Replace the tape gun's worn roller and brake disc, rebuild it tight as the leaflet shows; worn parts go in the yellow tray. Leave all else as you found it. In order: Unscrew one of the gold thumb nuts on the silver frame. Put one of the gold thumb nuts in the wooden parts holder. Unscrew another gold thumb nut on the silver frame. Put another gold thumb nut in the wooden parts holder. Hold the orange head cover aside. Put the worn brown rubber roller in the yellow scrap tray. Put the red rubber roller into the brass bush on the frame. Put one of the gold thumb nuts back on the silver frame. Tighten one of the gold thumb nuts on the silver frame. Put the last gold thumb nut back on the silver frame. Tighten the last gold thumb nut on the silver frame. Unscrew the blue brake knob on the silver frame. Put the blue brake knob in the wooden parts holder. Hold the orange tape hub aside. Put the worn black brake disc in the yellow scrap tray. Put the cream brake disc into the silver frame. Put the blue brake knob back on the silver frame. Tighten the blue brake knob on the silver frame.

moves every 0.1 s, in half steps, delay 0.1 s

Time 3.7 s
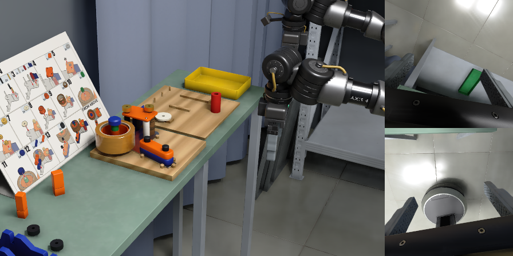C528 R578683680500600500523500597110e652645668 L557690575500600500477500403110e630649557

hold
L498498499499502502500
L486494495496506509500
L469486491490514519500
L452478491483526531500
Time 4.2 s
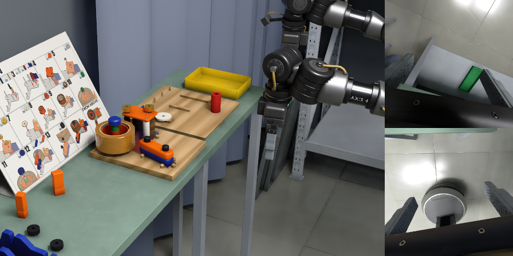C528 R578683680500600500523500597110e652645668 L555689575494600497473496404110e630649555

L441474496477538541500e480496445
L445476504476550545500e479494433
L462484514478560543500e479490423
L490502519478568534500e483488416
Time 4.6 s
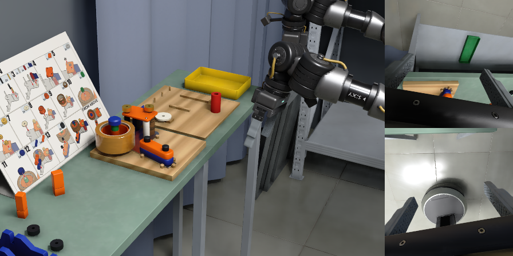C528 R578683680500600500523500597110e652645668 L545685575468594488453474416110e626649546

L518524516479570522500e484486413
L547546505479568507500e487484417
L564560490480562495500e492484426
L573562478481552488500e494484435
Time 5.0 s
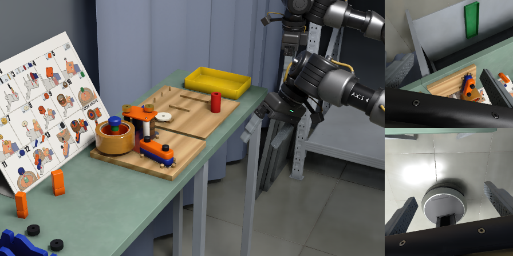C528 R578683680500600500523500597110e652645668 L550690577452587494426456449110e623646530

L565554473484538485500e496488452
L548538478491524488500e498490469
L524520488496512493500e499496486
Le499498496
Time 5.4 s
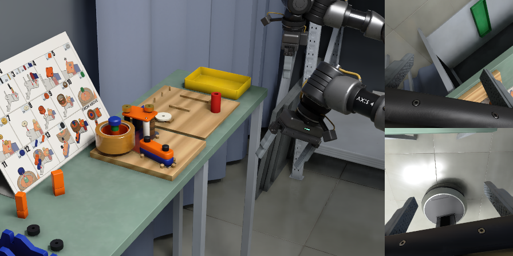C528 R578683680500600500523500597110e652645668 L561699572457590496414458472110e623643519

L502500500500500498500
hold
hold
L500500500
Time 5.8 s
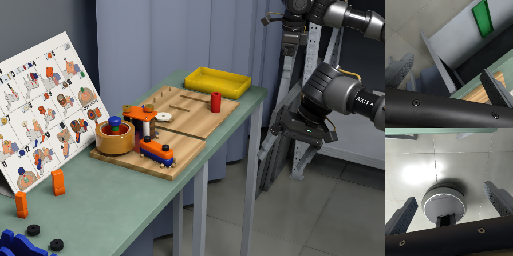C528 R578683680500600500523500597110e652645668 L561699572458591496413459472110e622643519

L498496507502502501500
L492484518505506503500e487488497
L487470532507510504500e472476497
L486456549510514508500e460462498
L488446561512520507500e453452495
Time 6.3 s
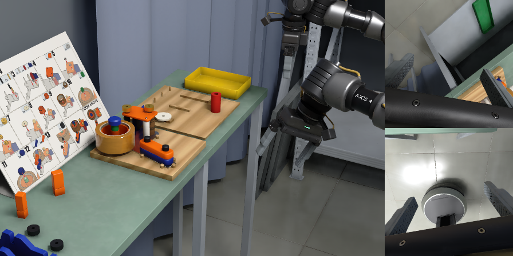C528 R578683680500600500523500597110e652645668 L560696576456590501413458475110e618639519

L494440565512524507500e447440493
L504438563513526503500e442428490
L516440554512528499500e439418487
L528446538509530494500e440408482
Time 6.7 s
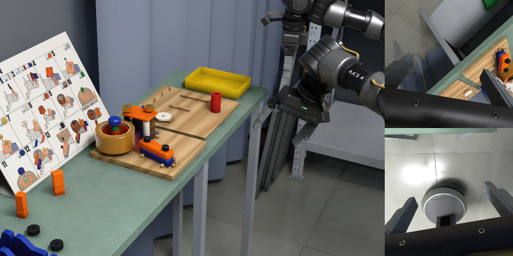C528 R578683680500600500523500597110e652645668 L559686587453587514412455484110e610630518

L542456518503530489500e443398479
L550466496498526482500e449392478
L558476467492520477500e457388476
L562482443487514474500e466392473
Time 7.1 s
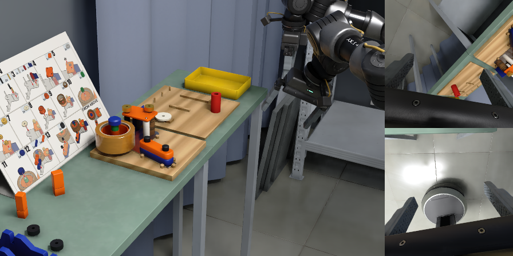C528 R578683680500600500523500597110e652645668 L567676591464590524407463501110e597607513

L563488422482510471500e475396467
L561490408480504470500e484402469
L559488400480498470500e491406471
L558486401479494472500e495414472
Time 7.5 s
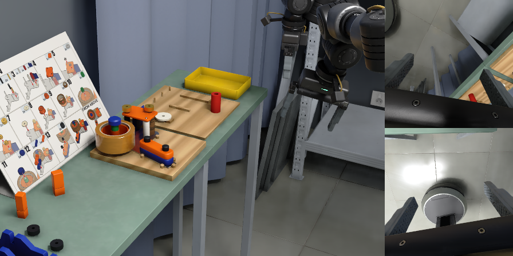C528 R578683680500600500523500597110e652645668 L578674578480596517403478509110e594592508

L553486408482492476500e500428477
L545486425484492479500e503442479
L534488440487494483500e503458487
L523492459491496488500e504474491
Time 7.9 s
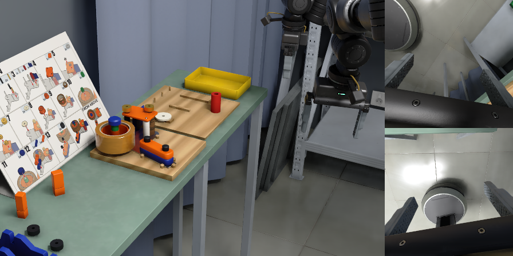C528 R578683680500600500523500597110e652645668 L588672561495600505400494506110e594578503

L511496479494498493500
hold
hold
hold
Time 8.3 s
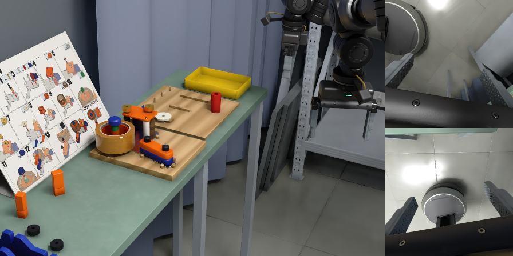C528 R578683680500600500523500597110e652645668 L591671555500600500400500504110e594574501

hold
R497498505503500503500
R485494514513496509500
R472490528523492519500
R461486533532486529500e510508547
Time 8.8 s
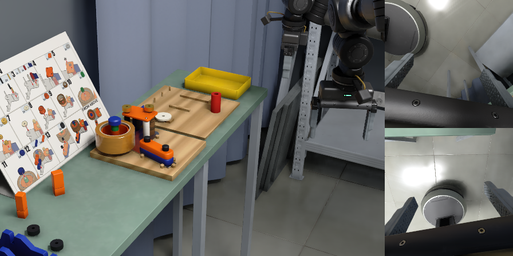C528 R577682682496600505521496598110e653645672 L591671555500600500400500504110e594574502

R460488529535480534500e517510560
R464496513534470537500e522508573
R482512494529462534500e531502581
R506534476521456526500e534500584
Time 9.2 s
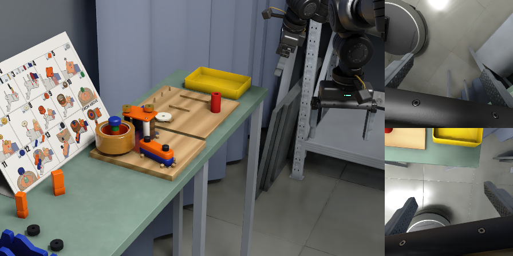C528 R570680686475594524512479597110e655646681 L591671555500600500400500504110e594574501

R537556468513454511500e535498582
R566572467506456499500e535496574
R582576475501462489500e535494563
R581568486499472486500e527494549
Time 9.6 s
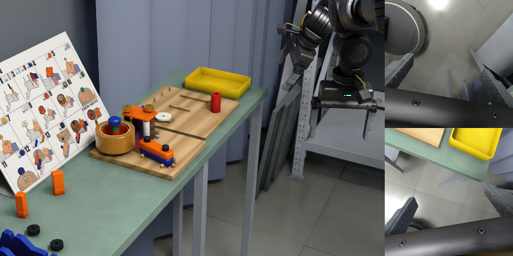C528 R577691680458588523484468593110e664646700 L591671555500600500400500504110e595574501

R565550494499482486500e518496532
R538528497498490490500e508498515
R514510499
hold
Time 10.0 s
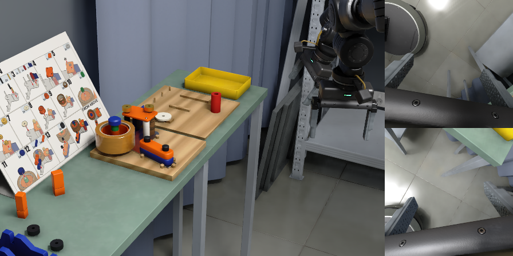C528 R588700679462591518471470591110e666645704 L591671555500600500400500504110e594574501

hold
hold
hold
R497494497
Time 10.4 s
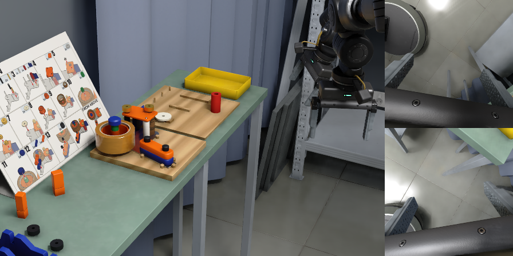C528 R588700679463591518471470591110e666645704 L591671555500600500400500504110e594574501

R486484487497498505500e488490503
R475470473494496510500e476476512
R465456459489494513500e466464521
R462444448485492514500e456452523
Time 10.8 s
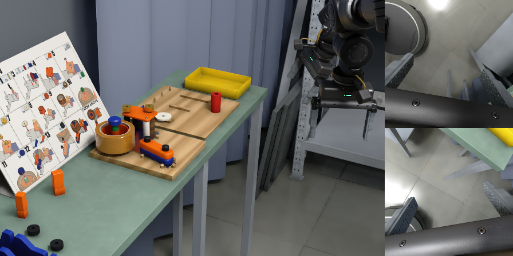C528 R585696676459590515470471591110e664643705 L591671555500600500400500504110e594574501

R466436440481490513500e450440529
R476432436478490510500e445426535
R490434436476490504500e442412539
R510442448479490497500e444402541
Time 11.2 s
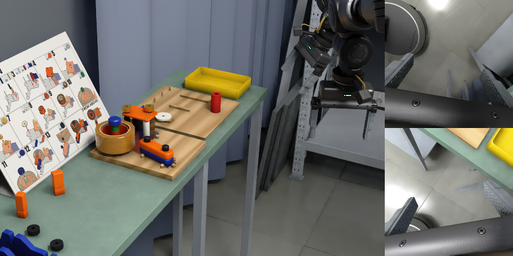C528 R579682663451587499466482592110e652628712 L591671555500600500400500504110e594574501

R532452463481492488500e449392544
R552462485484496479500e457386544
R568472508489502472500e467384541
R580482531494508467500e477386539
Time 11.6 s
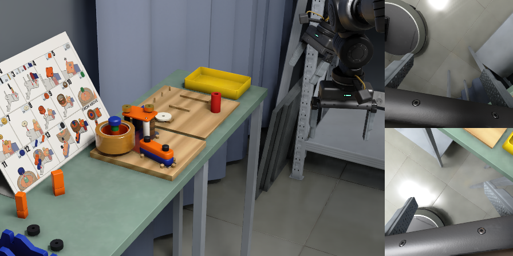C528 R585675658458590489462494593110e645613718 L591671555500600500400500504110e595574501

R589486552498516461500e485388537
R593488567502520460500e491392531
R593486574507524461500e500400531
R586484573508526465500e504412524
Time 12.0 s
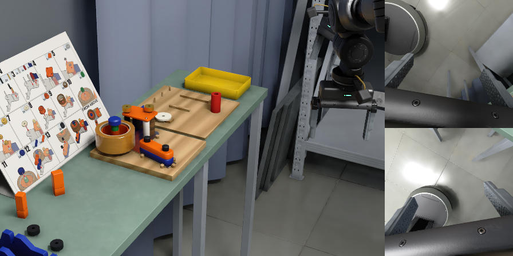C528 R605672670482598493475503597110e642587727 L591671555500600500400500504110e594574501

R576484565509524471500e507430519
R561486555508520475500e505444511
R545488540506516482500e504458507
R526492522503510489500
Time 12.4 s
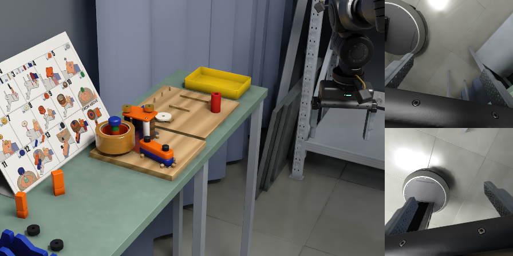C528 R617669681498600499489501599110e643575730 L591671555500600500400500504110e594574501

R511496510
R503500503
hold
hold
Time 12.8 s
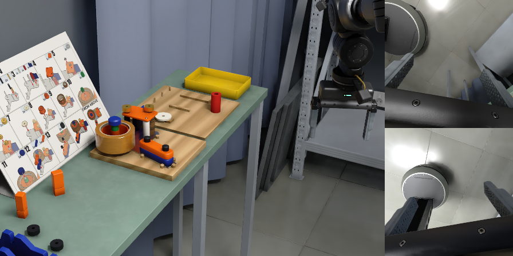C528 R618669682500600500491500600110e644574731 L591671555500600500400500504110e594574501

R500500500500496500500 L502500500500502500500
R499496494502478500500 L502502500500520502500
R498494490502460500500 L502504500500538502500
R499492486500450500500 L500504500500534500500
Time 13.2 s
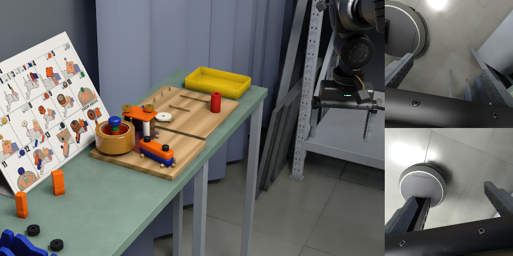C528 R618668682500600500482500598110e643574730 L591671555500600500401500512110e595574501

R499494488500454500500
R498496492500470500500
hold
hold
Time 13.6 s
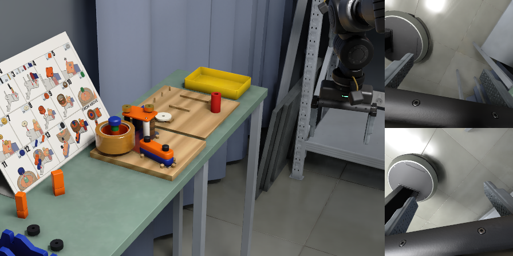C528 R618667680500600500457500590110e642573728 L591671555500600500403500523110e594575502

hold
B502500502
B507500509
B516500520
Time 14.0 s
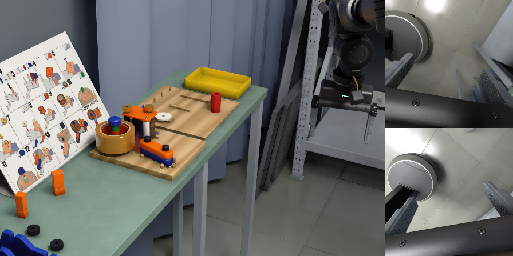C528 R616667679500600500457500590110e639573728 L591671555500600500402500522110e594575501

L498502499 B525501531
L493504497 B533501541
R491504496 L493504495 B540502549
B546502557
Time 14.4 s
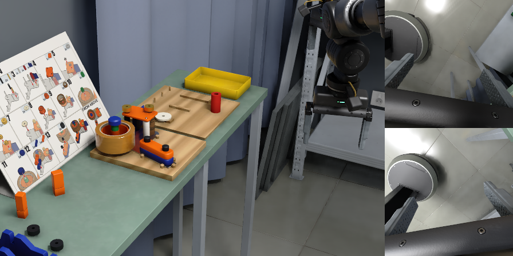C528 R598667672500600500448500586110e621573724 L585671545500600500401500513110e594575493

R498500496 B552503565
B557504570
B561504576
R498500496 L498502496500498500500 B564505578
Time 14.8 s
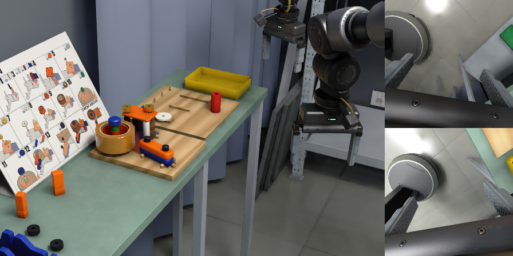C528 R563667650500600500432500574110e578573707 L575671524500600500400500493110e594575476

B565505580
R501498496 B566505581
B566505579
B564505578
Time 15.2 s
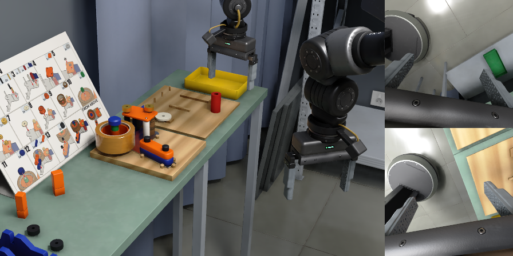C528 R527668616500600500417500556110e528573675 L569671496500600500405500469110e599575454

B561505575
B556504569
B552503562
B546503555
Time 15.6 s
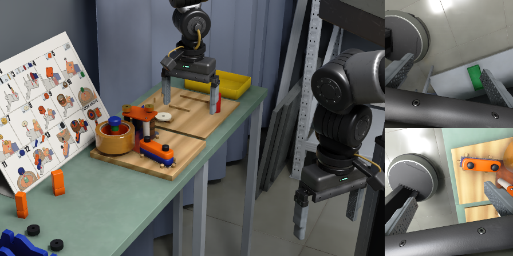C528 R503668578500600501407500536110e490573634 L569671470500600500414500449110e608575435

R504498505 B539503549
B531502538
R504498505 L502498504 B524501527
B515501517
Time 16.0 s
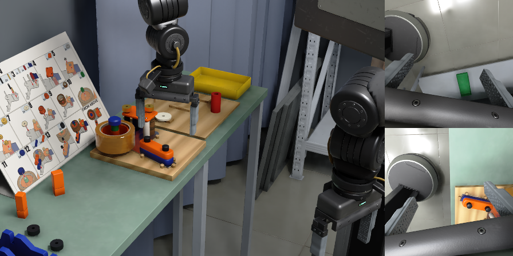C528 R492668552500600501403500523110e470573604 L572672454500600500422500438110e616575424

R501498508 L498498506500502500500 B506501508
B502501499
B503501490
B505501480
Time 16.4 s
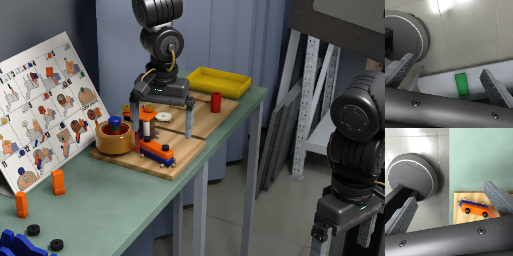C528 R490667550500600500403500522110e466573598 L571671452500600500422500438110e616575421

B507501468
R494504498 L494502498 B509501458
R496502502 B512500448
R498500506 B514500440
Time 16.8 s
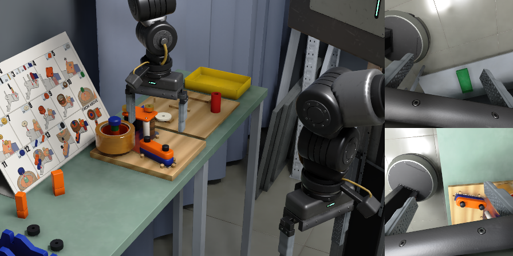C528 R485667561500600501406500534110e467573613 L554672455500600500415500447110e594575420

L498498503 B515500433
B517500426
B518499420
R500502500 B519499414
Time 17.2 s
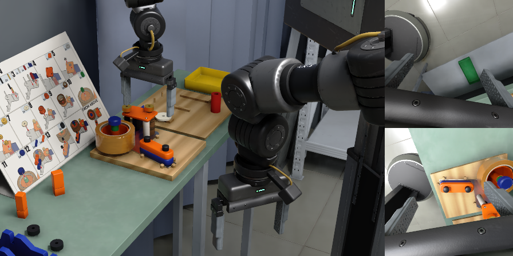C528 R479667584500600500414500552110e471573638 L525671466500600500406500465110e558575423

R499502504 L497500503 B520499413
B520499412
B520499409
B520499411
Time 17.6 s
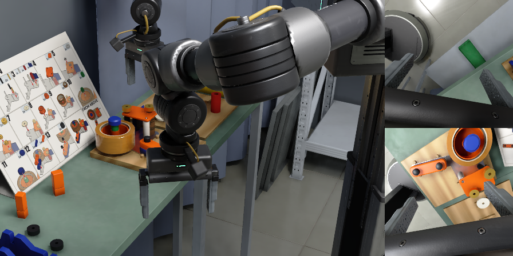C528 R478668609500600500427500568110e480573659 L498671483500600500401500485110e527575432

B520499414
B519499417
B517499422
L502498500 B516499429
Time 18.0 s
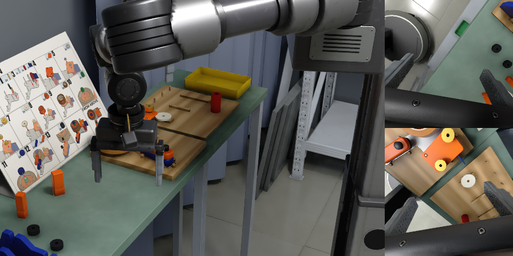C528 R484668638500600500447500585110e502573689 L471671511500600500401500511110e482575458

L504498499 B514499437
R502498498 B513499445
B511499455
L501500496 B508500465
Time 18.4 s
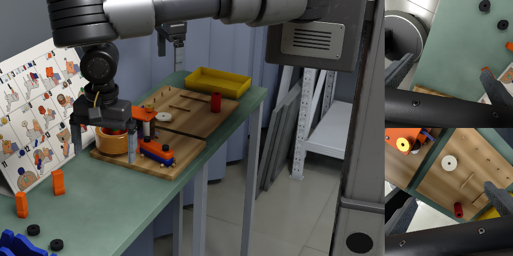C528 R491667654500600500461500592110e517573702 L459671532500600500404500527110e460575477

B505500476
R501498497 B503500487
R501498496 L503498495
hold
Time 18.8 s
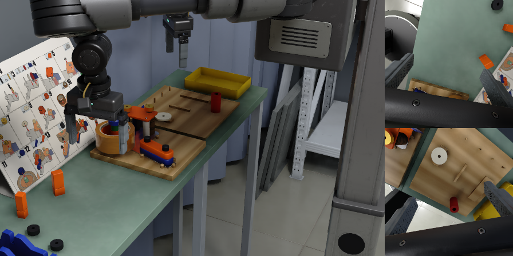C528 R494667659500600500466500594110e522573706 L456671538500600500405500531110e455575484

hold
hold
hold
L501500502
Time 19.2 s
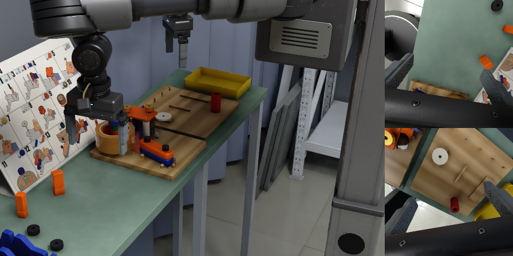C528 R493667659500600500465500594110e521573705 L456671537500600500405500531110e455575483

hold
hold
hold
R484502478500510500460
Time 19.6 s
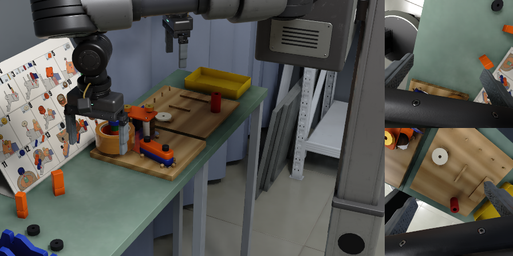C528 R494667659500600500465500594110e521573705 L456671537500600500405500531110e455575483

R467506454500522500460
R445510421500534500460
R431514403500542500460
R425516393500546500460
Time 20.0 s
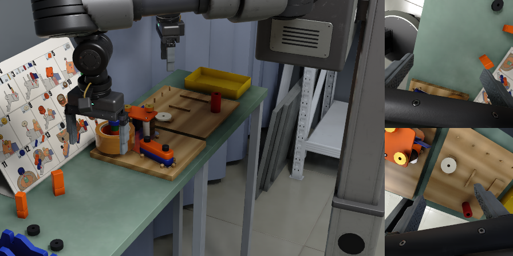C528 R484669646500600500485500599065e511576694 L456671537500600500405500531110e455575483

R428514396500546500500e435520398
R444510416500538500500e451514413
R459506442501528502500e468510437
R479504469e484506465
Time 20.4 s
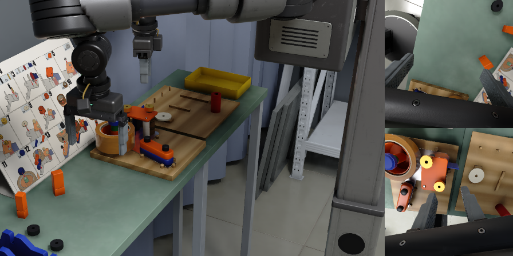C528 R473671630501600500509499600040e502579679 L456671537500600500405500531110e455575483

hold
hold
hold
hold
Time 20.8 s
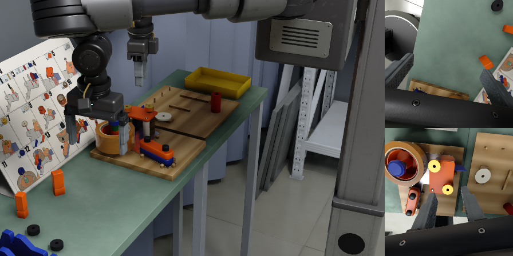C528 R472672628500600501513499599040e500580675 L456671537500600500405500531110e455575483

R509524495498508501500
R519548489498516501500
R527568486500520500500
R527572486500520500500
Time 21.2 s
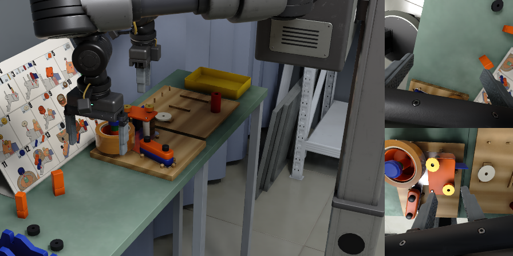C528 R474678626500600500519500598040e500583675 L456671537500600500405500531110e455575483

R520570491500514500500
R509558497
R502536499
R500518500501500502460
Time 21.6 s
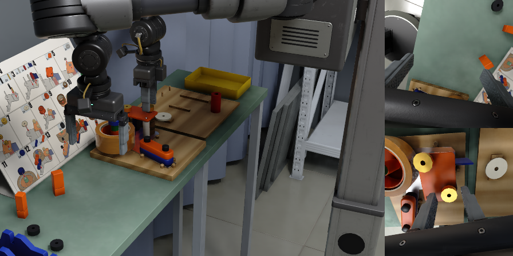C528 R477691625500600500527500596040e502595673 L456671537500600500405500531110e455575483

hold
hold
hold
hold
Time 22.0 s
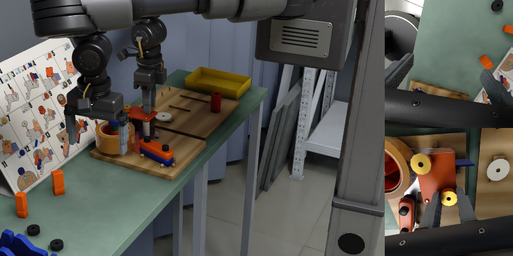C528 R477692625500600500527500596024e502595673 L456671537500600500405500531110e455575483

hold
R500500500500492500500e498492501
R500500500500454500500e492480494
R500500500500410500500
R500498500500382500500
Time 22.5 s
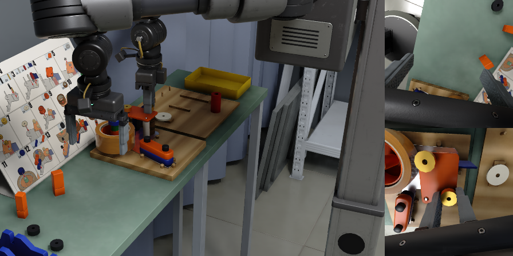C528 R477692625500600500499500600023e501592672 L456671537500600500405500531110e455575483

R500498500500376500500
R500498500500374500500e486464484
R500498500500376500500
R500498500500376500500
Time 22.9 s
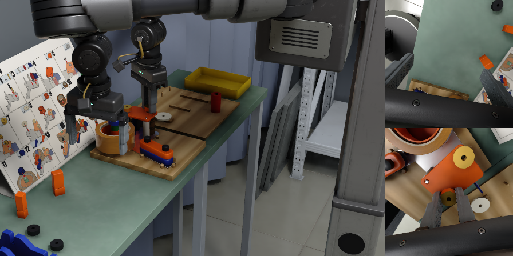C528 R477692625500600500432500574023e499588671 L456671537500600500405500531110e455575483

R500498500500376500500
R500498500500376500500e495484491
R500498500500376500500e499496498
R500498500500374500500
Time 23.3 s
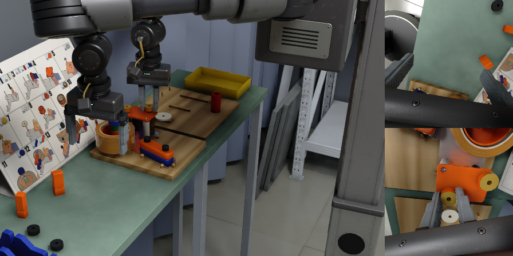C528 R477691625500600500401500489023e497583668 L456671537500600500405500531110e455575483

R500498500501374502500e501500502
R500498500501374502500e501500502
R500498500500376500500e504504505
R500498500500376500500
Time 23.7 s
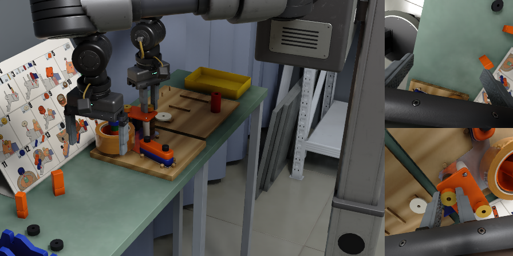C528 R477691625500600500433500425023e497583668 L456671537500600500405500531110e455575483

R500498500498374501500e501496502
R502498499498374501500e502500506
R500498500498376501500e502500506
R500498500498376501500e502502506
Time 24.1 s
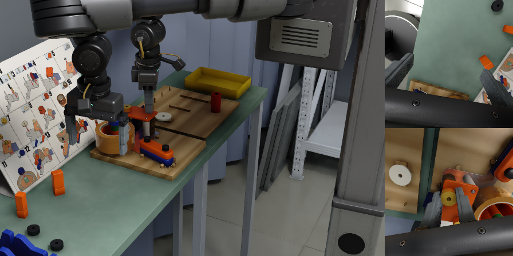C528 R477691625500600500522500402023e497583668 L456671537500600500405500531110e455575483

R500498500498376501500e501500504
R500498500498374501500e502502506
R502498499500376500500e501500502
R502498499500376500500e501500502
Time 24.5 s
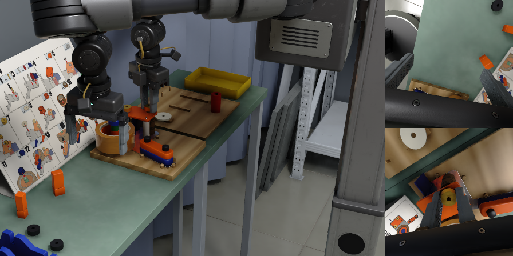C528 R477691625500600500581500442023e497583668 L456671537500600500405500531110e455575483

R502498499500376500500e500496500
R502498499500374500500e500494500
R502498499498376501500e501498504
R502498499500374500500
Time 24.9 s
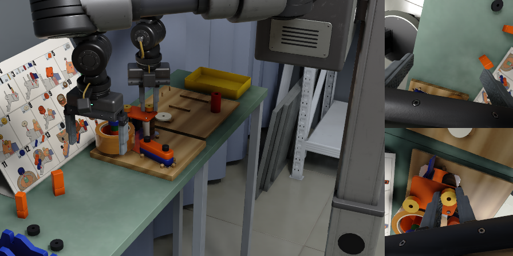C528 R477691625500600500598500521023e497583668 L456671537500600500405500531110e455575483

R502498499500382500500
R502500499500422500500
R502500499500466500500
R502500499500492500500
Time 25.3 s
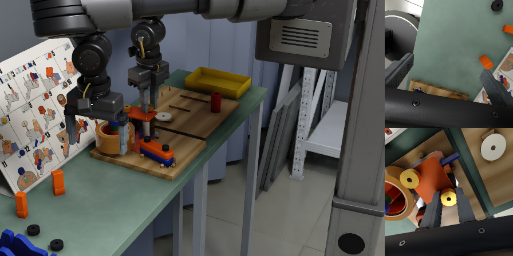C528 R477691625500600500564500577023e496580666 L456671537500600500405500531110e455575483

hold
hold
R502500499500500500510
hold
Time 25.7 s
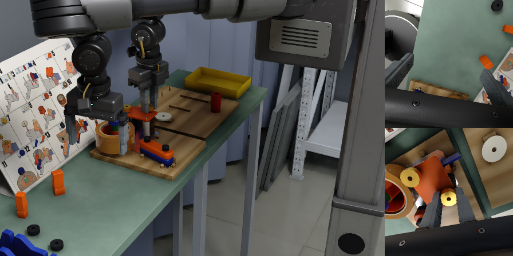C528 R477691625500600500563500577027e496580666 L456671537500600500405500531110e455575483

hold
hold
R498498501500528500500
R498498501500576500500
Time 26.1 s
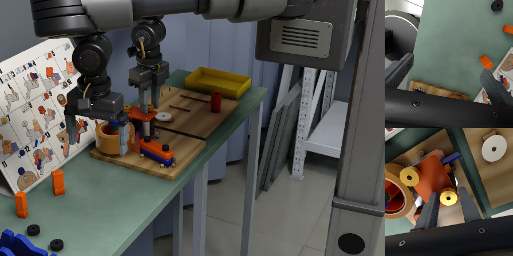C528 R477691625500600500567500574033e496580666 L456671537500600500405500531110e455575483

R501500502500614500500
R501500502500630500500
R500500500500634500500
R500500500500636500500
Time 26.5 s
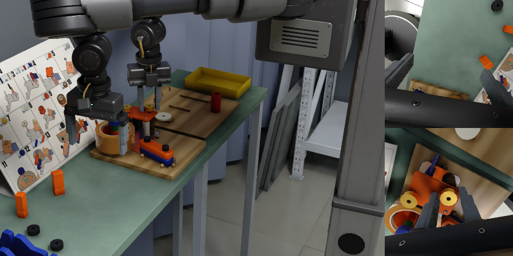C528 R477691625500600500599500513033e498585669 L456671537500600500405500531110e455575483

R500500500500634500500
R500500500500632500500
R500500500500634500500
R500500500500634500500
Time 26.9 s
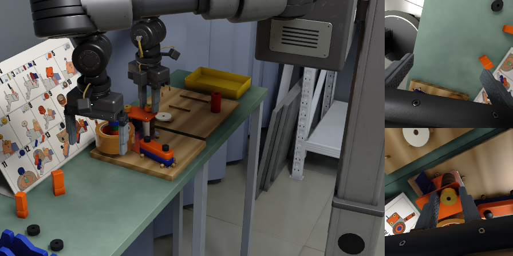C528 R477691625500600500572500430033e501592672 L456671537500600500405500531110e455575483

R500500500500634500500
R500500500500634500500e502510499
R500500500500634500500
R500500500500634500500e497496497
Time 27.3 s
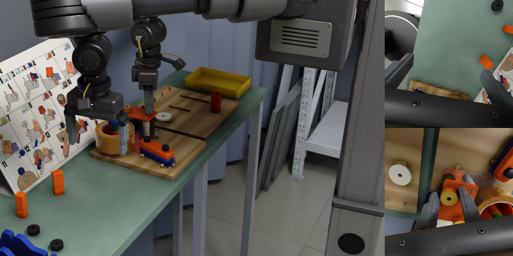C528 R477691625500600500490500400033e503597674 L456671537500600500405500531110e455575483

R502502499499636498500
R500500500499634498500e497494497
R503500501499632498500e500500500
R500498500502634499500e497492497
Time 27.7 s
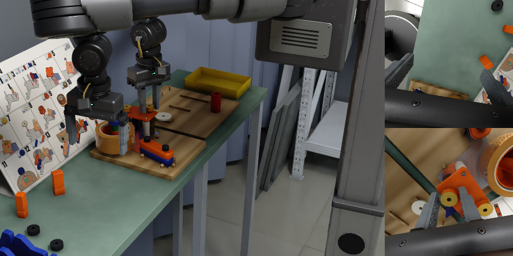C528 R477691625500600499410500456033e503597674 L456671537500600500405500531110e455575483

R502500499502634499500e499502498
R500500500500634500500e497496497
R500500500500634500500e501498502
R500500500500634500500e500498500
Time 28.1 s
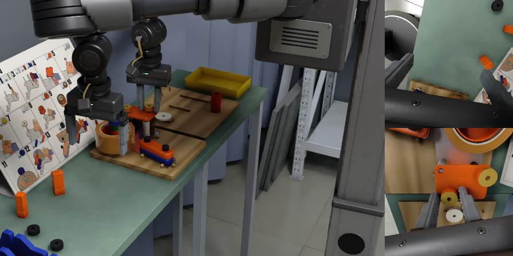C528 R477691625500600500405500533033e503597673 L456671537500600500405500531110e455575483

R500500500500634500500e500500500
R500500500500634500500e500500500
R500498500500606500467
R500500500499560498500
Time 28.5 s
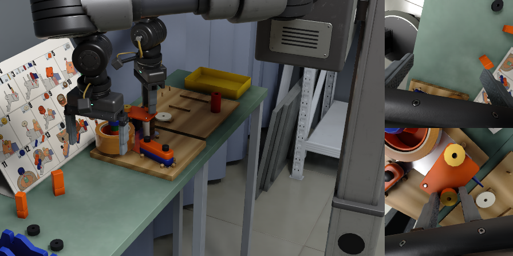C528 R477691625500600500473500596032e503597673 L456671537500600500405500531110e455575483

hold
hold
R500500500500472500500
R500500500500424500500
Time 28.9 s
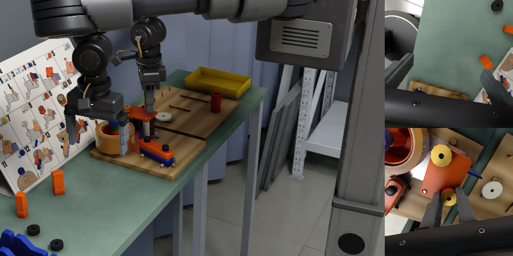C528 R477691625500600500477500597023e503598673 L456671537500600500405500531110e455575483

R500500500498384501500e490472495
R500500500498368501500
R500500500500368500500
R500500500500368500500e488466489
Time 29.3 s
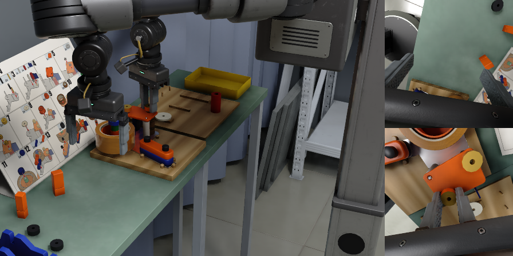C528 R477691625500600500419500559023e501593672 L456671537500600500405500531110e455575483

R500500500500366500500
R500500500500366500500
R500500500500366500500e488466485
R500500500500366500500
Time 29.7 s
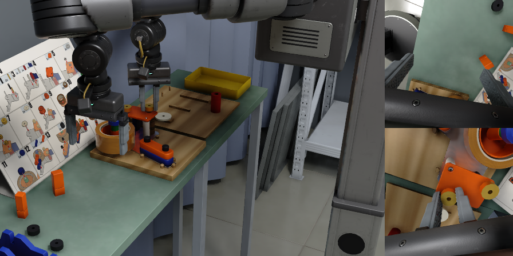C528 R477691625500600500404500474023e499587670 L456671537500600500405500531110e455575483

R500500500500364500500e496480493
R500500500500366500500
R500500500500364500500e500496500
R500500500498366501500e501500504
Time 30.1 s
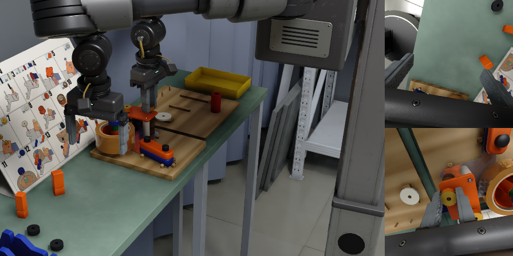C528 R477691625500600500461500408023e497583668 L456671537500600500405500531110e455575483

R500500500498366501500e501504504
R500500500498366501500e501502504
R500500500498366501500e501502504
R500500500498366501500e501500502
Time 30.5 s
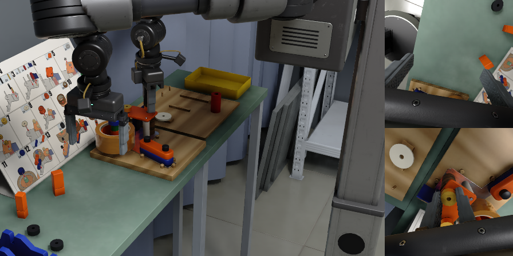C528 R477691625500600500548500412023e497583668 L456671537500600500405500531110e455575483

R500500500498366501500e501500502
R500500500500366500500e500502500
R500500500500394500500e504508507
R500500500500440500500
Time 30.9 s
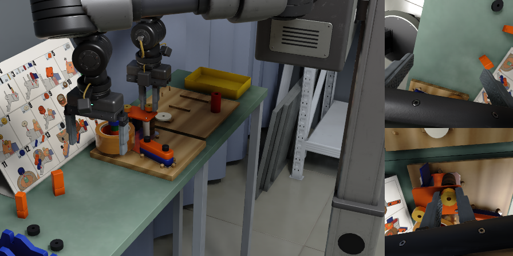C528 R477691625500600500598500482023e497583668 L456671537500600500405500531110e455575483

hold
hold
hold
R500500500500500500510
hold
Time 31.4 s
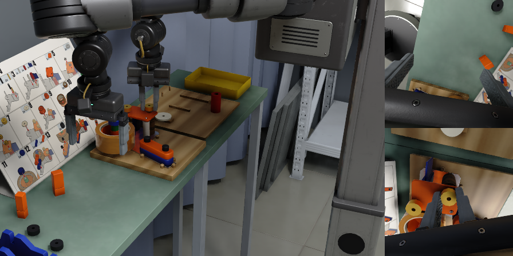C528 R477691625500600500600500498023e498583668 L456671537500600500405500531110e455575483

hold
hold
hold
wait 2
R502500499
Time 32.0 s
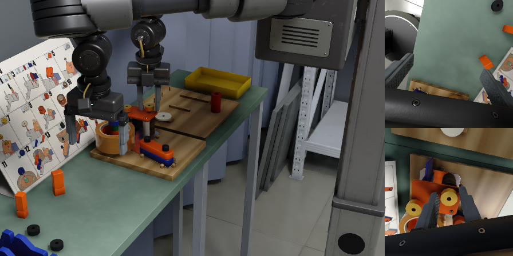C528 R477691625500600500600500498033e498583668 L456671537500600500405500531110e455575483

R502500499500508500500
R502500499500550500500
R500500500500596500500
R500500500500626500500
R499500503500634500500
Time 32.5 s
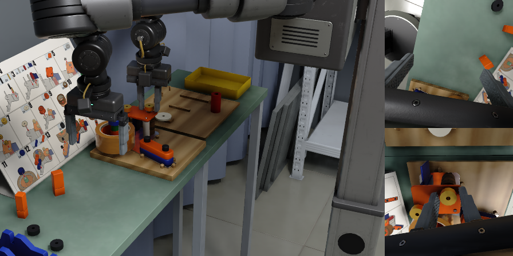C528 R477691625500600500595500468033e498586669 L456671537500600500405500531110e455575483

R501500502500634500500
R501500502500634500500
R500500500500634500500
R499500498500634500500
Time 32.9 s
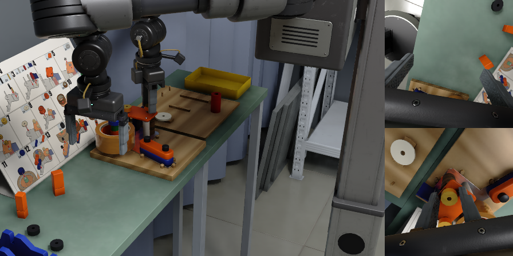C528 R477691625500600500534500406033e501593672 L456671537500600500405500531110e455575483

R500500500500634500500e505520502
R500500500500634500500e500504500
R500500500500634500500e497498499
R500500500500632500500e499500498
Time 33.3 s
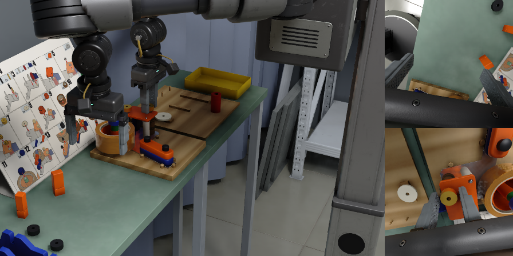C528 R477691625500600500447500415033e503597674 L456671537500600500405500531110e455575483

R502500499500634500500e497496499
R502500499499636498500e500500500
R500500500499634498500e500500500
R500500500499634498500e502506499
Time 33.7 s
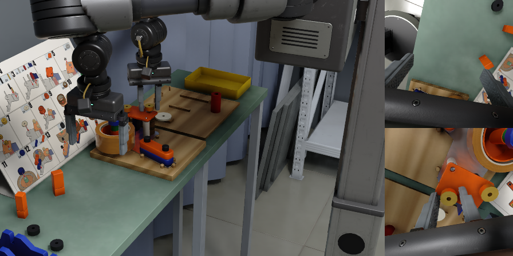C528 R477691625500600500401500488033e502597674 L456671537500600500405500531110e455575483

R501500502500634500500e500500500
R502500499500634500500e500502500
R500500500500634500500e497494499
R500500500499626498467
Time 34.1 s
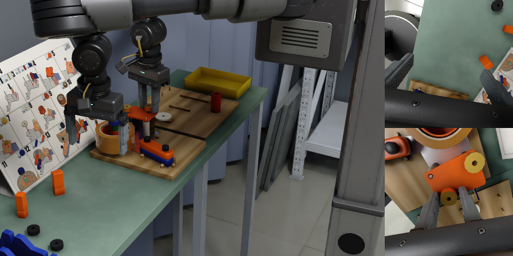C528 R477691625500600500429500570033e503597674 L456671537500600500405500531110e455575483

R500498500500584500500
R500500500500538500500
R500500500
hold
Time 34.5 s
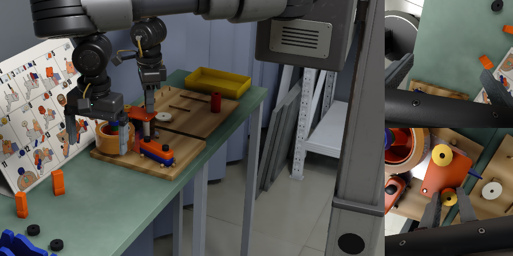C528 R477691625500600500481500598025e503598674 L456671537500600500405500531110e455575483

hold
R500500500500492500500
R500500500500450500500e492480496
R500500500500402500500
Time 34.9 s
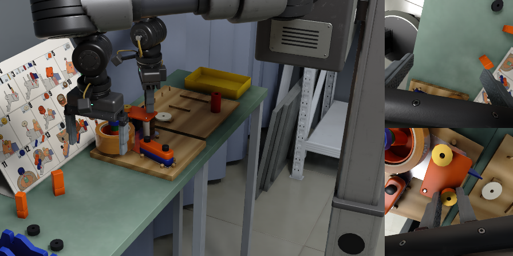C528 R477691625500600500471500596024e503597674 L456671537500600500405500531110e455575483

R500500500500374500500
R500500500500368500500
R500500500500366500500e488466489
R500500500500364500500
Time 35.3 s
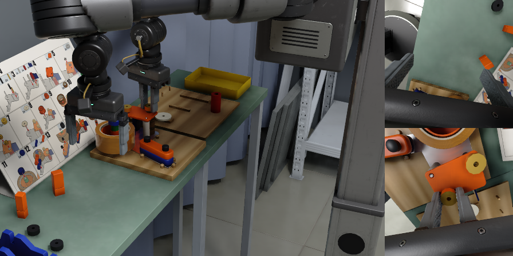C528 R477691625500600500408500540024e500591672 L456671537500600500405500531110e455575483

R500500500500364500500
R500500500500366500500e488466485
R500500500501366502500
R500500500501368502500
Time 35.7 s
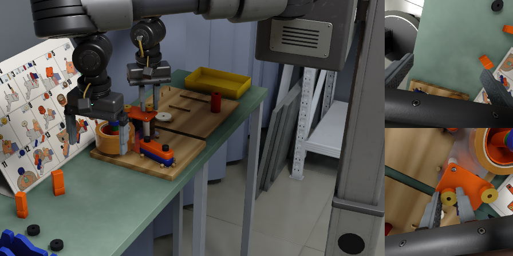C528 R477691625500600500412500452024e498585669 L456671537500600500405500531110e455575483

R500500500500366500500e495484491
R500500500500366500500e500498500
R500500500500366500500e501502502
R500500500500366500500e500500500
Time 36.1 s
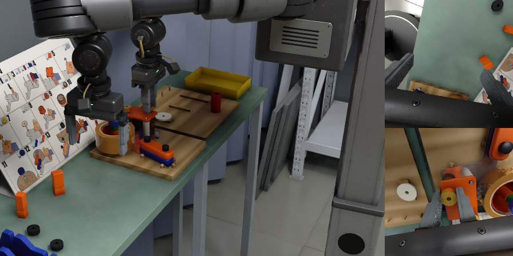C528 R477691625500600500482500402024e497583668 L456671537500600500405500531110e455575483

R500500500500366500500e500500500
R500500500498366501500e501498502
R500500500498366501500e501500502
R500500500500364500500e501502502
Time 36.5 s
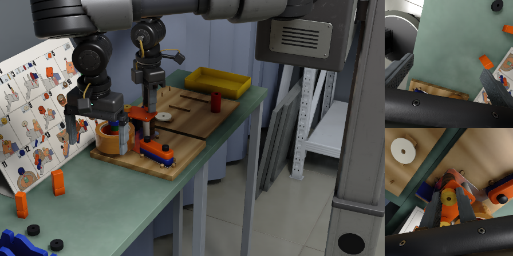C528 R477691625500600500566500425024e497582668 L456671537500600500405500531110e455575483

R500500500500364500500e500500500
R500500500500366500500e500500500
R500500500500366500500e499496498
R500500500500366500500e500498500
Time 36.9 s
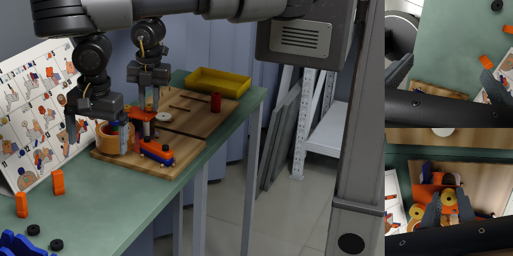C528 R477691625500600500600500494024e497582668 L456671537500600500405500531110e455575483

R500500500500366500500
R500500500500374500500
R500500500500416500500
R500500500500464500500
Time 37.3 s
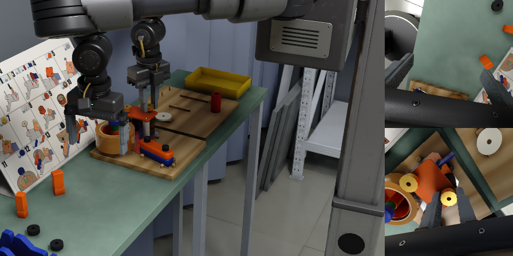C528 R477691625500600500570500572024e496580666 L456671537500600500405500531110e455575483

R500500500500492500500
hold
hold
R500500500500500500510
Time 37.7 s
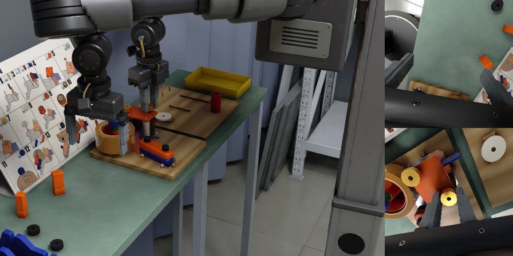C528 R477691625500600500564500577024e496579665 L456671537500600500405500531110e455575483

R500500500500500500509
hold
hold
R502500499500528500500
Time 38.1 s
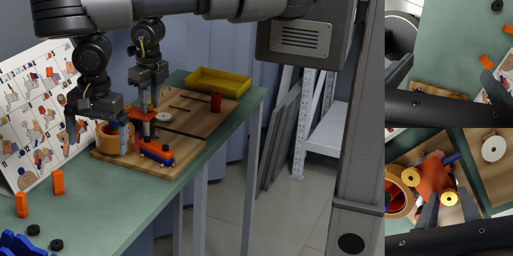C528 R477691625500600500564500577033e496579665 L456671537500600500405500531110e455575483

R502500499500574500500
R500500500500614500500
R501500502500632500500
R501500502500634500500
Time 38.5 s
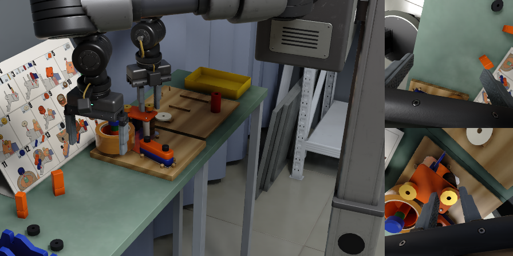C528 R477691625500600500594500535033e497582667 L456671537500600500405500531110e455575483

R500500500500634500500
R500500500500634500500
R500500500500634500500
R500500500500634500500
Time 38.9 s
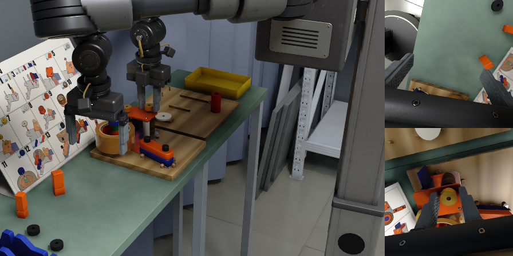C528 R477691625500600500585500448033e500589671 L456671537500600500405500531110e455575483

R500500500500634500500
R500500500500634500500
R501500502500634500500e508520504
R502500499502634499500e502506499
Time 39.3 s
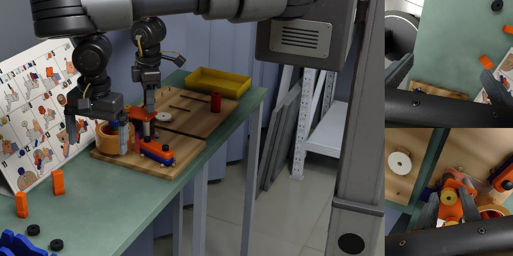C528 R477691625500600500512500401033e502596674 L456671537500600500405500531110e455575483

R500500500502632499500e497494497
R500500500500632500500e500502500
R500500500500634500500e500498500
R502500499500634500500e499500498
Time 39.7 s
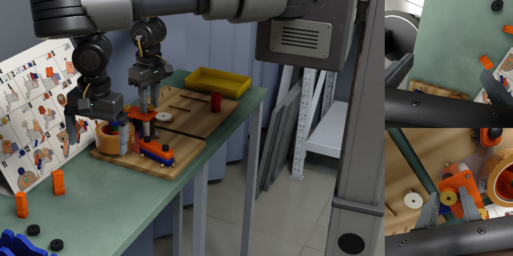C528 R477691625500600500430500429033e502597674 L456671537500600500405500531110e455575483

R502500499500634500500e499500498
R500500500500634500500e500502500
R500500500499634498500e497494499
R500500500499634498500
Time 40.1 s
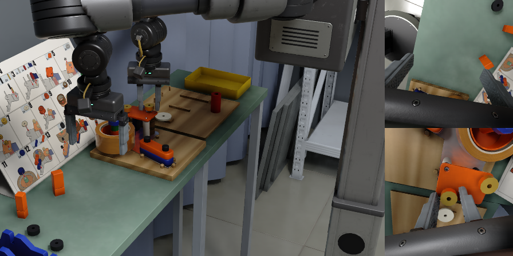C528 R477691625500600500402500522033e502597673 L456671537500600500405500531110e455575483

R500500500500634500500e500498500
R501500502500608500467
R500498500500560500500
hold
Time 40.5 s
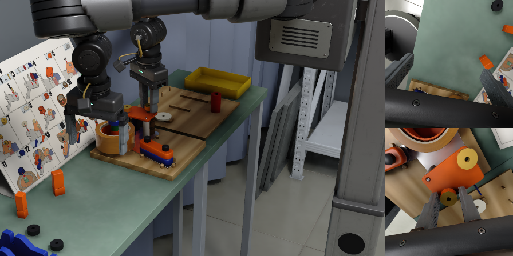C528 R477691625500600500439500580024e503597674 L456671537500600500405500531110e455575483

R500500500
R500500500500472500500e495488498
R500500500500424500500
R500500500500384500500
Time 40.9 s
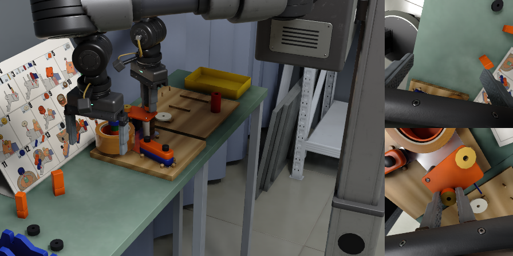C528 R477691625500600500425500566023e502595673 L456671537500600500405500531110e455575483

R500500500500370500500e489468491
R500500500500368500500
R500500500500366500500
R500500500500366500500e490464489
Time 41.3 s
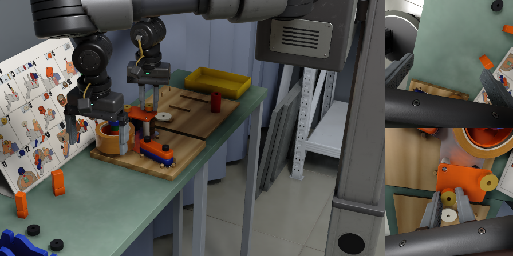C528 R477691625500600500400500496023e500591672 L456671537500600500405500531110e455575483

R500500500500366500500
R500500500500366500500
R500500500500364500500
R500500500498366501500e496482493
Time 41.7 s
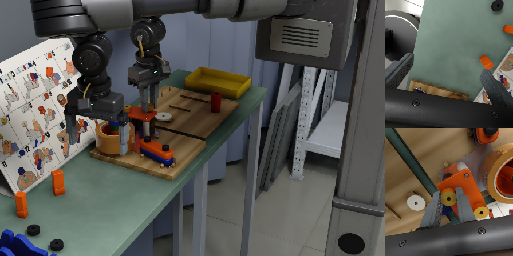C528 R477691625500600500451500413023e498583668 L456671537500600500405500531110e455575483

R500500500498366501500e500498500
R500500500500366500500e501500502
R500500500498366501500e501502504
R500500500498366501500e501504504
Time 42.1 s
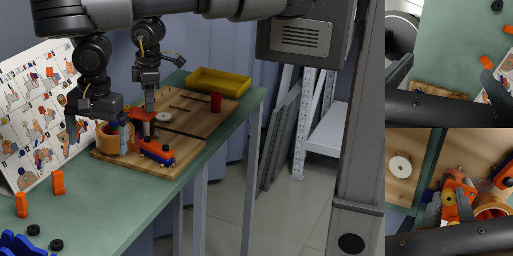C528 R477691625500600500528500404023e497582668 L456671537500600500405500531110e455575483

R500500500500366500500e500500500
R500500500500366500500e501500502
R502500499498366501500e501500502
R502500499498366501500e501498504
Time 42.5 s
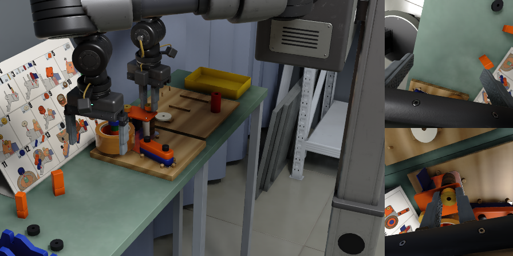C528 R477691625500600500592500461023e497582668 L456671537500600500405500531110e455575483

R502500499500364500500e500498500
R502500499500364500500e499498498
R502500499500366500500
R502500499500392500500
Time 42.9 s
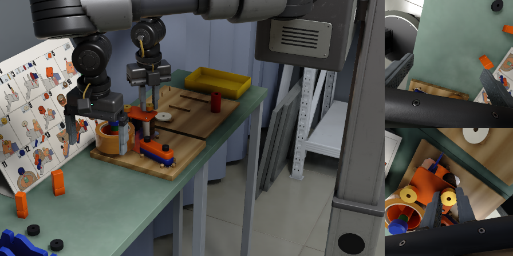C528 R477691625500600500587500548023e497582668 L456671537500600500405500531110e455575483

R502500499500440500500
hold
hold
hold
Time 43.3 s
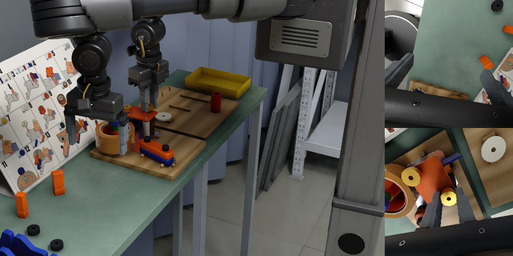C528 R477691625500600500563500577023e496579666 L456671537500600500405500531110e455575483

R502500499500502500510
hold
hold
hold
hold
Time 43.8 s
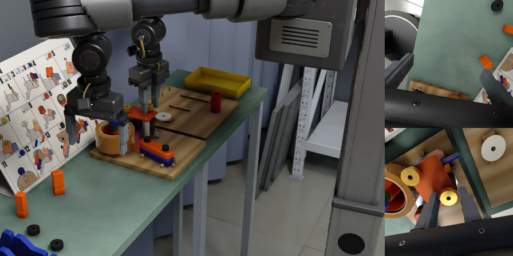C528 R477691625500600500564500577033e496580666 L456671537500600500405500531110e455575483

hold
R498500501500526500500
R500500500500574500500
R500500500500614500500
R501500502500632500500
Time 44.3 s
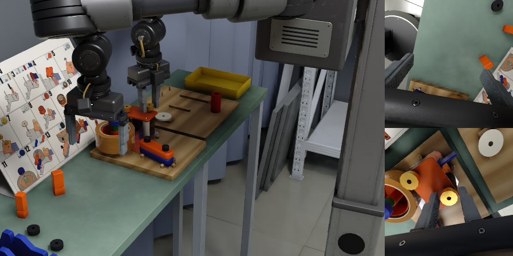C528 R477691625500600500578500563033e497581667 L456671537500600500405500531110e455575483

R501500502500634500500
R501500502500632500500
R500500500500632500500e512530515
R499500498500634500500
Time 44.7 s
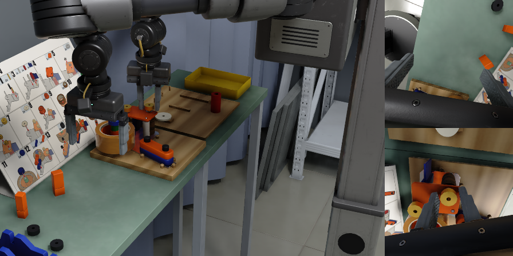C528 R477691625500600500598500479033e499588671 L456671537500600500405500531110e455575483

R499500498500634500500
R500500500500634500500
R500500500500634500500
R501500502500634500500e506516504
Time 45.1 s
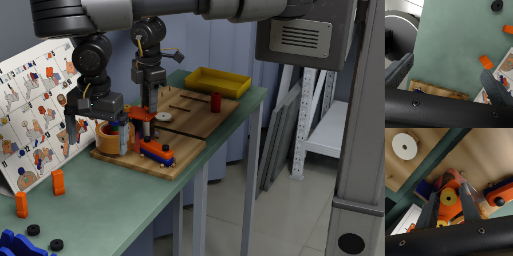C528 R477691625500600500544500410033e502594673 L456671537500600500405500531110e455575483

R500500500500632500500e500502500
R500500500500632500500e497494497
R501500497500634500500e499502498
R502500499499634498500e499500498
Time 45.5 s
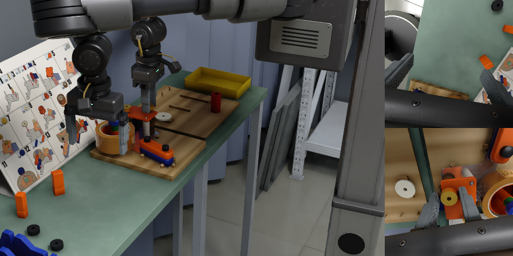C528 R477691625500600500448500415033e502596674 L456671537500600500405500531110e455575483

R500500500499634498500e499502498
R499498503500634500500e499500498
R500500500500634500500e503506501
R502500499500634500500e500500500
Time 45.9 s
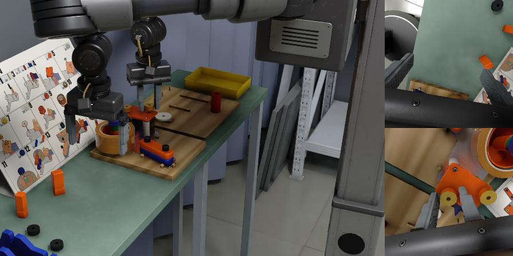C528 R477691625500600500403500477033e502596674 L456671537500600500405500531110e455575483

R502500499499632498500e499502498
R500500500499634498500e497494497
R500500500500634500500
R500500500500634500500e500500500
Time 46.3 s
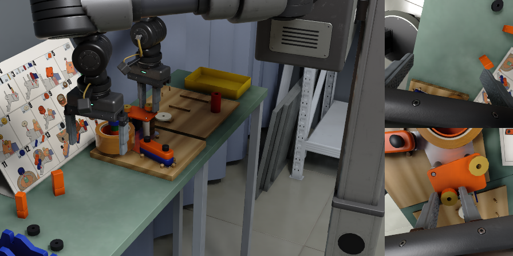C528 R477691625500600500422500562033e502596674 L456671537500600500405500531110e455575483

R503500501500608500467e497496499
R500498500500560500500
hold
hold
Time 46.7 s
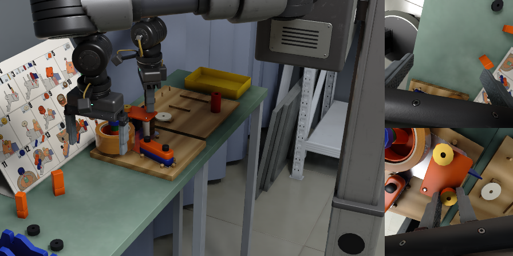C528 R477691625500600500480500598024e502596673 L456671537500600500405500531110e455575483

hold
hold
R500500500500450500500
R500500500500400500500
R500500500500370500500
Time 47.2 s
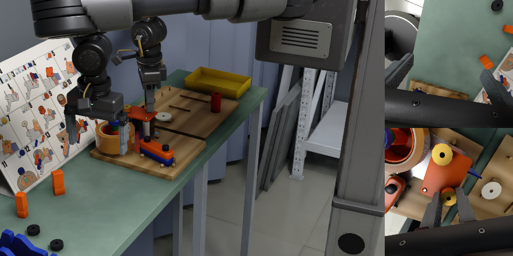C528 R477691625500600500463500593023e502595673 L456671537500600500405500531110e455575483

R500500500500366500500e489466491
R499500498500366500500
R499500498500366500500
R499500498500366500500e485462482
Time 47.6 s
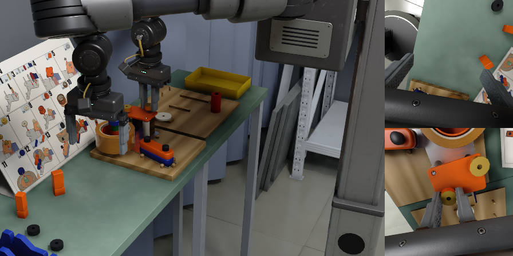C528 R477691625500600500408500539023e500590672 L456671537500600500405500531110e455575483

R501500497500366500500
R502500499500366500500
R502500499500366500500e495486491
R502500499500366500500e499496498
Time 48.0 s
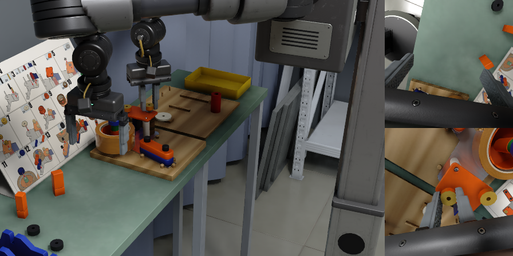C528 R477691625500600500412500453023e498583668 L456671537500600500405500531110e455575483

R502500499500366500500e499496496
R502500499500366500500e499498498
R502500499500366500500e499498498
R502500499500368500500e501502502
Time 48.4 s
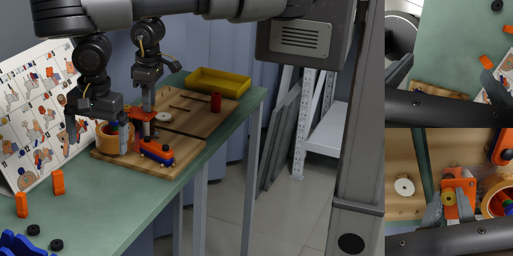C528 R477691625500600500483500401023e497582667 L456671537500600500405500531110e455575483

R502500499498366501500e501502504
R502500499498366501500e501502502
R502500499498364501500e501502502
R502500499500366500500e500500500
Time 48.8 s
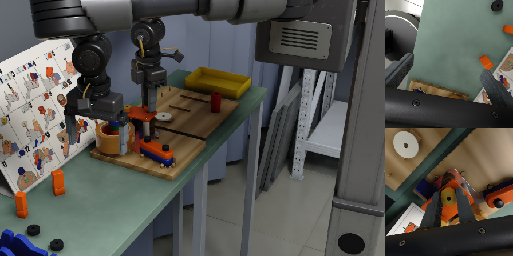C528 R477691625500600500574500433023e497582667 L456671537500600500405500531110e455575483

R503500501500366500500e501502502
R501500502500366500500e504508507
R501498502500366500500
R501496502500366500500
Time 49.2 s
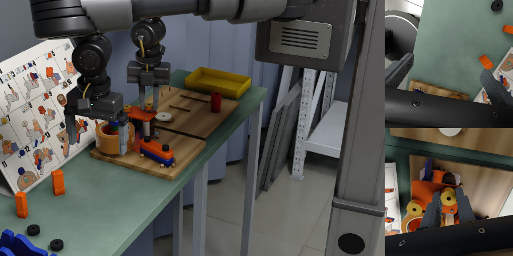C528 R477690625500600500599500517023e497582668 L456671537500600500405500531110e455575483

R500494500500374500500
R500494500500416500500
hold
hold
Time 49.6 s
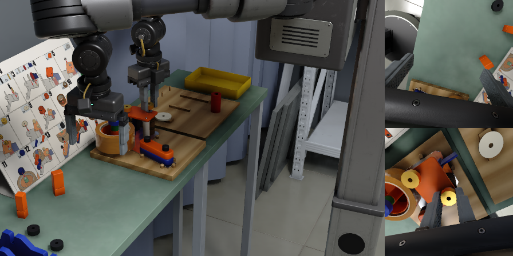C528 R477690625500600500566500575023e496578665 L456671537500600500405500531110e455575483

R501498502500500500500
hold
R505490502500520500500
R515472506500554500500
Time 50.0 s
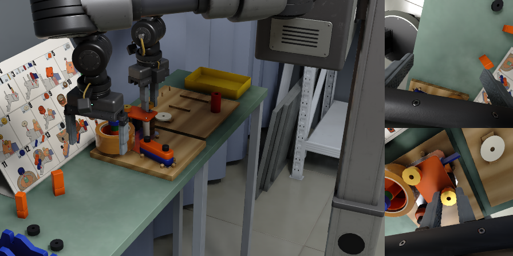C528 R477690625500600500564500577023e496577665 L456671537500600500405500531110e455575483

R538466512500590500500
R565478524500612500500
R589494533499624498500
R597500536499628498500
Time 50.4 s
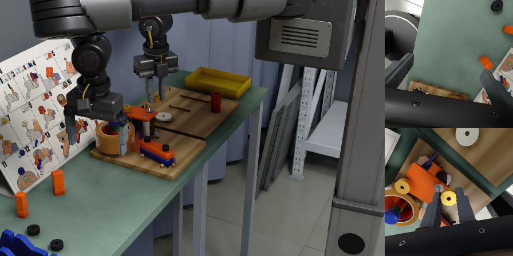C528 R483685627500600500593500536023e499577673 L456671537500600500405500531110e455575483

R594504533500630500500e533528560
R584510530500630500500e531528547
R570528525499630498500
R550548517499630498500
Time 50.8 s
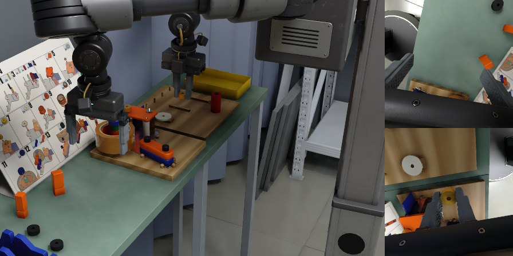C528 R503686635499600500582500443023e507585687 L456671537500600500405500531110e455575483

R531572510499630498500
R513588506502630499500
R505590502502620499500
R502582499500604500500e525572493
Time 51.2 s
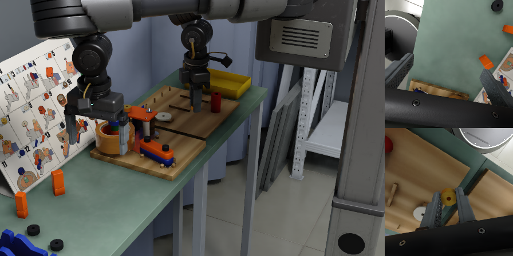C528 R508700637500600500509500400023e513601689 L456671537500600500405500531110e455575483

R499560498501576502500
R500536500501540502500
R500516500
R500508500
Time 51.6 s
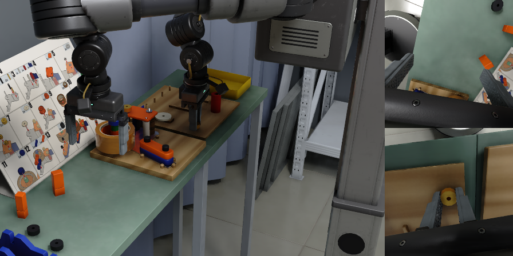C528 R508711636500600500466500406023e516609688 L456671537500600500405500531110e455575483

hold
hold
R500500500
hold
hold
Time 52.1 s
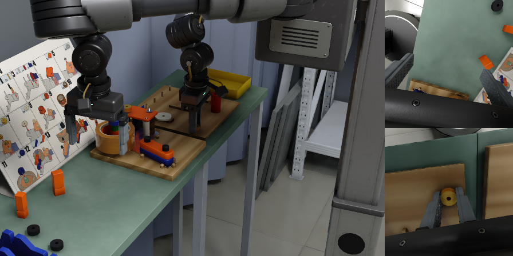C528 R508712636500600500466500406023e516609688 L456671537500600500405500531110e455575483

R500500500500500500510
hold
hold
hold
R502496499500504500500
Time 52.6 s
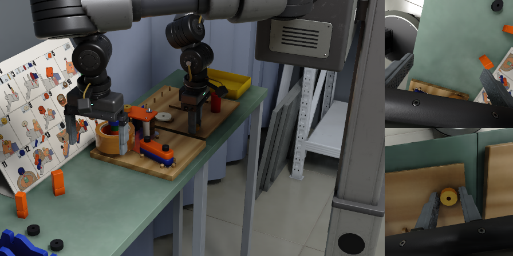C528 R508712636500600500466500406033e516609688 L456671537500600500405500531110e455575483

R500472500500530500500
R500446500500562500500
R501420502500590500500
R500408500499606498500e491452518
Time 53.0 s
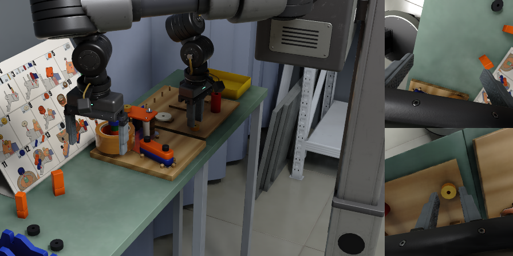C528 R509705636500600500443500418033e516607689 L456671537500600500405500531110e455575483

R498402501499612498500e480432509
R496406499500612500500e471416502
R479428495502608499500
R457456487501604497507e473452482
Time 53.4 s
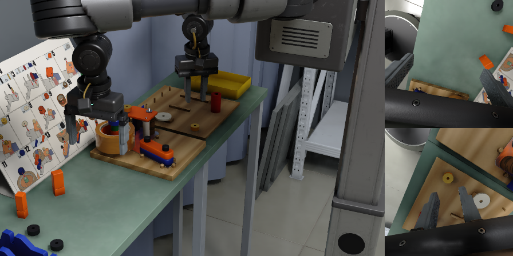C528 R507685636499600500401499487033e512592691 L456671537500600500405500531110e455575483

R432480481499606498500e474472473
R414492477500610500500
R404498474500614500500e472498457
R404500472499616498500e467490448
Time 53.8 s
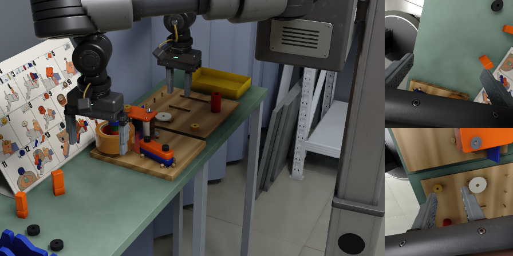C528 R494683633500600500413500549040e508589687 L456671537500600500405500531110e455575483

R404500472500614500500e468494445
R402500472501616502500e473504446
R404500472501614502500e476514443
R406500473500612500500e477514438
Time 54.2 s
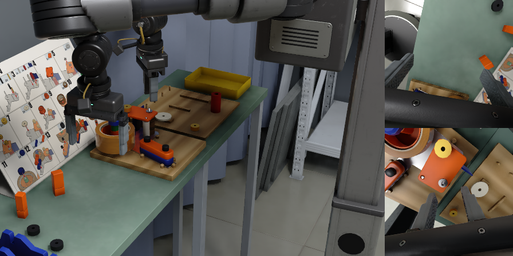C528 R475683627500600500472500596040e502588677 L456671537500600500405500531110e455575483

R428504480500592500500
R451506485501568502500
R477506493501538502500
R493502498
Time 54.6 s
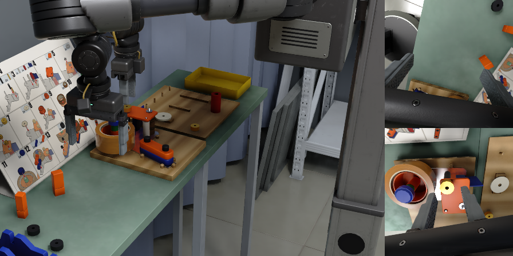C528 R462684623501600500529500596040e498591666 L456671537500600500405500531110e455575483

hold
hold
hold
R498516501500510500500
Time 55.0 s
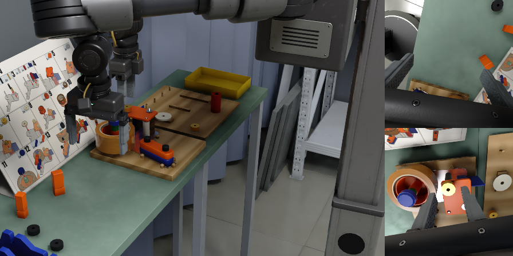C528 R462684623500600500532500595040e498592665 L456671537500600500405500531110e455575483

R497530499500520500500
R500536500500526500500
R502532499500524500500
R500522500
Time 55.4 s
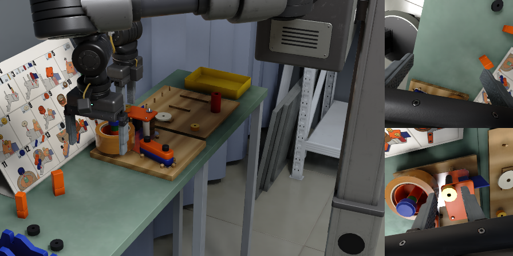C528 R462689623500600500544500590040e499596664 L456671537500600500405500531110e455575483

R500512500499506503460
R500504500
R502502499500500500500
hold
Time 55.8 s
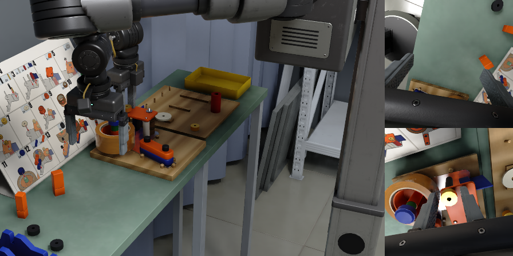C528 R462692623499600500548501588030e499598664 L456671537500600500405500531110e455575483

hold
hold
R500500500500492500500
R500500500500454500500
R500500500500410500500e492474496
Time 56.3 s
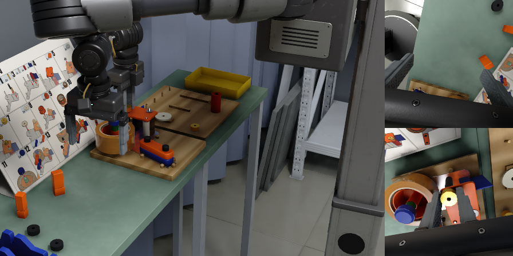C528 R462692623500600500544500590025e499598664 L456671537500600500405500531110e455575483

R500500500500382500500
R500500500500376500500
R500500500500374500500e490466491
R500500500500374500500
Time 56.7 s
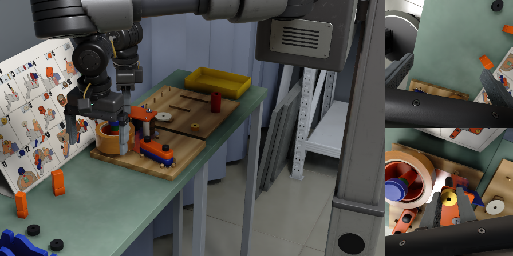C528 R462691623500600500480500598025e498593663 L456671537500600500405500531110e455575483

R500500500501374502500
R500500500501376502500e492464488
R500500500500376500500
R501500502500376500500
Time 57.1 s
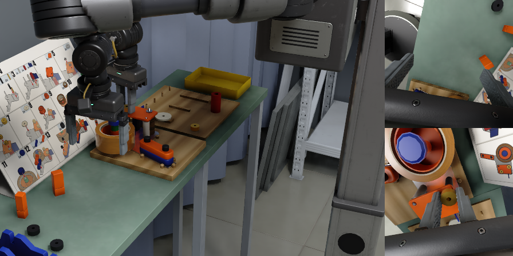C528 R462691623500600500409500541025e495585659 L456671537500600500405500531110e455575483

R501500502501376502500e494478489
R501500502501376502500e496492495
R501500502501376502500e501498502
R501500502501376502500e501500502
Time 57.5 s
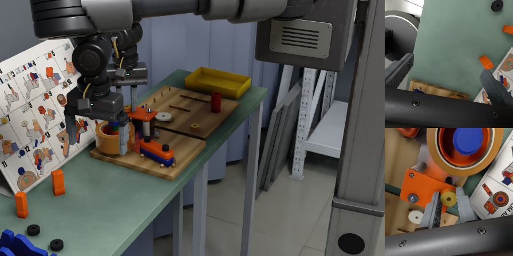C528 R462691623500600500408500460025e494582658 L456671537500600500405500531110e455575483

R500500500501374502500e500502500
R500500500500376500500e503502503
R500500500498376501500e502502506
R500500500498374501500e501498504
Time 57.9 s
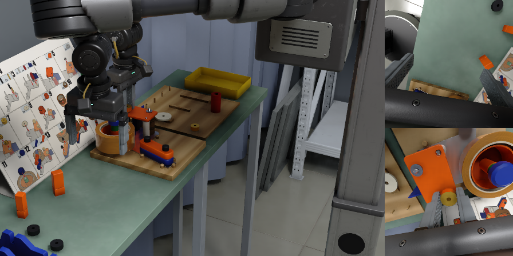C528 R462691623500600500458500409025e494582658 L456671537500600500405500531110e455575483

R500500500500374500500e499498498
R500500500500374500500e500502500
R500500500498376501500e501498504
R500500500500374500500e499498498
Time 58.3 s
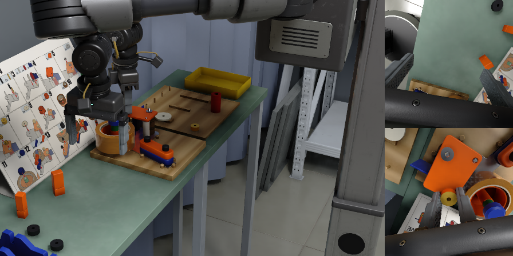C528 R462691623500600500540500408025e494582658 L456671537500600500405500531110e455575483

R500500500500376500500e499498498
R500500500500376500500e501502502
R500500500500376500500e501504502
R500500500500374500500e500502500
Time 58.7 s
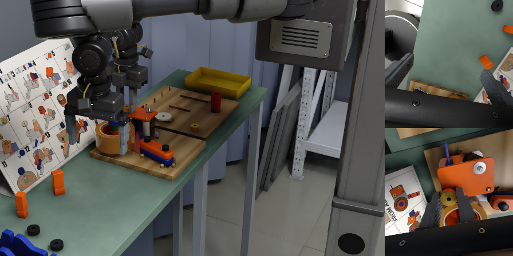C528 R462691623500600500598500478025e494582658 L456671537500600500405500531110e455575483

R500500500500374500500e499496496
R500500500500382500500
R500500500500422500500
R500500500500466500500
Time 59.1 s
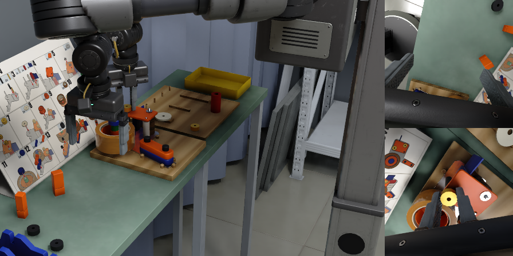C528 R462691623500600500584500555025e494580656 L456671537500600500405500531110e455575483

hold
hold
R500500500500500500510
R500500500500500500509
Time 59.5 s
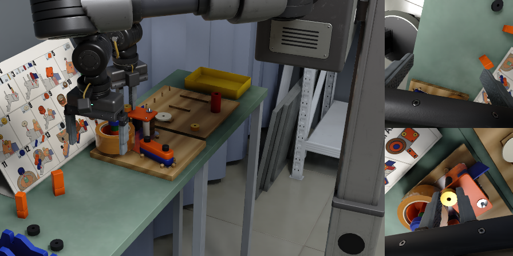C528 R462691623500600500579500561025e494580656 L456671537500600500405500531110e455575483

hold
hold
R502500499500508500500
R502500499500550500500
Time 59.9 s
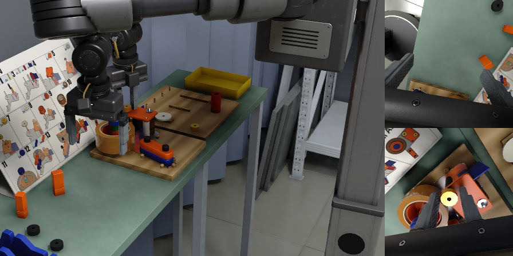C528 R461691623500600500580500561034e494580656 L456671537500600500405500531110e455575483

R500500500500596500500
R499500503500626500500
R501500502500634500500
R501500502500634500500
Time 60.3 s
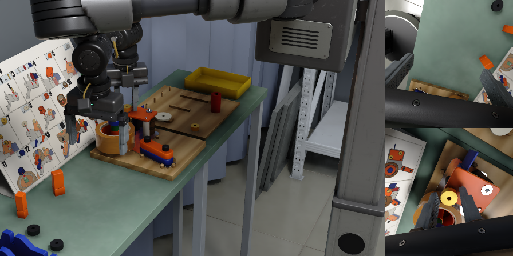C528 R462691623500600500600500502034e495586660 L456671537500600500405500531110e455575483

R500500500500634500500
R500500500500634500500
R499500498500632500500
R500500500500634500500
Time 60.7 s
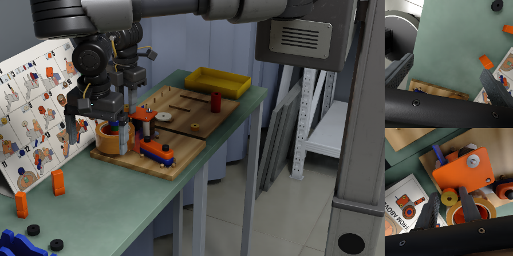C528 R462691623500600500563500423034e498593663 L456671537500600500405500531110e455575483

R500500500500634500500
R502500499500634500500
R500500500500634500500e504516501
R501500502500634500500
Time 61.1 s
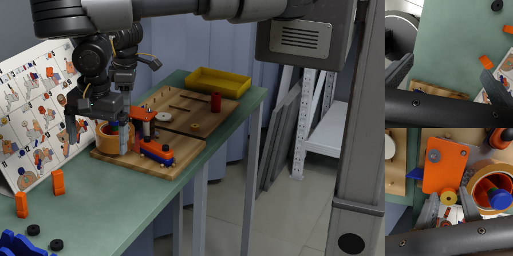C528 R462691623500600500479500402034e500599664 L456671537500600500405500531110e455575483

R500498500500632500500e499500498
R502500499499634498500e499496498
R500500500499634498500e497494497
R501500502499636498500e500500500
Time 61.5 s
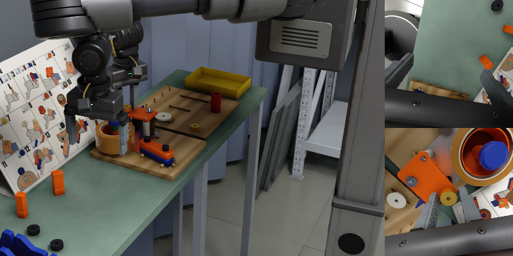C528 R462691623499600500416499446034e500599664 L456671537500600500405500531110e455575483

R500500500500634500500e500500500
R500500500500632500500e499502498
R502500499500632500500e499502498
R502498499500634500500e500500500
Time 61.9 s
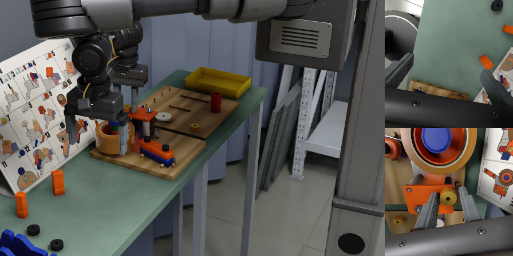C528 R462691623500600500405500532034e500599664 L456671537500600500405500531110e455575483

R502500499499634498500e500498500
R500500500499634498500e499498498
R500500500500626500466
R500500500500584500500
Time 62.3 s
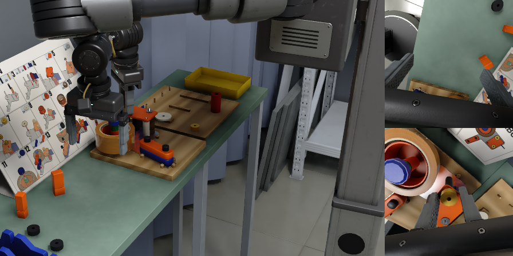C528 R462691623500600500477500597034e500600664 L456671537500600500405500531110e455575483

hold
R500500500500508500500
R500500500500492500500
R500500500500450500500
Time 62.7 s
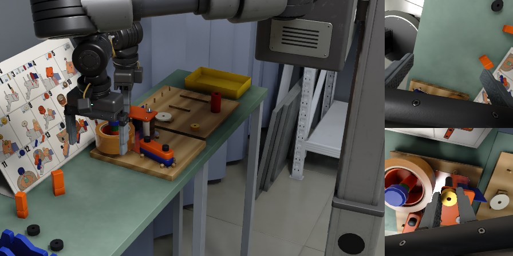C528 R462691623500600500503500600024e500601664 L456671537500600500405500531110e455575483

R500500500500402500500e491472499
R500500500500374500500
R500500500500368500500
R501500502500366500500
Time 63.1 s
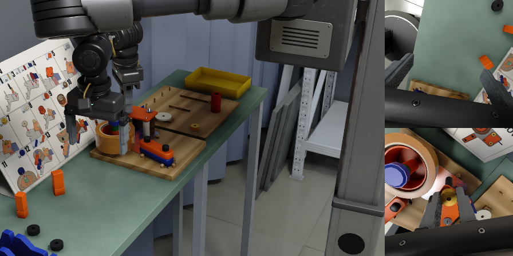C528 R462691623500600500453500588024e499597664 L456671537500600500405500531110e455575483

R501500502500366500500e489462491
R501500502500366500500
R501500502500366500500
R501500502501366502500
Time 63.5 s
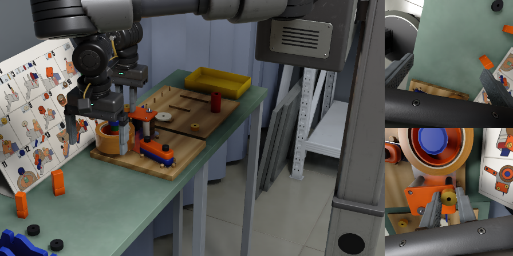C528 R462691623500600500402500517024e497590662 L456671537500600500405500531110e455575483

R501500502501366502500e487460479
R501500502501366502500
R501500502501368502500e494476487
R501500502501368502500e497498497
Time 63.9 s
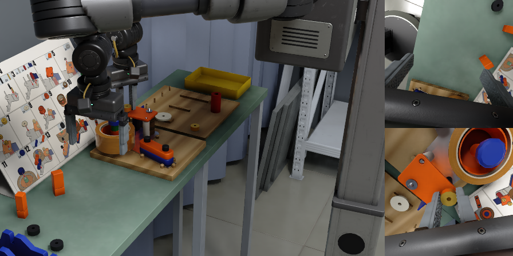C528 R462691623500600500425500433024e495583659 L456671537500600500405500531110e455575483

R500500500500368500500e500504500
R500500500500366500500e499502498
R500500500500364500500e499502498
R500500500500366500500e499500498
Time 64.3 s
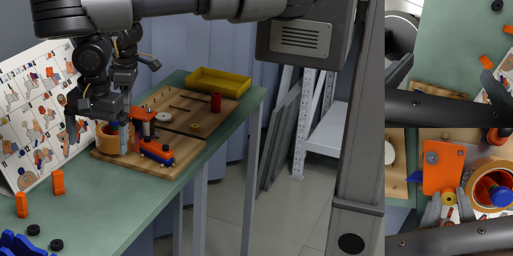C528 R462691623500600500516500401024e494582658 L456671537500600500405500531110e455575483

R500500500500366500500e499498498
R500500500500366500500e500502500
R500500500500374500500e500502500
R500500500500414500500
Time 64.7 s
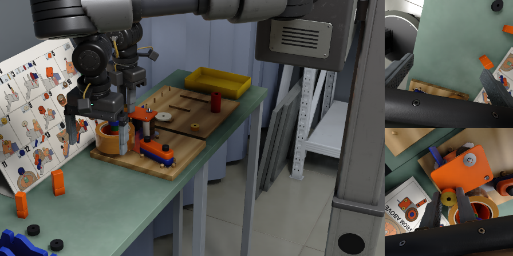C528 R462691623500600500581500442024e494582658 L456671537500600500405500531110e455575483

hold
hold
hold
R500500500498500501510
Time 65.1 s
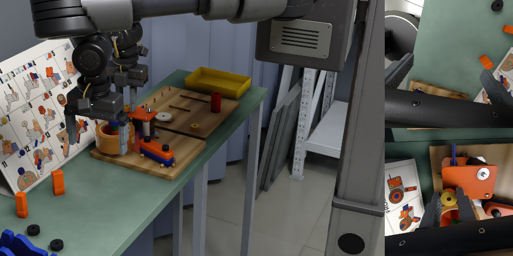C528 R462691623500600500597500476024e494582658 L456671537500600500405500531110e455575483

R500500500498500501509
R500500500500500500500
hold
R500500500500508500500
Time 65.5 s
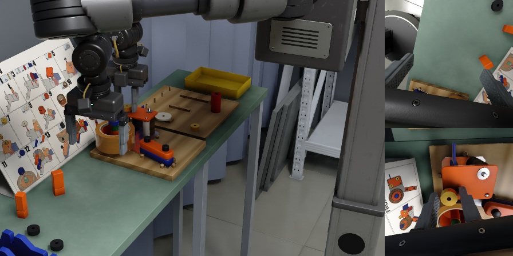C528 R462691623500600500597500476033e494582658 L456671537500600500405500531110e455575483

R500500500500550500500
R500500500500596500500
R500500500500626500500
R501500502500634500500
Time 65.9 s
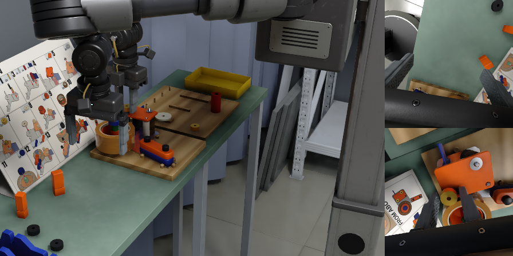C528 R462691623500600500572500430033e495586660 L456671537500600500405500531110e455575483

R501500502500634500500
R500500500500634500500
R499500498500632500500
R500500500500634500500
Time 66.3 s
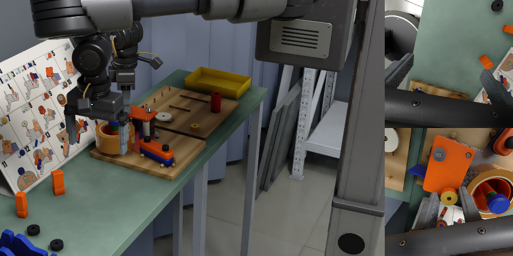C528 R462691623500600500501500400033e497592663 L456671537500600500405500531110e455575483

R500500500500634500500
R502500499500634500500
R500500500499634498500e504512499
R500500500499634498500e499498498
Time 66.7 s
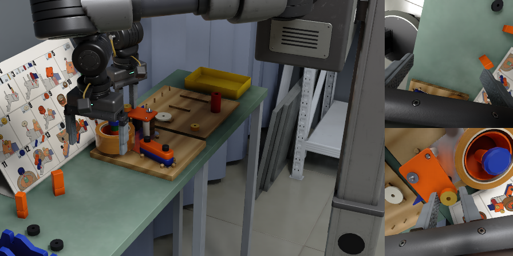C528 R462691623500600500416500446033e500599664 L456671537500600500405500531110e455575483

R500500500500634500500e500500500
R502500499500634500500e501502502
R500500500500634500500e500498500
R501500502499634498500e500498500
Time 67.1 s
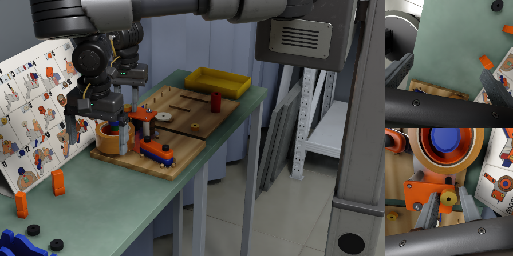C528 R462691623499600500402500522033e500599664 L456671537500600500405500531110e455575483

R500500500499634498500e499498498
R500500500499634498500e499502498
R500500500500634500500e499502498
R502500499500624500467e503504503
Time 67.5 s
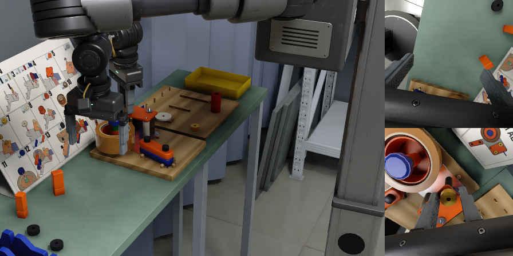C528 R461691623500600500456500590033e500599664 L456671537500600500405500531110e455575483

R502500499500584500500
R502500499500538500500
hold
hold
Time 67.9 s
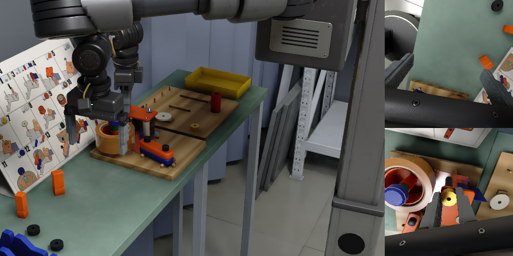C528 R462691623500600500504500600023e500600664 L456671537500600500405500531110e455575483

hold
R500500500500492500500
R500498500500450500500
R500498500500402500500e490472497
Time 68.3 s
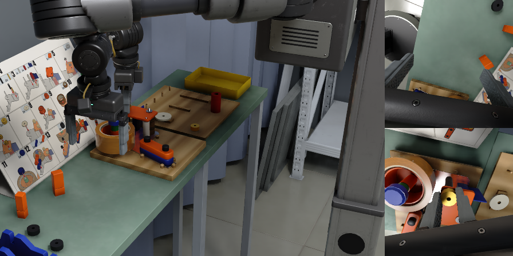C528 R462691623500600500499500600023e500600664 L456671537500600500405500531110e455575483

R500500500500374500500
R500500500500366500500
R500500500500366500500e489464491
R500500500500364500500
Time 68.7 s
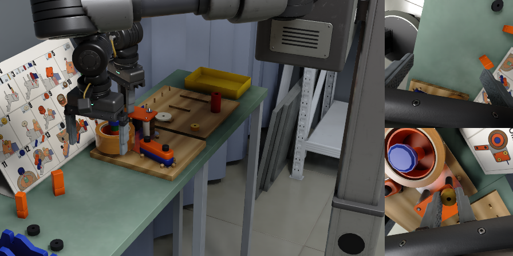C528 R462691623500600500426500568023e498595663 L456671537500600500405500531110e455575483

R500500500500366500500
R500500500500366500500
R500500500501368502500e490458484
R500500500500366500500
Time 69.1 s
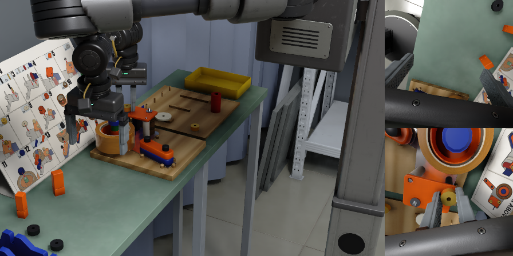C528 R462691623500600500401500484023e496588661 L456671537500600500405500531110e455575483

R500500500500366500500e492474484
R500500500500366500500e498490494
R500500500500368500500e503494501
R500500500500366500500e503496501
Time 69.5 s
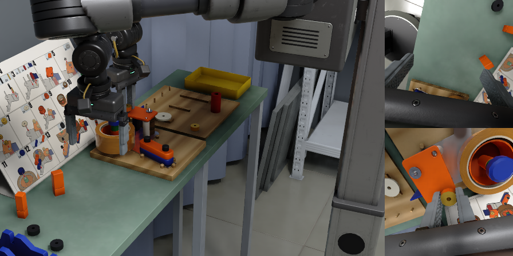C528 R462691623500600500451500413023e494583658 L456671537500600500405500531110e455575483

R500500500498366501500e501498502
R500500500498366501500e501500504
R500500500498366501500e501500504
R500500500498366501500e501500504
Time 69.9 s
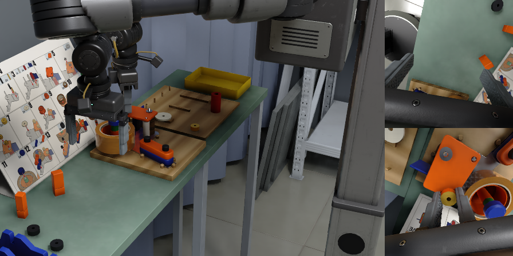C528 R462691623500600500548500412023e494582658 L456671537500600500405500531110e455575483

R500500500498366501500e501500504
R500500500498364501500e501498504
R500500500498366501500e502500506
R500500500498366501500e502500506
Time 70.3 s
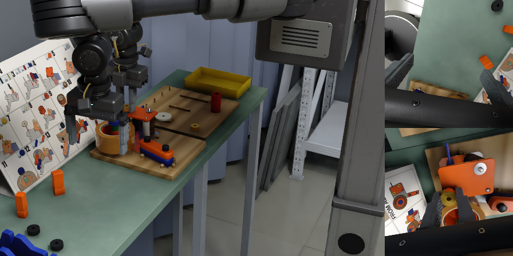C528 R462691623500600500599500483023e494582658 L456671537500600500405500531110e455575483

R500500500500366500500e499498498
R500500500500374500500
R500500500500416500500
R500500500500462500500
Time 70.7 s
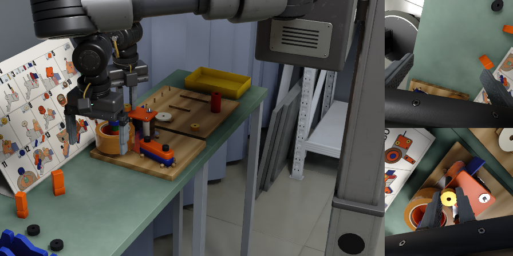C528 R462691623500600500581500558023e494580656 L456671537500600500405500531110e455575483

hold
hold
hold
R500500500500500500510
hold
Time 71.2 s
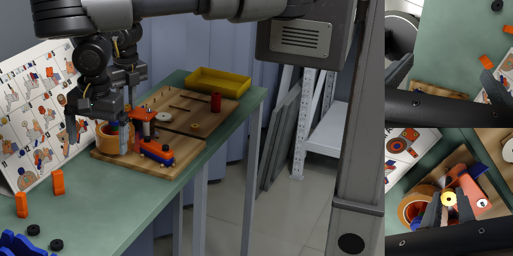C528 R462691623500600500579500561023e494580656 L456671537500600500405500531110e455575483

hold
hold
R501500502500528500500
R500500500500576500500
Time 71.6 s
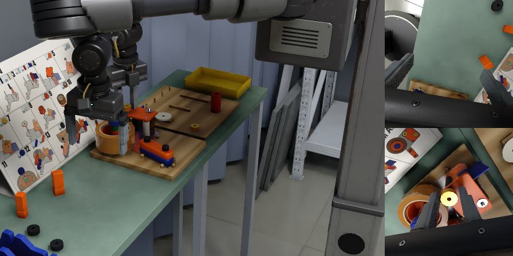C528 R462691623500600500580500560033e494580657 L456671537500600500405500531110e455575483

R500500500500616500500
R500498500500630500500
R501500502500632500500
R500500500500632500500
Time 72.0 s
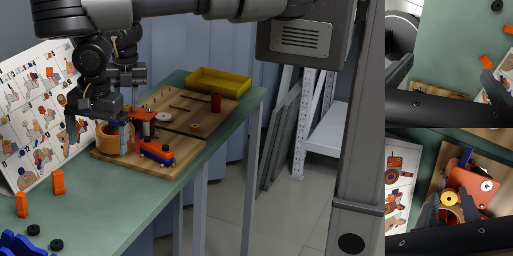C528 R462691623500600500600500490033e496586661 L456671537500600500405500531110e455575483

R500500500500634500500
R502500499500634500500
R502500499500634500500
R500500500500634500500
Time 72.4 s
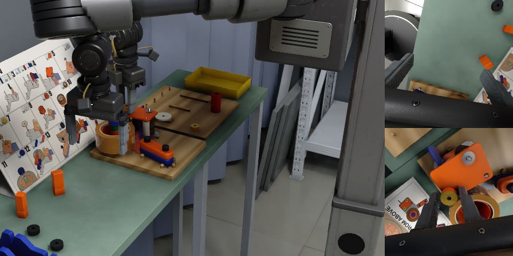C528 R462691623500600500563500423033e497592663 L456671537500600500405500531110e455575483

R498500501500634500500
R500500500500634500500e507526502
R500500500500634500500e502512499
R500500500500634500500e503506501
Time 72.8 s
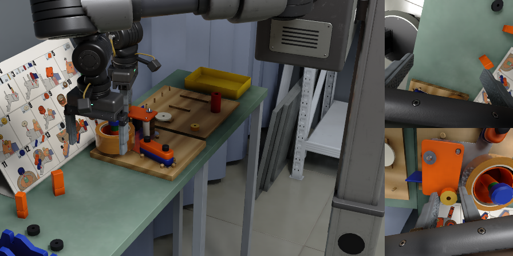C528 R462691623500600500479500402033e499598664 L456671537500600500405500531110e455575483

R500500500500632500500e499502498
R501500502499634498500e500498500
R503500501499634498500e497496499
R500500500500634500500e500500500
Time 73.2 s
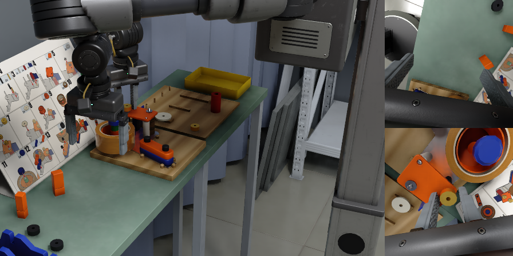C528 R462691623500600500410500456033e500599664 L456671537500600500405500531110e455575483

R500500500500632500500e500500500
R500498500500634500500e499500498
R500498500499634498500e499500498
R502500499500634500500e500500500
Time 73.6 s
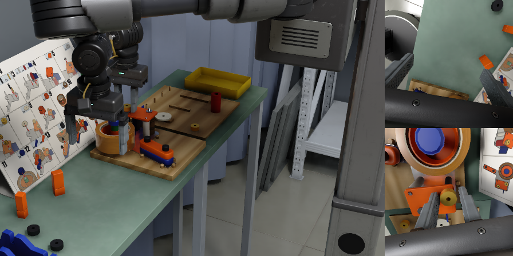C528 R462691623500600500410500543033e500599664 L456671537500600500405500531110e455575483

R502500499500608500467
R500500500500560500500
hold
hold
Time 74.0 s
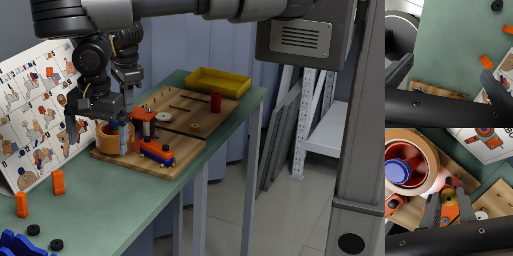C528 R462691623500600500459500591025e500599664 L456671537500600500405500531110e455575483

R500500500500474500500
R500500500500426500500e493476498
R500500500500386500500
R501500502500368500500
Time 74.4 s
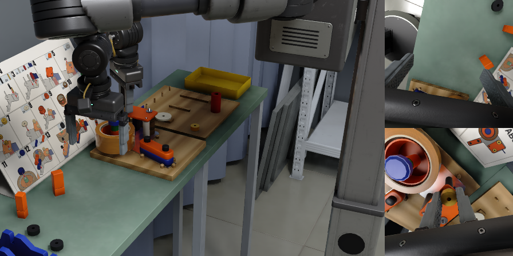C528 R462691623500600500434500575023e499596664 L456671537500600500405500531110e455575483

R501500502500366500500
R501500502500366500500e488462489
R501500502500366500500
R501500502501366502500
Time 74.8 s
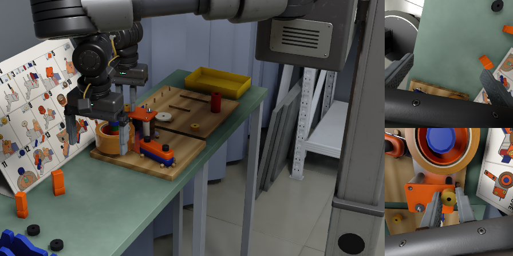C528 R462691623500600499400500507023e497591663 L456671537500600500405500531110e455575483

R501500502501366502500
R499500503501366502500e490460482
R499500503501366502500e490470482
R499500503501366502500
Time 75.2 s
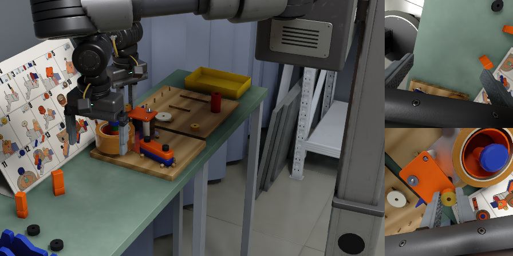C528 R462691623500600500433500426023e495584660 L456671537500600500405500531110e455575483

R498500501501366502500e499490496
R498500501500366500500e499502498
R498500501500366500500e504508507
R498500501498366501500e501500502
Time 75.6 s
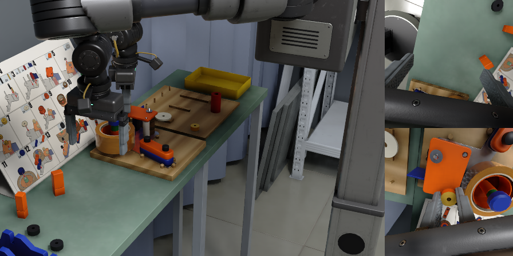C528 R462691623500600500516500401023e494582658 L456671537500600500405500531110e455575483

R500500500498366501500e501496502
R500500500498366501500e501496502
R500500500500364500500e500502500
R500500500498366501500e501502504
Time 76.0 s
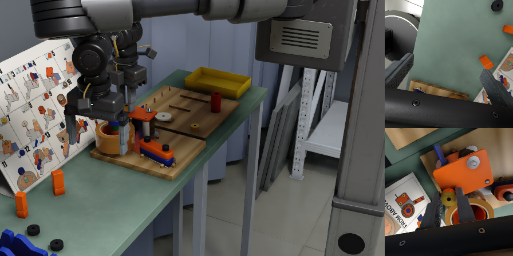C528 R462691623500600500592500461023e494581658 L456671537500600500405500531110e455575483

R501500497498366501500
R501500497500366500500
R502500499500392500500e495482485
R502500499500440500500
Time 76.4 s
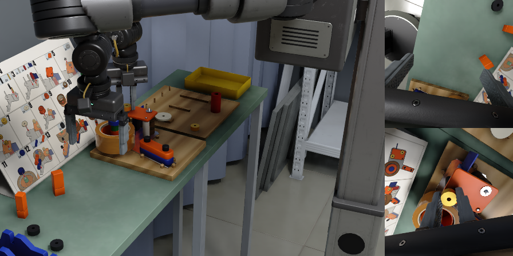C528 R461691623500600500593500538023e494579656 L456671537500600500405500531110e455575483

R502500499500480500500
hold
hold
R502500499500500500510
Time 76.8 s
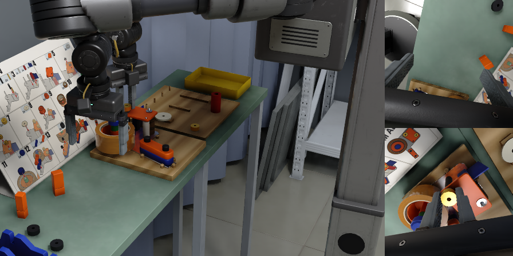C528 R461691623500600500579500561023e493578656 L456671537500600500405500531110e455575483

hold
hold
hold
R500500500500510500500
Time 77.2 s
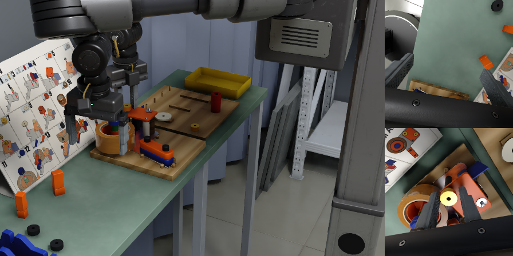C528 R462691623500600500579500561033e493578655 L456671537500600500405500531110e455575483

R500500500500552500500
R500500500500598500500
R500500500500626500500
R500500500500632500500
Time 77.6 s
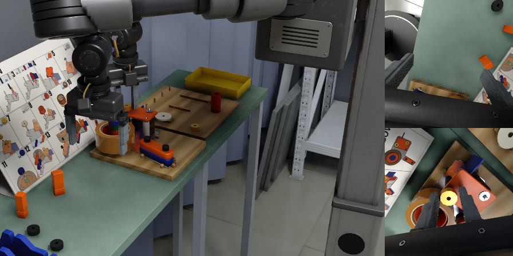C528 R462691623500600500594500534033e494581657 L456671537500600500405500531110e455575483

R501500502500634500500
R500500500500634500500
R500500500500634500500
R500500500500634500500
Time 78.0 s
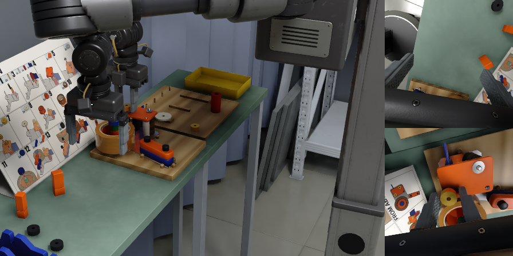C528 R462691623500600500585500448033e496588662 L456671537500600500405500531110e455575483

R500500500500634500500
R500500500500634500500
R500500500500634500500e508528506
R500500500500634500500
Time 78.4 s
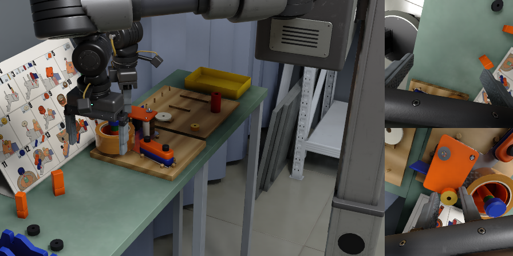C528 R462691623500600499501499400033e499597664 L456671537500600500405500531110e455575483

R500500500500632500500e505516502
R502500499499634498500e502508499
R500500500499634498500e499500498
R500500500499634498500e497494497
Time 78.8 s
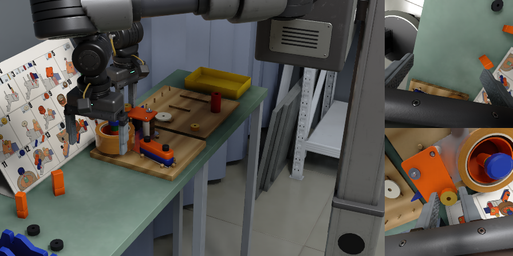C528 R462691623500600500430499429033e500599665 L456671537500600500405500531110e455575483

R500500500500634500500
R500500500502634499500e502502499
R503500501500634500500e497498499
R500500500500634500500e497494499
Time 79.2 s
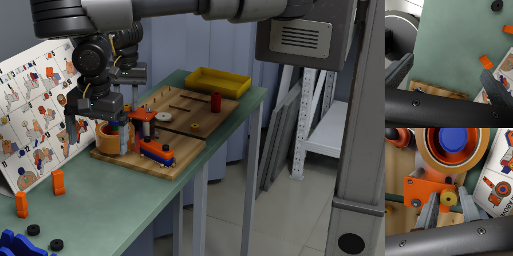C528 R462691623500600500401500511033e500599664 L456671537500600500405500531110e455575483

R500500500500634500500e499500498
R500500500499634498500e499500496
R500498500499634498500e502502499
R500500500500624500467e500498500
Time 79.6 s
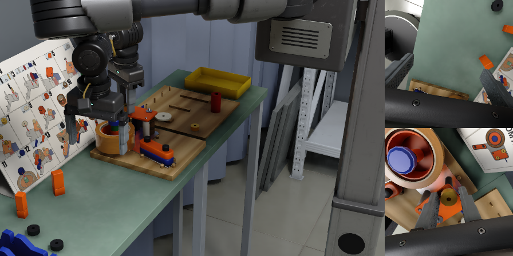C528 R462691623500600500447500585033e499599664 L456671537500600500405500531110e455575483

R500500500500584500500
hold
hold
hold
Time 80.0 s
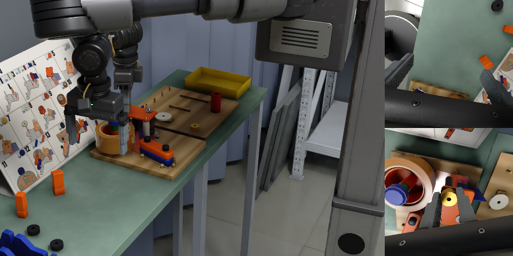C528 R462691623500600500503500600024e499599664 L456671537500600500405500531110e455575483

hold
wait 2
R502500499500450500500
R502500499500400500500e493474498
R502500499500370500500
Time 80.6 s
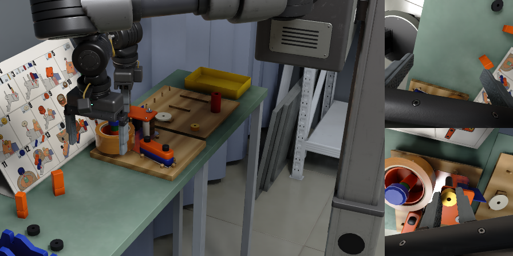C528 R462691623500600500494500600023e499598664 L456671537500600500405500531110e455575483

R503500501500368500500
R503500501500366500500e489462491
R501500502500366500500
R501500502500366500500
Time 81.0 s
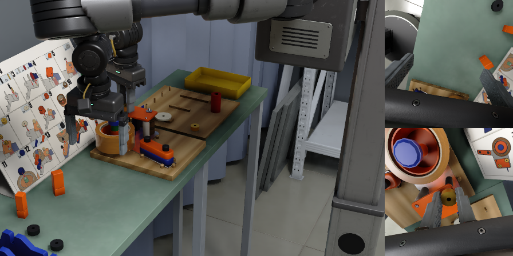C528 R462691623500600500413500549023e497590662 L456671537500600500405500531110e455575483

R501500502501366502500
R501500502501366502500e490460484
R501500502500366500500
R501500502500366500500e492474484
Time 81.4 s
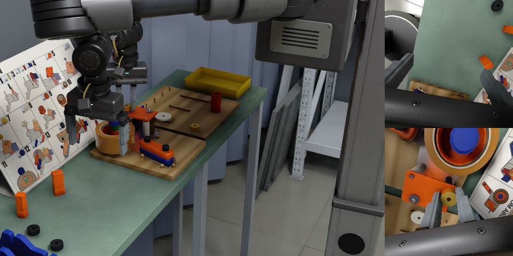C528 R462691623500600500404500473023e495585660 L456671537500600500405500531110e455575483

R501500502501366502500e499490498
R501500502501366502500e501502504
R501500502500366500500e501506502
R500500500500366500500e503500501
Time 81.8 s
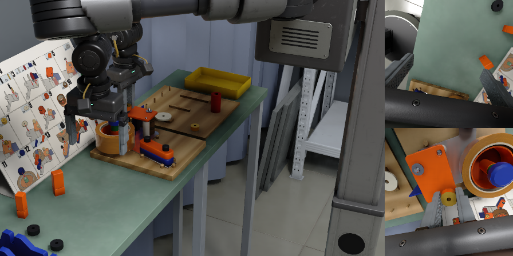C528 R462691623500600500472500404023e494582658 L456671537500600500405500531110e455575483

R500500500500366500500e502496499
R500500500500366500500e499500498
R500500500498366501500e501496502
R500500500498366501500e501496502
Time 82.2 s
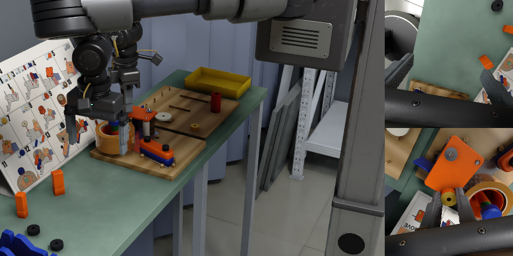C528 R462691623500600500557500418023e494582658 L456671537500600500405500531110e455575483

R500500500500366500500e503500503
R500500500500366500500e500504500
R500498500500366500500e501502502
R500496500500366500500
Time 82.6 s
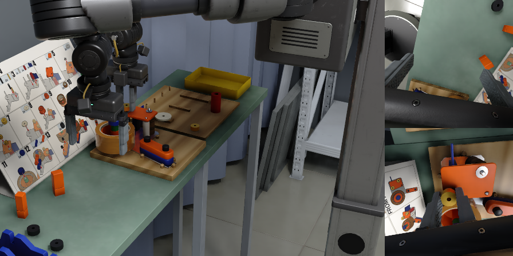C528 R462690623500600500600500494023e494582658 L456671537500600500405500531110e455575483

R502494499498374501500
R500492500500414500500
R502496499500462500500
hold
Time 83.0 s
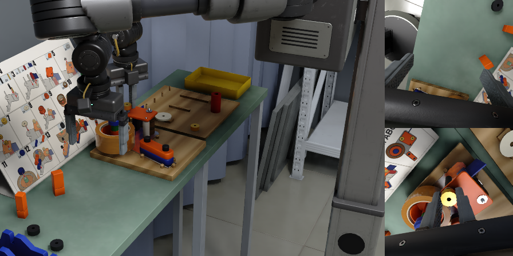C528 R462690623500600500580500560023e493578656 L456671537500600500405500531110e455575483

hold
hold
hold
R510482503500502500500 L505502528500502500488
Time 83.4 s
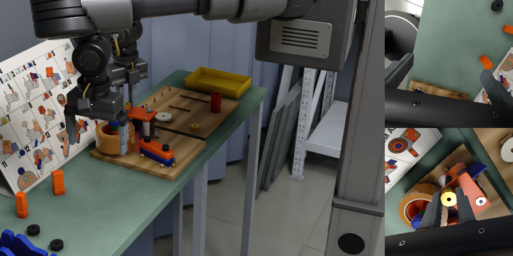C528 R462690623500600500579500561023e493578656 L456671537500600500405500531110e455575483

R522466509500504500500 L510506560
R553468526500506500500 L517508600500504500500e476510603
R587486544499506498500e524490581 L522510626500504500500e478512628
R614498556499508498500e535508602 L525510640500506500500e486514642
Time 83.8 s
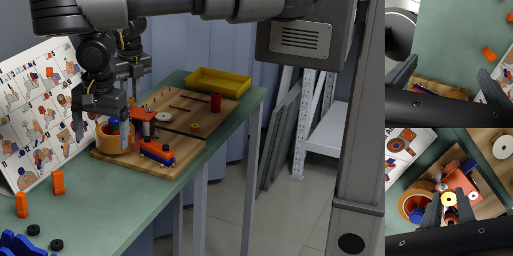C528 R468685626500600500581500559023e496573665 L458673550500600500406500533098e452577500

R624500559500508500500e546522609 L526512643500506500500e495516646
R626500558500508500500e550522603 L525512640501506502500
R625500554500508500500e553520592 L526512637501506502500
R621504551499508498500e558530588 L526512637
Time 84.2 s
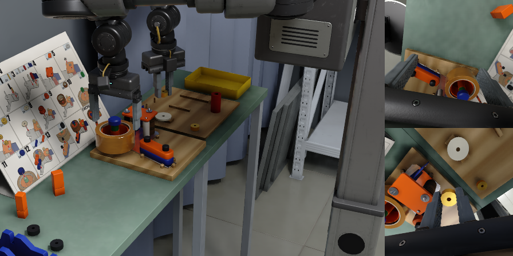C528 R492685638499600500584501554023e505577686 L463675577500600500407500536098e452580527

R614514549499508498500e562544580 L524512638500506500500
R586540542499508498500 L523512640
R557568529500506500500e545574538 L522514638503506501500
R527588512500506500500e537592515 L522524626503506501500
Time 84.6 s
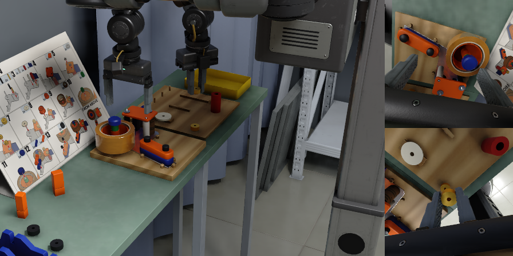C528 R511690646500600499587501550023e516587698 L468677604500600499408501539098e461583554

R509592501502506499500e531592504 L516536602501506502500
R501584497e518572492 L510546566500504500500
R499568498500504500500e511550490 L505550532
R499544498 L501536508503502501500
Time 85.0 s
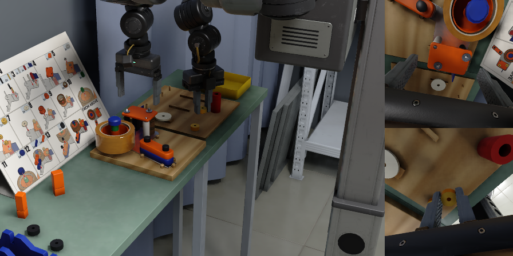C528 R514705647500600500588500547023e520600698 L471683622500600499409501542098e470587568

R497524499 L500516500
R499510498
R499506498
hold
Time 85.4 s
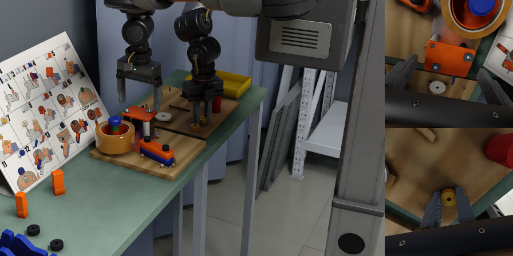C528 R514712647500600500589500546023e521604697 L471688623500600500410500543098e472590569

R500500500
hold
hold
R500500500500500500510
hold
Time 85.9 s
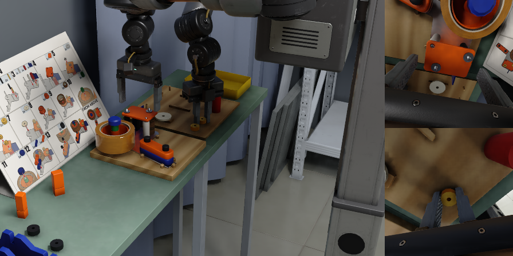C528 R514712647500600500589500546023e521605697 L471688623500600500410500543098e471590569

hold
hold
R502486499 L500508500
R502458499500502500500 L501522497
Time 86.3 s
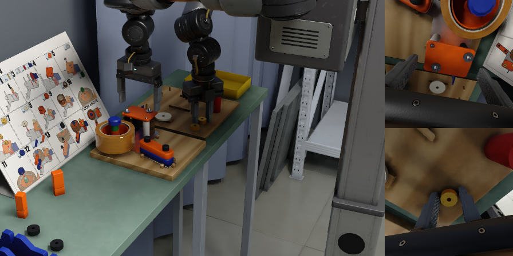C528 R514711647500600500589500546033e521604697 L471688623500600500410500543098e471591569

R500430500500504500500 L501534497
R500414500500506500500 L501534497
R500414500500506500500 L501526497
R500424500500506500500 L499518498
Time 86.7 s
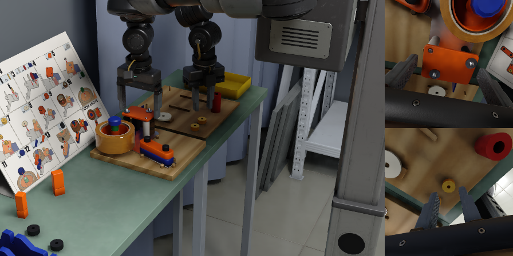C528 R514696647500600499590501543033e519594700 L471694623500600500410500543098e473595570

R500446500
R500474500502502499500 L500502500
R500492500
hold
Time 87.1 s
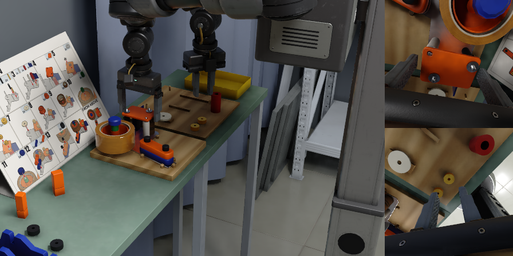C528 R514689647499600500591501541033e518589700 L471696623500600500410500543098e474596570

L500500500500500500460
L500500500500500500460
L500500500500500500460
L500500500500500500460
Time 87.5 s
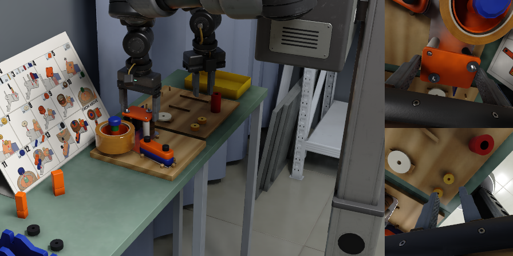C528 R514689647500600500591500541033e518589700 L471696623500600500410500543083e474596570

L500500500500500500490
L500500500500500500490
L500500500500500500490
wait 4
L500478500
L501454497
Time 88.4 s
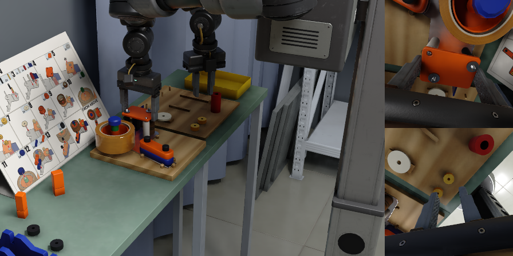C528 R514689647500600500591500542033e518589700 L471695623500600500410500543082e474596570

L499434496
R499496498 L498434488
R491484492 L495448472
R475474483500500500507 L489470449e463472454
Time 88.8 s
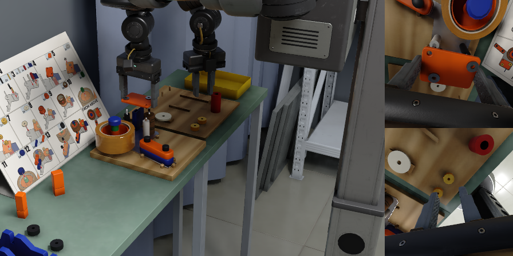C528 R513688647500600500591500542033e518588700 L470683621499600500410499543082e468587566

R443478464 L483488421
R414490447 L477496402
R395498435e440486423 L475500390
R389498430e442488416 L474500388
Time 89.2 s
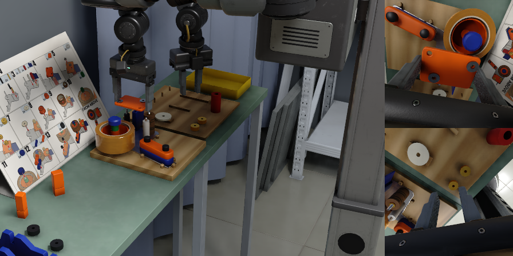C528 R499686639500600500591500541033e509585690 L467681604499600500410499543082e459585550

R392498433 L476500388
R401500439 L477500391
R425504454 L479500397
R452508470 L479500403e483488408
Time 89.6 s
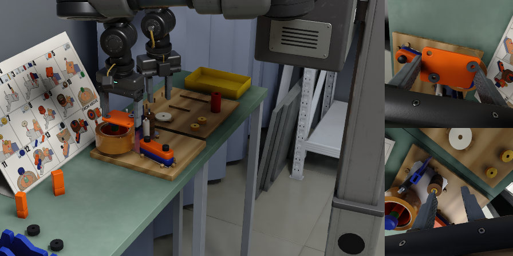C528 R481686628500600500591500541040e502584677 L462681585500600501410499543082e454584534

R476508487 L483500421
L488500447
R501500502 L497500472
hold
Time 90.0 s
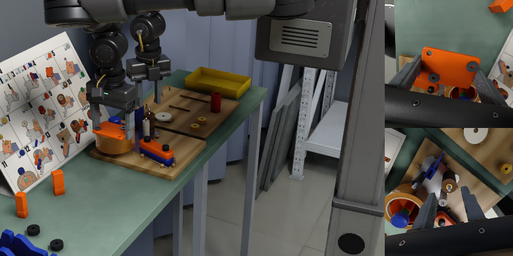C528 R477687625500600500591500541040e499585671 L459681570500600501410500543082e451583518

hold
hold
hold
R499524498
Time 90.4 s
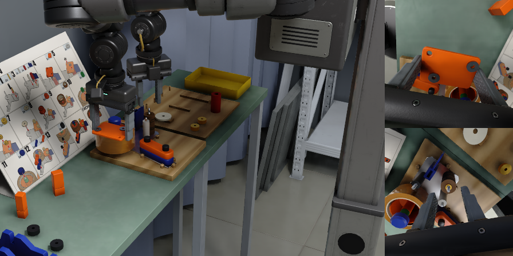C528 R477687625500600500591500541040e499585672 L459681570500600500410500543082e451583518

R500548500
R501564502
R499556503
R500538500
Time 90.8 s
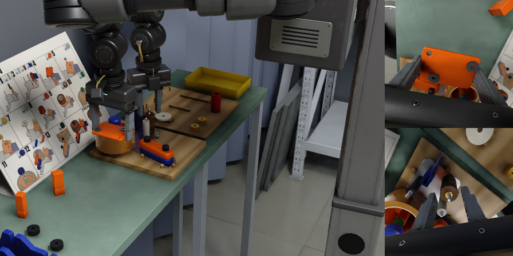C528 R477697625500600500591500541040e500592669 L459681570500600500410500543082e451583518

R501518497
hold
hold
R500500500500500500460
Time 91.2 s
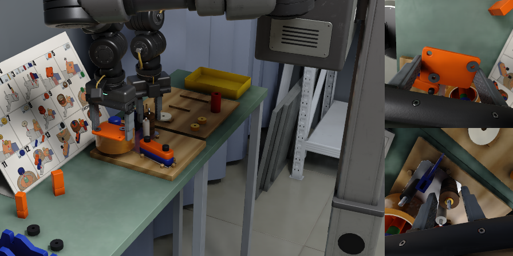C528 R477699625500600500591500541040e500594669 L459681570500600500410500543082e451583518

hold
hold
hold
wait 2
R500470500
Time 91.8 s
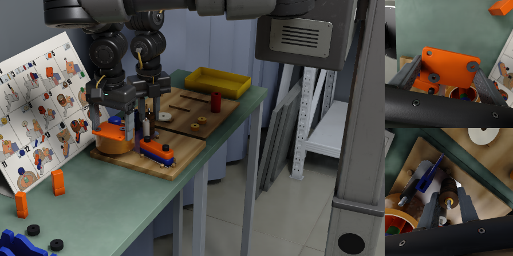C528 R477699625500600500591500541029e500594669 L459681570500600500410500543082e451583518

R500436500
R500404500
R503398503
R510416522500506500500
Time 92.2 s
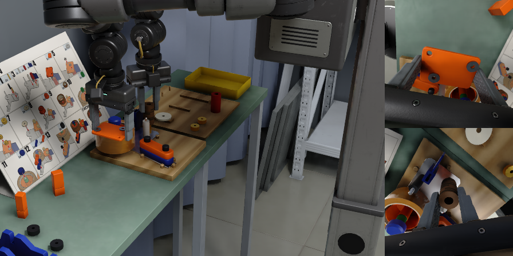C528 R477686625499600500591501541029e499583672 L459681570500600500410500543082e451583518

R518446547499512498500
R534476586499522498500
R544492616499530498500
R555500635500536500500
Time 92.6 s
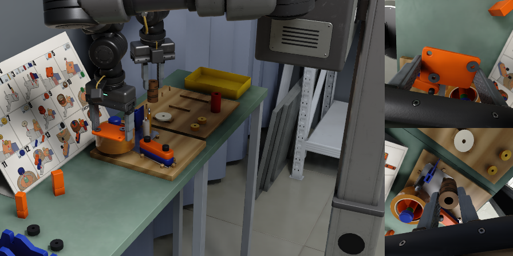C528 R480677633500600500594500535029e503578681 L459681570500600500410500543082e451583518

R559500640500538500500
R559500640500538500500
R558500639500536500500e603488598
R558500637502536499500
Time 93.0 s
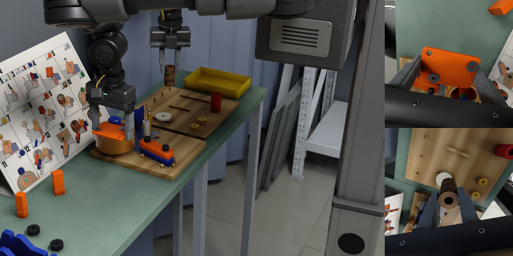C528 R491677660500600499599500510029e520577704 L459681571500600500410500543082e451583518

R556500639502538499500
R556500639500538500500
R557502641500538500500
R557504641500536500500
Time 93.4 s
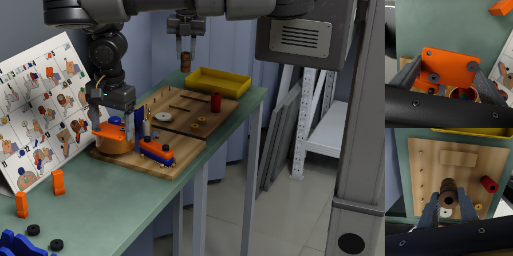C528 R503677690500600500598500482029e548575723 L459681570500600500410500543082e451583518

R554512634502536499500
R546536609502530499500
R532562580502522499500e532524508
R518584547500512500500e497536497
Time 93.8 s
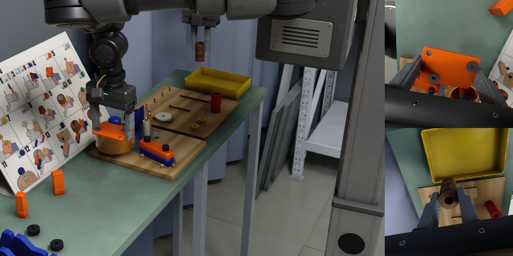C528 R512680712500600500593500462029e561577727 L460681570500600500410500543082e451583518

R506592523500506500500
R502586506
R499572498 L500500500
R501546497
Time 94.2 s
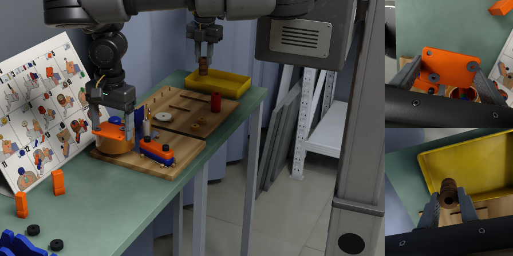C528 R515698719500600499590499457029e557587725 L459681570500600500410500543082e451583518

R499524498
R502510499
R499506498
R499504498
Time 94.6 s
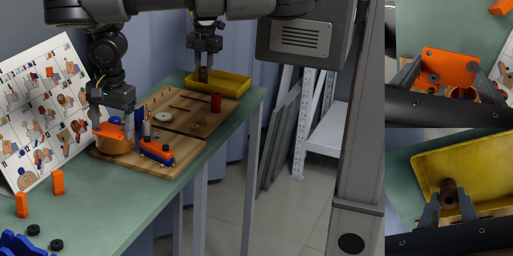C528 R515703719500600500590500457029e557589725 L459681571500600500410500543082e451583518

hold
hold
R499502498500500500512
hold
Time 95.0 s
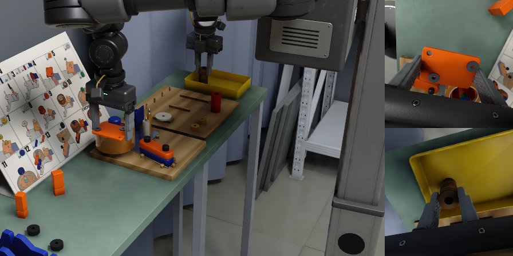C528 R515703719500600500590500457029e556589725 L459681570500600500410500543082e451583518

hold
hold
R500484500
R500460500
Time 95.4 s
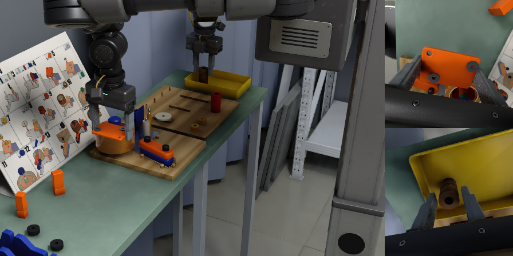C528 R515704719500600500590500457041e556589724 L459681571500600500410500543082e451583518

R501438497
R503430490500498500500
R507444466500492500503
R511468433500484500500
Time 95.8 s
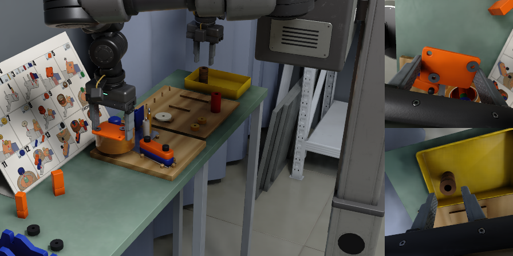C528 R515692718500600500591500458041e560583726 L459681571500600500410500543082e451583518

R517490403499476498500
R520498381500470500500
R523500369500468500500e457510485
R525498364500468500500e442514478
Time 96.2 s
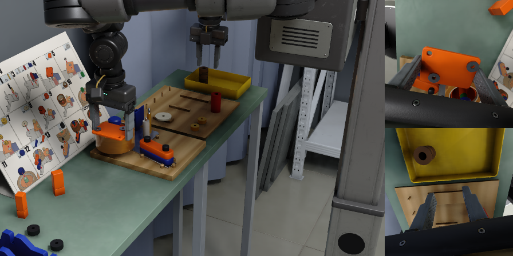C528 R519690695499600500597501476044e556583726 L459681571500600500410500543082e451583518

R525498369499470498500e429516472
R524500378497470499500e426522464
R519506401497476499500
R511514435500484500500
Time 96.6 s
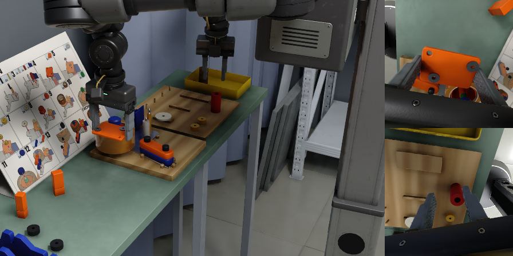C528 R523690672500600500600500496044e543587719 L459681570500600500410500543082e451583518

R507514466500492500500
R504510488
hold
R500500500
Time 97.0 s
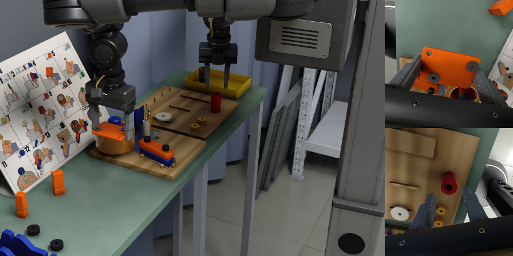C528 R524692667500600500600500499044e539589717 L459681570500600500410500543082e451583518

hold
hold
hold
R501520502
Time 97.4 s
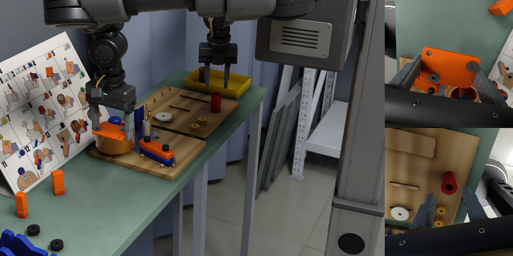C528 R524692667500600500600500499044e539589717 L459681570500600500410500543082e451583518

R501540502
R503552501
R501546502
R501532502
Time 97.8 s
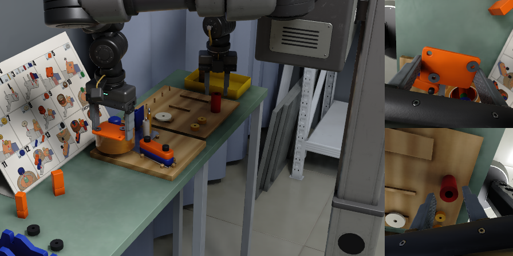C528 R524699668500600500600500499044e540594716 L459681571500600500410500543082e451583518

R500516500
hold
hold
hold
R500500500500500500460
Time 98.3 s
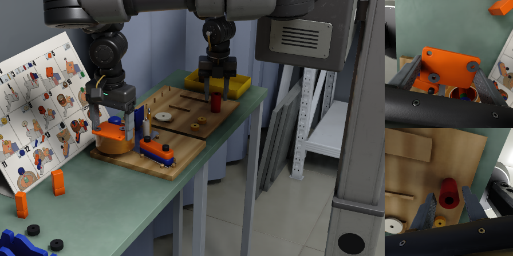C528 R524703668500600500600500499044e540597715 L459681570500600500410500543082e451583518

R500500500500500500460
R500500500500500500460
R500500500500500500466
hold
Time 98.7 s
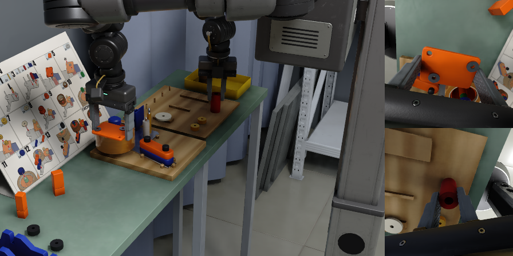C528 R524703668500600500600500499027e540597715 L459681570500600500410500543082e451583518

hold
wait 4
R500470500500496500500
R500436500500492500500
R499406498500488500500e491430511
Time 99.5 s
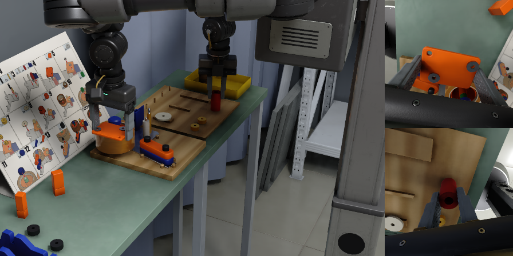C528 R524699668500600500600500501027e540596716 L459681571500600500410500543082e451583518

R496396495500486500500
R478398480500482500500
R457414460499480498500
R429444436501480497500
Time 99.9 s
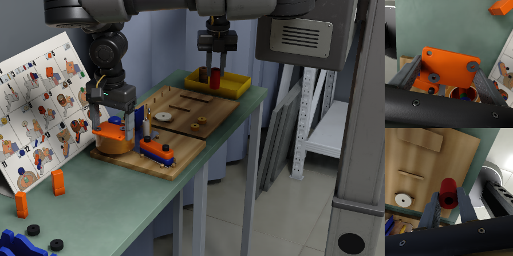C528 R522680666499600499599501511027e538582717 L459681571500600500410500543082e451583518

R408474417502480499500
R395492405500480500500e392488406
R395498403500480500500
R395498403500482500500
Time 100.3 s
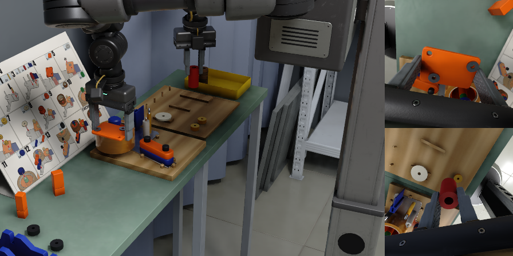C528 R504675650500600500597500524027e520577704 L459681570500600500410500543082e451583518

R400498405501482502500
R401498409499482503500
R408502417499482503500
R432514439498486501500
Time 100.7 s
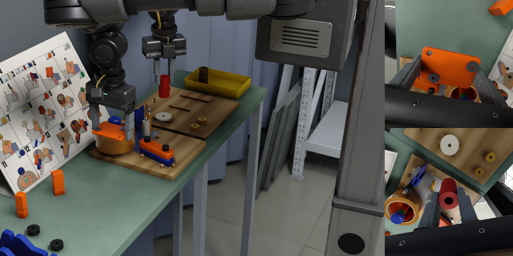C528 R484675632500600500593500536027e504576684 L459681570500600500410500543082e451583518

R459524461500490500500
R485520486
R496508499501498502500
R501500502
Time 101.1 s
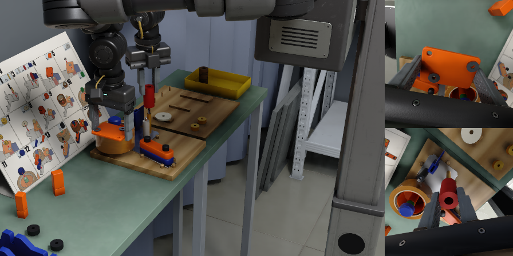C528 R477678625501600500591499541027e499579673 L459681570500600500410500543082e451583518

hold
hold
R499504498
R500508500
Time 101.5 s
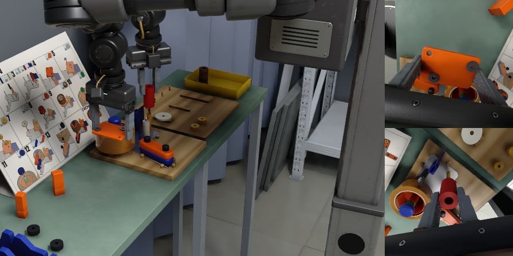C528 R477678625500600500591500541027e499579673 L459681570500600500410500543082e451583518

R502518499
R503526501
R502532499
R500532500
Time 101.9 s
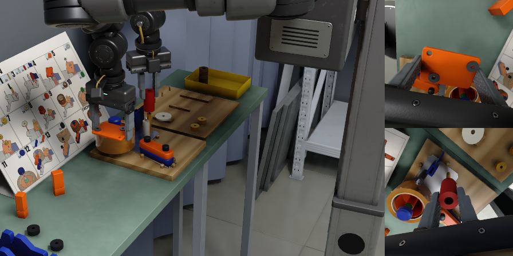C528 R477683625500600500591500541027e499583672 L459681571500600500410500543082e451583518

R500520500
hold
R500500500
hold
hold
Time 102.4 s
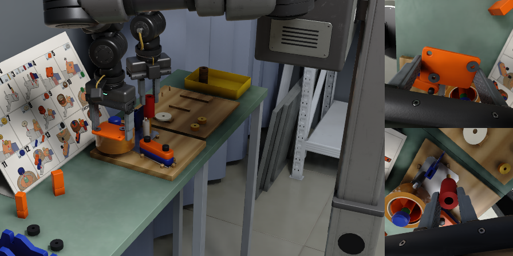C528 R477686625500600500591500541027e499585672 L459681570500600500410500543082e451583518

R502516499
R500534500
R500548500
R500550500
R500546500
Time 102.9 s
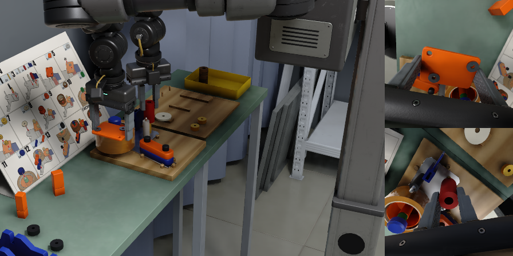C528 R477693625500600500591500541027e499590670 L459681570500600500410500543082e451583518

R502538499
R502524499
R502512499
R500504500
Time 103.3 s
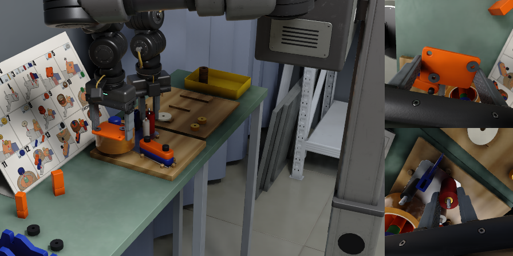C528 R477699625500600500591500541027e500594669 L459681570500600500410500543082e451583518

hold
hold
R500502500500500500513
hold
hold
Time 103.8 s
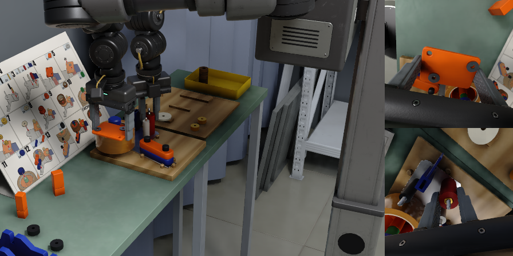C528 R477699625500600500591500542037e500595669 L459681570500600500410500543082e451583518

hold
R501482502
R501452502
R506432504 L504500511
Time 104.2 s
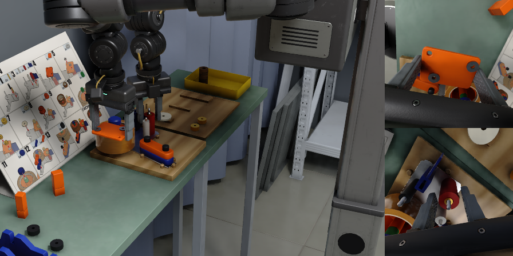C528 R477699625500600500591500542040e500594669 L459681570500600500410500543082e451583518

R516430509500498500500 L507500532
R542448524500496500500 L514500561
R575472546500492500500 L520498588
R602492564499488498500e541488581 L524498608e519504605
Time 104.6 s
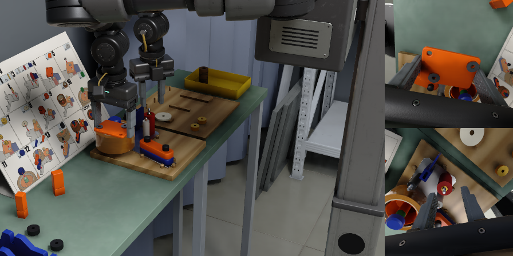C528 R480686627500600500590500543040e500585675 L460681576500600500410500543082e452583523

R616500574499486498500e549494587 L527498615e528504611
R618508574499486498500e555502585 L528498619e535504615
R611518565500488500500e558516575 L527498615e542506610
R588540548500490500500 L526500612e548506608
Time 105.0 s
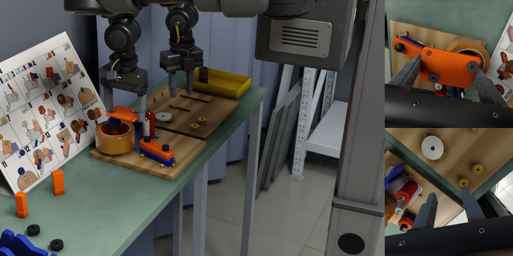C528 R504686642500600500586500551040e512585694 L466681600500600500410500543082e459585549

R555566530 L524500606
R526582514 L520508588
R508578506 L514520565
R500558500 L506534536
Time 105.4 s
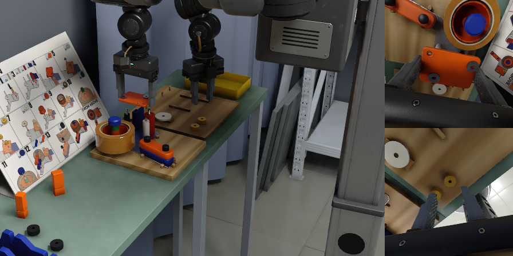C528 R513697647500600500584500554040e518593698 L470682618500600500410500543082e466586563

R499528498 L503540514
L501532502
R499498498 L501518497
hold
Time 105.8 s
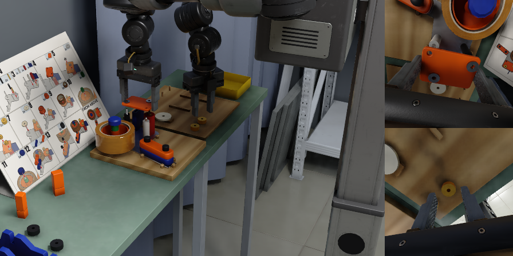C528 R514704647500600500584500554040e519599698 L471688623500600500410500543082e471591569

hold
hold
L501504502
L501508502
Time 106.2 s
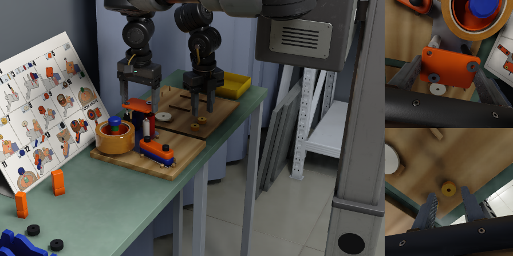C528 R514704647500600500584500554040e519599698 L471689623500600500410500543082e471592569

L500512500
L500512500
L500512500
L500512500
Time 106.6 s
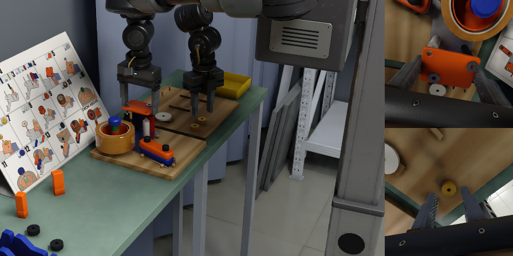C528 R514704647500600500584500554040e519599698 L471692623500600500410500543082e472593569

hold
hold
hold
R500514500 L500508500
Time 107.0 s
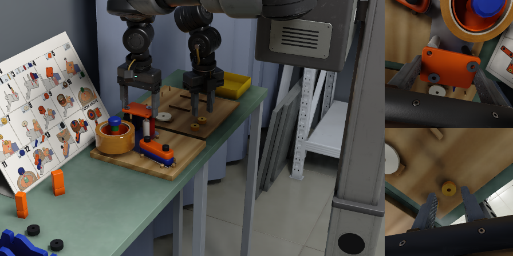C528 R514704647500600500584500554040e519599698 L471693623500600500410500543082e473594569

R500530500 L500516500
R502536499 L502518499
R502532499 L500510500
R500522500
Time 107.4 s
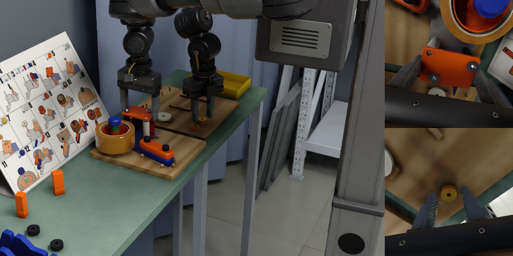C528 R514709647500600500584500554040e520602697 L471695623500600500410500543082e474596570

R501512497
R499504498
hold
R500500500500500500460
hold
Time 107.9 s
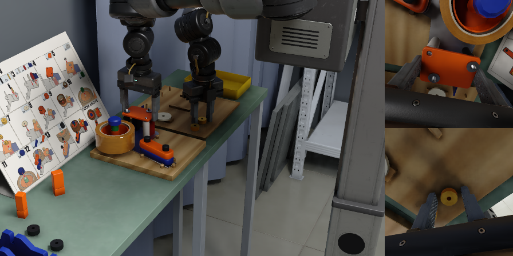C528 R514712647500600500584500554040e520605696 L471696623500600500410500543082e474596570

hold
hold
hold
hold
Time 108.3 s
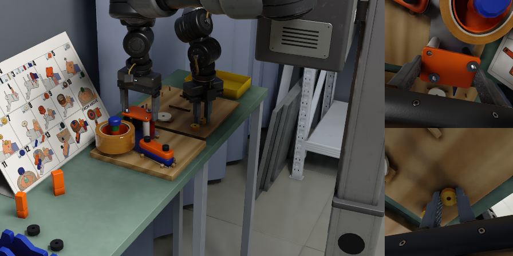C528 R514712647500600500584500554023e520605696 L471696623500600500410500543082e474596570

hold
hold
L500500500500500500514
hold
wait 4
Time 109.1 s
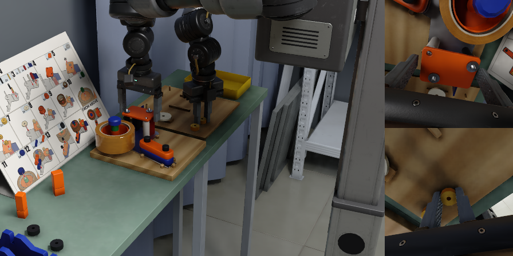C528 R514712647500600500584500554023e520605696 L471696623500600500410500543096e474596570

R500484500 L502484499
R500456500500498500500 L502458499
R500426500 L499428498
R499404498e482426510 L499412496e475436489
R492396496500498500500e478416503 L496420482
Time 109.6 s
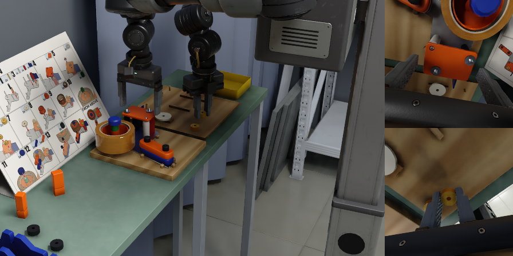C528 R514702647500600500584501555023e519596698 L471686623500600500410499543096e470588568

R480398490 L489446457
R454418478501498497500 L481474420
R419448462501498497500 L470488388
R391474449 L466496366
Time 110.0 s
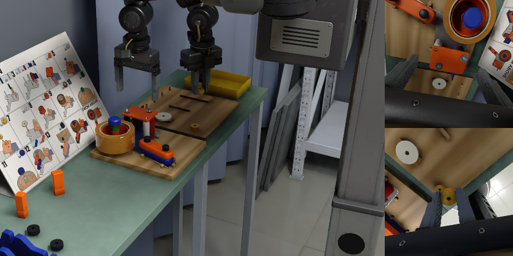C528 R508684645500600500583500556023e512582695 L469677613499600500410499543096e461582555

R378490440500498500500 L464500360499500498500
R376498441 L466500359e459490368
R379500442501496502500 L467498361e468484371
R382500445 L469496361e477480366
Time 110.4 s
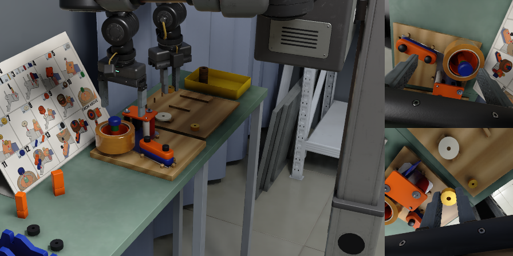C528 R484682634501600500582499557023e502581679 L462676586500600500410500543096e452580529

R387498448 L467496361
R405506457499498503500 L466498359
R436518469 L466498364
R469524485 L472498381
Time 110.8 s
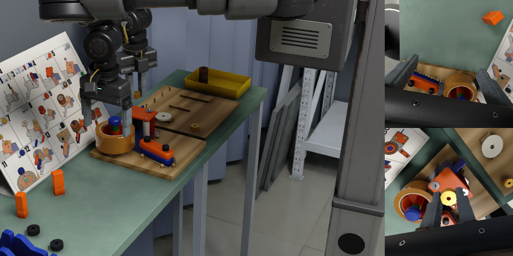C528 R464683624500600500581500558023e496582664 L455676559500600500410500543096e451578502

R489514498 L481498407
L489498444
hold
L499500496
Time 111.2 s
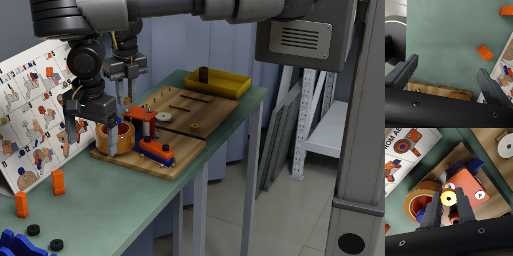C528 R462685623500600500581500558023e496584663 L451675542500600500410500543096e454577489

hold
hold
R502508499500482500500
R502518499500466500500
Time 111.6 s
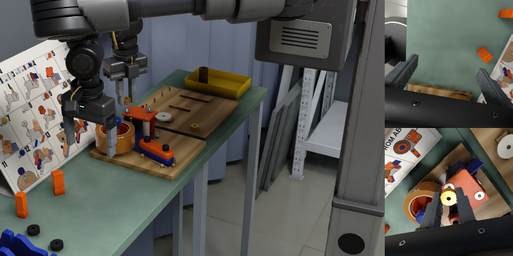C528 R462686623500600500581500559023e496584662 L451676542500600500410500543096e454577489

R503522501500470500500
R501522502
R500516500
R500514500500508500500
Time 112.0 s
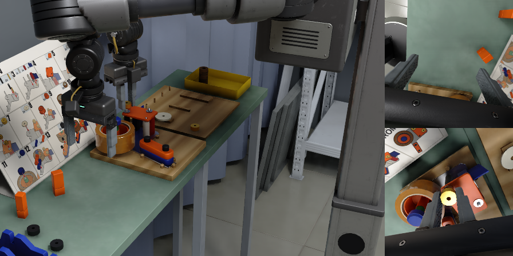C528 R462689623500600500571500571023e496585661 L451676542500600500410500543096e454577489

R500506500500546500500
R500504500500590500500
R500504500500618500500
R500504500500626500500
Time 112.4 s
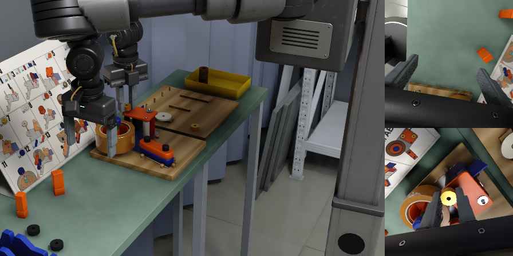C528 R462690623500600500592500539023e497590662 L451676542500600500410500543096e454577489

R500504500500626500500
R500504500500626500500
R500504500499626498500
R500504500499626498500
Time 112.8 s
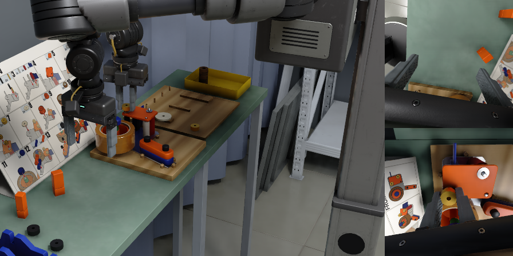C528 R462690623500600500591500458023e499596664 L451676542500600500410500543096e454577489

R500504500499626498500e506520500
R500504500500628500500e504512499
R500504500500626500500e499500498
R500504500500626500500
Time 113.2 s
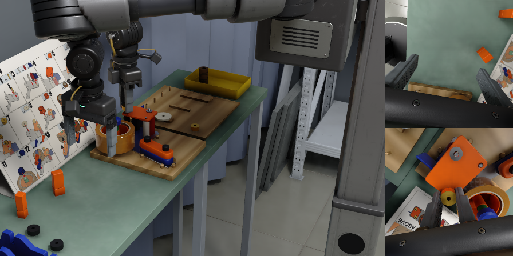C528 R462690623500600500540500408023e499598664 L451675542500600500410500543096e454577489

R500504500499626498500e499502498
R500504500499628498500e499502498
R500504500500626500500e499502498
R500504500500626500500e503506501
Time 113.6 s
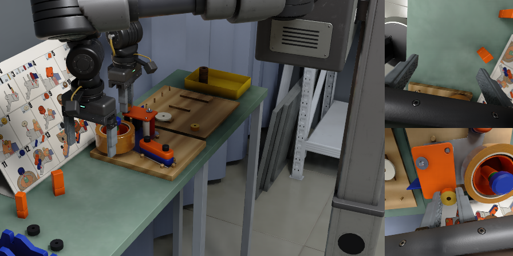C528 R462691623500600500458500409023e499598664 L451676542500600500410500543096e454577489

R500504500500626500500e502504499
R500504500500626500500e499502498
R500504500500626500500e499500498
R500504500500626500500e499504498
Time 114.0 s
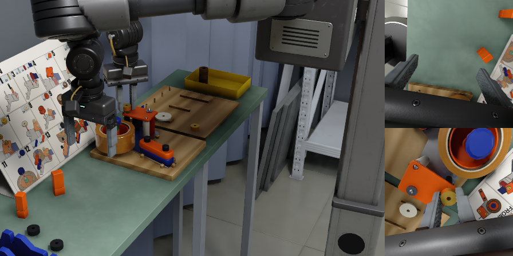C528 R462691623500600500404500471023e500599664 L451675542500600500410500543096e454577489

R500504500500626500500e500502500
R500504500500626500500e500500500
R500504500500626500500e499502498
R500504500500628500500e499500498
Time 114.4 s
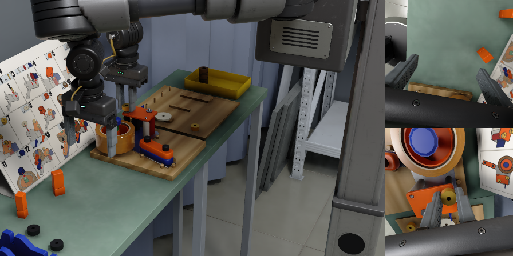C528 R462691623500600500414500551023e499599664 L451676542500600500410500543096e454577489

R500504500500628500500e502504499
R500504500500628500500e499500498
R500504500500626500500
R500504500500618500500
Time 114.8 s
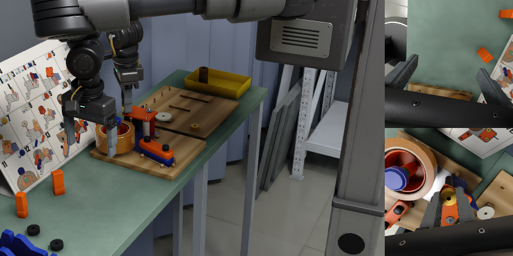C528 R462691623500600500491500600023e500599664 L451676542500600500410500543096e454577489

R500504500500578500500
R500504500500536500500
hold
hold
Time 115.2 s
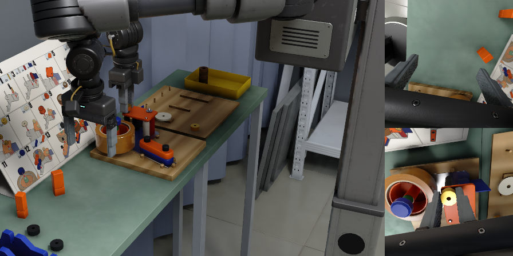C528 R462691623500600500535500594023e500602664 L451675542500600500410500543096e454577489

hold
R500504500500500500510
hold
hold
hold
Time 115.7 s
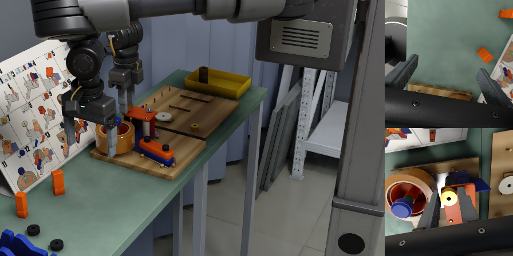C528 R462691623500600500535500594033e500602664 L451676542500600500410500543096e454577489

R500500500500474500500
R500498500498426501500e492478501
R500498500498386501500
R501498502500370500500
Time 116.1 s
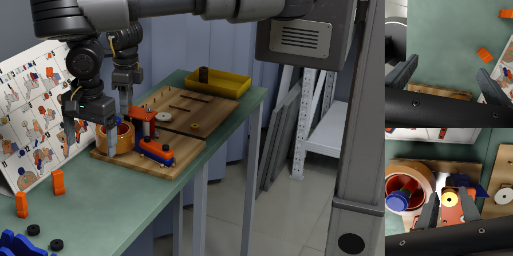C528 R462691623500600500496500600033e499599664 L451676542500600500410500543096e454577489

R503500501500366500500
R500500500500366500500e489464491
R500500500500366500500
R499498498500366500500
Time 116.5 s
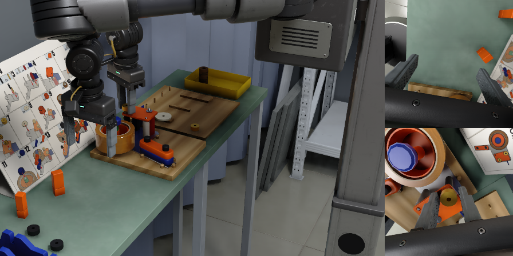C528 R462691623500600500426500567033e498594663 L451676542500600500410500543096e454577489

R502500499500368500500
R500500500500366500500e488464483
R501500502500366500500
R500498500500366500500
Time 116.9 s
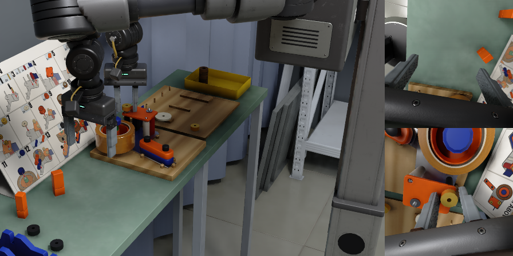C528 R462691623500600500401500483033e496588661 L451676542500600500410500543096e454577489

R500498500498368501500
R502500499498366501500e496486493
R501500502498366501500e497494497
R501500502500366500500e500502500
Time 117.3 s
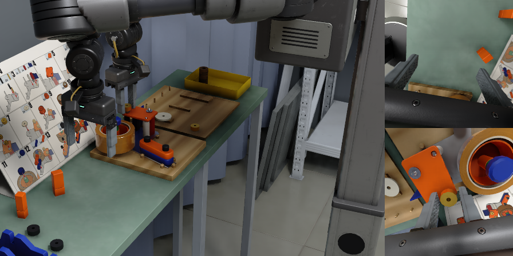C528 R462691623500600500452500412033e494582658 L451676542500600500410500543096e454577489

R500500500500368500500e503500501
R500500500500366500500e500506500
R500500500498366501500e501502504
R500500500498364501500e501498502
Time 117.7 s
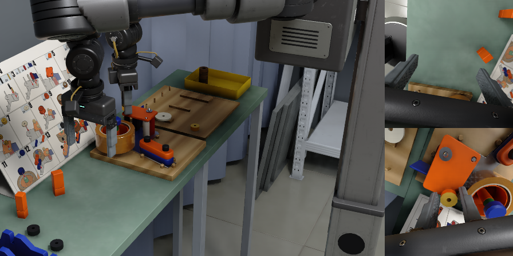C528 R462691623500600500548500412033e494582658 L451676542500600500410500543096e454577489

R502500499498366501500e501498502
R502500499500366500500e499502498
R500500500500366500500e499504498
R500500500500366500500e499502498
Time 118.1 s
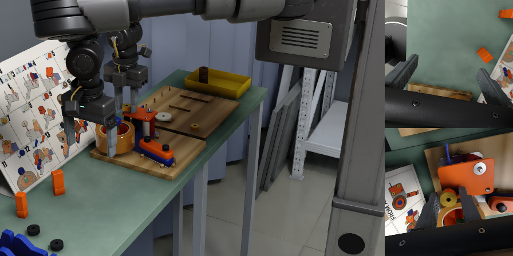C528 R462691623501600500599500483033e494582658 L451676542500600500410500543096e454578489

R500500500498392501467
R500500500498440501500
R500498500500480500500
R500498500
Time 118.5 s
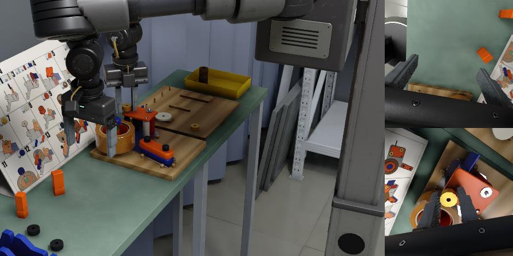C528 R462691623500600500595500532023e494582657 L451676542500600500410500543096e454577489

hold
hold
R500498500500528500500
R500498500500574500500
R500498500500614500500
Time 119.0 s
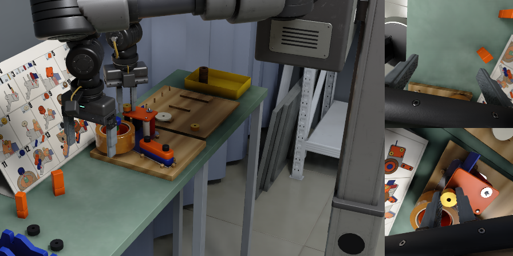C528 R462691623500600500598500521023e495583658 L451676542500600500410500543096e454577489

R500498500500632500500
R500498500500634500500
R500498500500636500500
R500498500502634499500
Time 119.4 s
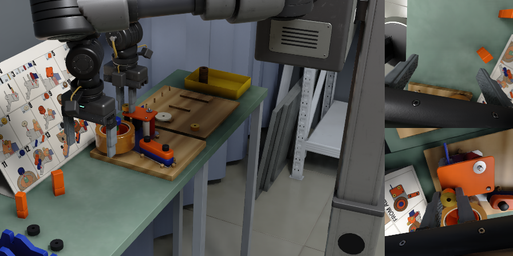C528 R462691623500600500586500448023e496589661 L451676542500600500410500543096e454577489

R500498500500634500500
R500498500500634500500
R500498500500634500500
R499498498500634500500
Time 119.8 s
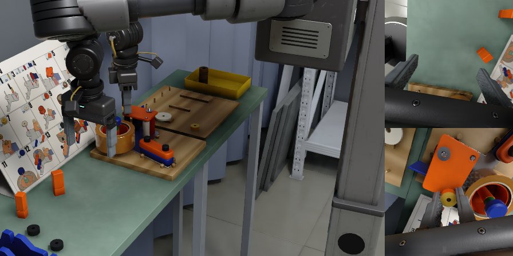C528 R462691623500600500512500401023e498596664 L451676542500600500410500543096e454577489

R499498498500634500500e504514499
R499498498500634500500e499500498
R499498498500632500500e497494499
R499498498499634498500e500498500
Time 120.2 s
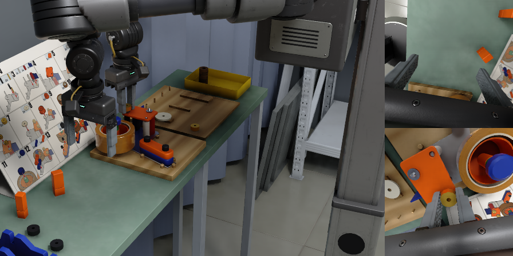C528 R462692623500600500422500437023e500599664 L451676542500600500410500543096e454578489

R499498498500634500500e500498500
R499498498500634500500e499498498
R499498498500634500500e500500500
R499498498500634500500e500496500
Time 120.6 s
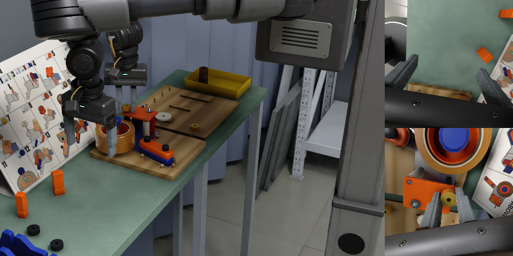C528 R462692623500600500402500521023e500599664 L451675543500600500410500543096e454577489

R499498498500634500500e500502500
R499498498500606500500e500500500
R499498498500558500500
hold
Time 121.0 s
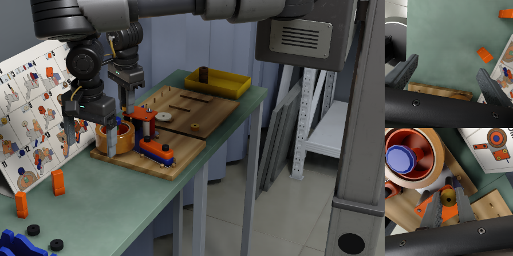C528 R462692623500600500446500584023e500600664 L451676542500600500410500543096e454578489

hold
hold
R499498498500500500510
hold
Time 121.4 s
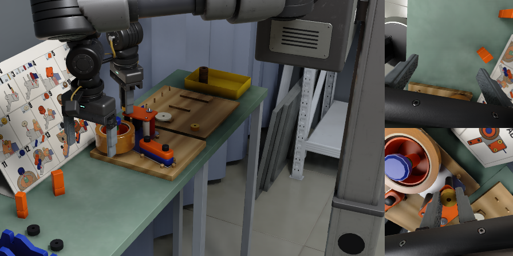C528 R462692623500600500450500586023e500600664 L451676542500600500410500543096e454577489

hold
hold
R502500499500472500500
R502500499500424500500
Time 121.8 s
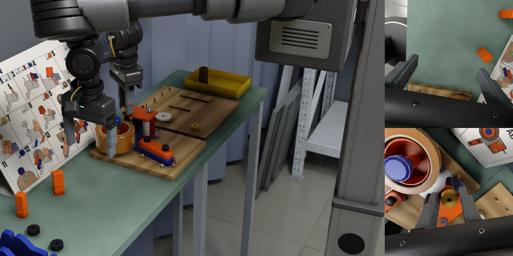C528 R462691623500600500446500584033e500599664 L451676542500600500410500543096e454578489

R500500500500384500500
R500500500500368500500e490464495
R500500500500366500500
R501498502500366500500
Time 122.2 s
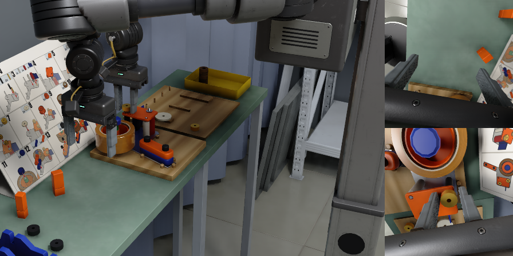C528 R462691623500600500401500517033e498594663 L451676542500600500410500543096e454577489

R503498501500366500500e487462487
R503498501500366500500
R500500500500368500500
R500500500500368500500
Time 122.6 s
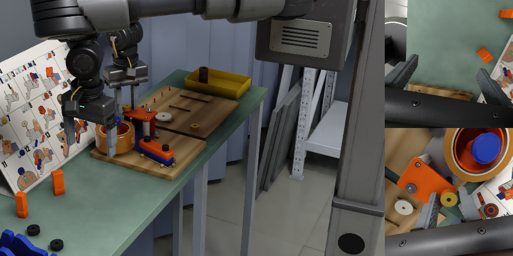C528 R462691623500600500425500433033e495587660 L451676542500600500410500543096e454577489

R500500500500368500500
R500498500498364501500e491476486
R502500499498366501500e496488495
R501500502500366500500e501502502
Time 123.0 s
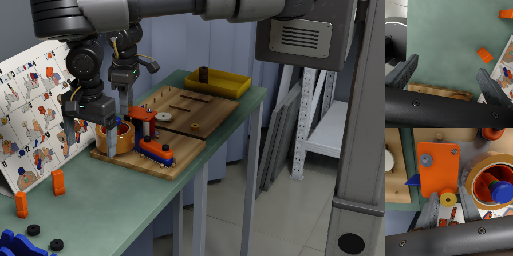C528 R462691623500600500495500400033e494582658 L451676542500600500410500543096e454577489

R501500502500368500500e501508504
R500500500500366500500e500504500
R500500500500366500500e499498498
R502500499500366500500e499498498
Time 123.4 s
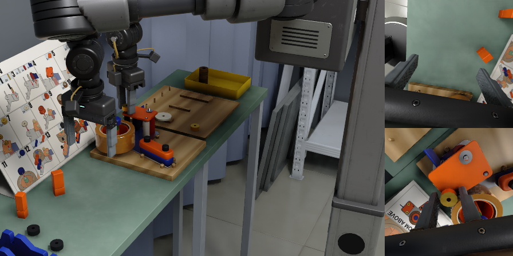C528 R462691623500600500575500434033e494583658 L451676542500600500410500543096e454577489

R500498500500366500500e501500502
R500498500498366501500e498500501
R500500500498394501467e497500499
R501500502500440500500
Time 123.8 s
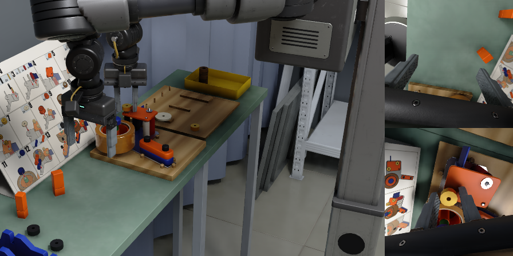C528 R462691623500600500597500523033e494582658 L451676542500600500410500543096e454577489

hold
R500500500
R500500500500528500500
R500500500500576500500
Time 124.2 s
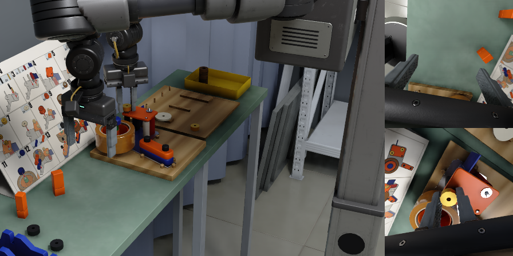C528 R462691623500600500596500527024e494582658 L451676542500600500410500543096e454577489

R500500500500614500500
R500500500500632500500
R500500500500634500500
R500500500500634500500
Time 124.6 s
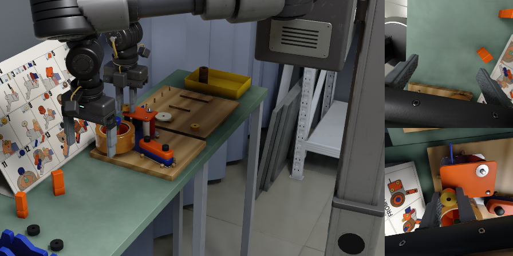C528 R462691623500600500586500448024e496589661 L451676542500600500410500543096e454577489

R500500500500634500500
R500500500500636500500
R502500499500634500500
R502500499500634500500
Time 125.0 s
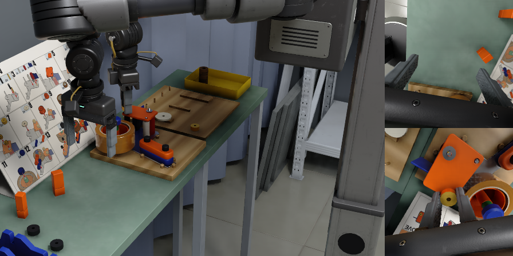C528 R462691623500600500524500403024e498594663 L451676542500600500410500543096e454577489

R501500497500634500500
R501500497500634500500e504514501
R501500497500634500500e499498498
R501500497500634500500e497494499
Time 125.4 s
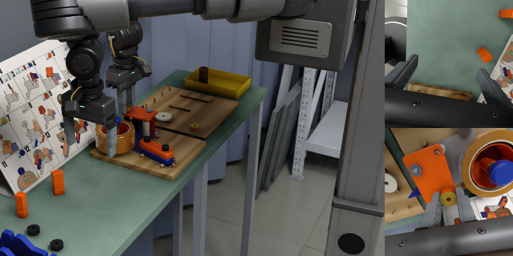C528 R462692623500600500430500428024e500599664 L451676543500600500410500543096e454577489

R501500497500634500500e500500500
R501500497500632500500e500500500
R501500497500632500500e499502498
R499500498500634500500e500500500
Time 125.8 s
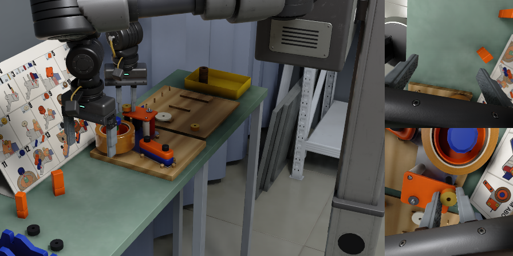C528 R462692624500600500400500499024e500599664 L451676543500600500410500543096e454577489

R499500498500636500500e500498500
R499500498500636500500e500498500
R499500498500634500500e499500498
R499500498500634500500e500500500
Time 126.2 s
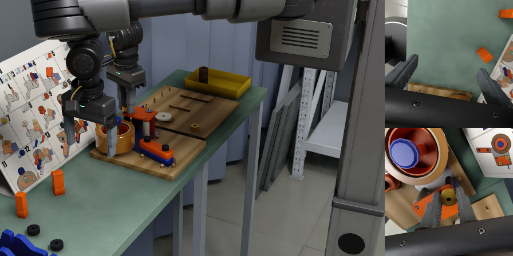C528 R462692623500600500437500578024e500599664 L451675542500600500410500543096e454577489

R499500498500632500500e502506499
R499500498500634500500
R499500498500608500500
R497500499500558500500
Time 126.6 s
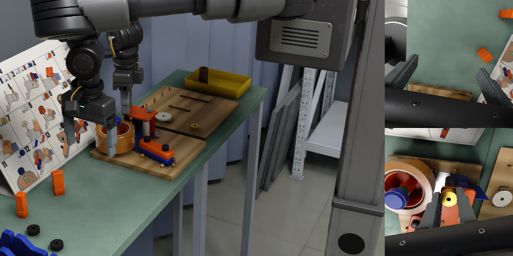C528 R462692623500600500521500598024e500601664 L451676542500600500410500543096e454577489

R497500499500520500500
hold
hold
R498500501500498500510
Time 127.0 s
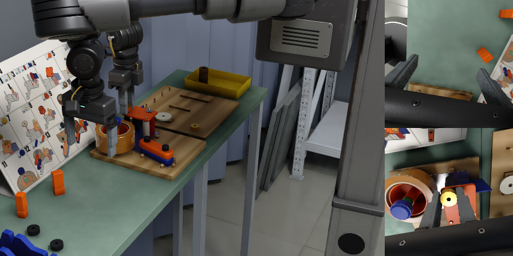C528 R462692623500600500537500593024e501603664 L452675542500600500410500543096e454577489

R498500501500498500509
hold
hold
R502498499500490500500
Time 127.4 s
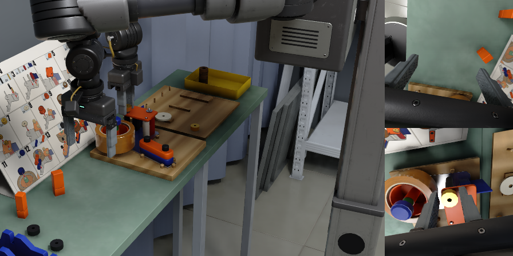C528 R461692623500600500536500593033e501603664 L451676542500600500410500543096e454577489

R502498499500450500500
R502500499500404500500e491474499
R500500500500374500500
R500500500500366500500
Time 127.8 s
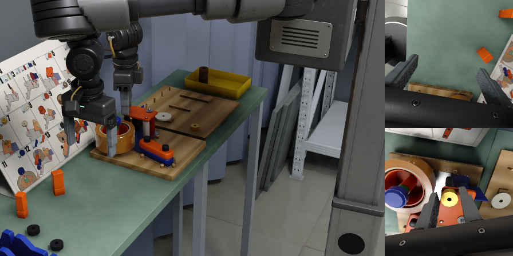C528 R462692623500600500495500600033e500601664 L451676542500600500410500543096e454577489

R500498500498366501500e488466496
R500498500498366501500
R501498502500366500500
R502500499500366500500
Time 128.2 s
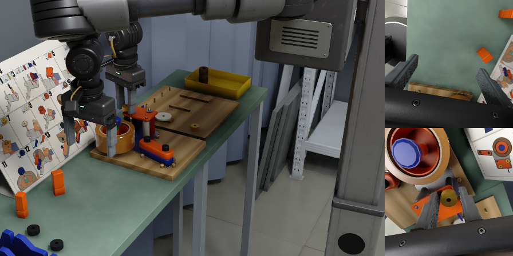C528 R462692623500600500413500549033e497593662 L451676542500600500410500543096e454577489

R500500500500366500500e489462487
R500500500500366500500
R500500500500366500500
R502498499498366501500
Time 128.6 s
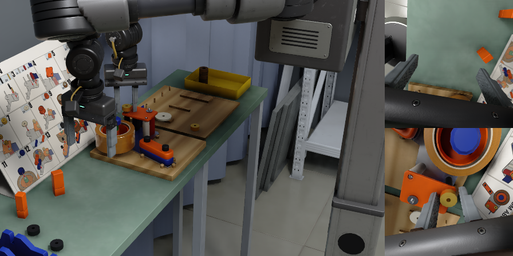C528 R462692623500600500408501462033e495586659 L451676542500600500410500543096e454578489

R500498500498368501500
R501500502500366500500e497488492
R501500502500366500500e499500498
R502500499500366500500e504506507
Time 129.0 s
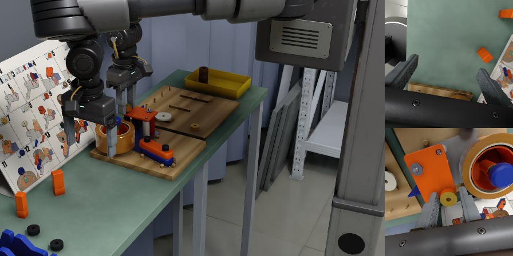C528 R462692623500600500462500408033e494582657 L451675542500600500410500543096e454577489

R500500500498368501500
R500500500498368501500e501498502
R500500500500366500500e503498501
R502500499500364500500e501508502
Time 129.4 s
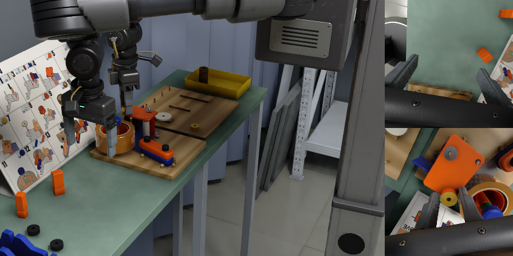C528 R462692623500600500548500412033e494582657 L451676542500600500410500543096e454577489

R500500500500366500500e499502498
R500500500498366501500e501496502
R500500500498366501500e501498502
R500500500500374500467e503500503
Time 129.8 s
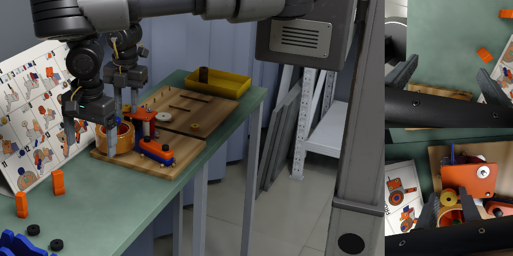C528 R462692623500600500599500483033e494583657 L451676542500600500410500543096e454577489

R501500502500416500500
R500500500500462500500
R500498500
hold
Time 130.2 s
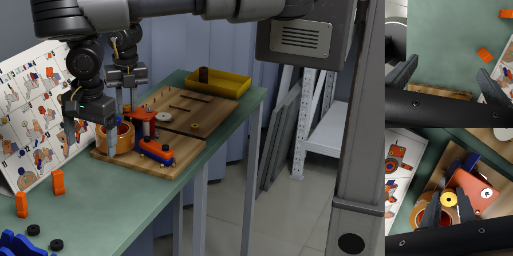C528 R462692623500600500595500532025e494583658 L451676542500600500410500543096e454578489

hold
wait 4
R500496500500550500500
R500496500500600500500
R500496500500632500500
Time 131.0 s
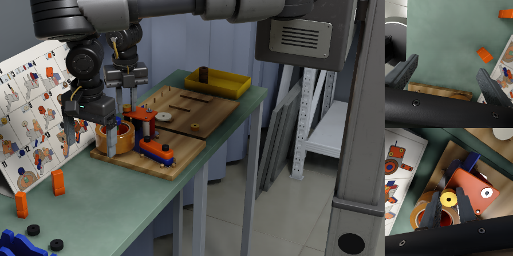C528 R462692623500600500597500523025e494583658 L451676542500600500410500543096e454577489

R500496500500634500500
R500496500500634500500 L502498499
R500498500500634500500
R500498500500634500500
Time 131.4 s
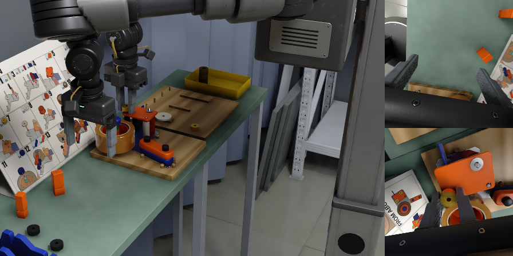C528 R462692623500600500572500431025e497592662 L451675542500600500410500543096e454577489

R500498500500634500500
R502498499500634500500
R502496499500634500500
R502496499499634498500e505514502
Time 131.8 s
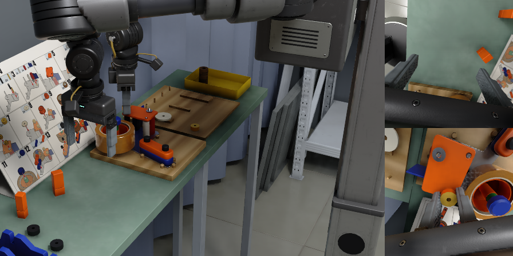C528 R462692623500600500490500400025e500599664 L451675542500600500410500543096e454577489

R502496499499634498500e499500498
R501496497499634498500e499498498
R501496497500634500500e497498497
R501496497500634500500e497496499
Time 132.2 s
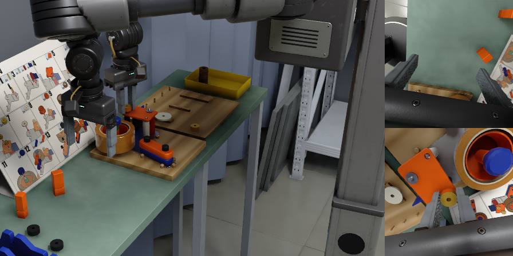C528 R462692623500600500423500437025e500599664 L451675542500600500410500543096e454577489

R500496500500634500500e497500497
R500496500499634498500e500500500
R500496500499634498500e497496499
R500496500499634498500e500500500
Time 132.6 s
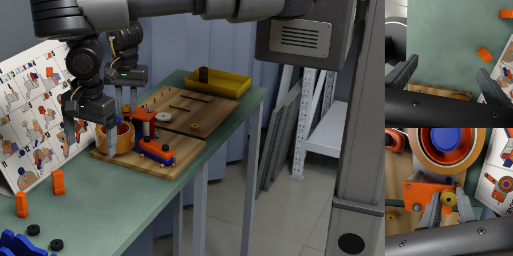C528 R462692623500600500402500521025e500600664 L451675542500600500410500543096e454577489

R500496500500634500500e497498497
R500498500499634498500e499498498
R500498500499634498500e500498500
R500496500500634500500
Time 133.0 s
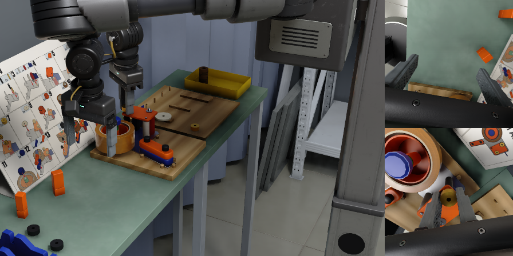C528 R462692623500600500456500590025e500599664 L451675542500600500410500543096e454577489

R500496500500626500500
R500496500500586500500
hold
R500498500500508500500
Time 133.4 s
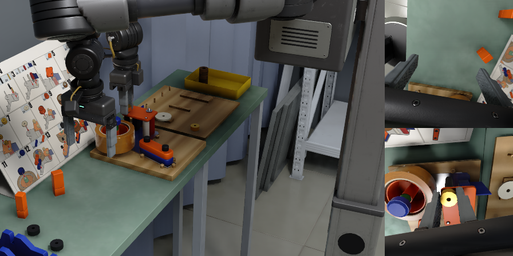C528 R462692623500600500535500594025e501603664 L451675542500600500410500543096e454577489

hold
hold
R500496500500500500510
R500496500500500500509
hold
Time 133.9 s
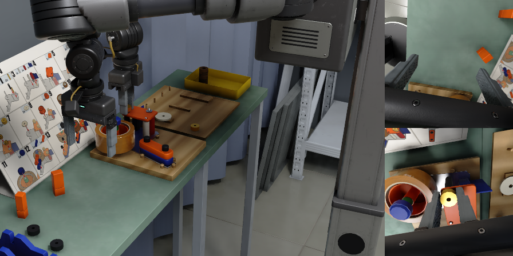C528 R462692623500600500536500593025e501603664 L451675542500600500410500543096e454577489

hold
hold
hold
R500502500500474500500
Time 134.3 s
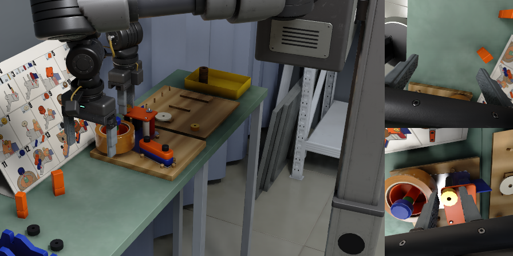C528 R462691623500600500536500593034e501603664 L451675542500600500410500543096e454577489

R500500500500426500500e490478497
R500500500500386500500
R500498500500370500500
R502500499500366500500
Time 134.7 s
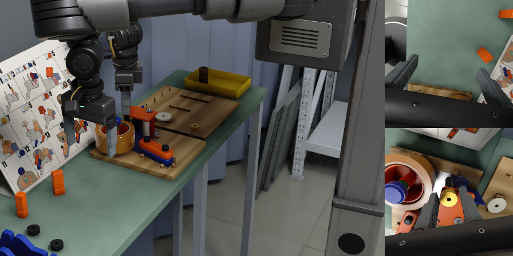C528 R461692623500600500485500599034e500600664 L451676542500600500410500543096e454577489

R502500499500366500500e490466495
R501500502500366500500
R500498500500366500500
R500498500500366500500e490462491
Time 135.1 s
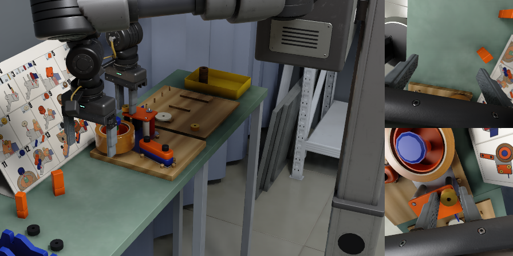C528 R462692623500600500413500550034e498594663 L451675542500600500410500543096e454577489

R502500499500368500500
R500500500500368500500
R502500499500368500500e490462482
R501498502498368501500
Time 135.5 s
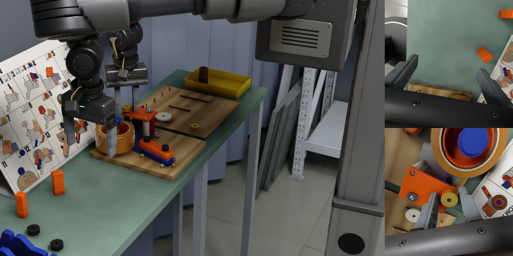C528 R462692623500600500407500463034e496587660 L451675542500600500410500543096e454577489

R501498502500368500500e494478489
R500500500500366500500e499494496
R500500500500368500500e500504500
R500500500500368500500e500502500
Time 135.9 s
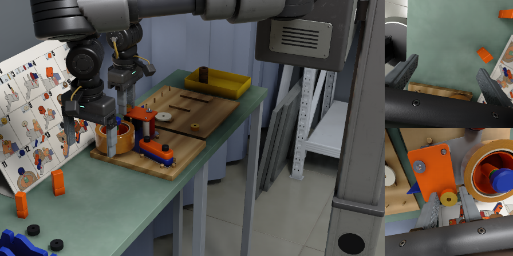C528 R462692623500600500481500402034e494583658 L451675542500600500410500543096e454577489

R500500500500366500500e500502500
R500500500498366501500e498502501
R500500500498368501500e501498504
R501498502500368500500e501498502
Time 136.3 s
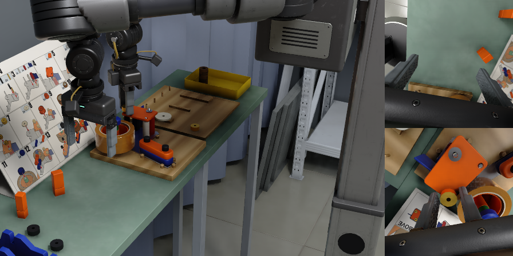C528 R462692623500600500556500417034e494583658 L451675542500600500410500543096e454578489

R503500501500366500500e500500500
R502500499500366500500e500502500
R500500500500368500500e499496496
R500500500500368500500e499500498
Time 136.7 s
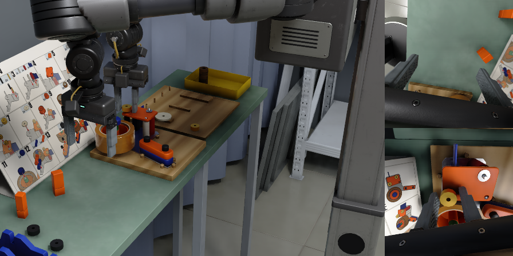C528 R462692623500600500600500492034e494583658 L451675542500600500410500543096e454577489

R500498500500368500500
R500500500500394500466
R500500500500440500500
hold
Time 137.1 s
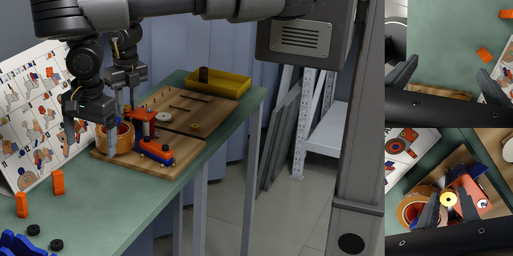C528 R462692623500600500575500566024e494580656 L451675542500600500410500543096e454577489

hold
hold
hold
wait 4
R502500499500550500500
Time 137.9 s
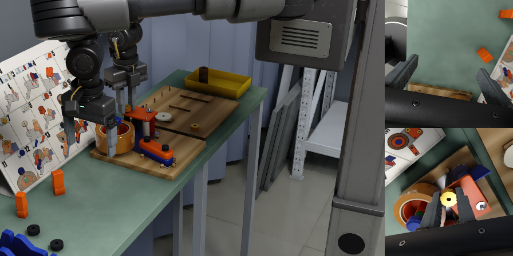C528 R462692623500600500574500567023e494580656 L451675542500600500410500543096e454577489

R502500499500600500500
R500500500500630500500
R500500500500634500500
R500500500500634500500
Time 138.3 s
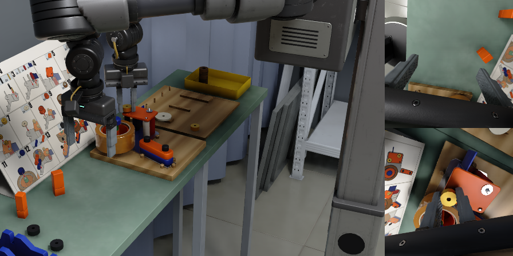C528 R462692623500600500600500499023e495586660 L451675542500600500410500543096e454577489

R500500500500634500500
R500500500500632500500
R500500500500634500500
R499500498500634500500
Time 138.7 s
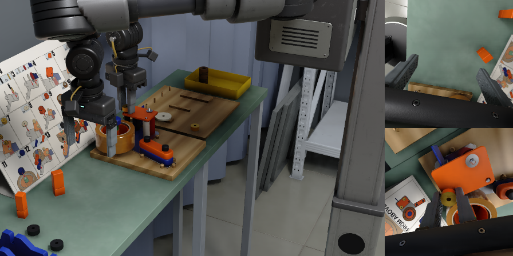C528 R462692623500600500570500429023e497591662 L451675542500600500410500543096e454577489

R499500498500634500500
R499500498500634500500
R500500500500632500500e508524504
R500500500500632500500e505512502
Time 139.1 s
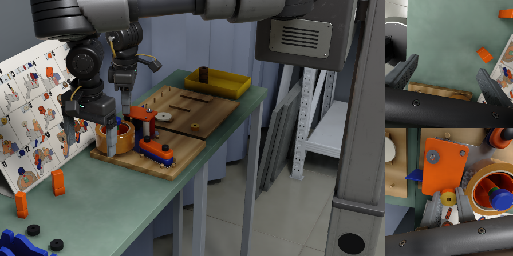C528 R462692623500600500476500403023e500599664 L451675542500600500410500543096e454577489

R500500500500632500500e500500500
R500500500500634500500e497496499
R500500500500634500500e500504500
R500500500500634500500e500502500
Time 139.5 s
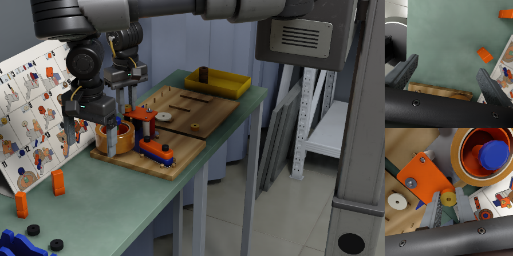C528 R462692623500600500409500458023e500600664 L451676542500600500410500543096e454578489

R500500500500634500500e499502498
R500500500500634500500e499500498
R500500500500632500500e497498497
R500500500500622500500
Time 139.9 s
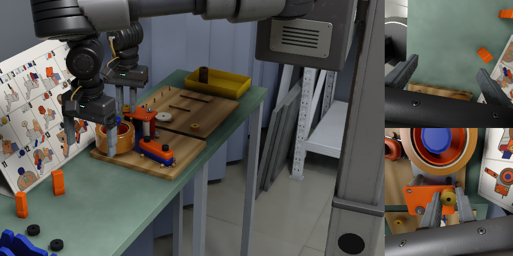C528 R462692623500600500406500534023e500600664 L451675542500600500410500543096e454577489

R499500498499610498500e496498495
R499500498499604498500
R499500498500602500500e499498498
R502500499500604500500e501502502
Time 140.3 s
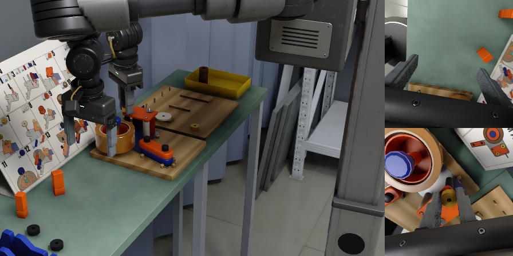C528 R462692623500600500459500591025e500600664 L451675542500600500410500543096e454577489

R502500499500604500500 Le499494503
R502500499500602500500e503504501
R502500499500594500500
R499500498500566500500
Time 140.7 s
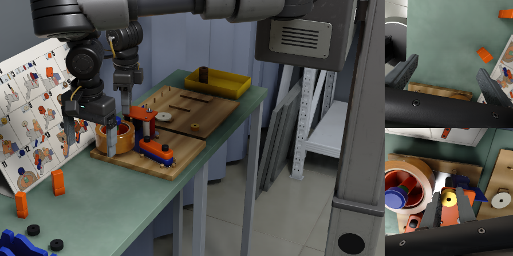C528 R462692623500600500522500597025e500600664 L451675542500600500410500543096e453577489

hold
hold
hold
R499500498498502501510
R499500498498502501509
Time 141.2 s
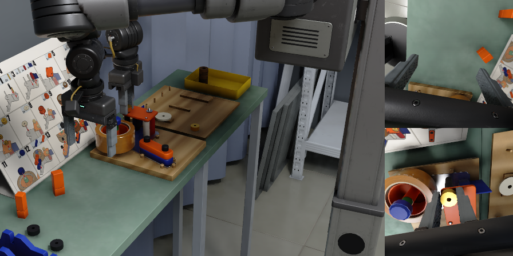C528 R462692623500600500535500594025e500601664 L451675542500600500410500543096e453577489

hold
hold
R501496502500494500500
R503474501500462500500
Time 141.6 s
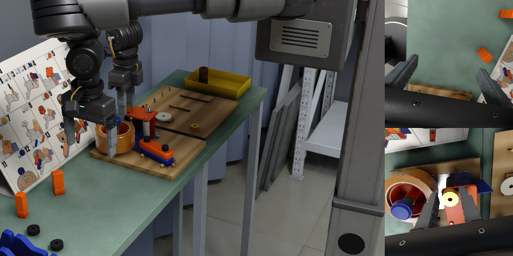C528 R462692623500600500536500593034e500602664 L451675542500600500410500543096e453577489

R505452502500424500500e486438513
R523450507500394500500e488422525
R547466513500380500507e498434539
R568484519500376500500e510458547
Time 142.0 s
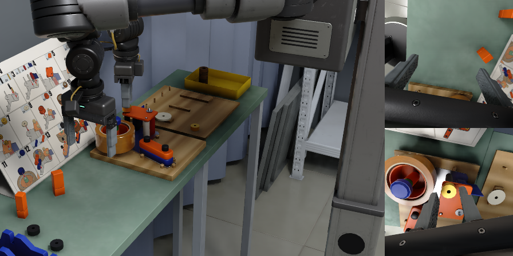C528 R463685624500600500494500600034e499593666 L451676542500600500410500543096e453577489

R578492524500374500500e515470550
R582498525500376500500e516474545
R584500522499376498500e517478543
R584500522500374500500e514476535
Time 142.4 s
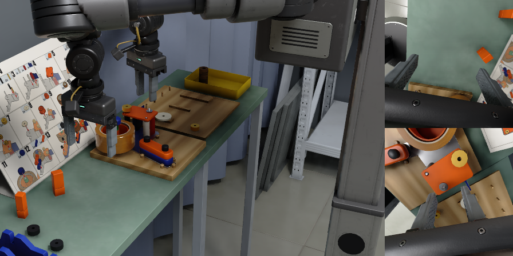C528 R477683628499600500422500562041e501585676 L451675542500600500410500543096e453577489

R582500523500374500500
R582500523500374500500
R580500523500376500500
R575506521500376500500
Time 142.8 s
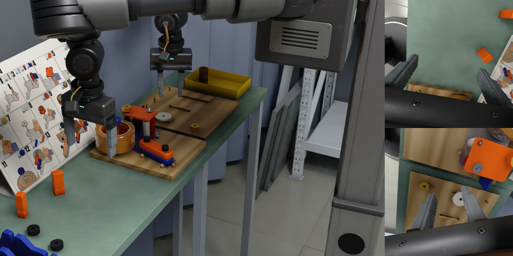C528 R495683632500600500404499472041e505581684 L451675542500600500410500543096e453577489

R568516519499376498500e511504513
R551532514501376497500e504512505
R537548508500376500500e511540507
R520564504500376500500e515564507
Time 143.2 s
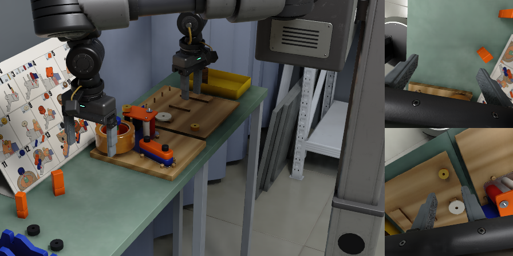C528 R506686636500600500447500415041e506582686 L451675542500600500410500543096e453577489

R510574503500376500500e516570503
R501572502500386500500e517568500
R500564500498404501500
R500538500499442503500
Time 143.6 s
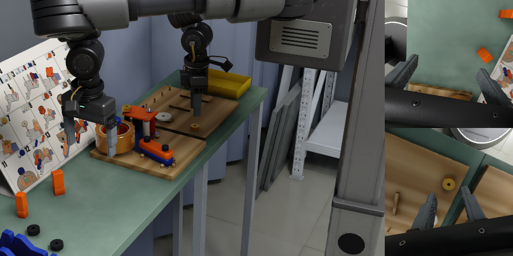C528 R509701636501600500533500406041e510597687 L451675542500600500410500543096e453577489

R500516500501474502500
hold
R502500499500500500500
hold
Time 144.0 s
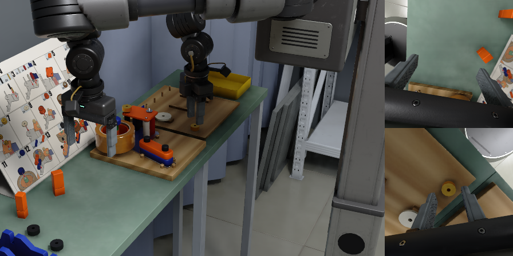C528 R509704636500600500550500413041e510599686 L451675542500600500410500543096e453577489

R501506502
R501520502
R500532500
R500536500e513532500
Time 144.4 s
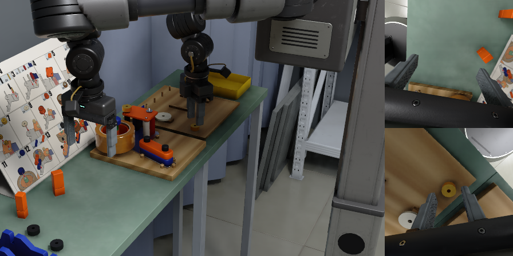C528 R509707636500600500549500413041e511601686 L451675542500600500410500543096e453577489

R500528500e516532503
R500516500e517528507
R500508500
hold
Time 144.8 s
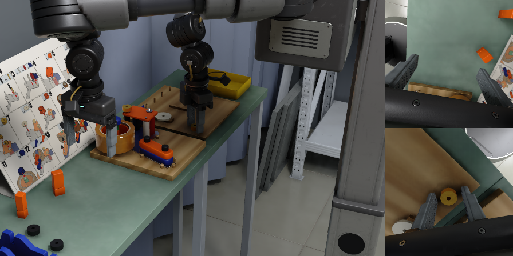C528 R509712636500600500549500413041e513606687 L451675542500600500410500543096e453577489

hold
hold
R500498500500500500460
hold
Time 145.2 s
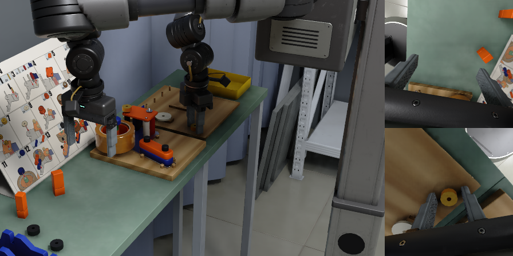C528 R509712636500600500549500413041e514606687 L451675542500600500410500543096e453577489

hold
R502500499
hold
hold
hold
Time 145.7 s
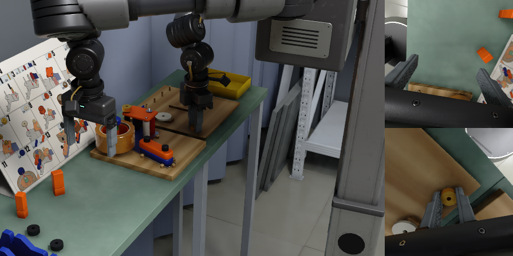C528 R509712636500600500549500413023e514606687 L451675542500600500410500543096e453577489

hold
R500470500500476500500
R500438500500450500500
R497408499500426500500
R497398499499414498500
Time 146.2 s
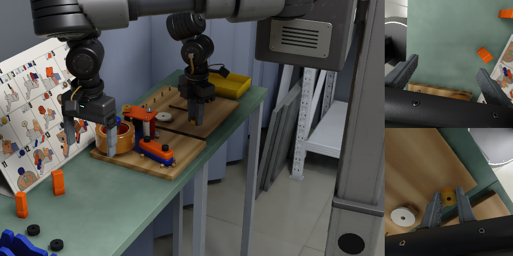C528 R509704636500600500566500425023e512602687 L451675542500600500410500543096e453577489

R481396494500400500500
R459408486500392500500e468404481
R425438473500386500500e462422458
R396468462500386500500
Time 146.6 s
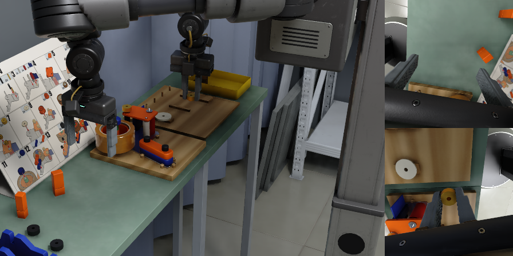C528 R501684634500600500600500493023e505581684 L452675542500600500410500543096e453577489

R381488456500388500500
R384498457500396500500
R413508469500416500500
R447516480499438503500
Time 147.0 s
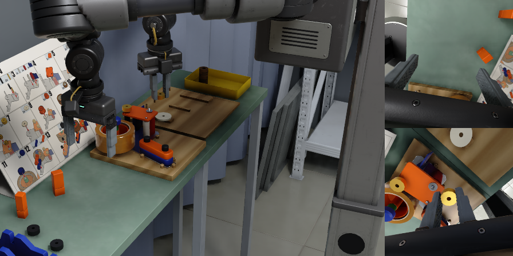C528 R480684626501600500581499558023e498576671 L451676542500600500410500543096e453577489

R477514493499466503500
hold
R500500500500498500500
hold
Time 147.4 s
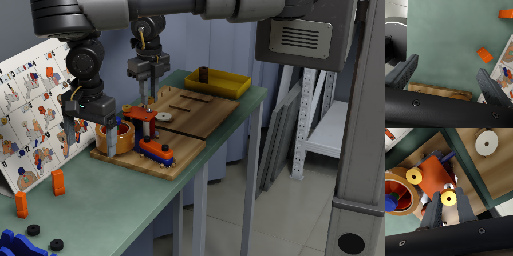C528 R477685625500600500572500570023e497577668 L451675542500600500410500543096e453577489

R499500498
hold
R500504500500486500500
R501512502500464500500
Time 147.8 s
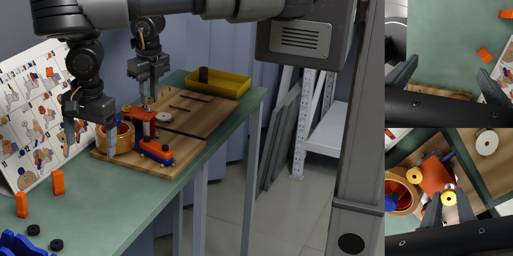C528 R477685625500600500571500570023e497577668 L451676542500600500410500543096e453577489

R501518502500458500500
R501520502500474500500
R500518500
R500516500
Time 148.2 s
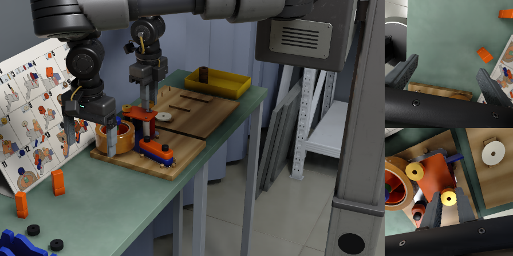C528 R477689625500600500555500584023e496578667 L451675542500600500410500543096e453577489

R501510502500524500500
R501504502500570500500
R501504502500606500500
R501504502500622500500
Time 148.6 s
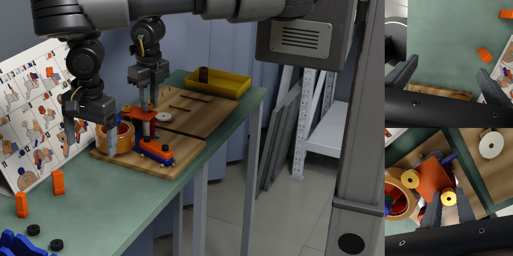C528 R477690625500600500582500557023e497582668 L451675542500600500410500543096e453577489

R501504502500626500500
R501504502500626500500e508530510
R501504502502626499500
R501504502502626499500
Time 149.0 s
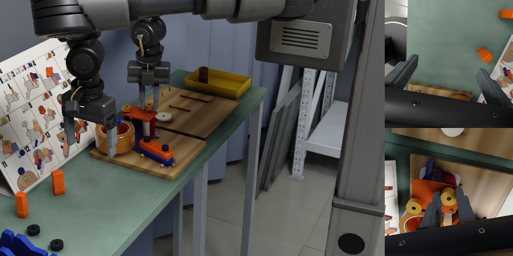C528 R477690625500600500598500478023e499588671 L452675542500600500410500543096e453577489

R500504500500628500500
R500504500500626500500
R500504500500628500500
R500504500499626498500
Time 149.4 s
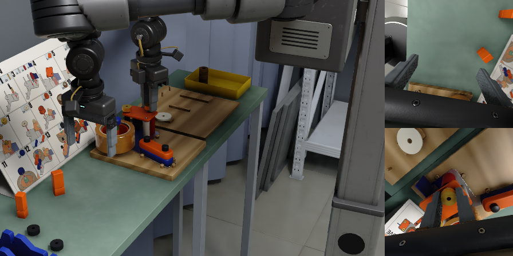C528 R477690625500600500558500418023e501592673 L451675542500600500410500543096e453577489

R500504500499626498500e508520504
R500504500500626500500e505510502
R500504500500626500500e503504501
R500504500500626500500e500500500
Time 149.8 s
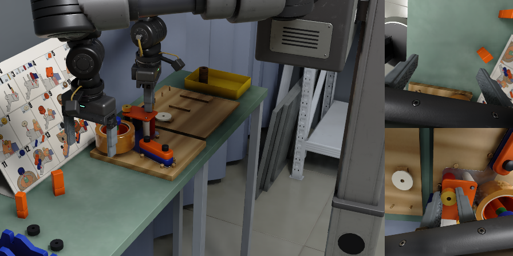C528 R477690625500600500468500405023e503597674 L451675542500600500410500543096e453577489

R500504500500626500500e499500498
R500504500500626500500e499500498
R500504500499626498500e500500500
R500504500500626500500e500502500
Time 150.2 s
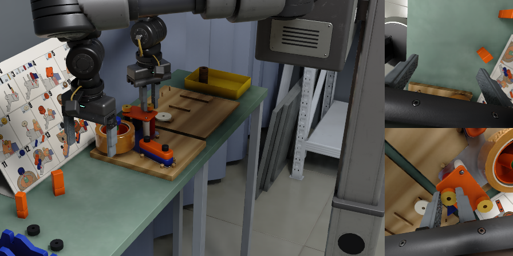C528 R477690625500600500408500461023e502596673 L451675542500600500410500543096e453577489

R500504500500626500500e500502500
R500504500500626500500e499500498
R500504500500626500500
R500504500500626500500e503504501
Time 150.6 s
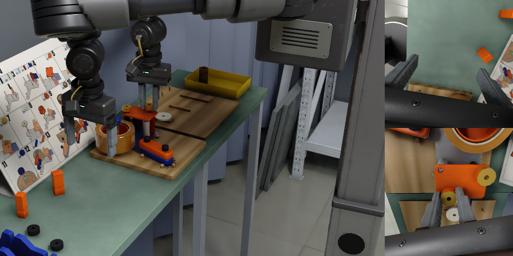C528 R477690625500600500405500532023e502596673 L451675542500600500410500543096e453577489

R500504500500626500500e503506501
R500504500500626500500e497494499
R500504500500628500500
R500504500500628500500
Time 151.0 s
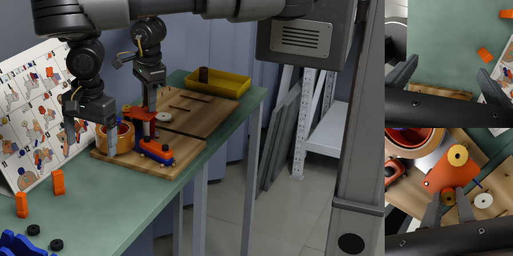C528 R477690625500600500460500592023e502597673 L452675542500600500410500543096e453577489

R500504500498602501500
R500504500500556500500
R500504500500520500500
hold
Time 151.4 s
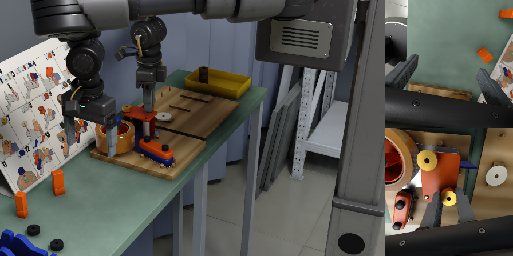C528 R477691625500600500515500599023e504600674 L452675542500600500410500543096e453577489

hold
R500504500500500500510
hold
hold
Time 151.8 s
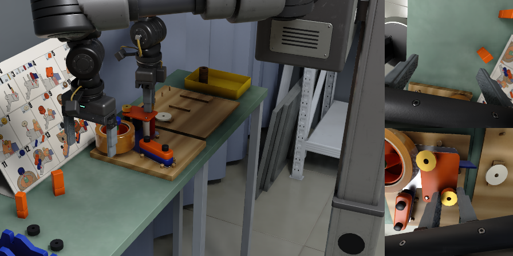C528 R477691625500600500516500599032e504600674 L451675542500600500410500543096e453577489

hold
R500498500500492500500e498490501
R500498500500450500500e493480498
R500498500500404500500
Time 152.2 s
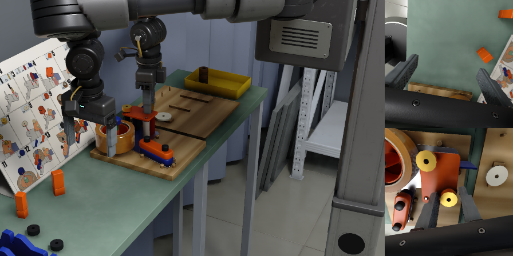C528 R477691625500600500505500600033e503599674 L451675542500600500410500543096e453577489

R502500499500374500500
R500500500500366500500e490470495
R501500502500364500500
R501498502500366500500e485462488
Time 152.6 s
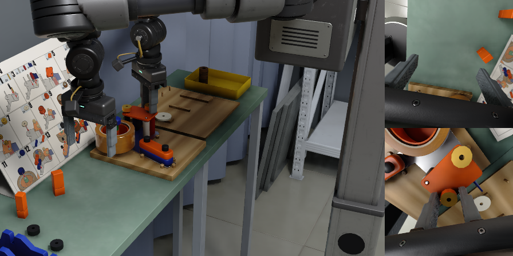C528 R477691625500600500435500576033e502595673 L451675542500600500410500543096e453577489

R502500499500368500500
R502500499500366500500
R500500500500366500500
R501500502500366500500e488464483
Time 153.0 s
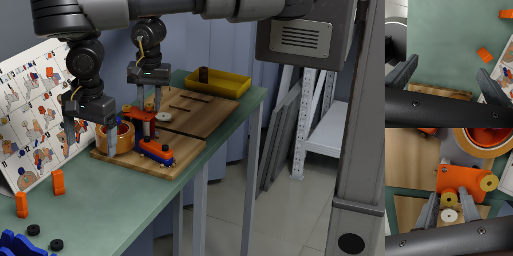C528 R477691625500600500401500486033e499587670 L451675542500600500410500543096e453577489

R500500500500366500500
R500498500500366500500e494480489
R500498500500366500500e500496500
R500500500500368500500
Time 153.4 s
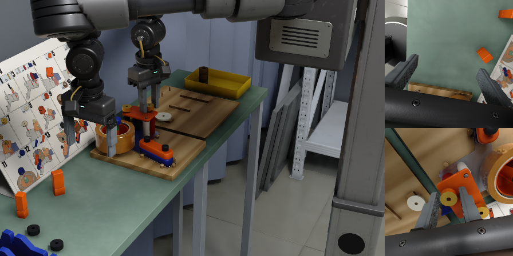C528 R477691625500600500449500414033e497583668 L451675542500600500410500543096e453576489

R501502502500366500500e501502502
R500500500498366501500e501504504
R502500499498366501500e502504506
R500498500500364500500e500498500
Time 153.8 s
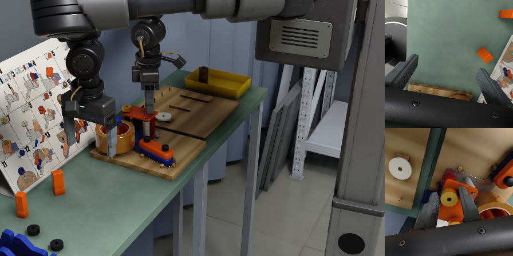C528 R477691625500600500525500403033e497583668 L451675542500600500410500543096e453577489

R502498499500366500500
R500500500500366500500e500500500
R500500500500366500500e501502502
R500502500500366500500e503506503
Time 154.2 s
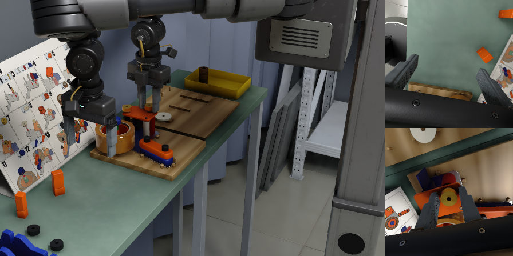C528 R477691625500600500592500460033e497582667 L451676542500600500410500543096e453577489

R500498500498366501500e501502502
R502500499498374501467
R503500501500416500500e499496498
R500498500500462500500
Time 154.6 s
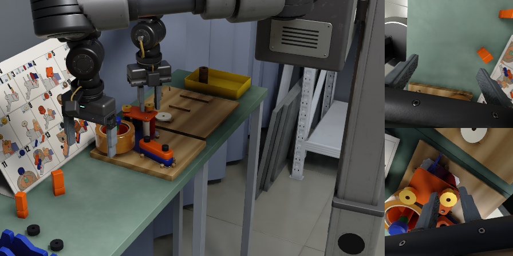C528 R477691625500600500590500543032e497582668 L451676542500600500410500543096e453577489

hold
R500500500500508500500
R500500500500552500500
R500500500500598500500
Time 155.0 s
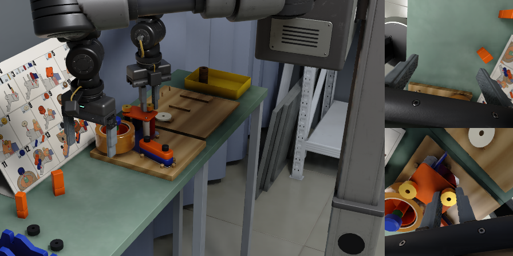C528 R477691625500600500588500547023e497582668 L451675542500600500410500543096e453577489

R500500500500628500500
R500500500500632500500
R500500500500634500500
R500500500500634500500
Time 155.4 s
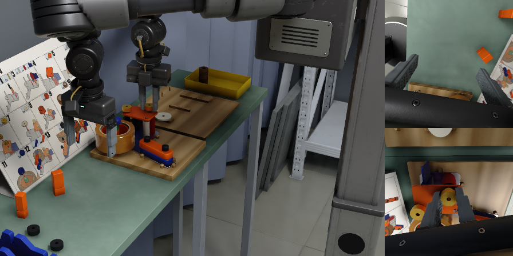C528 R477691625500600500594500467023e499588671 L451675542500600500410500543096e453577489

R500500500500634500500
R500500500500636500500e509528508
R500500500499634498500
R500500500499634498500e505518502
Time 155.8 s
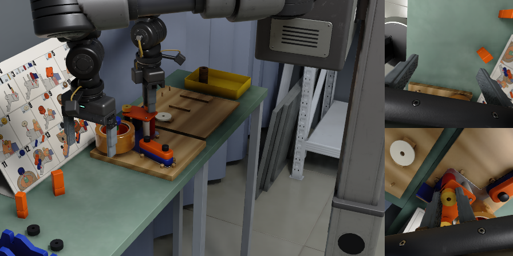C528 R477691625500600500522500402023e502596673 L451676542500600500410500543096e453577489

R500500500499634498500e503508501
R500500500500634500500e500500500
R500500500500634500500e500502500
R500500500500634500500e500500500
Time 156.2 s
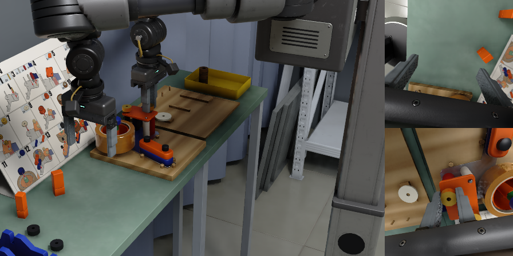C528 R477691625500600500446500416023e502597674 L451675542500600500410500543096e453577489

R500500500500634500500e500500500
R500500500500634500500e500498500
R500500500499634498500e503506501
R500500500499634498500e500498500
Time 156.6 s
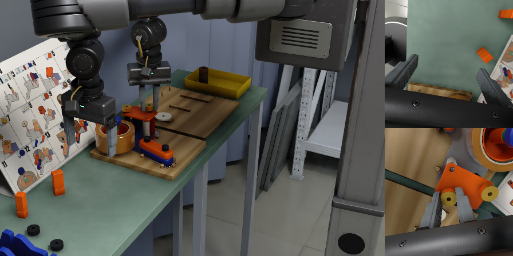C528 R477691625500600500400500501023e503597674 L451675542500600500410500543096e453577489

R500500500500634500500e500502500
R500500500500626500500e497494499
R500500500500584500500
R500500500500538500500
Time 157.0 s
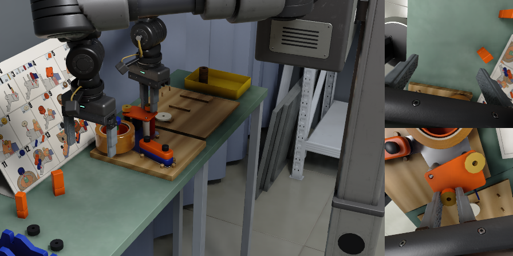C528 R477691625500600500427500568023e503597674 L451675542500600500410500543096e453577489

hold
hold
hold
R500500500499498498510
hold
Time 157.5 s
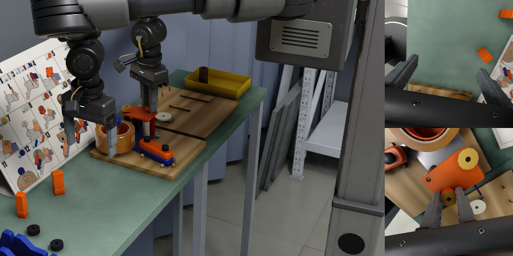C528 R477691625500600500433500574023e503597674 L451675542500600500410500543096e453577489

R500500500500500500500
hold
R500500500500474500500e495486498
R502500499500424500500
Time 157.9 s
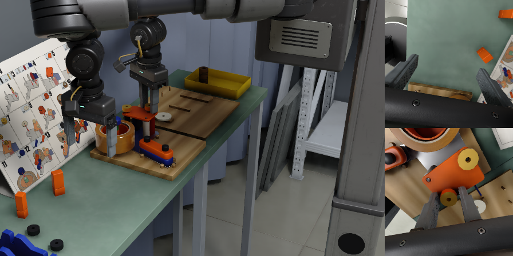C528 R477691625500600500432500574033e503597673 L451675542500600500410500543096e453577489

R502498499500386500500
R502500499500368500500
R500500500500366500500e488466489
R500500500500366500500
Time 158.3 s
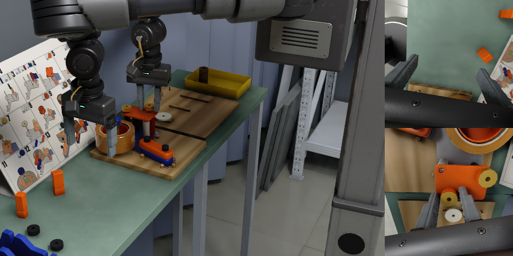C528 R477691625500600500400500497033e500591671 L451675542500600500410500543096e453577489

R500498500500366500500
R501498502500366500500e488464485
R500500500500366500500
R500500500498366501500e496482493
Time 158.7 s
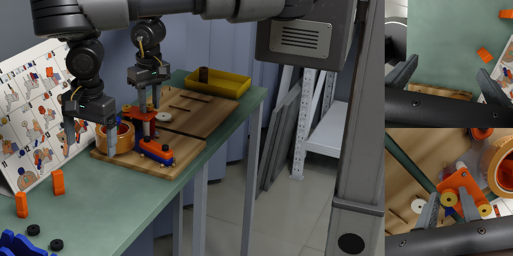C528 R477691625500600500432500427033e498586669 L451675542500600500410500543096e453577489

R502500499498366501500e501496502
R501498502500366500500e501498502
R501500502500366500500e500500500
R500500500500366500500e500500500
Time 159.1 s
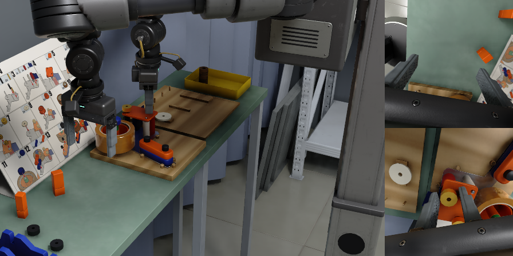C528 R477691625500600500515500401033e498583668 L451676542500600500410500543096e453577489

R500500500500366500500e500500500
R500500500500366500500e500500500
R500500500498366501500
R500500500498366501500e501498502
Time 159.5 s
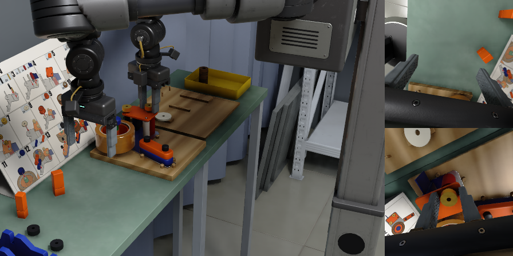C528 R477691625500600500586500450033e497583668 L451675542500600500410500543096e453577489

R500498500498366501500e501502502
R502500499500366500500e500504500
R500500500500392500467
R500500500500440500500
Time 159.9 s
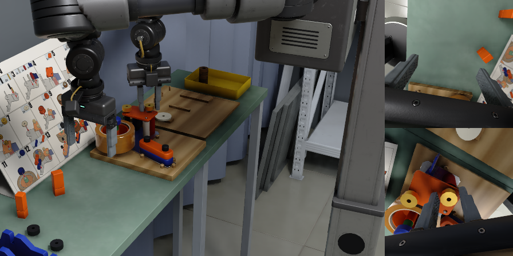C528 R477691625500600500590500543033e497582667 L451676542500600500410500543096e453577489

hold
hold
hold
hold
R502500499500528500500
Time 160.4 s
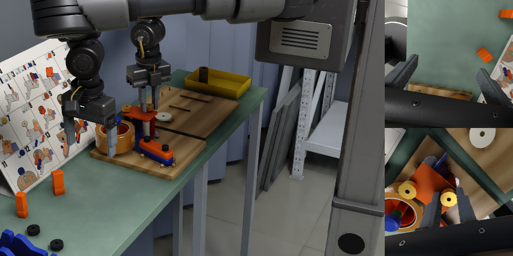C528 R477691625500600500586500551024e497582667 L451675542500600500410500543096e453577489

R502500499500576500500
R502500499500614500500
R500500500500630500500
R500500500500632500500
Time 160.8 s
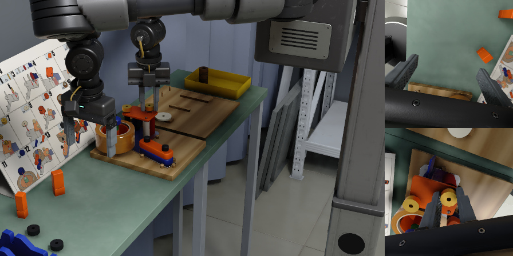C528 R477691625500600500599500489024e499587670 L451675542500600500410500543096e453577489

R500500500500634500500
R500500500500634500500
R500500500500634500500
R500500500500634500500
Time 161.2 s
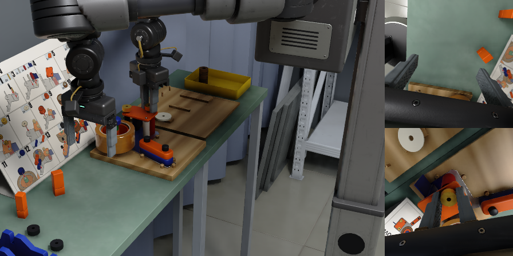C528 R477691625500600500553500415024e501594673 L451675542500600500410500543096e453577489

R500500500500634500500
R500500500500634500500e504510501
R500500500500634500500e499498498
R500500500499634498500e497492497
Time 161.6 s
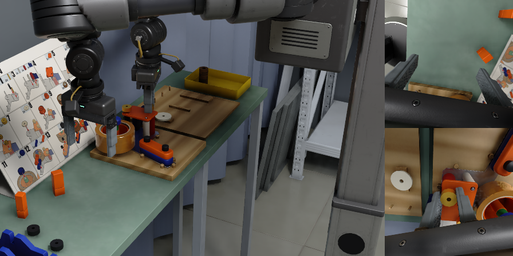C528 R477691625500600500477500403024e503597674 L451675542500600500410500543096e453577489

R500500500499634498500
R500500500499634498500e500500500
R500500500500634500500
R500500500502634499500e497494497
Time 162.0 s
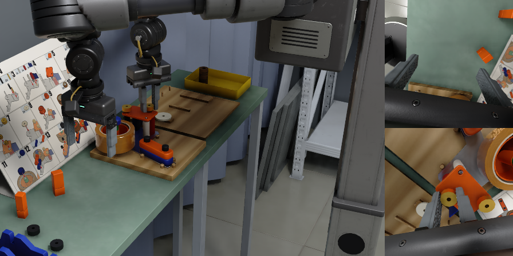C528 R477691625500600499406500467024e503597674 L451675542500600500410500543096e453577489

R500500500502636499500e496494495
R500500500501634497500e497492497
R500500500499634498500e500500500
R500500500500634500500e500500500
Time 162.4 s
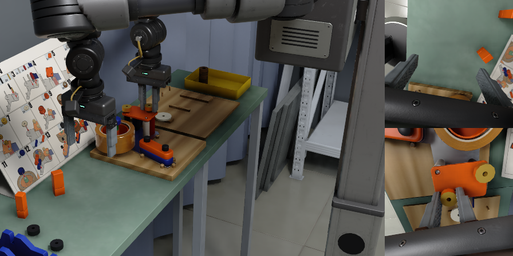C528 R477691625500600500416500554024e502597673 L451675542500600500410500543096e453577489

R500500500500634500500e500500500
R500500500500634500500e500500500
R500500500500634500500
R500500500500606500500
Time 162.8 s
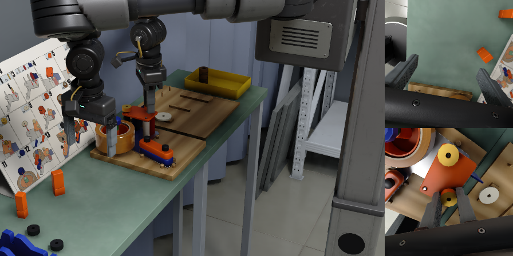C528 R477691625500600500479500598024e502597673 L451675542500600500410500543096e453577489

R500500500500560500500
hold
hold
hold
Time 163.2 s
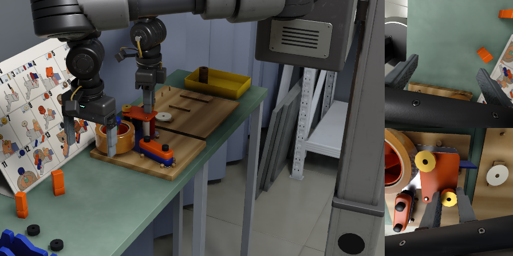C528 R477691625500600500516500599024e504600674 L451675542500600500410500543096e453577489

R500500500500500500510
R500500500500500500509
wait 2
R502500499500472500500
R502500499500424500500e493480498
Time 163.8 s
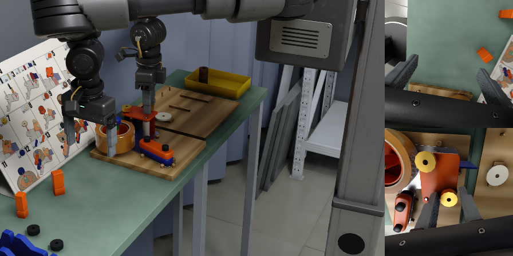C528 R477691625500600500516500599033e504600674 L451675542500600500410500543096e453577489

R502498499500386500500
R500498500500370500500
R500500500500368500500e486464490
R501500502500364500500
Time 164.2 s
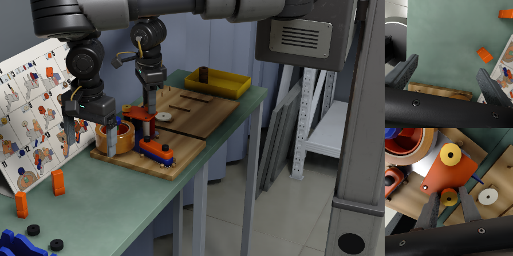C528 R477691625500600500455500589033e502596673 L451675542500600500410500543096e453577489

R501498502500366500500
R502498499500366500500
R500498500500366500500e489466487
R500500500500366500500
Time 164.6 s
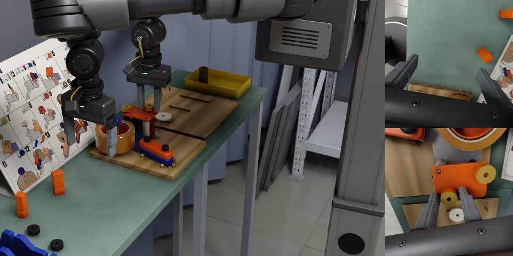C528 R477691625500600500400500508033e499588670 L451675542500600500410500543096e453577489

R500500500500366500500
R500500500500366500500e496482493
R500500500498366501500e497490497
R500500500498368501500e497492497
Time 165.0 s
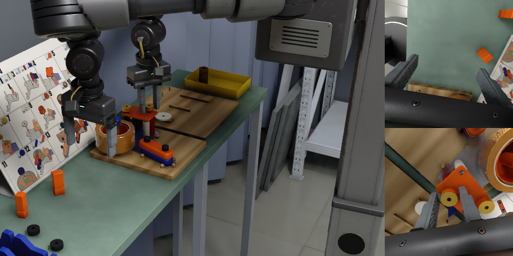C528 R477691625500600500432500427033e498583668 L451675542500600500410500543096e453577489

R503500501500366500500e501500502
R500498500500366500500e500500500
R500500500500366500500e500500500
R500500500500364500500e500498500
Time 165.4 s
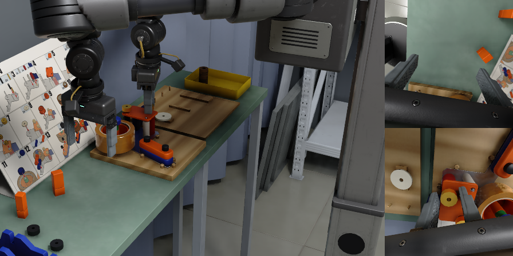C528 R477691625500600500514500401033e497583668 L451675542500600500410500543096e453577489

R500498500498366501500e501498502
R500500500498366501500e500500500
R501500502500366500500e500502500
R502500499500366500500e499500498
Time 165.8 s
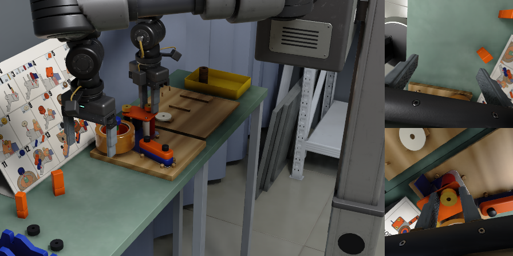C528 R477691625500600500587500450033e497583668 L451675542500600500410500543096e453577489

R501500497500366500500e503502501
R500500500498366501500
R500500500498394501467
R501500502500440500500
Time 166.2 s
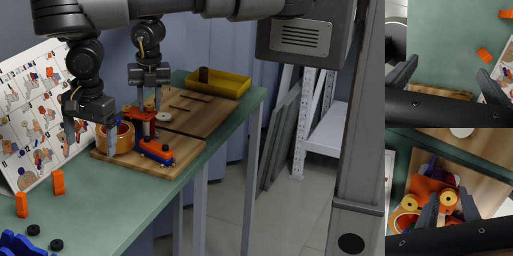C528 R477691625500600500593500536033e497582667 L451675542500600500410500543096e453577489

hold
R500500500
hold
hold
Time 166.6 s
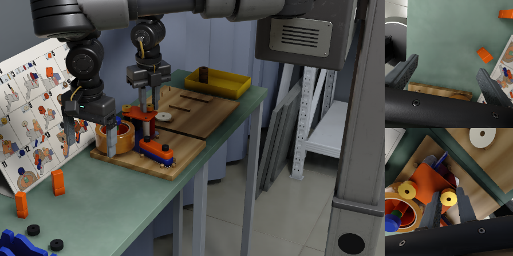C528 R477691625500600500586500550025e497581666 L451675542500600500410500543096e453577489

R500500500500500500500
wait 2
R500500500500550500500
R500500500500600500500
R500500500500632500500
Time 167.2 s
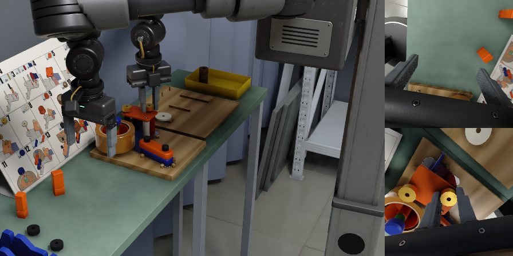C528 R477691625500600500594500533025e497582667 L451675542500600500410500543096e453577489

R500500500500634500500
R500500500500634500500
R500500500500634500500
R500500500500634500500
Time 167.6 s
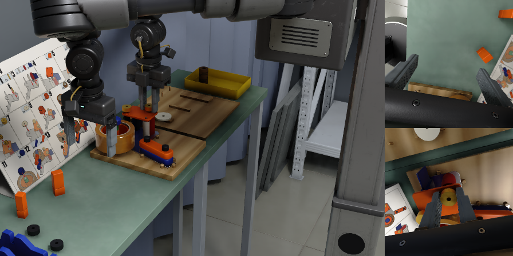C528 R477691625500600500585500447025e499589671 L451675542500600500410500543096e453577489

R502500499500634500500
R502500499500634500500
R500500500500634500500
R500500500499634498500e503512503
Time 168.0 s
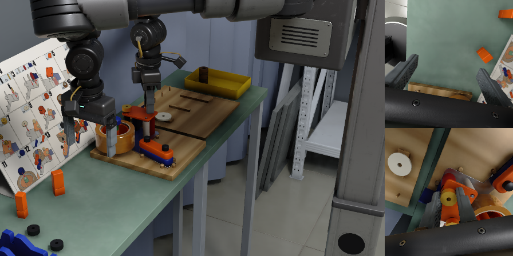C528 R477692625500600500511500401025e502596673 L451675542500600500410500543096e453577489

R500500500499636498500e500504500
R502500499500636500500e498496501
R502500499500634500500e500502500
R502500499500634500500e497496499
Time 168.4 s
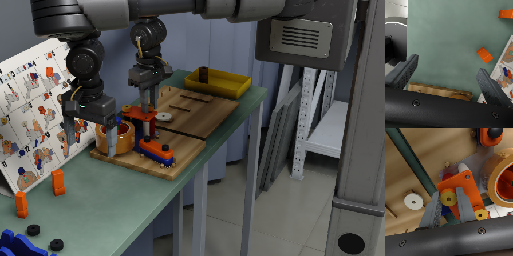C528 R477692625500600500422500438025e503597674 L451676542500600500410500543096e453577489

R502500499500634500500e499500498
R500500500499634498500e499498498
R500500500499634498500e500500500
R500500500499634498500e500502500
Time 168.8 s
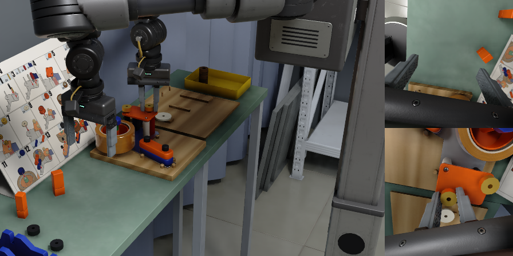C528 R477692625500600500401500512025e503597674 L451675542500600500410500543096e453577489

R500500500499634498500e500502500
R500500500499634498500e500500500
R500500500499634498500e503506501
R500500500499634498500e500500500
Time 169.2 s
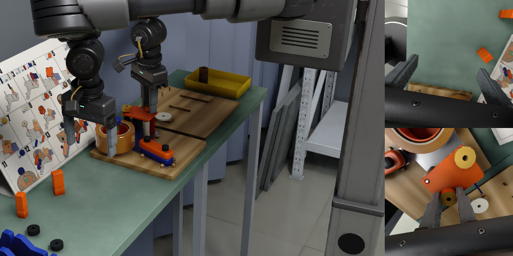C528 R477692625500600500447500585025e503597673 L451675542500600500410500543096e453577489

R500500500500628500500
R500500500500584500500
R500500500500538500500
hold
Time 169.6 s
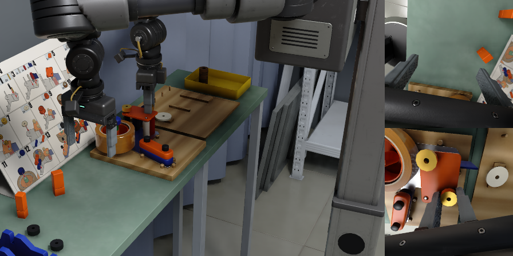C528 R477692625500600500516500599025e503599674 L451675542500600500410500543096e453577489

hold
R500500500500500500510
R500500500500500500509
hold
hold
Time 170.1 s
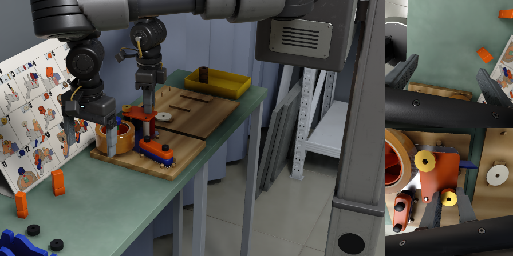C528 R477692625500600500516500599026e503599674 L451675542500600500410500543096e453577489

R500500500500492500500
R502498499500450500500
R500498500500404500500e490474497
R500500500500374500500
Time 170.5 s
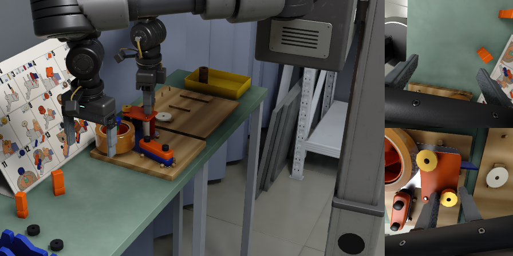C528 R477692625500600500506500600034e503599674 L451675542500600500410500543096e453577489

R500500500500368500500
R502500499500368500500e489466491
R500500500500366500500
R500498500500366500500
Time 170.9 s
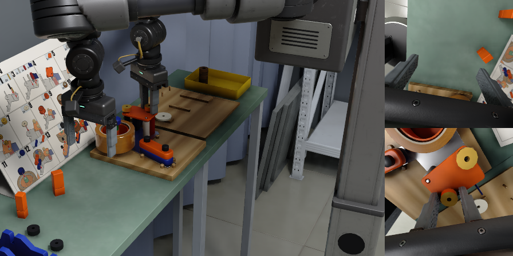C528 R477692625500600500421500561034e500591671 L451675542500600500410500543096e453577489

R501500502500368500500e487462486
R500498500498368501500
R500498500498368501500
R500498500500366500500e495484491
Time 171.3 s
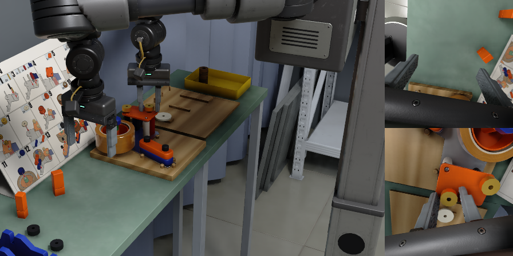C528 R477692625500600500401500487034e498586669 L451676542500600500410500543096e453577489

R503500501500366500500
R501500502500366500500e499498498
R500500500500366500500e503506503
R500500500500368500500
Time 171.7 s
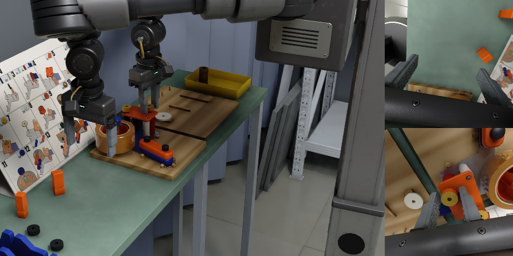C528 R477692625500600500458500409034e497584668 L451675542500600500410500543096e453577489

R500500500498368501500e501500502
R500500500498368501500e501502504
R500500500498366501500e501502504
R500498500501368502500e500500500
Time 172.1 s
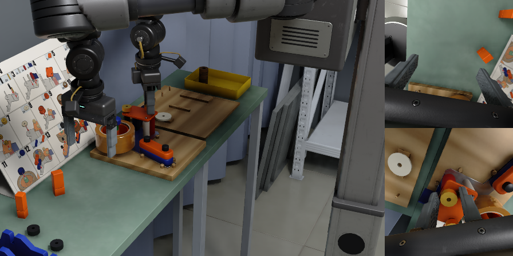C528 R477692625500600500545499410034e498583668 L451676542500600500410500543096e453577489

R502500499501368502500e500500500
R502500499500368500500e500500500
R500500500500368500500e500498500
R500500500500366500500e500498500
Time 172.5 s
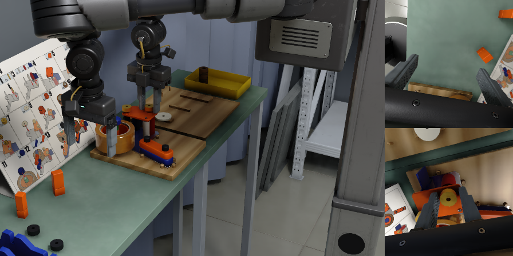C528 R477692625500600500595500467034e497583668 L451675542500600500410500543096e453577489

R500500500500366500500
R500500500500366500500
R500498500500374500466
R500498500500416500500
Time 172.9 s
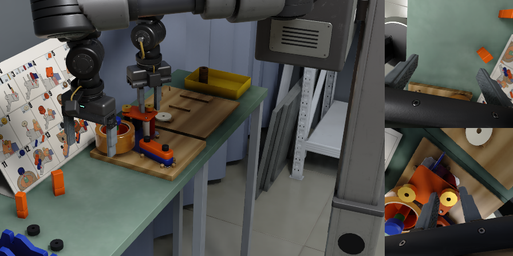C528 R477692625500600500585500553034e497581666 L451675542500600500410500543096e453577489

R500500500499464498500
hold
hold
R501500502500500500500
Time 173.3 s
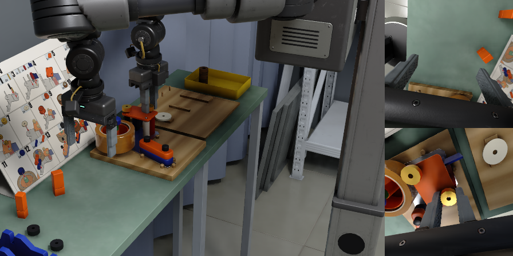C528 R477692625500600500559500581023e496578664 L451675542500600500410500543096e453577489

hold
hold
hold
hold
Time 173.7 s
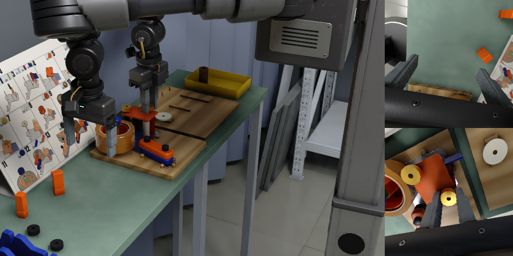C528 R477692625500600500559500581023e496578664 L451675542500600500410500543096e453577489

hold
R500500500500550500500
R500500500500600500500
R500500500500632500500
R500500500500634500500e512532521
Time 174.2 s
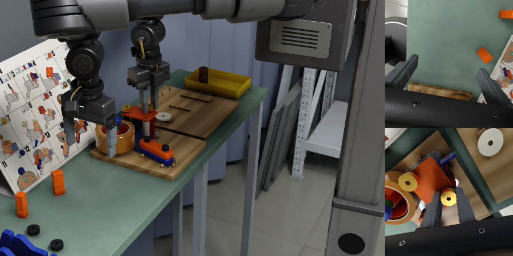C528 R477692625500600500586500550023e497582667 L451676542500600500410500543096e453577489

R501500502500634500500
R501500502500634500500
R501500502500634500500
R501500502500632500500
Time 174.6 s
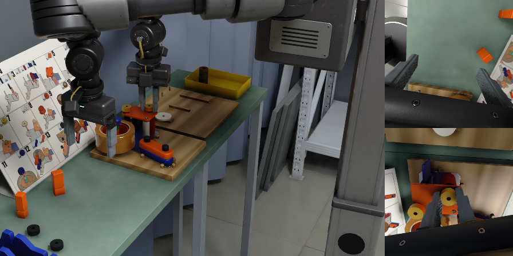C528 R477692625500600500593500463023e500589671 L451676542500600500410500543096e453577489

R503500501500634500500
R503500501500634500500e509526508
R503500501500634500500
R502500499499632498500
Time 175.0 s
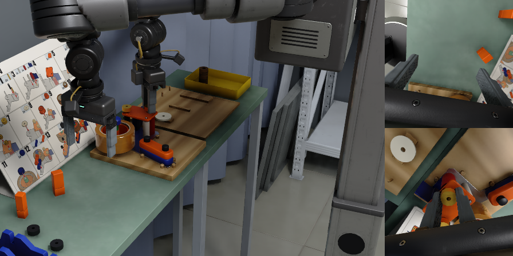C528 R477692625500600500540500408023e501594673 L451676542500600500410500543096e453577489

R502500499499632498500e507522502
R502500499499634498500e504512501
R502500499499634498500e499500498
R502500499499632498500e500502500
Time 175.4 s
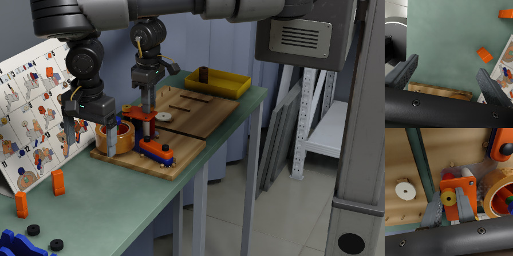C528 R477692625500600500453500412023e503598673 L451675542500600500410500543096e453577489

R502500499499632498500e497496499
R502500499499634498500e500502500
R502500499499634498500e499500498
R502500499500632500500e502506499
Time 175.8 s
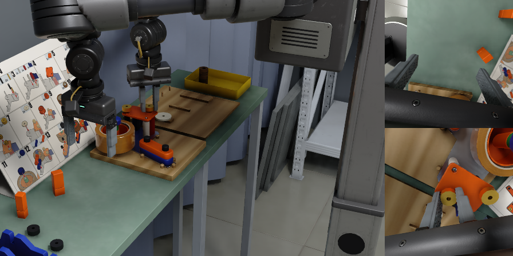C528 R477692625500600500402500481023e503597674 L451675542500600500410500543096e453577489

R501500497500622500500e499498498
R500500500500612500500e499500498
R500500500499604498500e500500500
R500500500499602498500e501500502
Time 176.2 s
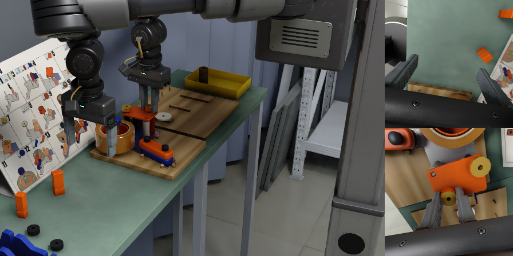C528 R477692625500600500423500564023e503597673 L451675542500600500410500543096e453577489

R500500500500602500500
R500500500500604500500e505514502
R500500500500602500500
R500500500500594500500e505512502
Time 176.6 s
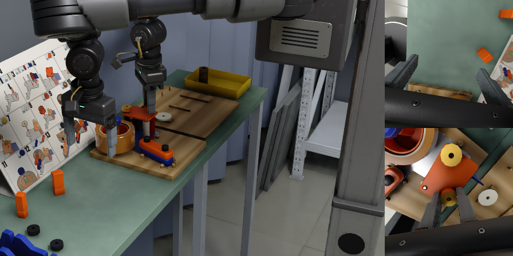C528 R477692625500600500472500596024e503599674 L451675542500600500410500543096e453577489

R500500500500564500500
hold
hold
hold
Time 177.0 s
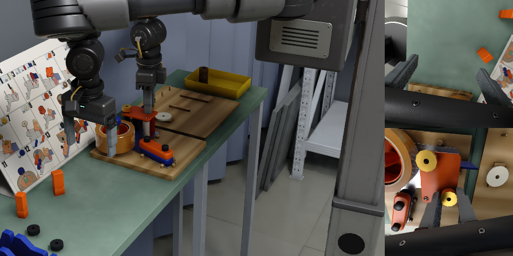C528 R477692625500600500515500599025e504600674 L451675542500600500410500543096e453577489

R500500500500504500510
R500500500500502500509
hold
hold
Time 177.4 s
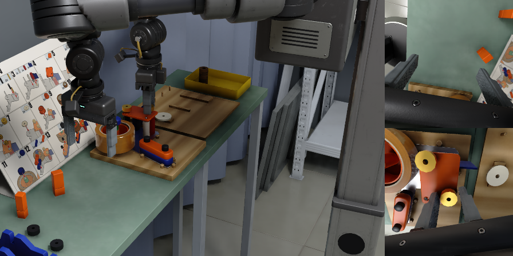C528 R477692625500600500515500599034e504601674 L451675542500600500410500543096e453577489

R500496500500502500500
R499472498500506500500e492472503
R494450494500512500500e482444498
R474450475500518500500e474448475
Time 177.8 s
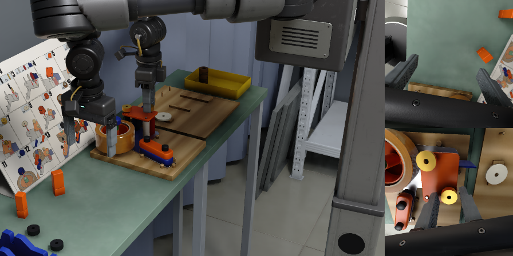C528 R476687625500600500519500598034e502596674 L451675542500600500410500543096e453577489

R453470450500520500513e470472443
R428490425500524500500e466494406
R412498412500526500500e465500381
R419502418500524500500e472500381
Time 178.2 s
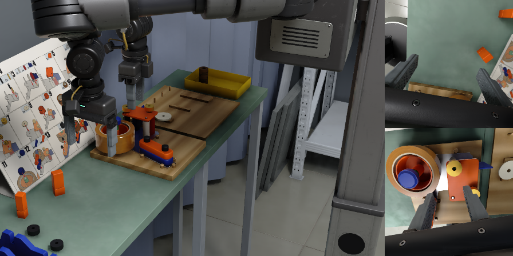C528 R466683615500600500532500595047e498592664 L452675542500600500410500543096e453577489

R438502437500518500500
R467500467
R490500489
hold
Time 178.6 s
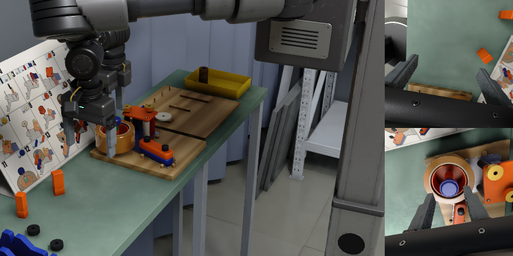C528 R456684604501600500542500591047e494592645 L451676542500600500410500543096e453577489

hold
hold
R498514501500506500500
R498528501500510500500
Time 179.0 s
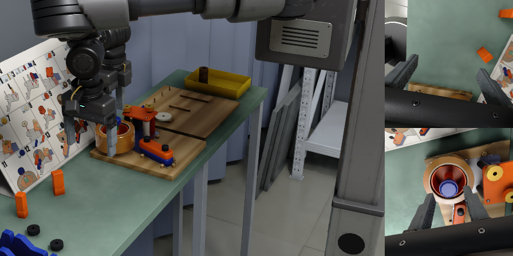C528 R456684604500600500542500591047e494592645 L451675542500600500410500543096e453577489

R501536502500512500500
R501534502500510500500
R501522502
R500512500501502502460
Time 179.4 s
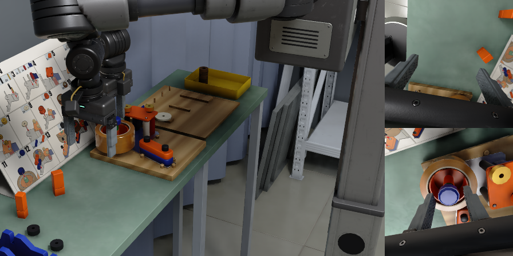C528 R456691604501600500549500587047e495597643 L451675542500600500410500543096e453577489

R500504500501500502460
R500502500500500500460
hold
R502500499500500500466
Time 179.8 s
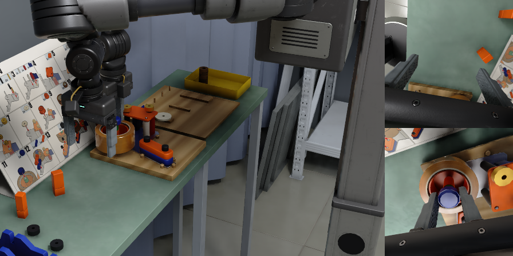C528 R456691604500600500549500587033e495598643 L451675542500600500410500543096e453577489

hold
R502500499500494500500
R502500499500454500500
R502500499500410500500
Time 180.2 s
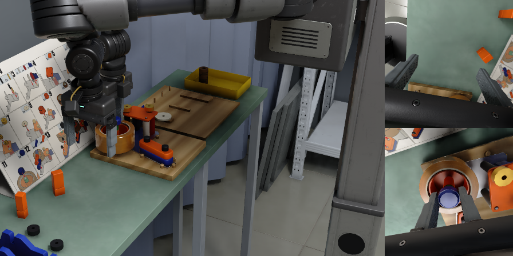C528 R456691604500600500540500592033e495597643 L451675542500600500410500543096e453577489

R502500499500382500500e491468492
R503500501500376500500
R503500501500374500500
R503500501500374500500
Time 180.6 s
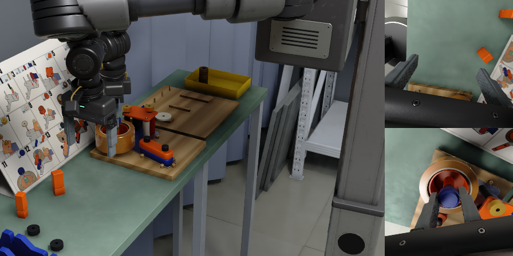C528 R456691604500600500471500596033e494593642 L451676542500600500410500543096e453577489

R501500502500376500500
R501500502500376500500
R501500502500376500500e498490494
R501500502500376500500e500500500
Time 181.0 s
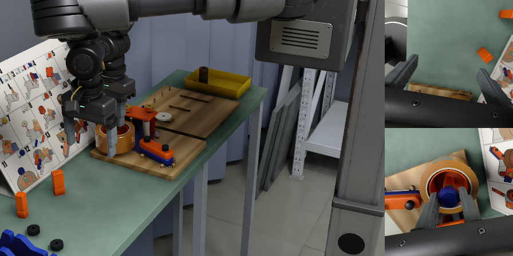C528 R456691604500600500409500542033e492587640 L451675542500600500410500543096e453577489

R501500502500376500500e501504504
R501500502500374500500e500502500
R501500502500374500500e499498498
R501500502500376500500e500500500
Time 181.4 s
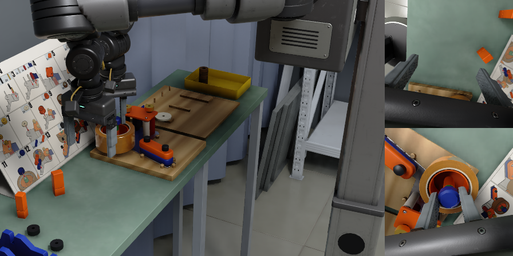C528 R456691604500600500412500452033e492587639 L451675542500600500410500543096e453577489

R501500502500376500500e501498502
R501500502500374500500e501498502
R501500502500376500500e501500502
R501500502500376500500e501500502
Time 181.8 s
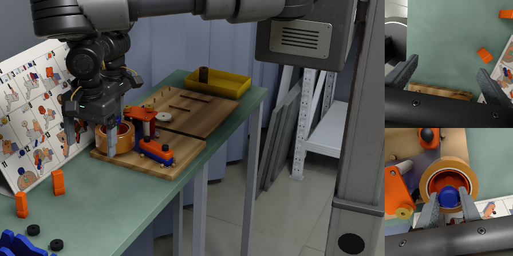C528 R456691604500600500467500406033e492587640 L451675542500600500410500543096e453577489

R501500502500376500500e501502502
R501500502500374500500e500498500
R500500500500374500500e499502498
R500500500500376500500e499500498
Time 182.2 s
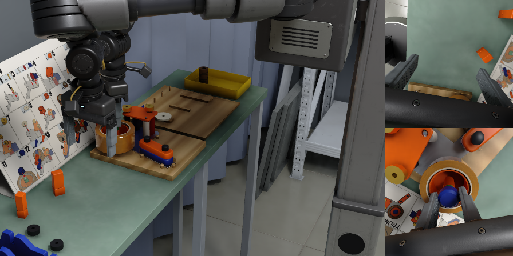C528 R456691604500600500548500412033e492587640 L451675542500600500410500543096e453577489

R500500500500376500500e500500500
R500500500500374500500e501500502
R500500500499374498500e503502501
R500500500499374498500e502502499
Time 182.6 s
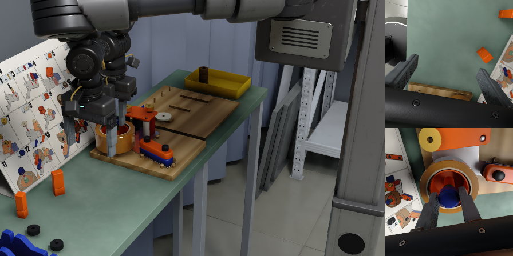C528 R456691604500600500597500477033e492587640 L451676542500600500410500543096e453577489

R500500500500376500500
R500500500500382500500e497484491
R502500499499422498500
hold
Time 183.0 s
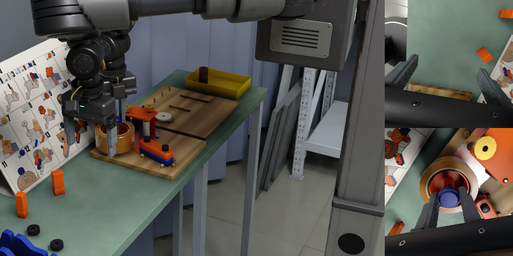C528 R456691604500600500582500557033e492585639 L451675542500600500410500543096e453577489

hold
hold
R503500501500500500510
R503500501500500500509
hold
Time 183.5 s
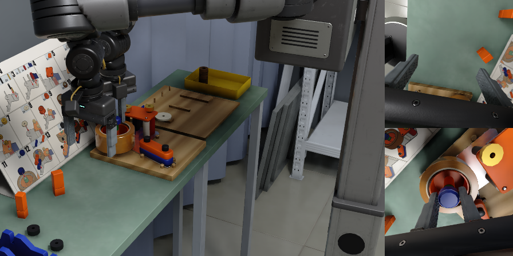C528 R456691604500600500580500560035e492585639 L451675542500600500410500543096e453577489

hold
R500498500500508500500
R500500500500550500500
R499500498500596500500
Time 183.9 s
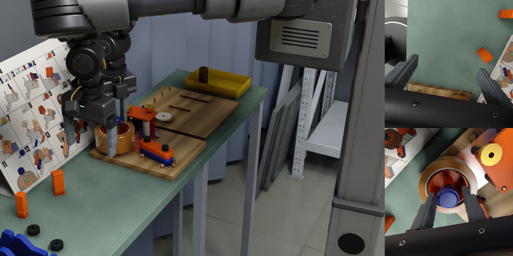C528 R456691604500600500583500556042e492585639 L451675542500600500410500543096e453577489

R500500500500626500500
R499498503500632500500
R499500503500632500500
R500500500500634500500
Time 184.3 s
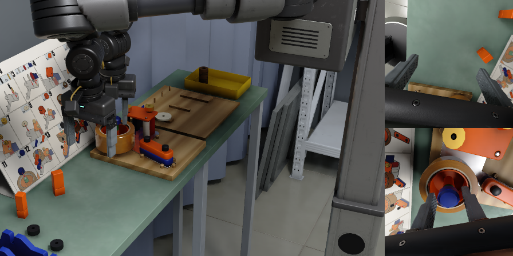C528 R456691604500600500598500478042e494592642 L451675542500600500410500543096e453577489

R500500500500636500500
R500500500500636500500
R500500500500634500500
R500500500500634500500
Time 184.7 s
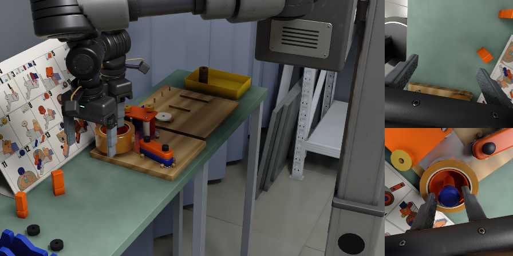C528 R456691604500600500543500410042e495598643 L451675542500600500410500543096e453577489

R500500500500632500500e506520500
R500502500500632500500e501506497
R500500500500634500500
R502500499500634500500e500504500
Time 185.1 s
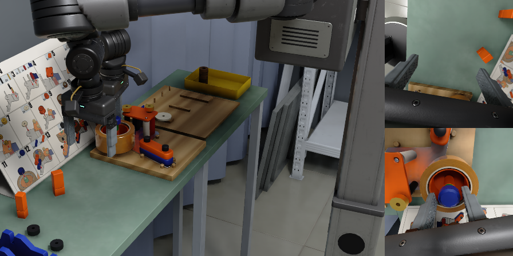C528 R456691604500600500467500406042e496601644 L451675542500600500410500543096e453577489

R503500501499634498500e497498499
R500498500500634500500e494490496
R500498500500634500500e499498498
R500500500500632500500e499502498
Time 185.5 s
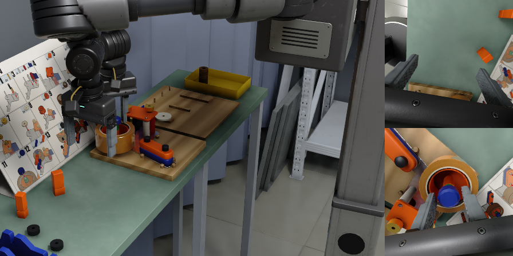C528 R456691604500600500402500479042e496601644 L451675542500600500410500543096e453577489

R501500502499634498500e500502500
R502500499499634498500e499502498
R500498500500634500500e499500498
R500500500500634500500e500500500
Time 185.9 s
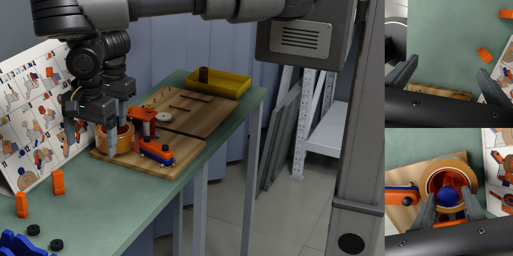C528 R456691604500600500416500554042e496601644 L451675542500600500410500543096e453577489

R500500500500634500500e500498500
R502500499500626500460
R500500500500584500460
R500500500500538500460
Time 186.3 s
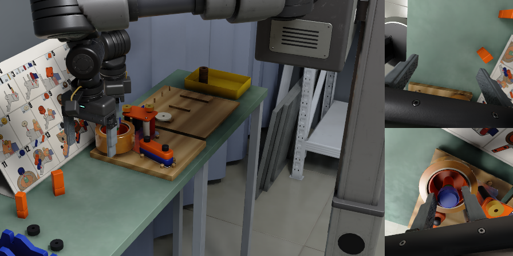C528 R456691604500600500497500600042e496602643 L451675542500600500410500543096e453577489

R501500502500508500464
R501500502500492500500e496490501
R500500500500448500500
R500500500500402500500
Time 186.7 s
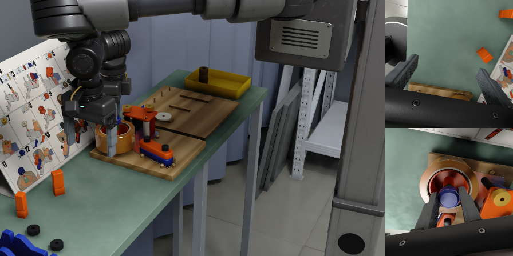C528 R456691604500600500504500600033e496602643 L451675542500600500410500543096e453577489

R500500500500372500500
R501500502500368500500
R501500502500366500500
R501500502500366500500e492462494
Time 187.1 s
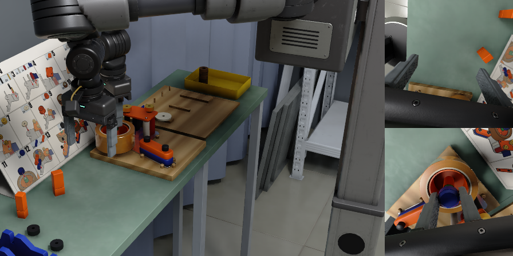C528 R456691604500600500435500576033e495597643 L451675542500600500410500543096e453577489

R501500502500366500500
R501500502500366500500
R501500502500368500500
R501500502500366500500
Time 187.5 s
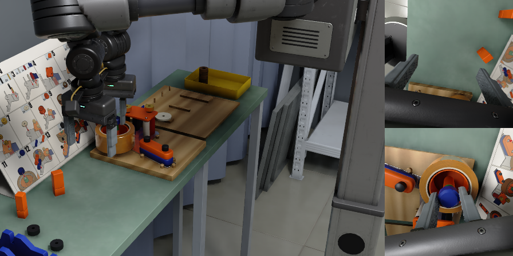C528 R456691604500600500401500485033e493589641 L451675542500600500410500543096e453577489

R501500502500366500500e497478492
R501500502500366500500e499496498
R501500502500366500500e501504502
R501500502500366500500e500502500
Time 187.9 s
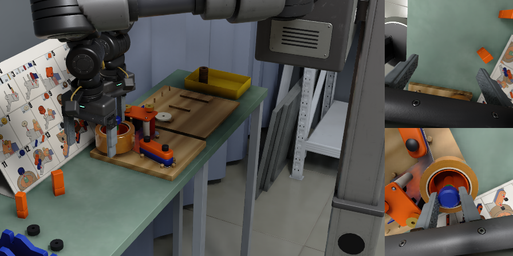C528 R456691604500600500450500414033e492587640 L451676542500600500410500543096e453577489

R501500502498366501500e498498501
R501500502498366501500e498496501
R501500502498366501500e499498503
R501500502498366501500e499500504
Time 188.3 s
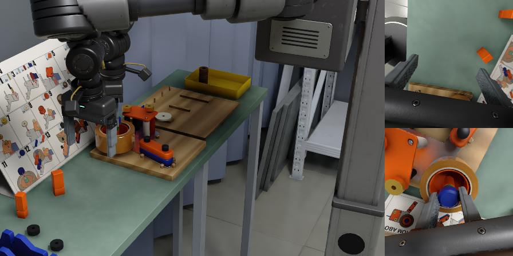C528 R456691604500600500537500407033e492586639 L451675542500600500410500543096e453577489

R500500500498366501500e499502503
R500500500498374501500e499508504
R500500500500416500500
R500500500500462500500
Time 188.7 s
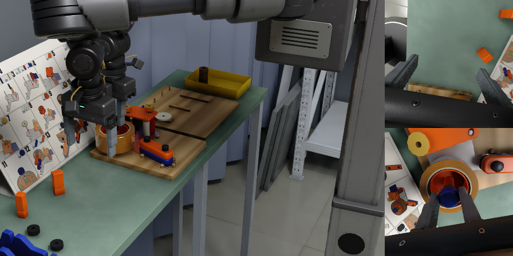C528 R456691604500600500594500467033e492587640 L451675542500600500410500543096e453577489

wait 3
R501500502499500498510
R501500502499500498509
hold
hold
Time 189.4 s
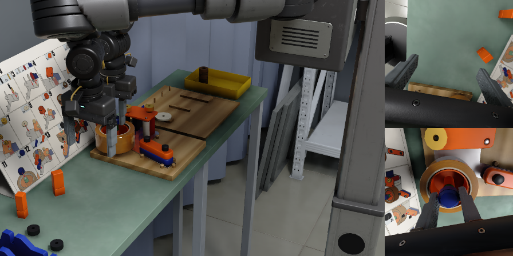C528 R456691604500600500597500475033e492587640 L451675542500600500410500543096e453577489

hold
hold
R501500497500528500500
R501500497500576500500
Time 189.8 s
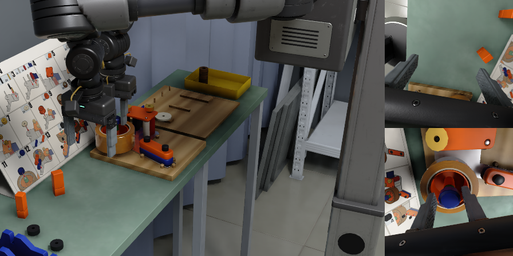C528 R456691604500600500597500474042e492587640 L451675542500600500410500543096e453577489

R500500500500616500500
R501500502500630500500
R500500500500632500500
R500500500500634500500
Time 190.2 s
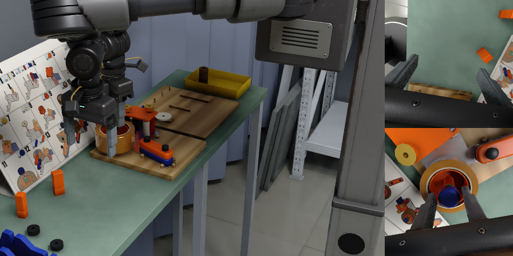C528 R456691604500600500562500422042e493592642 L451675542500600500410500543096e453577489

R500500500500634500500
R502500499500634500500
R500500500502634499500
R500500500502634499500e506518498
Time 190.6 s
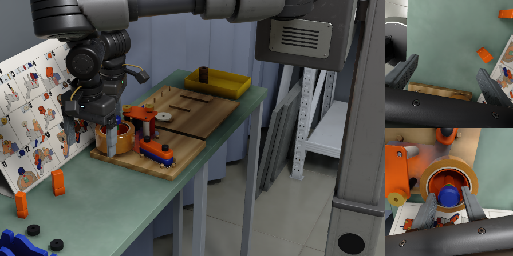C528 R456691604500600499477499403042e495598644 L451675542500600500410500543096e453577489

R500500500500632500500e503508501
R500498500500632500500e501502502
R500500500500634500500e499500498
R502500499500634500500e500500500
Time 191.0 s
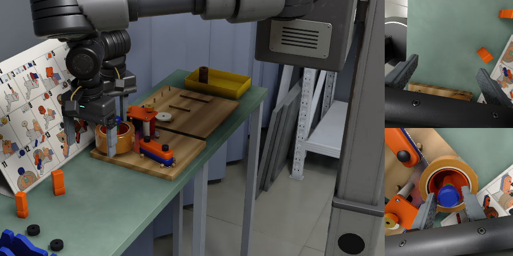C528 R456691604500600500405500468042e496601644 L451675542500600500410500543096e453577489

R502500499500634500500e500500500
R500500500499632498500e502502499
R500500500499634498500e499498496
R500500500500634500500e497496499
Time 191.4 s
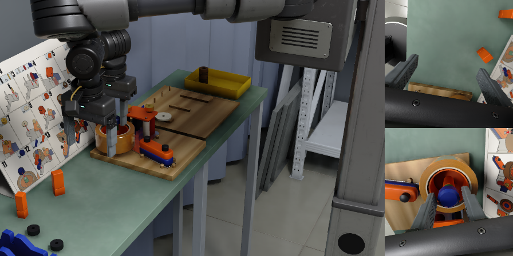C528 R456691604500600500410500544042e496601644 L451675542500600500410500543096e453577489

R500498500500634500500e498496501
R501500502500634500500e500504500
R501498502500606500460
R503500501500560500460
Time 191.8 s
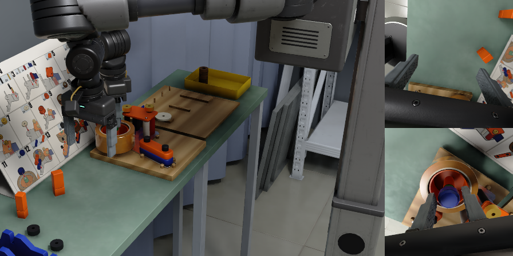C528 R456691604500600500479500598042e496601644 L451675542500600500410500543096e453577489

R500500500500520500460
R501500502500502500490
R500500500500472500490
R500500500500426500490
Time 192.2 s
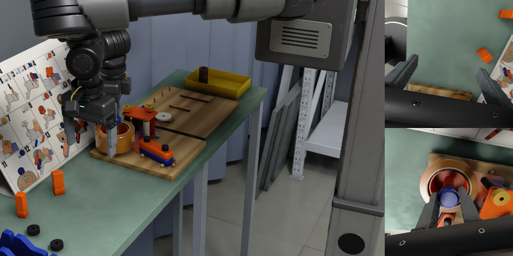C528 R456691604500600500504500600031e496602644 L451675542500600500410500543096e454577489

R500500500500386500500
R500500500500370500500e490468495
R501500502500366500500
R501500502500364500500
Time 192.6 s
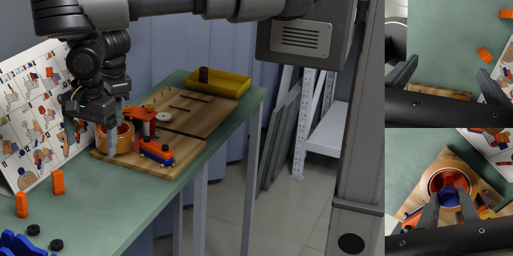C528 R456691604500600500436500577031e495596643 L451675542500600500410500543096e453577489

R501500502500366500500
R501500502500366500500
R501500502500366500500e491462486
R501502502500368500500
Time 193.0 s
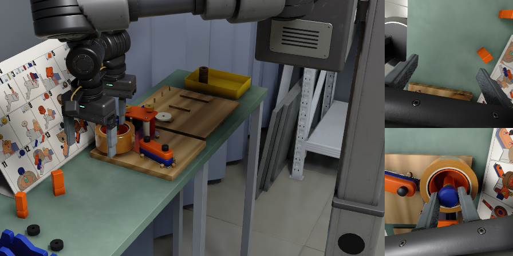C528 R456691604500600500400500497031e493590641 L451675542500600500410500543096e453577489

R501502502500366500500
R501502502500366500500e499490496
R501502502500364500500e500504500
R501500502500366500500e501508502
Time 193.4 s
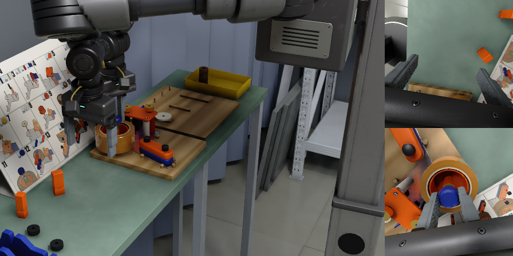C528 R456690604500600500441500419031e492587640 L451676542500600500410500543096e453577489

R501500502500368500500e503500501
R501500502498366501500e498500501
R501500502498368501500e498496501
R500500500498368501500e501494502
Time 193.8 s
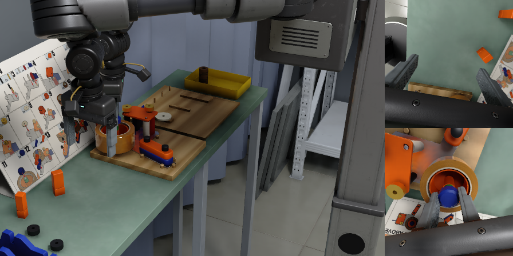C528 R456690604500600500526500403031e492586640 L451675542500600500410500543096e453577489

R500500500498366501500e501498504
R500500500498366501500e499504503
R500500500498366501500e499504504
R500500500498366501500e499502504
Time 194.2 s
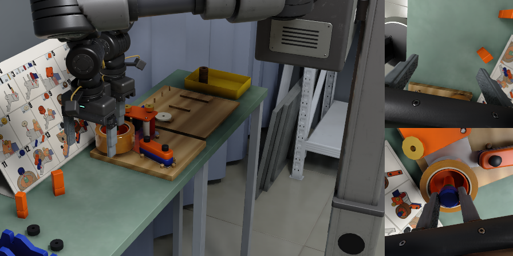C528 R456690604500600500587500450031e492586639 L451675542500600500410500543096e453577489

R500500500498364501500e499502504
R500500500499366498500
R503500501499394498500
R503502501500440500500
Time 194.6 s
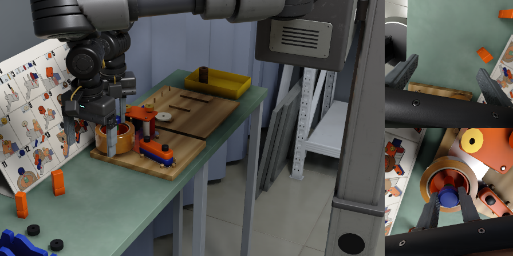C528 R456690604500600500593500537031e492586639 L451675542500600500410500543096e453577489

hold
hold
hold
R503502501499500498511
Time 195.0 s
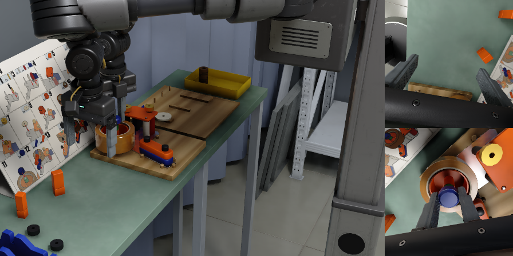C528 R456690604500600500580500560031e492584639 L451675542500600500410500543096e453577489

hold
hold
R503502501500502500500
hold
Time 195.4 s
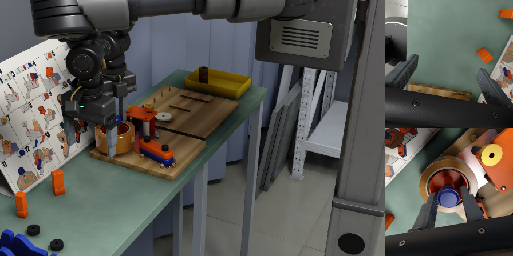C528 R456691604500600500580500560042e492584639 L451675542500600500410500543096e453577489

R499498498
R499498498500528500500
R499498498500574500500
R500500500500614500500
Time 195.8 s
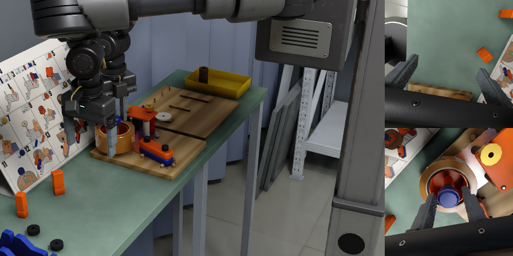C528 R456690604500600500586500550042e492585640 L451675542500600500410500543096e453577489

R501500502500632500500
R499500503500636500500
R500500500500634500500
R500500500499634498500
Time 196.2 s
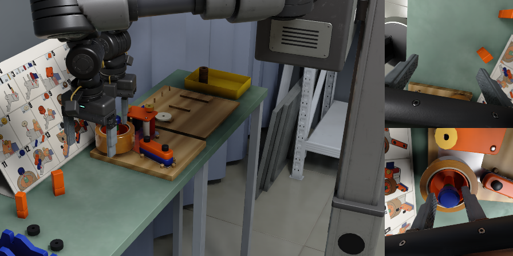C528 R456690604500600500597500478042e493590642 L451675542500600500410500543096e453577489

R502500499499634498500
R500500500500634500500
R500502500502632499500
R501500502502634499500
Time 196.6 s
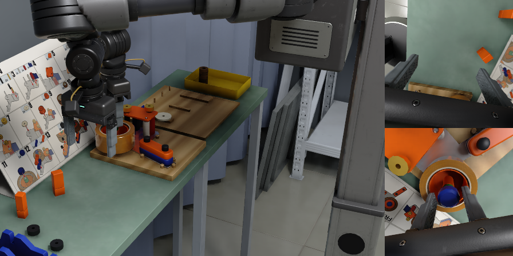C528 R456690604500600500533500405042e495598644 L451675542500600500410500543096e454577489

R500500500500632500500e504518501
R500500500500634500500e503506503
R500500500500632500500e500500500
R502500499500634500500e499500498
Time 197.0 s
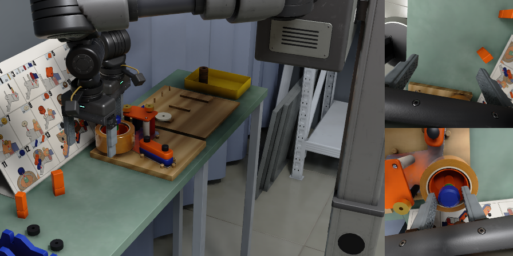C528 R456691604500600500446500416042e496601644 L451675542500600500410500543096e453577489

R502500499500634500500e500502500
R500500500500634500500e500500500
R500500500499634498500e500496500
R500500500499634498500e499498498
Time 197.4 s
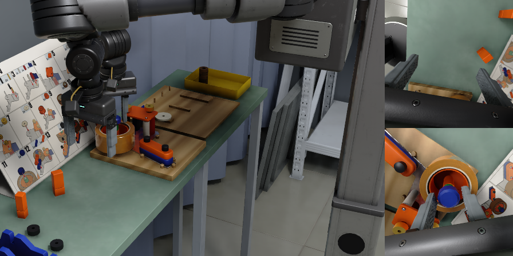C528 R456691604500600500401500490042e496601644 L451676542500600500410500543096e453577489

R500498500500634500500e499500498
R500500500502634499500e501500497
R502500499500634500500e497496499
R502500499500608500460
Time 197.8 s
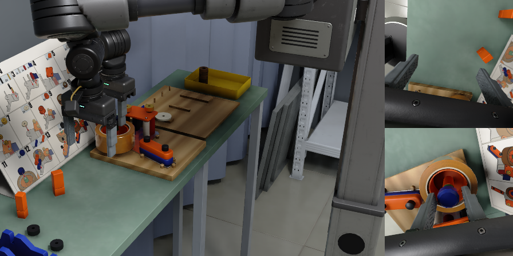C528 R456691604500600500430500571042e496601643 L451675542500600500410500543096e453577489

R501498502500560500460
R501500502500520500460
R500500500500502500464
hold
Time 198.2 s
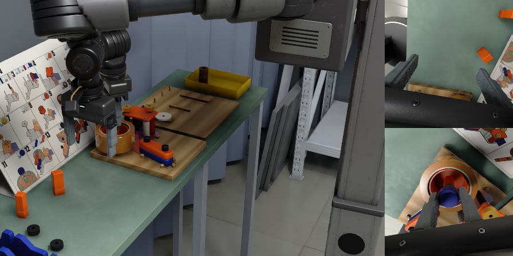C528 R456690604500600500461500592033e496601644 L451675542500600500410500543096e453577489

hold
R500500500500472500500
R500500500500424500500e494478500
R500500500500386500500
R500500500500370500500
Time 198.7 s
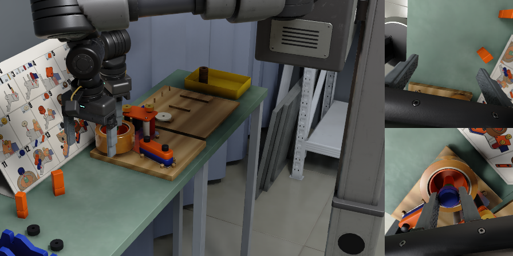C528 R456690604500600500443500582032e496599643 L451675542500600500410500543096e453577489

R500500500500366500500
R500500500500366500500
R500500500500366500500e492462490
R500500500500366500500
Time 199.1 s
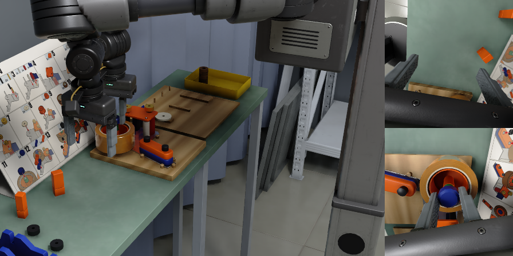C528 R456690604500600500400500508032e494594643 L451675542500600500410500543096e453577489

R500500500500366500500
R501500502500366500500
R501500502500366500500e496488493
R501500502500366500500e500500500
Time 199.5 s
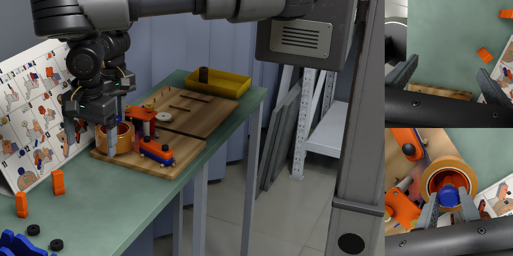C528 R456690604500600500432500427032e492587640 L451675542500600500410500543096e453577489

R501500502500366500500e501504502
R501500502500366500500e499500498
R501500502500366500500e499498498
R501500502500366500500e500498500
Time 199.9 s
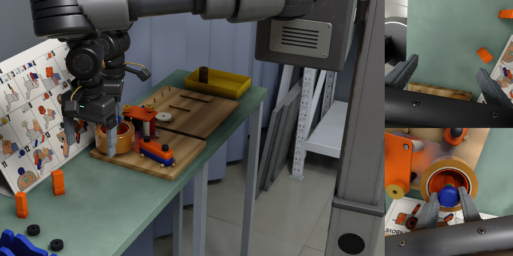C528 R456690604500600500515500401032e492586640 L451675542500600500410500543096e453577489

R501500502500366500500e501500502
R501500502500366500500e501502502
R501500502500366500500e501502502
R501500502500366500500e500500500
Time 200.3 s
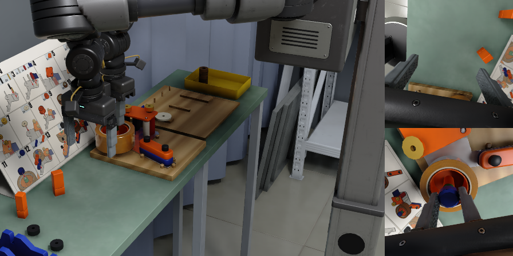C528 R456690604500600500587500450032e492586640 L451676542500600500410500543096e453577489

R501500502500366500500e500500500
R501500502500364500500
R501500502500392500500
R501500502500440500500
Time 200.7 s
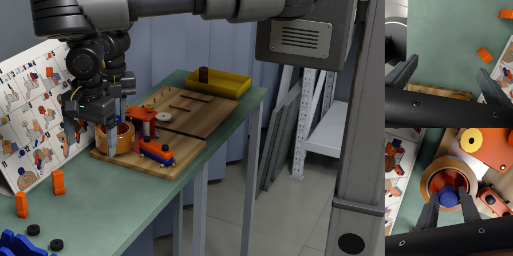C528 R456690604500600500589500546032e492584639 L451675542500600500410500543096e453577489

hold
hold
R501500502500500500500
R501500502500500500510
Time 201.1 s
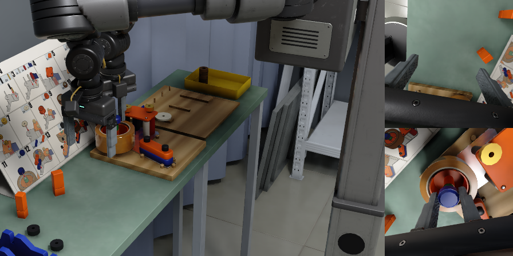C528 R456690604500600500580500560032e492583638 L451675542500600500410500543096e453577489

hold
hold
hold
R501500497500508500500
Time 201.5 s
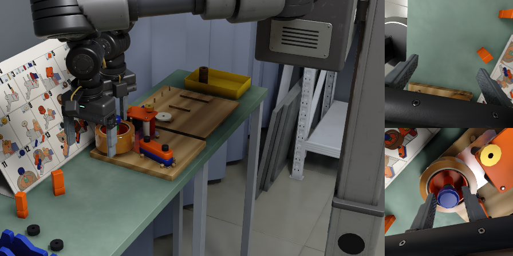C528 R456690604500600500580500560042e492583639 L451675542500600500410500543096e453577489

R501500497500550500500
R499500498500596500500
R500500500500626500500
R501500502500634500500
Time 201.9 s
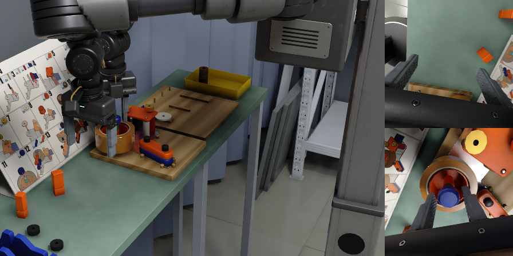C528 R456690604500600500597500523042e492586640 L451675542500600500410500543096e453577489

R501500502500634500500
R500500500500634500500
R500500500500634500500
R500500500500634500500
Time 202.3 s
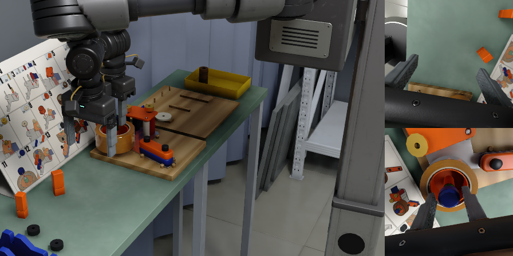C528 R456690604500600500571500429042e494594643 L451675542500600500410500543096e453577489

R500500500500634500500
R500500500500634500500
R500500500500632500500
R500500500500634500500e502510499
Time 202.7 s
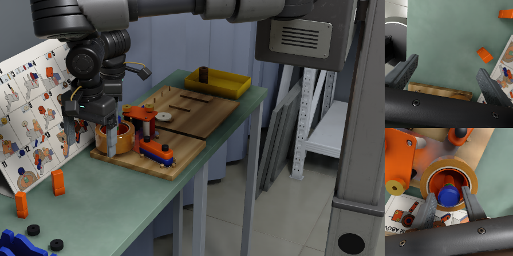C528 R456690604500600500500500400042e495599644 L451675542500600500410500543096e453577489

R503500501502634499500e502502499
R502500499500634500500e497496499
R502500499500634500500e499500498
R500500500500632500500e499496498
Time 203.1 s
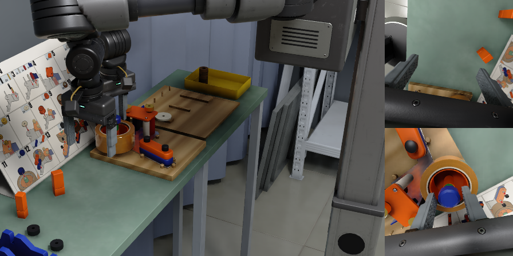C528 R456690604500600500415500448042e496600644 L451675542500600500410500543096e453577489

R500500500499634498500e499498496
R500500500499634498500e499500498
R500500500500634500500e500502500
R500498500500632500500e500502500
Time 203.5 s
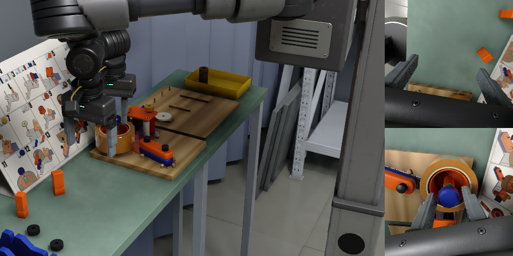C528 R456690604500600500403500523042e496600644 L451676542500600500410500543096e453577489

R501500502500632500500e501502502
R501500502500634500500e500500500
R502500499500636500500e497498497
R500498500500628500460
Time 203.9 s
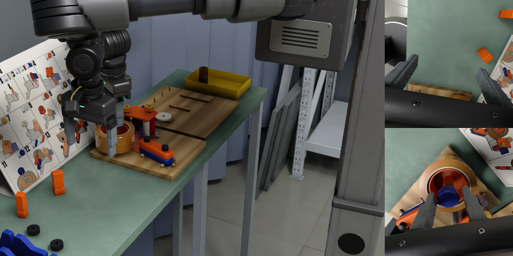C528 R456690604500600500468500595042e496600644 L451675542500600500410500543096e453577489

R500500500499584498460
R500500500499536498460
R501500502500506500500
hold
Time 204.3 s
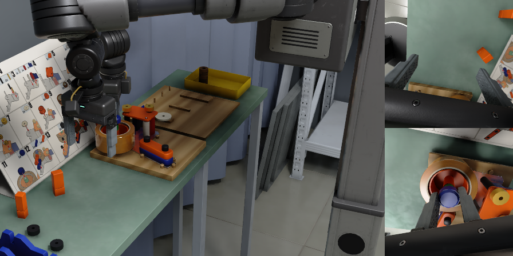C528 R456690604500600500505500600031e496602643 L451675542500600500410500543096e454577489

hold
R501500502500500500500
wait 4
R500500500500450500500e496484499
R500500500500400500500
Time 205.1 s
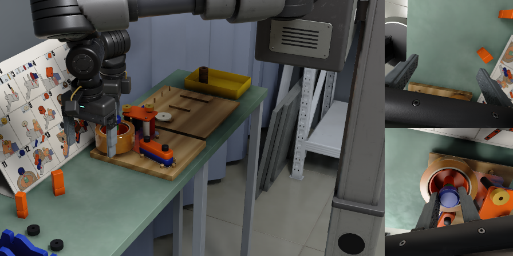C528 R456690604500600500505500600031e496602644 L451675542500600500410500543096e453577489

R502500499500368500500
R503500501500366500500
R503500501500368500500e492466496
R503500501500366500500
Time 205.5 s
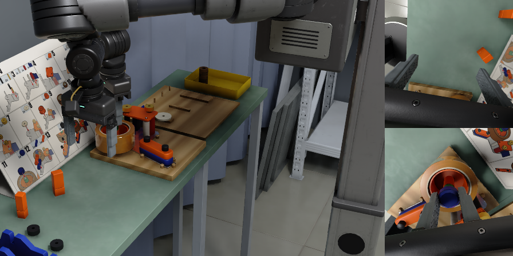C528 R456690604500600500427500569031e494595643 L451675542500600500410500543096e453577489

R501500502500366500500
R501500502500366500500
R501500502500366500500e494458487
R501500502500364500500e494468487
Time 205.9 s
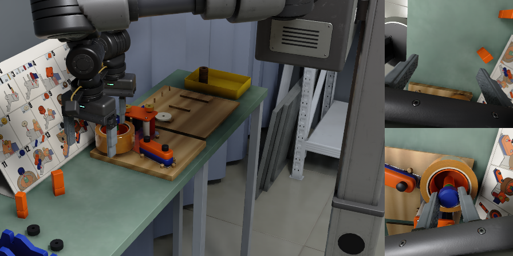C528 R456690604500600500400500497031e493590641 L451675542500600500410500543096e453577489

R501500502500364500500e498482494
R501500502500366500500e500498500
R501500502500366500500e499500498
R501500502500366500500e499502498
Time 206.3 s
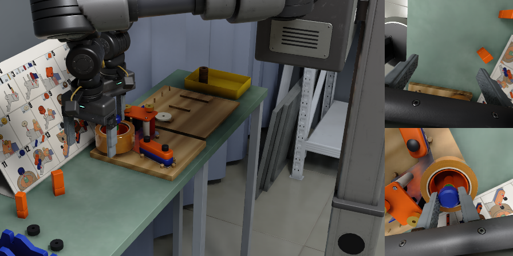C528 R456690604500600500440500420031e492586640 L451675542500600500410500543096e453577489

R501500502500364500500e499500498
R501500502498366501500e499498503
R500500500498364501500e497496499
R500500500500366500500e503498501
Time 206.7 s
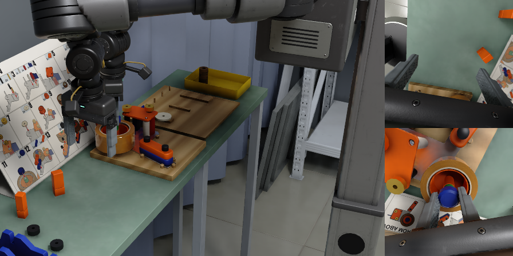C528 R456690604500600500526500403031e492586640 L451675542500600500410500543096e453577489

R500500500498366501500e498500501
R500500500498366501500e499504504
R500500500500366500500e500504500
R500500500500366500500e500502500
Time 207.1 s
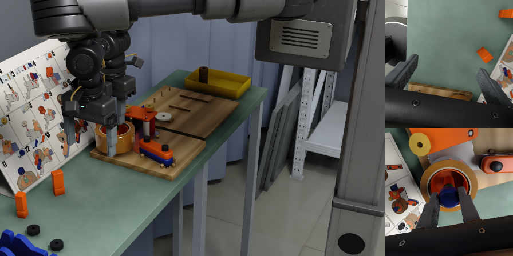C528 R456690604500600500596500471031e492586640 L451675542500600500410500543096e453577489

R500498500500366500500
R502494499500374500500e498476494
R502494499500416500500
R502496499499464498500
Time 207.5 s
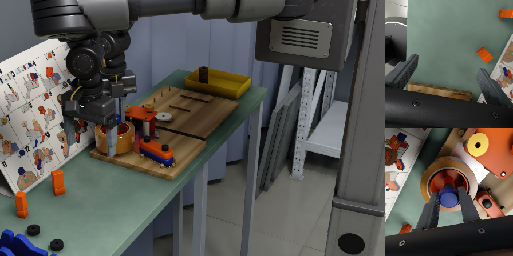C528 R456689604500600500589500546031e492584639 L451675542500600500410500543096e453577489

hold
hold
R500500500
R505492502500504500500 L501500516500500500460
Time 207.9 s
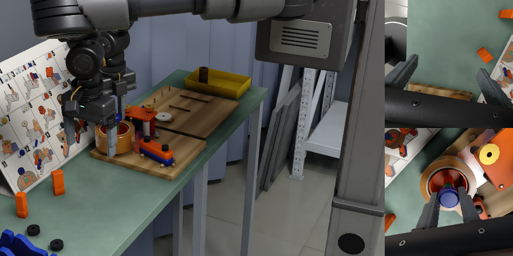C528 R456689604500600500580500560031e492583639 L451675542500600500410500543096e453577489

R516476509500510500500 L502502544500500500460
R541470526500516500500 L505506583500500500460
R574480551500522500500 L509508618500500500460e485510611
R604492568500528500500 L512508640500500500470e490510637
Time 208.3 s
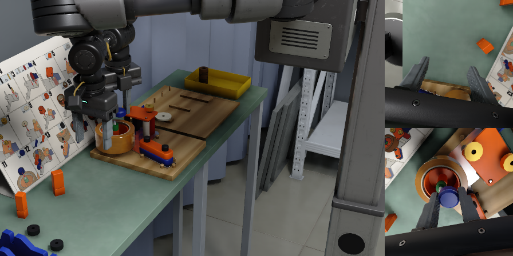C528 R463685608500600501586500552031e492579649 L452677555500600500410500543049e451579503

R619498575498530501500 L513506648
R621500575497530499500 L513506648
R622500572499530498500 L512508644
R622502570501532497500 L512514633
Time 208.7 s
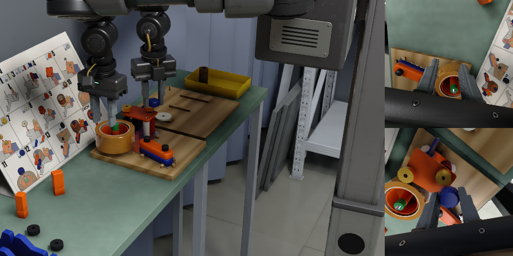C528 R486685623499600499594501533031e498578671 L454678584501600500410501543033e453582530

R622506570501532497500 L510524621
R604524562499532498500 L508538592
R578550547499530498500e540558556 L504550556
R545576527500528500500e537586534 L500544523501500502500e519526530
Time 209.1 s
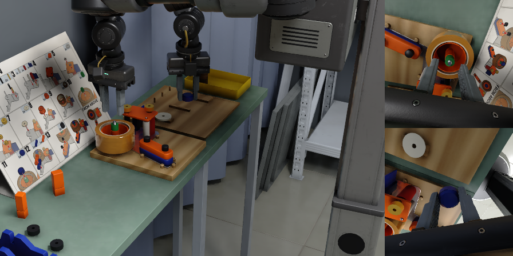C528 R506689635500600499599500512031e506584685 L456685603501600500410501543033e459588549

R518592509502526499500e530594513 L497526503e508510512
R504592499502522499500e522584497 L497508497
R499582498500518500500e516564492
R503560501501512502500e513546494
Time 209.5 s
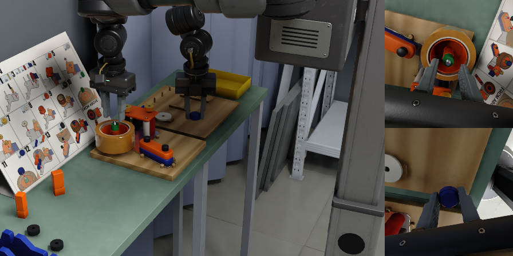C528 R508705636501600500600499498031e510598687 L456688604500600500410500543033e460589551

R501534502
R500516500
R499508498
hold
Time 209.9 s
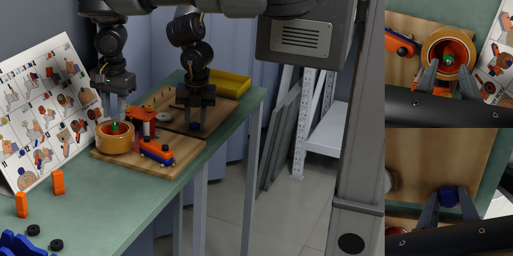C528 R508712637500600500600500494031e512604686 L456688604500600500410500543033e460589551

R500502500
hold
hold
hold
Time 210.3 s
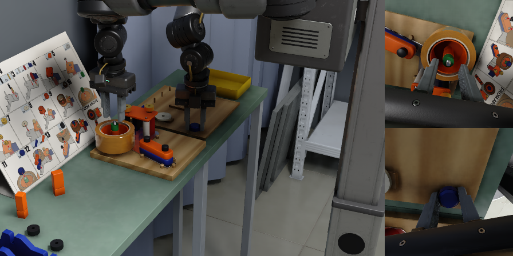C528 R508712636500600500600500494031e512605686 L456688604500600500410500543033e460589551

R500500500500500500511
hold
hold
hold
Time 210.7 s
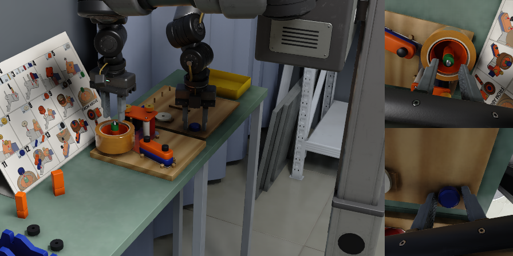C528 R508712637500600500600500494042e512605686 L456688604500600500410500543033e460589551

R502484499500502500500 L500512500
R502456499500508500500 L500534500
R500428500500512500500 L501550497
R498410501500514500500 L501554497
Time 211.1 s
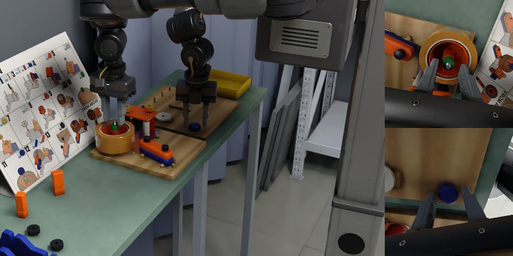C528 R509705637500600500600500490042e511600687 L456693604500600500410500543033e462593552

R500410500500514500500 L501544497
R499418498499512498500 L502526499
R500442500499508498500 L500510500
R500470500
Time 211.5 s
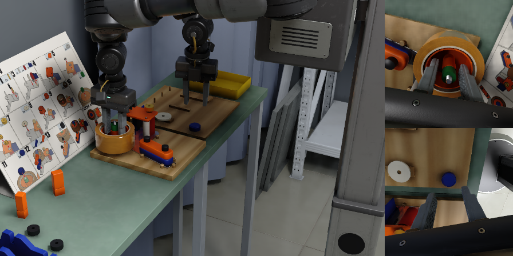C528 R508689636500600500598500482042e509589689 L456699604500600500410500543033e463597553

hold
hold
L500500500500500500466
hold
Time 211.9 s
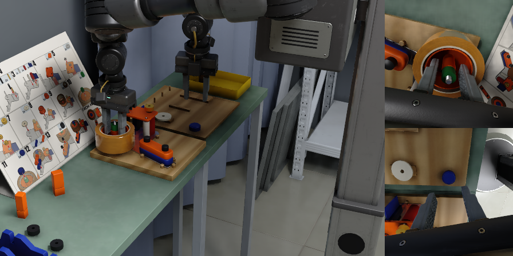C528 R508688637500600500598500482042e509588690 L456700604500600500410500543033e463597553

hold
hold
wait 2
L502474499
L502448499
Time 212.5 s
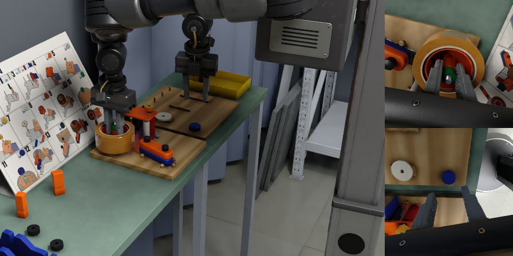C528 R508688637500600500598500482042e509588689 L456699604500600500410500543021e463597553

L500414500
R499496498 L500400500
R494482496500504500500 L500404494e480432484
R484468491500506500518 L500424481e481444475
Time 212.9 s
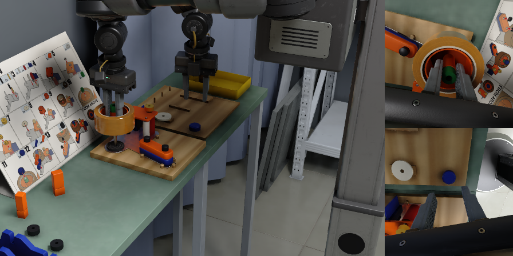C528 R508687636500600500598500481042e509587689 L456681603500600500410500543021e459585549

R459472474500508500500 L497456454e477464453
R430484456500510500500 L494478428e473478429
R407494439502512499500 L491494400
R394498433502514499500e456490420 L487498384
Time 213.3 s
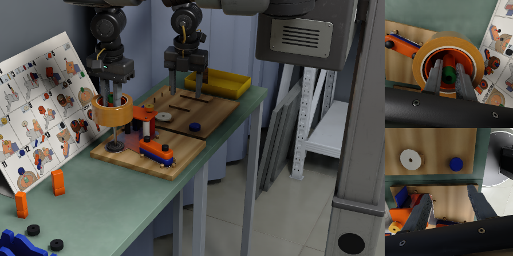C528 R496683630500600500597499475060e504584681 L455675591500600500410500543021e454580536

R391500430500514500500 L489500377
R390500432501514502500 L492498378
R393498435501512502500 L493496382
R396498436499512503500 L493498382e500490390
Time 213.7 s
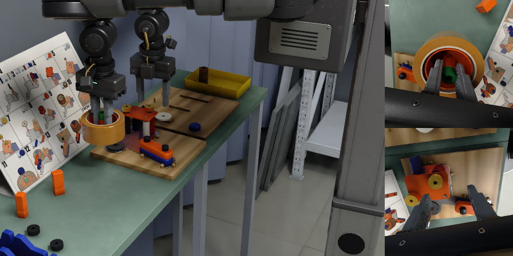C528 R475683616501600500594499466060e496583664 L453675568500600500410500543021e451579513

R398500438499512503500 L491498382e507488390
R408504443501512502500 L492498391e512490399
R435518459501510502500 L495500411e513492415
R462528477501508502500 L497498436
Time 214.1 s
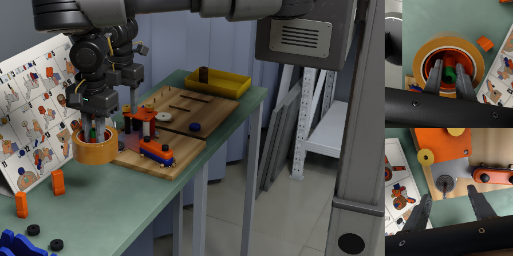C528 R458684605501600500591499459060e493585645 L451676546500600500410500543021e453577493

R485524494 L500498468
hold
hold
L501498502
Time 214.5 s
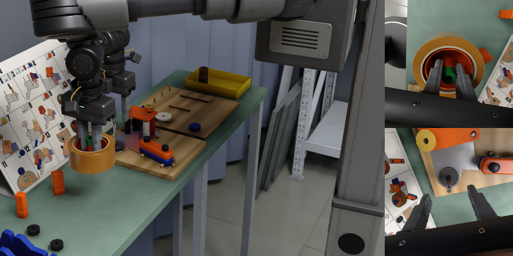C528 R456687604500600500590500457060e493588642 L451675542500600500410500543021e454577489

hold
R501510497
R502530499
R501548502
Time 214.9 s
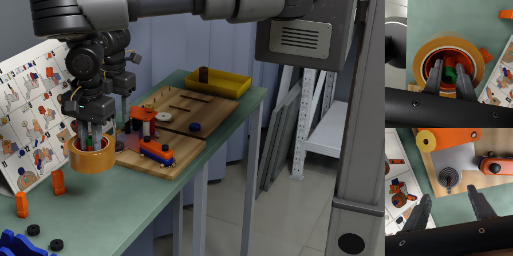C528 R456689604500600500590500457060e493589642 L451676542500600500410500543021e453577489

R501556502
R500560500
R502562499
R500558500
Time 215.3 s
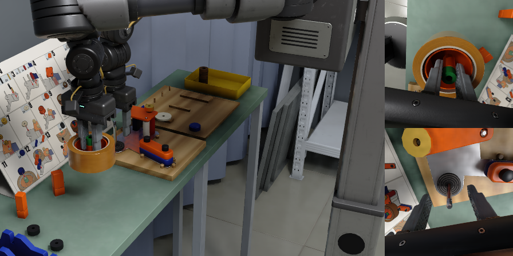C528 R456699604500600500590500457060e494595639 L451675542500600500410500543021e453577489

R502550499
R502538499
R500522500
R500508500
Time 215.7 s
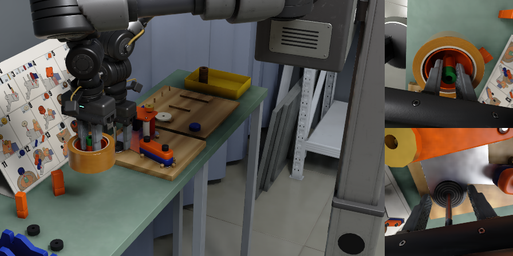C528 R456708604500600500590500457060e496603634 L451676542500600500410500543021e453577489

hold
hold
R500500500
R500500500500500500460
R500500500500500500460
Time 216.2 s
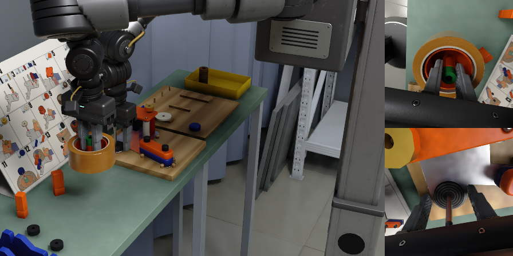C528 R456709604500600500590500457054e497604633 L451676542500600500410500543021e453577489

R503500501500500500460
R501500502500500500490
R500500500500500500490
R500500500500500500490
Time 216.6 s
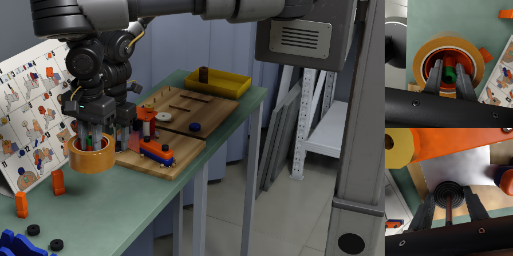C528 R456709604500600500590500457047e497604634 L451676542500600500410500543021e453577489

hold
hold
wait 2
R500470500
R500438500
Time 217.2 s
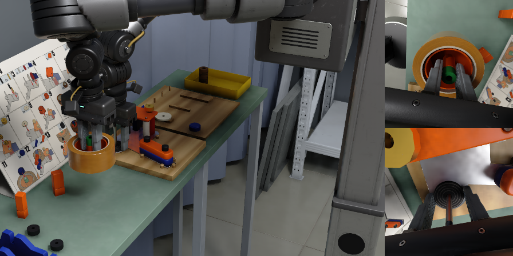C528 R456708604500600500590500457047e496603634 L451676542500600500410500543021e453577489

R499406503
R503398503
R506402506
R513420519
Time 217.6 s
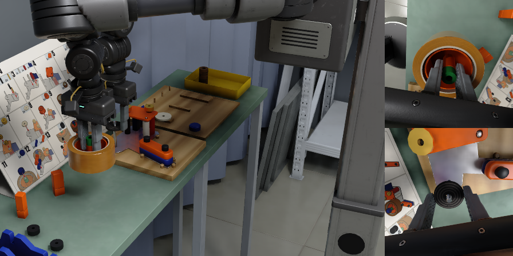C528 R456692604499600500590500457047e494593641 L451676542500600500410500543021e453577489

R535450552
R557478580
R575496607
R583500617
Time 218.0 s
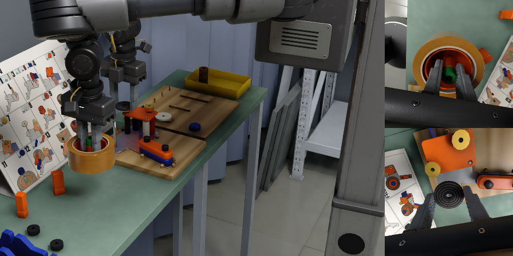C528 R465683618499600500590501457047e495584661 L451676542500600500410500543021e453577489

R587500623
R588498622
R588498620
R586500621
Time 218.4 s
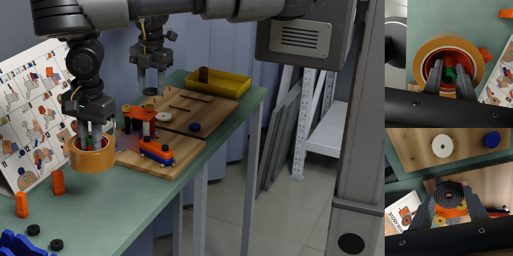C528 R482683642499600500590501457047e507582687 L451676542500600500410500543021e453577489

R585500619e585484610
R586500621e593482605
R586500621e605484601
R586500621e612486593
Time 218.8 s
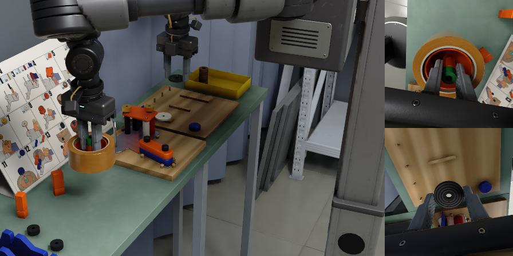C528 R496683662500600500590500457047e520580703 L451676542500600500410500543021e454577489

R586500621
R586500621
R585500619e639502566
R583502619e644504556
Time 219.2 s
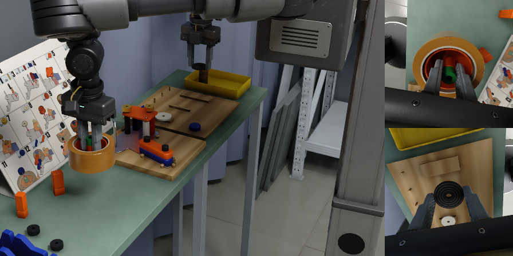C528 R513683686500600500590500457047e543577720 L451676542500600500410500543021e453577489

R581516614
R574534604
R555558574
R533576548
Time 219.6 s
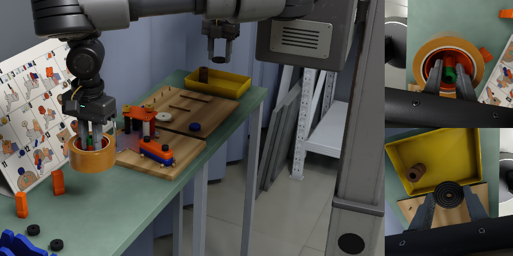C528 R528687707500600500590500457047e568579729 L452675542500600500410500543021e453577489

R513590521
R503592508
R500584500
R502570499
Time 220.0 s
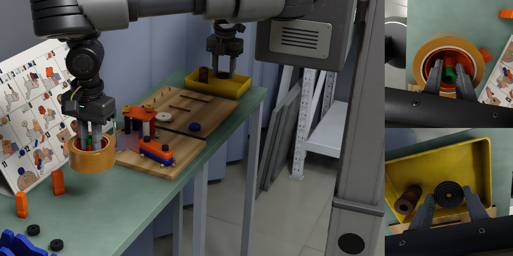C528 R531704711501600500590499457047e569587728 L451676542500600500410500543021e453577489

R502546499
R502524499
R499510498
R499506498
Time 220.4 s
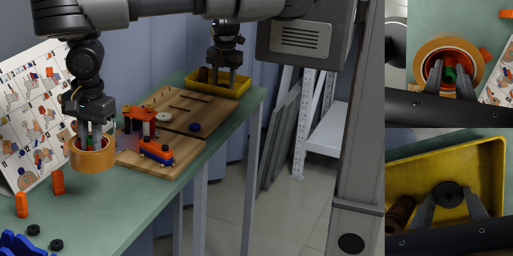C528 R531713711500600500590500457047e565593726 L451675542500600500410500543021e453577489

hold
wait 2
R503500501500500500510
hold
hold
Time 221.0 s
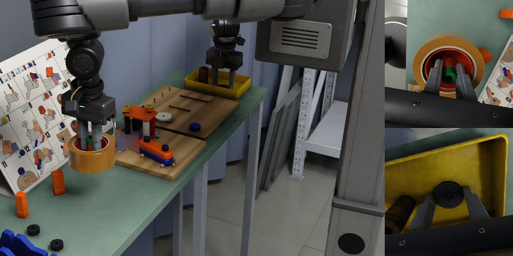C528 R531713711500600500590500457047e565594726 L451675542500600500410500543021e453577489

hold
R499484498
R500454500
R498422501
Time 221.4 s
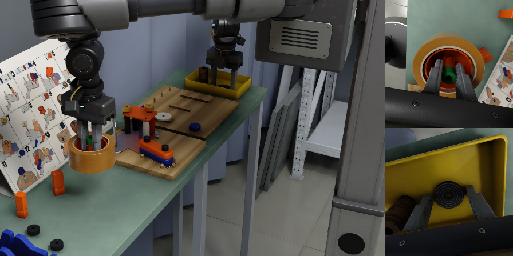C528 R531712711500600500590500457057e567592727 L451676542500600500410500543021e453577489

R500402500
R492410488
R479436469
R455466442499500498503
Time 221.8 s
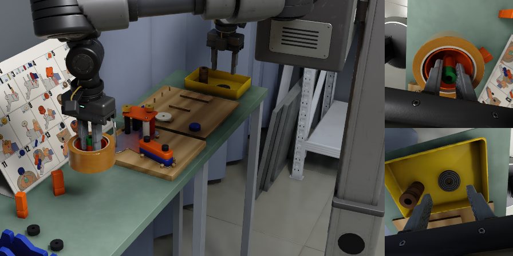C528 R531696711500600500590501457057e572584729 L451675542500600500410500543021e453577489

R429486410
R415496389
R410500381
R410500379
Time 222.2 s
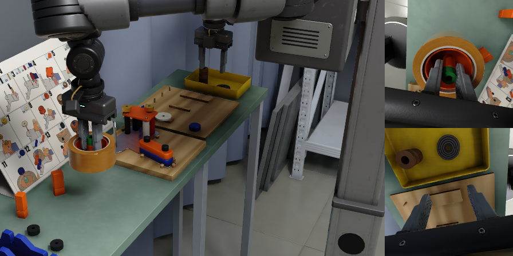C528 R517692693500600500590500457060e551586723 L451676543500600500410500543021e453577489

R410500379
R412500380
R412500380
R415508388
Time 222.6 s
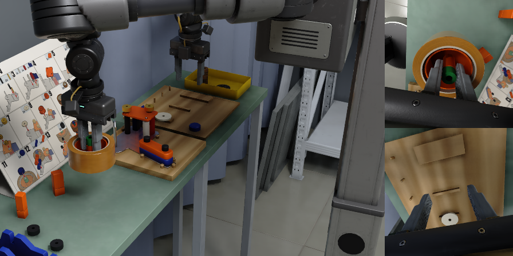C528 R501692672500600500590500457060e533590712 L451675542500600500410500543021e453577489

R426524403
R446542428e444530428
R471554459e467534448
R488548485
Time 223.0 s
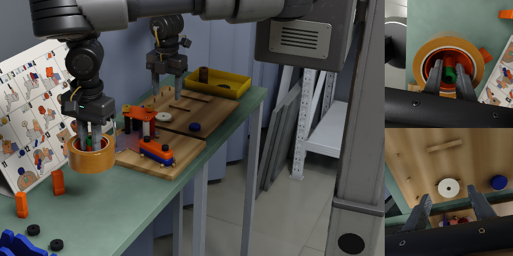C528 R486698652501600500590499457060e514597693 L451676542500600500410500543021e453577489

R499528498
R501508502
hold
hold
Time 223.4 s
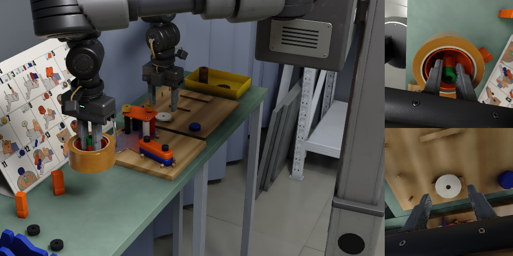C528 R485703651500600500590500457060e514599692 L451675543500600500410500543021e453577489

R500514500
R501530502
R503538501
R501534502
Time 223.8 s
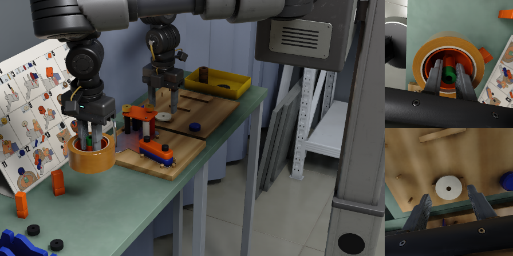C528 R485706651501600500590500457060e514602691 L451676542500600500410500543021e453577489

R501522502
R502514499
hold
hold
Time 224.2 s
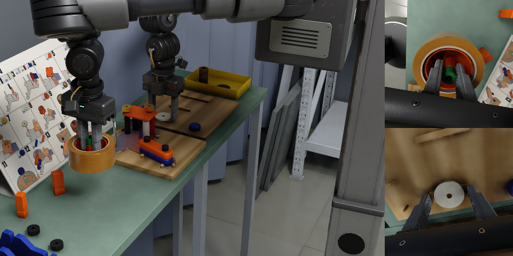C528 R485710651500600500590500457060e515604690 L451675542500600500410500543021e453577489

R500500500500500500460
R501500502500500500460
R501500502500500500460
R500500500500500500460
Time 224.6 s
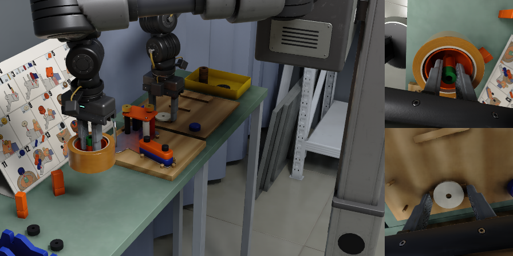C528 R485710651500600500590500457051e515604690 L451676542500600500410500543021e453577489

R500500500500500500490
R500500500500500500490
R502500499500500500490
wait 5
R501472502
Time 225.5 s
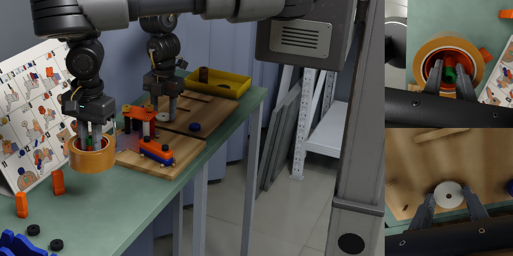C528 R485710651500600500590500457047e515604690 L451675542500600500410500543021e453577489

R501440502
R498410501
R499398498
R494398487
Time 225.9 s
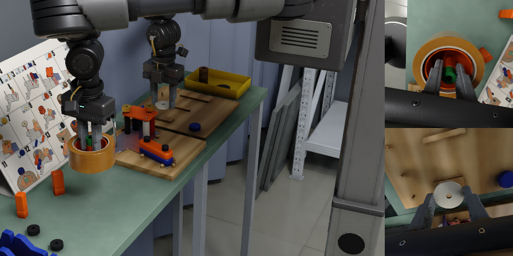C528 R485698651500600500590500457047e515598693 L451676542500600500410500543021e453577489

R484408472
R463440441
R445468413
R434490394
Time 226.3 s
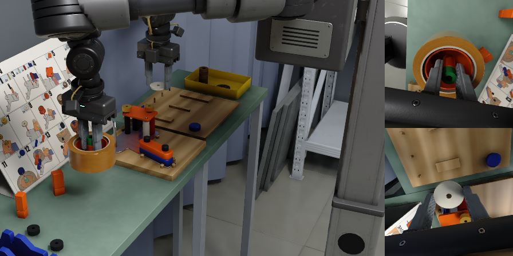C528 R479683641500600500590500457047e508587687 L452675543500600500410500543021e453577489

R429496385
R428500383
R429500385
R433500392
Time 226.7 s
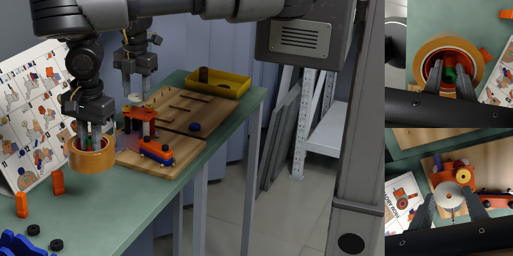C528 R467682622501600500590499457047e499588670 L451676542500600500410500543021e453577489

R442504404
R460520433
R477532464
R492528488
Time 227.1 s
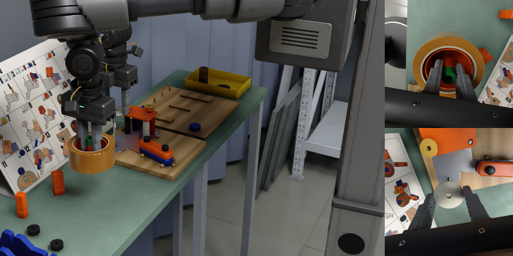C528 R457685605501600500590499457047e493589647 L451676542500600500410500543021e453577489

hold
hold
hold
hold
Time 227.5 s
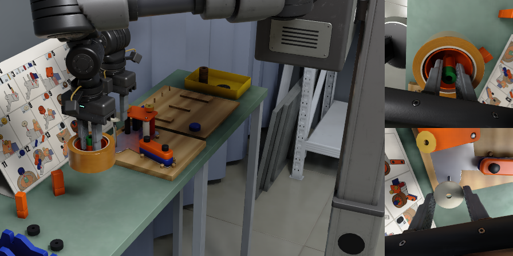C528 R456687604500600500590500457047e494592644 L451675543500600500410500543021e453577489

R500504500
R500508500
R501518502
R501522502
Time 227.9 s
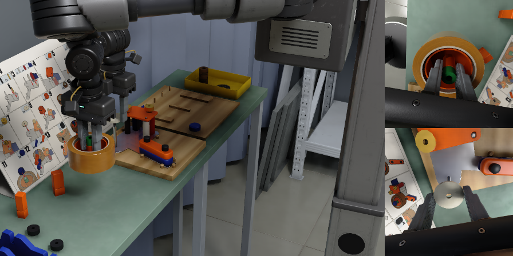C528 R456688604500600500590500457047e494592643 L451676542500600500410500543021e453577489

R500518500
R502508499
hold
hold
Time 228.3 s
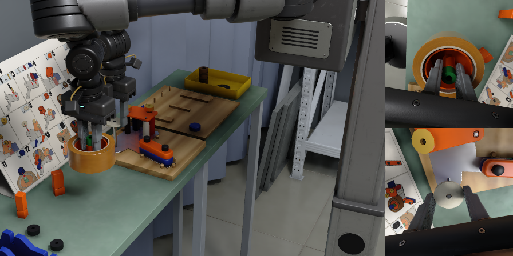C528 R456691604500600500590500457047e494594642 L451676542500600500410500543021e453577489

hold
R500522500
R500544500
R500562500
R500564500
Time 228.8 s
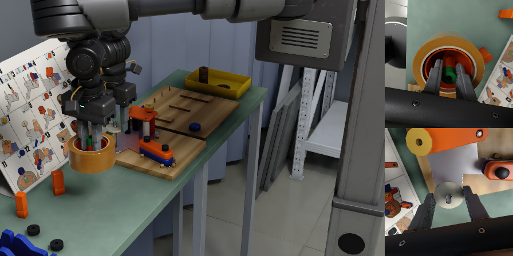C528 R456698604501600500590499457047e495599639 L451675542500600500410500543021e453577489

R500562500
R503552501
R500534500
R500516500
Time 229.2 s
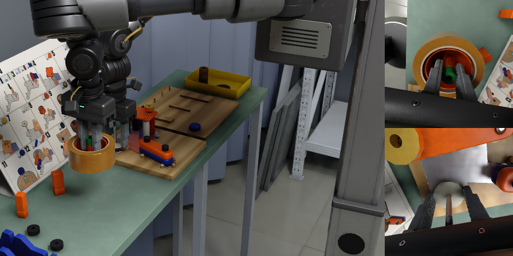C528 R456708604500600500590500457047e498606634 L451676542500600500410500543021e453577489

R500506500
hold
hold
R500500500500500500510
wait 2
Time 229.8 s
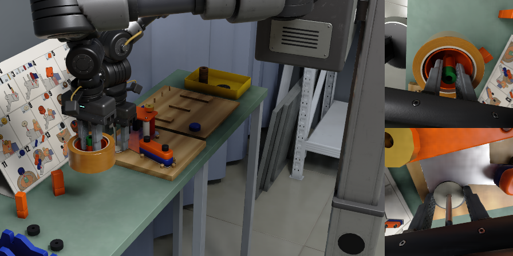C528 R456709604500600500590500457047e498606633 L451676542500600500410500543021e453577489

hold
R502496499
R503470501
R501440502
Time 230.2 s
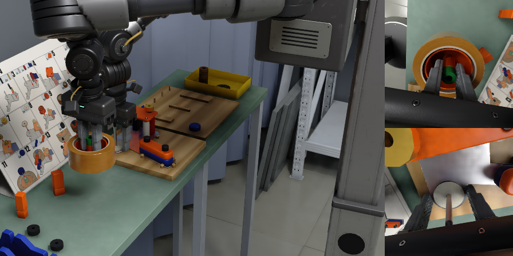C528 R456709604500600500590500457057e498606634 L451676542500600500410500543021e453577489

R499410503
R503400501 L501498504
R508402504500496500500 L503498522
R518418511500490500490 L504498549
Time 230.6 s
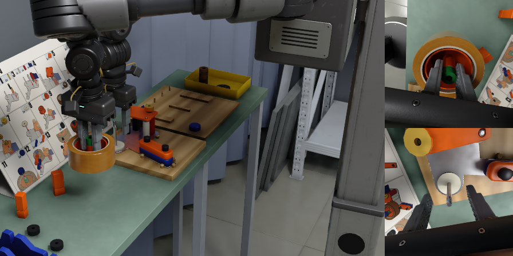C528 R456694604500600500590500457057e495596641 L451676542500600500410500543021e453577489

R548450528499474498500 L506496580
R579478551499458498500 L509496605
R601496567499444498500 L511496617
R614500573499436498500 L511496623
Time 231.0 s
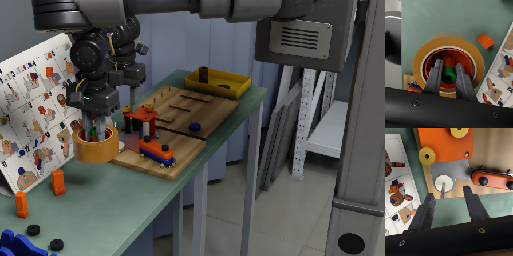C528 R466683610500600500597500476047e496587660 L452675558500600500410500543021e451579508

R620502571499432498500 L511496623e504504621
R621502568499432498500 L511496619e511500617
R621502568500432500500 L511496617e517502617
R617504570500434500500e540492579 L510496615e524504612
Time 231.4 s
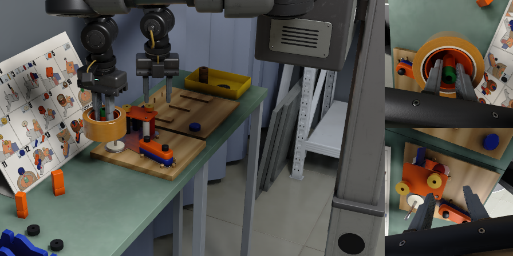C528 R488683624499600500598501521047e502585678 L454675582500600500410500543021e453580531

R602522562499442498500 L509500605e527506603
R581544550499454498500 L506504587
R552572529501472497500 L504518554
R525584512 L502524529
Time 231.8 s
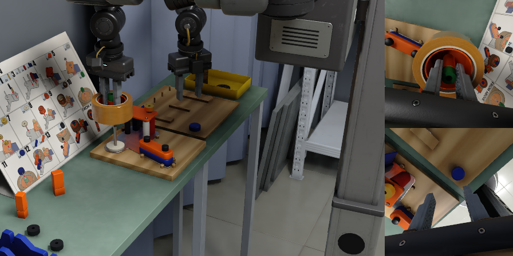C528 R505687635499600499586501552047e508588688 L456676600500600499410500543021e457581545

R506582500 L501520508
R499568498500500500500 L500508500
R500540500
R503516501
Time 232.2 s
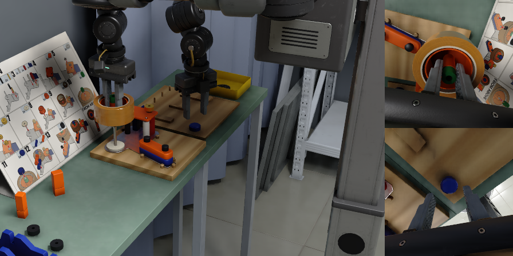C528 R508702636500600500583500556047e512600688 L456679604500600500410500543021e459583549

hold
hold
hold
hold
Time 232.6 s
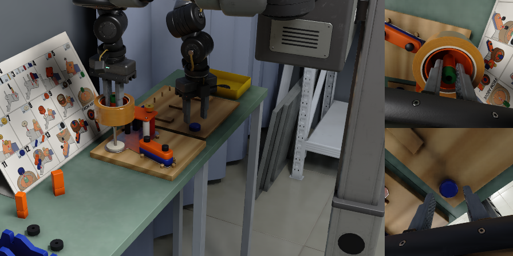C528 R509704636500600500583500556047e512601688 L456679604500600500410500543021e459583549

hold
R499498498
hold
L500498500
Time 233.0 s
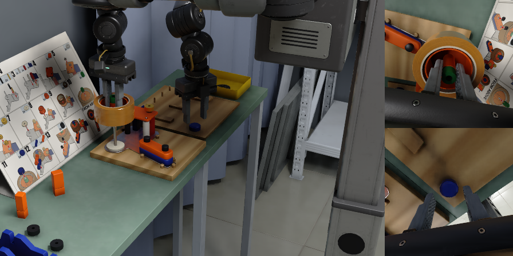C528 R508704636500600500583500556047e512601688 L456679604500600500410500543021e459583549

hold
hold
hold
L502502499
L502508499
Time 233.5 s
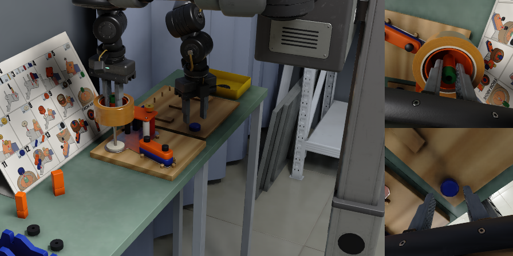C528 R508704636500600500583500556047e512601688 L456679604500600500410500543021e459583549

L500512500
L500512500
L500510500
L500510500
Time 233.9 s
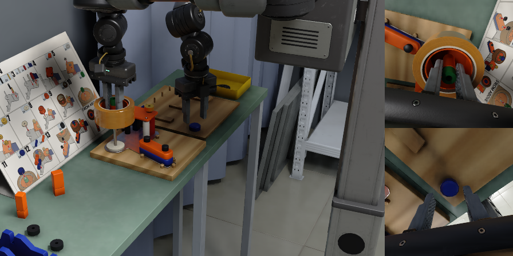C528 R508704636500600500583500556047e512601688 L456682604500600500410500543021e459585550

hold
hold
hold
R500514500 L501520497
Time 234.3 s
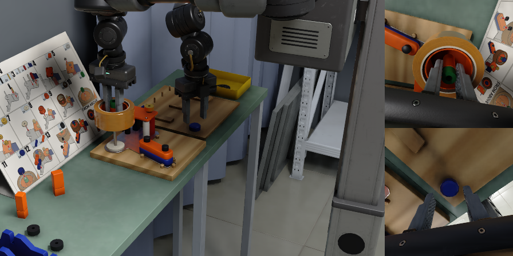C528 R508704636500600500583500556047e512601688 L456683604500600500410500543021e459586550

R500530500 L501540497
R502538499 L502556499
R501532502 L500558500
R503522501 L500556500
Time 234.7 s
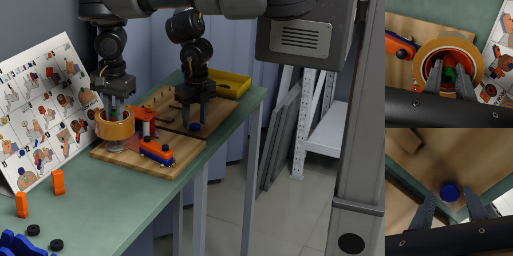C528 R508709636500600500583500556047e513604687 L456691604500600500410500543021e460591551

R500512500 L500548500
L500530500
L500514500
hold
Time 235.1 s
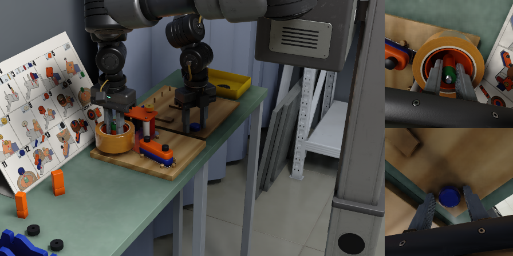C528 R508712636500600500583500556047e514606687 L456699604500600500410500543021e463597552

L502500499
R502500499500500500460
R502500499500500500460
R500500500500500500460
R500498500500500500467
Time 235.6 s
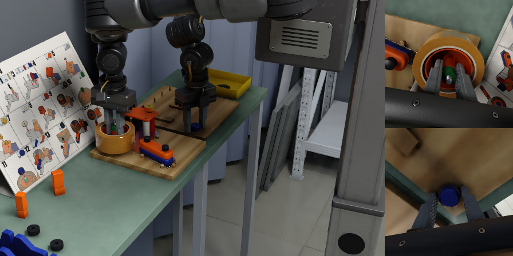C528 R508712636500600500583500556033e514607687 L456700604500600500410500543021e463598552

hold
hold
R500500500
hold
hold
L500502500500500500512
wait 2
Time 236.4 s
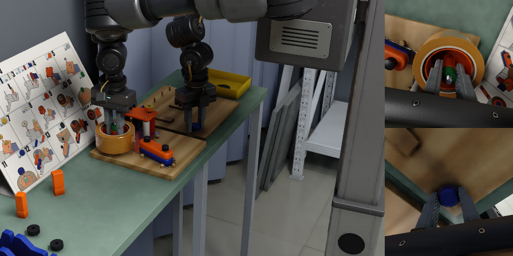C528 R508712636500600500583500556032e514606687 L456700604500600500410500543021e463598552

hold
hold
hold
R500482500 L502484499
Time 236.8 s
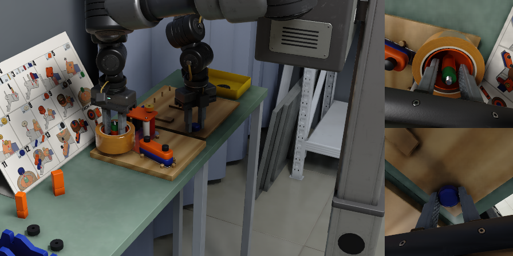C528 R508712636500600500583500556032e514606687 L456700604500600500410500543033e463598552

R500454500 L502456499e487466494
R500422500 L500428500e481444488
R500398500 L498406501
R492390494502502499500e473414501 L499406492
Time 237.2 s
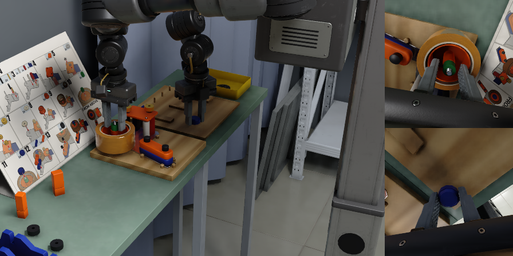C528 R508701636500600499583501556032e511597689 L456691604500600500410500543033e460589550

R476396485e468414488 L500422481
R448420467e461428467 L496450453
R414452447499502498500 L492476416
R390480432 L489492383
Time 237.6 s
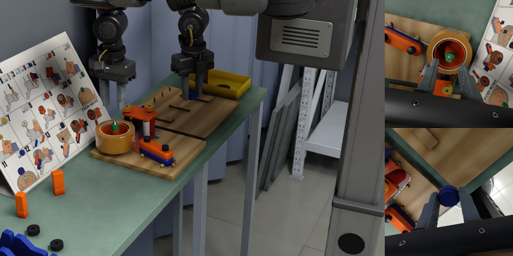C528 R502683632500600500583500556032e505584683 L456677598499600500410499543033e455581540

R378492423500502500500 L487496365
R378498423501502502500 L488498360e480486367
R379498425 L490498360e489484369
R382500428501502502500 L493496363
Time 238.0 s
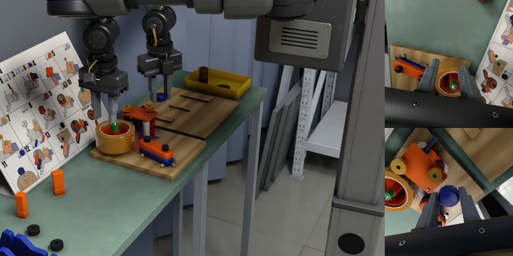C528 R482682620501600500584499554032e498583670 L453676576500600500410499543033e451580521

R385500430 L492496365
R404508442501502502500 L491496381
R436520461 L491498406
R468524481 L497500442
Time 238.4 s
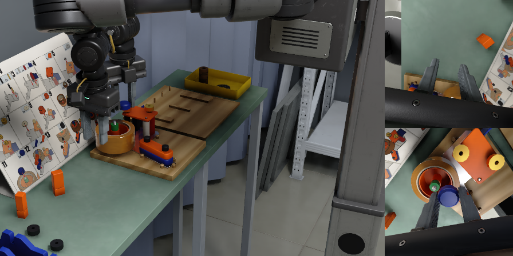C528 R460682606501600500585499553032e493584648 L452675550500600500410500543033e452578496

R489516498499500503500 L500500477
hold
hold
hold
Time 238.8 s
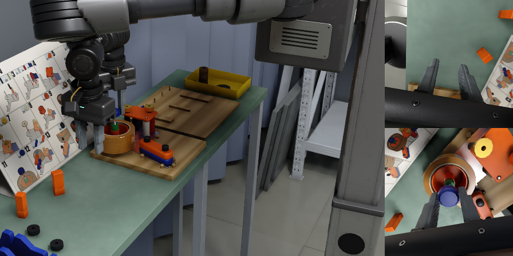C528 R456685604500600500585500553032e493586643 L451675543500600500410500543033e454578489

hold
hold
R499502498 L499498498
L500498500
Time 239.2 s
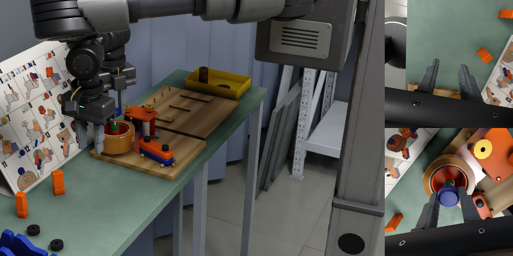C528 R456685604500600500585500553032e493586643 L451676542500600500410500543033e454578489

hold
hold
hold
hold
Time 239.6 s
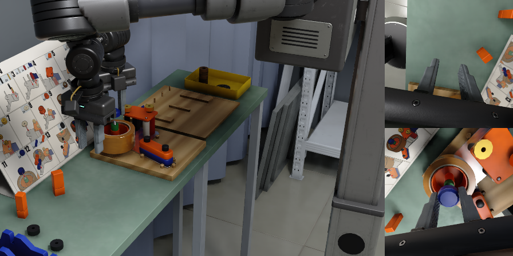C528 R456685604500600500585500553032e493586643 L451675542500600500410500543033e454578489

R502508499500476500500
R504514499500456500500
R504518499500460500500
R502518499
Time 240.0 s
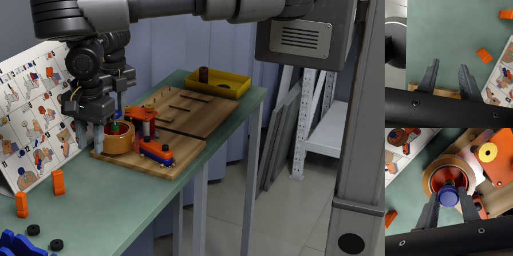C528 R456687604500600500574500567032e492586641 L451675542500600500410500543033e454578489

R500516500
R500512500500508500500
R500508500500546500500 L500500500
R499506498500590500500
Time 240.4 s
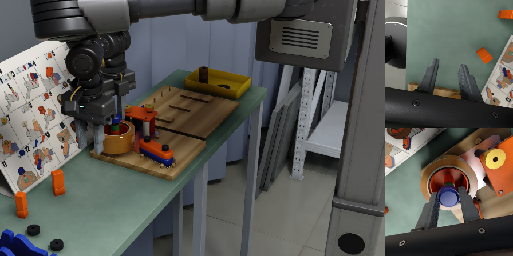C528 R456690604500600500572500569032e493588641 L451675542500600500410500543033e454578489

R499502498500618500500
R499502498500626500500
R499502498500626500500
R499502498500626500500
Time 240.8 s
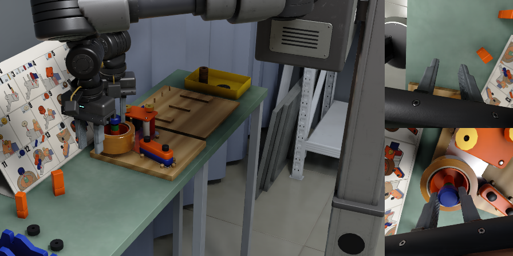C528 R456690604500600500600500509032e494593642 L451676542500600500410500543033e454578489

R499502498500626500500
R499502498498628501500
R500502500498628501500
R500502500500626500500e504514499
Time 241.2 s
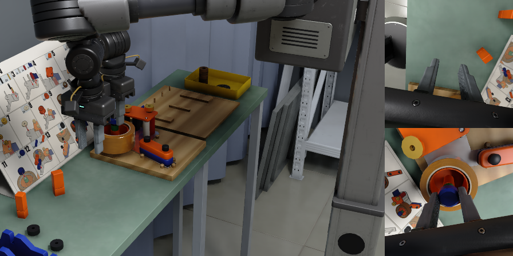C528 R456690604500600500565500424031e496600643 L451676542500600500410500543033e454578489

R500502500500626500500e501504497
R500502500500626500500e500498500
R500502500500626500500
R500502500500626500500e500502500
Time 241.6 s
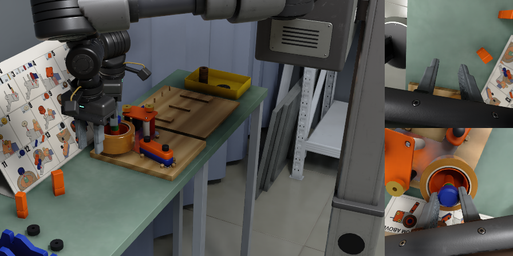C528 R456690604500600500498500400031e496600643 L451675542500600500410500543033e454578489

R500502500500626500500e500498500
R500502500500626500500e500496500
R502502499500626500500e500500500
R502502499500626500500e500500500
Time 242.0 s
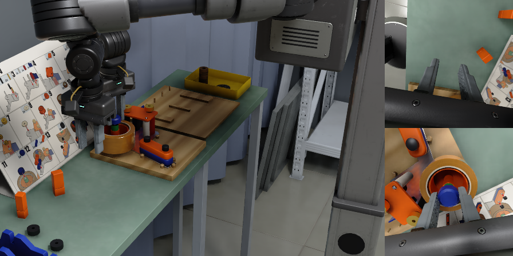C528 R456690604500600500424500435031e496600643 L451675542500600500410500543033e454578489

R501502497500626500500e499500498
R501502497500624500500e502504499
R501502497500624500500e503502501
R501502497498624501500e498500501
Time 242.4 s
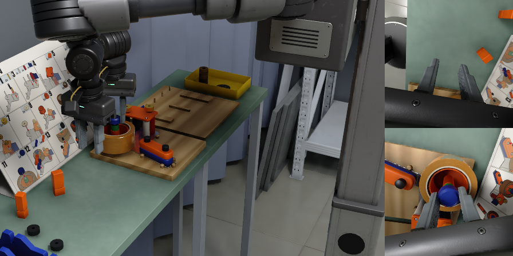C528 R456690604500600501401500513031e496600643 L451676542500600500410500543033e454578489

R501502497498626501500
R501502497498626501500e497502499
R501502497500626500500e499498498
R501502497500626500500e499498496
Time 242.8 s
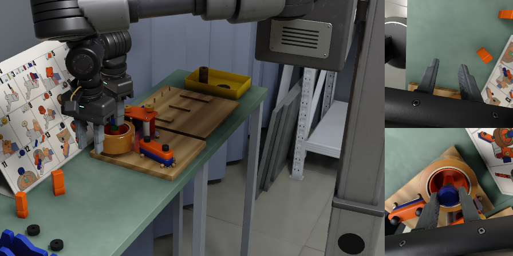C528 R456690604500600500443500582031e496601644 L451676542500600500410500543033e454578489

R499502498498624501500
R499502498498616501500
R499502498500578500500
R499502498500536500500
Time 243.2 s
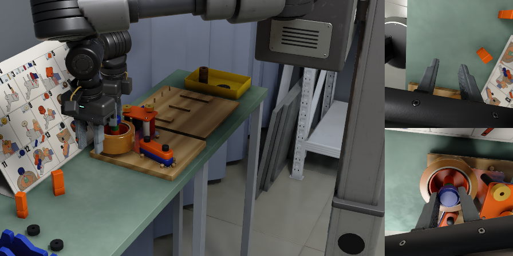C528 R456690604500600500522500598031e496602644 L451675542500600500410500543033e454578489

hold
hold
hold
R499502498498500501510
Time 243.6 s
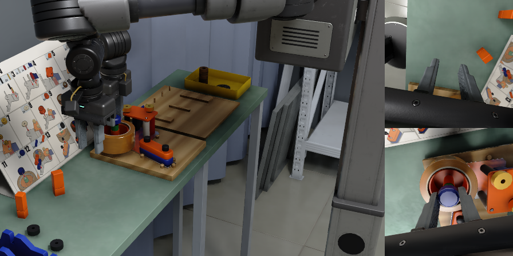C528 R456690604500600501537499593031e497603643 L451675542500600500410500543033e454578489

hold
hold
hold
R501500502500472500500
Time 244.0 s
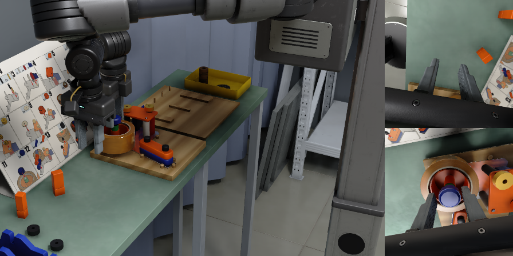C528 R456691604500600500537500593041e497604643 L451676542500600500410500543033e454578489

R501500502500424500500
R500500500500384500500
R500498500500368500500e488468496
R500498500500366500500
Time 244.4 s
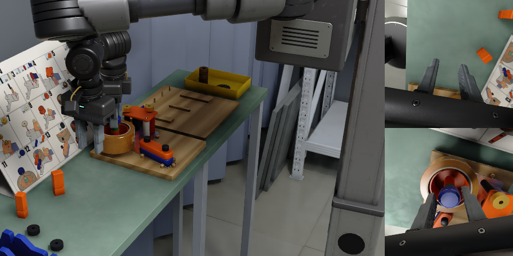C528 R456691604500600500474500597041e496600643 L451675542500600500410500543033e454578489

R500498500500366500500
R502500499500366500500
R502500499500366500500e490464491
R502500499500366500500
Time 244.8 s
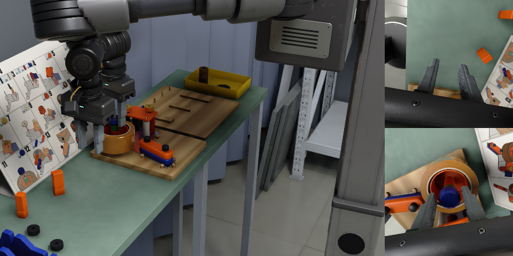C528 R456691604500600500408500540041e494594642 L451676542500600500410500543033e454578489

R500498500500366500500
R501498502500366500500
R501500502500366500500
R500500500500368500500e501484496
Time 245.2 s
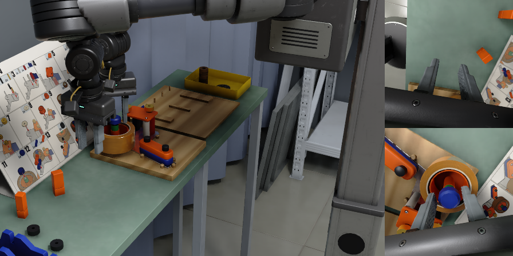C528 R456691604500600500412500452041e493587640 L451676542500600500410500543033e454578489

R500500500498366501500e497494497
R500500500498366501500e498498501
R501500502500366500500e500498500
R500498500500366500500e500504500
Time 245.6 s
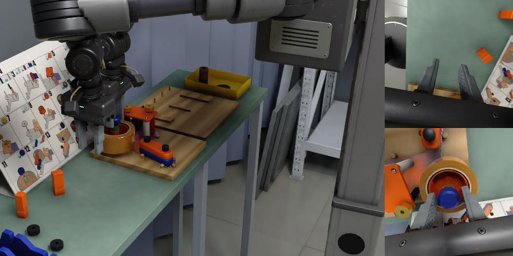C528 R456691604500600500482500402041e492586639 L451676542500600500410500543033e454578489

R500500500500366500500e503500501
R500500500498366501500e498500501
R500500500498366501500e501498504
R500500500500366500500e503500501
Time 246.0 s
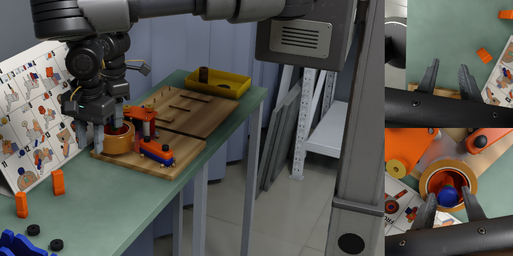C528 R456691604500600500567500425041e492586640 L451676542500600500410500543033e454578489

R500500500500368500500e502500499
R500500500500366500500e503500501
R500500500500366500500e503496501
R500500500500392500460e503498501
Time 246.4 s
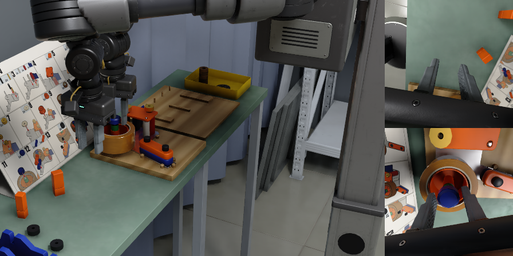C528 R456691604500600500600500494041e492587639 L451676542500600500410500543033e454578489

R500500500500440500500
hold
hold
R500500500500528500500
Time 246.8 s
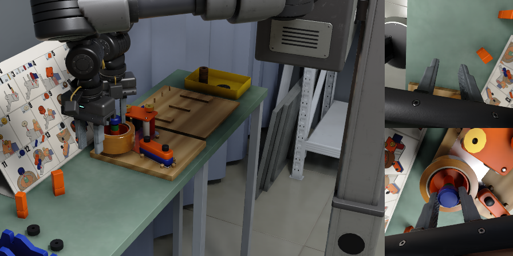C528 R456691604500600500595500531032e492586639 L451675542500600500410500543033e454578489

R500500500500574500500
R500500500500614500500
R500500500500632500500
R500500500500634500500
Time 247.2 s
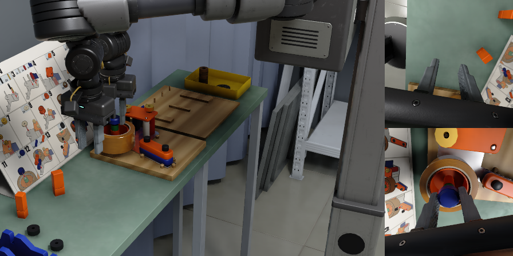C528 R456691604500600500595500468032e493591641 L451676542500600500410500543033e454578489

R502500499500634500500
R502500499500634500500
R502498499500632500500
R502498499500634500500
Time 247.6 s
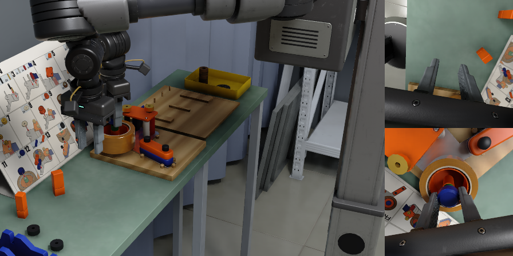C528 R456691604500600500544500410032e495596643 L451676542500600500410500543033e454578489

R502498499500634500500
R502498499500634500500e504514501
R502498499500632500500e500500500
R502498499500634500500e497494499
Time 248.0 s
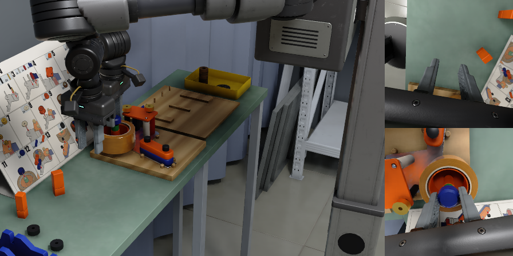C528 R456691604500600500457500410032e496601643 L451675542500600500410500543033e454578489

R501498497500634500500e499496498
R501498497500634500500e499500498
R501498497500634500500e499500498
R500498500500634500500e500498500
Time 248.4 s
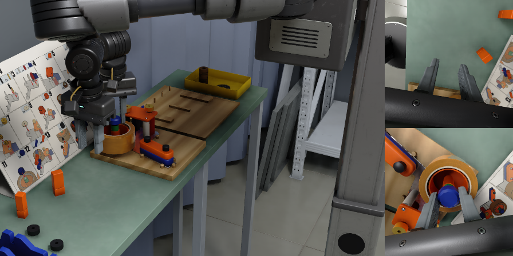C528 R456691604500600500403500477032e496601643 L451676542500600500410500543033e454578489

R499498498500634500500e499498498
R499498498500636500500e499498498
R499498498500636500500e503502501
R500498500500608500500
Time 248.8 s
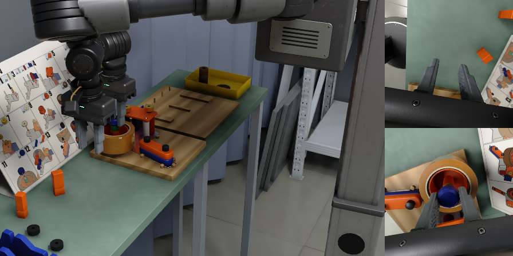C528 R456691604500600500429500571032e496601643 L451675542500600500410500543033e454578489

R498498501500560500500
hold
R498498501
hold
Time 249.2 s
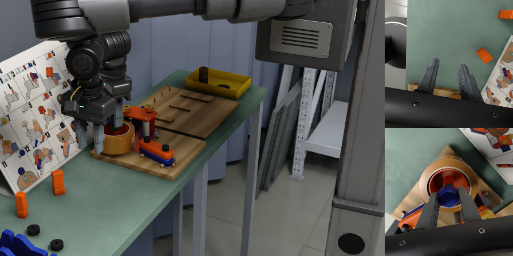C528 R456691604500600500450500587032e496602643 L451675542500600500410500543033e454578489

R498498501500498500510
hold
hold
hold
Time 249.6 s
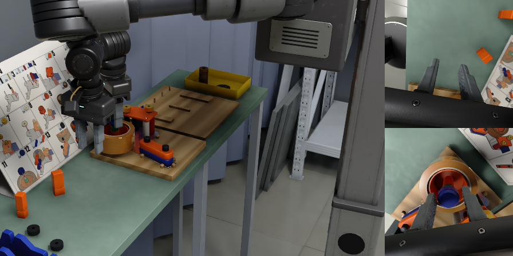C528 R456691604500600500450500587042e496602643 L451676542500600500410500543033e454578489

R500500500500492500500
R502500499500450500500
R502500499500404500500
R501500502500374500500e489466498
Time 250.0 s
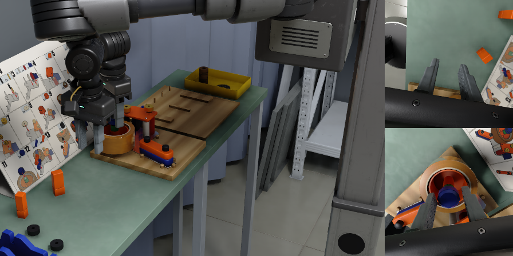C528 R456691604500600500426500568042e496600643 L451676542500600500410500543033e454578489

R500500500500366500500
R500500500500366500500
R502500499500366500500
R501498502500368500500
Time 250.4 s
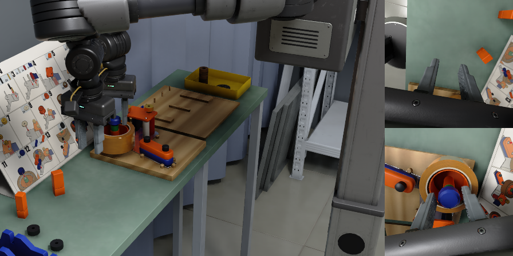C528 R456691604500600500400500496042e494595642 L451676542500600500410500543033e454578489

R501498502500366500500
R501500502500368500500
R502500499500366500500
R502500499500366500500e495482491
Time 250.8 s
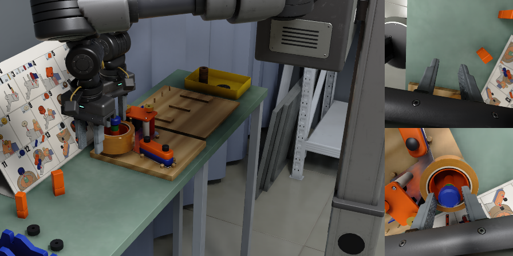C528 R456691604500600500441500419042e493589641 L451676542500600500410500543033e454578489

R500498500500366500500e500494500
R500500500500366500500e501502502
R499500503500366500500e500498500
R500500500500366500500e499498498
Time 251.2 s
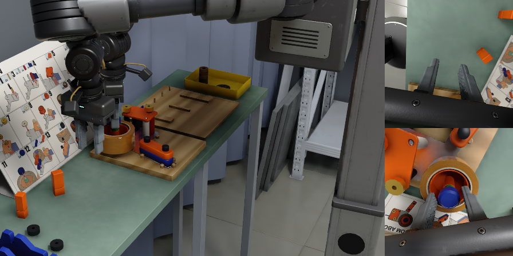C528 R456691604500600500538500407042e492587640 L451676542500600500410500543033e454578489

R500500500500366500500e500498500
R502500499500366500500e501498502
R500500500500368500500e500500500
R500498500500366500500e501500502
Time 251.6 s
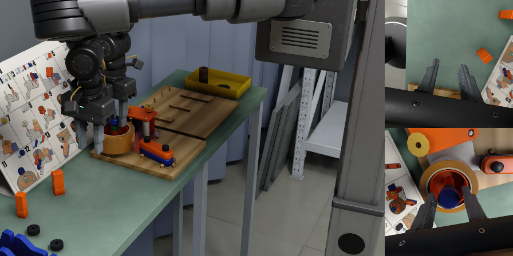C528 R456691604500600500596500472042e492586639 L451675542500600500410500543033e454578489

R500500500499374498460e503506501
R501500502499416498460
R501500502500464500460
R502500499500492500467
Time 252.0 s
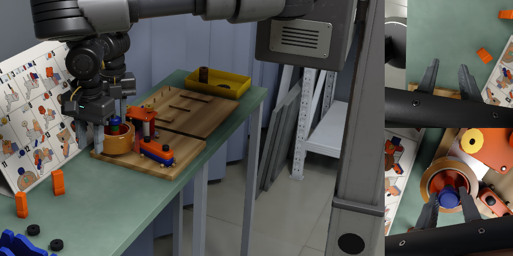C528 R456691604500600500596500529033e492587639 L451676542500600500410500543033e454578489

R500500500500508500500
R500500500500550500500
R500500500500596500500
R500500500500626500500
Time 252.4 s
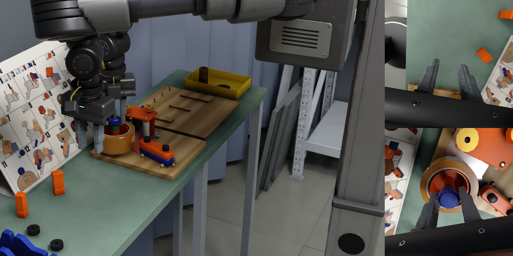C528 R456691604500600500600500501032e493589640 L451676542500600500410500543033e454578489

R500500500500632500500
R500500500500634500500
R500500500500634500500
R500500500500634500500
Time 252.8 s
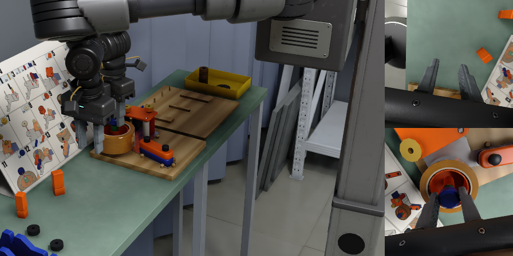C528 R456691604500600500571500430032e494594642 L451676542500600500410500543033e454578489

R500500500500634500500
R500500500500634500500
R500500500500634500500e504516499
R500500500500634500500e502506499
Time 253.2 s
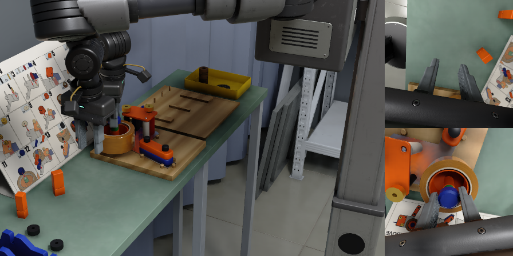C528 R456691604500600500478500402032e496601643 L451675542500600500410500543033e454578489

R500500500500634500500e499498498
R500500500500634500500e500498500
R500500500500634500500e499498498
R501500502500634500500e500502500
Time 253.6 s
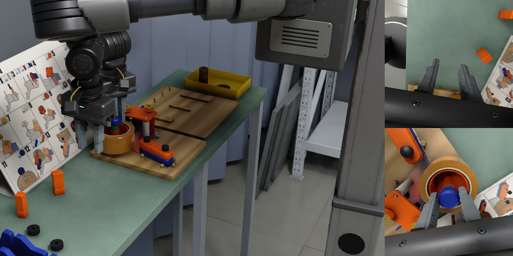C528 R456691604500600500410500456032e496601643 L451676542500600500410500543033e454578489

R501500502500634500500e500500500
R501500502500634500500e497496499
R501500502500634500500
R501500502500634500500e500500500
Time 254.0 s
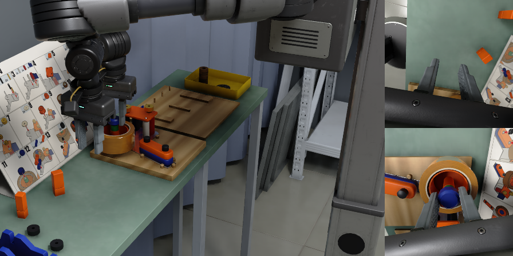C528 R456691604500600500405500533032e496601643 L451676542500600500410500543033e454578489

R503500501500634500500e501498502
R503500501500634500500e501498502
R503500501500634500500e500500500
R502500499498636501500
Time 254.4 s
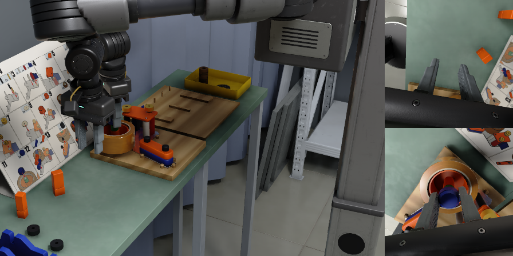C528 R456691604500600500466500594032e496601643 L451676542500600500410500543033e454578489

R502500499500628500500
R502500499500586500500
hold
hold
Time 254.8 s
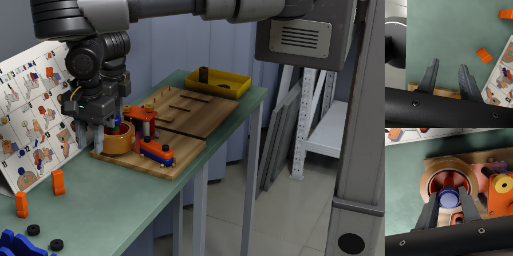C528 R456691604500600500536500593032e497604643 L451676542500600500410500543033e454578489

hold
R502498499500500500510
hold
hold
hold
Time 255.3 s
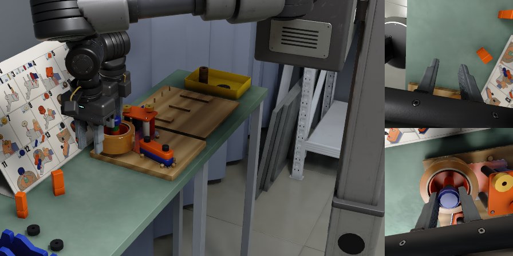C528 R456691604500600500536500593042e497604643 L451676542500600500410500543033e454578489

R500500500500492500500
R498500501500450500500
R498500501500404500500
R500500500500374500500e492470503
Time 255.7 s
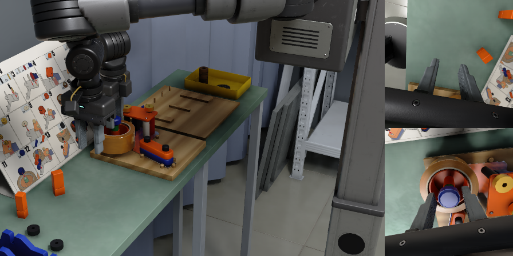C528 R456691604500600500526500597042e497603643 L451675542500600500410500543033e454578489

R502500499500368500500
R502498499500366500500
R500498500500366500500
R500500500500366500500e492466496
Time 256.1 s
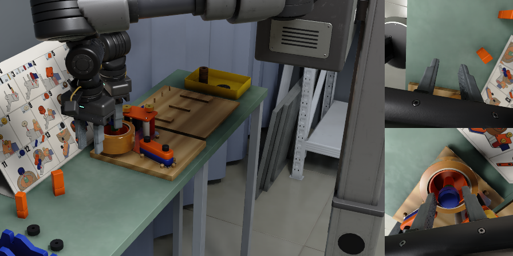C528 R456691604500600500435500576042e495597642 L451676542500600500410500543033e454578489

R500500500500364500500
R500500500500366500500
R500498500500368500500
R503500501500366500500
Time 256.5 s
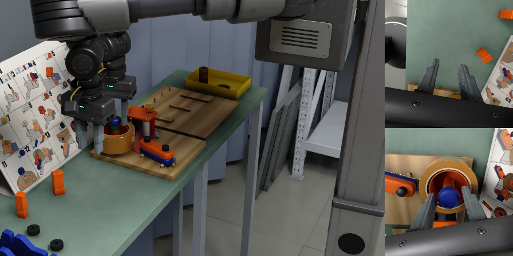C528 R456691604500600500400500507042e493592641 L451676542500600500410500543033e454578489

R501498502500366500500
R501500502500368500500e496488493
R500498500500368500500e500498500
R502500499500366500500e501504502
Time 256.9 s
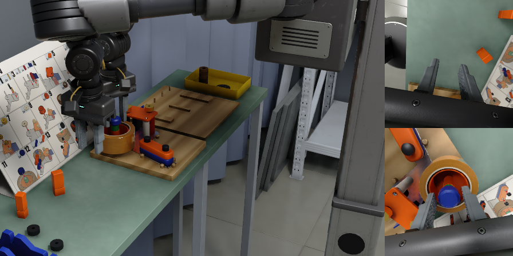C528 R456691604500600500432500426042e492587639 L451675542500600500410500543033e454578489

R500500500500366500500e500502500
R500502500500366500500e499504498
R500500500500366500500e500500500
R500498500500366500500e500498500
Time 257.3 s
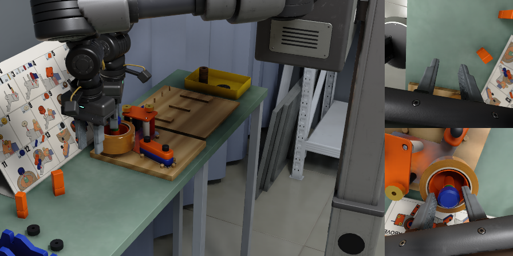C528 R456691604500600500516500401042e492587639 L451676542500600500410500543033e454578489

R500500500500366500500e499498498
R500500500500364500500e500502500
R500500500500366500500e500502500
R501500502500366500500e501498504
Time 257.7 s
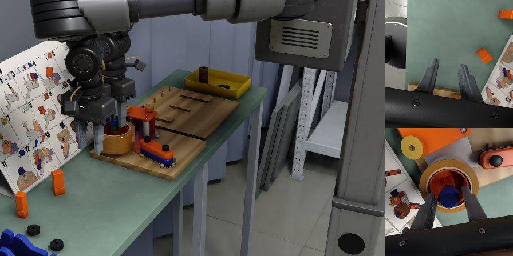C528 R456691604500600500592500461042e492587639 L451676542500600500410500543033e454578489

R501500502500374500460e501498504
R500500500499416498460
R502500499499464498460
hold
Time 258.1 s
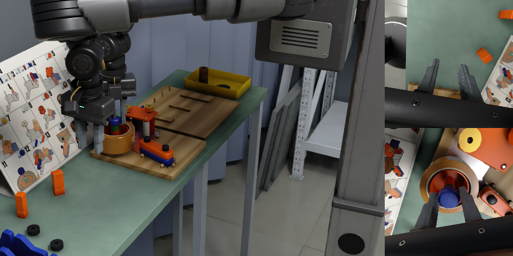C528 R456691604500600500596500528032e492587639 L451676542500600500410500543033e454578489

R502500499500500500500
hold
hold
hold
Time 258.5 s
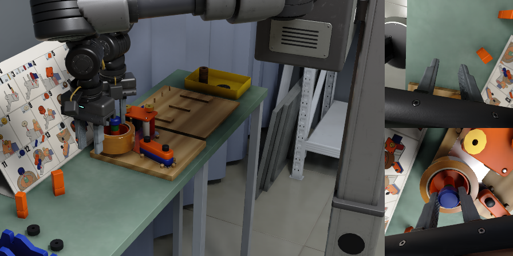C528 R456691604500600500595500531031e492587639 L451676542500600500410500543033e454578489

hold
R500500500500550500500
R500500500500600500500
R500500500500630500500
R500500500500632500500
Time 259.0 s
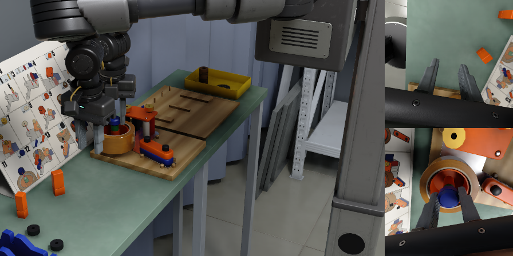C528 R456691604500600500599500490031e493589640 L451676542500600500410500543033e454578489

R500500500500634500500
R500500500500634500500
R500500500500634500500
R500500500500634500500
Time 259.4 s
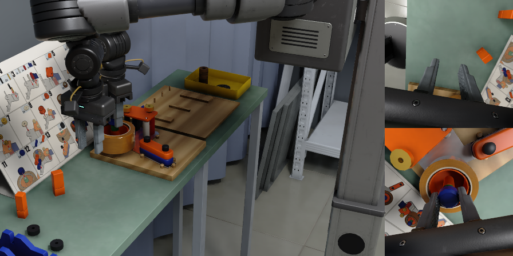C528 R456691604500600500544500410031e495597642 L451676542500600500410500543033e454578489

R500500500500634500500
R500500500500634500500e508518504
R502500499500634500500e503506501
R502500499500634500500e501502502
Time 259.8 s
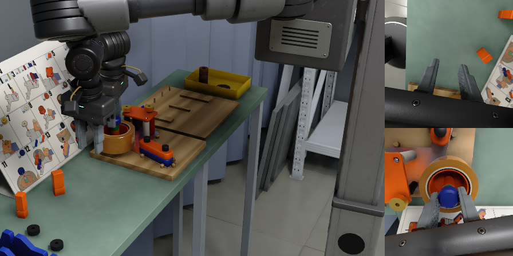C528 R456691604500600500468500405031e496601643 L451675542500600500410500543033e454578489

R502500499500634500500e501500502
R502500499500634500500e501502502
R502500499500634500500e497498497
R502500499500634500500e500502500
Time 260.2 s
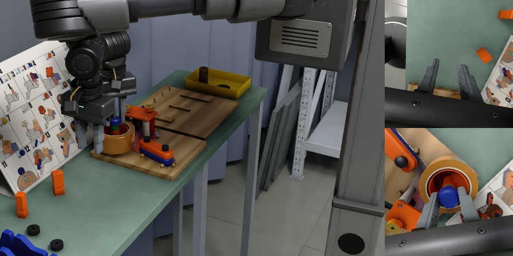C528 R456691604500600500406500467031e496601643 L451676542500600500410500543033e454578489

R502500499500634500500e500502500
R499500498500634500500e499498496
R499500498500634500500e499496498
R499500498500634500500e499498496
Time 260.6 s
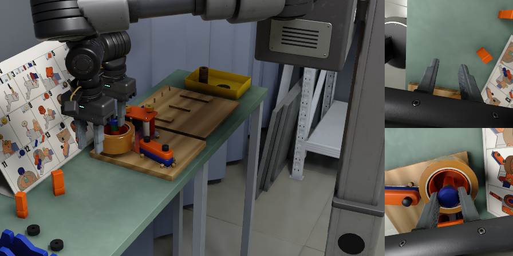C528 R456691604500600500422500562031e496601643 L451675542500600500410500543033e454578489

R500500500500634500500e503506501
R500500500500634500500e501502502
R500500500500634500500
R500500500500626500500
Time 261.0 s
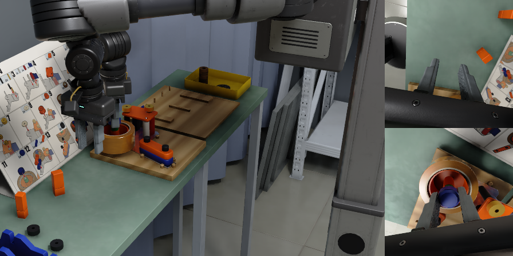C528 R456691604500600500488500599031e496601643 L451676542500600500410500543033e454578489

R500500500500586500500
hold
hold
hold
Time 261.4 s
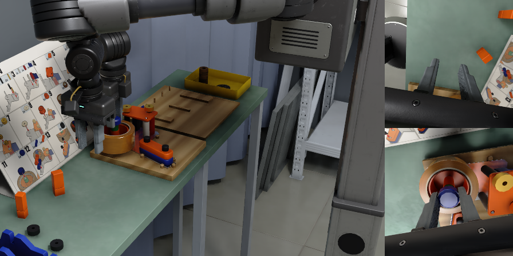C528 R456691604500600500536500593031e497604643 L451675542500600500410500543033e454578489

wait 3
R501498502
hold
hold
R499498503500500500511
hold
hold
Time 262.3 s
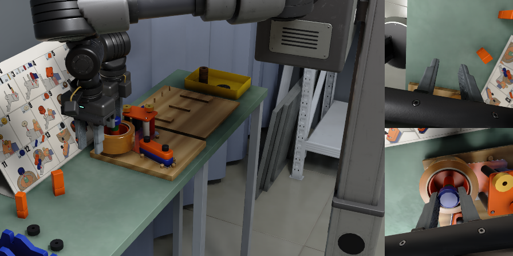C528 R456691604500600501536500593038e497604643 L451675542500600500410500543033e454578489

R501500502
R502500499498492501500
R502500499500452500500e497486503
R502500499500404500500
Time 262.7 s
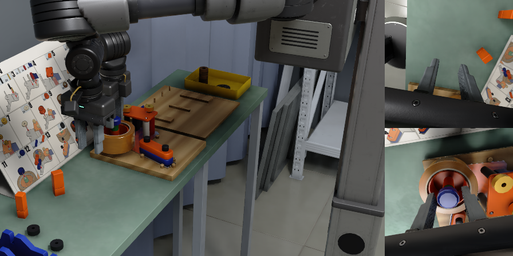C528 R456691604500600500526500596042e497604644 L451676542500600500410500543033e454578489

R500500500500374500500
R500500500500368500500
R500500500500366500500e490466495
R500498500500366500500
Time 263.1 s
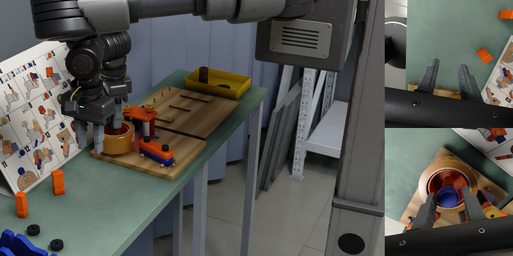C528 R456691604500600500454500589042e496600643 L451676542500600500410500543033e454578489

R500498500500368500500
R502500499500368500500
R500500500500368500500
R502500499500366500500e491462486
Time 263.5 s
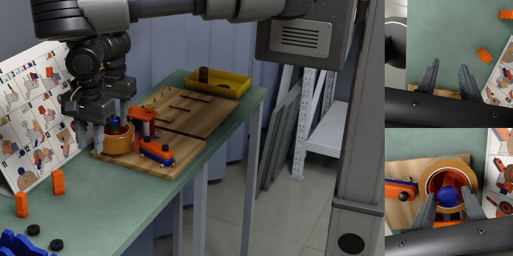C528 R456691604500600500402500519042e494593642 L451676542500600500410500543033e454578489

R501498502500366500500
R501498502500368500500e496478493
R500498500500368500500e499494498
R502500499500368500500e500500500
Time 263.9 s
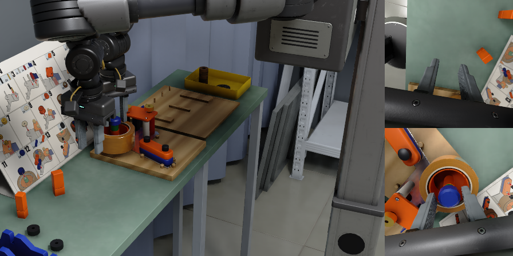C528 R456691604500600500424500436042e492587640 L451676542500600500410500543033e454578489

R500500500500368500500e502496499
R501500502500368500500e501500502
R500500500500368500500e503500503
R500500500500366500500e501506502
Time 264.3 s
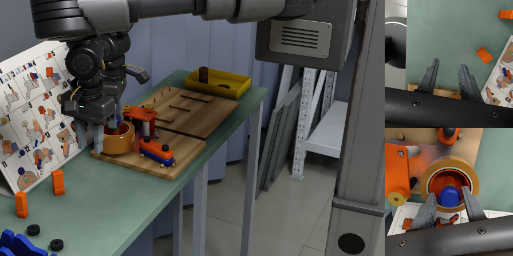C528 R456691604500600500502500400042e492587639 L451675542500600500410500543033e454578489

R500500500500366500500e500504500
R500500500500366500500e500502500
R500500500498368501500e499500503
R500500500498366501500e498496501
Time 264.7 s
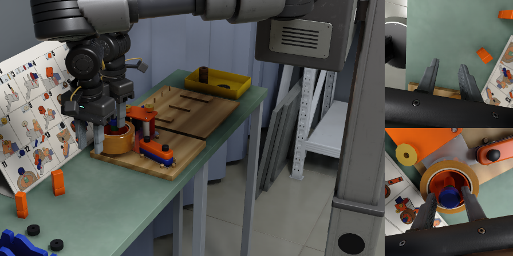C528 R456691604500600500579500439042e493587640 L451676542500600500410500543033e454578489

R501500502500366500500e500496500
R503500501500366500500e500496500
R502500499500366500500
R500500500500376500460
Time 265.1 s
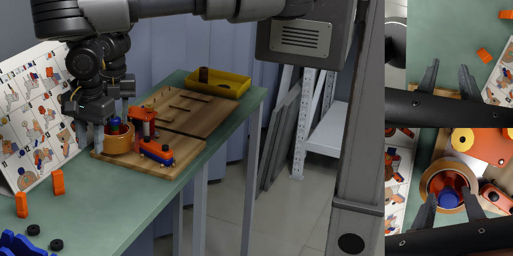C528 R456691604500600500597500524042e492587640 L451676542500600500410500543033e454578489

R500498500500418500460
R502498499500464500460
R501498502500492500466
hold
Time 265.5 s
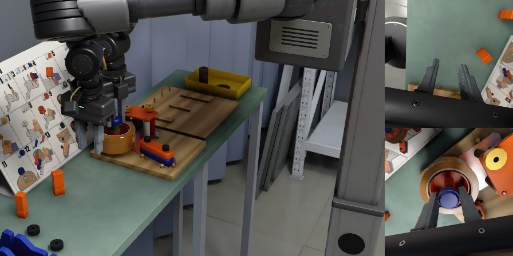C528 R456691604500600500575500567033e492583638 L451676542500600500410500543033e454578489

hold
hold
R500498500500550500500
R500498500500600500500
R500498500500630500500
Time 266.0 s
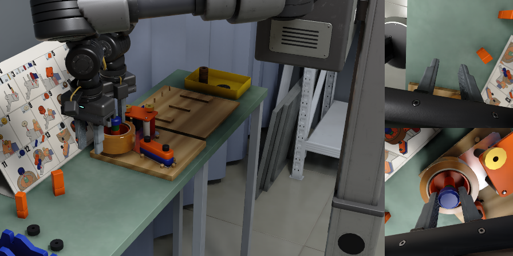C528 R456691604500600500580500559032e492584638 L451676542500600500410500543033e454578489

R500498500500634500500
R500498500500634500500
R500498500500634500500
R500498500500632500500
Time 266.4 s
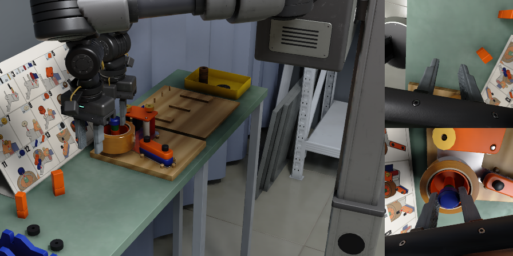C528 R456691604500600500597500475032e493591641 L451676542500600500410500543033e454578489

R500498500500632500500
R500498500498632501500
R500498500498634501500
R500498500500634500500
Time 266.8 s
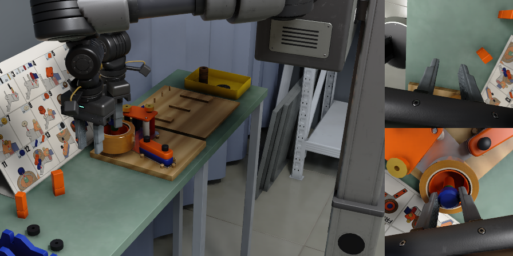C528 R456692604500600500542500409032e495597643 L451676542500600500410500543033e454578489

R500498500500632500500e507520502
R500498500500634500500e503506501
R498498501500634500500e500498500
R498498501500634500500e500498500
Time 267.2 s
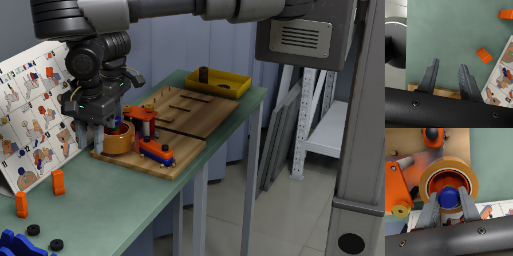C528 R456692604500600500455500411032e496601643 L451676542500600500410500543033e454578489

R501498502500634500500e501500502
R501498502500634500500e499496503
R501498502500634500500e499498503
R501498502500634500500e501500502
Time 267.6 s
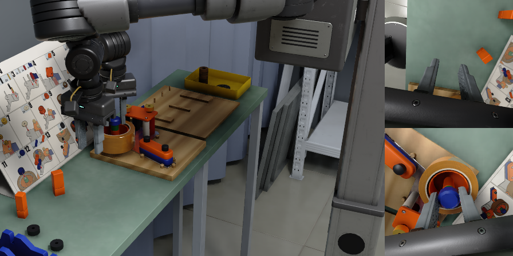C528 R456692604500600500400500491032e496601643 L451676542500600500410500543033e454578489

R501498502500632500500e500500500
R501498502500622500500e500500500
R501498502500608500500e498498501
R503498501500602500500e498498501
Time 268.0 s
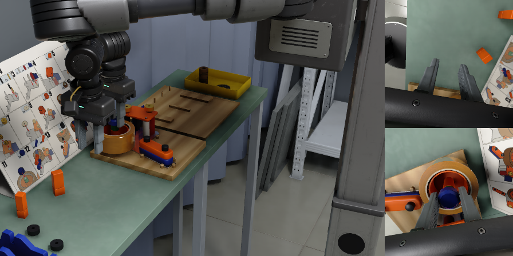C528 R456692604500600500427500568032e496601643 L451676542500600500410500543033e454578489

R500498500500600500500
R500498500500600500500e500502500
R500498500500600500500e500498500
R500498500500602500500
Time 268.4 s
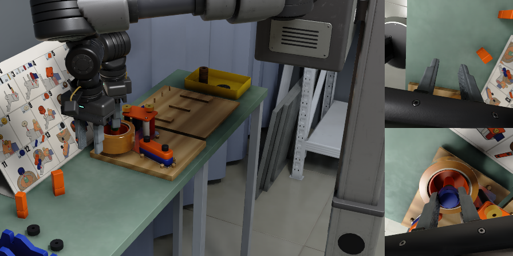C528 R456692604500600500484500599031e496602643 L451676542500600500410500543033e454578489

R500498500500596500500
R500498500500570500500
hold
hold
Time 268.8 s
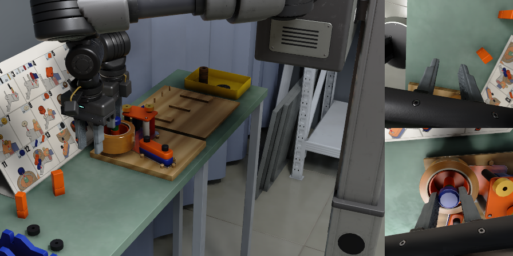C528 R456692604500600500533500594033e497604643 L451676542500600500410500543033e454578489

hold
R502500499500506500510
hold
hold
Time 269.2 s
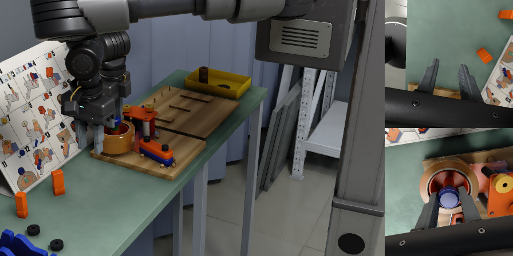C528 R456692604500600500535500594033e497604643 L451676542500600500410500543033e454578489

hold
R500494500500500500500
R501472502500496500500e494478513
R501446504500490500500e486448522
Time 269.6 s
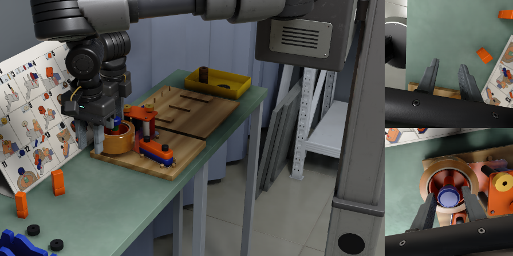C528 R456690604500600500535500594043e497603644 L451676542500600500410500543033e454578489

R510426516500482500500e485424543
R522420533500476500527e487410560
R543438563500474500500e499416589
R560462587499472498500e518440612
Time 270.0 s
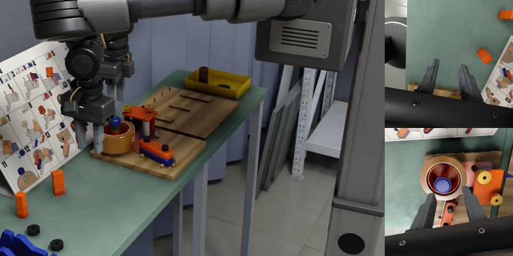C528 R458677608499600500524500597045e494591650 L451676542500600500410500543033e454578489

R570486605499472498500e531472621
R571496609499474498500e540490617
R571500609499476498500e548488615
R569500601499476498500
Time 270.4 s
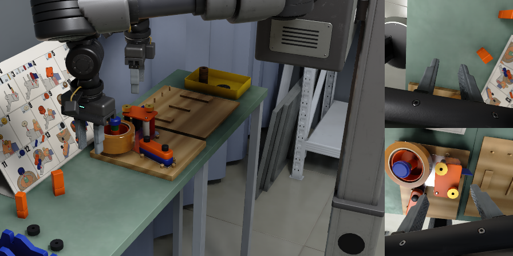C528 R471674628499600500507500600070e499583672 L451676542500600500410500543033e454578489

R556500582499480498500
R542500560499486498500
R521500531500492500500
R508500512
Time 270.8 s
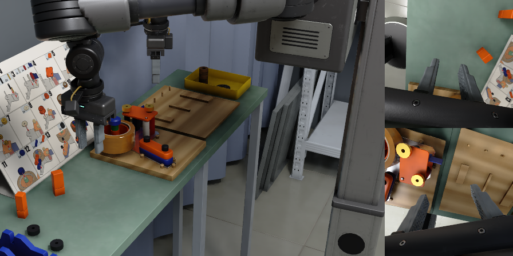C528 R481674643500600500495500600070e508582690 L451675542500600500410500543033e454578489

R500500500
hold
hold
hold
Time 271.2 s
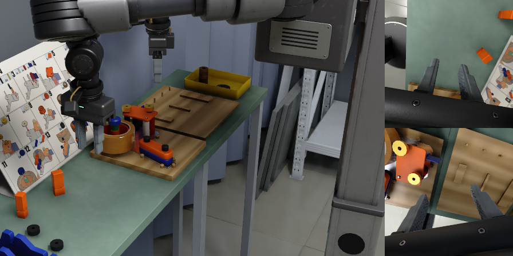C528 R481674643500600500494500600070e509582691 L451676542500600500410500543033e454578489

hold
hold
hold
hold
hold
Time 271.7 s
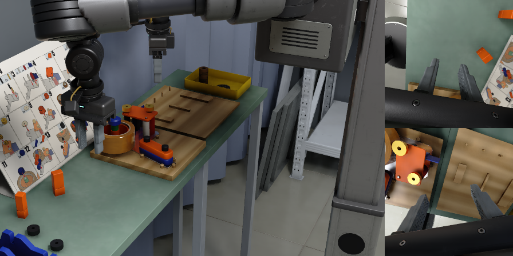C528 R482674643500600500494500600070e509582691 L451676542500600500410500543033e454578489

hold
hold
hold
hold
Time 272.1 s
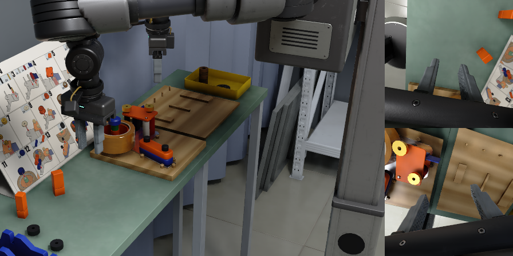C528 R482674643500600500494500600070e509582691 L451676542500600500410500543033e454578489

hold
hold
hold
hold
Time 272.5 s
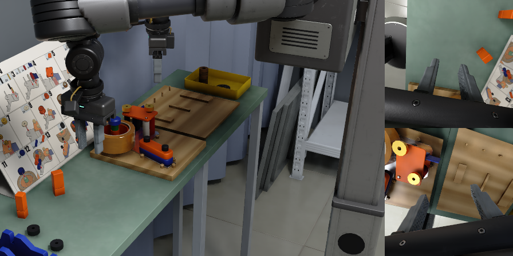C528 R482674643500600500494500600070e509582691 L451676542500600500410500543033e454578489

done
